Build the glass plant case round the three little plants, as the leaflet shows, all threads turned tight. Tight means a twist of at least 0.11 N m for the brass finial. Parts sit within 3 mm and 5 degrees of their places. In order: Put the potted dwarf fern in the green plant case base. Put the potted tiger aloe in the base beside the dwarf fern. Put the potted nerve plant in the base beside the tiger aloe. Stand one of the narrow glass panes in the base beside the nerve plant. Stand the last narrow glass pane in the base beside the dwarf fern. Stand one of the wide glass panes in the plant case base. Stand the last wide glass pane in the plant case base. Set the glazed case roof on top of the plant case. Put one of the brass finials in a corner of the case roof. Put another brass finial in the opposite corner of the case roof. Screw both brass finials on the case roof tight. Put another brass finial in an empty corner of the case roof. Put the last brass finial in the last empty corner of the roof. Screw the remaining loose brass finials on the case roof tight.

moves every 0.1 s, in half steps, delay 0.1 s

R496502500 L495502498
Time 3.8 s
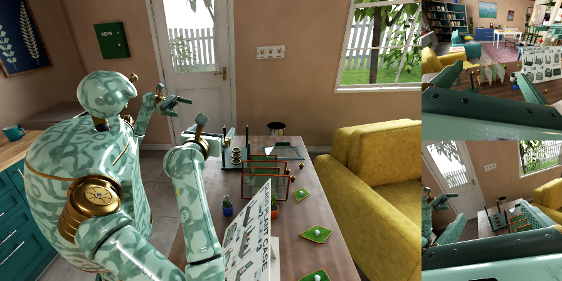C528 R496571404532506595595503468110e481615297 L463586495586509450449518416110e372640507

L496494500497502497500
L499482497491504492500
L508462492478510480500e538500512
L512434492463516469500e550504511
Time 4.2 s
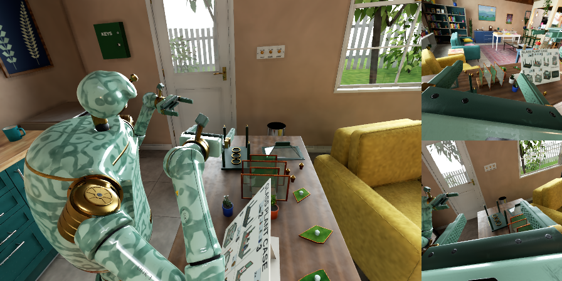C528 R496571404532506595595503468110e481615297 L464582494585500447448515416110e375641507

L516410498448522460500e567510507
L516392514433524453500e586514503
L520386533421526452500e597514499
L525392552412526457500e605510496
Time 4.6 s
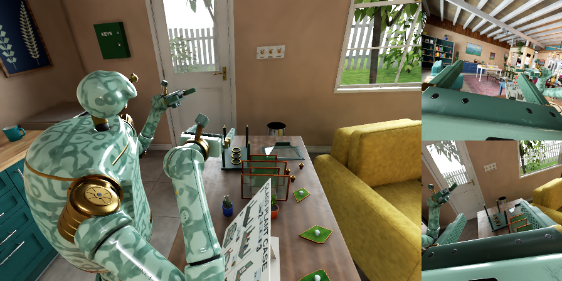C528 R496571404532506595595503468110e481615297 L469562496569452445436496423110e388645506

L537406566410528467500e611504492
L548428571414526478500e610498487
L556450566424524489500e604494487
L556470551438522497500e592492485
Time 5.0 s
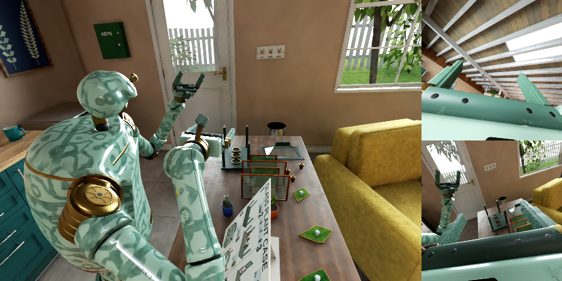C528 R496571404532506595595503468110e481615297 L480546510550418474421468447110e404645504

L546484533454516500500e575492487
L529492519471510501500e555492489
L509498508
hold
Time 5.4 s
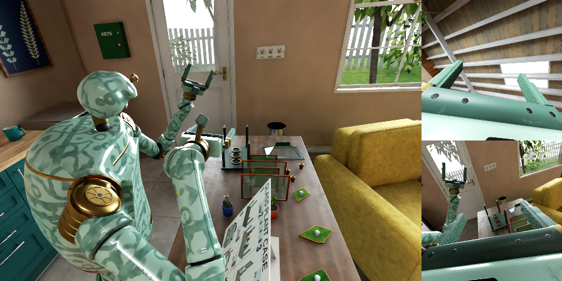C528 R496571404532506595595503468110e481615297 L488543514549414489417458463110e411644503

hold
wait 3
L493502501
L489502500
hold
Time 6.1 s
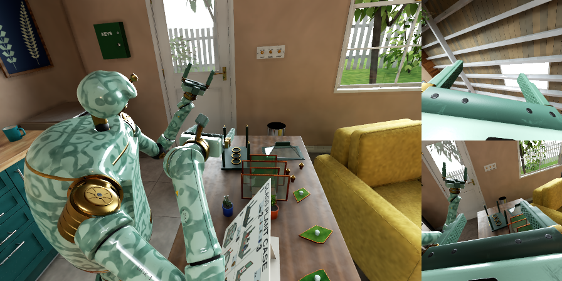C528 R496571404531506595595503468110e481615297 L487544514549414489417458463110e411645503

hold
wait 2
L496500498
L501498492499504502500
L510496482499508502500
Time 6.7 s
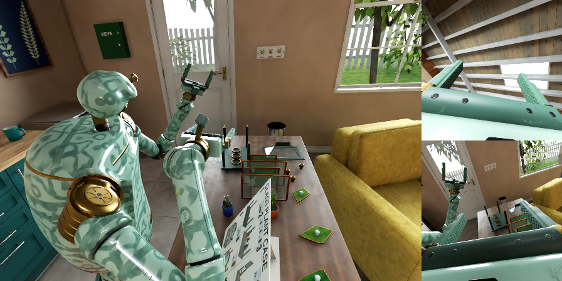C528 R496571404532506595595503468110e481615297 L487544514549414489417458463110e411644503

L519496476498512504500e532482507
L528496466499516506500e531476514
L534498456500518511500e531472518
L543502447499522513500e532468521
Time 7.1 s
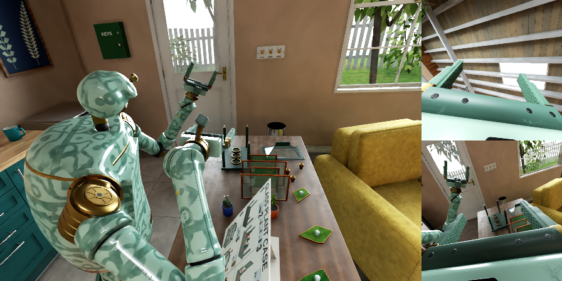C528 R496571404532506595595503468110e481615297 L493543508551416484416454471110e412641506

L551508439499524517500e533464523
L559518436499524523500e533458525
L565532432500524530500e529454528
L570548430500524535500e526448531
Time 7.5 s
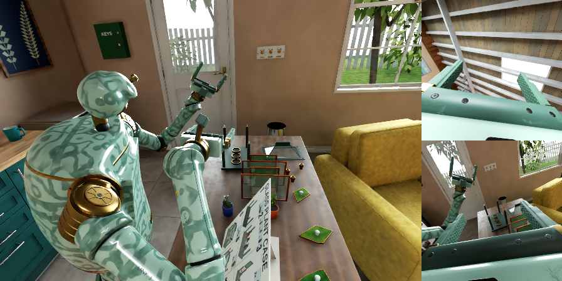C528 R496571404532506595595503468110e481615297 L505545495559423476419443486110e414634512

L573568434501524542500
L575590439502520551500
L576616450500514561500
L579638465496508570500
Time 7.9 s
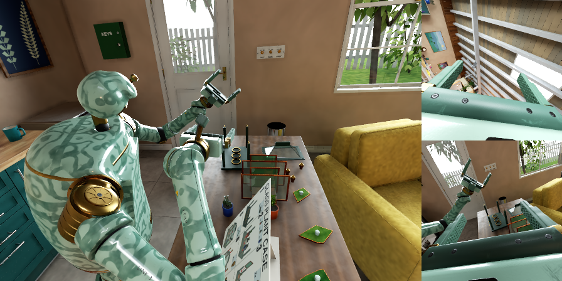C528 R496571404532506595595503468110e481615297 L521560481575445465440420497110e414624519

L576650476492502579500e535448515
L567644481488498582500e550464500
L557630470488498582500e569474487
L546610459489498576500e583476475
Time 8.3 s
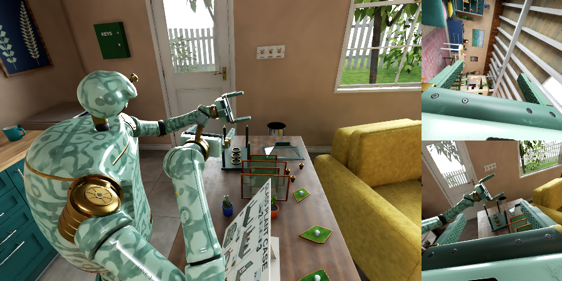C528 R496571404532506595595503468110e481615297 L536589476593489465490401504110e419618521

L534596443493500571500e592478464
L522588431498504569500e599480454
L510580422505508568500e605478445
L500572415513512565500e606470437
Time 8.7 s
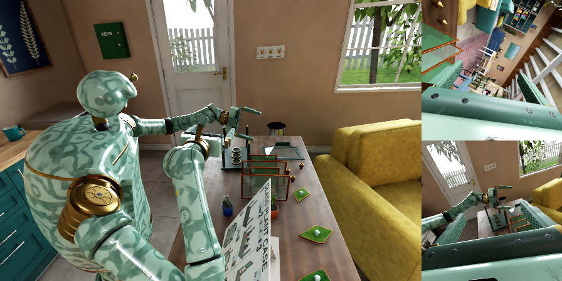C528 R496571404532506595595503468110e481615297 L544609465587534464539408507110e434614515

L488562412521516562500e605462430
L476548415527518558500e601454424
L465536426533520554500e594450421
L461520439538522547500e584446419
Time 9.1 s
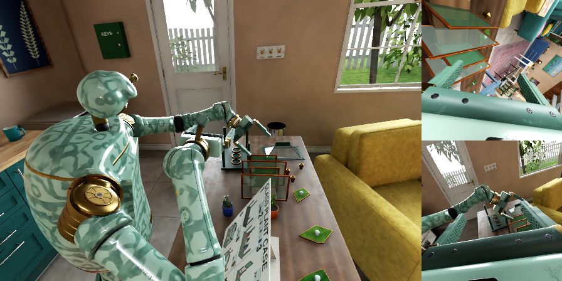C528 R496571404532506595595503468110e481615297 L541621447560572465573433487110e450604504

L458508451541522542500e575444417
L460496463541522536500e565442417
L462486472542520529500e556444417
L467478481540520524500e545450422
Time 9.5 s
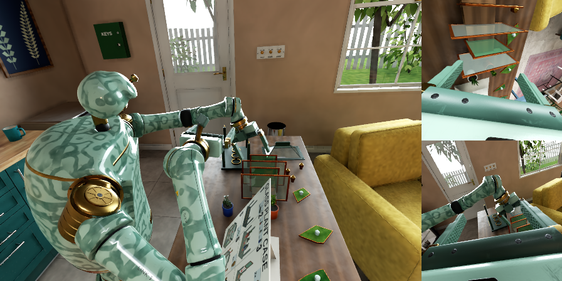C528 R496571404532506595595503468110e481615297 L534622438532593482583463459110e461591492

L470474489538518519500e537458426
L476470494533514514500e530464430
L480468496530512511500e524470436
L484472497525510509500e521480442
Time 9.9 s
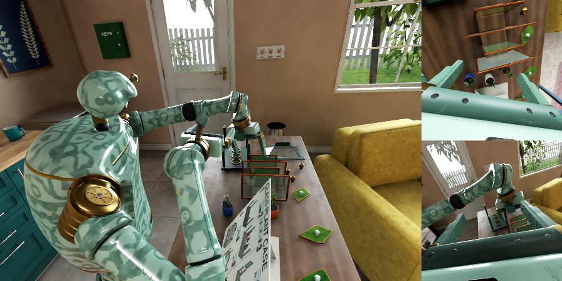C528 R496571404532506595595503468110e481615297 L529617436519598505581487442110e465580482

L487474499519510506500e519488447
L490480498515506505500e514498454
L490484498511504500500
hold
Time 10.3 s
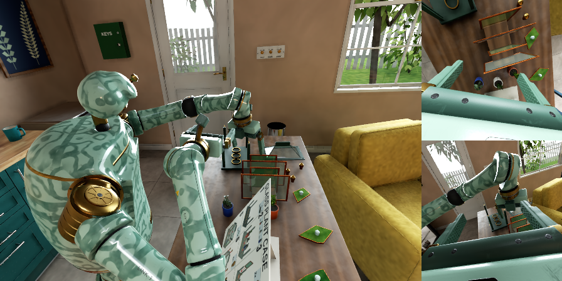C528 R496571404532506595595503468110e481615297 L528613436515597516578498437110e466576478

hold
hold
hold
hold
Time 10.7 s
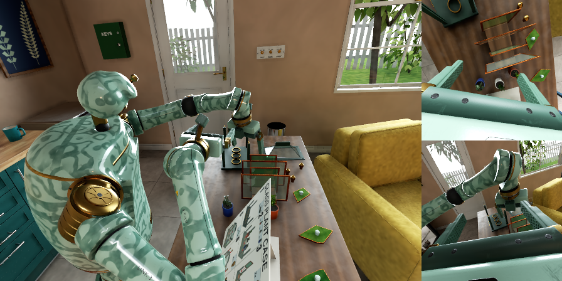C528 R496571404531506595595503468110e481615297 L527612436516597519577500436110e466575478

L497496497
L499496497
hold
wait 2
B501501497
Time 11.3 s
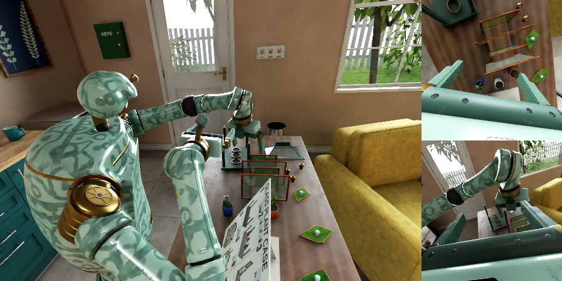C528 R496571404531506595595503468110e481615297 L528612436516597519577500436110e466575477

L495498498 B503506486
B506514469
B510522453
B513527441
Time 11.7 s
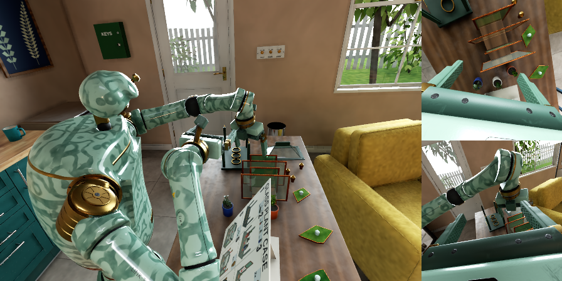C528 R498571401537506593593503463110e478615296 L531612432517597518573500432110e470575477

B515530432
B516531428
B515531430
B513528437
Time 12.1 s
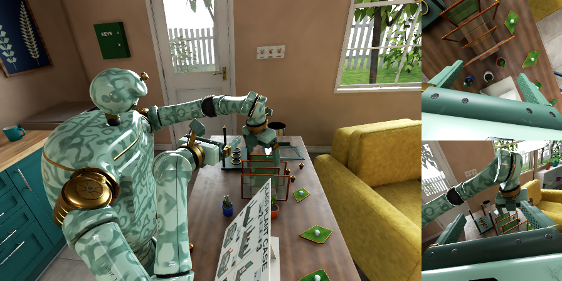C528 R500571392556506583583502444110e458615294 L540611415521597514557500418110e493575470

B510523448
L530520500500500504500 B508517463
L527520499 B506509480
L501498498
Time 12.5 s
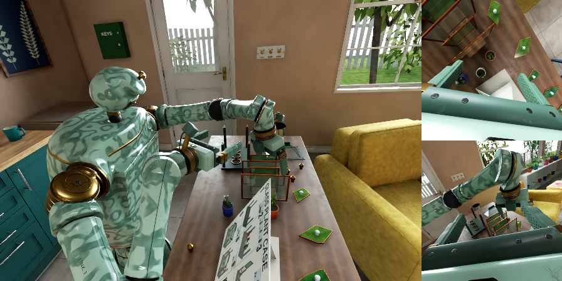C528 R504572387565507575575503434110e448616295 L546613405520597511546500411110e504578463

L489490500
hold
hold
hold
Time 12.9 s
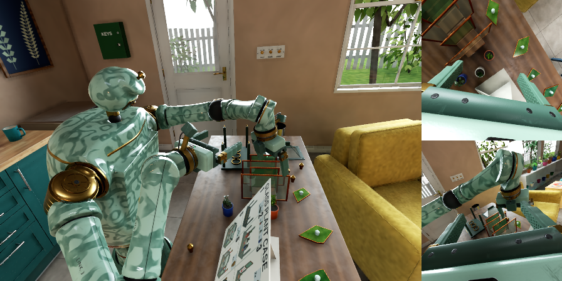C528 R503571387565506576576503435110e449616295 L545613404521597511547500412110e503578462

hold
hold
hold
hold
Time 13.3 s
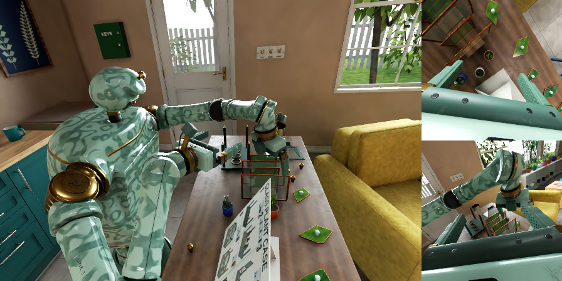C528 R503571387565506576576503434110e449616295 L544612405521597511547500411110e503578462

hold
L497516501500500500466
L499540502
L501568503
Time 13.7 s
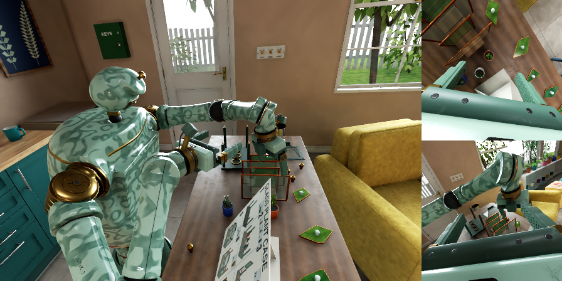C528 R502571387565506575575503434110e449616295 L544616405521597511547500412076e504580463

L501584503
L499596502
L498598504
L500592504
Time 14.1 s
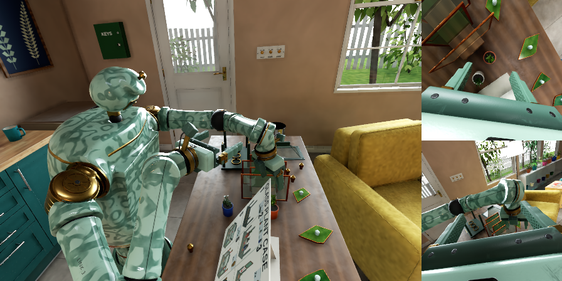C528 R503571387565506575575503434110e449616295 L545635405521597511546500411076e504593465

L500584504
L499562502501498498500
L497538501
L498516499
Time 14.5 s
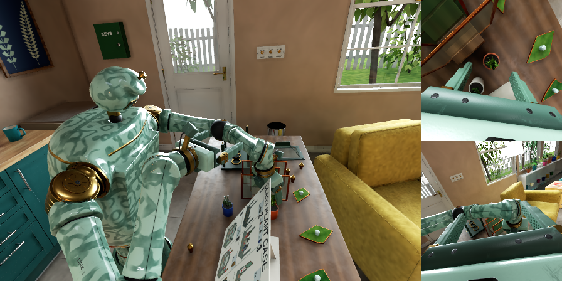C528 R503571387565506575575503434110e449616295 L545649406522597512547500412076e503602465

hold
hold
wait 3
L500496500
hold
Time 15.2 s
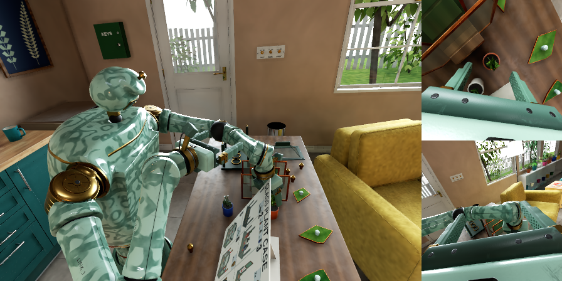C528 R503571387565506575575503434110e449616295 L545649406522597512547500412076e502602465

L500496500
hold
hold
L501514503
L503534503
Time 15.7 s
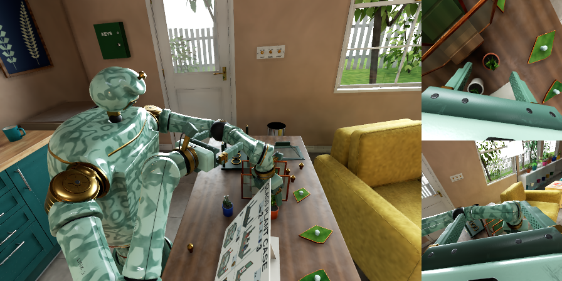C528 R502571387565506575575503434110e449616295 L545650406522597512547500412076e502603465

L507554505499500502500
L508564506
L510558507
L508546506
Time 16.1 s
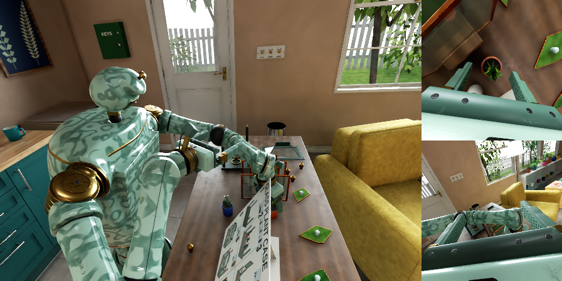C528 R503571387565506575575503434110e449616295 L547662407521597511547500412076e501609464

L507532505
L503524503
L502512501
hold
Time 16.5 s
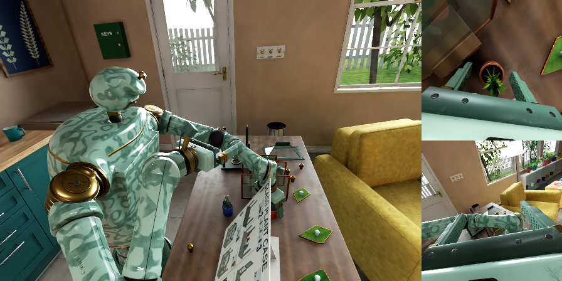C528 R503571387565506575575503434110e449616295 L548667408521597511547500412076e500612464

L500498500
L500498500500500500463
hold
hold
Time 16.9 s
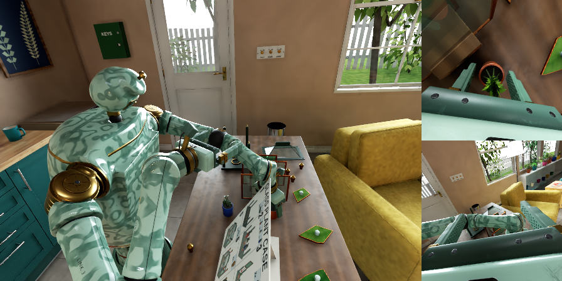C528 R503571387565506575575503434110e449616295 L548667408521597511547500412045e500612464

hold
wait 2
L497476501
L497450501
L497420501500498500500
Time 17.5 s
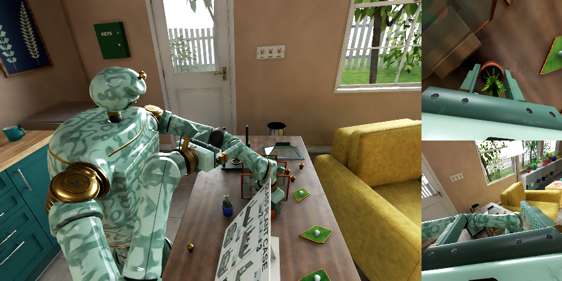C528 R503571387565506575575503434110e449616295 L548663408521597511547500412045e500610465

L497402501500494500500
L497390501500490500500
L496388505500486500500
L492390514500484500500
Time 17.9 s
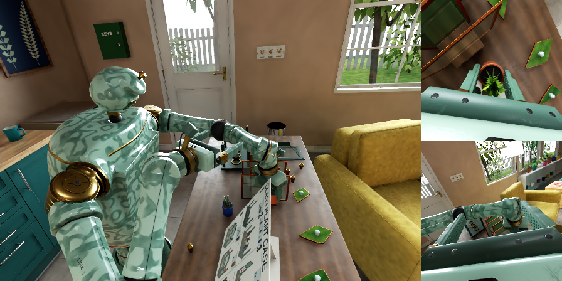C528 R503571387565506575575503434110e449616295 L547642408521597512553499415045e503598465

L485394529500484500500
L474410550500482500500
L464430572501482503500
L456460590501482503500
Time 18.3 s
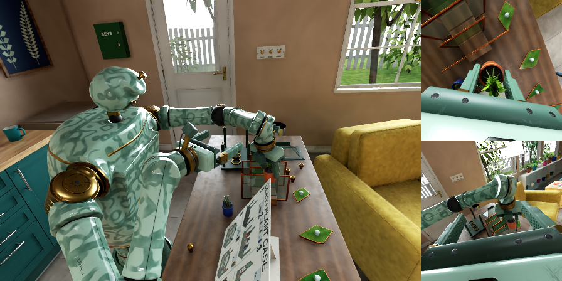C528 R503571387565506576576503435110e449616295 L543623417520597515562499422045e505584475

L452482599501484503500
L451496603501486503500
L450500605501486503500
L452502605499484502500e465496600
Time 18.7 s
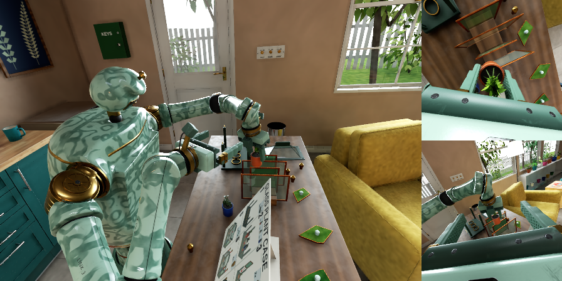C528 R503571387565506576576503435110e449616295 L534621438518597516570499429045e501579496

L453500606499484502500e457498597
L456500605501486503500e453502593
L458500606502486501500e445500591
L463502608502486501500
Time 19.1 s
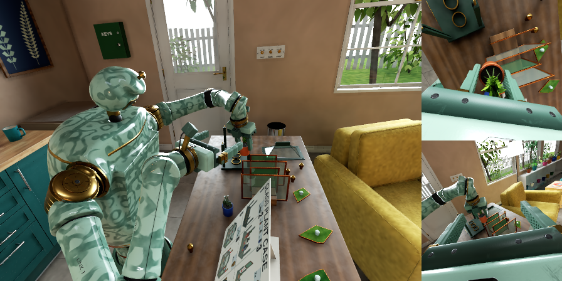C528 R503571387565506576576503435110e449616295 L525621459516597518577499436045e491580517

L470500609501486503500
L475502611499486502500
L484504611500484500500
L492510612502484501500
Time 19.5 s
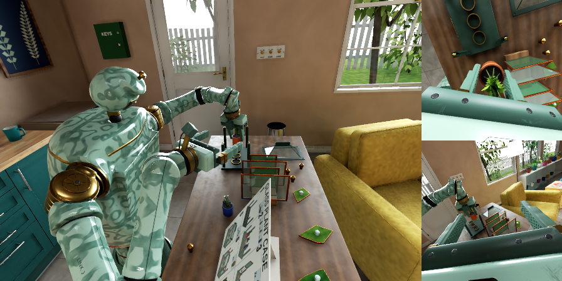C528 R502571387565506576576503435110e449616295 L521621479514597519582499443045e480581529

L498518610502486501500
L502524610500486500500
L505528607500486500500
L508532606500486500500
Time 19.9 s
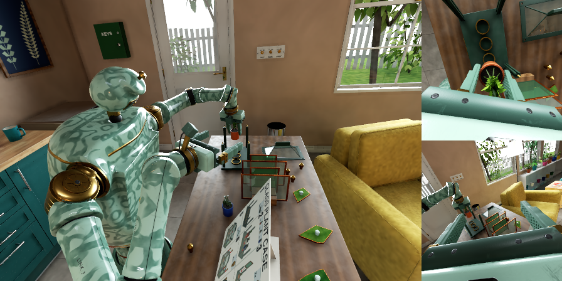C528 R502571387565506576576503435110e449616295 L521626505511597520588500453045e463585542

L510536602503486499500
L511536599503486499500
L511534590501488498500
L507524569500492500500
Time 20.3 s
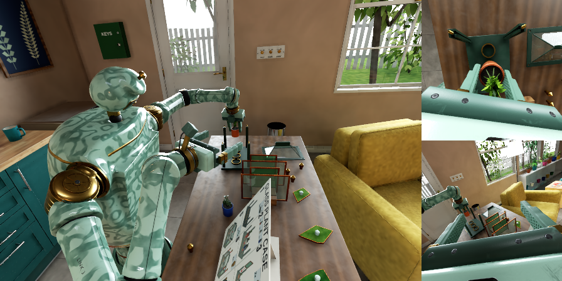C528 R503571387565506575575503434110e449616295 L524634525509597522592500462045e454587546

L504514545500494500500
L502506520
hold
hold
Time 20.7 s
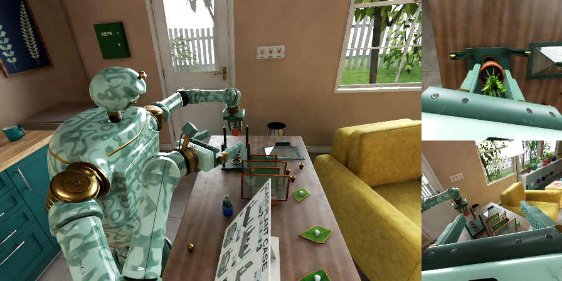C528 R503571387565506575575503434110e449616295 L525636531508597522593500464045e453587547

hold
hold
hold
L499500497
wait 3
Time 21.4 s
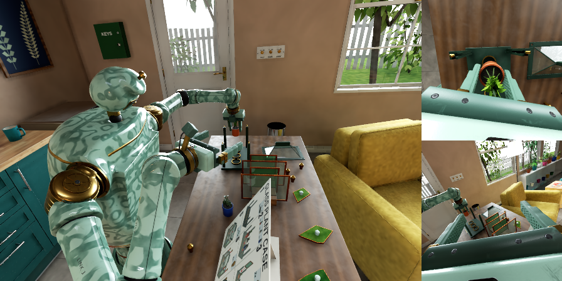C528 R503571387565506575575503434110e449616295 L525636531508597522593500464045e453587547

L500516500
L500536500
L500552500
L500558500
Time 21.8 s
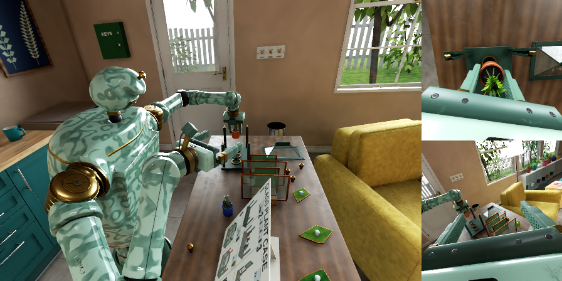C528 R503571387565506575575503434110e449616295 L525643531508597522593500464045e453588547

L499562497
L498562499
L500550500
L500534500
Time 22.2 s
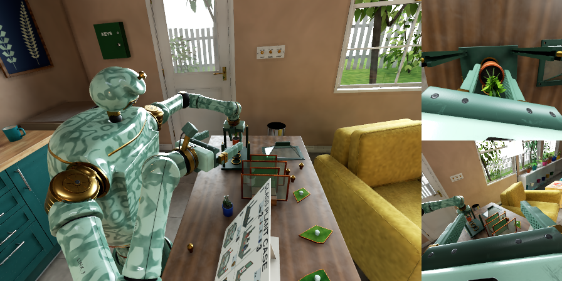C528 R503571387565506575575503434110e449616295 L525656531508597522593500464045e454590546

L498516499
hold
hold
hold
hold
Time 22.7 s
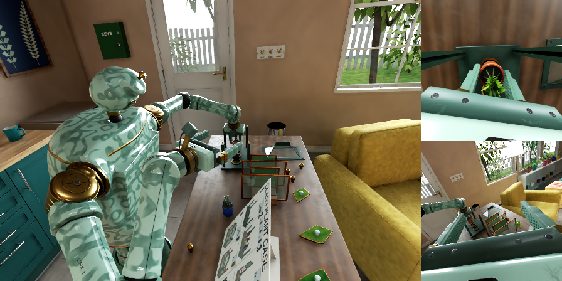C528 R503571387565506575575503434110e449616295 L525658531508597522593500464045e454590546

hold
L499498502
hold
hold
L500498500
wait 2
L498502499
L498506499
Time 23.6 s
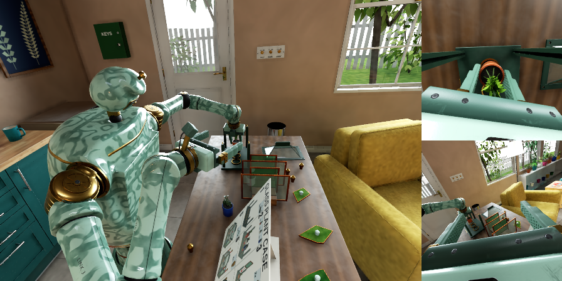C528 R503571387565506575575503434110e449616295 L525658531508597522593500464045e454590546

L498510499
L498510499
L498508499
L498508499
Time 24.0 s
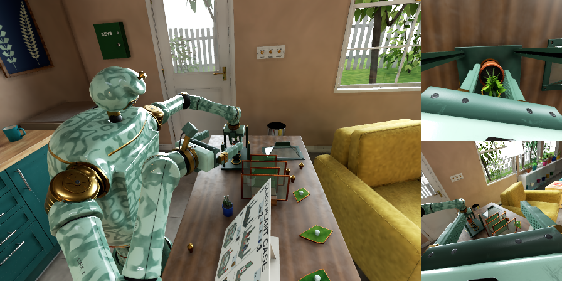C528 R503571387565506575575503434110e449616295 L525660531508597522593500464045e454591546

L500508500
L500510500
L500508500
L498508499
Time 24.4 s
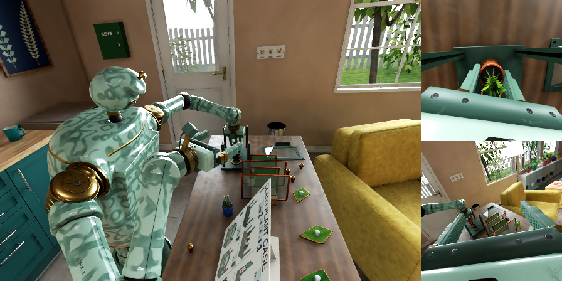C528 R503571387565506575575503434110e449616295 L525662531508597522593500464045e455591546

L498508499
L498508499
L500498500
hold
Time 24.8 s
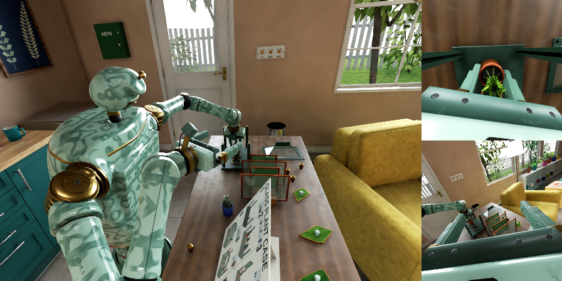C528 R502571387565506575575503434110e449616295 L524663531508597522593500464045e455592546

hold
hold
hold
hold
L498500499500500500510
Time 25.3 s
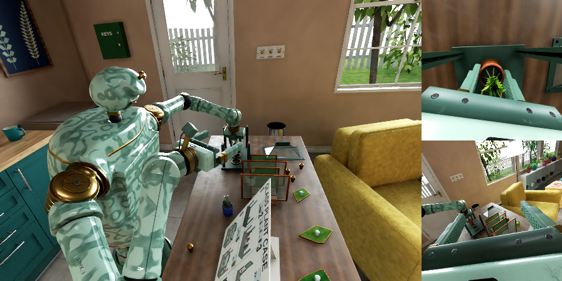C528 R503571387565506575575503434110e449616295 L525663531508597522593500464045e455592546

L498500499500500500507
hold
L497484501
L497462501
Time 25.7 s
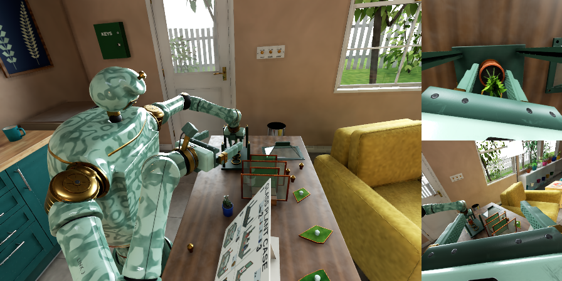C528 R503571387565506575575503434110e449616295 L524662531508597522593500464052e455591546

L498432499
L500408496500502500524
L500402480500512500500
L501408457497524501500
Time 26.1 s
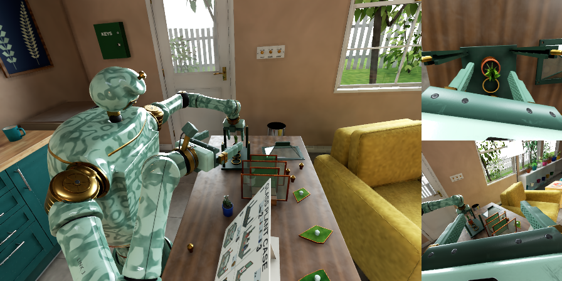C528 R503571387565506575575503434110e449616295 L524646529510597521592500461076e453588547

L504422436497534503500
L506434426495538502500
L506444422495538502500
L504454417495538502500
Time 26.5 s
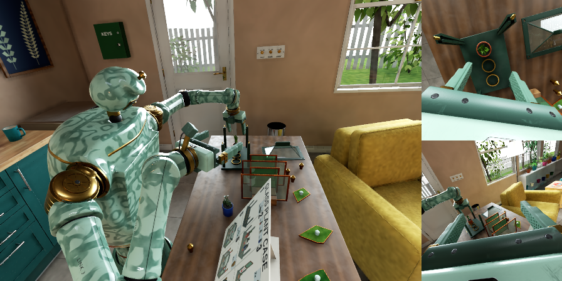C528 R503571387565506575575503434110e449616295 L525631515513598515579499439076e457587545

L500468410497540501500
L498480405497540501500
L498490401496538498500
L498496399496538498500e544500475
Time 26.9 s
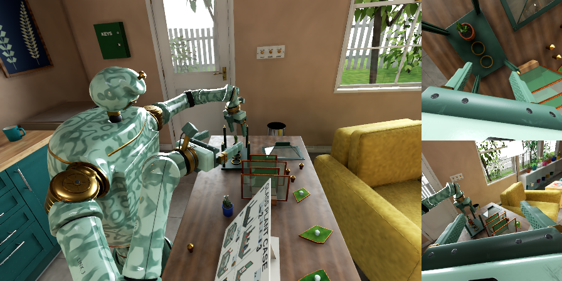C528 R503571387565506575575503434110e449616295 L525626495516598509559498419076e466588540

L497500398497538497500
L497498396497538497500
L497500396497540497500
L497500396497540497500
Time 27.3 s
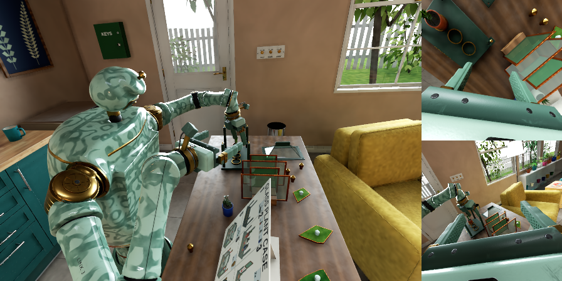C528 R503571387565506575575503434110e449616295 L525626474520598502534495406076e476588533

L496500395498538495500
L496498395499538493500
L497498398499538493500
L497500398499538493500
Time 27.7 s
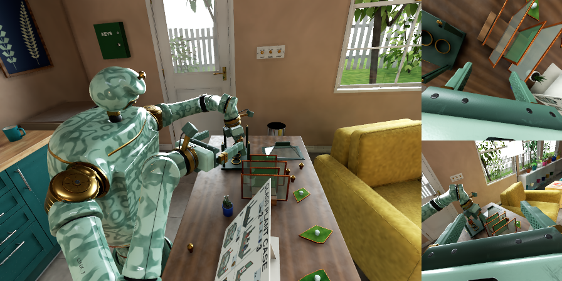C528 R503571387565506575575503434110e449616295 L524626452524597496507494400076e488590521

L495500397501538492500
L495500397501538492500
L495502397500538491500
L492508398500538489500
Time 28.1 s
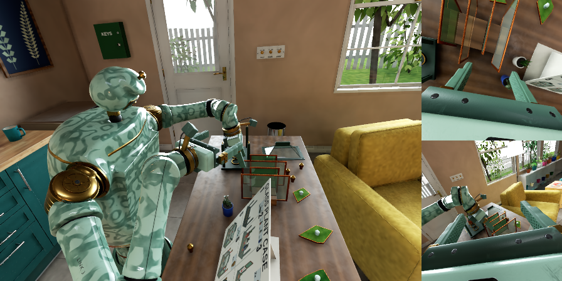C528 R503571387565506575575503434110e449616295 L523627431527596489479495402076e497593506

L491516402500538489500
L490524404500536489500
L490526413500534489500
L489526425502530490500
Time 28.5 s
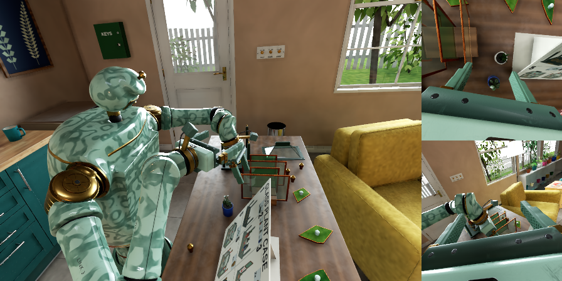C528 R503571387565506575575503434110e449616295 L520631411530594483454498411076e501599491

L491518450501520492500e503532458
L494508478
hold
L501500503
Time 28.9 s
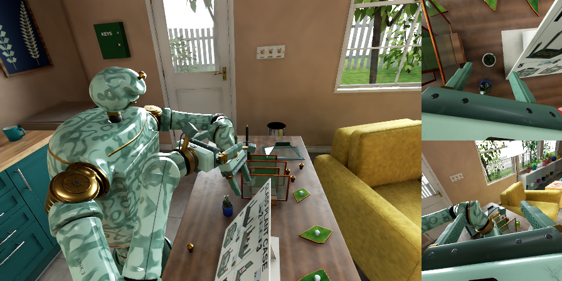C528 R503571387565506575575503434110e449616295 L519634405532593481447501415076e502603485

hold
R498494499 L500494500e500484504
R496478500e499488508 L497478501e499452508
R495460502e497474512 L497460501e495424511
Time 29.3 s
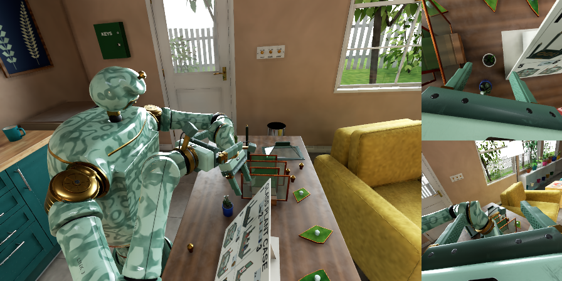C528 R502570387565506575575503434110e449615295 L519632405532593481447500415076e502599486

R495448502e496462514 L496446500e492412509
R497446501e496456509 L497442501e490416507
R500450500e494456508 L500448500e489428506
R500454500e490458507 L500456500500500500500e489438504
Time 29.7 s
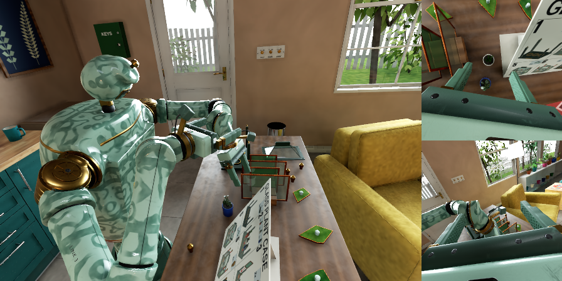C528 R502559387565506575575503434110e448606298 L519621405532593481447500415076e500581487

R500456500e489460506 L500456500e488440503
R500462500e487462505 L499460502e488442503
R502474501e483472504 L500472500e489452504
R502490501e489488504 Le495474502
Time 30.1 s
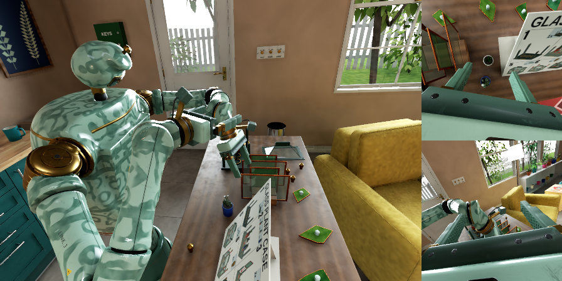C528 R502551387565506575576503434110e445598299 L519613405532593480447501415076e498570488

L500500500
hold
hold
hold
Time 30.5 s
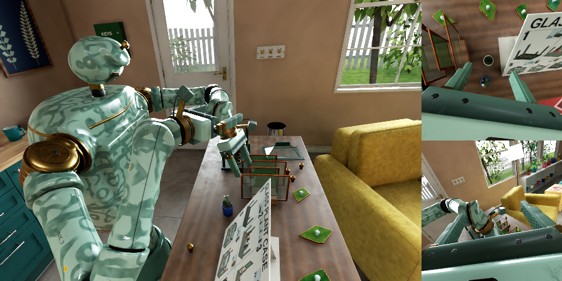C528 R503551387565506575575503434110e445598299 L519614405532593480447500415076e497569488

L498516499
L500538500
R500500500 L502566501
L503582503
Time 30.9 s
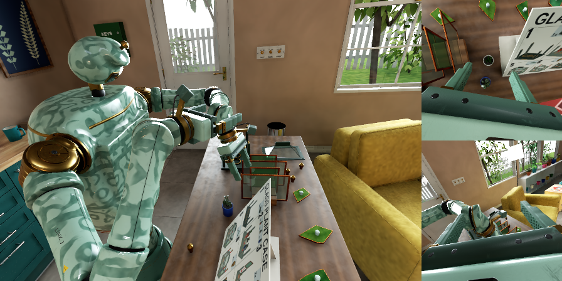C528 R503551387565506575575503434110e445598299 L520621405532593481447501415076e497574488

L501594503
L502596501
L502592501
L502584501
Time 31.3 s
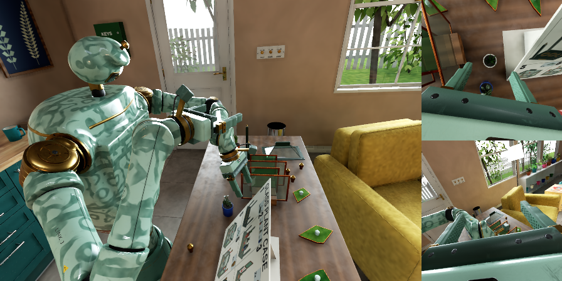C528 R503551387565506575575503434110e445598299 L520641405532593481447501415076e494586488

L501562503498500499500
L499538502
L499516502
hold
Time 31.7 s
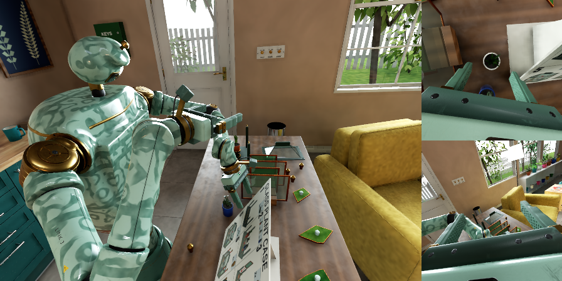C528 R502551387565506575575503434110e445598299 L520650405532593480447500415076e493592488

hold
L507522494500498500500
L516546489
L519564486
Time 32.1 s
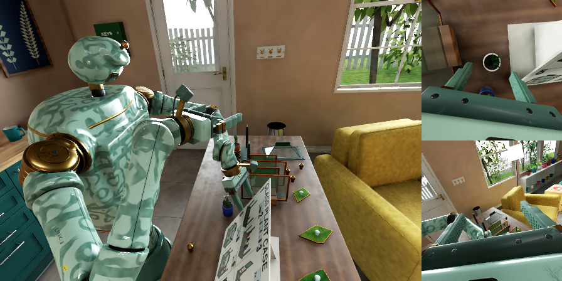C528 R502551387565506575575503434110e445598299 L522655404532593480447500415076e492595486

L522566485
L518554488500500500500
L512536492
L504516495
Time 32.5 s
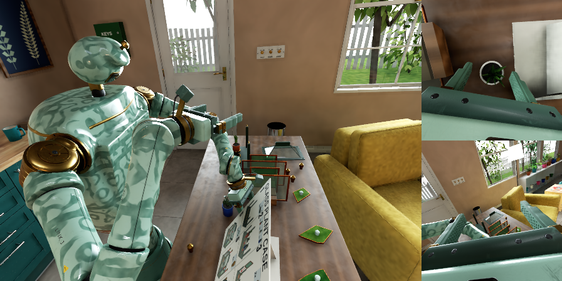C528 R503551387565506575575503434110e445598299 L525666402532593481447500415076e490600481

hold
L500498500
L500498500500500500463
hold
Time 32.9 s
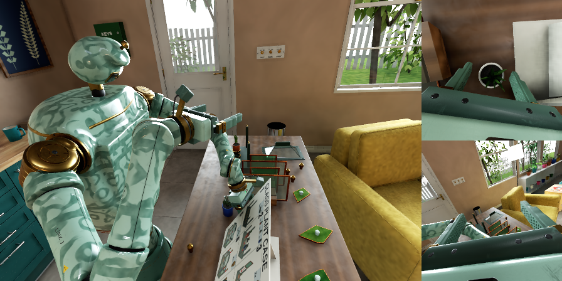C528 R502551387565506575575503434110e445598299 L525667402532593480447500415059e490600481

hold
hold
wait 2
L499476502
L499448502
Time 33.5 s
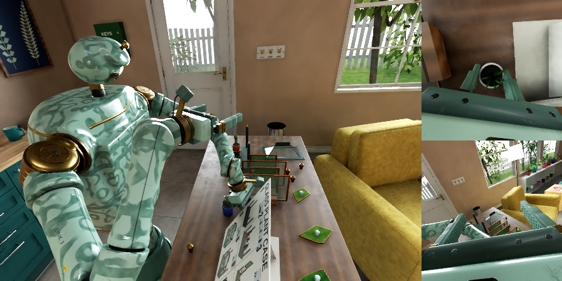C528 R503551387565506575575503434110e445598299 L525666402532593480447500415045e490600481

L499418502500492500500
L497400501500486500500
L498388504500480500500
L500384509499474502500
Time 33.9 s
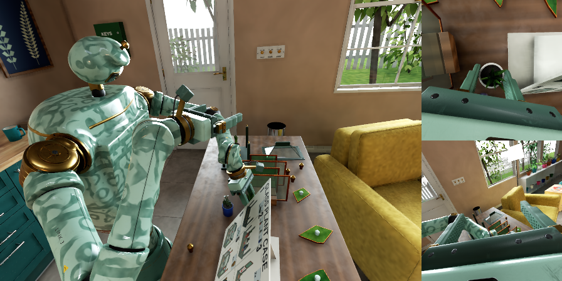C528 R503551387565506575575503434110e445598299 L526646402534593483455500411045e494590483

L501388522499468502500
L499396541502466501500
L498420569502466501500
L498446595502466501500
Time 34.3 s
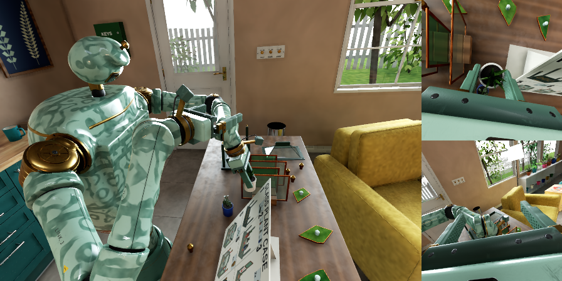C528 R502551387565506575575503434110e445598299 L526626410536593491476500403045e497576487

L498474610500466500500
L497490617500470500500
L494500619502472501500
L491500620501472503500
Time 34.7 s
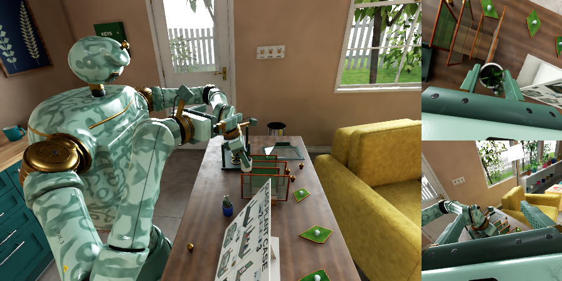C528 R503551387565506576576503434110e445598299 L526622433538593499498500400045e492572505

L489500620501472503500
L490500618500472500500
L492502619500470500500
L492502619502470501500
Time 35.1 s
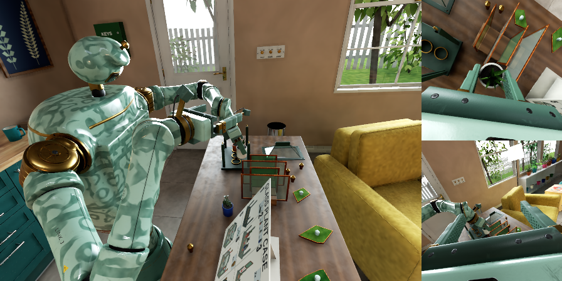C528 R502551387565506576576503434110e445598299 L524623457537593506518499402045e481570523

L494502619502472501500
L496506618502472501500
L497516617500472500500
L497526612500472500500
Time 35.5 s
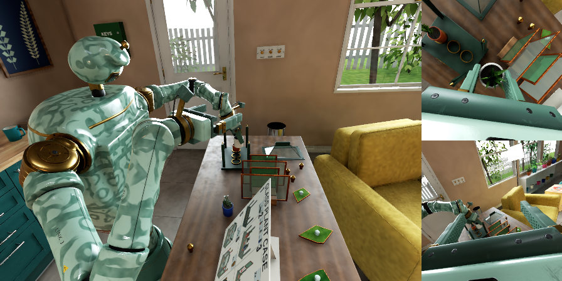C528 R502551387565506575575503434110e445598299 L524624482534593513537500407045e467570537

L498534610500472500500
L498540608502472501500
L497546606502472501500
L498550600500474500500
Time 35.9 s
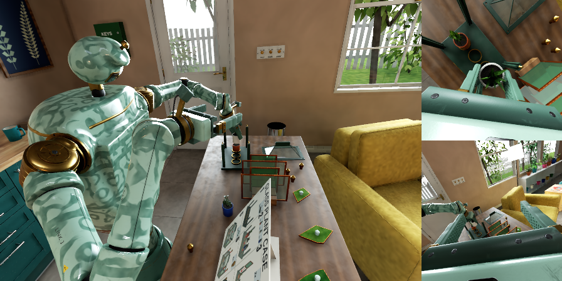C528 R502551387565506575575503434110e445598299 L524633504530593520555500416045e456571544

L499566576500480500500
L500580546501488498500
L499584517
L499574502
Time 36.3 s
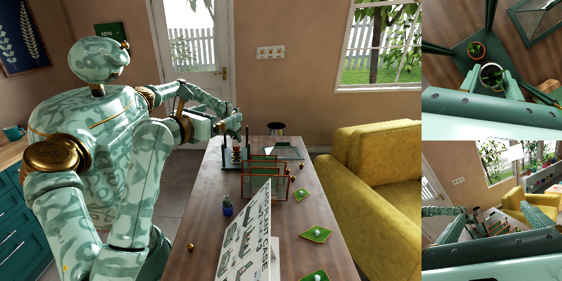C528 R503551387565506575575503434110e445598299 L524648516529593523563500422045e453573545

L499558497
L499542497
L498522499
hold
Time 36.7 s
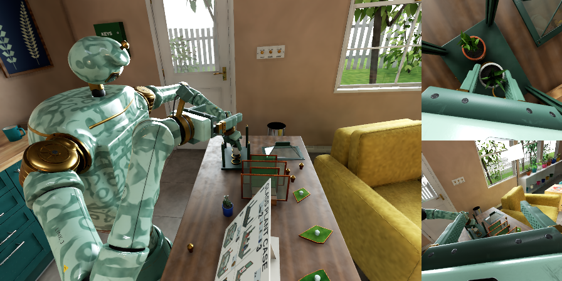C528 R503551387565506575575503434110e445598299 L524658516529593523563500422045e455577543

hold
hold
L499502497
L499506497
L498508499
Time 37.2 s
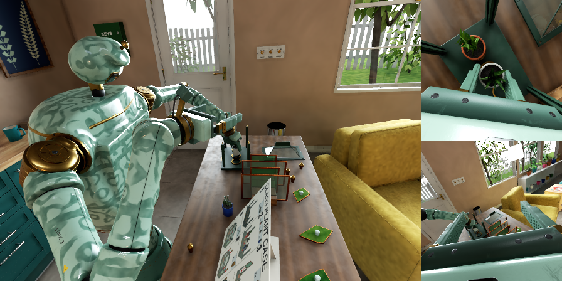C528 R503551387565506575575503434110e445598299 L524659515529593523563500422045e455577543

L498510499
L498510499
L498510499
L498510499
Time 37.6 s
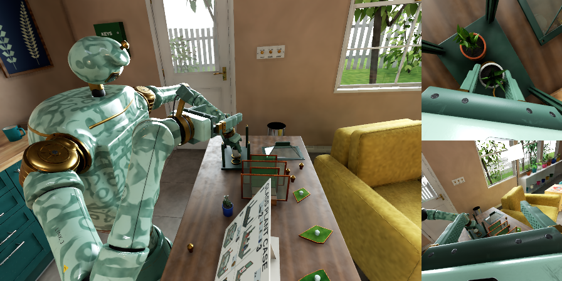C528 R503551387565506575575503434110e445598299 L523661515529593523563500422045e456578543

L500510500
L500510500
L500510500e508496497
L498508499e505496498
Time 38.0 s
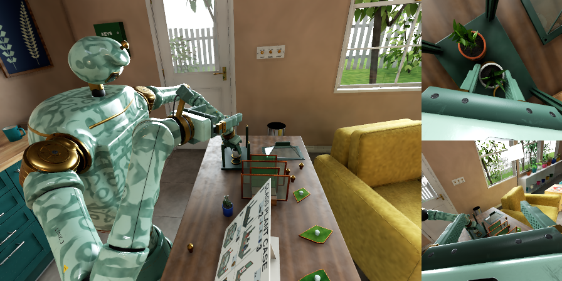C528 R502551387565506575575503434110e445598299 L523663515529593523563500422045e457578542

L500498500e497504501
hold
hold
hold
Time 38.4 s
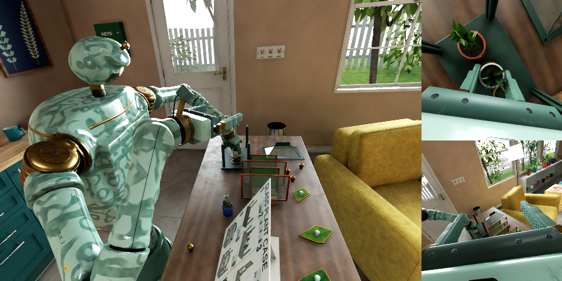C528 R503551387565506575575503434110e445598299 L524663515529593523563500422045e456579542

L497498501
hold
L498500499500500500510
L498500499500500500507
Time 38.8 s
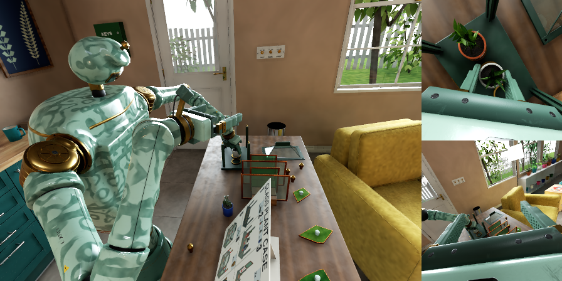C528 R503551387565506575575503434110e445598299 L523663515529593523563500422055e456579542

hold
hold
L500490500
L500470500
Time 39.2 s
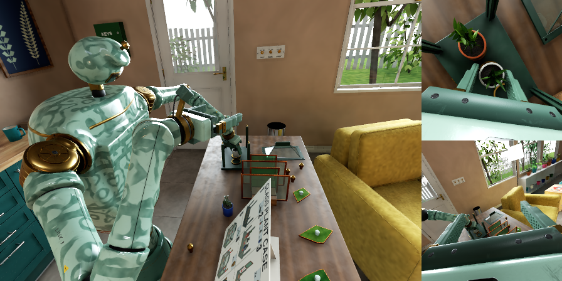C528 R503551387565506575575503434110e445598299 L523662515529593523563500422052e456578542

L500444500
L497416497
L493404482501504503500
L488410453500514504500
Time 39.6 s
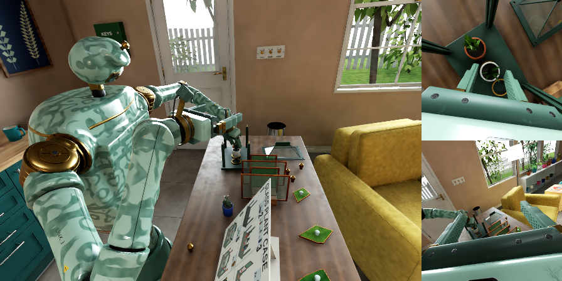C528 R502551387565506575575503434110e445598299 L523647514529593523562500421052e453574545

L482424427499520506524
L478432412499524508500
L477436407499526508500
L476438406499526508500
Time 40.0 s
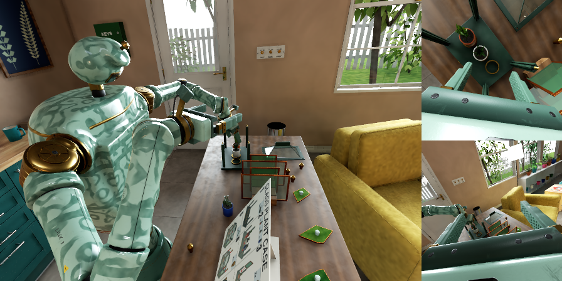C528 R502551387565506575575503434110e445598299 L519632498528594518549502413076e457572543

L474444404499526506500
L474450399499528506500e553488469
L473462397499528506500e562486459
L470478393499526506500
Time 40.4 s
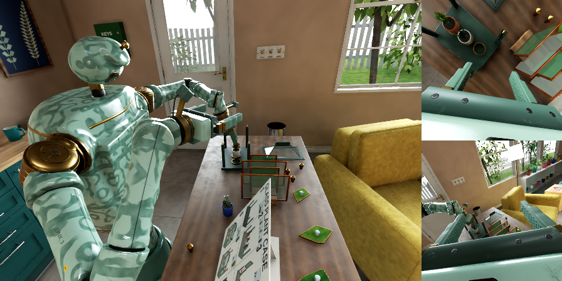C528 R502551387565506575575503434110e445598299 L513622477527596512531503405076e467569536

L469494391498526505500
L472500389498526505500
L474506390498526504500
L478518390498528504500
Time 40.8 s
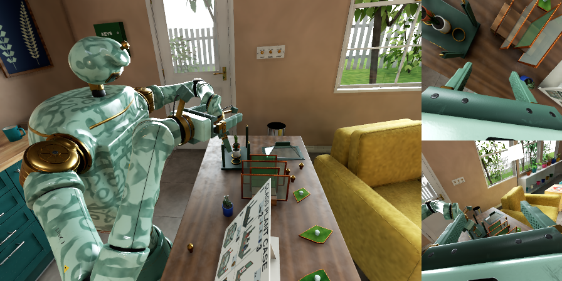C528 R502551387565506575575503434110e445598299 L507622455525596507513504401076e482570523

L482534396497528503500
L485552404497528503500
L487564411497526501500
L487572416497526501500
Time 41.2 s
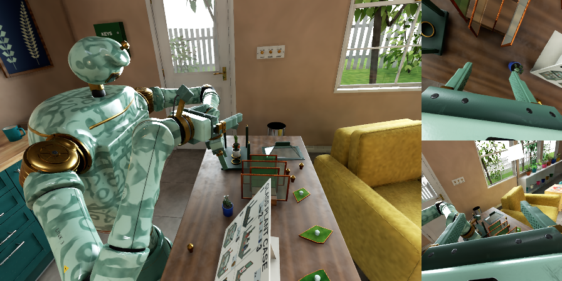C528 R503551387565506575575503434110e445598299 L504631434524597501493503400076e491577506

L488576418496526500500
L488574423496526500500
L488564433497522501500
L490548452498516499500
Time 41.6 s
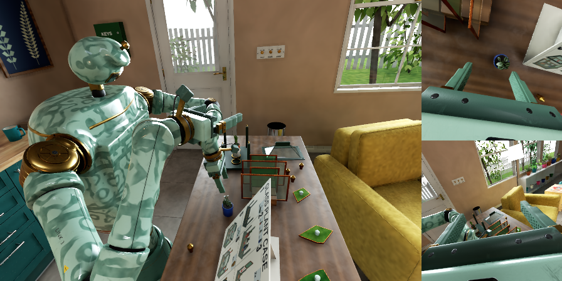C528 R503551387565506575575503434110e445598299 L501646418523597495475501403076e492590494

L495530472498510499500
L499514488
hold
hold
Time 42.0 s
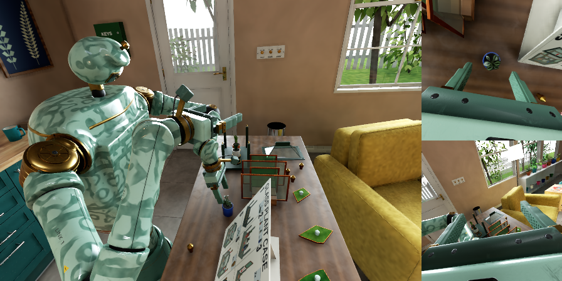C528 R502551387565506575575503434110e445598299 L500650414523597493471500404076e492593490

hold
hold
hold
L501500503
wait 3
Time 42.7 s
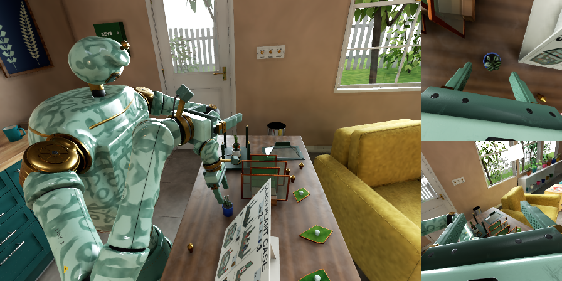C528 R502551387565506575575503434110e445598299 L500650415523597493471500404076e492593491

L503520497
L509544495498502499500
L513564495
L515566496
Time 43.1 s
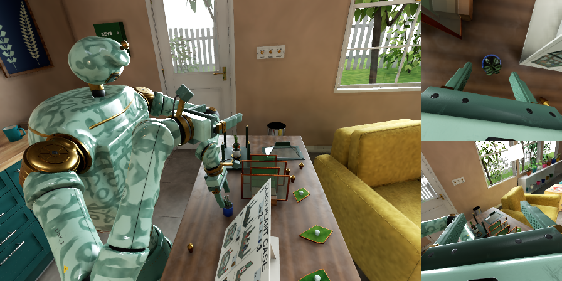C528 R502551387565506575575503434110e445598299 L502658414523597493470500404076e490598490

L513554495
L508538497
L503518499
hold
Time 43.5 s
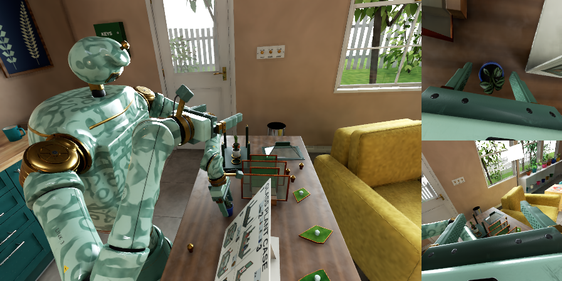C528 R503551387565506575575503434110e445598299 L504667413523597492470500405076e488602489

L500500500
L500500500501500498463
hold
L498498499500500500500
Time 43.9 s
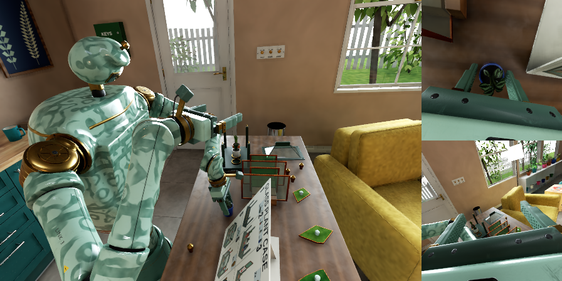C528 R503551387565506575575503434110e445598299 L504667413524597493470500405045e488602489

hold
hold
hold
L499474502
L501450507
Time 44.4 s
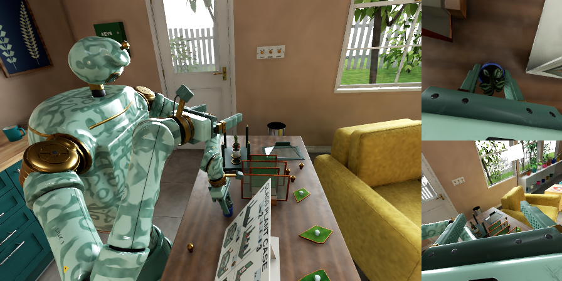C528 R503551387565506575575503434110e445598299 L504665413523597492470500404045e488602489

L507438538500496500500
L511444575500494500500
L517454601500494500500
L521466612500494500500
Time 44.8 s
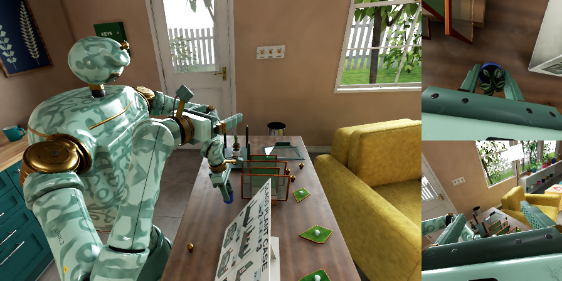C528 R502551387565506576576503434110e445598299 L507654426524597493473499404045e488594502

L522474614502492501500
L519474615502492501500
L519474615500492500500
L520474614500492500500
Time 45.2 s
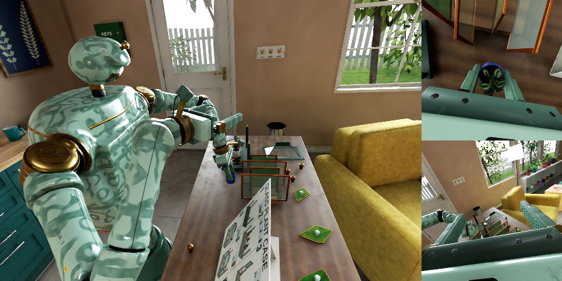C528 R503551387565506576576503434110e445598299 L511649450524597494478499402045e478587522

L522476614502492501500
L520474614502494501500
L520474614500494500500
L520474614500492500500
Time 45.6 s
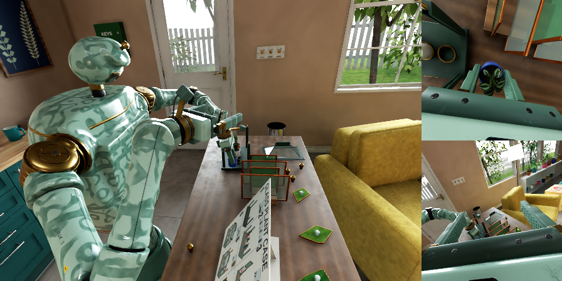C528 R503551387565506575575503434110e445598299 L516643473524597495483499401045e465579537

L520474614501492498500
L520480609501492498500
L517510590500494500500
L513542565500496500500
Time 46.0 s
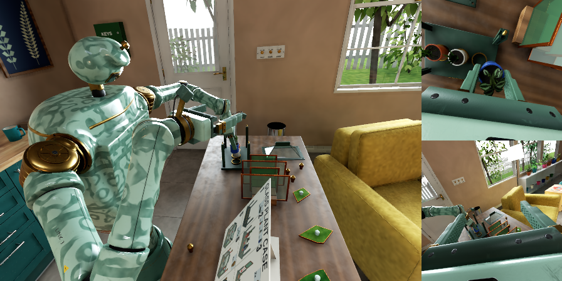C528 R502551387565506575575503434110e445598299 L520641495524597496488499401045e454574544

L507566534
L501572512
L498562499
L499544497
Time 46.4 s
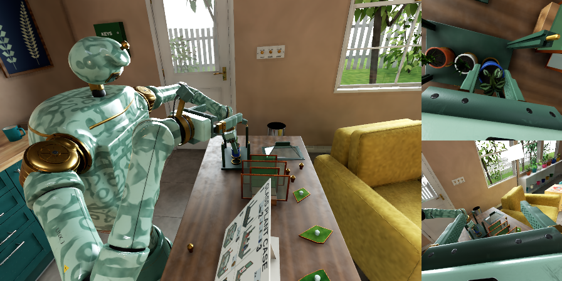C528 R503551387565506575575503434110e445598299 L521655500524597497489499401045e454578544

L498522499
hold
hold
hold
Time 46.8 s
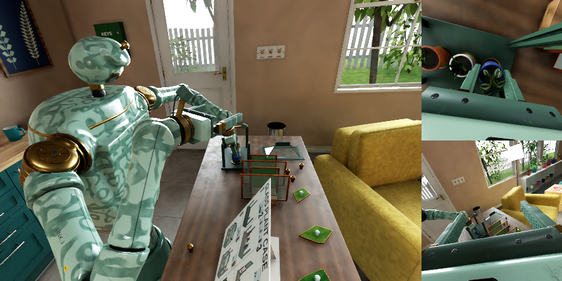C528 R503551387565506575575503434110e445598299 L521658499524597497489499401045e454579543

hold
hold
L501498498
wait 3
L498500499
L499504497
L499508497
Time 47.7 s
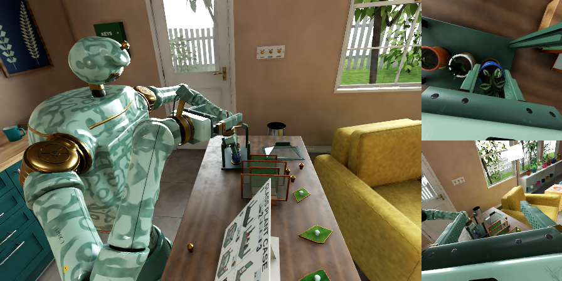C528 R502551387565506575575503434110e445598299 L521658499525597497489499401045e455579543

L500510500
L499510502
L499510502
L500508500
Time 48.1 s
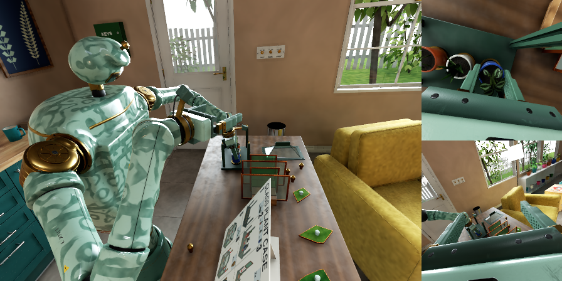C528 R502551387565506575575503434110e445598299 L521661499524597497489499401045e455580543

L500508500
L500508500
L498508499
L498508499
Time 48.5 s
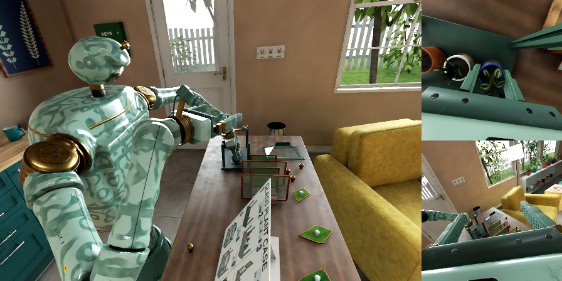C528 R503551387565506575575503434110e445598299 L522662499525597497489499401045e456581542

L498510499
hold
L500498500
hold
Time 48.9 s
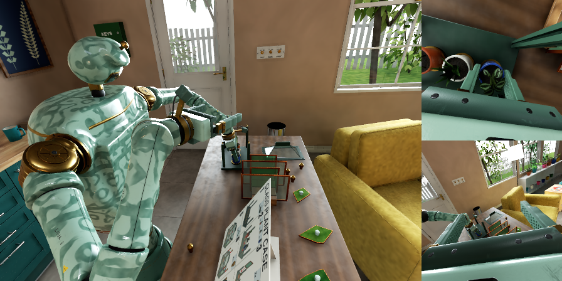C528 R502551387565506575575503434110e445598299 L522663499525597497489500401045e456581542

hold
hold
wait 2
L498500499500500500510
L498500499500500500507
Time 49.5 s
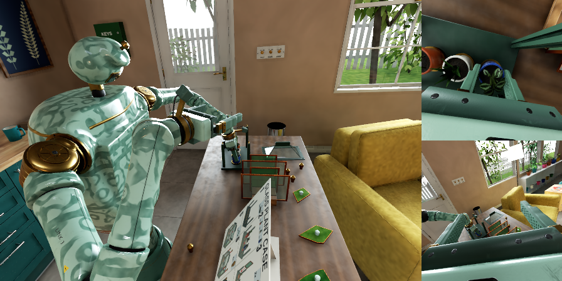C528 R503551387565506575575503434110e445598299 L522663499525597497489499401045e456581542

hold
hold
L499492502
L497472501
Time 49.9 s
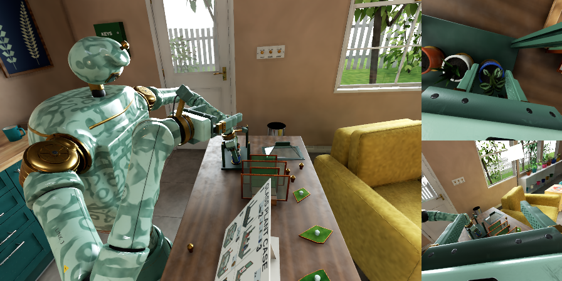C528 R502551387565506575575503434110e445598299 L522663499524597497489499401052e456581542

L498448499
L501422498
L502408490
L508406473502500496500
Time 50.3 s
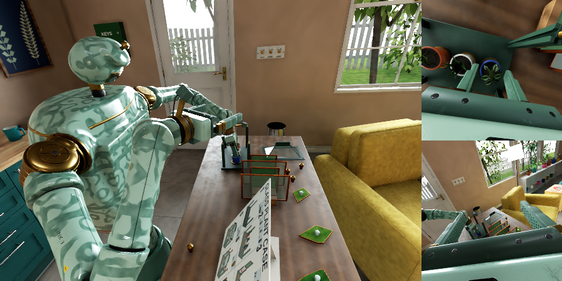C528 R502551387565506575575503434110e445598299 L522651499525597497489499401052e454576544

L515412452501502494482
L522420435500502491500
L524430425500502491500
L525438417500502489500
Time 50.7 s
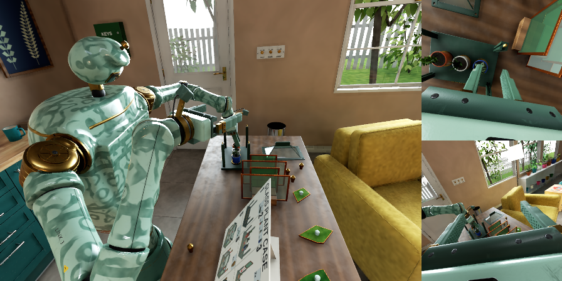C528 R502551387565506575575503434110e445598299 L525633488530595497488500401034e460575541

L528450412500504489500
L530466406500504489500
L531484404500502489500e569508443
L530500402500502489500
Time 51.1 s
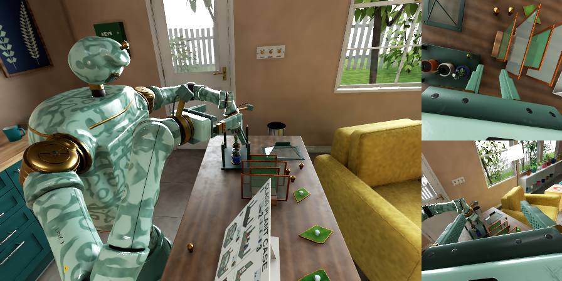C528 R502551387565506575575503434110e445598299 L531624470536593496486501401034e473577531

L530512402500502489500
L530522402500504489500
L529526408500504489500
L524526421500502491500
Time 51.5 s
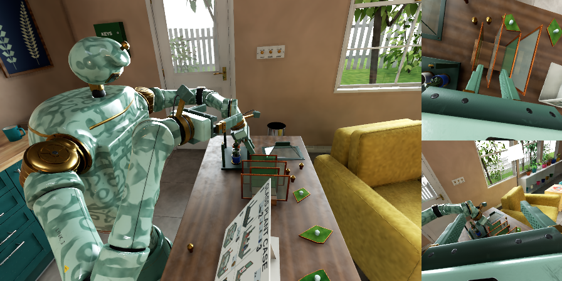C528 R503551387565506575575503434110e445598299 L537627449543590496484503401034e485581516

L517522442499500493500
L508512471
hold
hold
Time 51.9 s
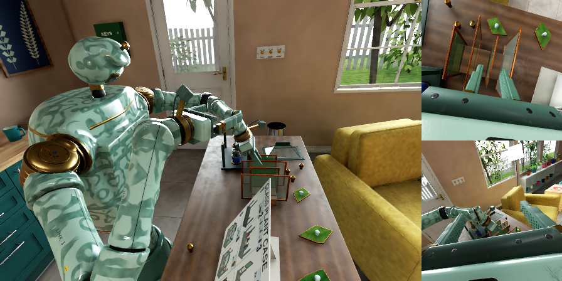C528 R503551387565506575575503434110e445598299 L540631439546588496484504401034e488584509

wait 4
L499500502
hold
hold
L509516504497502501500
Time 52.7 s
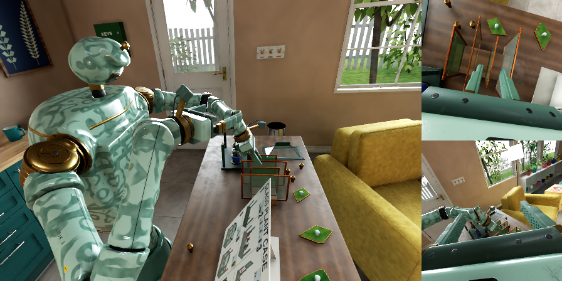C528 R503551387565506575575503434110e445598299 L540631439547588495484503401034e488584509

L519536506495504502500
L527550503496502500500
L527550499
L521542496
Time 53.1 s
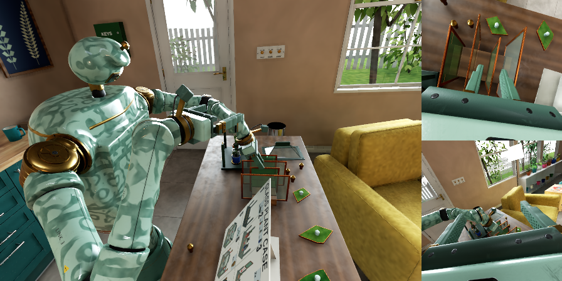C528 R503551387565506575575503434110e445598299 L544639440546589493483501402034e487589508

L514528497
L505514498
hold
hold
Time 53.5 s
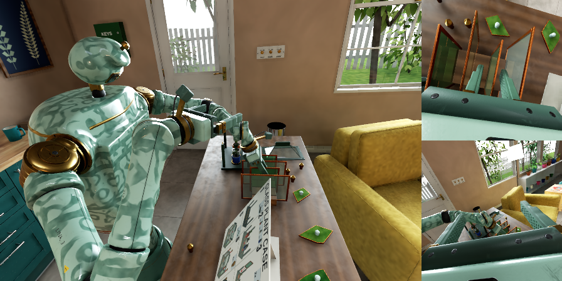C528 R503551387565506575575503434110e445598299 L547644439546589493483501402034e487590507

L499498502500500500466
hold
L500498500
hold
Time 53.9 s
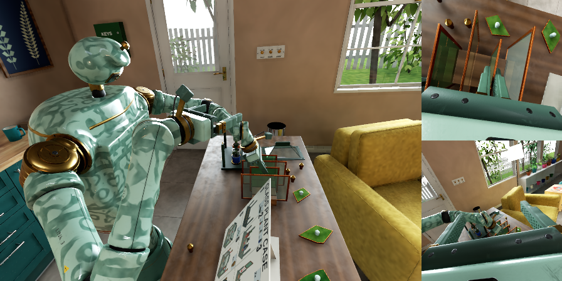C528 R502551387565506575575503434110e445598299 L547644440546589493483501402002e487590507

hold
hold
L500480500
L500460500
L497446501
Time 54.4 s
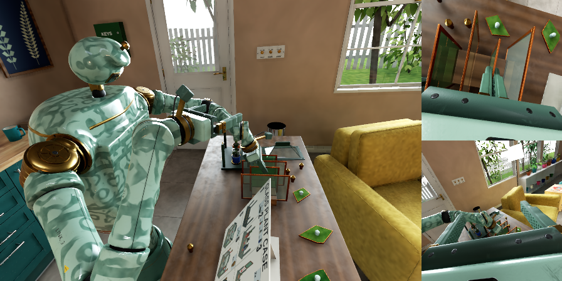C528 R503551387565506575575503434110e445598299 L547642439546589493483501402003e487589507

L496438505
L494418508
L492398514500498500500
L488388519
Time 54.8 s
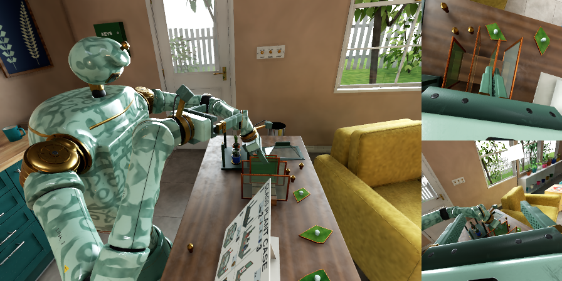C528 R503551387565506575575503434110e445598299 L546627441546589493483501401003e488581510

L484388526498498499500
L478396541498496499500
L470406554
L460426572500496500500
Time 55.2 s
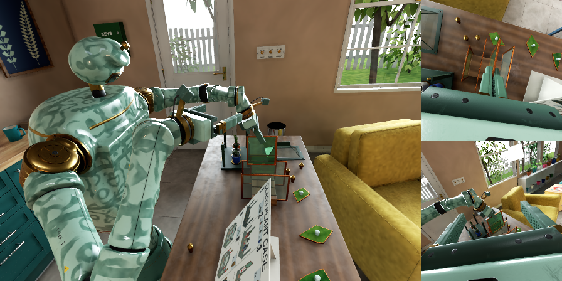C528 R503551387565506575575503434110e445598299 L543606447546588493485500401003e486570517

L453446587
L449472598
L446488603500498500500
L445498605499496502500
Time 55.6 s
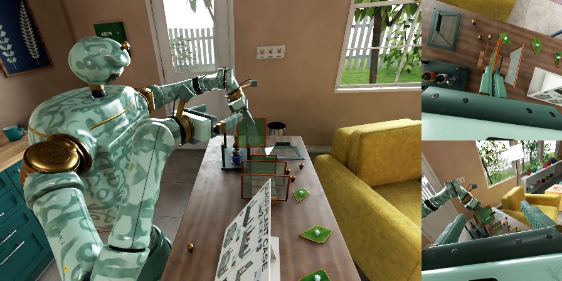C528 R503551387565506576576503435110e445598299 L534596465547588493486500401003e472566533

L445502600501496503500
L450510594
L456518581500498500500
L473526552500498500500
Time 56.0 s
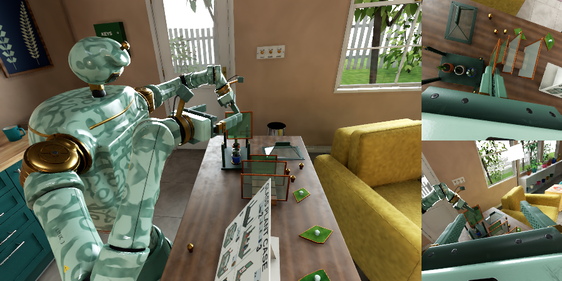C528 R502551387565506576576503435110e445598299 L524597485547588494488500401003e453566545

L489532519
L499524502
hold
hold
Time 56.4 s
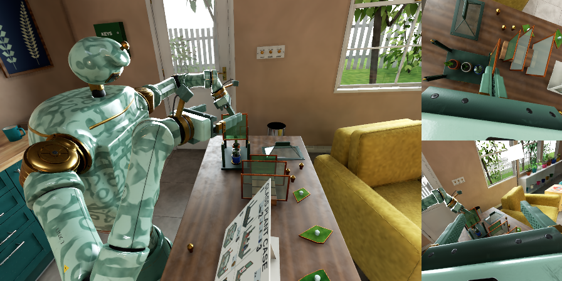C528 R503551387565506575575503434110e445598299 L522603490546588495489500401003e449566547

hold
hold
hold
L501502498
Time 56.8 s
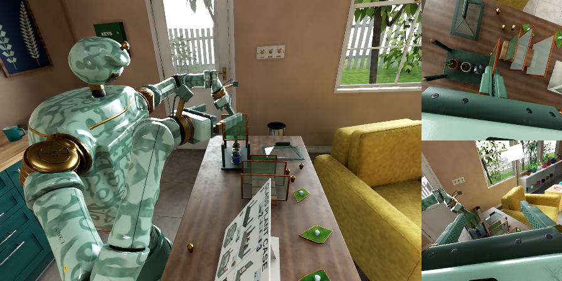C528 R503551387565506575575503434110e445598299 L521602490546588495489500401003e449566547

L501508498
L501510498502498501500
L501510498
L498510499500500500500
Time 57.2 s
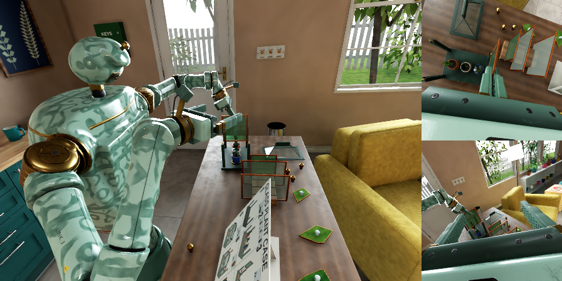C528 R502551387565506575575503434110e445598299 L522604489546589496490500401003e450566546

L497512501
L497510501
L500510500
L500510500
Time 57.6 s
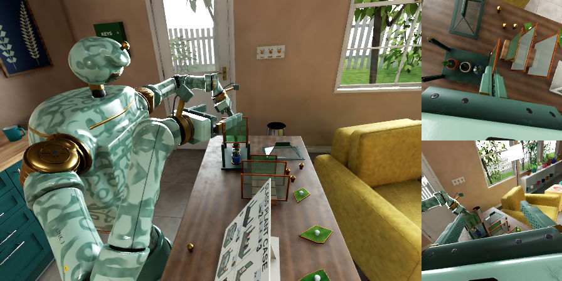C528 R502551387565506575575503434110e445598299 L522607489546588495489500401003e449567547

L500510500
hold
hold
L498498499
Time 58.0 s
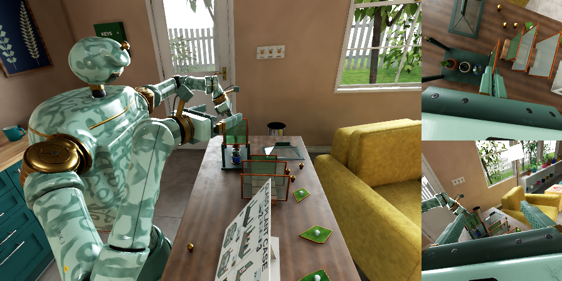C528 R503551387565506575575503434110e445598299 L522609489546589495489500401003e449567547

hold
L498502499
L500516500
L500534500
L500546500
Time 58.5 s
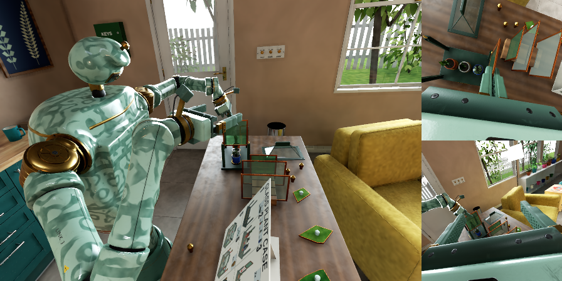C528 R502551387565506575575503434110e445598299 L522612489546589495489500401003e449568547

L497552501
L497554501
L500554500
L500554500
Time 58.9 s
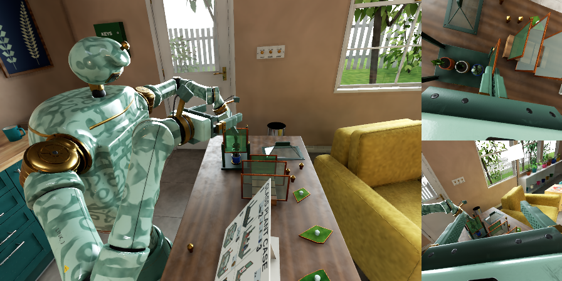C528 R502551387565506575575503434110e445598299 L522624489546589495489500401003e449570547

L500552500
L500552500
L500552500
L500548500
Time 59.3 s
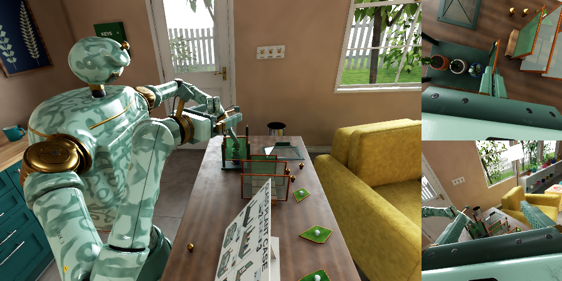C528 R502551387565506575575503434110e445598299 L522635489547588495489500401003e450573546

L500542500
L500530500
L500518500
hold
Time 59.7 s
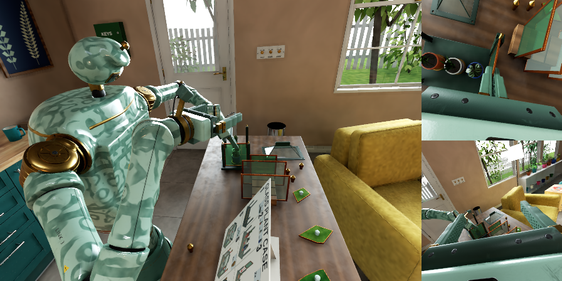C528 R502551387565506575575503434110e445598299 L522642489546588495489500401003e451575546

hold
hold
L500500500500500500515
hold
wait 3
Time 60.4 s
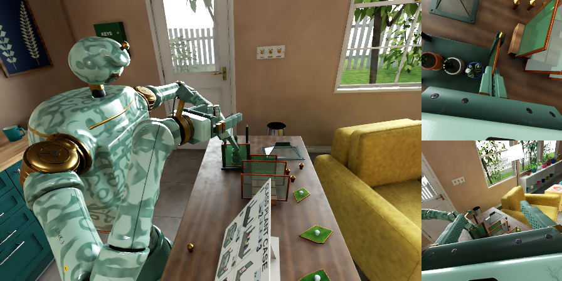C528 R502551387565506575575503434110e445598299 L522642489547588495489500401003e451575546

hold
hold
hold
L496490500
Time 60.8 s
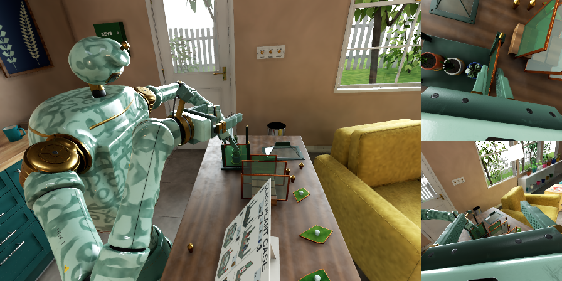C528 R502551387565506575575503434110e445598299 L522642489546588495489500401018e451575546

L488474501
L486452498
L487434490
L507430475502502501516
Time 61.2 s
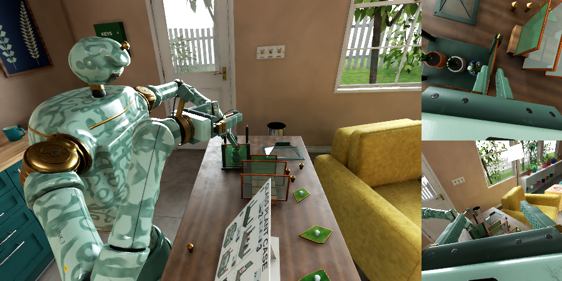C528 R502551387565506575575503434110e445598299 L519633489547588495489500401018e449572547

L537442455502504501500
L561462441503506499500
L570478435503506499500
L571498433504504500500
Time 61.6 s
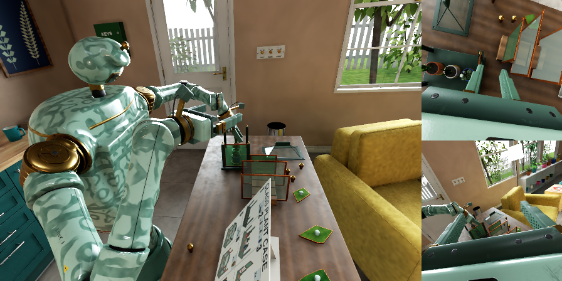C528 R503551387565506575575503434110e445598299 L530625478546588495486502401034e462576540

L567518436503504499500
L560530443503504499500
L548534455503504499500e544518454
L533526471
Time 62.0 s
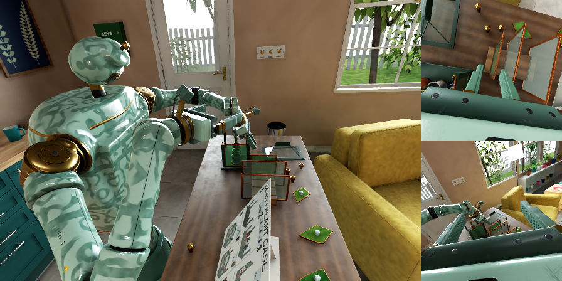C528 R503551387565506575575503434110e445598299 L542630466546589496483504402034e475581528

L515512487
hold
hold
hold
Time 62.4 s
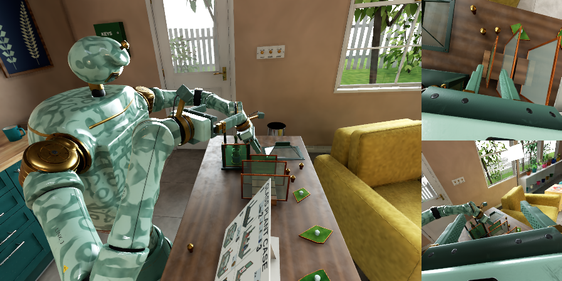C528 R502551387565506575575503434110e445598299 L544632464546589496483504402034e477582526

hold
L510516502496500500500
L520534504493500501500
L527546503493500501500
L527550499
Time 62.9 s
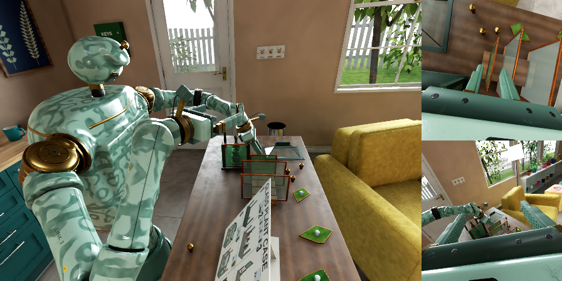C528 R502551387565506575575503434110e445598299 L547636465546589493483501401034e477584525

L521540496
L514528497
L507514499
hold
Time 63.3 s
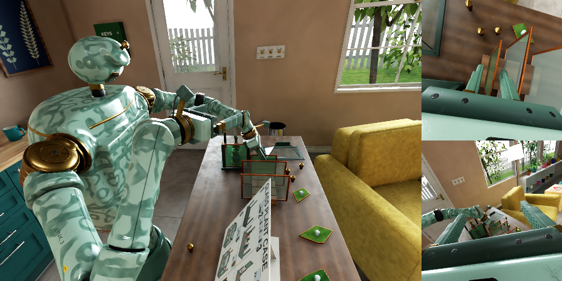C528 R503551387565506575575503434110e445598299 L551644464545589492483500402034e478588522

hold
L497498501500500500466
hold
hold
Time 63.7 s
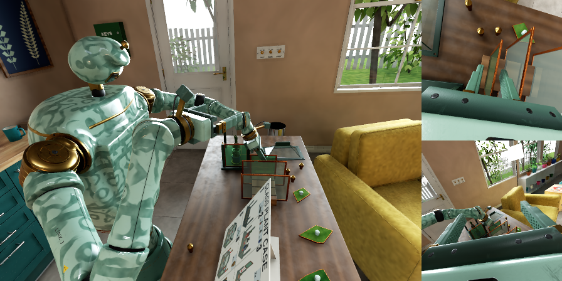C528 R502551387565506575575503434110e445598299 L551644464546589492483500402007e478588522

L500498500
hold
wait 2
L498480499
L498462499
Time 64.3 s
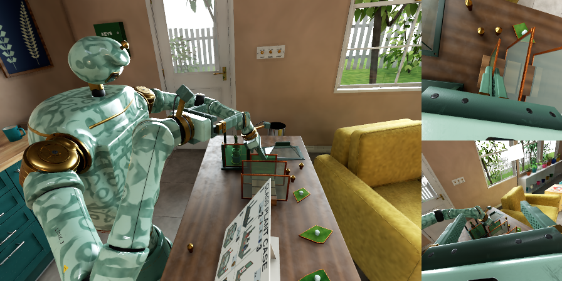C528 R503551387565506575575503434110e445598299 L551644464545589492483500402003e478587522

L497446501
L496436505
L490418513
L486402522
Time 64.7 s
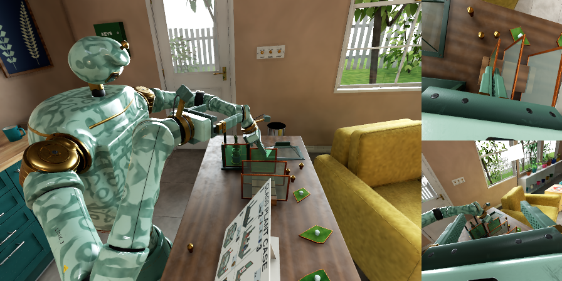C528 R503551387565506575575503434110e445598299 L550633465546589492483500402003e478582525

L482392527500498500500
L480390531
L475392537500498500500
L468402547500498500500
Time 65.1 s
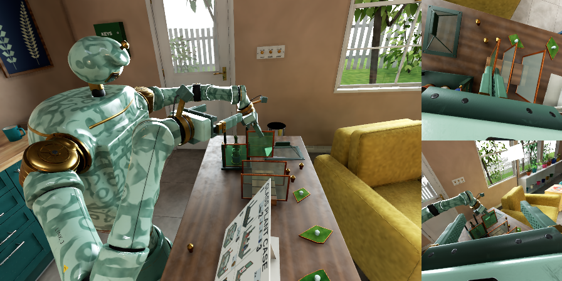C528 R503551387565506575575503434110e445598299 L547611470546589492484500401003e475572530

L457422562501496498500
L450444579
L445470591500498500500
L445490600
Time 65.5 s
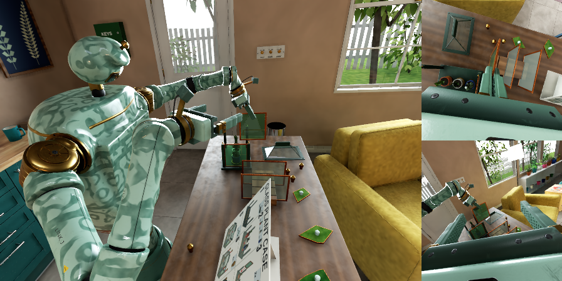C528 R503551387565506576576503435110e445598299 L539596484547588494485501401003e462567540

L450500605499498502500
L457500608500496500500
L467498610
L477498612
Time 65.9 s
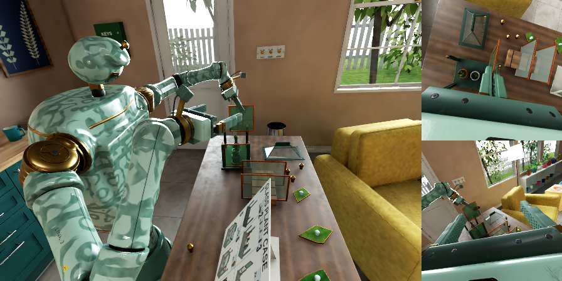C528 R502551387565506576576503435110e445598299 L529596506547588494487500401003e443564549

L485500614500498500500
L491502614
L493508606500496500500
L495514592e476502505
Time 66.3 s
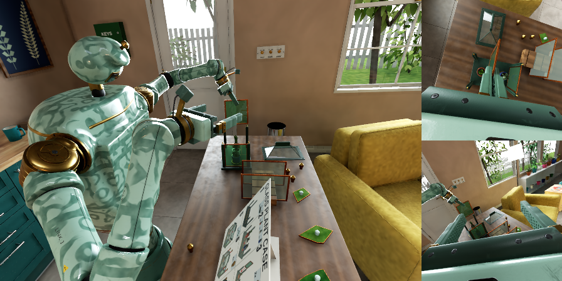C528 R502551387565506575575503434110e445598299 L527596530547588494488499401003e432561551

L497524556
L500530520
L500522500
L499508497
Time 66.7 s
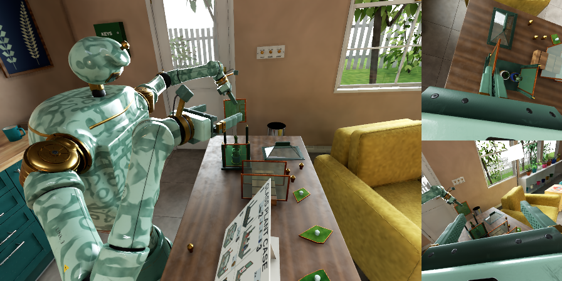C528 R503551387565506575575503434110e445598299 L527602539547588495489500401003e430562552

hold
hold
hold
L499502497502500501500
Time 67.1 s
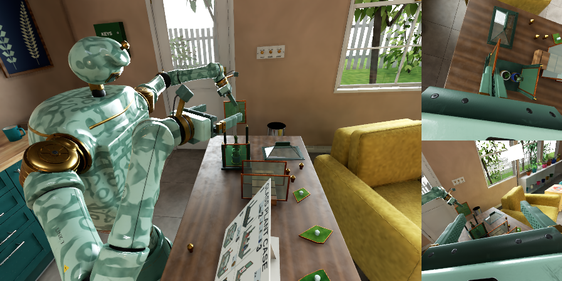C528 R503551387565506575575503434110e445598299 L527602539547588495489500401003e429562552

L499506497
L499510497
L500510500
L499510502
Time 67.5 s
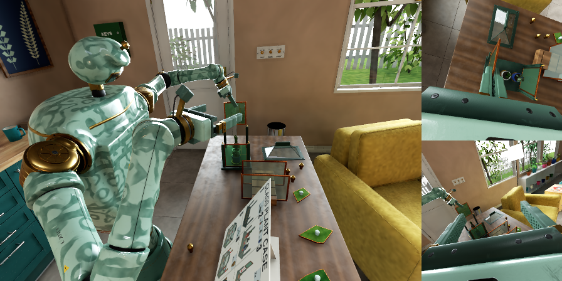C528 R503551387565506575575503434110e445598299 L527605539546588495489501401003e430562552

L498510499
L498510499
L498510499
L499510502
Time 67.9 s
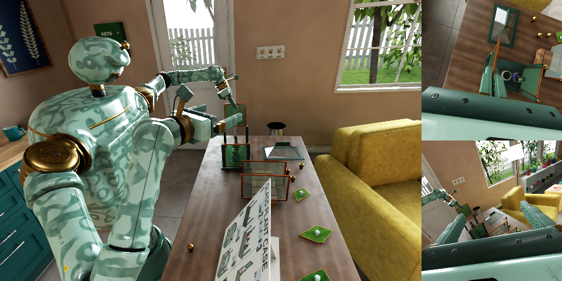C528 R502551387565506575575503434110e445598299 L527607539546588495489501401003e429562552

L500510500
hold
hold
L498498499
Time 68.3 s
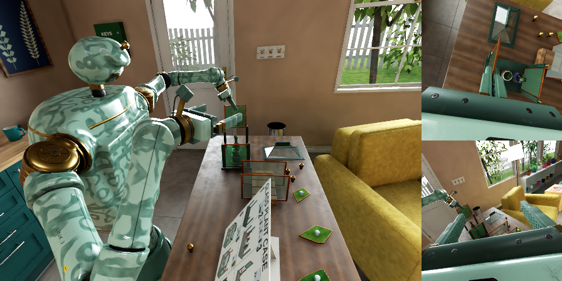C528 R502551387565506575575503434110e445598299 L527609539546588495489501401003e429562552

hold
L498502499
L498516499
L500532500
L499546502
L500552500
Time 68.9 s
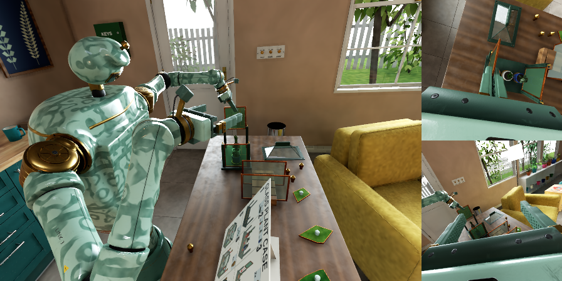C528 R502551387565506575575503434110e445598299 L527613539546588495489501401003e429562552

L498554499
L498552499
L498554499
L500554500
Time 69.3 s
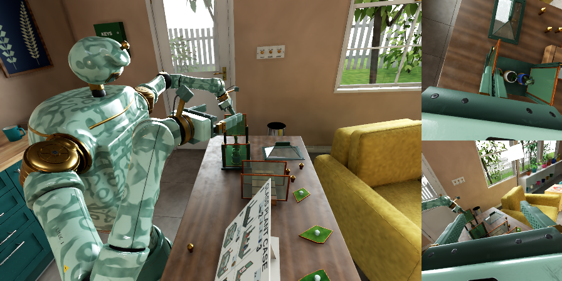C528 R502551387565506575575503434110e445598299 L527625539546588495489501401003e431563552

L500554500
L498552499
L498548499
L498542499
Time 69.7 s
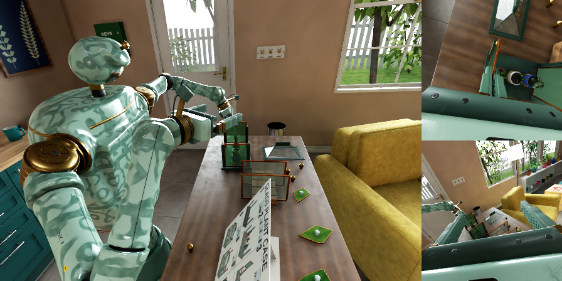C528 R502551387565506575575503434110e445598299 L527636539546588495489500401003e433565551

L498530499
L498516499
hold
L500500500
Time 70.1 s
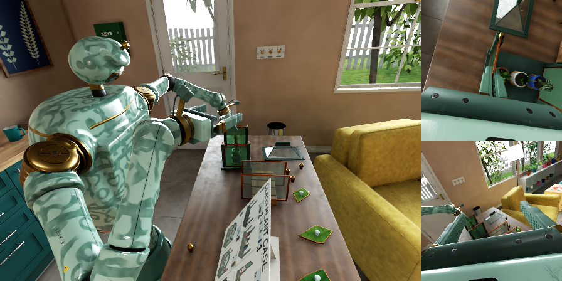C528 R503551387565506575575503434110e445598299 L527642539546588495489501401003e435566551

hold
hold
L499500502499500502515
hold
hold
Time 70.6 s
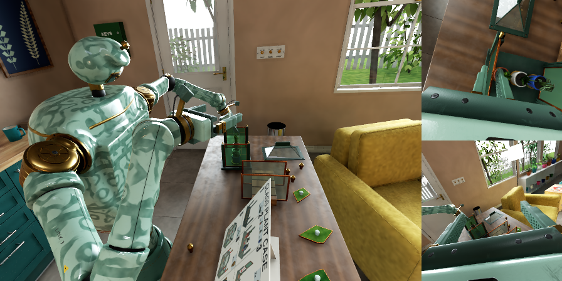C528 R502551387565506575575503434110e445598299 L527642539546589495489500401018e435566551

L499498497
L495488498
L485468500
L482446490
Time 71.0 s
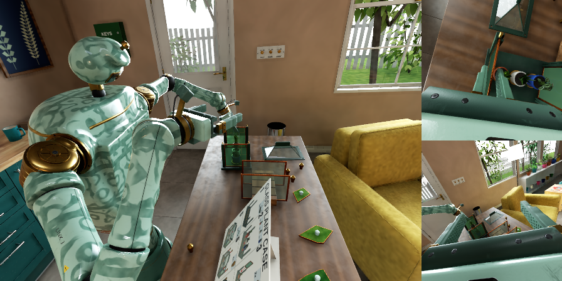C528 R503551387565506575575503434110e445598299 L526640539546589495489500401018e433565551

L487432464502500501500
L500436435501502503516
L517452411503502503500
L528466396
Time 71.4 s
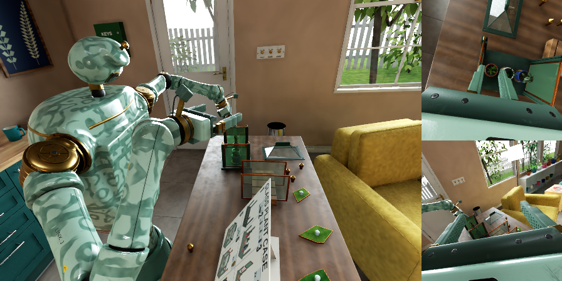C528 R502551387565506575575503434110e445598299 L525627527545589496488501401034e433564551

L532474392501502503500
L530478391500502504500
L530484391500502504500
L531490389501502503500
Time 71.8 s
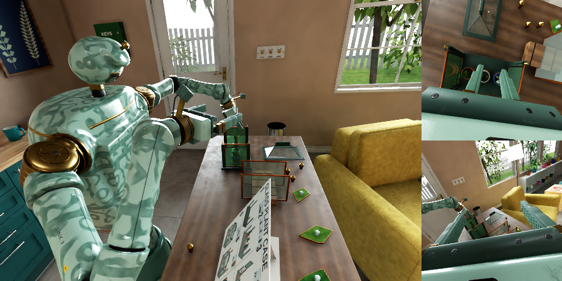C528 R502551387565506575575503434110e445598299 L532623505542590496487502401034e448569547

L531496389501504503500e591518457
L531502389503504503500
L532506392503502503500
L530514391501502503500
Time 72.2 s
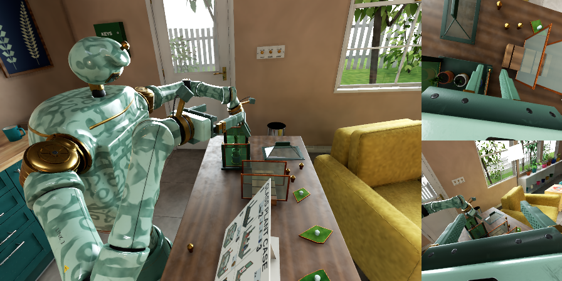C528 R502551387565506575575503434110e445598299 L538623482540592497485503401034e467573537

L530516391501502503500
L529520393501502503500
L528524396501502503500
L522522414499502502500
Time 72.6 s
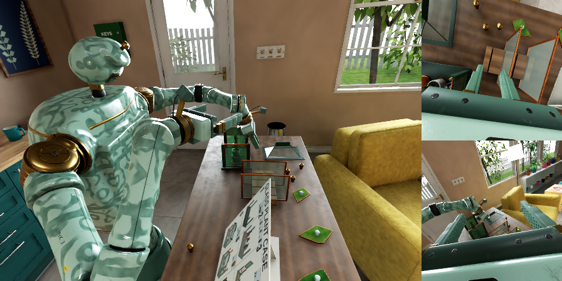C528 R503551387565506575575503434110e445598299 L544628460538593498484504401034e482577521

L516516439499502502500
L510508467
hold
L499500497
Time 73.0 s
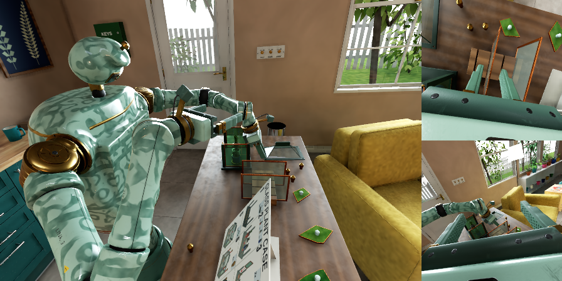C528 R503551387565506575575503434110e445598299 L546630451537593497483504401034e487579513

hold
hold
L495518507497500501500
L493540510494500499500
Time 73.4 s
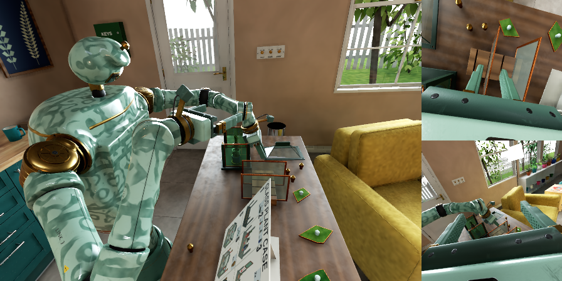C528 R502551387565506575575503434110e445598299 L546631451537593497483503401034e486579514

L500554509
L512556503497500501500
L516546498
L512532497
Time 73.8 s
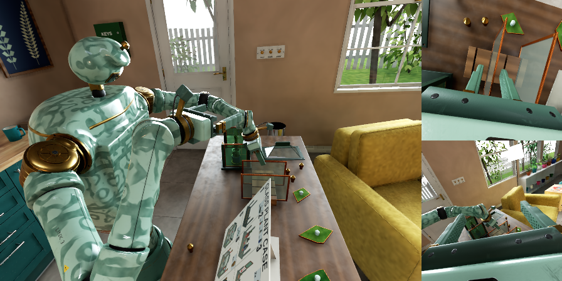C528 R503551387565506575575503434110e445598299 L548642452536593494483501401034e485585514

L505516498
hold
hold
L500498500500500500466
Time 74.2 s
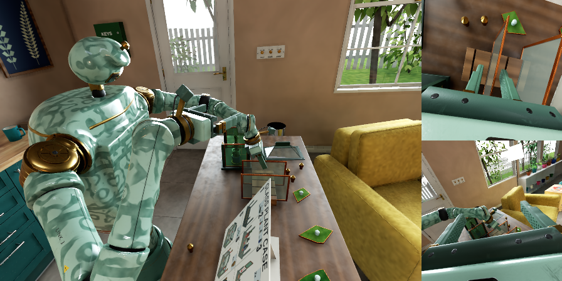C528 R502551387565506575575503434110e445598299 L548644452536593494483501401034e485586513

hold
hold
hold
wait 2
L497480501
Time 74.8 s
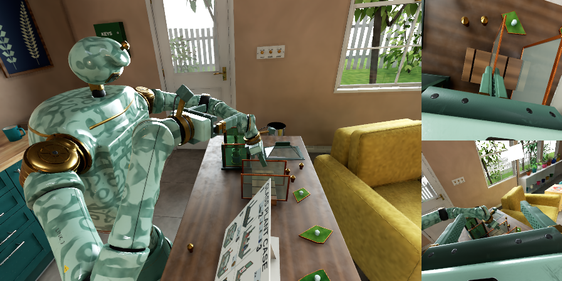C528 R503551387565506575575503434110e445598299 L549644452536593494483501401003e485586513

L497460501
L498442504499496497500
L498436510498490499500
L496428520500478500500
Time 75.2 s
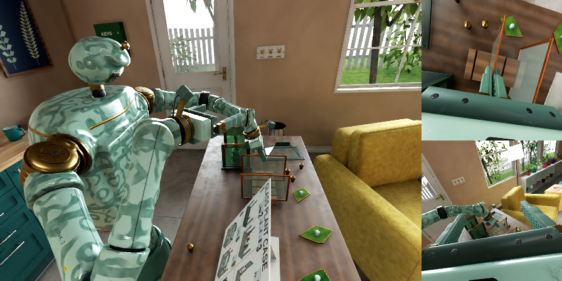C528 R503551387565506575575503434110e445598299 L548635453537593495486500401003e486581514

L494428528500466500500
L494428533500460500500
L494432534500460500500
L494434534500460500500
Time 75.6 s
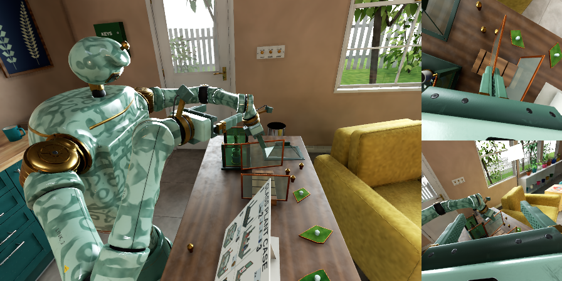C528 R503551387565506575575503434110e445598299 L548620459537593504512500401003e486573516

L493436536500460500500
L492436538500458500500
L491440540500458500500
L492444542500458500500
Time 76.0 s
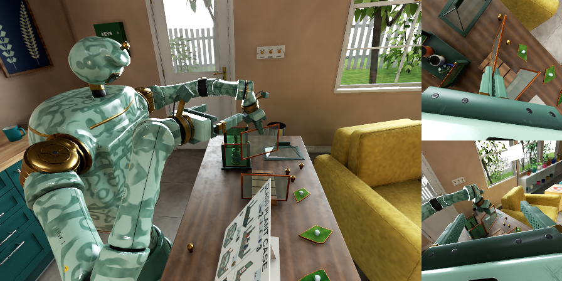C528 R503551387565506575575503434110e445598299 L546608467534593515540500408003e486565517

L492448544500458500500
L490456548500458500500
L490462552500460500500
L490472559498460499500
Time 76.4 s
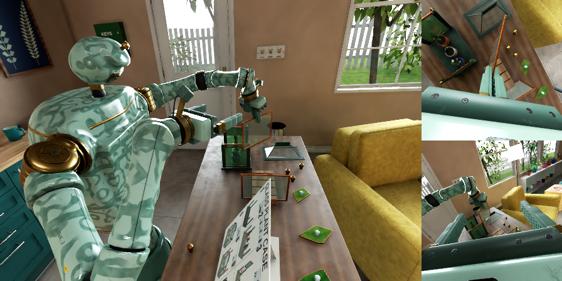C528 R503551387565506575575503434110e445598299 L545599477528593524565500424003e484557519

L487482564498460499500
L486492568500458500500
L487496571500458500500
L486498572500460500500
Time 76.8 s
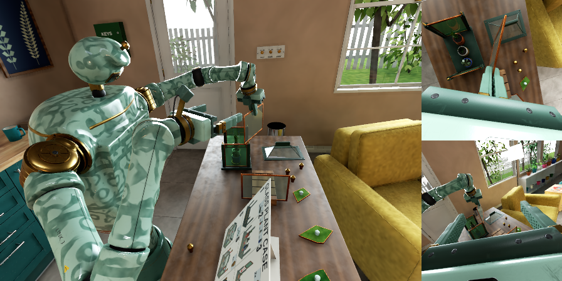C528 R503551387565506575575503434110e445598299 L543597491520593531585499447003e480555524

L486498572500460500500
L486498572500460500500
L486498572500460500500
L486504568500462500500
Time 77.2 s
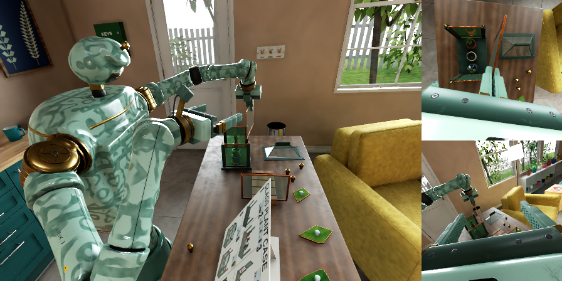C528 R503551387565506575575503434110e445598299 L540596506511593535596499473003e475554529

L486514562500466500500
L492526538500478500500
L498532514
L500522500
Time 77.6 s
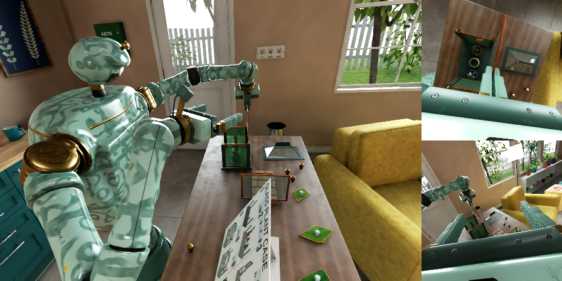C528 R503551387565506575575503434110e445598299 L539602515505593536599499489003e473556531

hold
hold
hold
hold
hold
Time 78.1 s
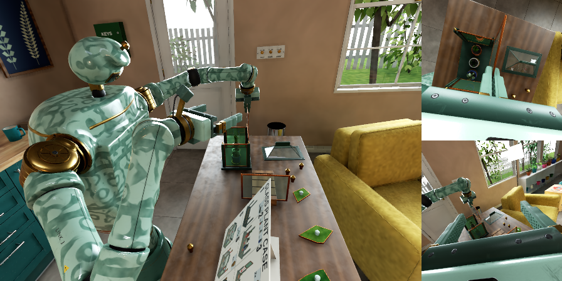C528 R503551387565506575575503434110e445598299 L539603514505593536599499489003e473556531

L499502497504500502500
L502506496505498502500
L502508496
L501508498
L498508499
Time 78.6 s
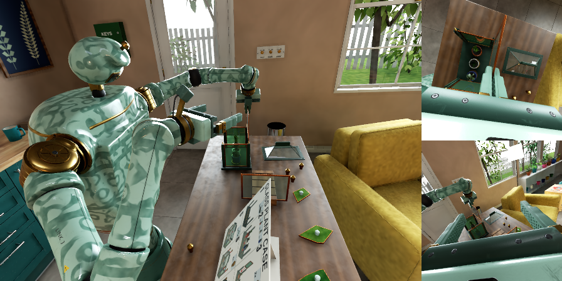C528 R503551387565506575575503434110e445598299 L539604514503592539599501490003e475557530

L497508501
L498510499
L498510499
L500510500
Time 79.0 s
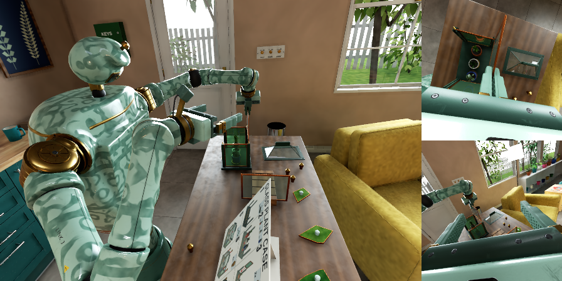C528 R503551387565506575575503434110e445598299 L539607514503592539599501490003e475558530

L499508502
L498504499
L498500499
hold
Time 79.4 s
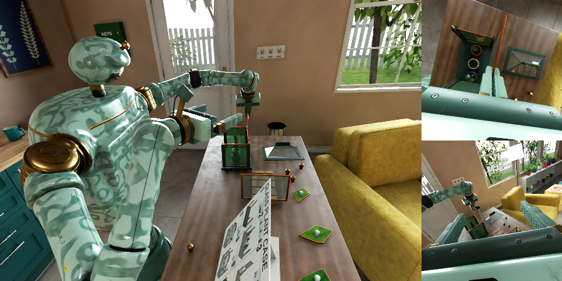C528 R503551387565506575575503434110e445598299 L539609514503592539599501490003e475559530

hold
L498506499
L498524499
L498540499
L500550500
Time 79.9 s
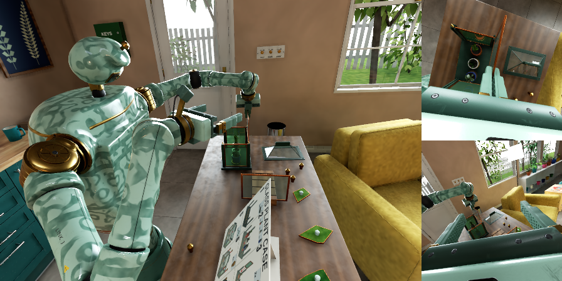C528 R502551387565506575575503434110e445598299 L539612514503592539599501490003e475561530

L500552500
L498552499
L498552499
L498552499
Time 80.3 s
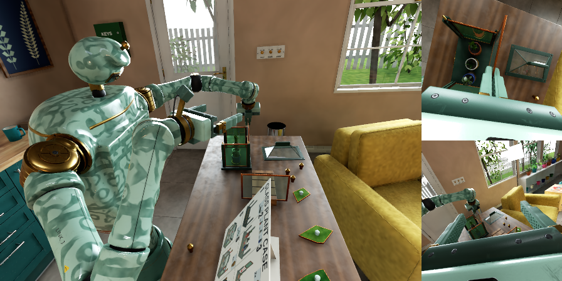C528 R503551387565506575575503434110e445598299 L539623514503592539599501490003e475565530

L498552499
L498552499
L498550499499500502500
L498546499
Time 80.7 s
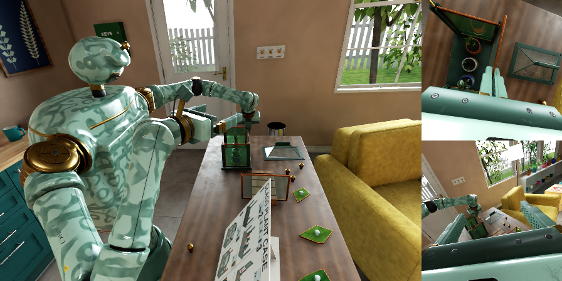C528 R503551387565506575575503434110e445598299 L539633514503592539599501490003e476569530

L499534497
L499522497
L498510499
hold
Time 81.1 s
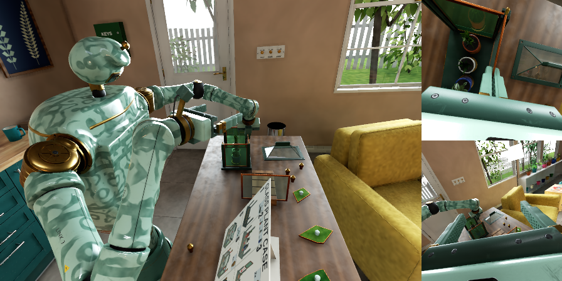C528 R503551387565506575575503434110e445598299 L539642514503592538599501490003e476572528

hold
hold
L498498499502500501515
hold
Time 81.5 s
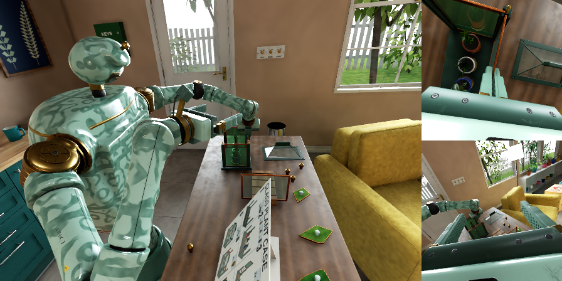C528 R503551387565506575575503434110e445598299 L539642514503592538599501490018e476573528

hold
hold
L500496500
L499478493
L499456482498502499500
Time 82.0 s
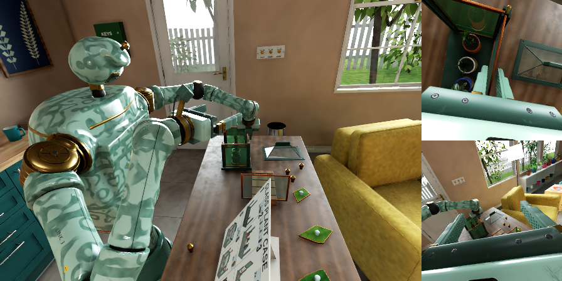C528 R503551387565506575575503434110e445598299 L539641514502592539599502490018e477572528

L498440464497510501500
L499436447497520503516
L499450436494528504500
L501468433493534506500
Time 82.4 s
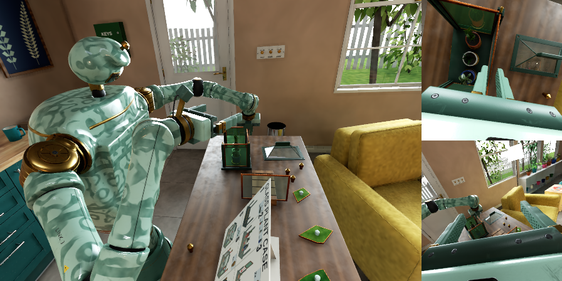C528 R502551387565506575575503434110e445598299 L539630505505593536598502480034e478568527

L503480434493538506500
L504484432494538504500
L504484432495538502500
L502486431495540502500
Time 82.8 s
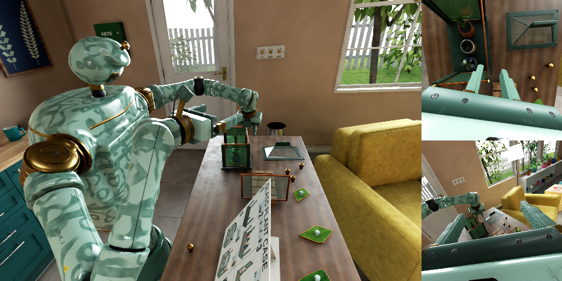C528 R503551387565506575575503434110e445598299 L539626493510595531591504458034e480567525

L502488431495540502500
L502490431497538503500
L504492432497538501500
L504494430496538498500
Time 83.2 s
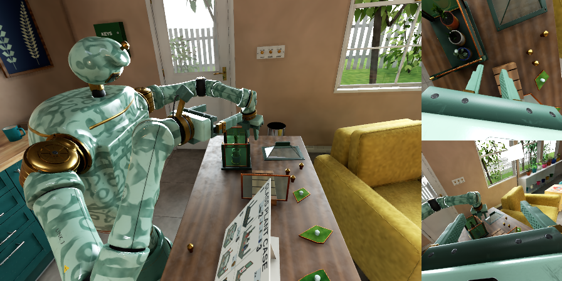C528 R502551387565506575575503434110e445598299 L540623477517596523573504432034e484568519

L503496429496540498500
L503498429498540499500
L502504431499538497500
L503506429499538497500
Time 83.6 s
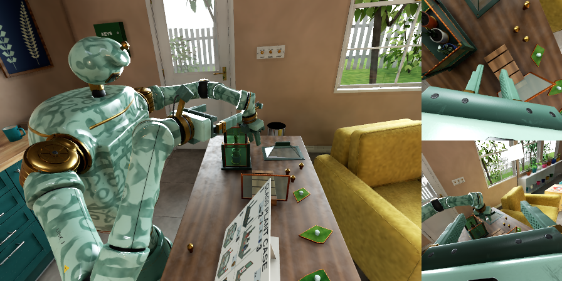C528 R502551387565506575575503434110e445598299 L540623462523596516551502414034e488570513

L502508431500538496500e515510470
L504510432500538496500e516510468
L504510432501540494500
L504512432502540495500
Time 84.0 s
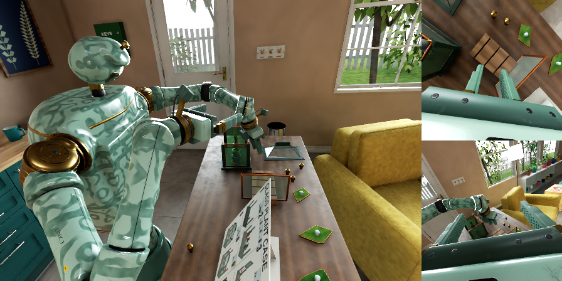C528 R502551387565506575575503434110e445598299 L541625448529595509525501403034e491572506

L504512432503538493500
L502516431503538493500
L502516435503536493500
L501514444503532493500
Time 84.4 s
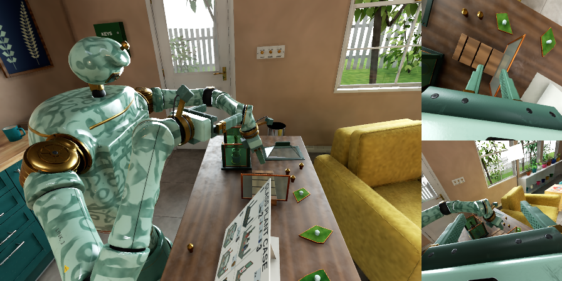C528 R502551387565506575575503434110e445598299 L541628434534594502498503400034e494576498

L502510460501522494500
L500506476500514496500
L500502491
L499500497
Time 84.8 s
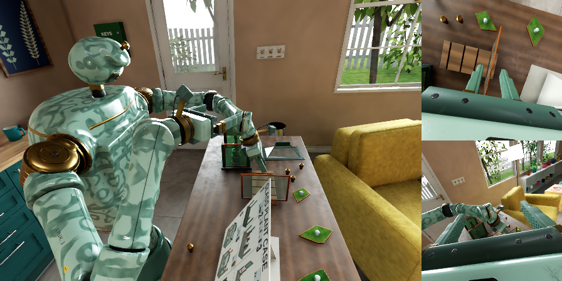C528 R503551387565506575575503434110e445598299 L542630426538593498483504402034e495578495

hold
hold
L497518507497500501500
L497538512492500503500
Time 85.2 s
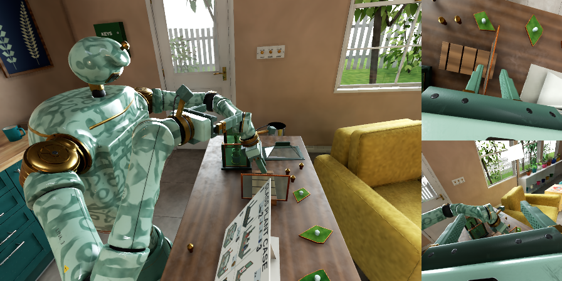C528 R502551387565506575575503434110e445598299 L542631426537593497483504402034e494579496

L504552511
L514554504
L516548498
L512532499
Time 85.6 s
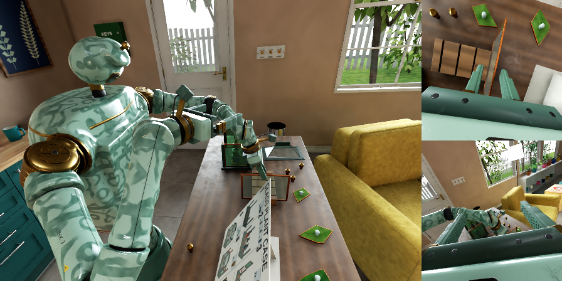C528 R503551387565506575575503434110e445598299 L544642427536593494483501401034e493585496

L506514501
hold
L498500499
L498500499498500499466
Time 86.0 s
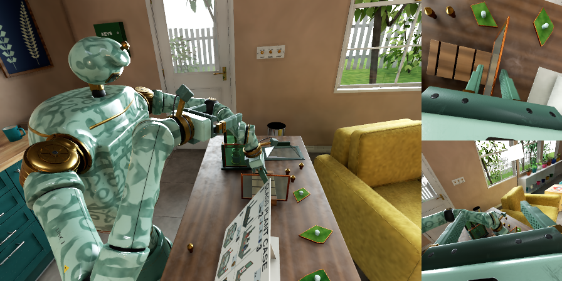C528 R502551387565506575575503434110e445598299 L544644427536593494483501401034e493587495

hold
L499498502500500500500
hold
hold
hold
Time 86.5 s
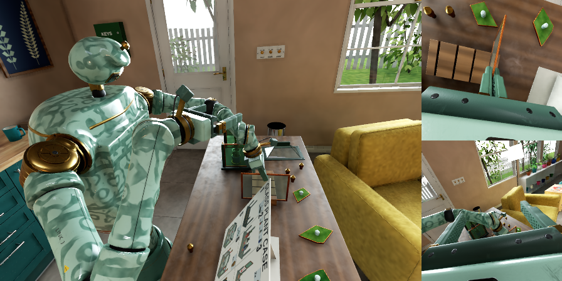C528 R503551387565506575575503434110e445598299 L544644427536593494483500401003e493587496

hold
hold
L501496498
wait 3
L497480501
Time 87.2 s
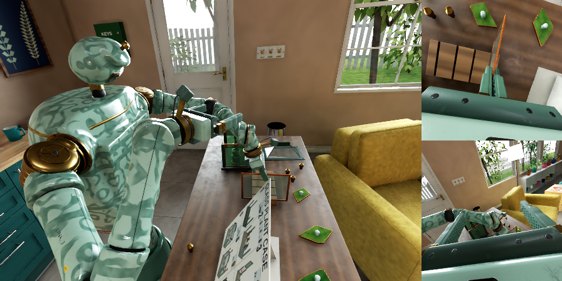C528 R503551387565506575575503434110e445598299 L545644427536593494483500401003e493587495

L497462501
L496448505500496500500
L493444512500492500500
L485436529500482500500
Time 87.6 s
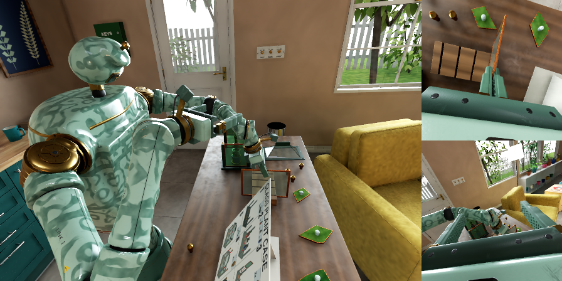C528 R503551387565506575575503434110e445598299 L544637428536593495485500401003e493582497

L478428545500472500500
L473428556500466500500
L471432561500462500500
L471434561500460500500
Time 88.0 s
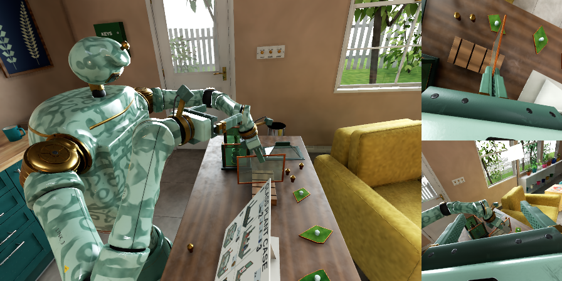C528 R503551387565506575575503434110e445598299 L540623437537593502504500400003e492572505

L471434561500460500500
L471434561500462500500
L470436563500462500500
L468438563500462500500
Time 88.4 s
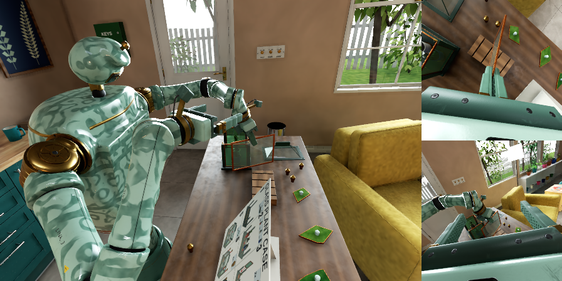C528 R503551387565506575575503434110e445598299 L535609450536593511531500405003e489561512

L467442564499460502500
L465448565499460502500
L464456567500460500500
L460472572502462501500
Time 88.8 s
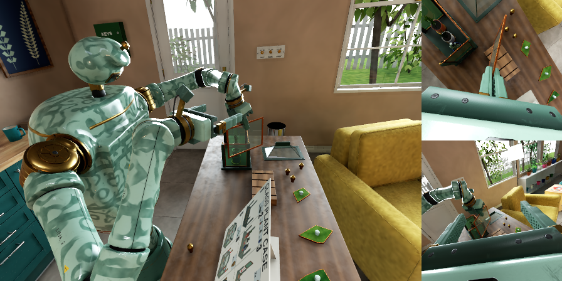C528 R503551387565506575575503434110e445598299 L528598463531593520556499417003e482552520

L455486578502462501500
L453496582499460502500
L454500585499460502500
L456500586500460500500
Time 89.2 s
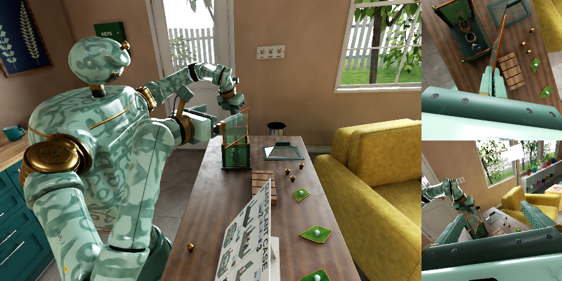C528 R503551387565506576576503435110e445598299 L520596479524593528577499436003e473549530

L460500585500462500500
L464500587500462500500
L468500589501460503500
L470500589501460503500
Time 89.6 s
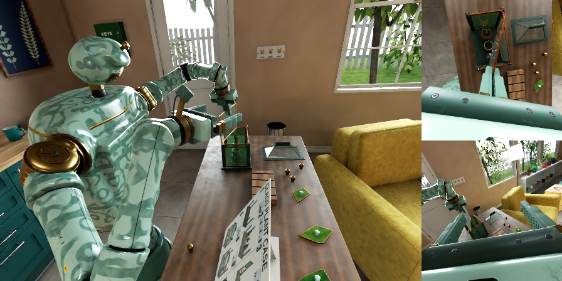C528 R502551387565506576576503434110e445598299 L512596497516593533591499458003e461552539

L472500588500462500500
L475508583500464500500
L478518571500468500500
L487528545502480501500
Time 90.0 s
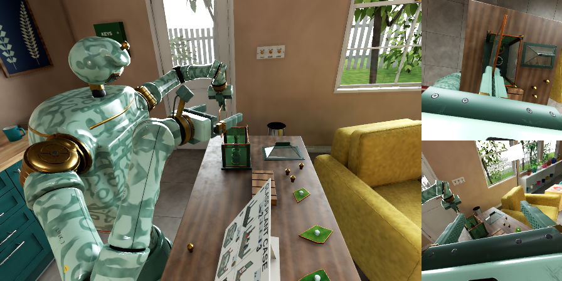C528 R502551387565506575575503434110e445598299 L507597514506593536599500483003e451557545

L495532517502492501500
L499520502
L498506499
hold
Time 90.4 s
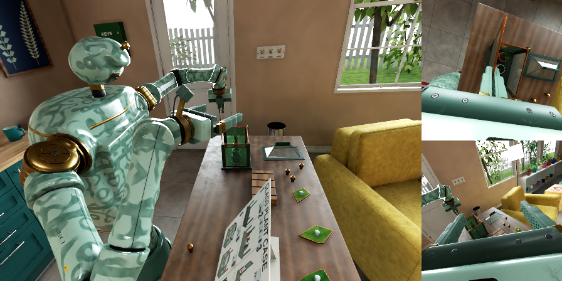C528 R503551387565506575575503434110e445598299 L506602518504593537599500489003e450559546

hold
hold
L502500496
L504504495
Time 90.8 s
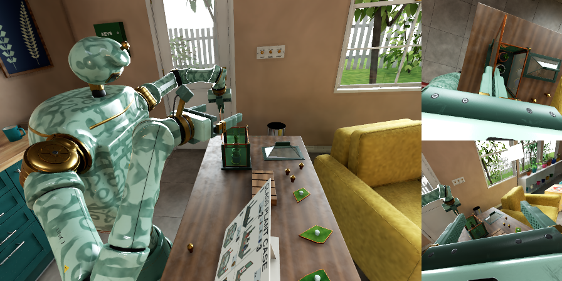C528 R503551387565506575575503434110e445598299 L506602518504593537599500489003e450559546

L504506495501500503500
L502506496
L501508498
L498508499
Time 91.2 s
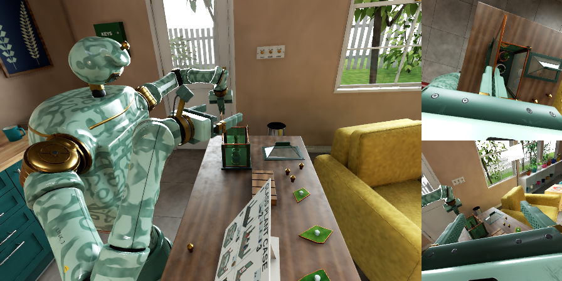C528 R503551387565506575575503434110e445598299 L507604518503593537599501489003e451558546

L497508501
L498508499
L500508500
L500508500
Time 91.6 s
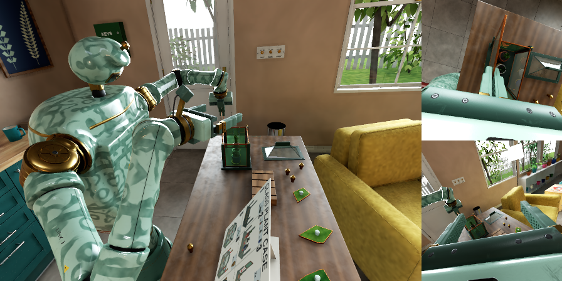C528 R503551387565506575575503434110e445598299 L507606518503593537599501489003e451559546

L498508499
L498508499
hold
hold
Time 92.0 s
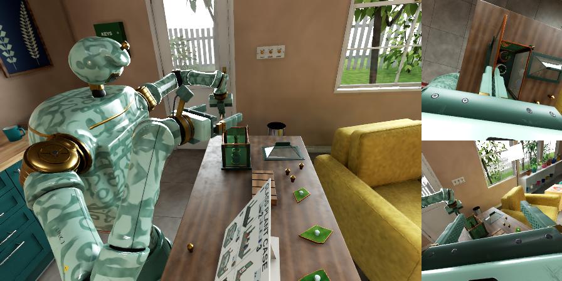C528 R503551387565506575575503434110e445598299 L507608518503593537599501489003e451560546

hold
L500508500
L500526500
L500540500
L498548499
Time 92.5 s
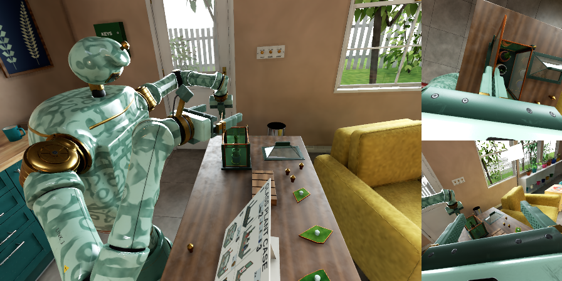C528 R502551387565506575575503434110e445598299 L507611518503593537599501490003e451560546

L498552499
L500554500
L500552500
L500552500
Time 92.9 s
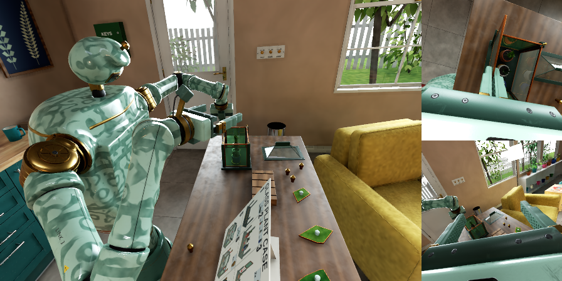C528 R502551387565506575575503434110e445598299 L507622518503593537599501489003e452563546

L499552497
L500554500
L500550500
L500546500
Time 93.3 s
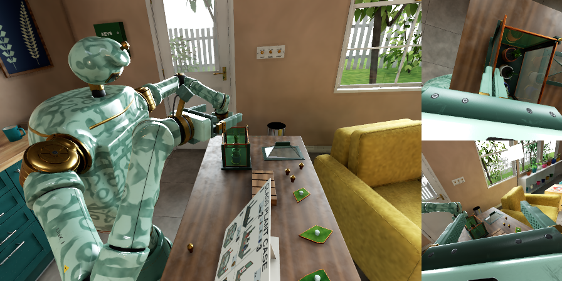C528 R502551387565506575575503434110e445598299 L507635518503593537599501489003e454566545

L500536500
L500524500
L500510500
hold
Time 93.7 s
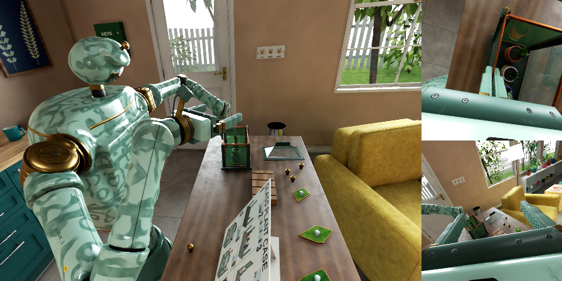C528 R502551387565506575575503434110e445598299 L507642518503593537599501489003e455567544

hold
L500500500500500500515
hold
hold
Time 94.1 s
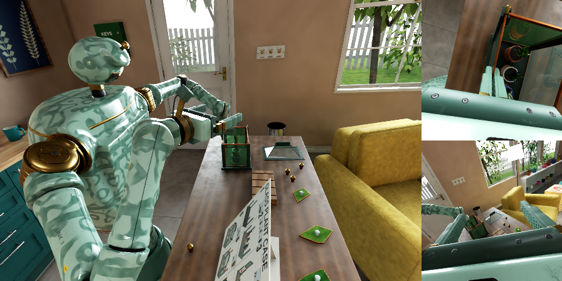C528 R502551387565506575575503434110e445598299 L507642518503593538599501489018e455567544

hold
L498486495
L499466488
L497440477
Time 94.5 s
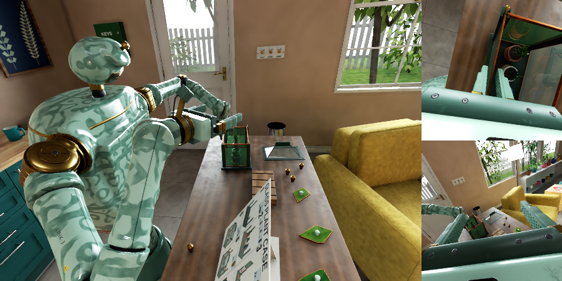C528 R503551387565506575575503434110e445598299 L507639517503593537599501489018e455566544

L494418464497502501500
L486420442495506502532
L477446413491508505500
L471474391491510505500
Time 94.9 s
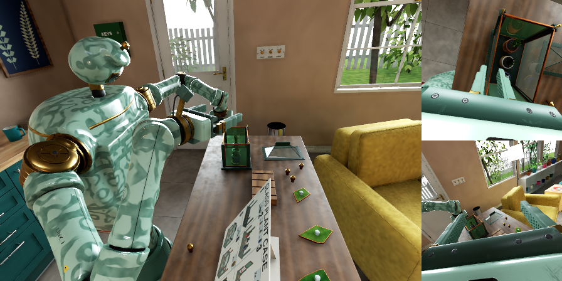C528 R502551387565506575575503434110e445598299 L504625505503594534599502486050e458562543

L470490384491510505500e563472460
L469496382491510505500
L469500382491508505500
L469502382491508505500
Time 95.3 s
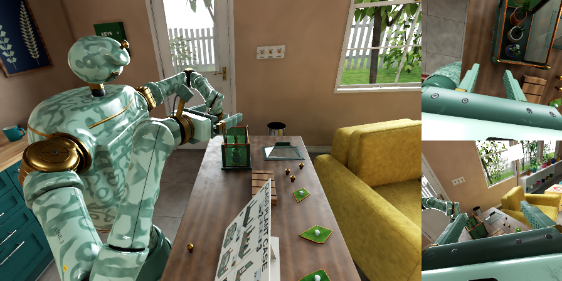C528 R502551387565506575575503434110e445598299 L498623481503596529598503479050e472557533

L469502382492510503500
L469500382492510503500
L467500381489510504500
L467500381489510504500
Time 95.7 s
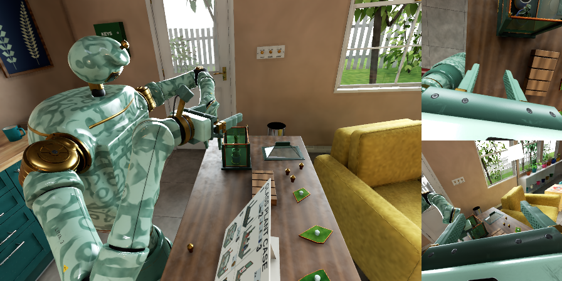C528 R503551387565506575575503434110e445598299 L491623457502597524596504472050e486554515

L469502382489508504500
L469504382490508502500
L469504382490510502500
L467510381490510502500
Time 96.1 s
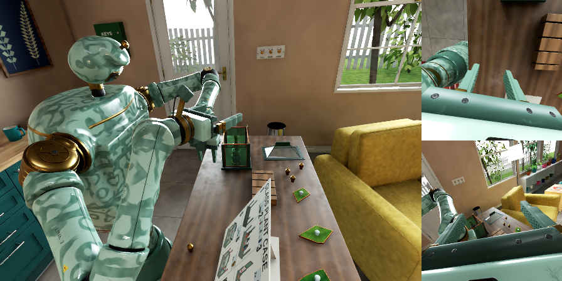C528 R503551387565506575575503434110e445598299 L485624434502598518594504466050e495553494

L469520382490510502500
L470530384490510502500e516540394
L471540387488510501500
L471550391488510501500
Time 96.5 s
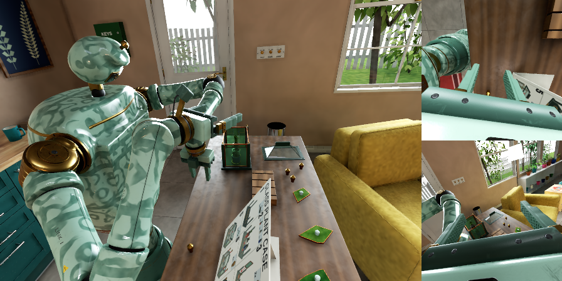C528 R503551387565506575575503434110e445598299 L479630410501599512591504459050e498559471

L473558397488510501500
L473564401490510502500
L475568402490510502500
L474570404489508500500
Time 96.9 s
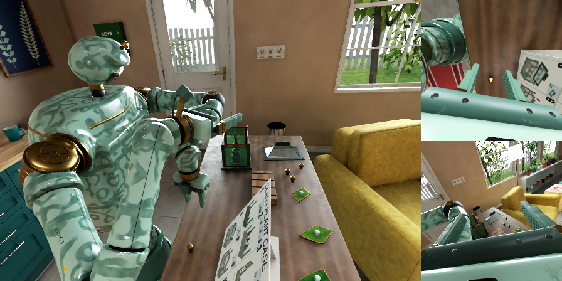C528 R502551387565506575575503434110e445598299 L473642390500600506588503453050e496571454

L476568406489508500500
L480558421491508500500
L485540443494506499500
L490524467494504499500
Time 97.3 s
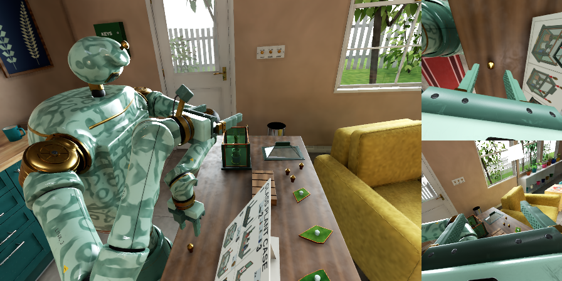C528 R502551387565506575575503434110e445598299 L469654374500600502585501448050e489582441

hold
hold
hold
hold
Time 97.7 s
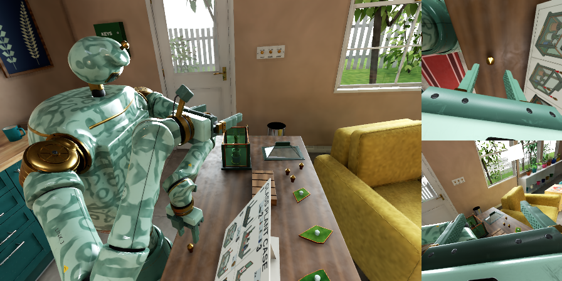C528 R502551387565506575575503434110e445598299 L468655372500600500585500447050e489583440

hold
hold
L500500500
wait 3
L496522505
L492542508502500501500
L495556507
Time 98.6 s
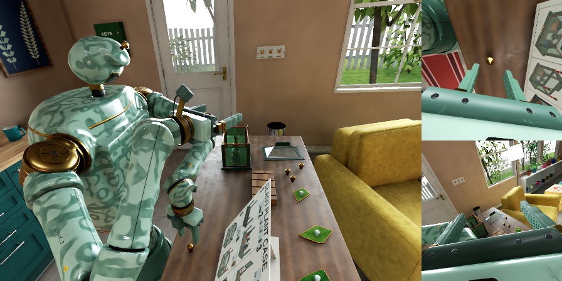C528 R502551387565506575575503434110e445598299 L468658373500600500585500447050e488586441

L499556502
L499548502
L499532502
L500516500
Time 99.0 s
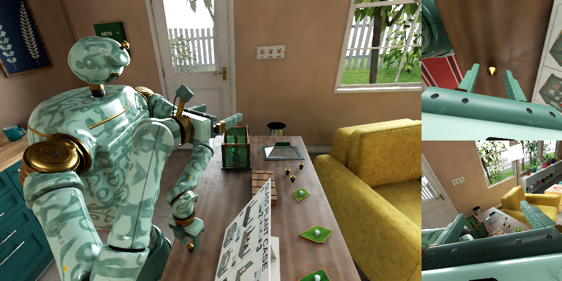C528 R503551387565506575575503434110e445598299 L468669373500600501585501447050e486593440

hold
hold
L499498502500500500463
hold
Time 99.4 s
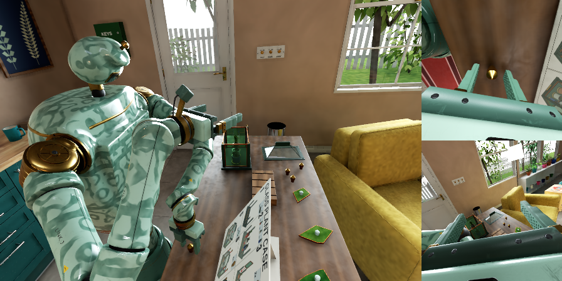C528 R502551387565506575575503434110e445598299 L468670373500600501585500447050e485593440

hold
hold
hold
hold
L500478500
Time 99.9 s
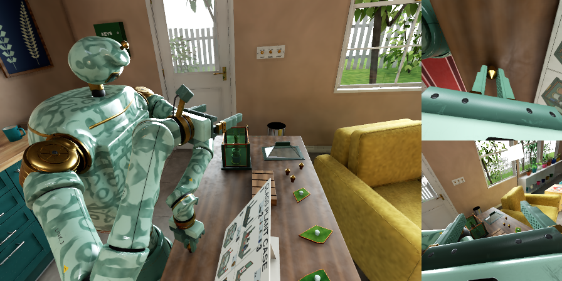C528 R502551387565506575575503434110e445598299 L468670373500600501585501447020e485593440

L505456504
L525442524500498500500
L546440544500496500500
L561444560500494500500e537464571
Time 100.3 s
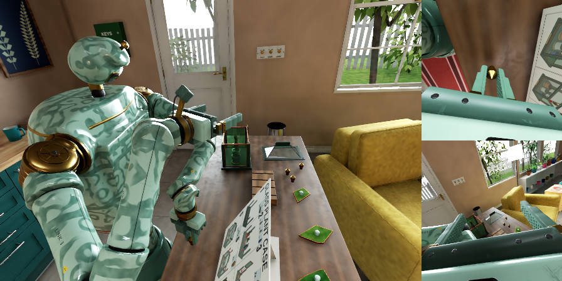C528 R502551387565506575575503434110e445598299 L473660378500600500586500448020e490586446

L567448566500492500500
L570452570500494500500
L571452568500494500500
L571452568500494500500
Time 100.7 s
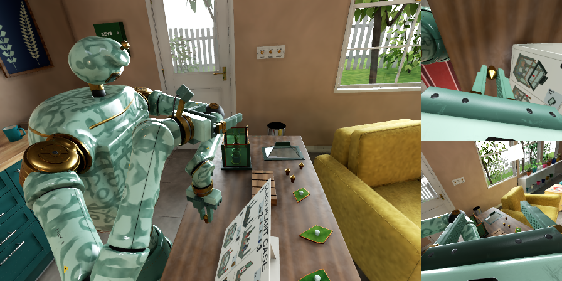C528 R502551387565506575575503434110e445598299 L487650391500600499588500452020e497579462

L571450568503492499500
L569452567502492501500
L570452565500494500500
L571452568500494500500
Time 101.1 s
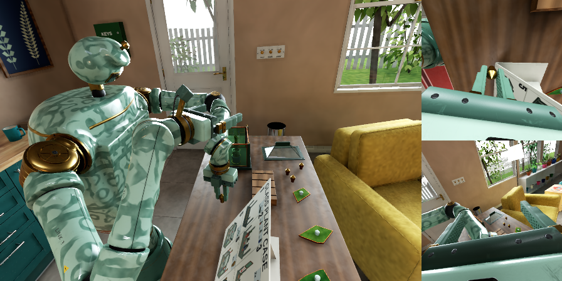C528 R502551387565506575575503434110e445598299 L502640405500600500590500457020e498572477

L569452567501494498500
L569452567500494500500
L571452568500494500500
L569452567500492500500
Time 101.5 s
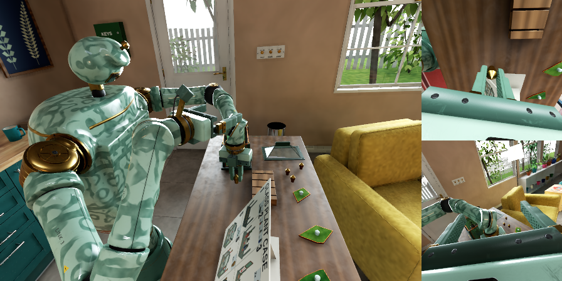C528 R502551387565506575575503434110e445598299 L517630419500600499592500461020e497567489

L569450567501492498500
L569452567501494498500
L570452565500494500500
L566454564500494500500
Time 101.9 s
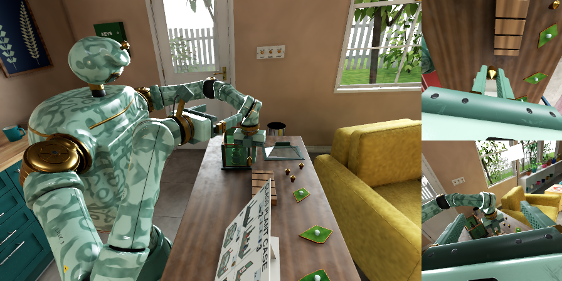C528 R502551387565506575575503434110e445598299 L532620433500600499594500465020e495562496

L561456560501494498500
L545468546501494498500
L529480528
L512490512
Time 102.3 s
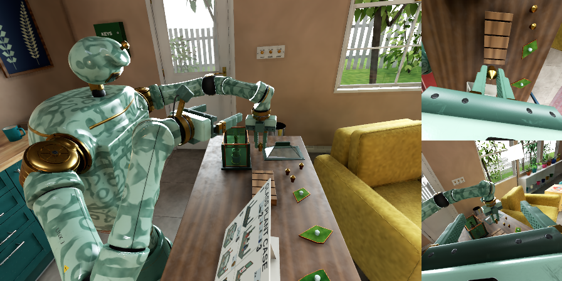C528 R503551387565506575575503434110e445598299 L542614442500600499595500469020e495560498

L503494503
hold
hold
hold
R498498504500498500500
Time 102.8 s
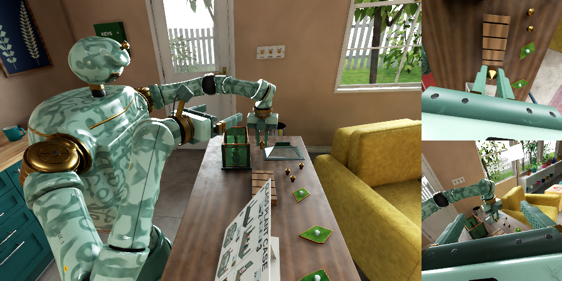C528 R503551387565506575575503434110e445598299 L543613443500600500595499469020e495559498

R498494514503494499500e506494501
R496488529506488501500e511486500
R494482543511482500500e517478501
R494478554516476503500e521470503
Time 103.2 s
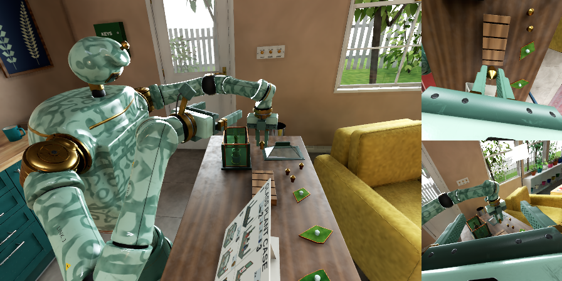C528 R502549391561504579579505439110e446597300 L543613443500600500595499469020e495559498

R495474561520472504500e526464505
R496468564523472508500e528454506
R501466562526472509500e530446507
R511464555531476514500e528440506
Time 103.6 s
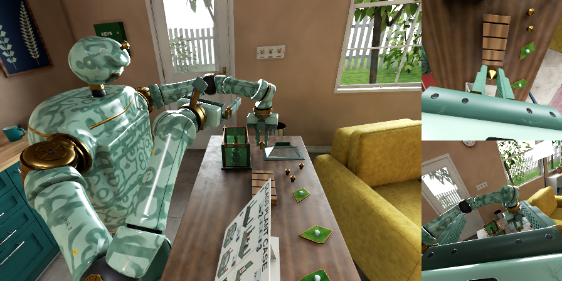C528 R502543406542492590590518460110e453586301 L543613443500600500595499469020e495559498

R525464544535482515500e526436505
R540462528536488518500e522432505
R556462511538496519500e521430507
R571462492537506516500e513428506
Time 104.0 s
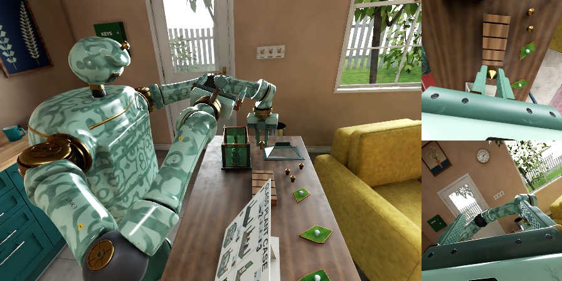C528 R510535412536473590590537475110e458573302 L543613443500600500595499469020e495559498

R581466474536514512500e508428506
R593466453535522509500e503430503
R591464437533526506500e500436504
R584464428528528501500e495440502
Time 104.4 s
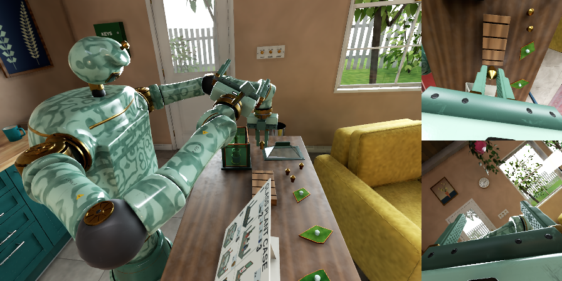C528 R528528404548456575584549475110e460559304 L543613443500600500595499469020e495560498

R571464422523528497500e494444504
R557466425520528494500e494452504
R544472434516524494500e497466503
R529476449511518494500e494472504
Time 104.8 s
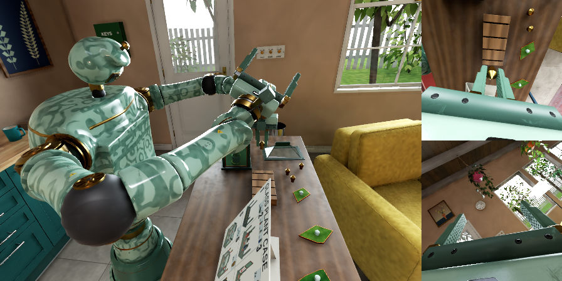C528 R540522389559444558580550467110e458549304 L543613443500600500595499469020e495559498

R514484467508512497500e496484500
R506494485e501496503
R502494496501502498500e500500500
Re500500500
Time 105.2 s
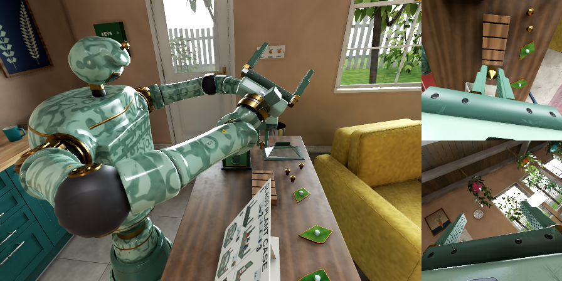C528 R543520385561441553579550465110e458547304 L543613443500600500595499469020e495560498

R497498501
hold
R500500500
R507496494502504501500
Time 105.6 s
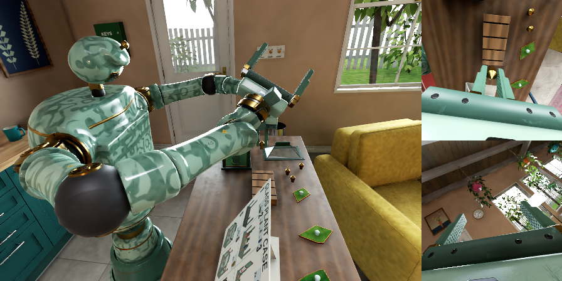C528 R543520385561441553579550465110e458547305 L543613443500600500595499469020e495559498

R516492488506510501500
R527490479509518500500
R538488469511526500500
R551490459513534501500
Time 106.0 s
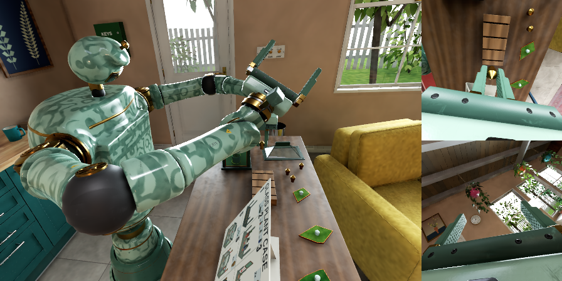C528 R548518381567439542574552458110e460548306 L543613443500600500595499469020e495559498

R559496450513540506500
R567508437515546511500
R571522428514552517500
R575540424512558527500e527528534
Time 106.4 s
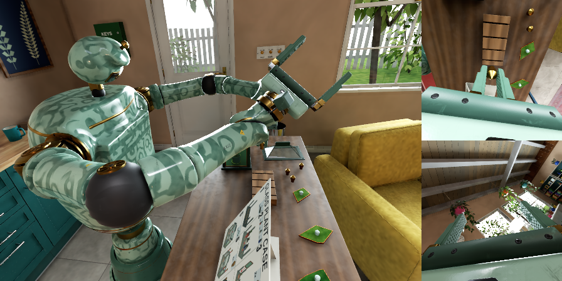C528 R562520368580441513555561443110e465551312 L543613443500600500595499469020e495559498

R574562421510560537500e529528539
R569588421507560549500e528532541
R558612427505556559500e525530542
R544636439502550571500e525532544
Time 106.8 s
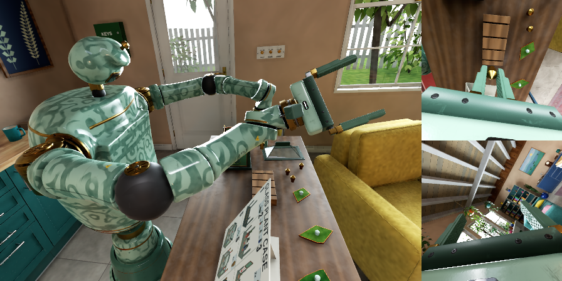C528 R577537352592470475506574433110e470557320 L543613443500600500595499469020e495559498

R529652454499542578500e525532548
R513664471498530584500e523534547
R496666485498520589500e518530545
R479656493498510589500e514526539
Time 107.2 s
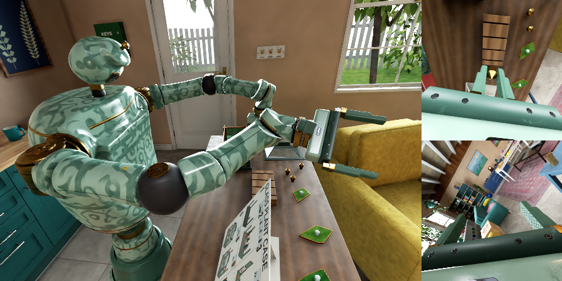C528 R580570345586523454450559437110e474564329 L543613443500600500595499469020e495559498

R468638499499502587500e512522538
R459620499501496583500
R455602502504490576500
R454582506508486567500
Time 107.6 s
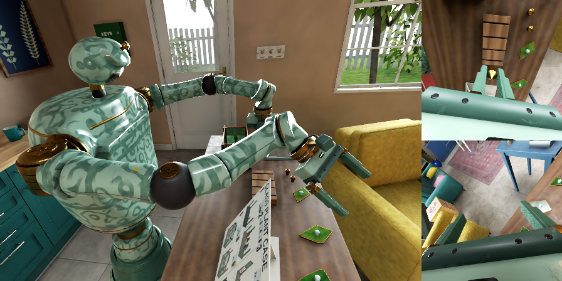C528 R573596345560567455427522435110e477568336 L543613443500600500595499469020e495559498

R456564511510482557500
R461548514509482545500
R469536511507486534500
R479522508506490522500
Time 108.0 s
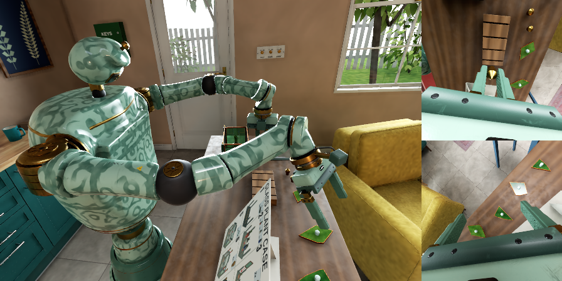C528 R565607348538586466432502427110e477569339 L543613443500600500595499469020e495559498

R489510506504494511500
R495502502
hold
hold
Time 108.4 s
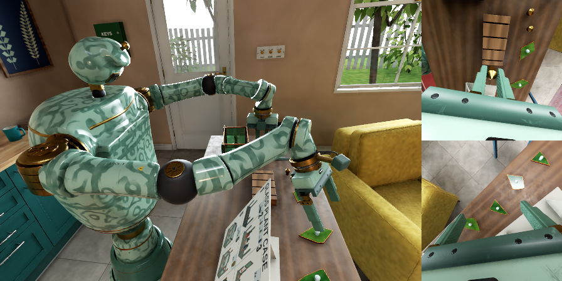C528 R564609348535588469434500425110e477569339 L543613443500600500595499469020e495559498

hold
hold
hold
R497496501
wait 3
B501502503
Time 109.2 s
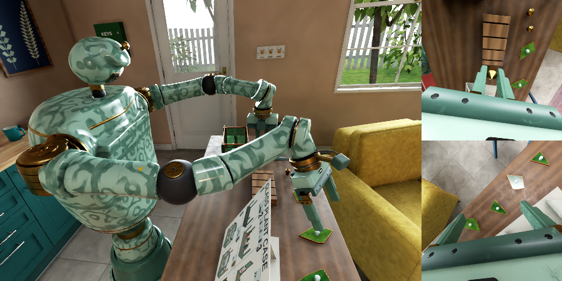C528 R564608348535588469434500425110e477569339 L543613443500600500595499469020e495559498

B504511515
B508523531
B512535547
B515543559
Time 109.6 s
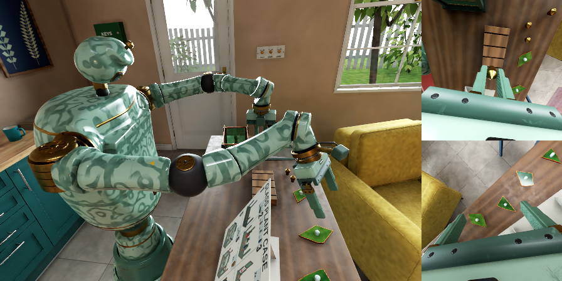C528 R572608369538588472440501420110e487569353 L544613461501600500597499476020e492559513

B516548565
B516548564
B514543558
B512534547
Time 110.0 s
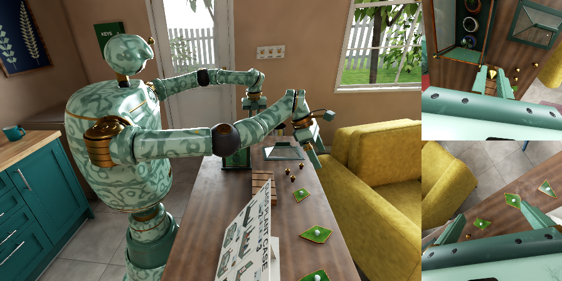C528 R587608421542588479455500411110e506569389 L543613506500600499600500494020e482560547

R498498495 B508523532
B504511515
B503505507
B506506511
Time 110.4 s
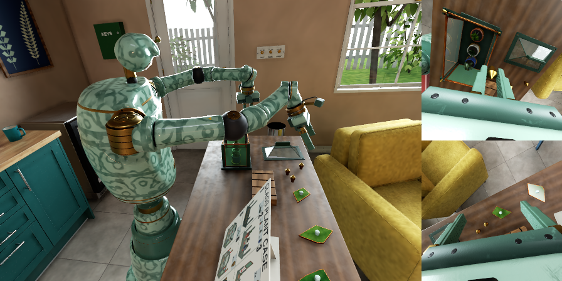C528 R590608438543588481461500408110e511569402 L540613521501600500600499501020e477560558

B510512520
B514518529
B517522536
B519525541
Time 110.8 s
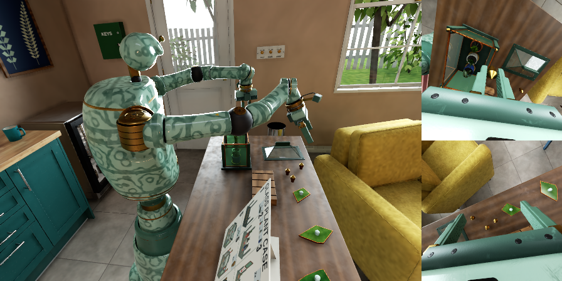C528 R595608459545588485468500405110e519569417 L539613538501600500600500508020e473559570

L499498497 B520527544
B521528545
B521527545
B519526542
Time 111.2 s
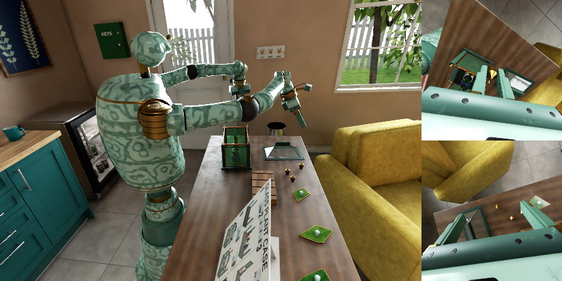C528 R598608495546588491480500402110e528569444 L533613566501600500598500521020e464560590

B517523538
B515520532
B512515525
B508510516
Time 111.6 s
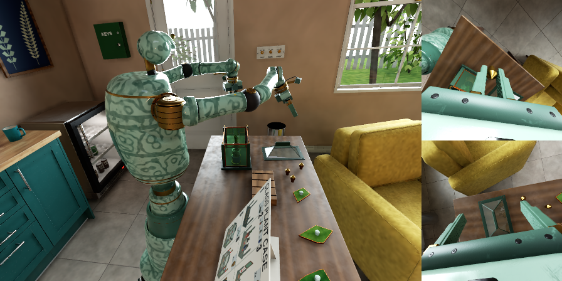C528 R598608523547588495490500401110e533569465 L526613587501600500595499530020e455560603

B504504508
hold
hold
hold
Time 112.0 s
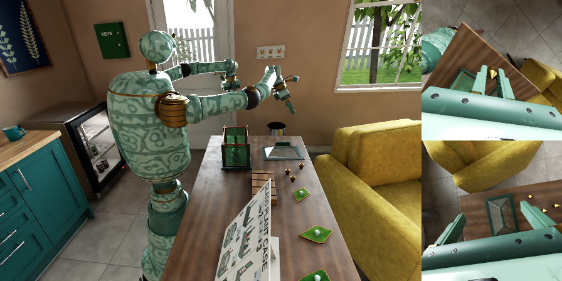C528 R598608526547588496491500400110e534569467 L525613589501600500595499532020e453560605

hold
R492518499500500500460
R483540495500500500460
R475568491500500500460
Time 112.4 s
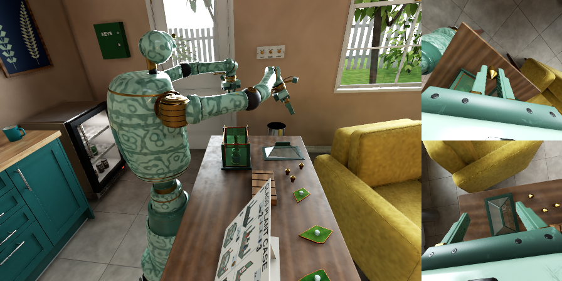C528 R596612526547588496491500400070e534572466 L525613589501600500595499532020e453560605

R470586489500500500480
R464598488
R461596489
R464594488
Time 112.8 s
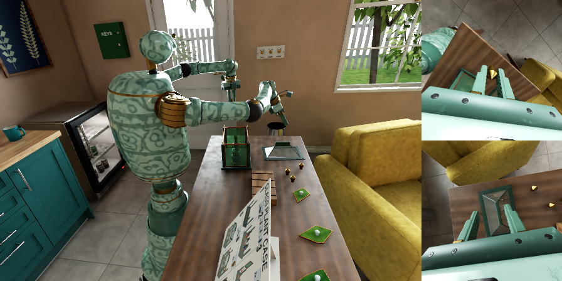C528 R589631524547588496491500400050e535584459 L525613589501600500595500532020e453560605

R466586492
R475564491
R485540495
R492518499
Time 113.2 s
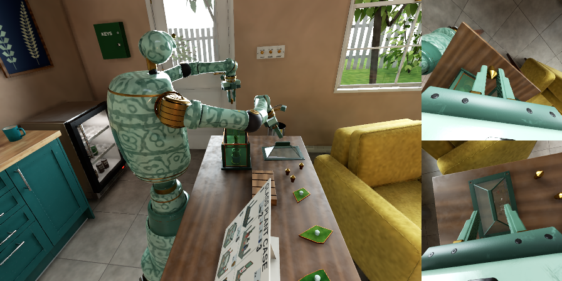C528 R584645522547588496491500400050e533591457 L525613589501600500595499532020e453560605

hold
R498498499
hold
R501502498
R507520499
R514538497501500503500
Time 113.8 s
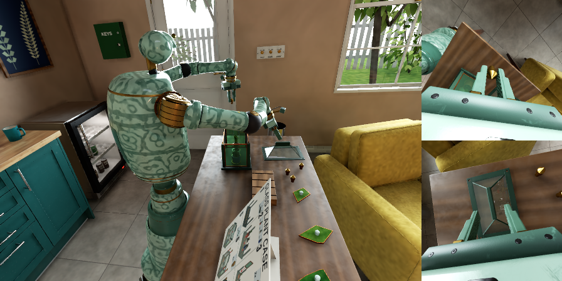C528 R584647522547588496491500400050e533592457 L525613589501600500595499532020e453560605

R520550498
R523548497
R519538497
R514526497
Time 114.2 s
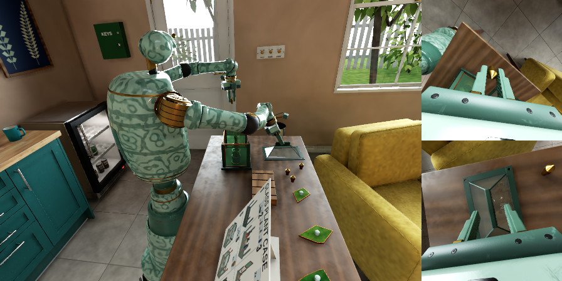C528 R588657522546589496491500400050e530595461 L525613589501600500595499532020e453560605

R507514499
hold
hold
R498498499500500500460
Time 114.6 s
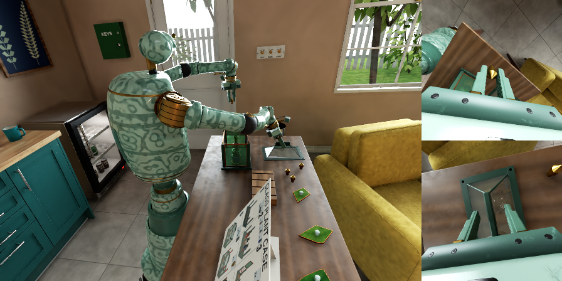C528 R590659522546589496491500400050e530595462 L525613589501600500595499532020e453560605

R498498499500500500460
R500498500500500500460
R500498500500500500488
hold
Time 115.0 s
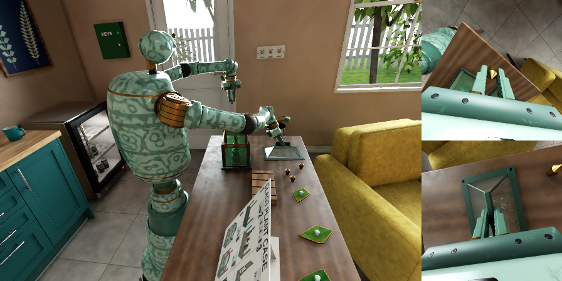C528 R590659522546589496491501400012e530595462 L525613589501600500595499532020e453560605

hold
R498474499
R496448498500498500500
R492418499501486498500e528466460
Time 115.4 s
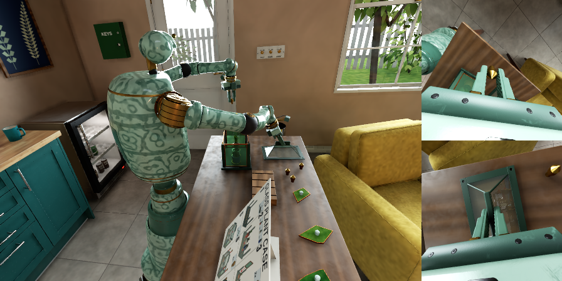C528 R590655522545589496491500400012e531594460 L525613590500600500595500532020e453560605

R481400498500472500500
R477394497500464500500
R476400496500462500500
R476406496501460498500
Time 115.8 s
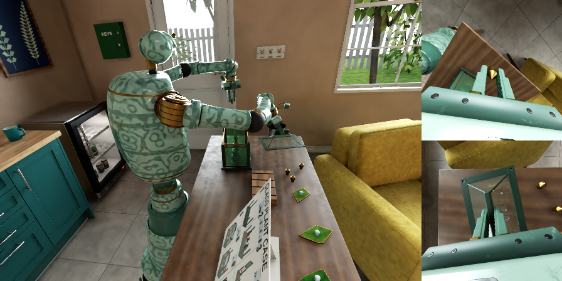C528 R586636521545589507514500401012e537587449 L525613589501600500595500532020e453559605

R474408495500460500500
R472410494500460500500
R468414493501460498500
R462420492501460498500
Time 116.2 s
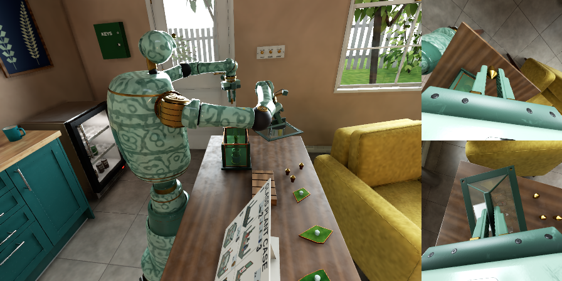C528 R580618520542589520542501409012e540580439 L525613589501600500595500532020e453559605

R456428490500460500500
R447440486500458500500
R438452482501458498500
R426468479501460498500
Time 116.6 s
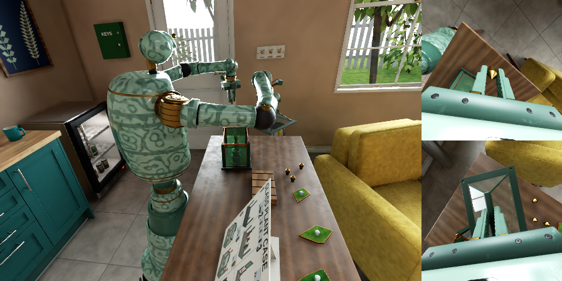C528 R570607517534589531567500425012e540576431 L525613589501600500595500532020e453560605

R416484476500460500500
R408494475500460500500
R406494476500458500500
R404496480500458500500
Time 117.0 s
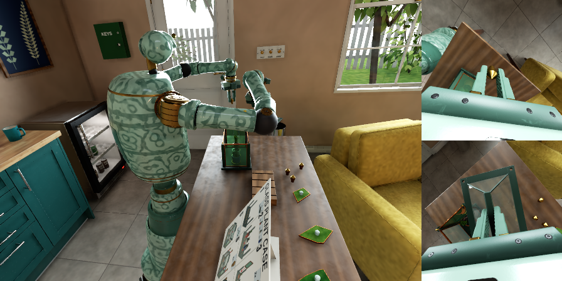C528 R552605513525588540585500447012e539577421 L525613589501600500595500532020e453560605

R403496486500460500500
R403496497500460500500
R405498508500460500500
R413504523500462500500
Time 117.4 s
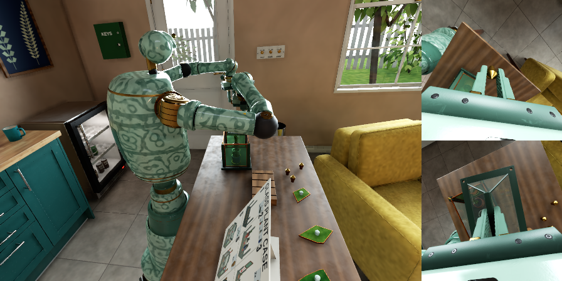C528 R535605511514588544595499470012e539578419 L525613589501600500595500532020e453559605

R428512530500466500500
R455522522502478501500
R482530507
R497522497
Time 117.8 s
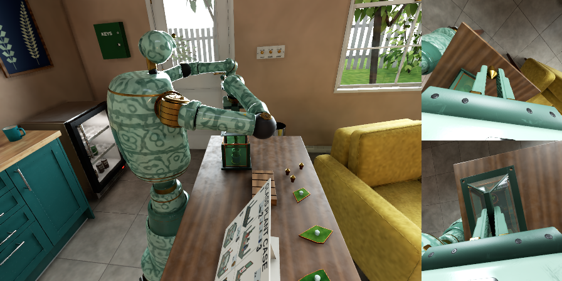C528 R523610517505588547599500490012e538583424 L525613590501600500595499532020e453559605

R500506496
hold
hold
hold
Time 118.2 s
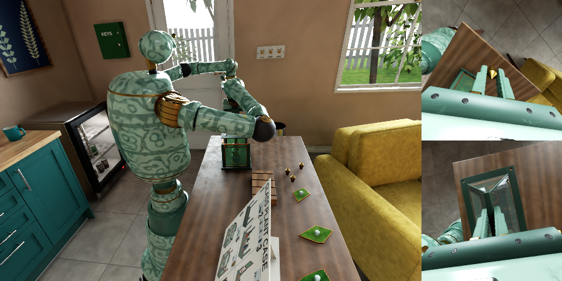C528 R523611516505588547599500489012e538584423 L525613589501600500595499532020e453559605

R498500499
R496506498
R496508498
R496508498
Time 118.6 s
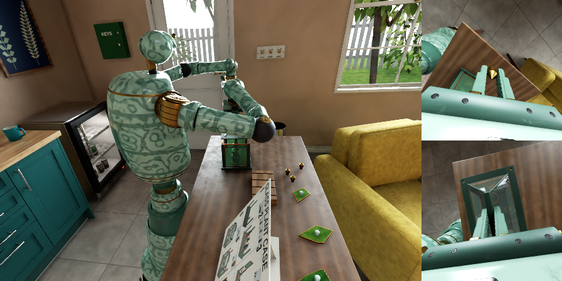C528 R523613516505588547599500489012e538585423 L525613589501600500595500532020e453559605

R496508498500498500500
R495508498
R496506498
R496508498
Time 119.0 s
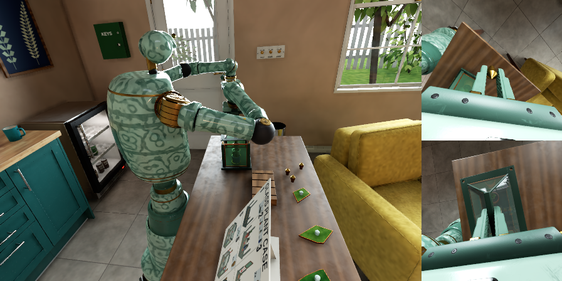C528 R522615516505588547600500490012e537586423 L525613589501600500595500532020e453559605

R498508499
R499508497
R499506497
R498508499
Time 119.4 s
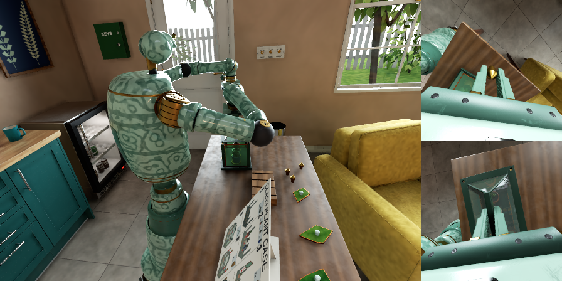C528 R522617516505588547600500490012e537588422 L525613589501600500595499532020e453559605

R498508499
R498508499
R499508497
R498506499
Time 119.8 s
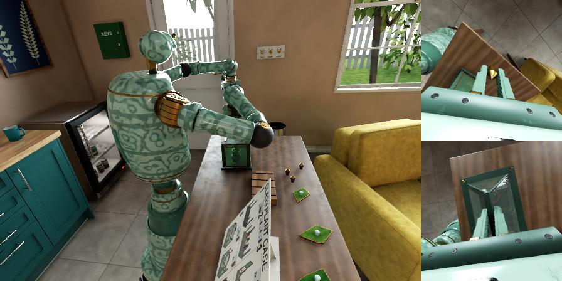C528 R522620516505588547600500490012e536589422 L525613589501600500595499532020e453559605

R498496499
hold
hold
hold
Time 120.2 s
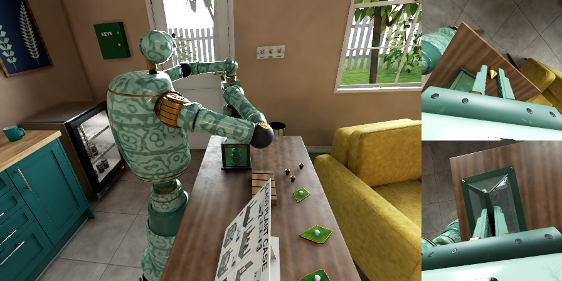C528 R522620516505588547600500490012e536589422 L525613589501600500595499532020e453560605

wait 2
R500498500498500499518
hold
R499500497
hold
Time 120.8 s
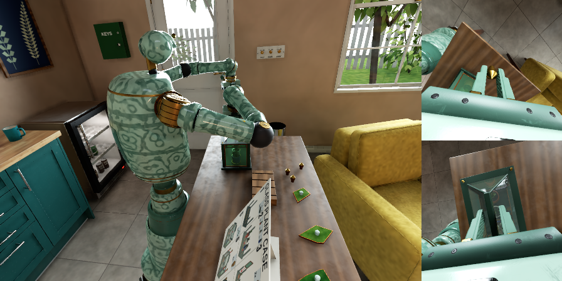C528 R522619516505588546600500490030e537589423 L525613589501600500595499532020e453559605

R499496497
R498478490
R500460480500502500500
R507448464500508504500
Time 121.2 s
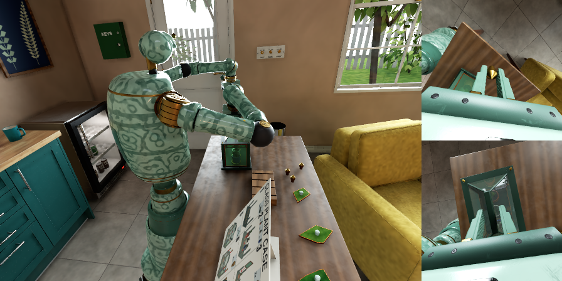C528 R522616514505588546599499490030e537586421 L525613589501600500595500532020e453559605

R516450448498518510520
R528468440494526515500
R535486441493532516500
R540498443493534516500
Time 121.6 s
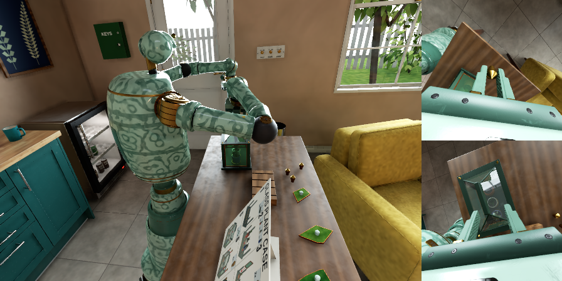C528 R526609504505590543597506476050e537580413 L525613589501600500595499532020e453559605

R540500443493534516500
R543500442491536516500
R544500445491536516500
R547500448491536516500
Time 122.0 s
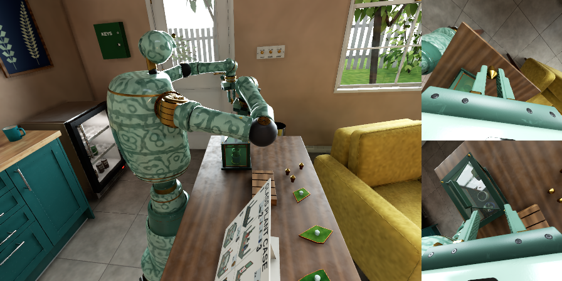C528 R536609491504593537585516449050e533575401 L525613589501600500595499532020e453559605

R551500453492536514500
R554500456491536511500
R554500461491536511500
R556502461491536511500
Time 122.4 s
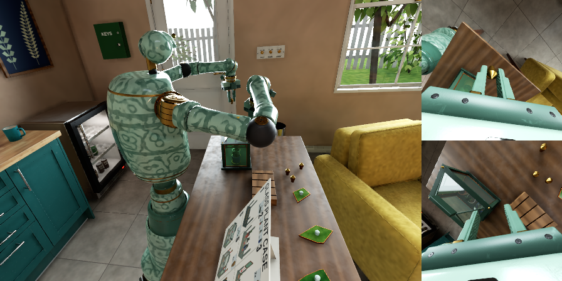C528 R547609482503595530567520428050e531573396 L525613589501600500595499532020e453559605

R555508465493536512500
R549520467492538509500
R543532471492538509500
R538542473492538509500
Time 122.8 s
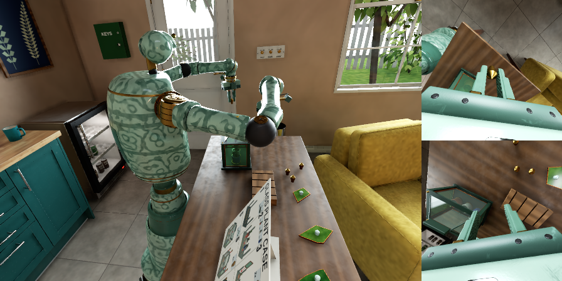C528 R558613475503597524544520412050e530572395 L525613589501600500595499532020e453559605

R535546474492536508500
R535548476490536507500
R535550476490538507500
R535552476490538507500
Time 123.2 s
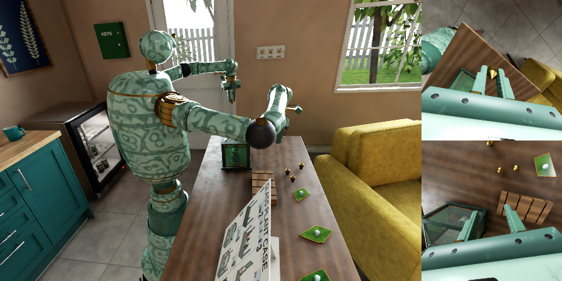C528 R565623470502599517517516403050e531575397 L525613589501600500595499532020e453559605

R533554475491538505500
R533554475492538503500
R532554477492538503500
R534552478492536503500
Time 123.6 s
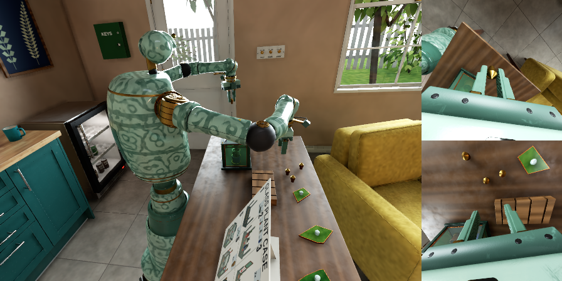C528 R572635465501599511490511401050e531578399 L525613589501600500595499532020e453559605

R532554477492538503500
R532554477490538502500
R532554477490538502500
R531550479491534500500
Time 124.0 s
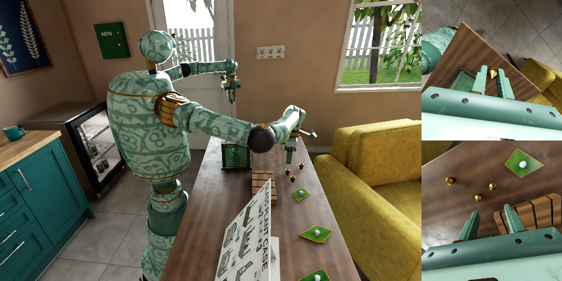C528 R579646460500600504463504407050e533582403 L525613589501600500595499532020e453559605

R527544479494530499500
R517530486494522499500
R510516491496514498500
R505506498
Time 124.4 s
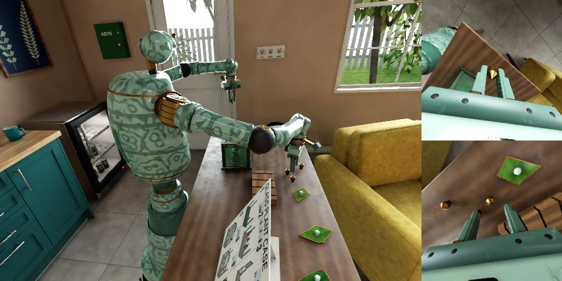C528 R583653457500600500448500415050e533585407 L525613589501600500595499532020e453559605

hold
R500498500500500500500
hold
R498498499
R498502499
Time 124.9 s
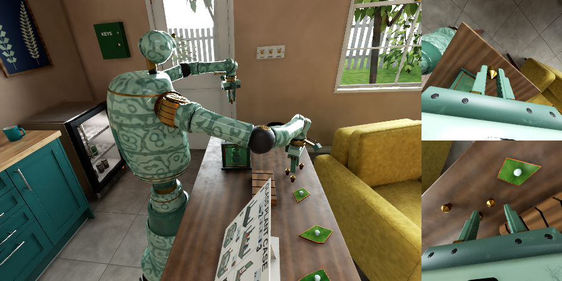C528 R584654457500600499447500415050e533585407 L525613589501600500595499532020e453559605

R497518503
R498538505
R498556505
R499562502
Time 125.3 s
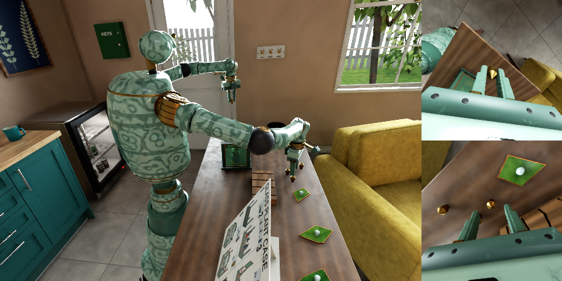C528 R584661458500600500447500415050e533588409 L525613589501600500595499532020e453559605

R498552499
R498534499
R500516500
hold
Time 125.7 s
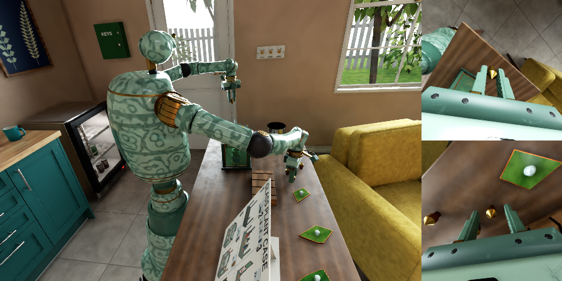C528 R583669458500600499447500415050e533592411 L525613589501600500595499532020e453559605

hold
R498498499502500501463
hold
R498500499500500500500
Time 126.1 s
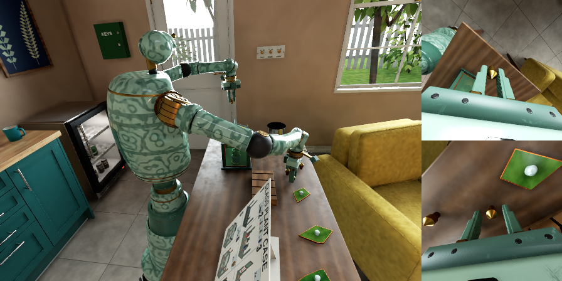C528 R583669458500600500447500415020e533592411 L525613589501600500595499532020e453559605

hold
hold
hold
R497478501500498500500 L496500489500494500500
R494454504500496500500e505472485 L492500479500486500500
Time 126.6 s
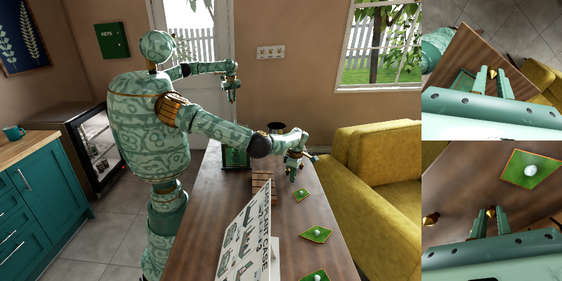C528 R583669458500600500447500415020e533592411 L525613589501600500595499532020e453559605

R479436513500484500500 L487500464500476500500
R459432524500470500500 L483502453500468500500
R450438530499464502500 L480502445499464502500
R447444531499462502500 L481502444497462501500
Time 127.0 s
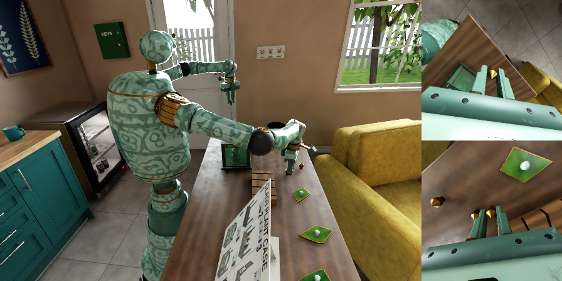C528 R578656462501600500460500408020e533585406 L522614581501600501587499549020e453557605

R446448533501462503500 L481504444497462501500
R448448534502460501500 L481502444500462500500
R449448532499460502500 L479502443500462500500
R447448531499462502500 L481502444500462500500
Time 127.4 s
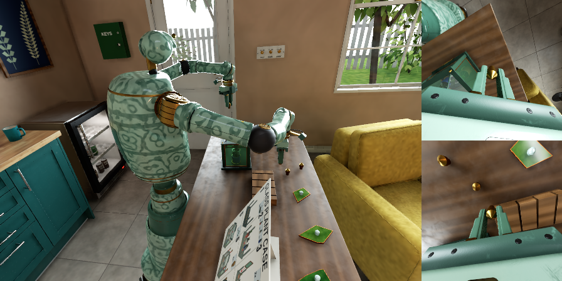C528 R567646468501600500487500401020e533582405 L518615570500600500571499571020e454553604

R446450533499462502500 L482504442497462501500
R448450534500460500500 L482504442497460501500
R448448534500460500500 L481502444500460500500
R446448533502462501500 L481502444500462500500
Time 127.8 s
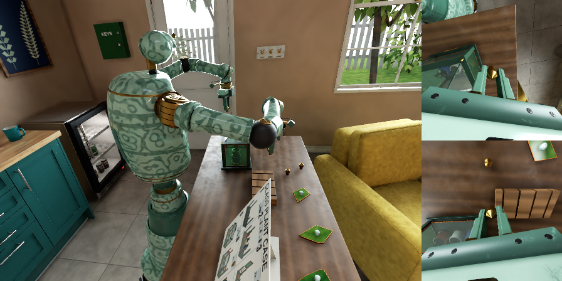C528 R557635475501600500515500401020e535578406 L514616558500600500548500588020e457549601

R447448531501462503500 L481502444499462502500
R447450531499462502500 L481504444497462501500
R449450532499462502500 L482510446498464499500
R449450532500462500500 L483520453500468500500
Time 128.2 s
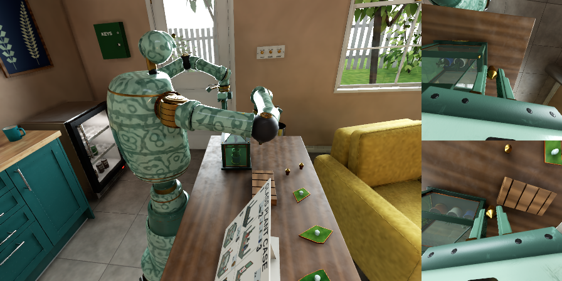C528 R546625482500600500541500409020e537574411 L510617546500600500522500597020e461546596

R450458530500464500500 L489528469500480500500
R455474528500466500500 L497532488
R472502518499478502500 L498522499
R488522508 L499508502
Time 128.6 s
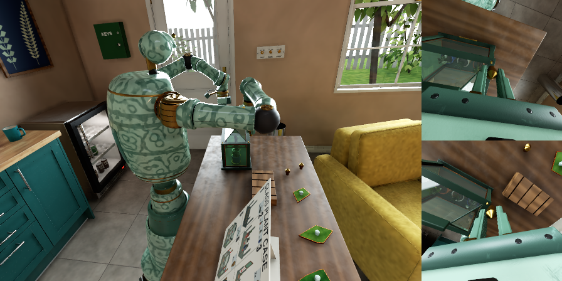C528 R536618488501600500563500422020e539571416 L509623541500600500511500599020e463547594

R498520499
R499508497
hold
hold
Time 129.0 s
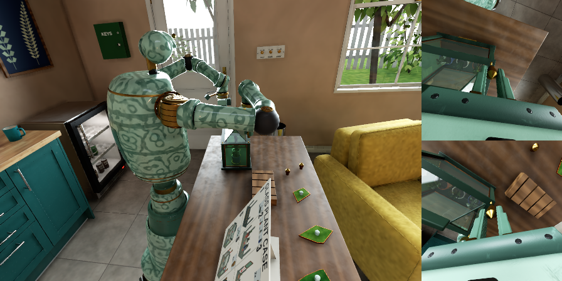C528 R536621488500600500564500423020e539573416 L509623541500600500511500599020e463548594

hold
hold
L498502499
L498506499
L501510498
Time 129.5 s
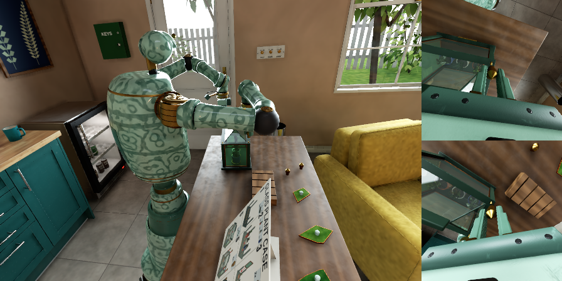C528 R536621488500600500564500423020e539573416 L509623541500600500511500599020e463548594

L501510498
L501510498
L498510499
L498512499499500502500
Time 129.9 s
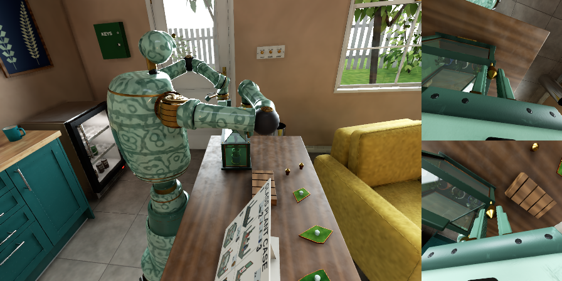C528 R536621488500600500564500423020e539573416 L509626541500600500511500599020e464549594

L498512499
L501510498
L500510500
L500510500
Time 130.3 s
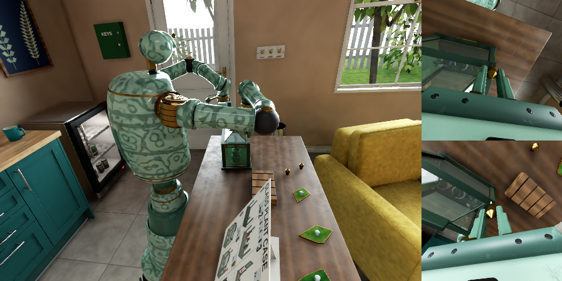C528 R536621488500600500564500423020e539573416 L509628541499600499511501599020e465551594

L498510499
L498508499
L500498500
hold
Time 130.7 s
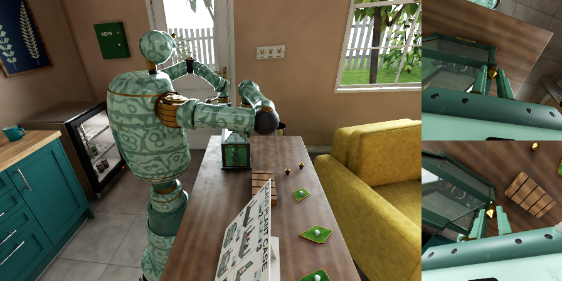C528 R536621488500600500564500423020e539573416 L509630541499600500511501599020e465552594

hold
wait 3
R500502500
R500508500
R498510499
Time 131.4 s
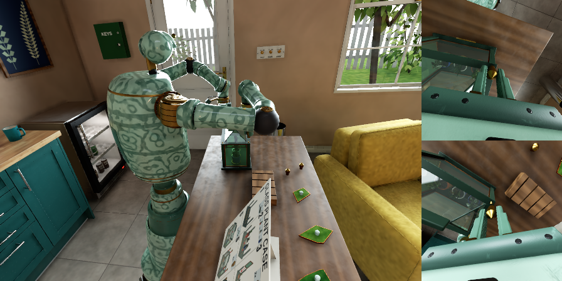C528 R536622488500600500564500423020e539574416 L509630541499600499511501599020e465552594

R498510499
R500510500
R500510500
R498510499
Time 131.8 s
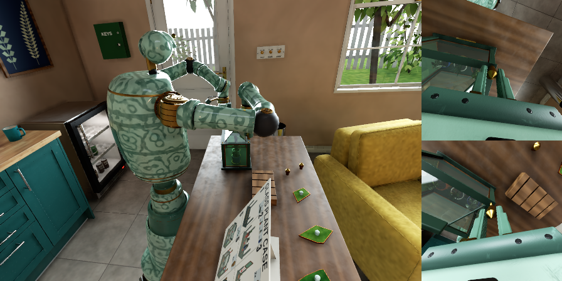C528 R536624488500600500564500423020e538575416 L509630541499600499511501599020e465552594

R498510499
R500510500
R500510500
R500510500
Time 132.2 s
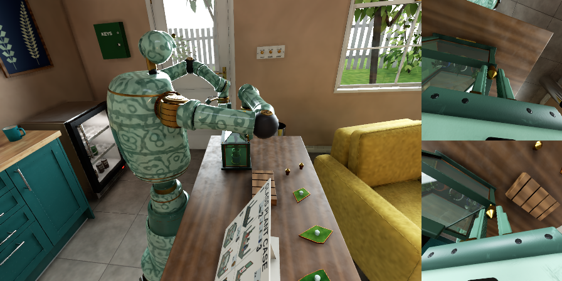C528 R536627488500600500564500423020e538577416 L509630541499600499511501599020e465552594

R498510499
R498508499
hold
hold
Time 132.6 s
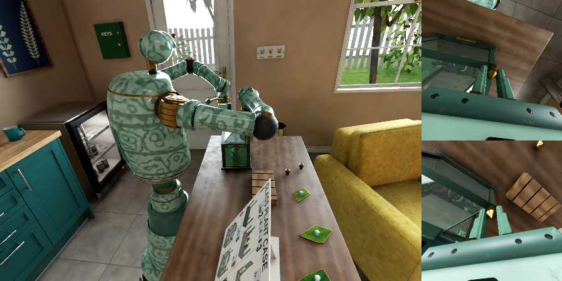C528 R536628488500600500564500423020e538578416 L509630541499600499511501599020e465552594

R500502500499544502500 L500498500500544500500
R500502500500590500500 L498498499500586500500
R500502500500614500500 L500498500500608500500
R500502500500616500500 L500498500498610499500
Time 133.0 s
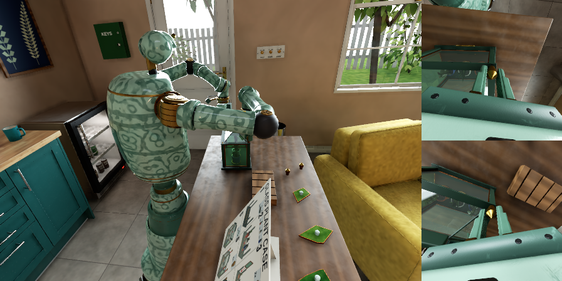C528 R536628488499600500529500404020e538574416 L509630541499600500548501588020e464556595

R500502500500616500500 L500498500498610499500
R500502500500616500500 L500498500498608499500
R500502500500614500500 L498498499500608500500
R500502500500614500500 L498498499500610500500
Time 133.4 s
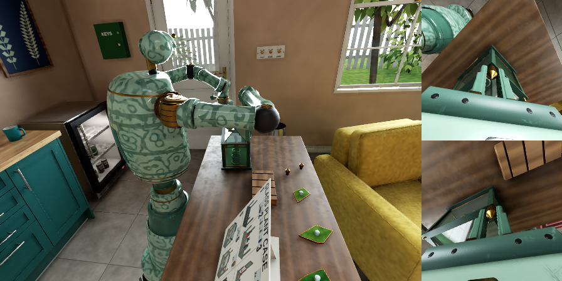C528 R536628489499600501450500413020e539569416 L509630541499600500596501529020e464563596

R500502500500614500500 L498498499498610499500
R500502500500616500500 L498498499498608499500
R500502500500616500500 L498498499498608499500
R501502498500616500500 L498500499500608500500
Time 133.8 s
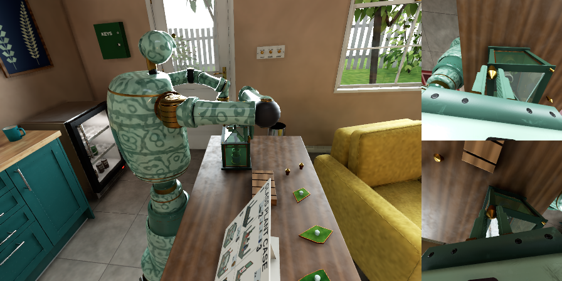C528 R536628489499600501403499477020e539565416 L509630541499600500588501453020e463570597

R501502498500614500500 L498500499500610500500
R501502498500614500500 L498500499498610499500
R501502498500616500500 L498500499498610499500
R501500498499616502500 L498500499500608500500e498536495
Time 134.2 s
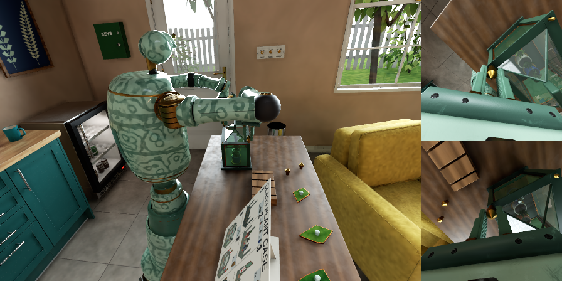C528 R536628489499600501416499554020e539560417 L509630541499600500529500404020e463576597

R501500498499614502500 L498500499500608500500
R501500498500614500500 L498500499498608499500
R501500498500616500500 L497500501500610500500
R501500498500616500500 L497500501500610500500
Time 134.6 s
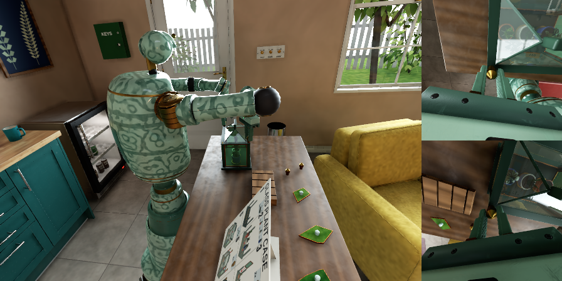C528 R536628489499600501482499598020e539555418 L509630541499600500454499411020e462583595

R501500498498614499500 L497500501500610500500e496538489
R501500498498606499500 L497500501500602500500
R501500498500570500500 L497500501500566500500
hold
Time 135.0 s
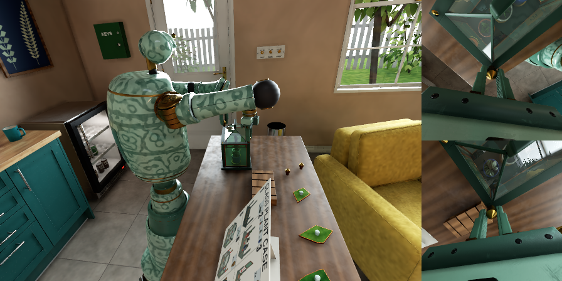C528 R536628488499600501555500583020e538550419 L509630540499600500406499465020e462589593

L497500501499504502500
hold
hold
L500498500500500500500
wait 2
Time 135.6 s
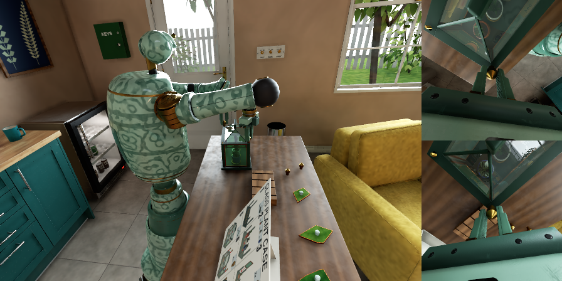C528 R536628488499600501560500580020e538550419 L509630540499600500404499471020e462590593

hold
L500498500500500500500
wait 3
R500500500500494500510 L500498500500492500510
R500500500500458500509 L498500499500452500509
R500500500500416500500 L497500501500412500500
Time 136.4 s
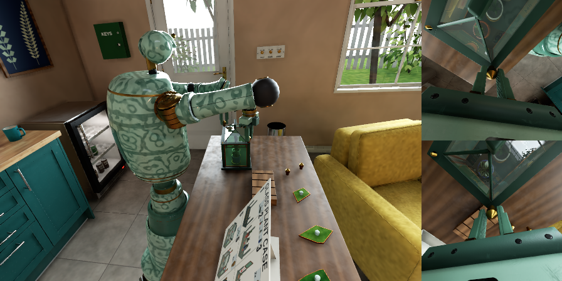C528 R536629488499600501556500583029e538551419 L509630540499600500406499466030e462588594

R498500499500394500500 L497500501500390500500
R498500499500392500500 L498498499500386500500
R498500499501392498500 L498498499499386502500e504470506
R500500500501392498500 L498500499499386502500
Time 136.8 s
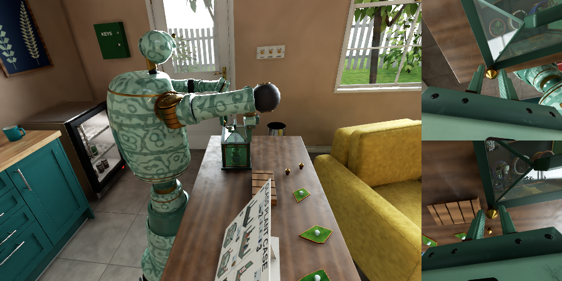C528 R536629488499600501486499599029e539556417 L509630541499600500457499410029e462581596

R497500501500390500500 L498500499500386500500
R497498501500390500500 L500498500502386501500
R498498499500392500500 L500498500502386501500
R500500500500392500500 L498498499500386500500
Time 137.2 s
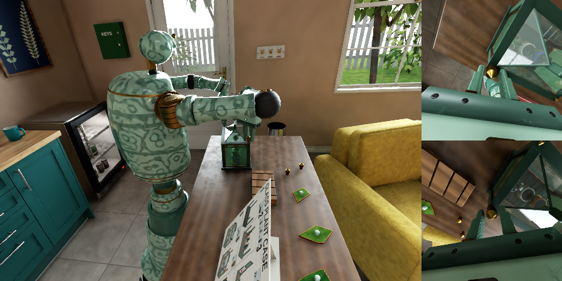C528 R536628489499600501420499561029e539561417 L509630541499600500536500407029e463574597

R500500500500392500500 L498500499500386500500
R498500499500392500500 L499500502500386500500
R498500499501392498500 L500498500500388500500
R500500500501390498500 L498498499500388500500
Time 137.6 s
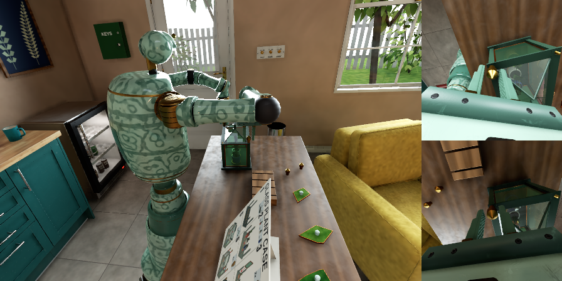C528 R536629488499600500401499488029e539565416 L509630541499600500593501463029e463566597

R500498500500390500500 L498498499501386503500e504472495
R498498499500392500500 L498498499501386503500
R498500499500392500500 L500500500500386500500
R498500499500392500500 L500498500500386500500
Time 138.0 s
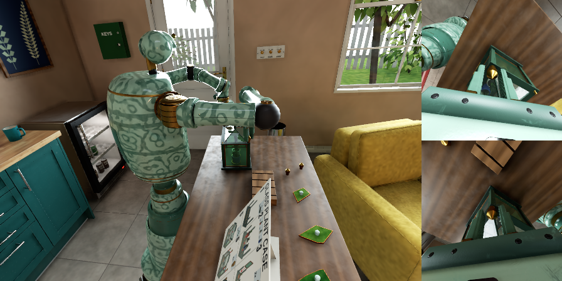C528 R536629488499600500438500421029e539570416 L509630541499600500591501542029e464560596

R500500500500392500500 L498498499500386500500
R500500500500392500500 L498498499500386500500
R500500500502390501500 L498500499500386500500
R498500499502392501500 L500498500499388502500
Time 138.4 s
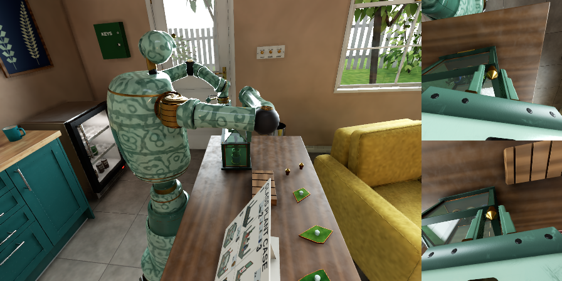C528 R536629488499600500511500401029e538574416 L509630541499600500531501595029e465553594

R498498499501392498500 L500498500499388502500
R498498499501390498500 L498498499502386501500
R500500500500390500500 L498500499502386501500
R498500499500392500500 L498498499500386500500
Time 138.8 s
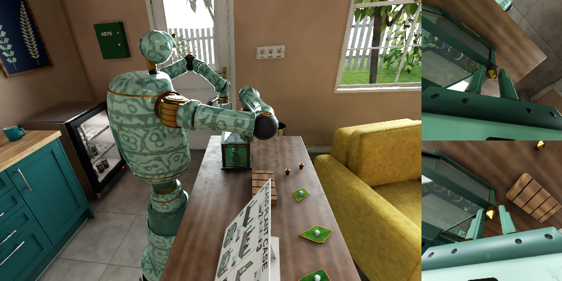C528 R536629488499600500578501437029e538579416 L509630541499600500453499588029e465545591

R498500499500392500500 L500498500500386500500
R497500501500392500500 L500498500500392500500
R500500500500392500500e493532506 L500500500500426500500
R500498500500398500500 L498498499500472500488
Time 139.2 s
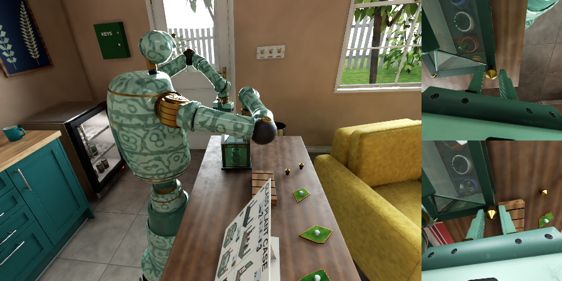C528 R536629488500600500600500510029e537584417 L509630541499600500405499530029e466538587

R500500500500430500500 L498500499500536500500
R497500501500474500488 L498498499500588500500
R498498499500534500500 L498498499500612500500
R500498500500586500500 L498498499498616499500
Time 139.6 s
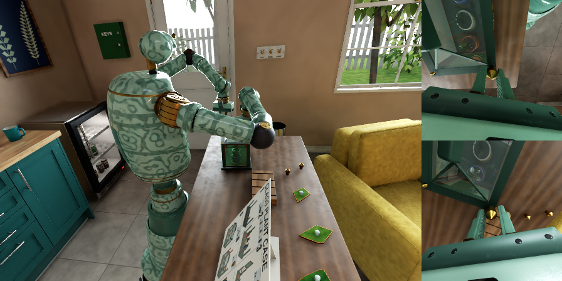C528 R536629488500600500589500546020e536586417 L509630541499600500419499559020e466543589

R500498500500612500500 L498498499498616499500
R500498500500618500500 L498498499498616499500
R500498500500616500500 L498500499500616500500
R500498500498616499500 L498500499500616500500
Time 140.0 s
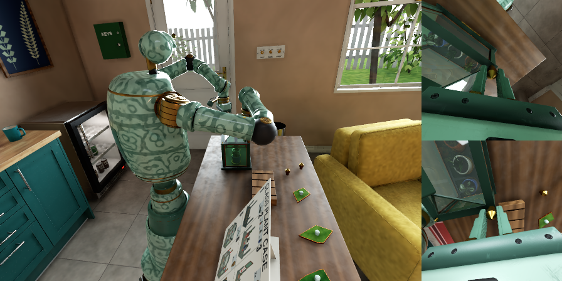C528 R536629488499600501596501471020e537580416 L509630541499600500489500599020e465551593

R500498500498616499500 L498500499498616499500
R500498500500616500500 L498500499498616499500
R500498500500616500500 L498500499500616500500
R500498500498616499500 L498500499500616500500
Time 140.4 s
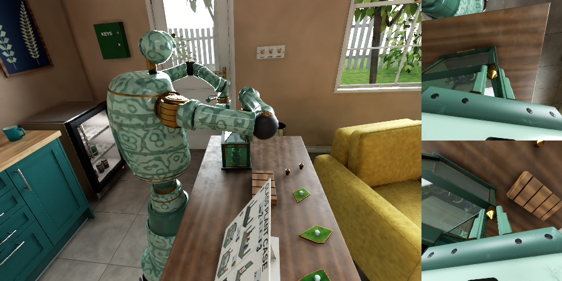C528 R536629488499600501543501410020e538575416 L509630541499600500566501575020e464558596

R500498500498616499500 L498500499500616500500
R500498500498616499500 L498500499498616499500
R500498500500616500500 L498500499498616499500
R500498500498616499500 L498500499500616500500
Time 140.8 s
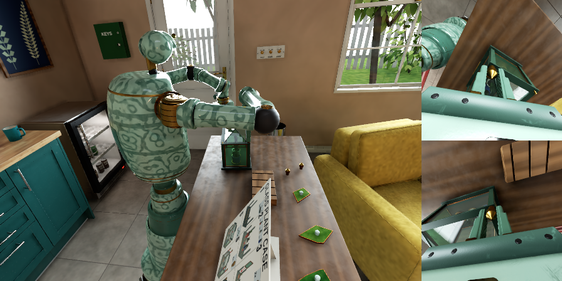C528 R536629489499600500463500407020e539570416 L509630541499600499600501502020e464565597

R501498498498616499500 L498500499500616500500
R501498498498616499500 L498500499500614500500
R500498500500616500500 L498500499498614499500
R500498500500616500500 L498500499498616499500
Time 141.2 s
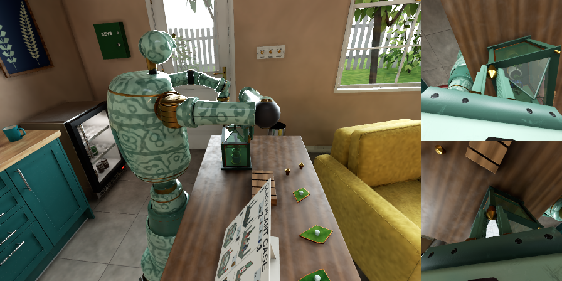C528 R536629489499600500406499465020e539565416 L509630541499600500569501428020e463572597

R500498500498616499500 L498500499500616500500e497540497
R500498500498616499500 L498500499500616500500
R500498500500616500500 L498500499498616499500
R500498500500616500500 L498500499498616499500
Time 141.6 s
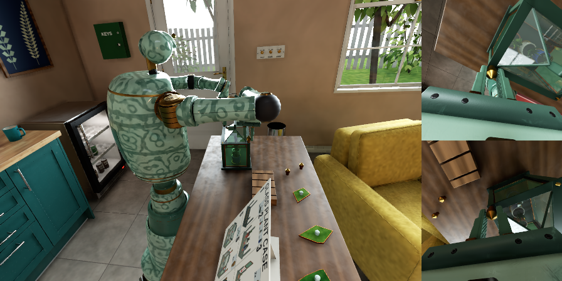C528 R536629489499600500411499545020e539560417 L509630541499600500493500400020e463580596

R500498500500616500500 L498500499498616499500
R500498500500616500500 L498500499500616500500
R500498500500616500500 L498500499500616500500e497540488
R500498500498616499500 L498500499500608500500
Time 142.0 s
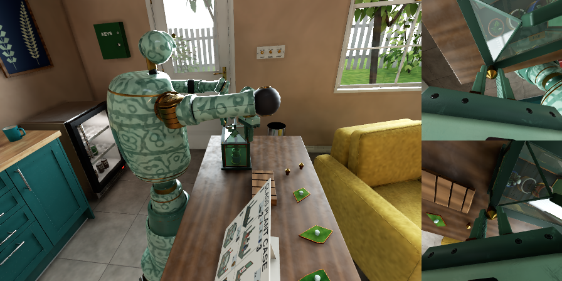C528 R536629489499600501474499596020e539555418 L509630541499600500422499438020e462587594

R500498500498616499500 L498500499500568500500
R500496500500608500500 L498500499500526500500
R500496500500570500500
hold
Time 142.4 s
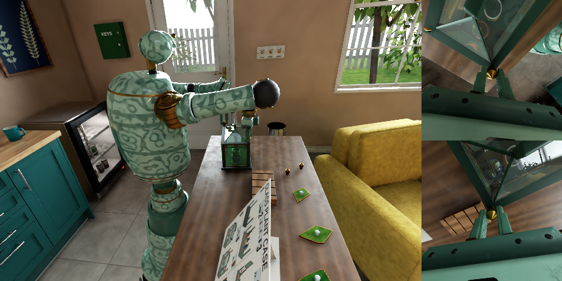C528 R536629489499600500549500587020e538550420 L509630541499600500403499474020e462590593

hold
hold
R500496500501454498510 L498500499500454500510
R500498500501408498509 L498500499500410500509
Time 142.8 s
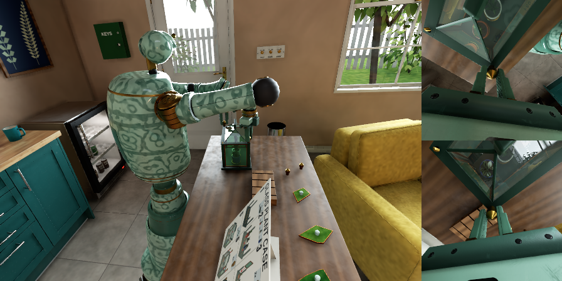C528 R536629489499600500551500586021e538551419 L509630541499600500404499472020e462589594

R498500499500386500500 L500498500500388500500
R498500499500384500500 L500498500500384500500e502470510
R498500499500384500500 L500498500500384500500
R498500499500384500500 L498500499500386500500
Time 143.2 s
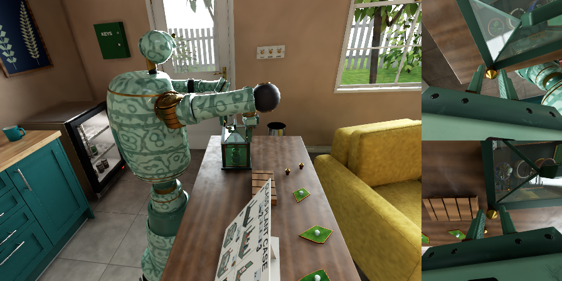C528 R536629489499600501474499597029e539556418 L509630541499600500453499412029e463582596

R498498499500386500500 L498498499500386500500
R498498499500386500500 L498498499500384500500
R498500499500386500500 L500498500500384500500
R500500500500384500500 L500498500500386500500
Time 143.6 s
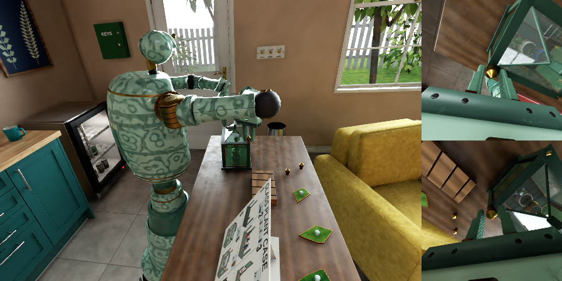C528 R536629488499600501412499547029e539561417 L509630541499600500533500406029e463574597

R500500500501386498500 L500498500500386500500
R498500499501386498500 L498498499500386500500
R498500499500386500500 L498500499499386502500e503472497
R500500500500384500500 L498500499499386502500
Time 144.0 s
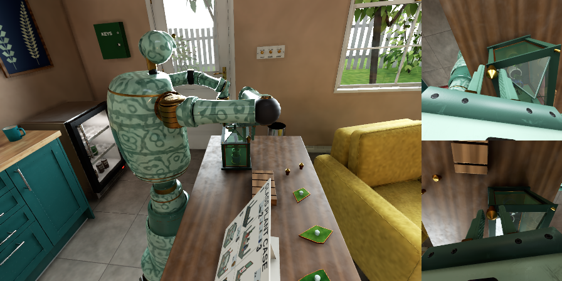C528 R536629488499600501406500467029e539566416 L509630541499600500591500459029e463567597

R500500500500384500500e499528497 L500498500502386501500
R498500499500386500500 L500498500502386501500
R498498499500386500500 L498498499500384500500
R500498500500386500500 L498498499500384500500
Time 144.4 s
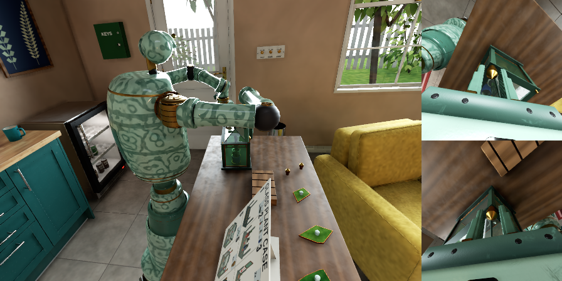C528 R536629488499600500460500409029e539571416 L509630541499600500592501539029e464560596

R500500500500384500500 L498498499500386500500
R498500499503386499500 L501498498499386502500
R498500499502386501500 L501498498499386502500
R498500499500386500500 L498498499500386500500
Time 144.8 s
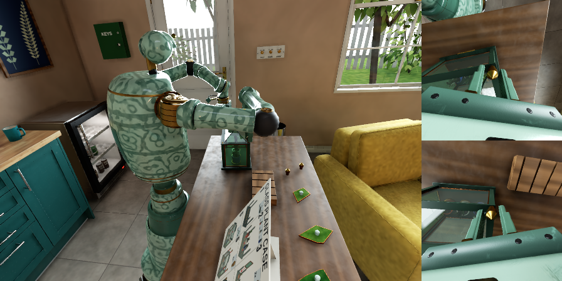C528 R536629488499600501540501408029e538576416 L509630541499600499534501594029e465553594

R500500500500384500500 L497500501502386501500
R500498500500384500500 L497500501500386500500
R500498500500386500500 L500498500500386500500
R497500501502386501500e492534503 L499498497500386500500
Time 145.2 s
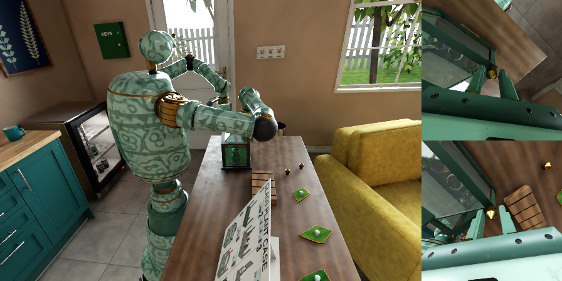C528 R536629488499600500590501457029e538580416 L509630541499600500463500593029e465547592

R497500501502386501500 L498498499500386500500
R498500499500392500500 L498498499500392500500
R498500499501426498500 L500500500500426500500
R498500499500472500488 L500500500500472500488
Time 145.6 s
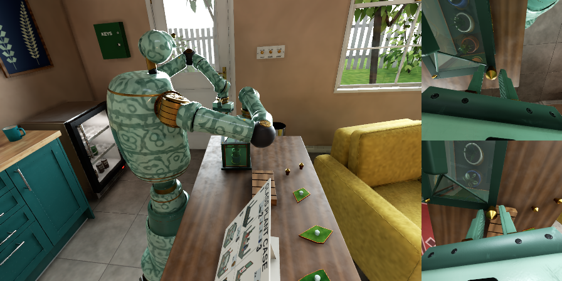C528 R536629488499600500591501542029e536587417 L509630541499600500405499531029e466538586

R500498500500536500500 L498500499499536502500
R498498499500586500500 L498498499500586500500
R498498499500612500500 L498498499500612500500
R498498499500616500497 L500498500498616499500
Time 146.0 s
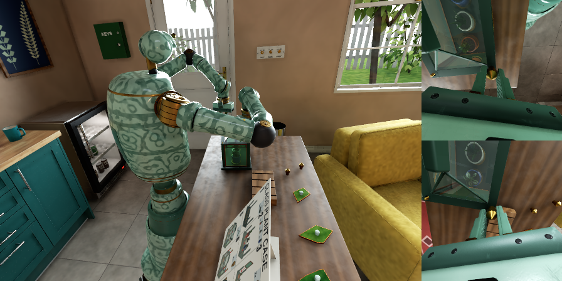C528 R536629488499600501599501511020e537583416 L509630541499600500420499560020e466542589

R498498499500616500500 L500498500498616499500
R498498499498616499500 L500498500498616499500
R498498499498616499500 L500498500499616497500
R498498499500616500506 L501498498499616497500
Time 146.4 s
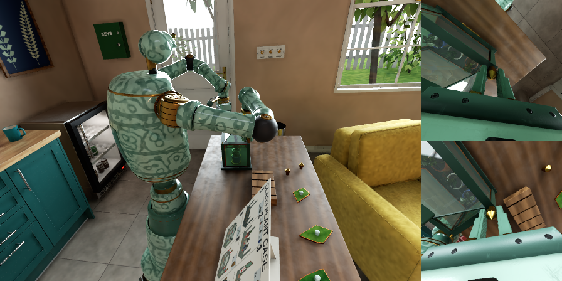C528 R536629488499600500575501434020e538577416 L509630541498600500491500600020e465551593

R498498499500616500500 L501498498498616499500
R498498499500616500500 L501498498500616500500
R498498499500616500500 L499498497498614499500
R498498499500616500500 L499498497498616499500
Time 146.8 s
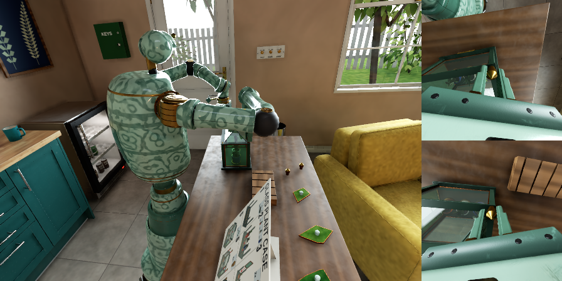C528 R536629488500600501502501400020e538572416 L509630541498600500567501574020e464558595

R498498499500616500500 L499500497498616499500
R498498499500616500500 L499500497498616499500
R498498499500616500500 L499500497498616499500
R500498500500614500500 L499500497498616499500
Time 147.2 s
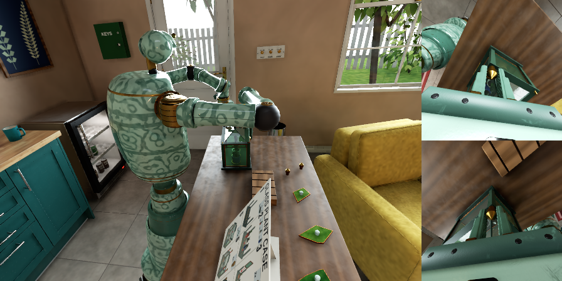C528 R536629488500600501428500431020e539567416 L509630541498600500600502501020e464565597

R500498500500616500500 L497500497498616499500
R500498500500616500500 L497500497498616499500e497542501
R500498500500616500500 L497500497498616499500
R500498500500616500500 L497500497498614499500
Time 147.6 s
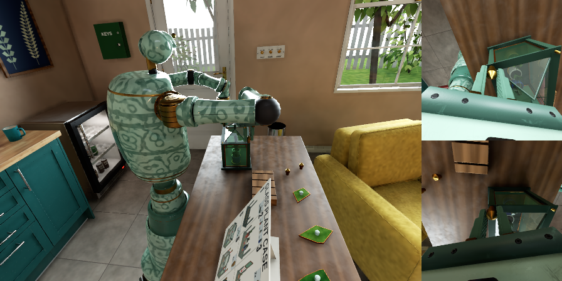C528 R536629488500600500400500506020e539563416 L509630541499600500568501427020e463573597

R500498500500616500500 L497500497498616499500
R500498500500616500500 L497500497500616500500
R500498500500616500500 L496500498500616500500
R500498500500614500500 L496500498498616499500
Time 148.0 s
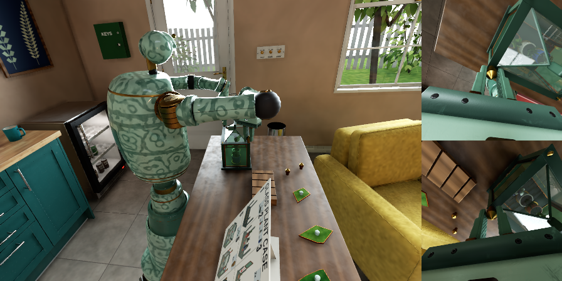C528 R536629488499600500437499578020e539558418 L509630541499600500493500400020e463579596

R500498500500616500500 L496500498497616501500e495540491
R500498500500616500500 L496500498499616502500
R500498500500616500500 L498500499500616500500
R500498500500608500500 L498500499500608500500
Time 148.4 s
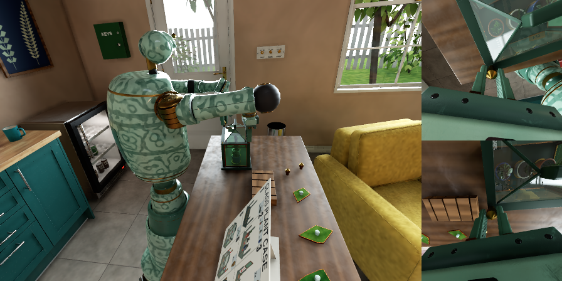C528 R536629489499600500515500599020e538552419 L509630540499600500422499438020e462587594

R500498500500570500500 L498500499500570500500
R500498500500528500500 L498500499500528500500
hold
hold
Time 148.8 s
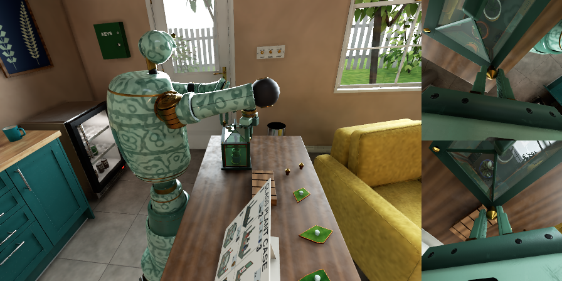C528 R536629489499600501554500584020e538550420 L509630540499600500403499475020e462589593

R498498499500454500510 L498500499500454500510
R498498499500408500509 L498500499500408500509e500478509
R498498499500384500500 L498500499500384500500
R500500500500384500500 L498498499500384500500
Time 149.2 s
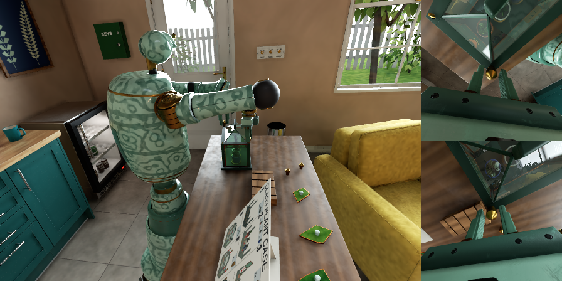C528 R536629489499600501516500599029e539554418 L509630540499600500421499439029e462585595

R498500499500384500500 L500498500500384500500
R498500499500384500500 L500498500500384500500
R498500499500386500500 L499498502500386500500
R500500500500386500500 L497498501500386500500e502472505
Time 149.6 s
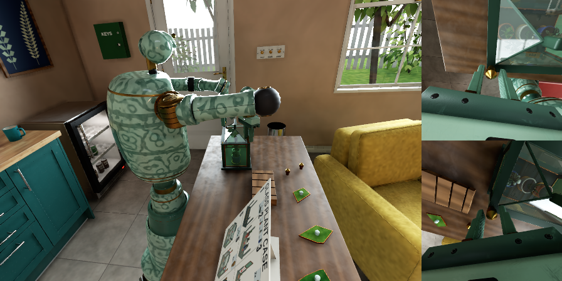C528 R536629489499600500437499578029e539559417 L509630540499600500492500400029e463577596

R500498500500386500500 L498500499500386500500
R498498499500384500500 L498500499500386500500
R498498499501384498500 L500498500500384500500
R498500499501386498500 L498498499499384502500
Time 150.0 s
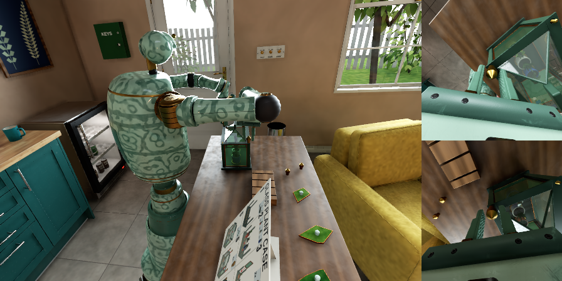C528 R536629488499600500400499507029e539564416 L509630541499600500568500426029e463571597

R500500500500386500500 L498498499499386502500
R500500500500384500500 L500498500502386501500
R500500500500384500500 L500498500502386501500
R498500499500386500500 L498498499500384500500
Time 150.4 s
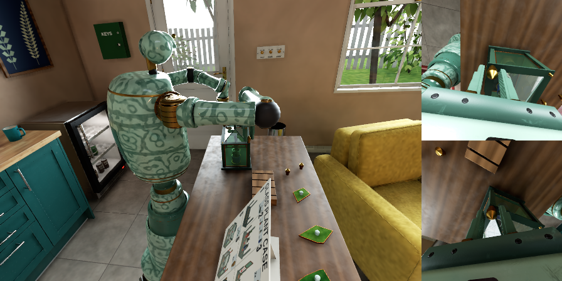C528 R536629489499600500427500432029e539569416 L509630541499600500600501499029e464563596

R498500499500386500500 L498498499500384500500
R498500499500386500500 L500498500500386500500
R500498500500384500500 L500498500499386502500
R500498500502384501500 L498500499499386502500
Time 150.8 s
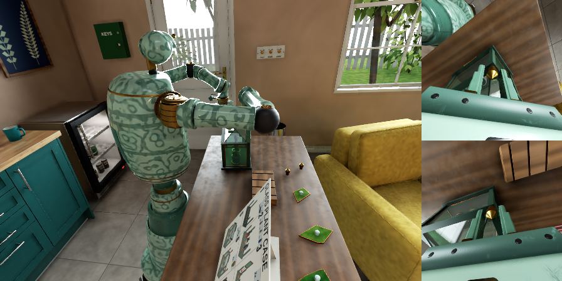C528 R536629488499600500500500400029e539573416 L509630541499600500568501573029e464556595

R498500499502384501500 L498500499500384500500
R498500499500386500500 L498498499502384501500e502470490
R498500499501386498500 L498498499500386500500
R499498502500384500500e495532502 L500500500500386500500
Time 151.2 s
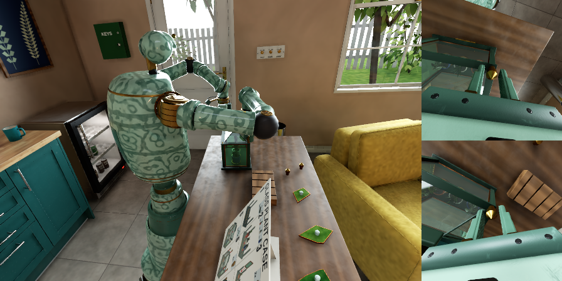C528 R536629488499600500573501432029e538578416 L509630541499600500493500600029e465550593

R500500500500384500500 L500500500500384500500
R500500500502384501500 L500498500499384502500
R498500499502386501500 L498498499499386502500
R498498499500392500500 L498498499500392500500
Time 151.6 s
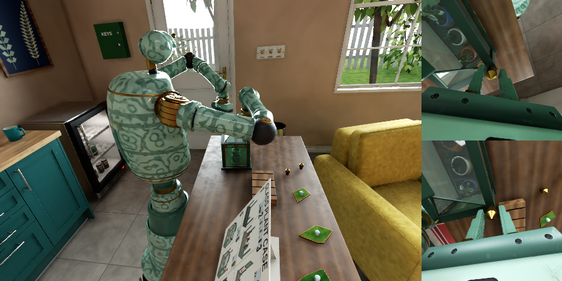C528 R536629488499600501600501508029e537585416 L509630541499600499422499562029e466542589

R500498500500426500500 L498498499502426501500
R500500500500472500488 L498498499500472500488
R500500500500536500500 L500498500500536500500
R498500499498586499500 L497500501500586500500
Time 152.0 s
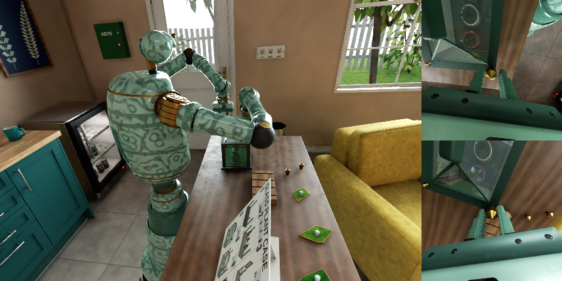C528 R536629488499600501588501547020e536586417 L509630541499600499404499526020e466539588

R498500499498612499500 L498500499500612500500
R498500499500616500500 L498500499498616499497
R498500499500616500500 L500500500498616499500
R498500499500616500500 L500500500498616499500
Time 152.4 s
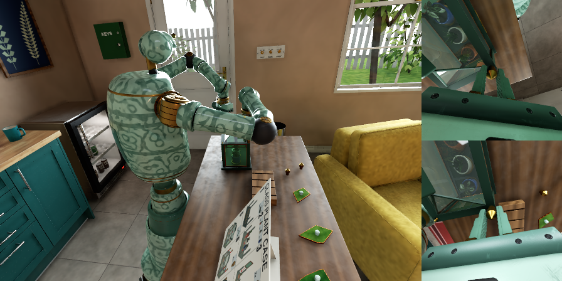C528 R536629488499600501596501471020e537580416 L509630541499600500450500586020e465548592

R498500499498616499500 L500500500498616499500
R498500499498614499500 L500500500498614499500
R498500499500616500500 L500500500500616500500
R498500499500616500500 L501500498501616498500
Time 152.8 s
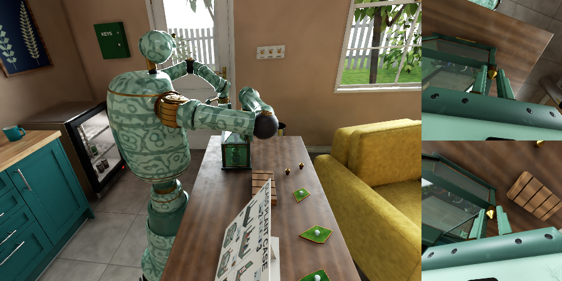C528 R536629488499600500544501410020e538575415 L509630541498600499530501595020e465555595

R498500499500616500500 L501500498498616499500
R498500499499616502500 L499500497498616499500
R498500499499616502500 L499500497498616499500
R498500499500616500500 L499500497498616499500
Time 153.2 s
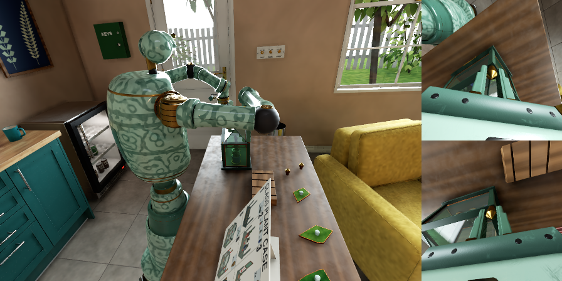C528 R536629489499600501463500407020e539570416 L509630541499600500591501542020e464562596

R498500499498616499500 L499500497498614499500
R498500499498616499500 L499500497498616499500
R498500499500614500500 L499500497498616499500
R498500499500614500500 L499500497498616499500
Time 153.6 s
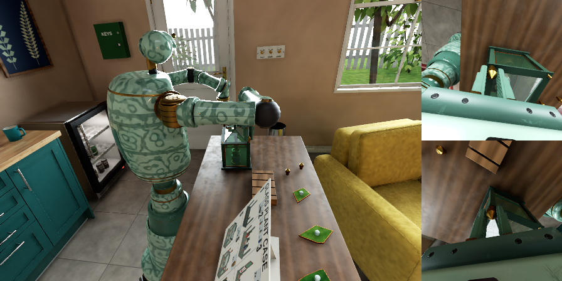C528 R536629489500600500406500465020e539565416 L509630541498600500592501462020e463569597

R498500499500616500500 L499500497498616499500
R498498499500616500500 L499500497498616499500
R498498499500616500500 L496500498498616499500
R498498499500616500500 L496500498498614499500
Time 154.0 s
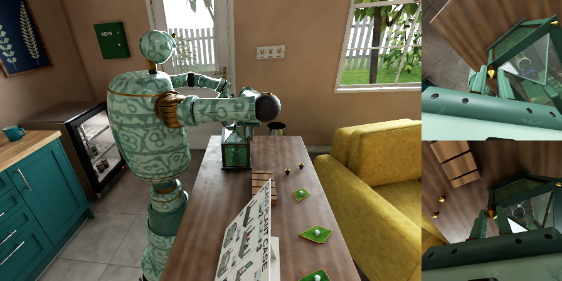C528 R536629489500600500411500545020e539560417 L509630541498600500534500406020e463576596

R498498499500616500500 L496500498498614499500
R498498499500616500500 L498500499498616499500e497542492
R498498499500616500500 L498500499498616499500
R498498499500616500500 L498500499498616499500
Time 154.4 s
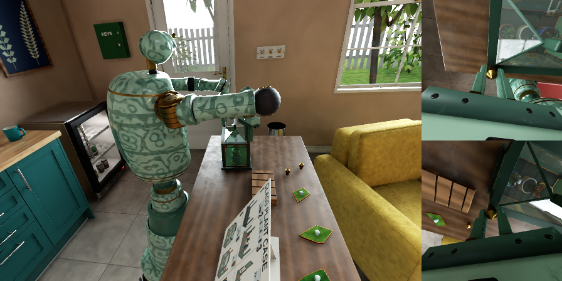C528 R536629489500600500473500596020e539555418 L509630541499600500454499411020e462584595

R498498499500614500500 L498500499500616500500
R497498501500608500500 L498500499500608500500
R497498501500570500500 L498500499500570500500
hold
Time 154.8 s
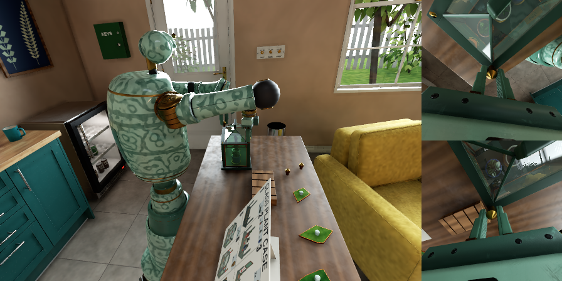C528 R536629489499600500548500588020e538550420 L509630540498600500405499469020e462589593

hold
L498500499498500499500
R497498501
hold
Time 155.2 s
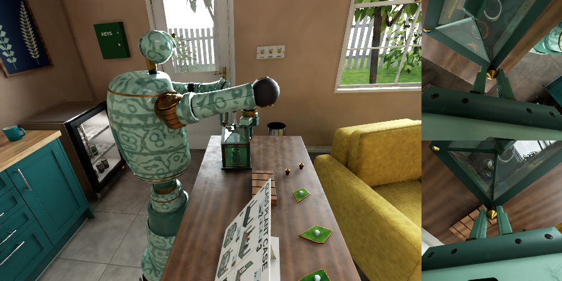C528 R536629488499600500553500585020e538550420 L509630540499600499403499474020e462589593

R497498501500492500510 L498500499500492500510
R497498501500454500509 L498500499500456500509
R498498499500412500500 L500500500500416500500e501480507
R499500497500388500500 L500500500500394500500
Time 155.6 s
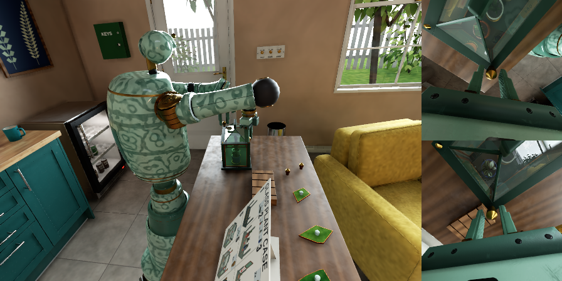C528 R535629489499600500534500594029e538552419 L509630540499600499411499455029e462587594

R500500500500384500500 L500498500502390501500
R500500500500384500500 L498498499502390501500
R500500500500384500500 L498498499500388500500
R498500499500386500500 L497498501500388500500e502472505
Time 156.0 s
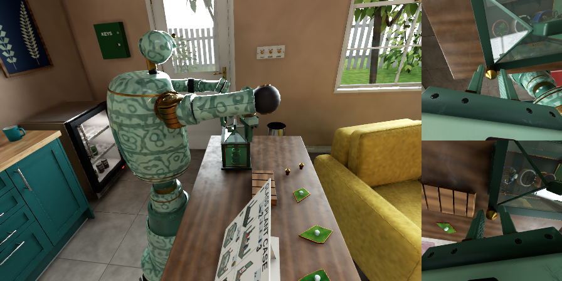C528 R536629489499600500453499589029e539558418 L509630540499600500469500405029e463580596

R498498499500386500500 L499498502500390500500
R498500499500384500500 L500500500500390500500
R500500500500384500500 L500498500500390500500
R500500500500384500500 L498498499500390500500
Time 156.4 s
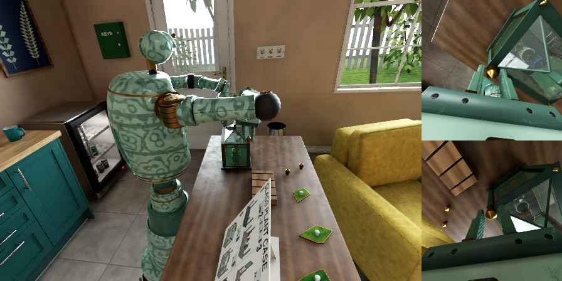C528 R535629489499600500403499526029e539563417 L509630541499600499546500411029e463573597

R500498500500386500500 L498498499500390500500
R498500499500384500500 L498500499502388501500
R498500499500384500500 L498500499499388502500
R498500499500384500500 L500498500499390502500
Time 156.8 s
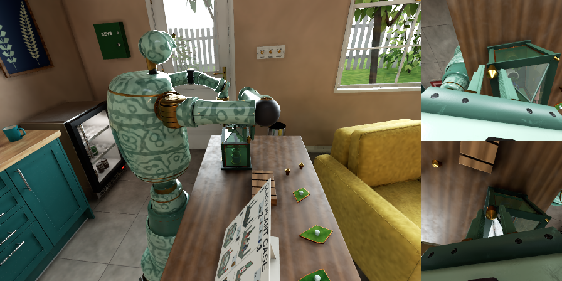C528 R536629489499600500416499446029e539567416 L509630541499600500596501471029e464566597

R500498500500384500500 L500498500500390500500
R500500500500384500500 L500498500502390501500
R498500499502386501500 L498498499500390500500e502476496
R498500499502386501500 L498498499500390500500
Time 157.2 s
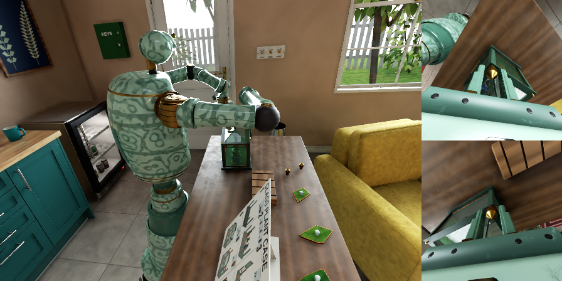C528 R536629489499600500482500402029e539572416 L509630541499600500588501548029e464560596

R500498500500384500500 L498500499500388500500
R500498500501384498500 L500500500499388502500
R500500500502384501500e496532500 L498500499499390502500
R498500499500384500500 L498498499500390500500
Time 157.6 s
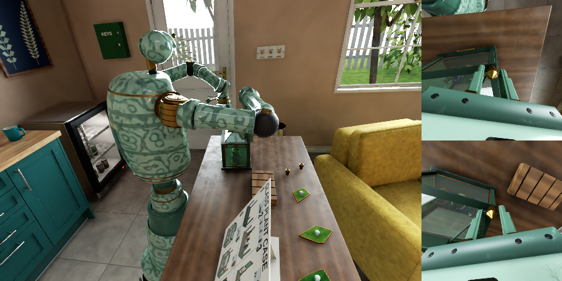C528 R536629489499600500560501420029e538578416 L509630541499600499527501596029e465553594

R498500499500384500500 L500498500502390501500
R498500499500384500500 L500498500500390500500
R500500500502392501500 L498498499500388500500
R500498500502426501500 L498498499500388500500
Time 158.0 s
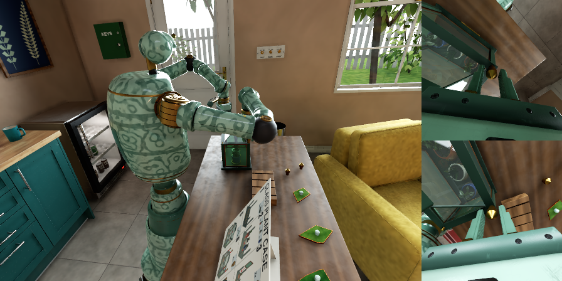C528 R536629488499600500600501490029e537583416 L509630541499600500451500587029e465546591

R498498499500472500488 L499498497500396500500
R498500499500534500500 L500498500500430500500
R498500499500582500500 L498500499499474502488
R498500499498608499500 L498500499500530500500
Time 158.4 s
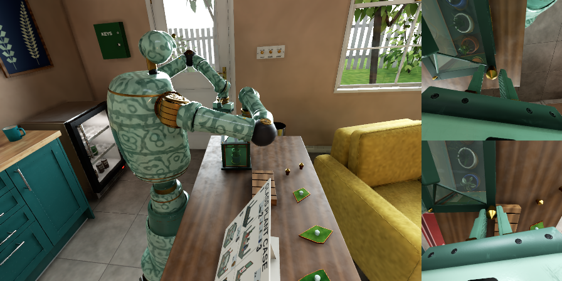C528 R536629488499600501600501495020e537582416 L509630541499600500410499543029e466541588

R498500499498612499497 L500500500500576500500
R498500499500612500500 L500500500500600500500
R498500499500610500500 L500500500498604499500
R498500499500610500500 L500500500498604499497
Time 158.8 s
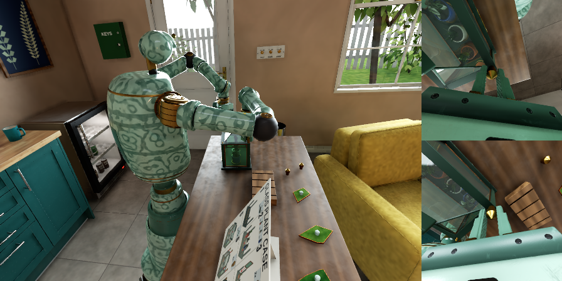C528 R536629488499600501567501426020e538577416 L509630541498600500444499583020e465547592

R498500499500610500497 L500500500498604499500
R498500499500612500497 L500500500498604499500
R498500499499612502497 L500500500499604497497
R498500499499610502497 L500500500501604498500
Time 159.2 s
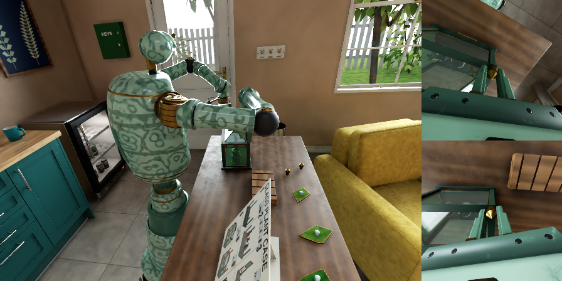C528 R536629489500600501494501400020e539572415 L509630541498600499515501599020e465554595

R498500499498610499490 L500500500500604500500
R498500499498610499500 L501500498500604500500
R498500499499610502500 L499500497498604499500
R498500499499610502500 L499500497498604499500
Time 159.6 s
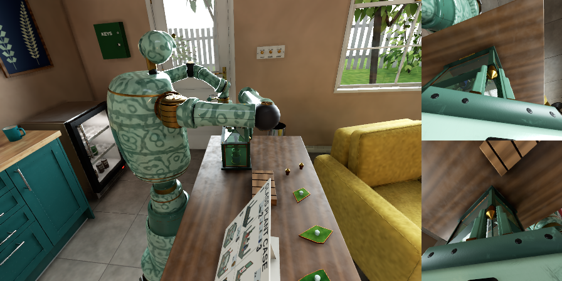C528 R536629489500600501425500434020e539567416 L509630541498600500578501562020e464560596

R498500499499604502500 L499500497498604499490
R498500499500568500500 L499500497498602499500
L499500497498602499500
L499500497498604499500
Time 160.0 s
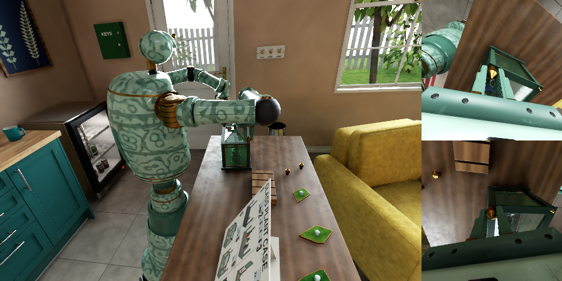C528 R536629489500600501401500487020e539564416 L509630541499600500600501494020e464567597

L499500497498598499500
L499500497498562499500
L499500497498524499500
hold
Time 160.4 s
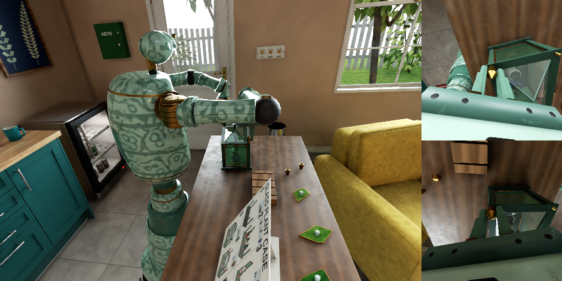C528 R536629489500600501401500488020e539564416 L509630541499600500582501442020e463570597

hold
L497500497500524500500
L497500497500550500500
L497500497498562499500
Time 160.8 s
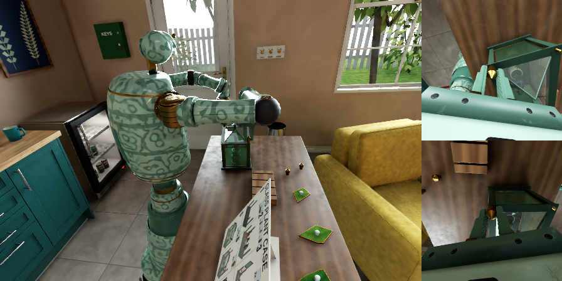C528 R536629489500600501401500488020e539564416 L509630541499600500574501433020e463572597

L497500497498562499500
L497500497500562500500
L497500497500564500500
R498498499500500500500 L498498499500500500500
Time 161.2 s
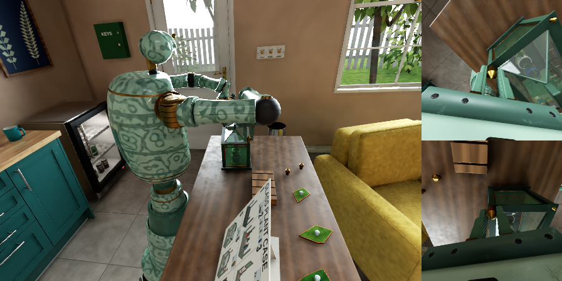C528 R536629489500600501401500487020e539564416 L509630541499600500539501408020e463575596

hold
hold
hold
hold
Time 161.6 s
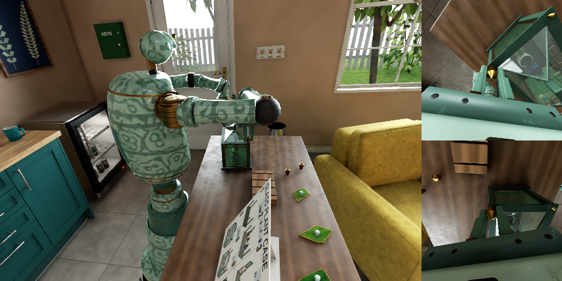C528 R536629489500600501401500488020e539564416 L509630541499600500543500410020e463574597

R498498499500504500500
R498498499500526500500
R500498500500550500500
R500498500500562500500
R498498499500564500500
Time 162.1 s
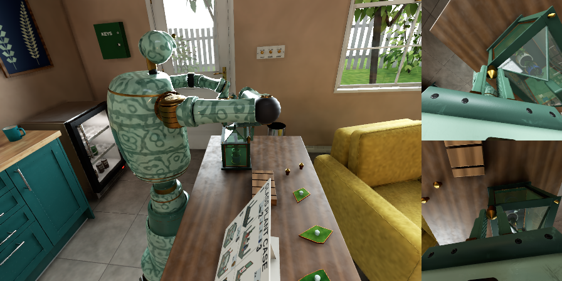C528 R536629489500600501401500511020e539563417 L509630541499600500544500410020e463574597

R498498499500564500500
R498498499500494500500
hold
R498498499500480500500
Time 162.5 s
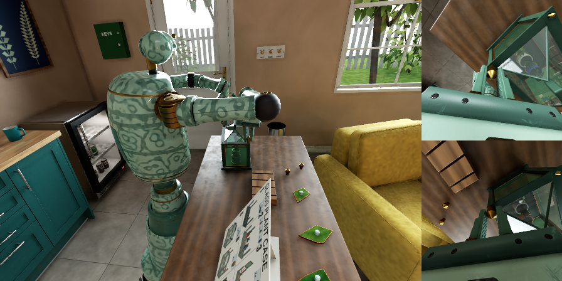C528 R536629489500600501404500527020e539562417 L509630541499600500544500410020e463574597

hold
hold
R500498500500530500500 L498500499500532500500
R500498500500560500500 L498500499500560500500
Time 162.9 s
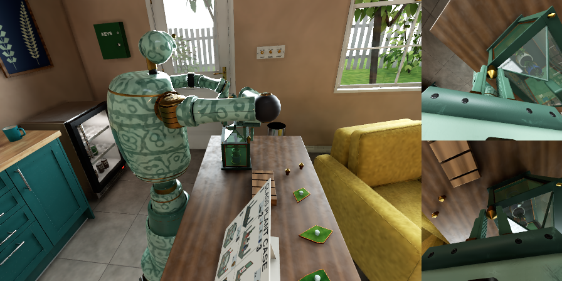C528 R536629489500600501405500532020e539562417 L509630541499600500537500407020e463575597

R500498500500562500500 L500500500500562500500
R500498500500548500500 L500500500500548500500
R498498499500532500500 L500500500500530500500
R498498499500518500510 L498500499500518500510
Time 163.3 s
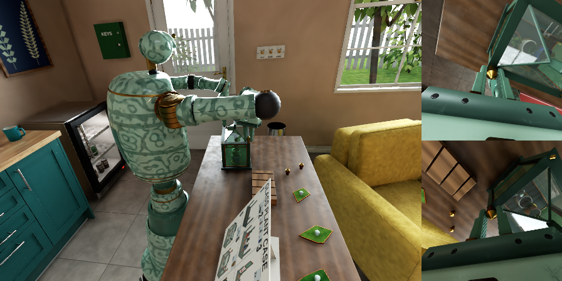C528 R536629489500600500422499563020e539559417 L509630541499600500503500400020e463577596

R498500499500508500509 L498500499500508500509
L498498499500504500500
hold
R500494500 L500496500
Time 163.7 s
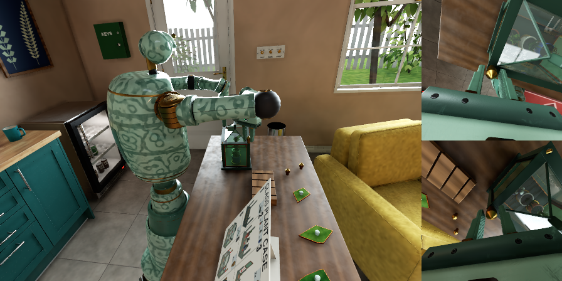C528 R536629489500600500425499566029e539559417 L509630541498600500499500400029e463578596

R500474500 L499478502
R503454499500498500500 L498458505501498498500
R518446493500486500500 L495450531505492489500
R537448486500472500521 L492456558509484480500
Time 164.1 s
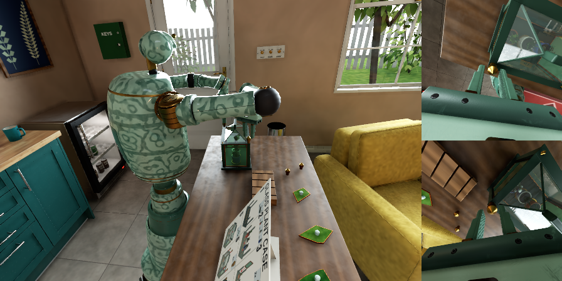C528 R536623488500600501423499564029e539557417 L509625542500600501500501400029e463575597

R549460482500464500500 L490470577511478474500
R552470481500460500500 L492480584512478473500
R555480480500460500500 L492484584512478473500
R555484480500460500500 L492482584511478470500
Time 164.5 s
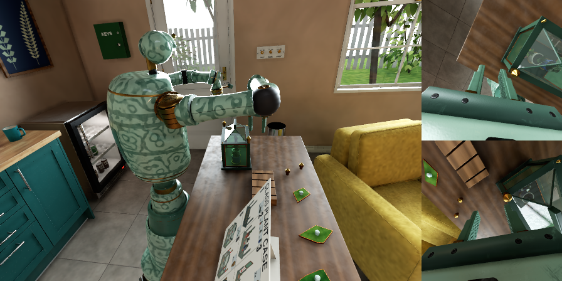C528 R548615484499600501408499539050e537555412 L507619560520597511517507402029e449570608

R557488479499460497500 L491482586509478469500
R557492479499460497500 L491484586509478469500
R553502479498460499500 L491482586507478468500
R550510480500460500500 L491482581505480469500
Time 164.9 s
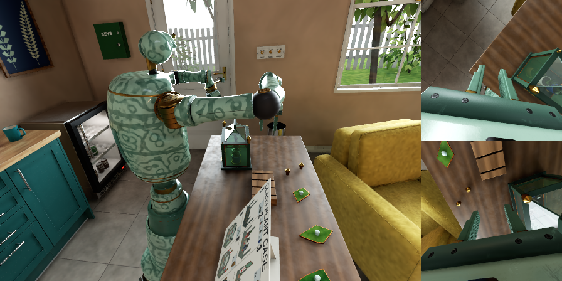C528 R560614480499600501401499511050e537558411 L506615578539590521534507406029e432572616

R544522484500460500500 L492482579505482469500
R539530486501460498500 L490484572506482472500
R532540488499460497500 L492488553503488479500
R529544489499460497500 L495492531501492487500
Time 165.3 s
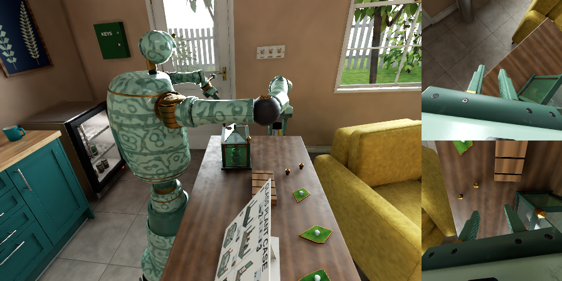C528 R568620477499600500402500482050e538564411 L505612592552580528546501411029e417574619

R526548490500460500500 L499496513501496494500
R526552490500460500500
R524554491501460498500 L500500500
R521556492499460497500
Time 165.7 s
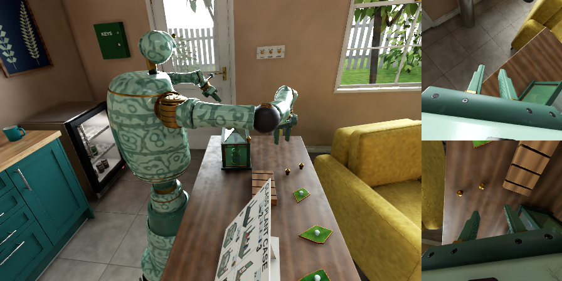C528 R574631475499600500411500455050e538571412 L505612594554579529547500412029e416575619

R518556493501460498500
R518558493500460500500
R519558491500460500500
R519558491498460499500
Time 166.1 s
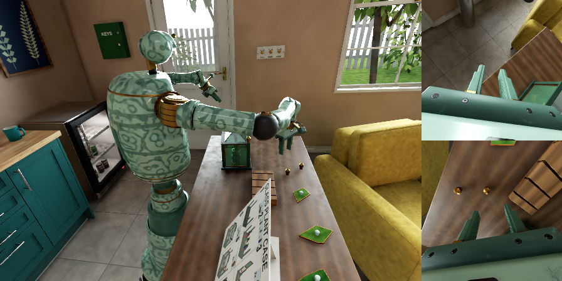C528 R578643473499600500427500432050e537578414 L505612594554579529547500412029e416575619

R518554493501462498500
R515548496501466498500
R511534496501476498500
R505518498500486500500
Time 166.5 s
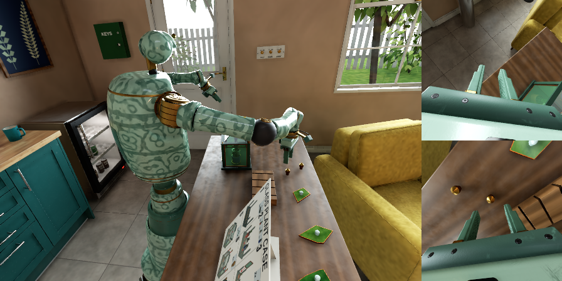C528 R581653472500600500445500416050e537584416 L505612594554579529547500412029e416575619

R503506499
hold
hold
hold
R500520500499500497500
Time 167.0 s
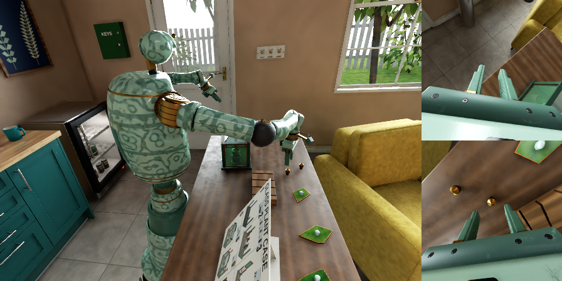C528 R582654472499600500447500415050e537585417 L505612594554579529547500412029e416575619

R500542500
R499558497
R501558498
R498548499
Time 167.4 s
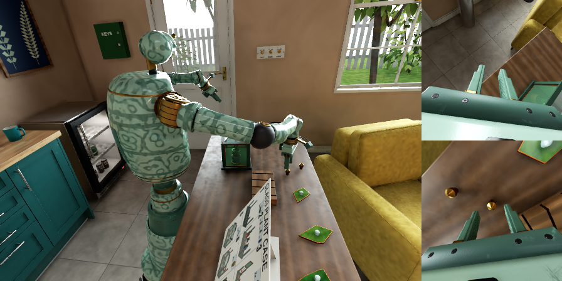C528 R582663472500600500447500415050e536590419 L505612594554579529547500412029e416575619

R500532500
R500516500
hold
hold
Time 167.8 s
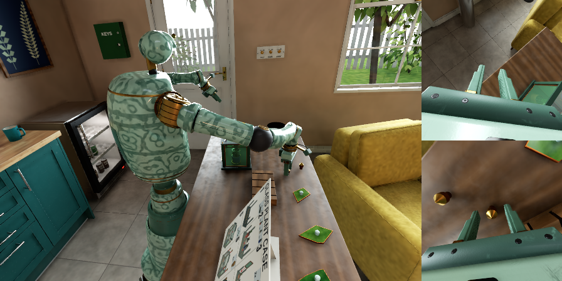C528 R582669472500600500447500415050e535592421 L505612594554579529547500412029e416575619

R498498499500500500463
hold
hold
hold
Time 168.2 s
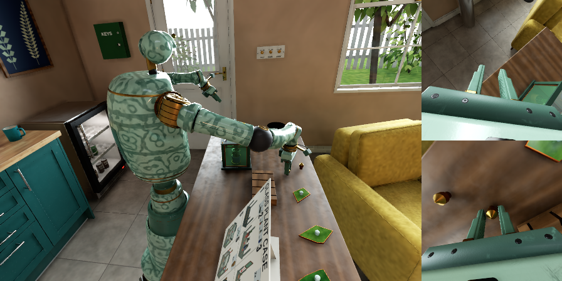C528 R582669472500600500447500415020e535592421 L505612594554579529547500412029e416575619

hold
hold
R500478500 L497502503496496498521
R499454497 L494506508492490499500
R500424491e508458473 L489514515486480498500
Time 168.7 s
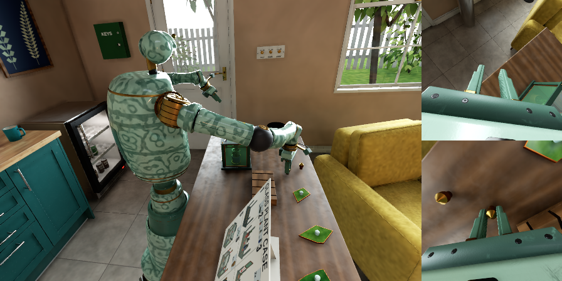C528 R582665472501600500447500415020e536590419 L504612595553580529550497414050e415575619

R499406487500498500500e506448466 L485518520479474497500
R502394481 L484522521477470499500
R501392477499498502500 L483522523475468498500
R500392474499498502500 L483522523477468499500
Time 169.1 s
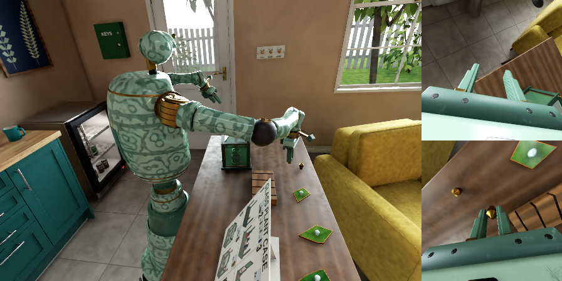C528 R582645468501600500448500414020e537580412 L501617599549583526567484427050e411575620

R500392476500496500500 L483522523477468499500
R501392477 L483522523477468499500
R501392477501498503500 L483522523478466499500
R502392475501498503500 L483522523478466499500
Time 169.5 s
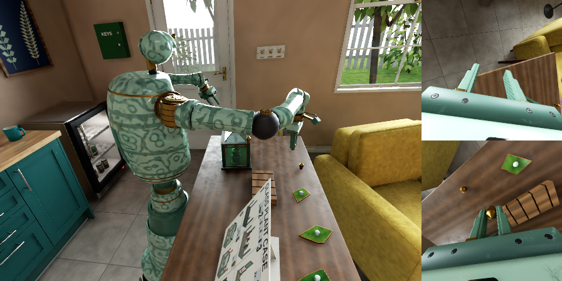C528 R582623463501600500450501413020e536570407 L498622604543587523582473449050e407576620

R502392475 L483522523480466500500
R501398477500498500500 L482522525480466500500
R501406478499498502500 L483522523480466500500
R501428483499498502500 L483522523480466500500
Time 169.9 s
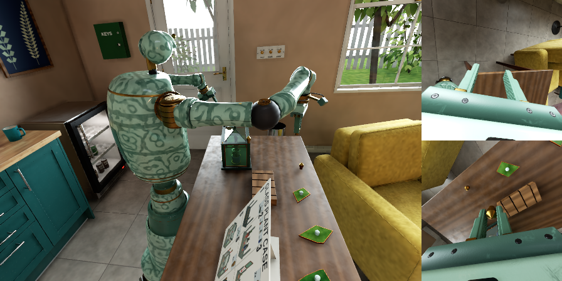C528 R583602458501600500451501413020e535561405 L495627609538590520591468475050e405576619

R500454489 L483522523482464501500
R500478496 L483522523482464501500
L483522523482464501500
L483522523482464501500
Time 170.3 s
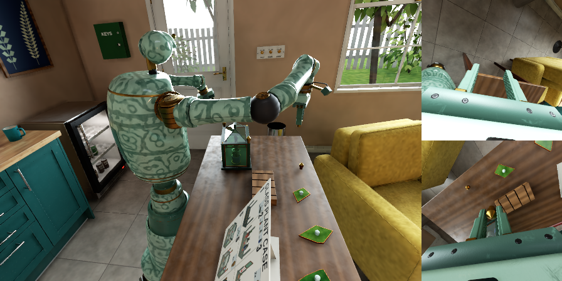C528 R583596457500600500452500412020e535558405 L492631614532593517594467503050e403576619

L483522523483464504500
L483522523485464504500
L484522521486464503500
L481522522486464503500
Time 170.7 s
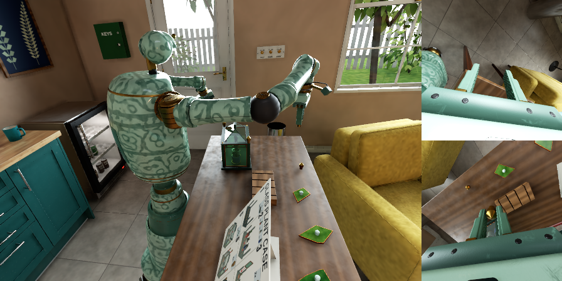C528 R583596457500600500452500412020e535558405 L488636619526596514590471532050e402577619

L481520522486462503500
L483520523485462504500
L483522523487462505500
L483522523489464504500
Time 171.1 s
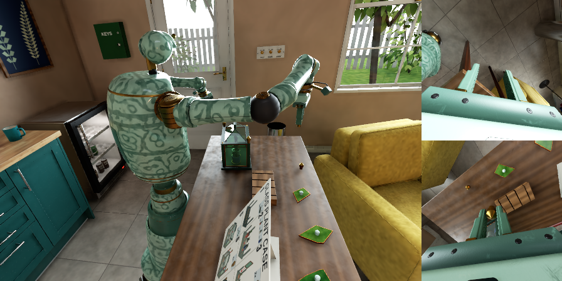C528 R583596457500600500452500412020e535558405 L485640623520597511581477555050e402577619

L483522523489464504500
L483520523489462506500
L483520523489462506500
L485520524489462504500
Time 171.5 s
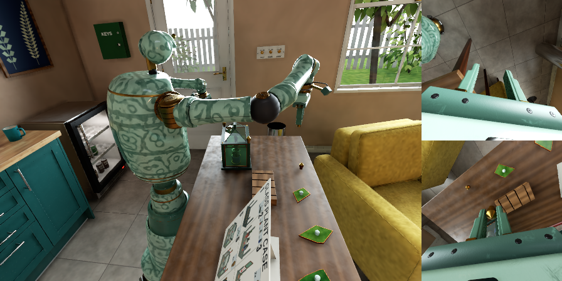C528 R583596457500600500452500412020e535558405 L482645629513599507561486578050e403578619

L483522523491462505500
L483522523492462508500
L483522523492462508500
L483520523492460508500
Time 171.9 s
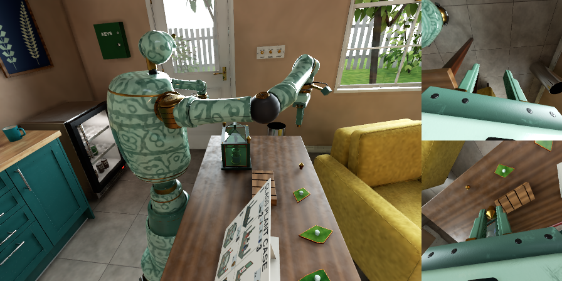C528 R583596457500600500452500412020e535558405 L478650634507600504537494593050e405580619

L484520521493462506500
L485518520495466507500
L486516518495470507500
L490510513498480504500
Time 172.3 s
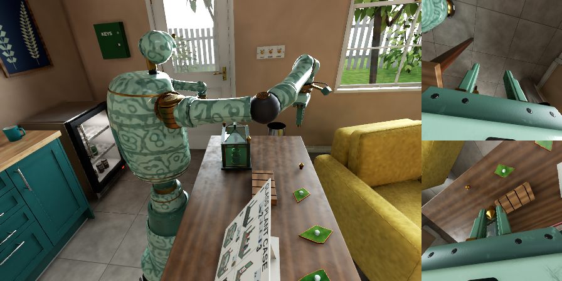C528 R583596457500600500452500412020e535558405 L475654638501600501513499599050e407581619

L495506507499488502500
hold
hold
hold
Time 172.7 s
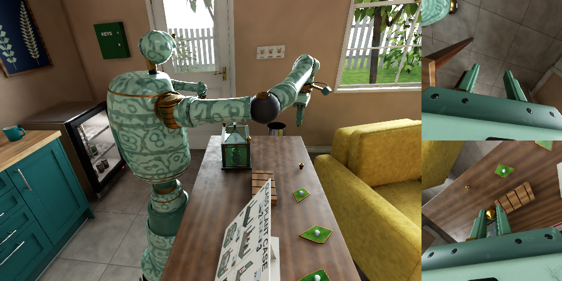C528 R583596457500600500452500412020e535558405 L475655639500600500508500600050e407581619

B500500498
B500500493
B500500484
B500500475
B500500467
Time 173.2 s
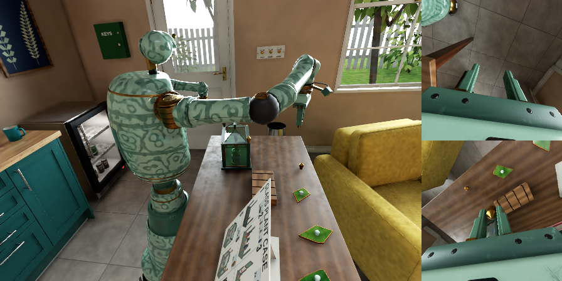C528 R582596452500600500449500414020e532558400 L480655637500600500511500599050e413581619

B500500459
B499500452
B499500444
B499499438
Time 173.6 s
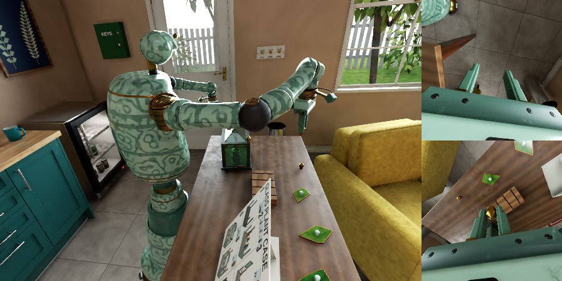C528 R577596433500600500439500421020e520558386 L498655629500600500523500597050e431581619

B500499432
B500500427
B500500422
B499500419
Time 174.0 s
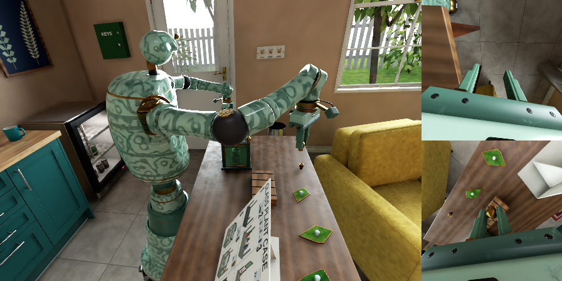C528 R564596403500600500424500435020e498558368 L526655611500600500542500591050e460581614

B499500416
B499500414
B500499413
B500499413
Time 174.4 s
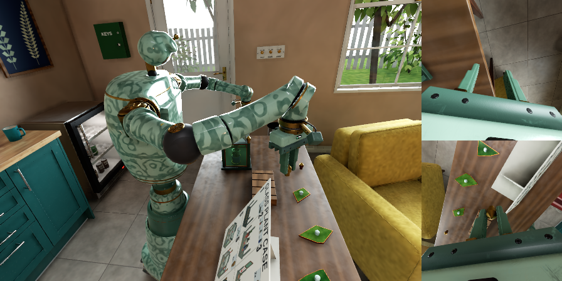C528 R541596371500600500411500455020e467558353 L554655582500600500563500578050e491581601

B500500414
B499500415
B499500418
B499499421
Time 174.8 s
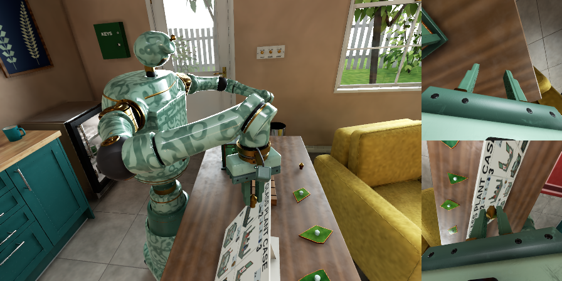C528 R510596345500600500402500478020e435558346 L575655546500600500580500560050e518581581

B500500425
B500500430
B500500436
B499499443
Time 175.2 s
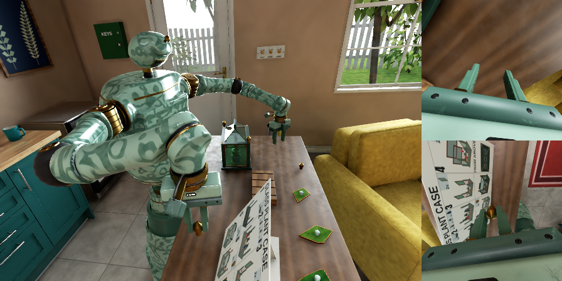C528 R479596330500600500400500499020e407558346 L585655513500600500591500542050e536581559

L499498502 B499500450
B500500456
B500500464
B500500472
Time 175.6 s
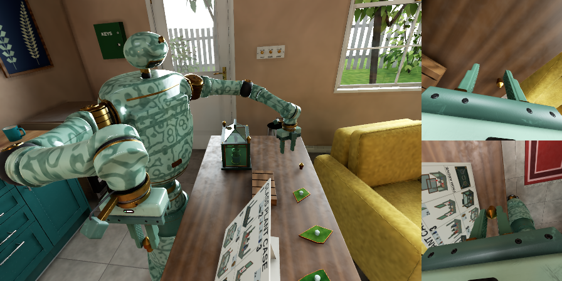C528 R456596323500600500401500513020e389558350 L587655490500600500596500528050e545581544

B500500481
B500500490
hold
hold
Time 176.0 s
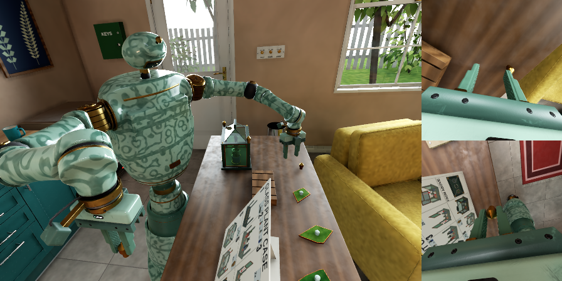C528 R449596322500600500402500518020e384558351 L588655482500600500597500524050e547581539

L517498501
L535498500
L554498497500502500500
L562498499
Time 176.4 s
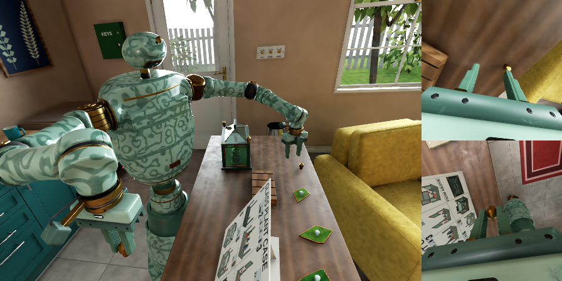C528 R449596322500600500402500518020e384558351 L592655482500600500597500524050e548582535

L553498499
L535498500
L517498501
L506498501
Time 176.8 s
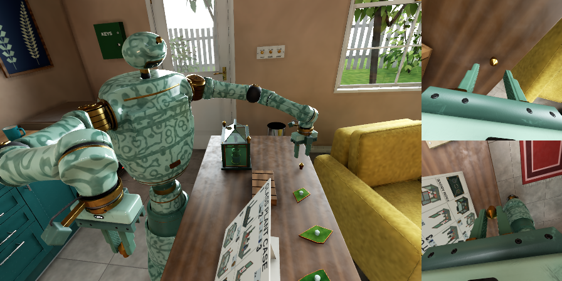C528 R449596322500600500402500518020e384558351 L602655482500600500597500523050e549584529

hold
hold
hold
hold
L499522502500502500500
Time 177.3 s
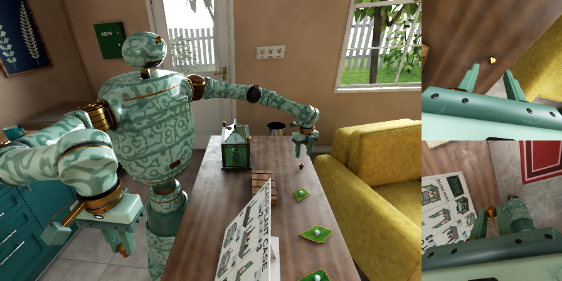C528 R449596322500600500402500518020e384558351 L602655481500600500597500523050e549584529

L497544501
L497560501
L499560502
L499550502500500500500
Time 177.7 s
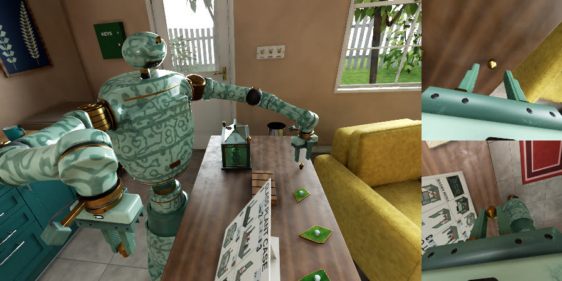C528 R449596322500600500402500518020e384558351 L602664482500600500597500522050e548589525

L499534502
L500516500
L499506502
hold
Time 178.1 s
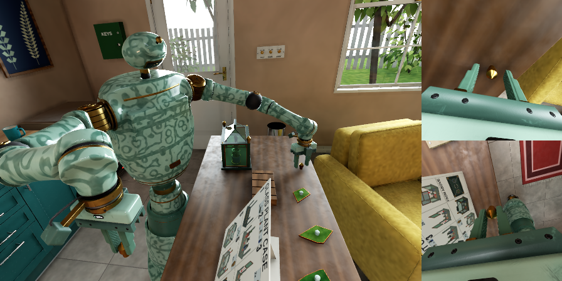C528 R449596322500600500402500518020e384558351 L602671482500600500597500522050e548591523

L500500500500500500463
L500498500
hold
hold
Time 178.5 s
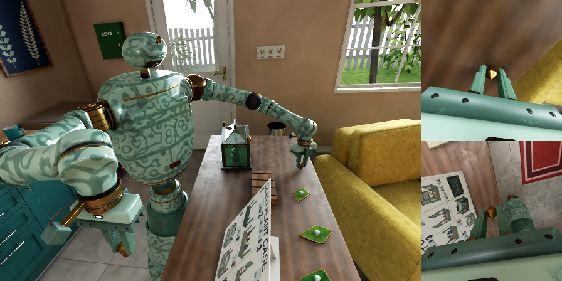C528 R449596322500600500402500518020e384558351 L602671482500600500597500522020e548591523

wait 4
L500498500
hold
hold
hold
R508502521500494500500 L498478499
R519506546500484500500 L494454499500498500500
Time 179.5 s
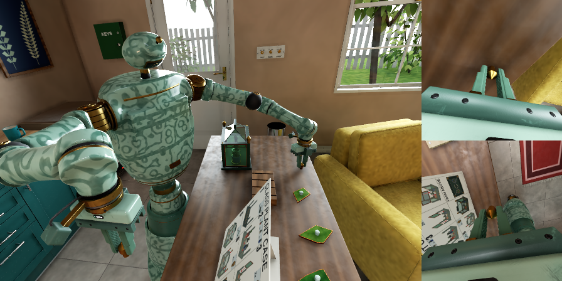C528 R450596323500600500401500517020e384558351 L602669481500600500597500522020e548590524

R531510573500476500500 L474436495500488500500
R541514590500470500500 L453430488500476500500
R545516601500466500500 L437430483499466502500
R546516603502464501500 L432434481499464502500
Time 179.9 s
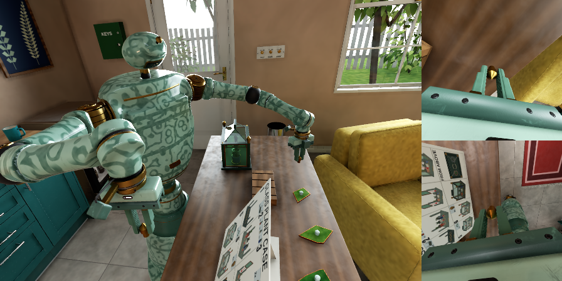C528 R458599340500600499400500496020e387559351 L594656479501600500593499537020e548584533

R546516603503464499500 L430436480499462502500
R546516603503464499500 L428436479499462502500
R546518603500466500500 L427436481501462503500
R546518603500466500500 L427436481500462504500e500466515
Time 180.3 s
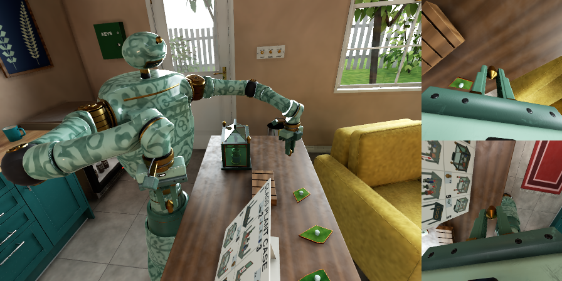C528 R468603362500600500404500471020e397560351 L580642475501600500580499560020e547578540

R547516601500464500500 L430438480499462502500
R547516601500464500500 L430436480499462502500
R546516603500466500500 L428436479499462502500
R546516603501466498500 L430436480501464503500
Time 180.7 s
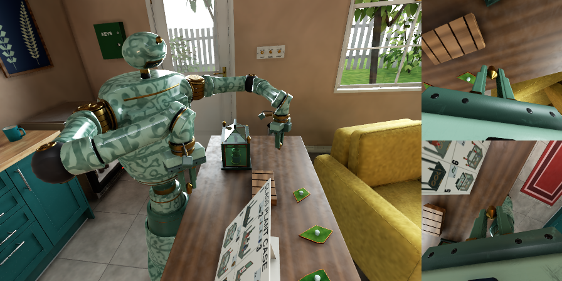C528 R478606383500600499415499448020e412561354 L566629471501600500561500579020e547572542

R546516603501464498500 L432440481501464503500
R547516601502464501500 L438446482499468502500
R545516601500466500500 L454460486499476502500
R546516603501466498500 L470474493499484502500
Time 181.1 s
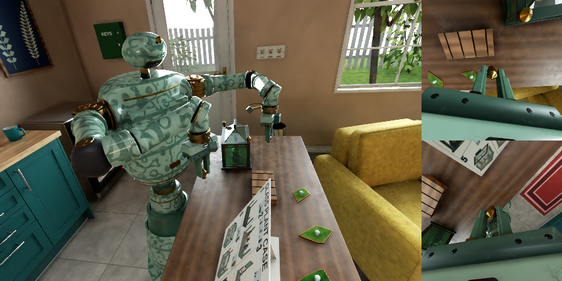C528 R488610404500600499430499428020e430563361 L554619468500600500543500591020e548567541

R546516603501464498500 L486486498
R547516601500464500500e577526564
R544516598500466500500
R541516590501470498500
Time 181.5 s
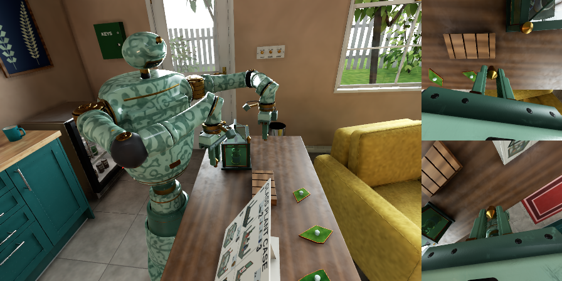C528 R497614425499600500451499413020e446568375 L552617468500600500539500592020e548567540

R531512568501476498500
R520506544501484498500
R511502520
hold
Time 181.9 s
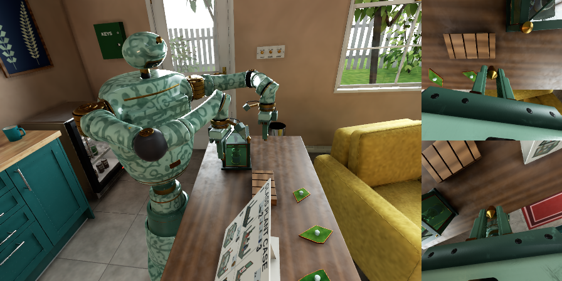C528 R502615435500600500462500408020e453570383 L552617468500600500539500592020e548567540

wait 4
R498500499
hold
R498498499
R498498499
hold
hold
B496503507
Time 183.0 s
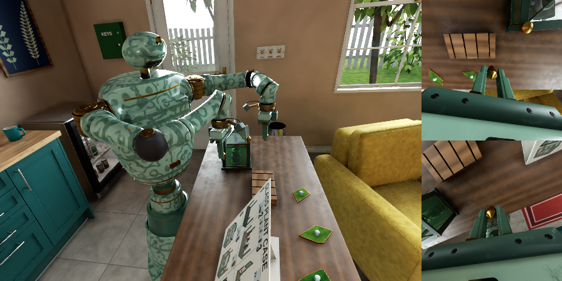C528 R502616435500600500462500408020e453570383 L552617468500600500539500592020e548567540

B488509519
L498498504 B480515533
B473520544
B468523552
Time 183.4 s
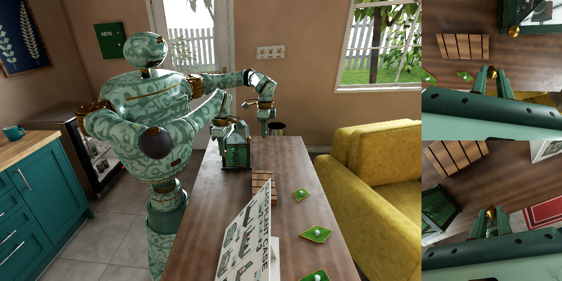C528 R504616447500600500468500405020e459570394 L551617483500600500533500594020e541567559

B465524556
B465523556
B468522551
B474519543
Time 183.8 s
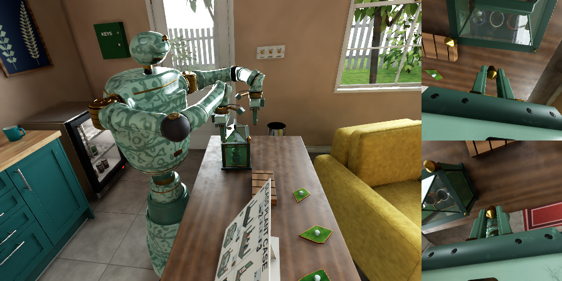C528 R505616478500600500483500401020e469570418 L546617520500600499518501598020e524567594

B481514532
B489508518
hold
hold
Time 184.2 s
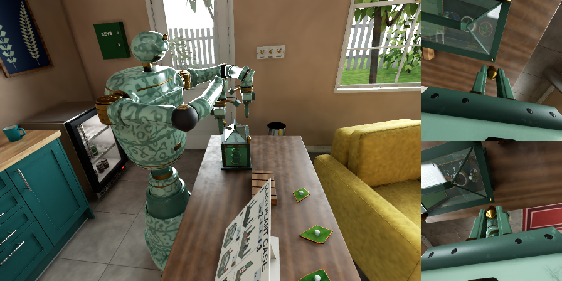C528 R503615493500600500491500400020e471570428 L541617539500600499510501599020e516567607

hold
hold
hold
hold
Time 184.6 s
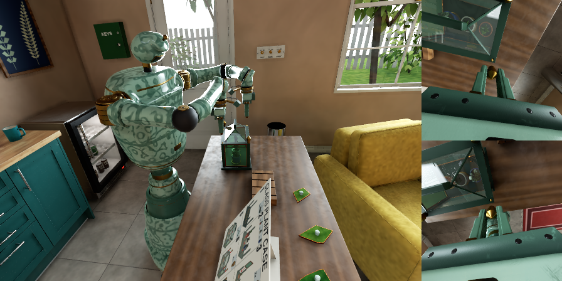C528 R503616492500600500491500400020e471570427 L541617538500600500510500599020e516567606

hold
R499512497 L502514496
R499526497 L502526496
R501530498 L499530497
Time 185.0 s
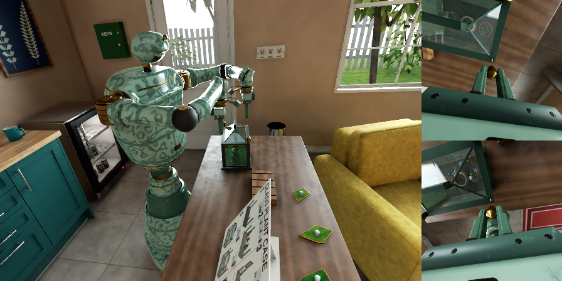C528 R503617492500600500491500400020e471572427 L541619538500600500510500599020e516568606

R501522498 L499522497
R498510499 L498512499
hold
L499498502
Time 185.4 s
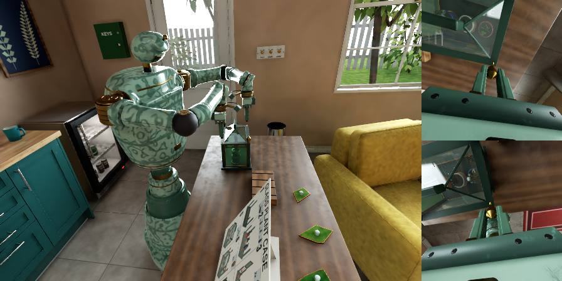C528 R503621492500600500491500400020e471575427 L541623537500600500511500599020e516569606

R500500500
hold
hold
hold
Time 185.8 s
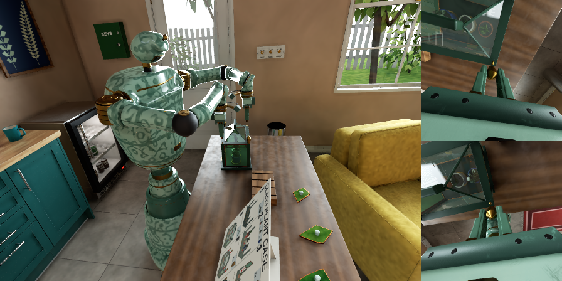C528 R503621492500600500491500400020e471575427 L541623537500600500510500599020e516569606

R499498502
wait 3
L497502501
L497506501
L499508502502500501500
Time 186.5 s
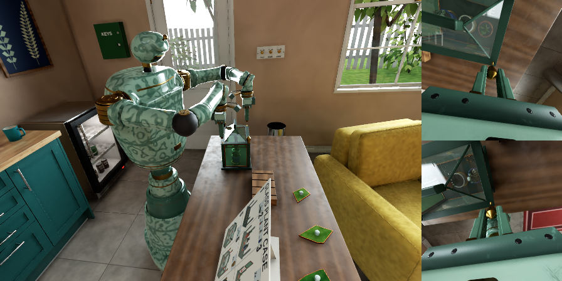C528 R503621492500600500491500400020e471575427 L541624538500600500510500599020e516569606

L499510502
L497510501
L497510501
L497508501
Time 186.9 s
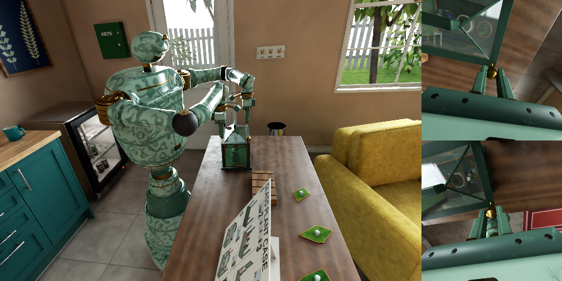C528 R503621492500600500491500400020e471575427 L541626538499600501510500599020e516570606

L499508502
L500510500502500501500
L500510500
L498510499
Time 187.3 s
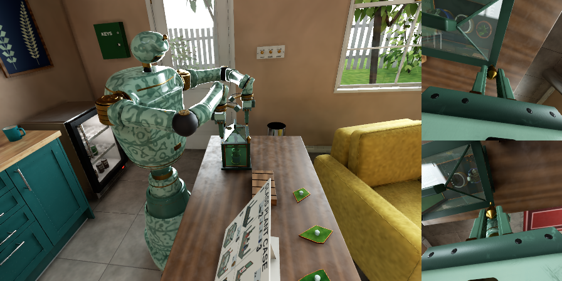C528 R503621492500600500491500400020e471575427 L541628538499600501510499599020e516571605

L497510501
hold
L499502502
hold
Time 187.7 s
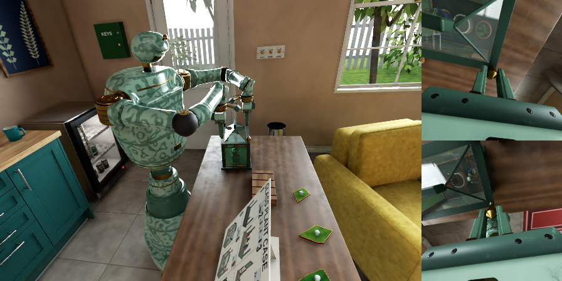C528 R503621492500600500491500400020e471575427 L541630538499600501511499599020e516571606

hold
R499502502
R499506502
R499510502
R500510500
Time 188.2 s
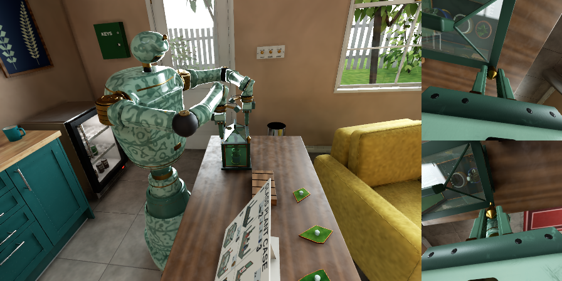C528 R503623492500600500491500400020e471576427 L541630538499600501511499599020e516571606

R500510500
R499510502501500503500
R501510503
R501508503
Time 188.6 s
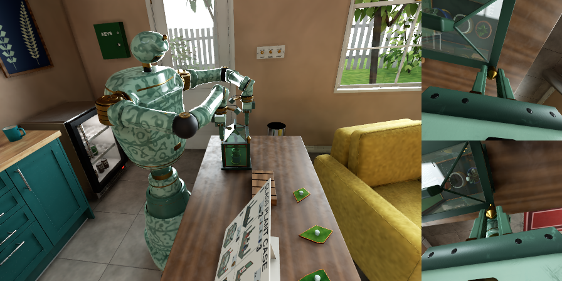C528 R504625492499600501491501400020e471577428 L541630538499600501511499599020e516571606

R499508502
R499510502
R500510500
R498510499
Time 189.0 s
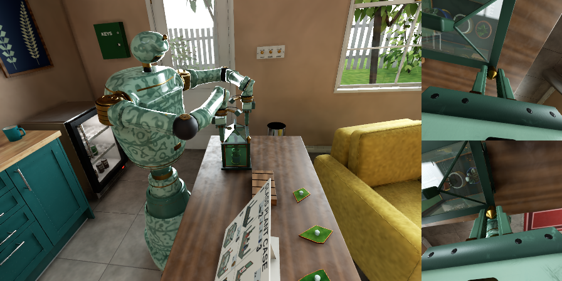C528 R504627492499600501491501400020e471579428 L541630538499600501511499599020e516571606

R498508499
hold
hold
R499502502500546500500 L499502502500546500500
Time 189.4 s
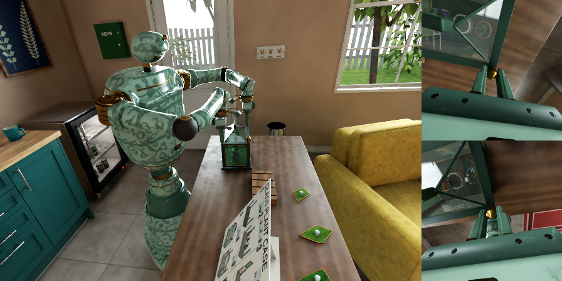C528 R504628492499600501491501400020e470580428 L541630538499600501511499599020e516571606

R499502502500592500500 L499502502500590500500
R499502502500614500500 L499502502500612500500
R500502500500616500500 L499502502500614500500
R500502500500618500500 L500502500500614500500
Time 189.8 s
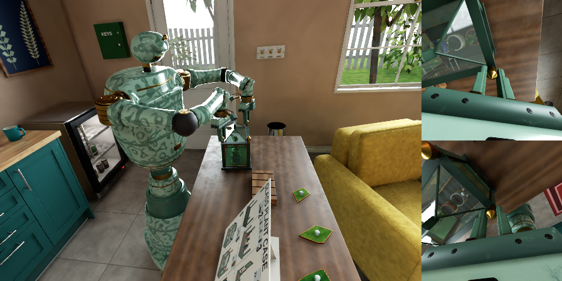C528 R504628492500600501427500431020e471572427 L541630538500600501572500569020e516573606

R500502500498618499500e502466501 L500502500499614502500
R500502500498616499500 L500502500501614503500
R500500500500616500500 L498502499502614501500
R500500500500616500500 L498502499500614500500
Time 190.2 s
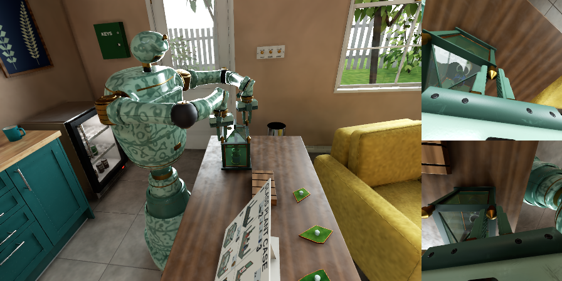C528 R504628492500600501400500508020e471564427 L541630538499600501600501496020e516575605

R500500500500616500500 L498502499499616502500
R500500500500616500500 L498502499499616502500
R500500500500614500500 L498502499500614500500
R501500498500614500500 L498502499500614500500
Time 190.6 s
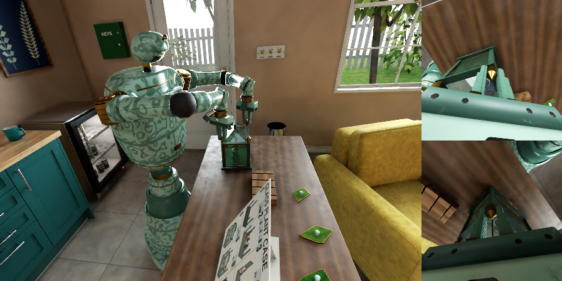C528 R503628493499600501438499579020e471556429 L541630538500600501566501424020e516577605

R503500499500616500500 L498502499501614503500
R503500499500616500500 L498502499501614503500
R503498499500616500500 L496502498499616502500
R503498499498616499500 L496502500499616502500
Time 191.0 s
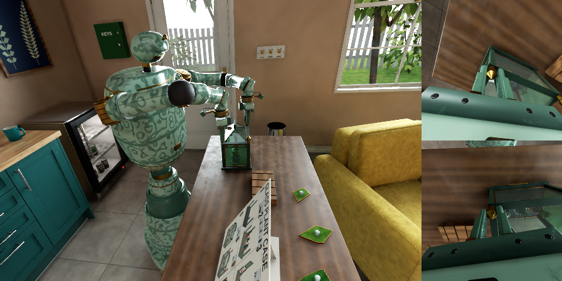C528 R503628493499600501516499599020e471547433 L541630538500600501490501400020e515580605

R503498499498616499500 L496500500502614501500
R503498499499616497500 L496500500502614501500
R503498499499608497500 L496502500501614503500
R503498499499570497500 L496502500501614503500
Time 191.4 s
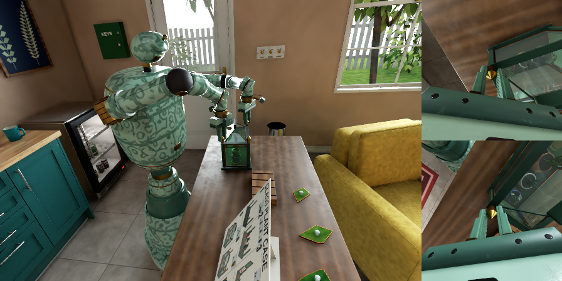C528 R503629492499600501583500556020e469538439 L541630538500600501421500438020e515583604

L496502500501616503500
L497502501501616503500
L497500503501606503500
L497500503500568500500
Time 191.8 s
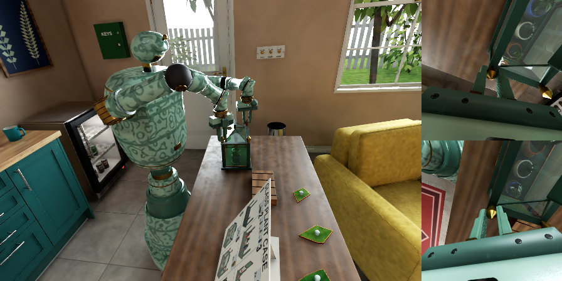C528 R503629492499600501589500545020e469537440 L541630538500600501401499513020e515586604

L497500501500528500500
hold
hold
R500498500500500500500 L500498500
hold
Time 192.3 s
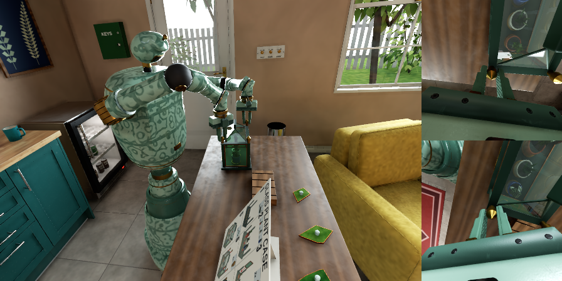C528 R503629492499600501589501545020e469537440 L541630538500600501403500525020e514587603

hold
hold
R500498500500500500500
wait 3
R500498500500492500510 L500498500500494500510
R500498500500454500509 L497500501500456500509
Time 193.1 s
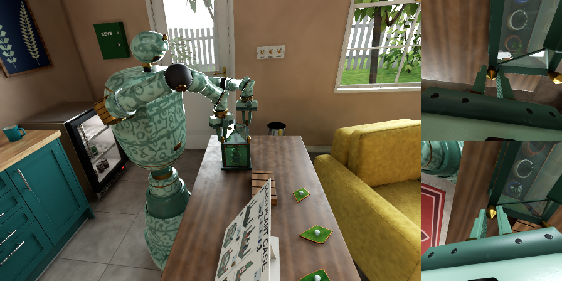C528 R503629492499600501589501545020e469537439 L541630538500600501403499525020e514587603

R500500500500414500500 L497502501500416500500
R500500500500394500500 L497500501500394500500
R500500500500390500500 L499500502500388500500
R498500499500388500500 L499500502500388500500
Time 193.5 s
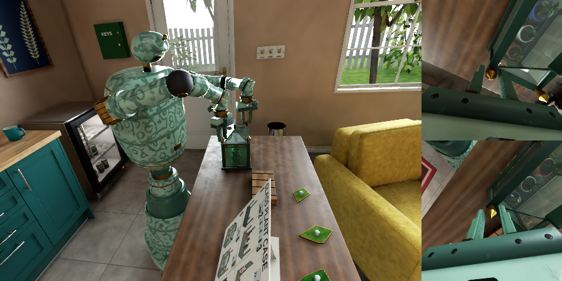C528 R504628493499600501549500587029e471545434 L541630538499600501406500467029e515583604

R498502499500388500500 L500500500500388500500
R498502499498388499500 L500498500500388500500
R498500499500390500500 L498498499500388500500
R497500501500390500500 L497498501501390498500
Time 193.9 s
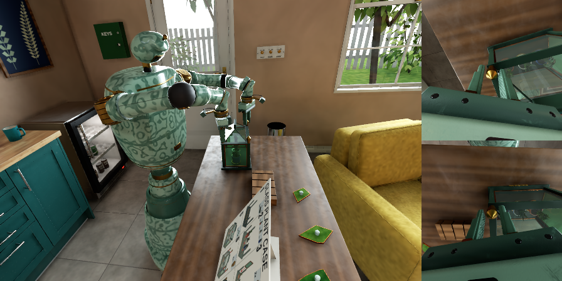C528 R504628492499600501471499596029e471554430 L541630538499600501459500409029e515580605

R499500502500390500500 L498500499501390498500
R500500500500390500500 L500500500500388500500
R500500500500390500500 L500498500500388500500
R498500499500388500500 L499498502500388500500
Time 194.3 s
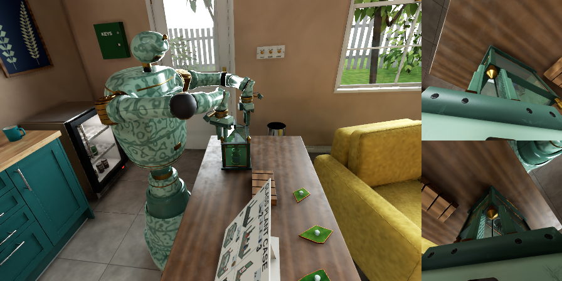C528 R504628492499600501412499547029e472562428 L541630538499600501536501407029e516578605

R497500501500388500500 L498498499500390500500
R498500499500390500500 L498498499501390498500
R500500500500390500500 L498500499501388498500
R500500500500388500500 L500500500500388500500
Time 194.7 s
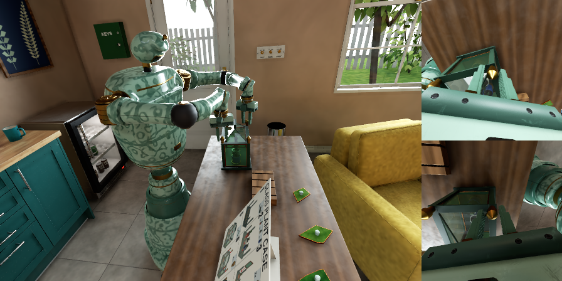C528 R504628492499600501405499469029e471570427 L541630538499600501592501460029e516576605

R499500502500388500500 L499500502500388500500
R499500502500390500500 L499498502500388500500
R498500499500390500500e496542505 L498498499500388500500
R498500499501390498500 L498498499500390500500
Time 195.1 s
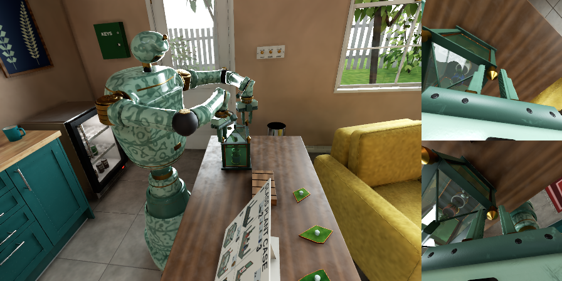C528 R504628492499600501455500411029e471577428 L541630538499600501592500539029e516574605

R500500500501388498500 L500498500501390498500
R500500500500388500500 L499500502501388498500
R499500502500390500500 L499500502500388500500
R497500501500390500500e493540512 L498500499498390499500
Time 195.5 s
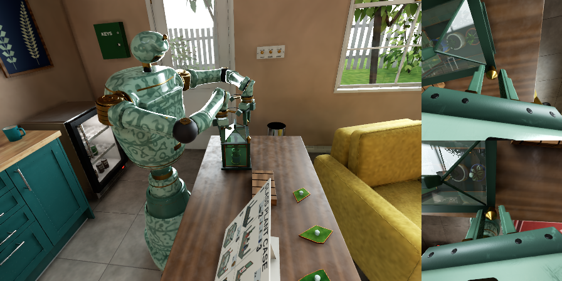C528 R504628492499600501533501406029e470585429 L541630538499600501537499593029e516572605

R497500501500390500500 L498498499498390499500
R498500499500388500500 L498498499500388500500
R500500500500396500500 L500498500500388500500
R500500500500430500500e494524513 L498500499500388500500
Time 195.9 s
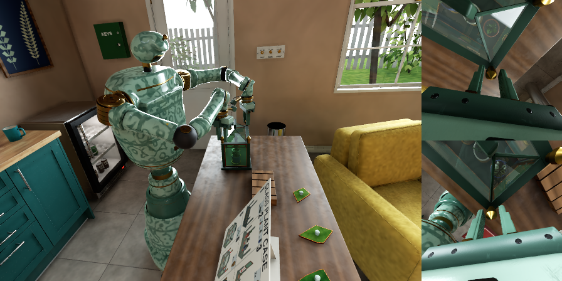C528 R504628492500600501586501449029e468591431 L541630538499600501469499595029e516570606

R500498500500474500488 L498498499500394500500
R497498501500534500500 L497500501500428500500
R501498498498586499500 L500498500500474500488
R501498498498612499500e510464487 L500500500500536500500
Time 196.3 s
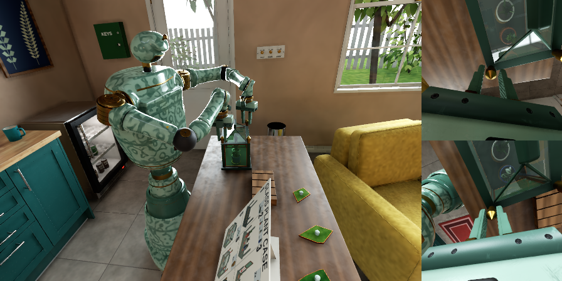C528 R504628492499600501592501460020e468591431 L541630538499600501414499551029e516569606

R501498498498616499500 L500500500500586500500
R501498498498618499500 L497500501500612500500
R501498498498618499500 L497500501500618500500
R500498500498618499500 L497500501500618500500
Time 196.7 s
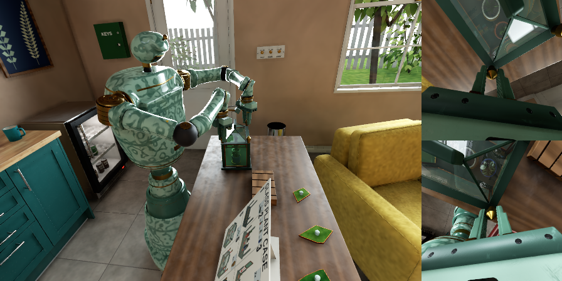C528 R504629492499600501533501406020e470583429 L541630538499600501457499590020e516571606

R500498500498616499500e505464493 L497500501500616500500
R500498500499616497500 L497500501501616503500
R500498500499616497500 L497500501501618503500
R500498500500616500500 L497500501500618500500
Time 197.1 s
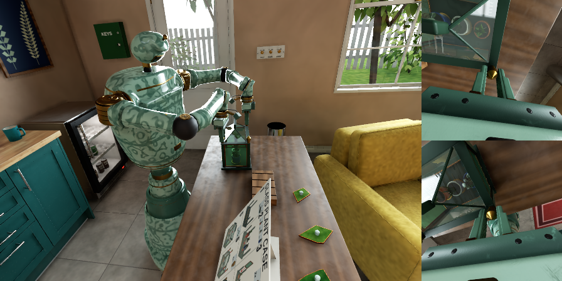C528 R504629492500600501452501412020e471575427 L541630538499600501538499592020e516573605

R500498500500616500500 L497500501500616500500
R500498500500616500500 L497500501500616500500
R500498500498616499500 L497500501502616501500
R500498500498616499500 L497500501502616501500
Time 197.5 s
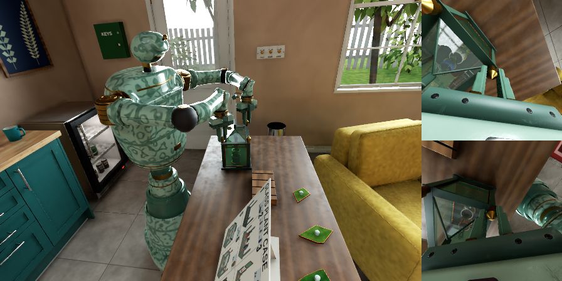C528 R504629492499600501403500476020e471567427 L541630538500600501594500534020e516575606

R500498500500616500500e500464504 L497500501501616503500
R502496501500616500500 L497500501499616502500
R502496501500616500500 L497500501500616500500
R502496501500616500500 L497500501500616500500
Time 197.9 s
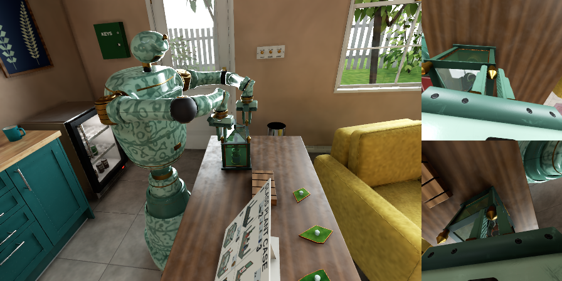C528 R503629492499600501416499555020e472559429 L541630538499600501589501454020e515577605

R502496501499616497500 L498500499502616501500
R502496501499616497500 L498500499502616501500
R502496501500616500500 L498500499499618502500
R502496501500616500500 L498500499499618502500
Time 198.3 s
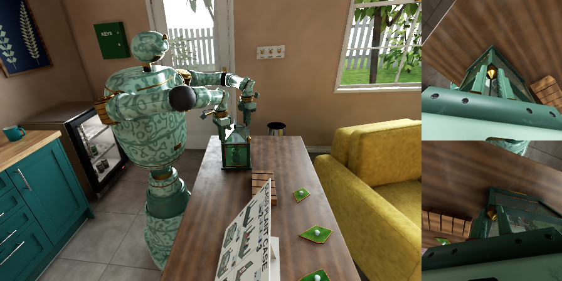C528 R503629492499600501484499599020e471550432 L541630538500600501527501404020e515579605

R502496501501616498500 L498500499499616502500
R502494501499616497500 L498500499500616500500
R502494501499616497500 L498500499500616500500
R502494501500616500500 L498500499500616500500
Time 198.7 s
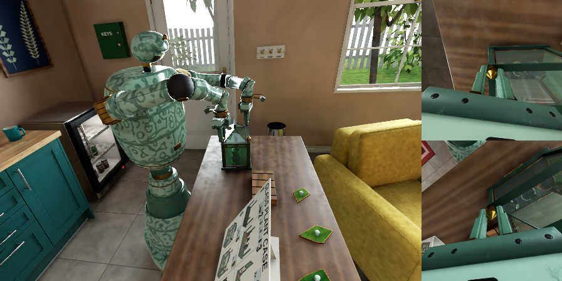C528 R503629493499600501562500578020e470541437 L541630538499600501446501416020e515582605

R502494501501608498500 L498500499500616500500
R502494501501570498500 L498500499502616501500
L500500500501608503500
L500500500499570502500
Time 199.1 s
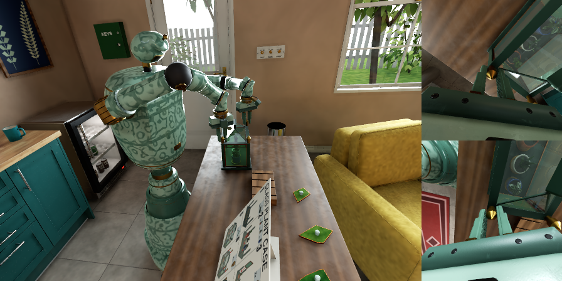C528 R503629493499600501596501528020e469536441 L541630538500600501402500482020e515585604

hold
hold
hold
R500494500500454500510 L498500499500454500510
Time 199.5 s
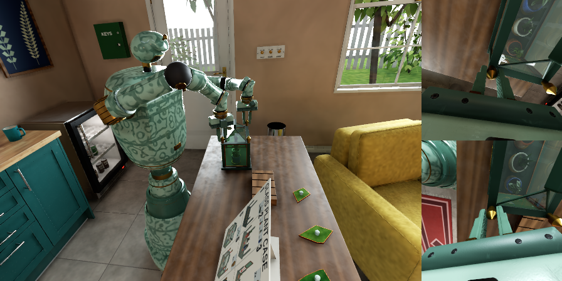C528 R503629493499600501596500527020e469536441 L541630538499600501400499503020e514586604

R500494500500408500509 L498500499501408498509
R500496500500386500500 L498500499501386498500
R498500499500384500500 L498498499500386500500
R498502499500386500500 L499498502500386500500
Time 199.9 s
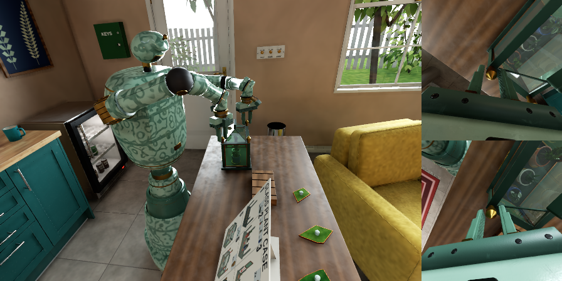C528 R503629492499600501563500578029e470543435 L541631538499600501417500445029e515583604

R498502499500386500500 L499498502500384500500
R498500499498386499500 L498498499501384498500
R497500501500386500500 L498498499501384498500
R499500502500386500500 L498500499500386500500
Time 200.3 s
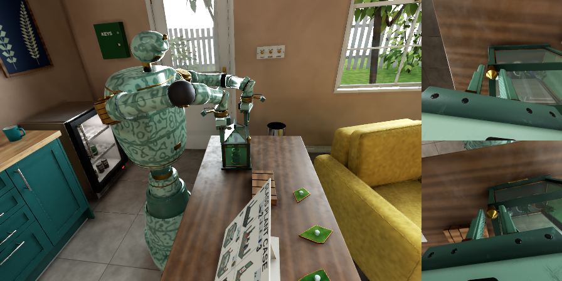C528 R504628492500600501486499599029e471552430 L541630538499600501484501401029e515580605

R500500500500386500500 L500500500498386499500
R500500500500386500500 L500498500499384497500
R498500499500386500500 L499498502500384500500
R497500501500386500500 L498500499500386500500
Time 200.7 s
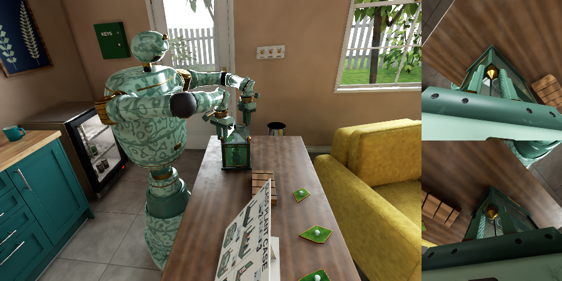C528 R504629492499600501418499557029e471561428 L541630538500600501562501421029e515577605

R499500502498384499500 L500500500500386500500
R500500500498386499500 L498498499500386500500
R500500500500386500500 L499498502500384500500
R498500499500386500500 L498500499500384500500
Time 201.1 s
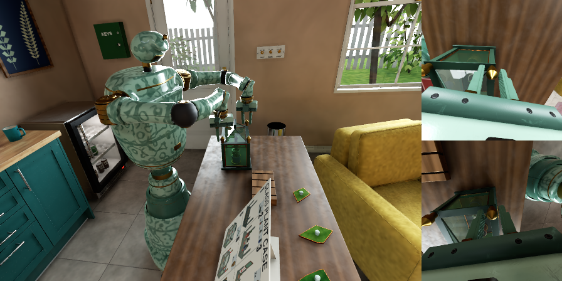C528 R504629492499600500402500479029e471569427 L541630538499600501600501491029e516575605

R498500499500386500500 L500498500500386500500
R497500501500386500500 L500498500500386500500
R499500502500386500500e496544505 L499498502500384500500
R500500500500386500500 L498500499500384500500
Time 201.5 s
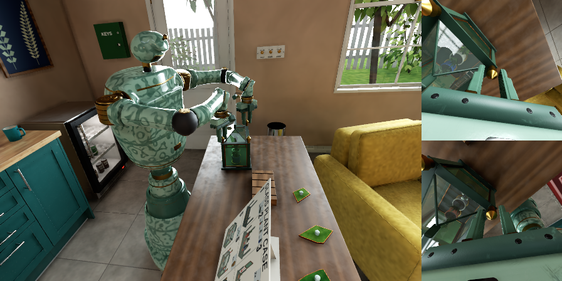C528 R504629492499600501449500414029e471577428 L541630538499600501574500567029e516573605

R500500500500384500500 L498500499500386500500
R500498500500384500500 L498498499500386500500
R499500502500386500500e493540510 L500498500500384500500
R497500501500386500500 L500498500501384498500
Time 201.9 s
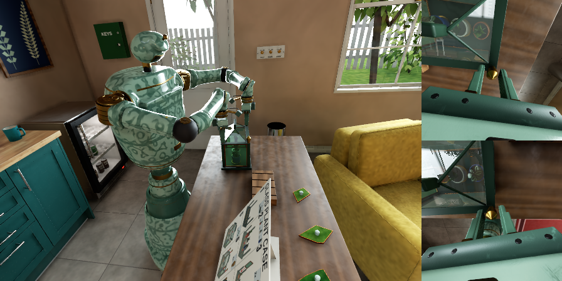C528 R504629492500600501528501404029e469585429 L541630538499600501501499600029e516571605

R497500501500386500500 L498500499501386498500
R500498500500386500500e492538514 L498498499500386500500
R499500502500392500500 L497500501500392500500
R500500500500426500500 L499500502500426500500
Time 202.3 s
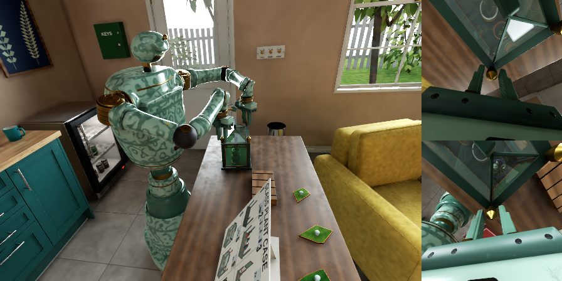C528 R504628492500600501589501455029e468593432 L541630538499600501428498569029e517569605

R498500499500472500488 L500498500500472500488
R498500499500536500500 L500498500500534500500
R500500500500586500500 L498498499500586500500
R500500500500612500500e507466488 L498498499500612500500
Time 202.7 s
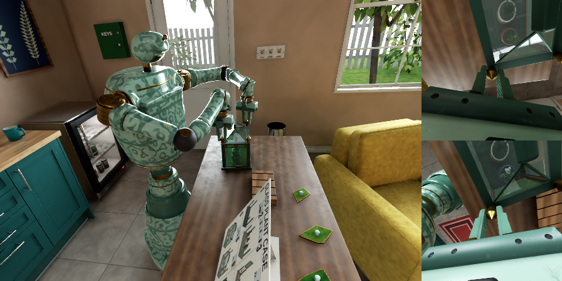C528 R504629492500600501591501459020e468591431 L541630538499600501424498566020e517570605

R498500499498616499496 L498498499500616500497
R498500499498618499500 L498498499499616502500
R498500499500616500500 L498498499499616502500
R498498499500616500500e508466492 L498498499499616502500
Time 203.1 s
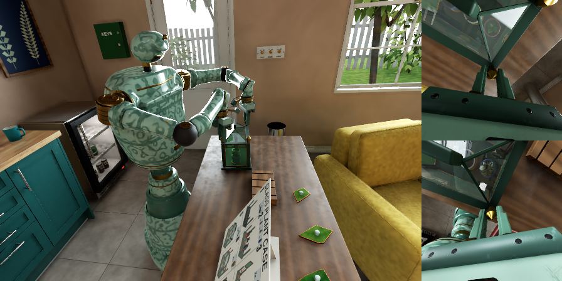C528 R504629492500600501531501405020e470583428 L541630538499600501497499600020e516572605

R498498499500616500500 L498498499500616500500
R498498499500616500500 L498498499500616500500
R498498499500616500500 L498498499500616500500
R498498499500616500500 L498498499500616500500
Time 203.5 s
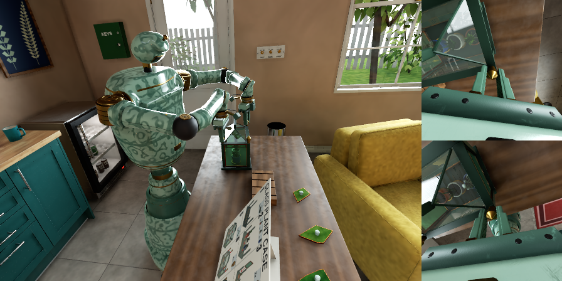C528 R504629492500600501451501413020e471575427 L541630538499600501572500570020e516574605

R498498499500614500500 L498498499500616500500
R497498501500616500500 L498498499499616502500e500500500
R497498501500616500500 L498498499499616502500
R500498500499616502500 L498498499500616500500
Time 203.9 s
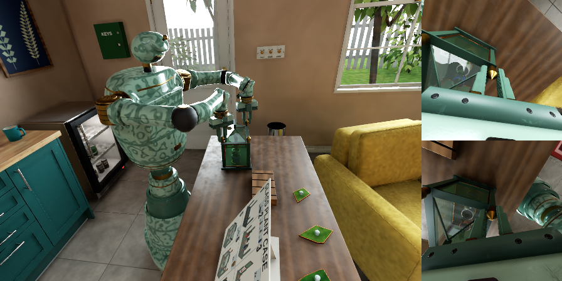C528 R504629492500600501403500477020e471567427 L541630538499600501600501494020e516575605

R500498500499616502500e501464507 L498498499500616500500
R500498500500616500500 L498498499500616500500
R500498500498616499500 L498498499500616500500
R500496500498616499500 L498498499500616500500
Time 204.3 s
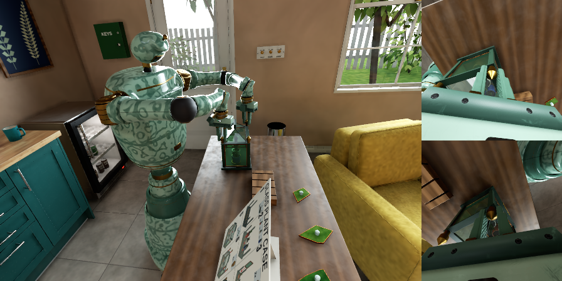C528 R503629492499600501418499557020e472559429 L541631538500600501563501423020e516577605

R500496500499614497500 L498498499500616500500
R500496500501614498500 L498498499501616503500
R500496500501616498500 L498498499501616503500
R500496500500616500500 L498498499500616500500
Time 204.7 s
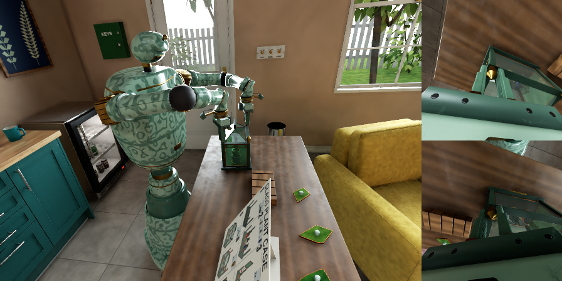C528 R503629492499600501486499599020e471550432 L541631538499600501486501401020e515580605

R500496500500616500500 L498498499500616500500
R500496500500616500500 L498498499500616500500
R501494498498616499500 L498498499499616502500
R501494498498614499500 L498498499499616502500
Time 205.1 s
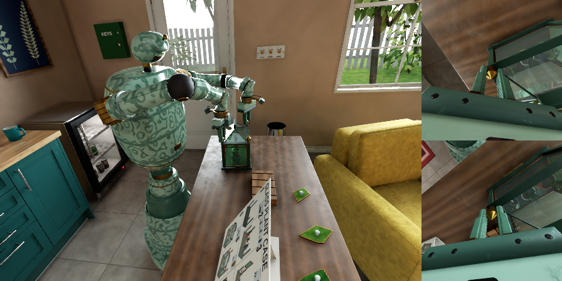C528 R503629493499600501564500577020e470541437 L541631538499600501417500444020e515583604

R501494498499606497500 L498498499500608500500
R501494498499570497500 L498498499500570500500
L498498499500528500500
hold
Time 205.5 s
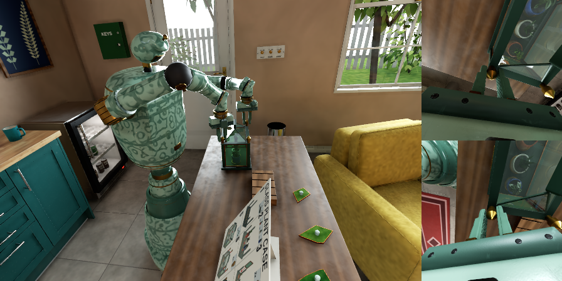C528 R503629493499600501597501526020e469536441 L541631538499600501400499502020e515585604

hold
R498498499500500500500
hold
hold
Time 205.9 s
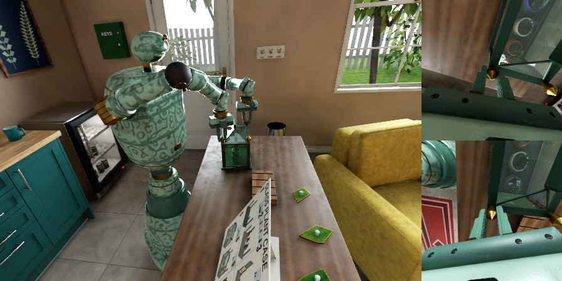C528 R503629493499600501597501525020e469535441 L541631538499600501400499503020e515585604

hold
R498496499500452500510 L498498499500454500510
R498496499500406500509 L498498499500408500509
R499498497500386500500 L498498499500386500500
R500500500500386500500 L500500500500386500500
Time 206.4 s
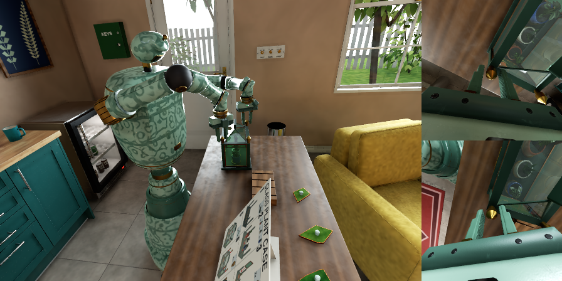C528 R503629492499600501578500563029e470541436 L541630538499600501407500462029e515583604

R500500500500386500500 L499500502500384500500
R498500499498386499500 L499500502501384498500
R498500499498384499500 L498498499501384498500
R499500502500384500500 L498498499501386498500
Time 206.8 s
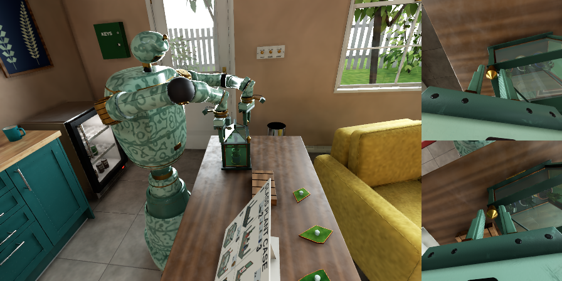C528 R503629492499600501518499598029e471548432 L541631538499600501456501410029e515580605

R500500500500386500500 L499498502500386500500
R500500500500386500500 L500500500498386499500
R498500499500386500500 L500500500500384500500
R497500501500386500500 L498500499500384500500
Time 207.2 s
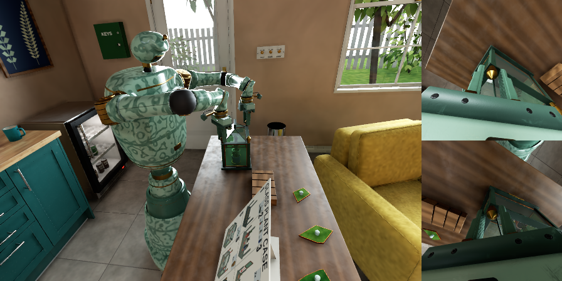C528 R504629492500600501432499573029e471559428 L541631538499600501545501410029e516577605

R499500502500386500500 L498498499501386498500
R499500502498386499500 L498498499501386498500
R500500500498386499500 L499498502500386500500
R498500499500384500500 L499498502500384500500
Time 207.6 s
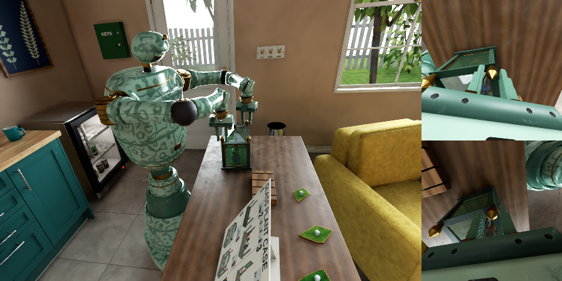C528 R504629492500600501400500500029e471567427 L541631538500600501596501472029e516575605

R498500499500384500500 L498498499500384500500
R498500499500386500500 L498498499500386500500
R500500500500386500500e497544503 L498500499500386500500
R500500500500386500500 L500500500500384500500
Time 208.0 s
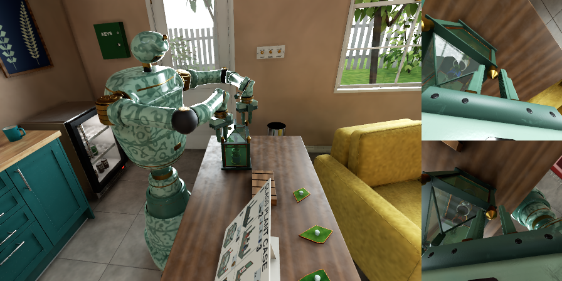C528 R504629492499600501432500427029e471575427 L541630538499600501586500551029e516573605

R499500502500386500500 L500500500500384500500
R499498502500386500500 L499498502501386498500
R499500502500384500500e493540510 L497498501501386498500
R498500499500384500500 L498498499498386499500
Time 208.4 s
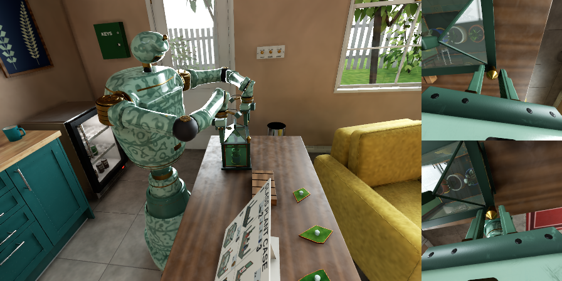C528 R504629492499600501508501400029e470583429 L541631538499600502521499598029e516571605

R498500499500386500500 L500500500498384499500
R499500502500386500500e493538512 L500500500500384500500
R499500502500386500500 L498498499500386500500
R500500500500392500500 L498498499500392500500
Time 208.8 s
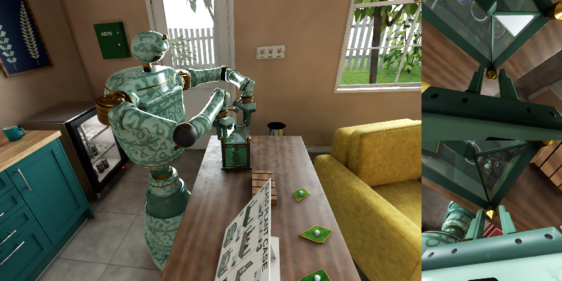C528 R504629492499600501578501438029e468591431 L541631538499600501442499581029e516569605

R498498499500426500500 L498498499500426500500
R497500501500472500488 L500500500500472500488
R500500500500536500500e501494498 L500500500500536500500
R500500500500586500500 L499500502500586500500
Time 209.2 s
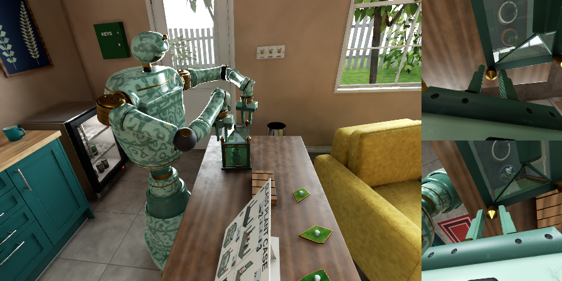C528 R504629492500600501596501473020e468593432 L541631538499600501415499552020e517569605

R498498499500612500500 L497498501500610500500
R498498499498616499500 L498498499500616500500
R498498499498618499500e507464488 L498498499500616500497
R498498499500616500500 L498498499500616500500
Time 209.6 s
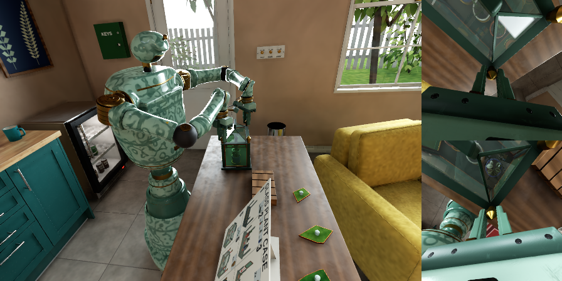C528 R504629492500600501550501414020e469585429 L541631538499600501476499597020e516571605

R498498499500616500500 L500498500500616500500
R498498499500616500500 L498498499500616500500
R498498499500616500500 L498498499500616500500
R498498499498616499500 L498498499500616500500
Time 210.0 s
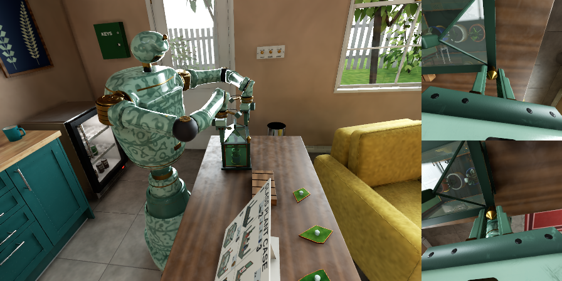C528 R504629492499600501470501405020e471577427 L541631538500600501555500583020e516573606

R498498499498616499500e504464500 L498498499502616501500
R498498499500616500500 L498498499502616501500
R498498499500614500500 L498498499499616502500
R498498499500616500500 L498498499499616502500
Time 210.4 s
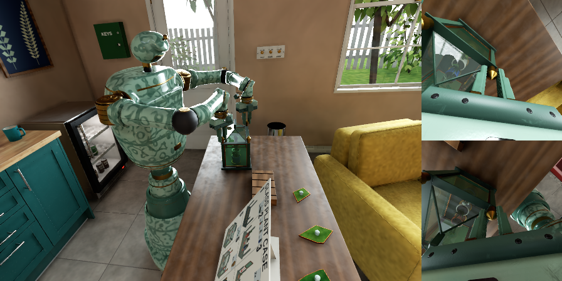C528 R504629492500600501409500458020e471570427 L541631538500600501599500516020e516575605

R498498499500616500500 L498498499500616500500
R498496499500616500500 L498498499500616500500
R498496499500616500500 L498498499500616500500
R498496499500616500500 L496498498500616500500
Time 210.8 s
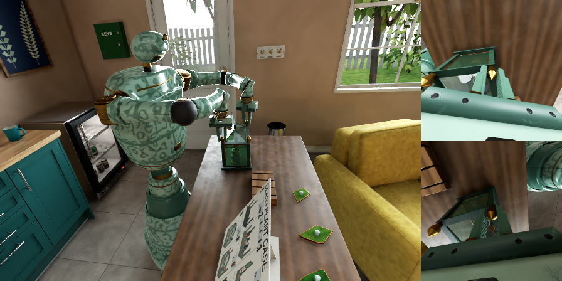C528 R503629492500600501408499538020e471561428 L541631538499600501578501438020e515577605

R498496499498614499500 L496498498500616500500
R498496499500616500500 L496498498500616500500
R498496499500616500500 L496498498501616503500
R500496500500616500500 L496498498501616503500
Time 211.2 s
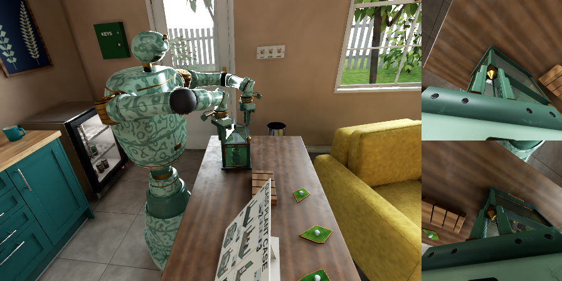C528 R503629492500600501466499594020e471552431 L541631538500600501507501400020e515580605

R498496499500614500500 L497498501500616500500
R500494500500614500500 L497498501500616500500
R498494499500616500500 L497498501500616500500
R498494499498616499500 L497498501499616502500
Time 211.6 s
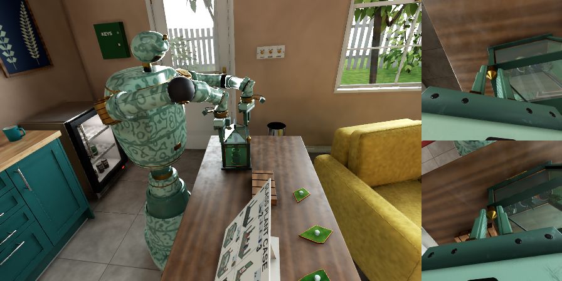C528 R503630493499600501546500589020e470543435 L541631538500600501431500427020e515583605

R498494499498616499500 L497498501499616502500
R498494499498608499500 L497498501502608501500
R498494499501570498500 L497498501500570500500
L497498501500528500500
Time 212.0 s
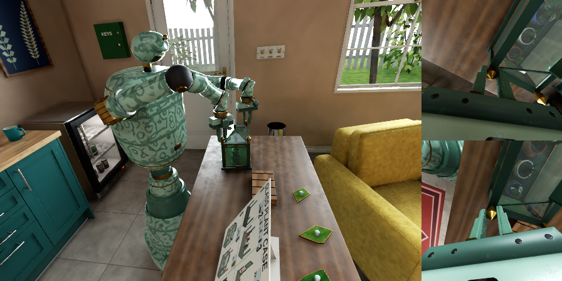C528 R503630493499600501595501531020e469536441 L541631538499600501400499496020e514585604

R498494499500504500500
hold
hold
R498498499500500500500
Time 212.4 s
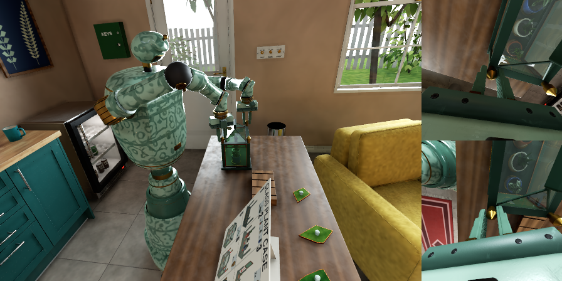C528 R503630493499600501597501525020e469536441 L541631538499600501400499502020e514586604

hold
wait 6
R498498499500492500510 L497498501500492500510
R498496499498454499509 L497498501500456500509
R498496499498412499500 L498498499501418498500
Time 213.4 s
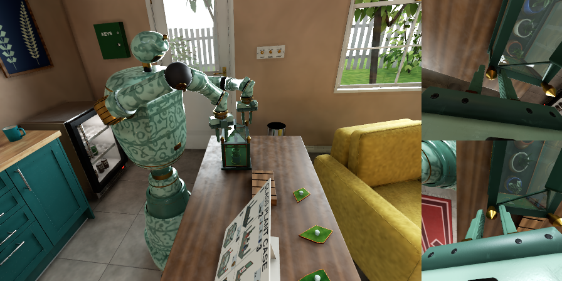C528 R503629493499600501593500537030e469537440 L541631538499600500400499491029e514585604

R498498499500390500500 L500500500501396498500
R500500500500386500500 L500500500500392500500
R500500500500386500500 L500500500500392500500
R497500501500386500500 L498498499500394500500
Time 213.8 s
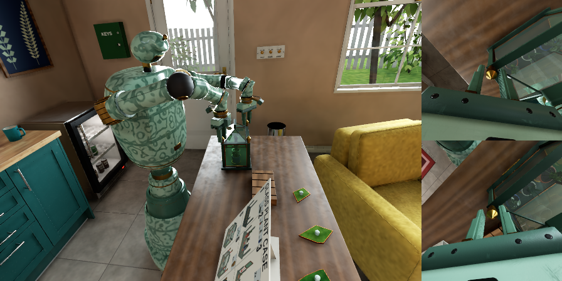C528 R503629492500600501538499593029e471546433 L541631538499600501434500425029e515582605

R497500501500386500500 L498498499500394500500
R500500500498388499500 L498498499500394500500
R500500500498386499500 L499500502500392500500
R499500502500386500500 L499498502501392498500
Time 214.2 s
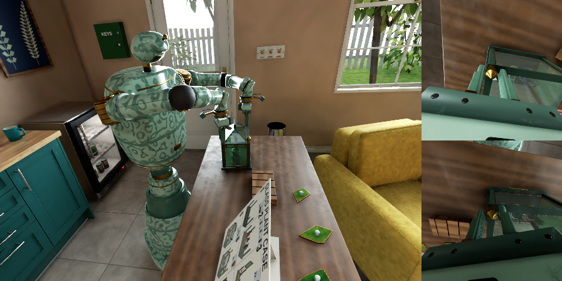C528 R503629492500600501468499595029e471552430 L541631538499600501494501400029e515580605

R497500501500386500500 L500498500501392498500
R498500499500386500500 L500498500500392500500
R500500500500386500500 L500500500500394500500
R500500500500388500500 L498500499500394500500
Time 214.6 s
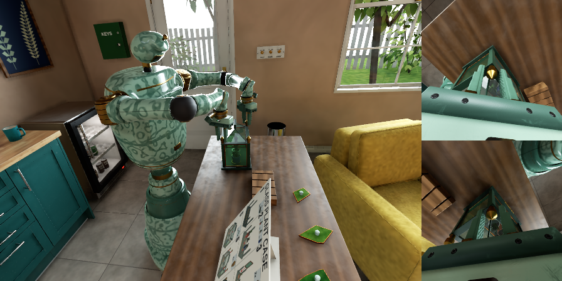C528 R503629492499600501405499532029e471563428 L541631538499600501572501431029e516577605

R500500500498388499500 L498498499500392500500
R498500499498386499500 L498498499500392500500
R497500501500386500500 L500498500501394498500
R499500502500386500500 L499500502501394498500
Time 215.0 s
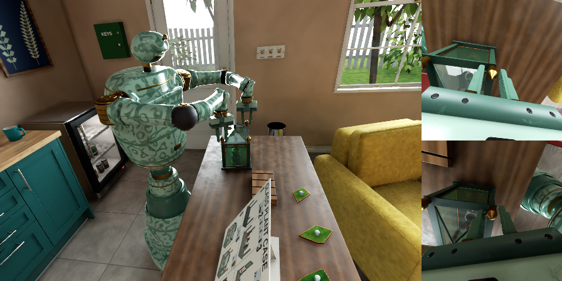C528 R503629492499600501412500453029e471571427 L541631538499600501600501500029e516575605

R500500500500386500500e497544503 L498500499500392500500
R500500500500386500500 L498498499500392500500
R498500499500386500500 L498498499500394500500
R500500500500386500500 L500498500498394499500
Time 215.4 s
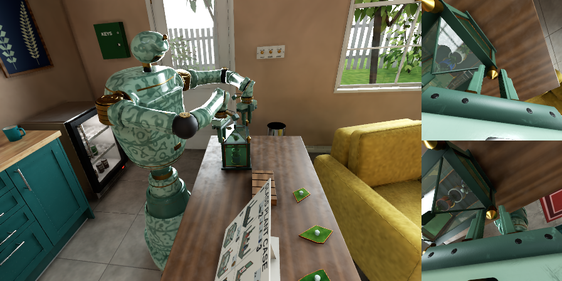C528 R504629492499600501474501404029e470579428 L541631538499600501572500570029e516573605

R499500502500386500500 L499500502500392500500
R499500502500386500500e493542510 L499500502500392500500
R497500501500388500500 L498498499500392500500
R498500499500388500500 L498498499501400498500
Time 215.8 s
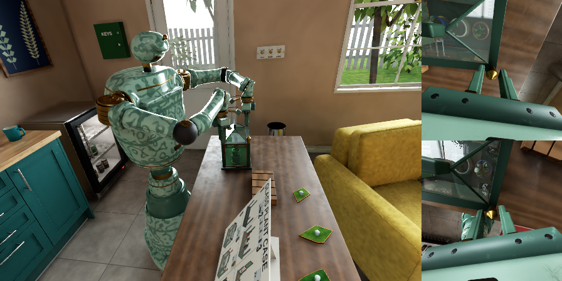C528 R504629492499600501552501414029e469587430 L541631538499600501503499600029e516572605

R498498499500386500500 L498498499501432498500
R499500502500392500500e491538516 L500500500500474500488
R499500502500428500500 L500500500500534500500
R500500500500472500488 L500500500500582500500
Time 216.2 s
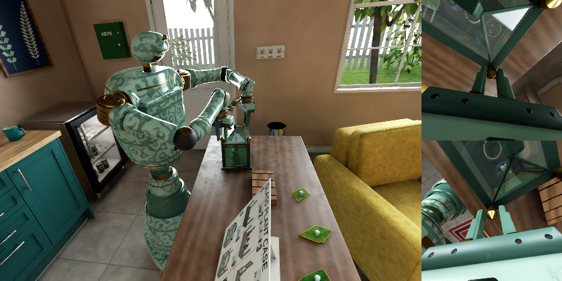C528 R504629492500600501595501469029e468593432 L541631538499600501482499598020e516571605

R501498498500532500500 L498500499500606500500
R498500499500580500500 L498500499499610502497
R498500499500606500500 L498500499499612502500
R498500499500610500500e507466488 L498500499500612500500
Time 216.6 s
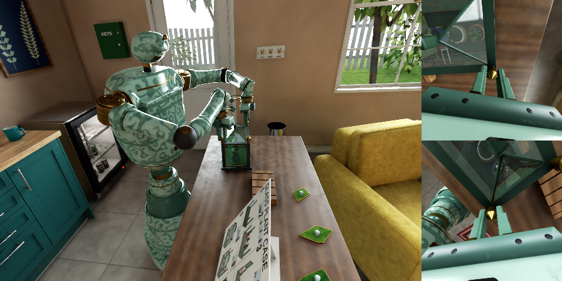C528 R504629492500600501573501432020e469589430 L541631538499600501556500583020e516573605

R498500499500610500496 L498500499500612500500
R498500499500608500500 L498500499500610500500
R498498499498608499500 L498500499500610500500
R496498500499608502500e506466496 L498500499499610502490
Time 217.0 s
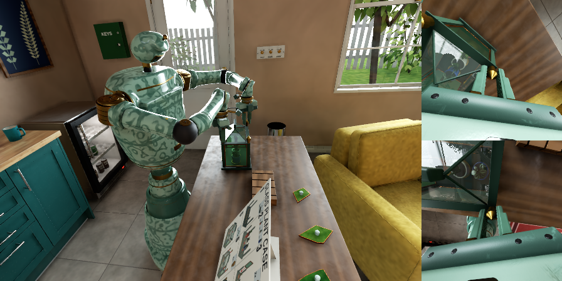C528 R504629492500600501504501400020e470581428 L541631538500600501598500518020e516575606

R496498500500608500500 L498500499499612502500
R497498501500608500500 L498500499500612500500
R497498501500610500500 L498500499500612500500
R497498501500610500500 L498500499500604500500
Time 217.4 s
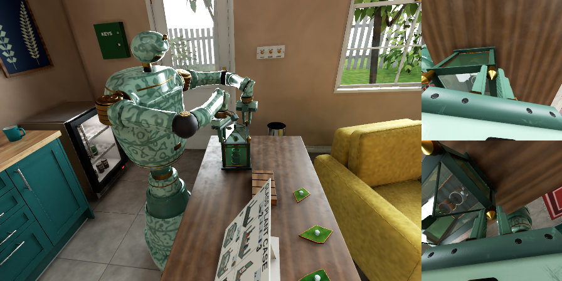C528 R504629492500600501432501426020e471574427 L541631538499600501582501442020e515577605

R497498501500608500500 L498500499500566500500
R497498501500608500490 L498500499500526500500
R497498501500608500500
R497498501500608500500e502468505
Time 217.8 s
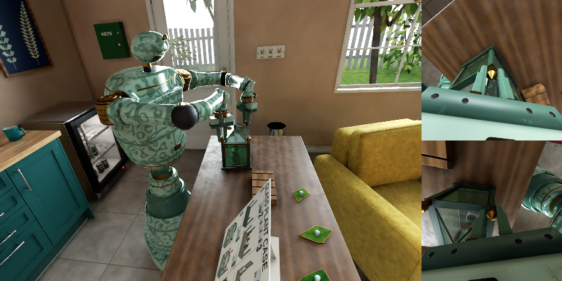C528 R504629492500600501400500495020e471566427 L541631538499600501561501421020e515578605

R497498501500608500500
R499498502500600500500
R499498502500564500500
R499498502500526500500
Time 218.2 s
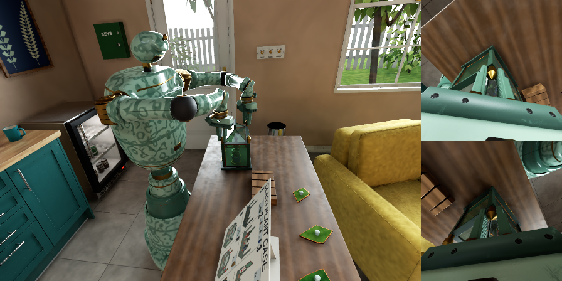C528 R503629492499600501418499557020e472560428 L541631538499600501561501421020e515578605

hold
hold
L498500499500526500500
L498500499500552500500
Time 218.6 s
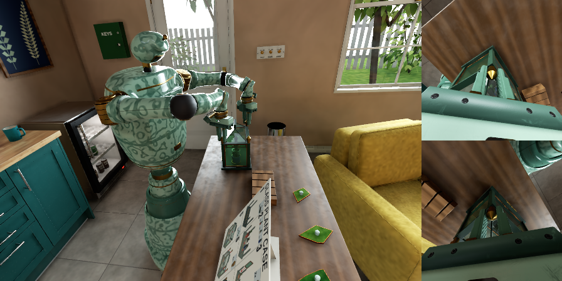C528 R503629492499600501419499559020e472560428 L541631538499600501556501417020e515578605

L497500501500566500500
L497500501500566500500
L497500501502566501500
L497500501502564501500
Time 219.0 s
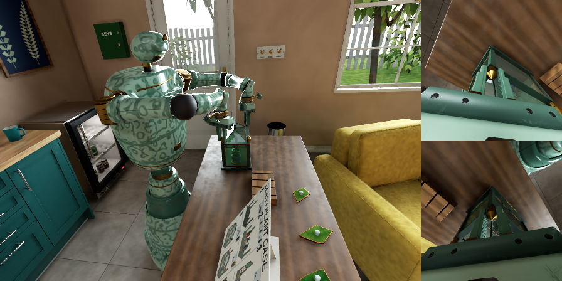C528 R503629492499600501419499559020e472560428 L541631538499600501513501401020e515580605

R497498501500500500500 L497498501500494500500
hold
hold
hold
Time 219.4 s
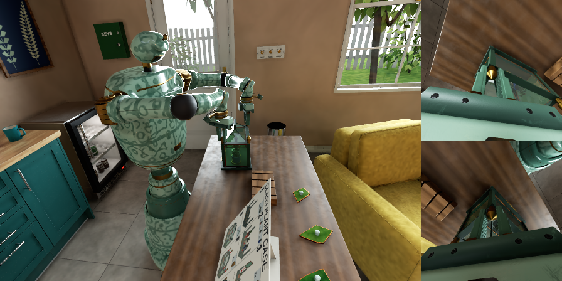C528 R503629492500600501419499559020e472560428 L541631538499600501516501401020e515580605

hold
R497498501500526500500
R498498499500552500500
R497498501500564500500
R497498501500564500500
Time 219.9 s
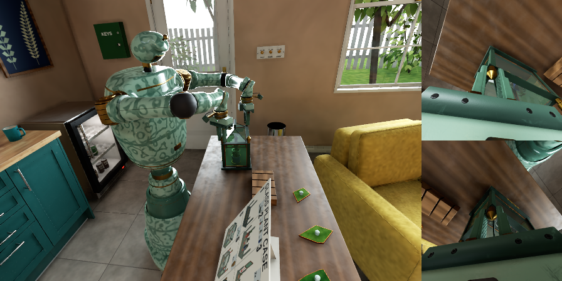C528 R503629492499600501435499576020e472556429 L541631538500600501516501401020e515580605

R497498501500564500500
R497498501500566500500
R497498501500492500500
hold
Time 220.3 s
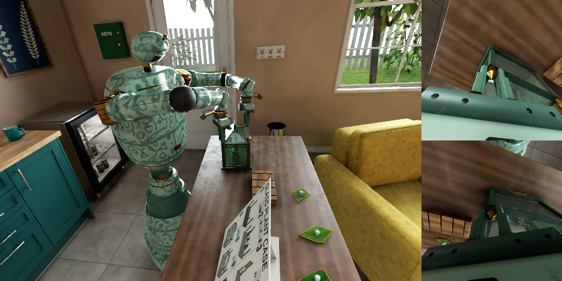C528 R503629492499600501473499596020e471553430 L541631538500600501516501401020e515580605

hold
hold
hold
R499498502500530500500 L497498501500532500500
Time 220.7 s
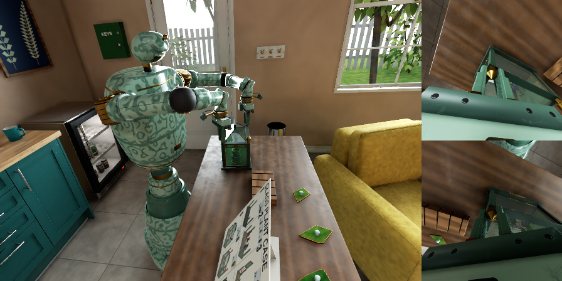C528 R503629492499600500457499590020e471554430 L541631538500600501516501401020e515580605

R499498502500558500500 L497498501500560500500
R500498500500562500500 L497498501500562500500
R500498500500548500500 L499498502500548500500
R498498499501532498500 L499498502500532500500
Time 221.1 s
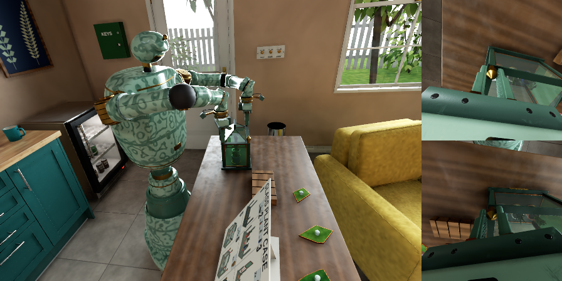C528 R503629492499600501489499599020e471551432 L541631538500600500482500402020e515581605

R498498499501518498510 L499498502500518500510
R498498499500508500509 L499498502500508500509
hold
hold
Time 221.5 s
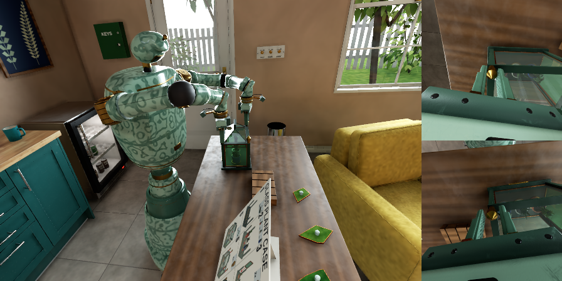C528 R503629492499600501501499600029e471550432 L541631538499600500471500404020e515581605

hold
hold
R500496500 L498496499
R500478500 L498480499
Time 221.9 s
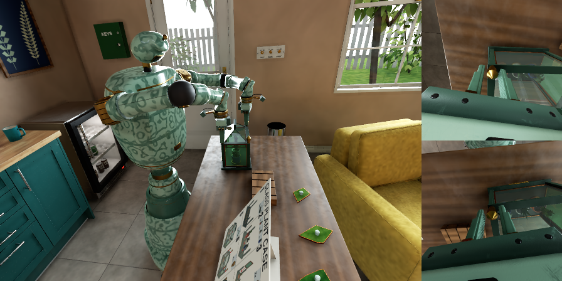C528 R503629492499600501501499600029e471549432 L541631538499600500471500404029e515581605

R497458497499498497500 L499460502501500498500
R483446475499490493500 L509436515501492494500
R470444450499480487531 L518422528500484489531
R462452431501472483500 L527422542500478485500
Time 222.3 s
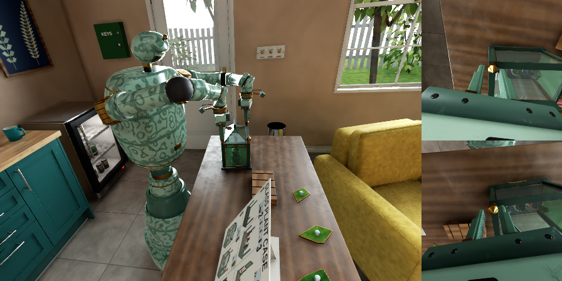C528 R501621489503600500496500600029e467542425 L543621540502600501474501403031e515575607

R459460425500468480500 L536430553501472483500
R457466424497468481500 L544448565499470482500
R459466425495470481500 L549466574497470481500
R460468428494470480500 L553484582496470479500
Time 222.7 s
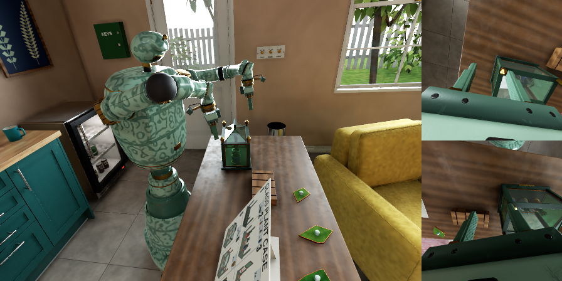C528 R493613474517599502475502597060e454538407 L551608551515599501494502400060e509570615

R462470433495472482500 L555492583496472479500
R470478450495480487500 L549496572496476483500
R481486468497488492500 L539498556497482488500
R494494484497494497500 L520500533498490490500
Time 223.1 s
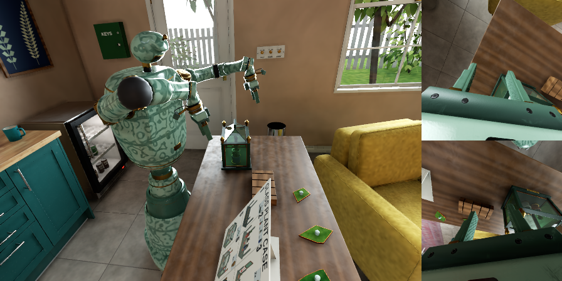C528 R486607462529596503460510591060e442537395 L561607567526596502513499401060e501568621

R498498495 L508500512500496496500
hold
hold
hold
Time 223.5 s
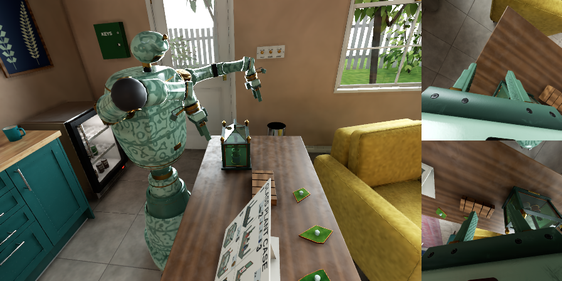C528 R486607461529596502458511590060e442537395 L564607570529596503516498401060e501567622

hold
hold
hold
hold
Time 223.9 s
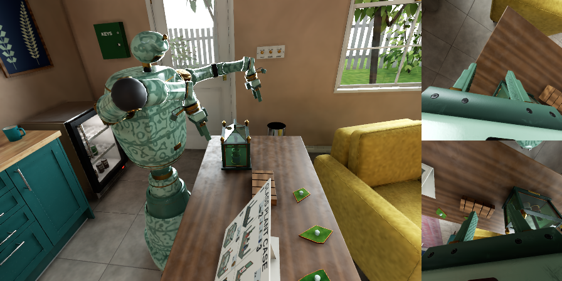C528 R486607461529596502458511590060e442537395 L563607570529596503516498401060e501567622

hold
hold
hold
hold
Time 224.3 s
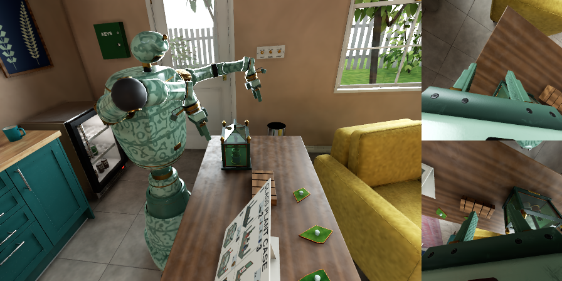C528 R486607461529596502458511590060e442537395 L563607570529596503516498401060e501567622

done
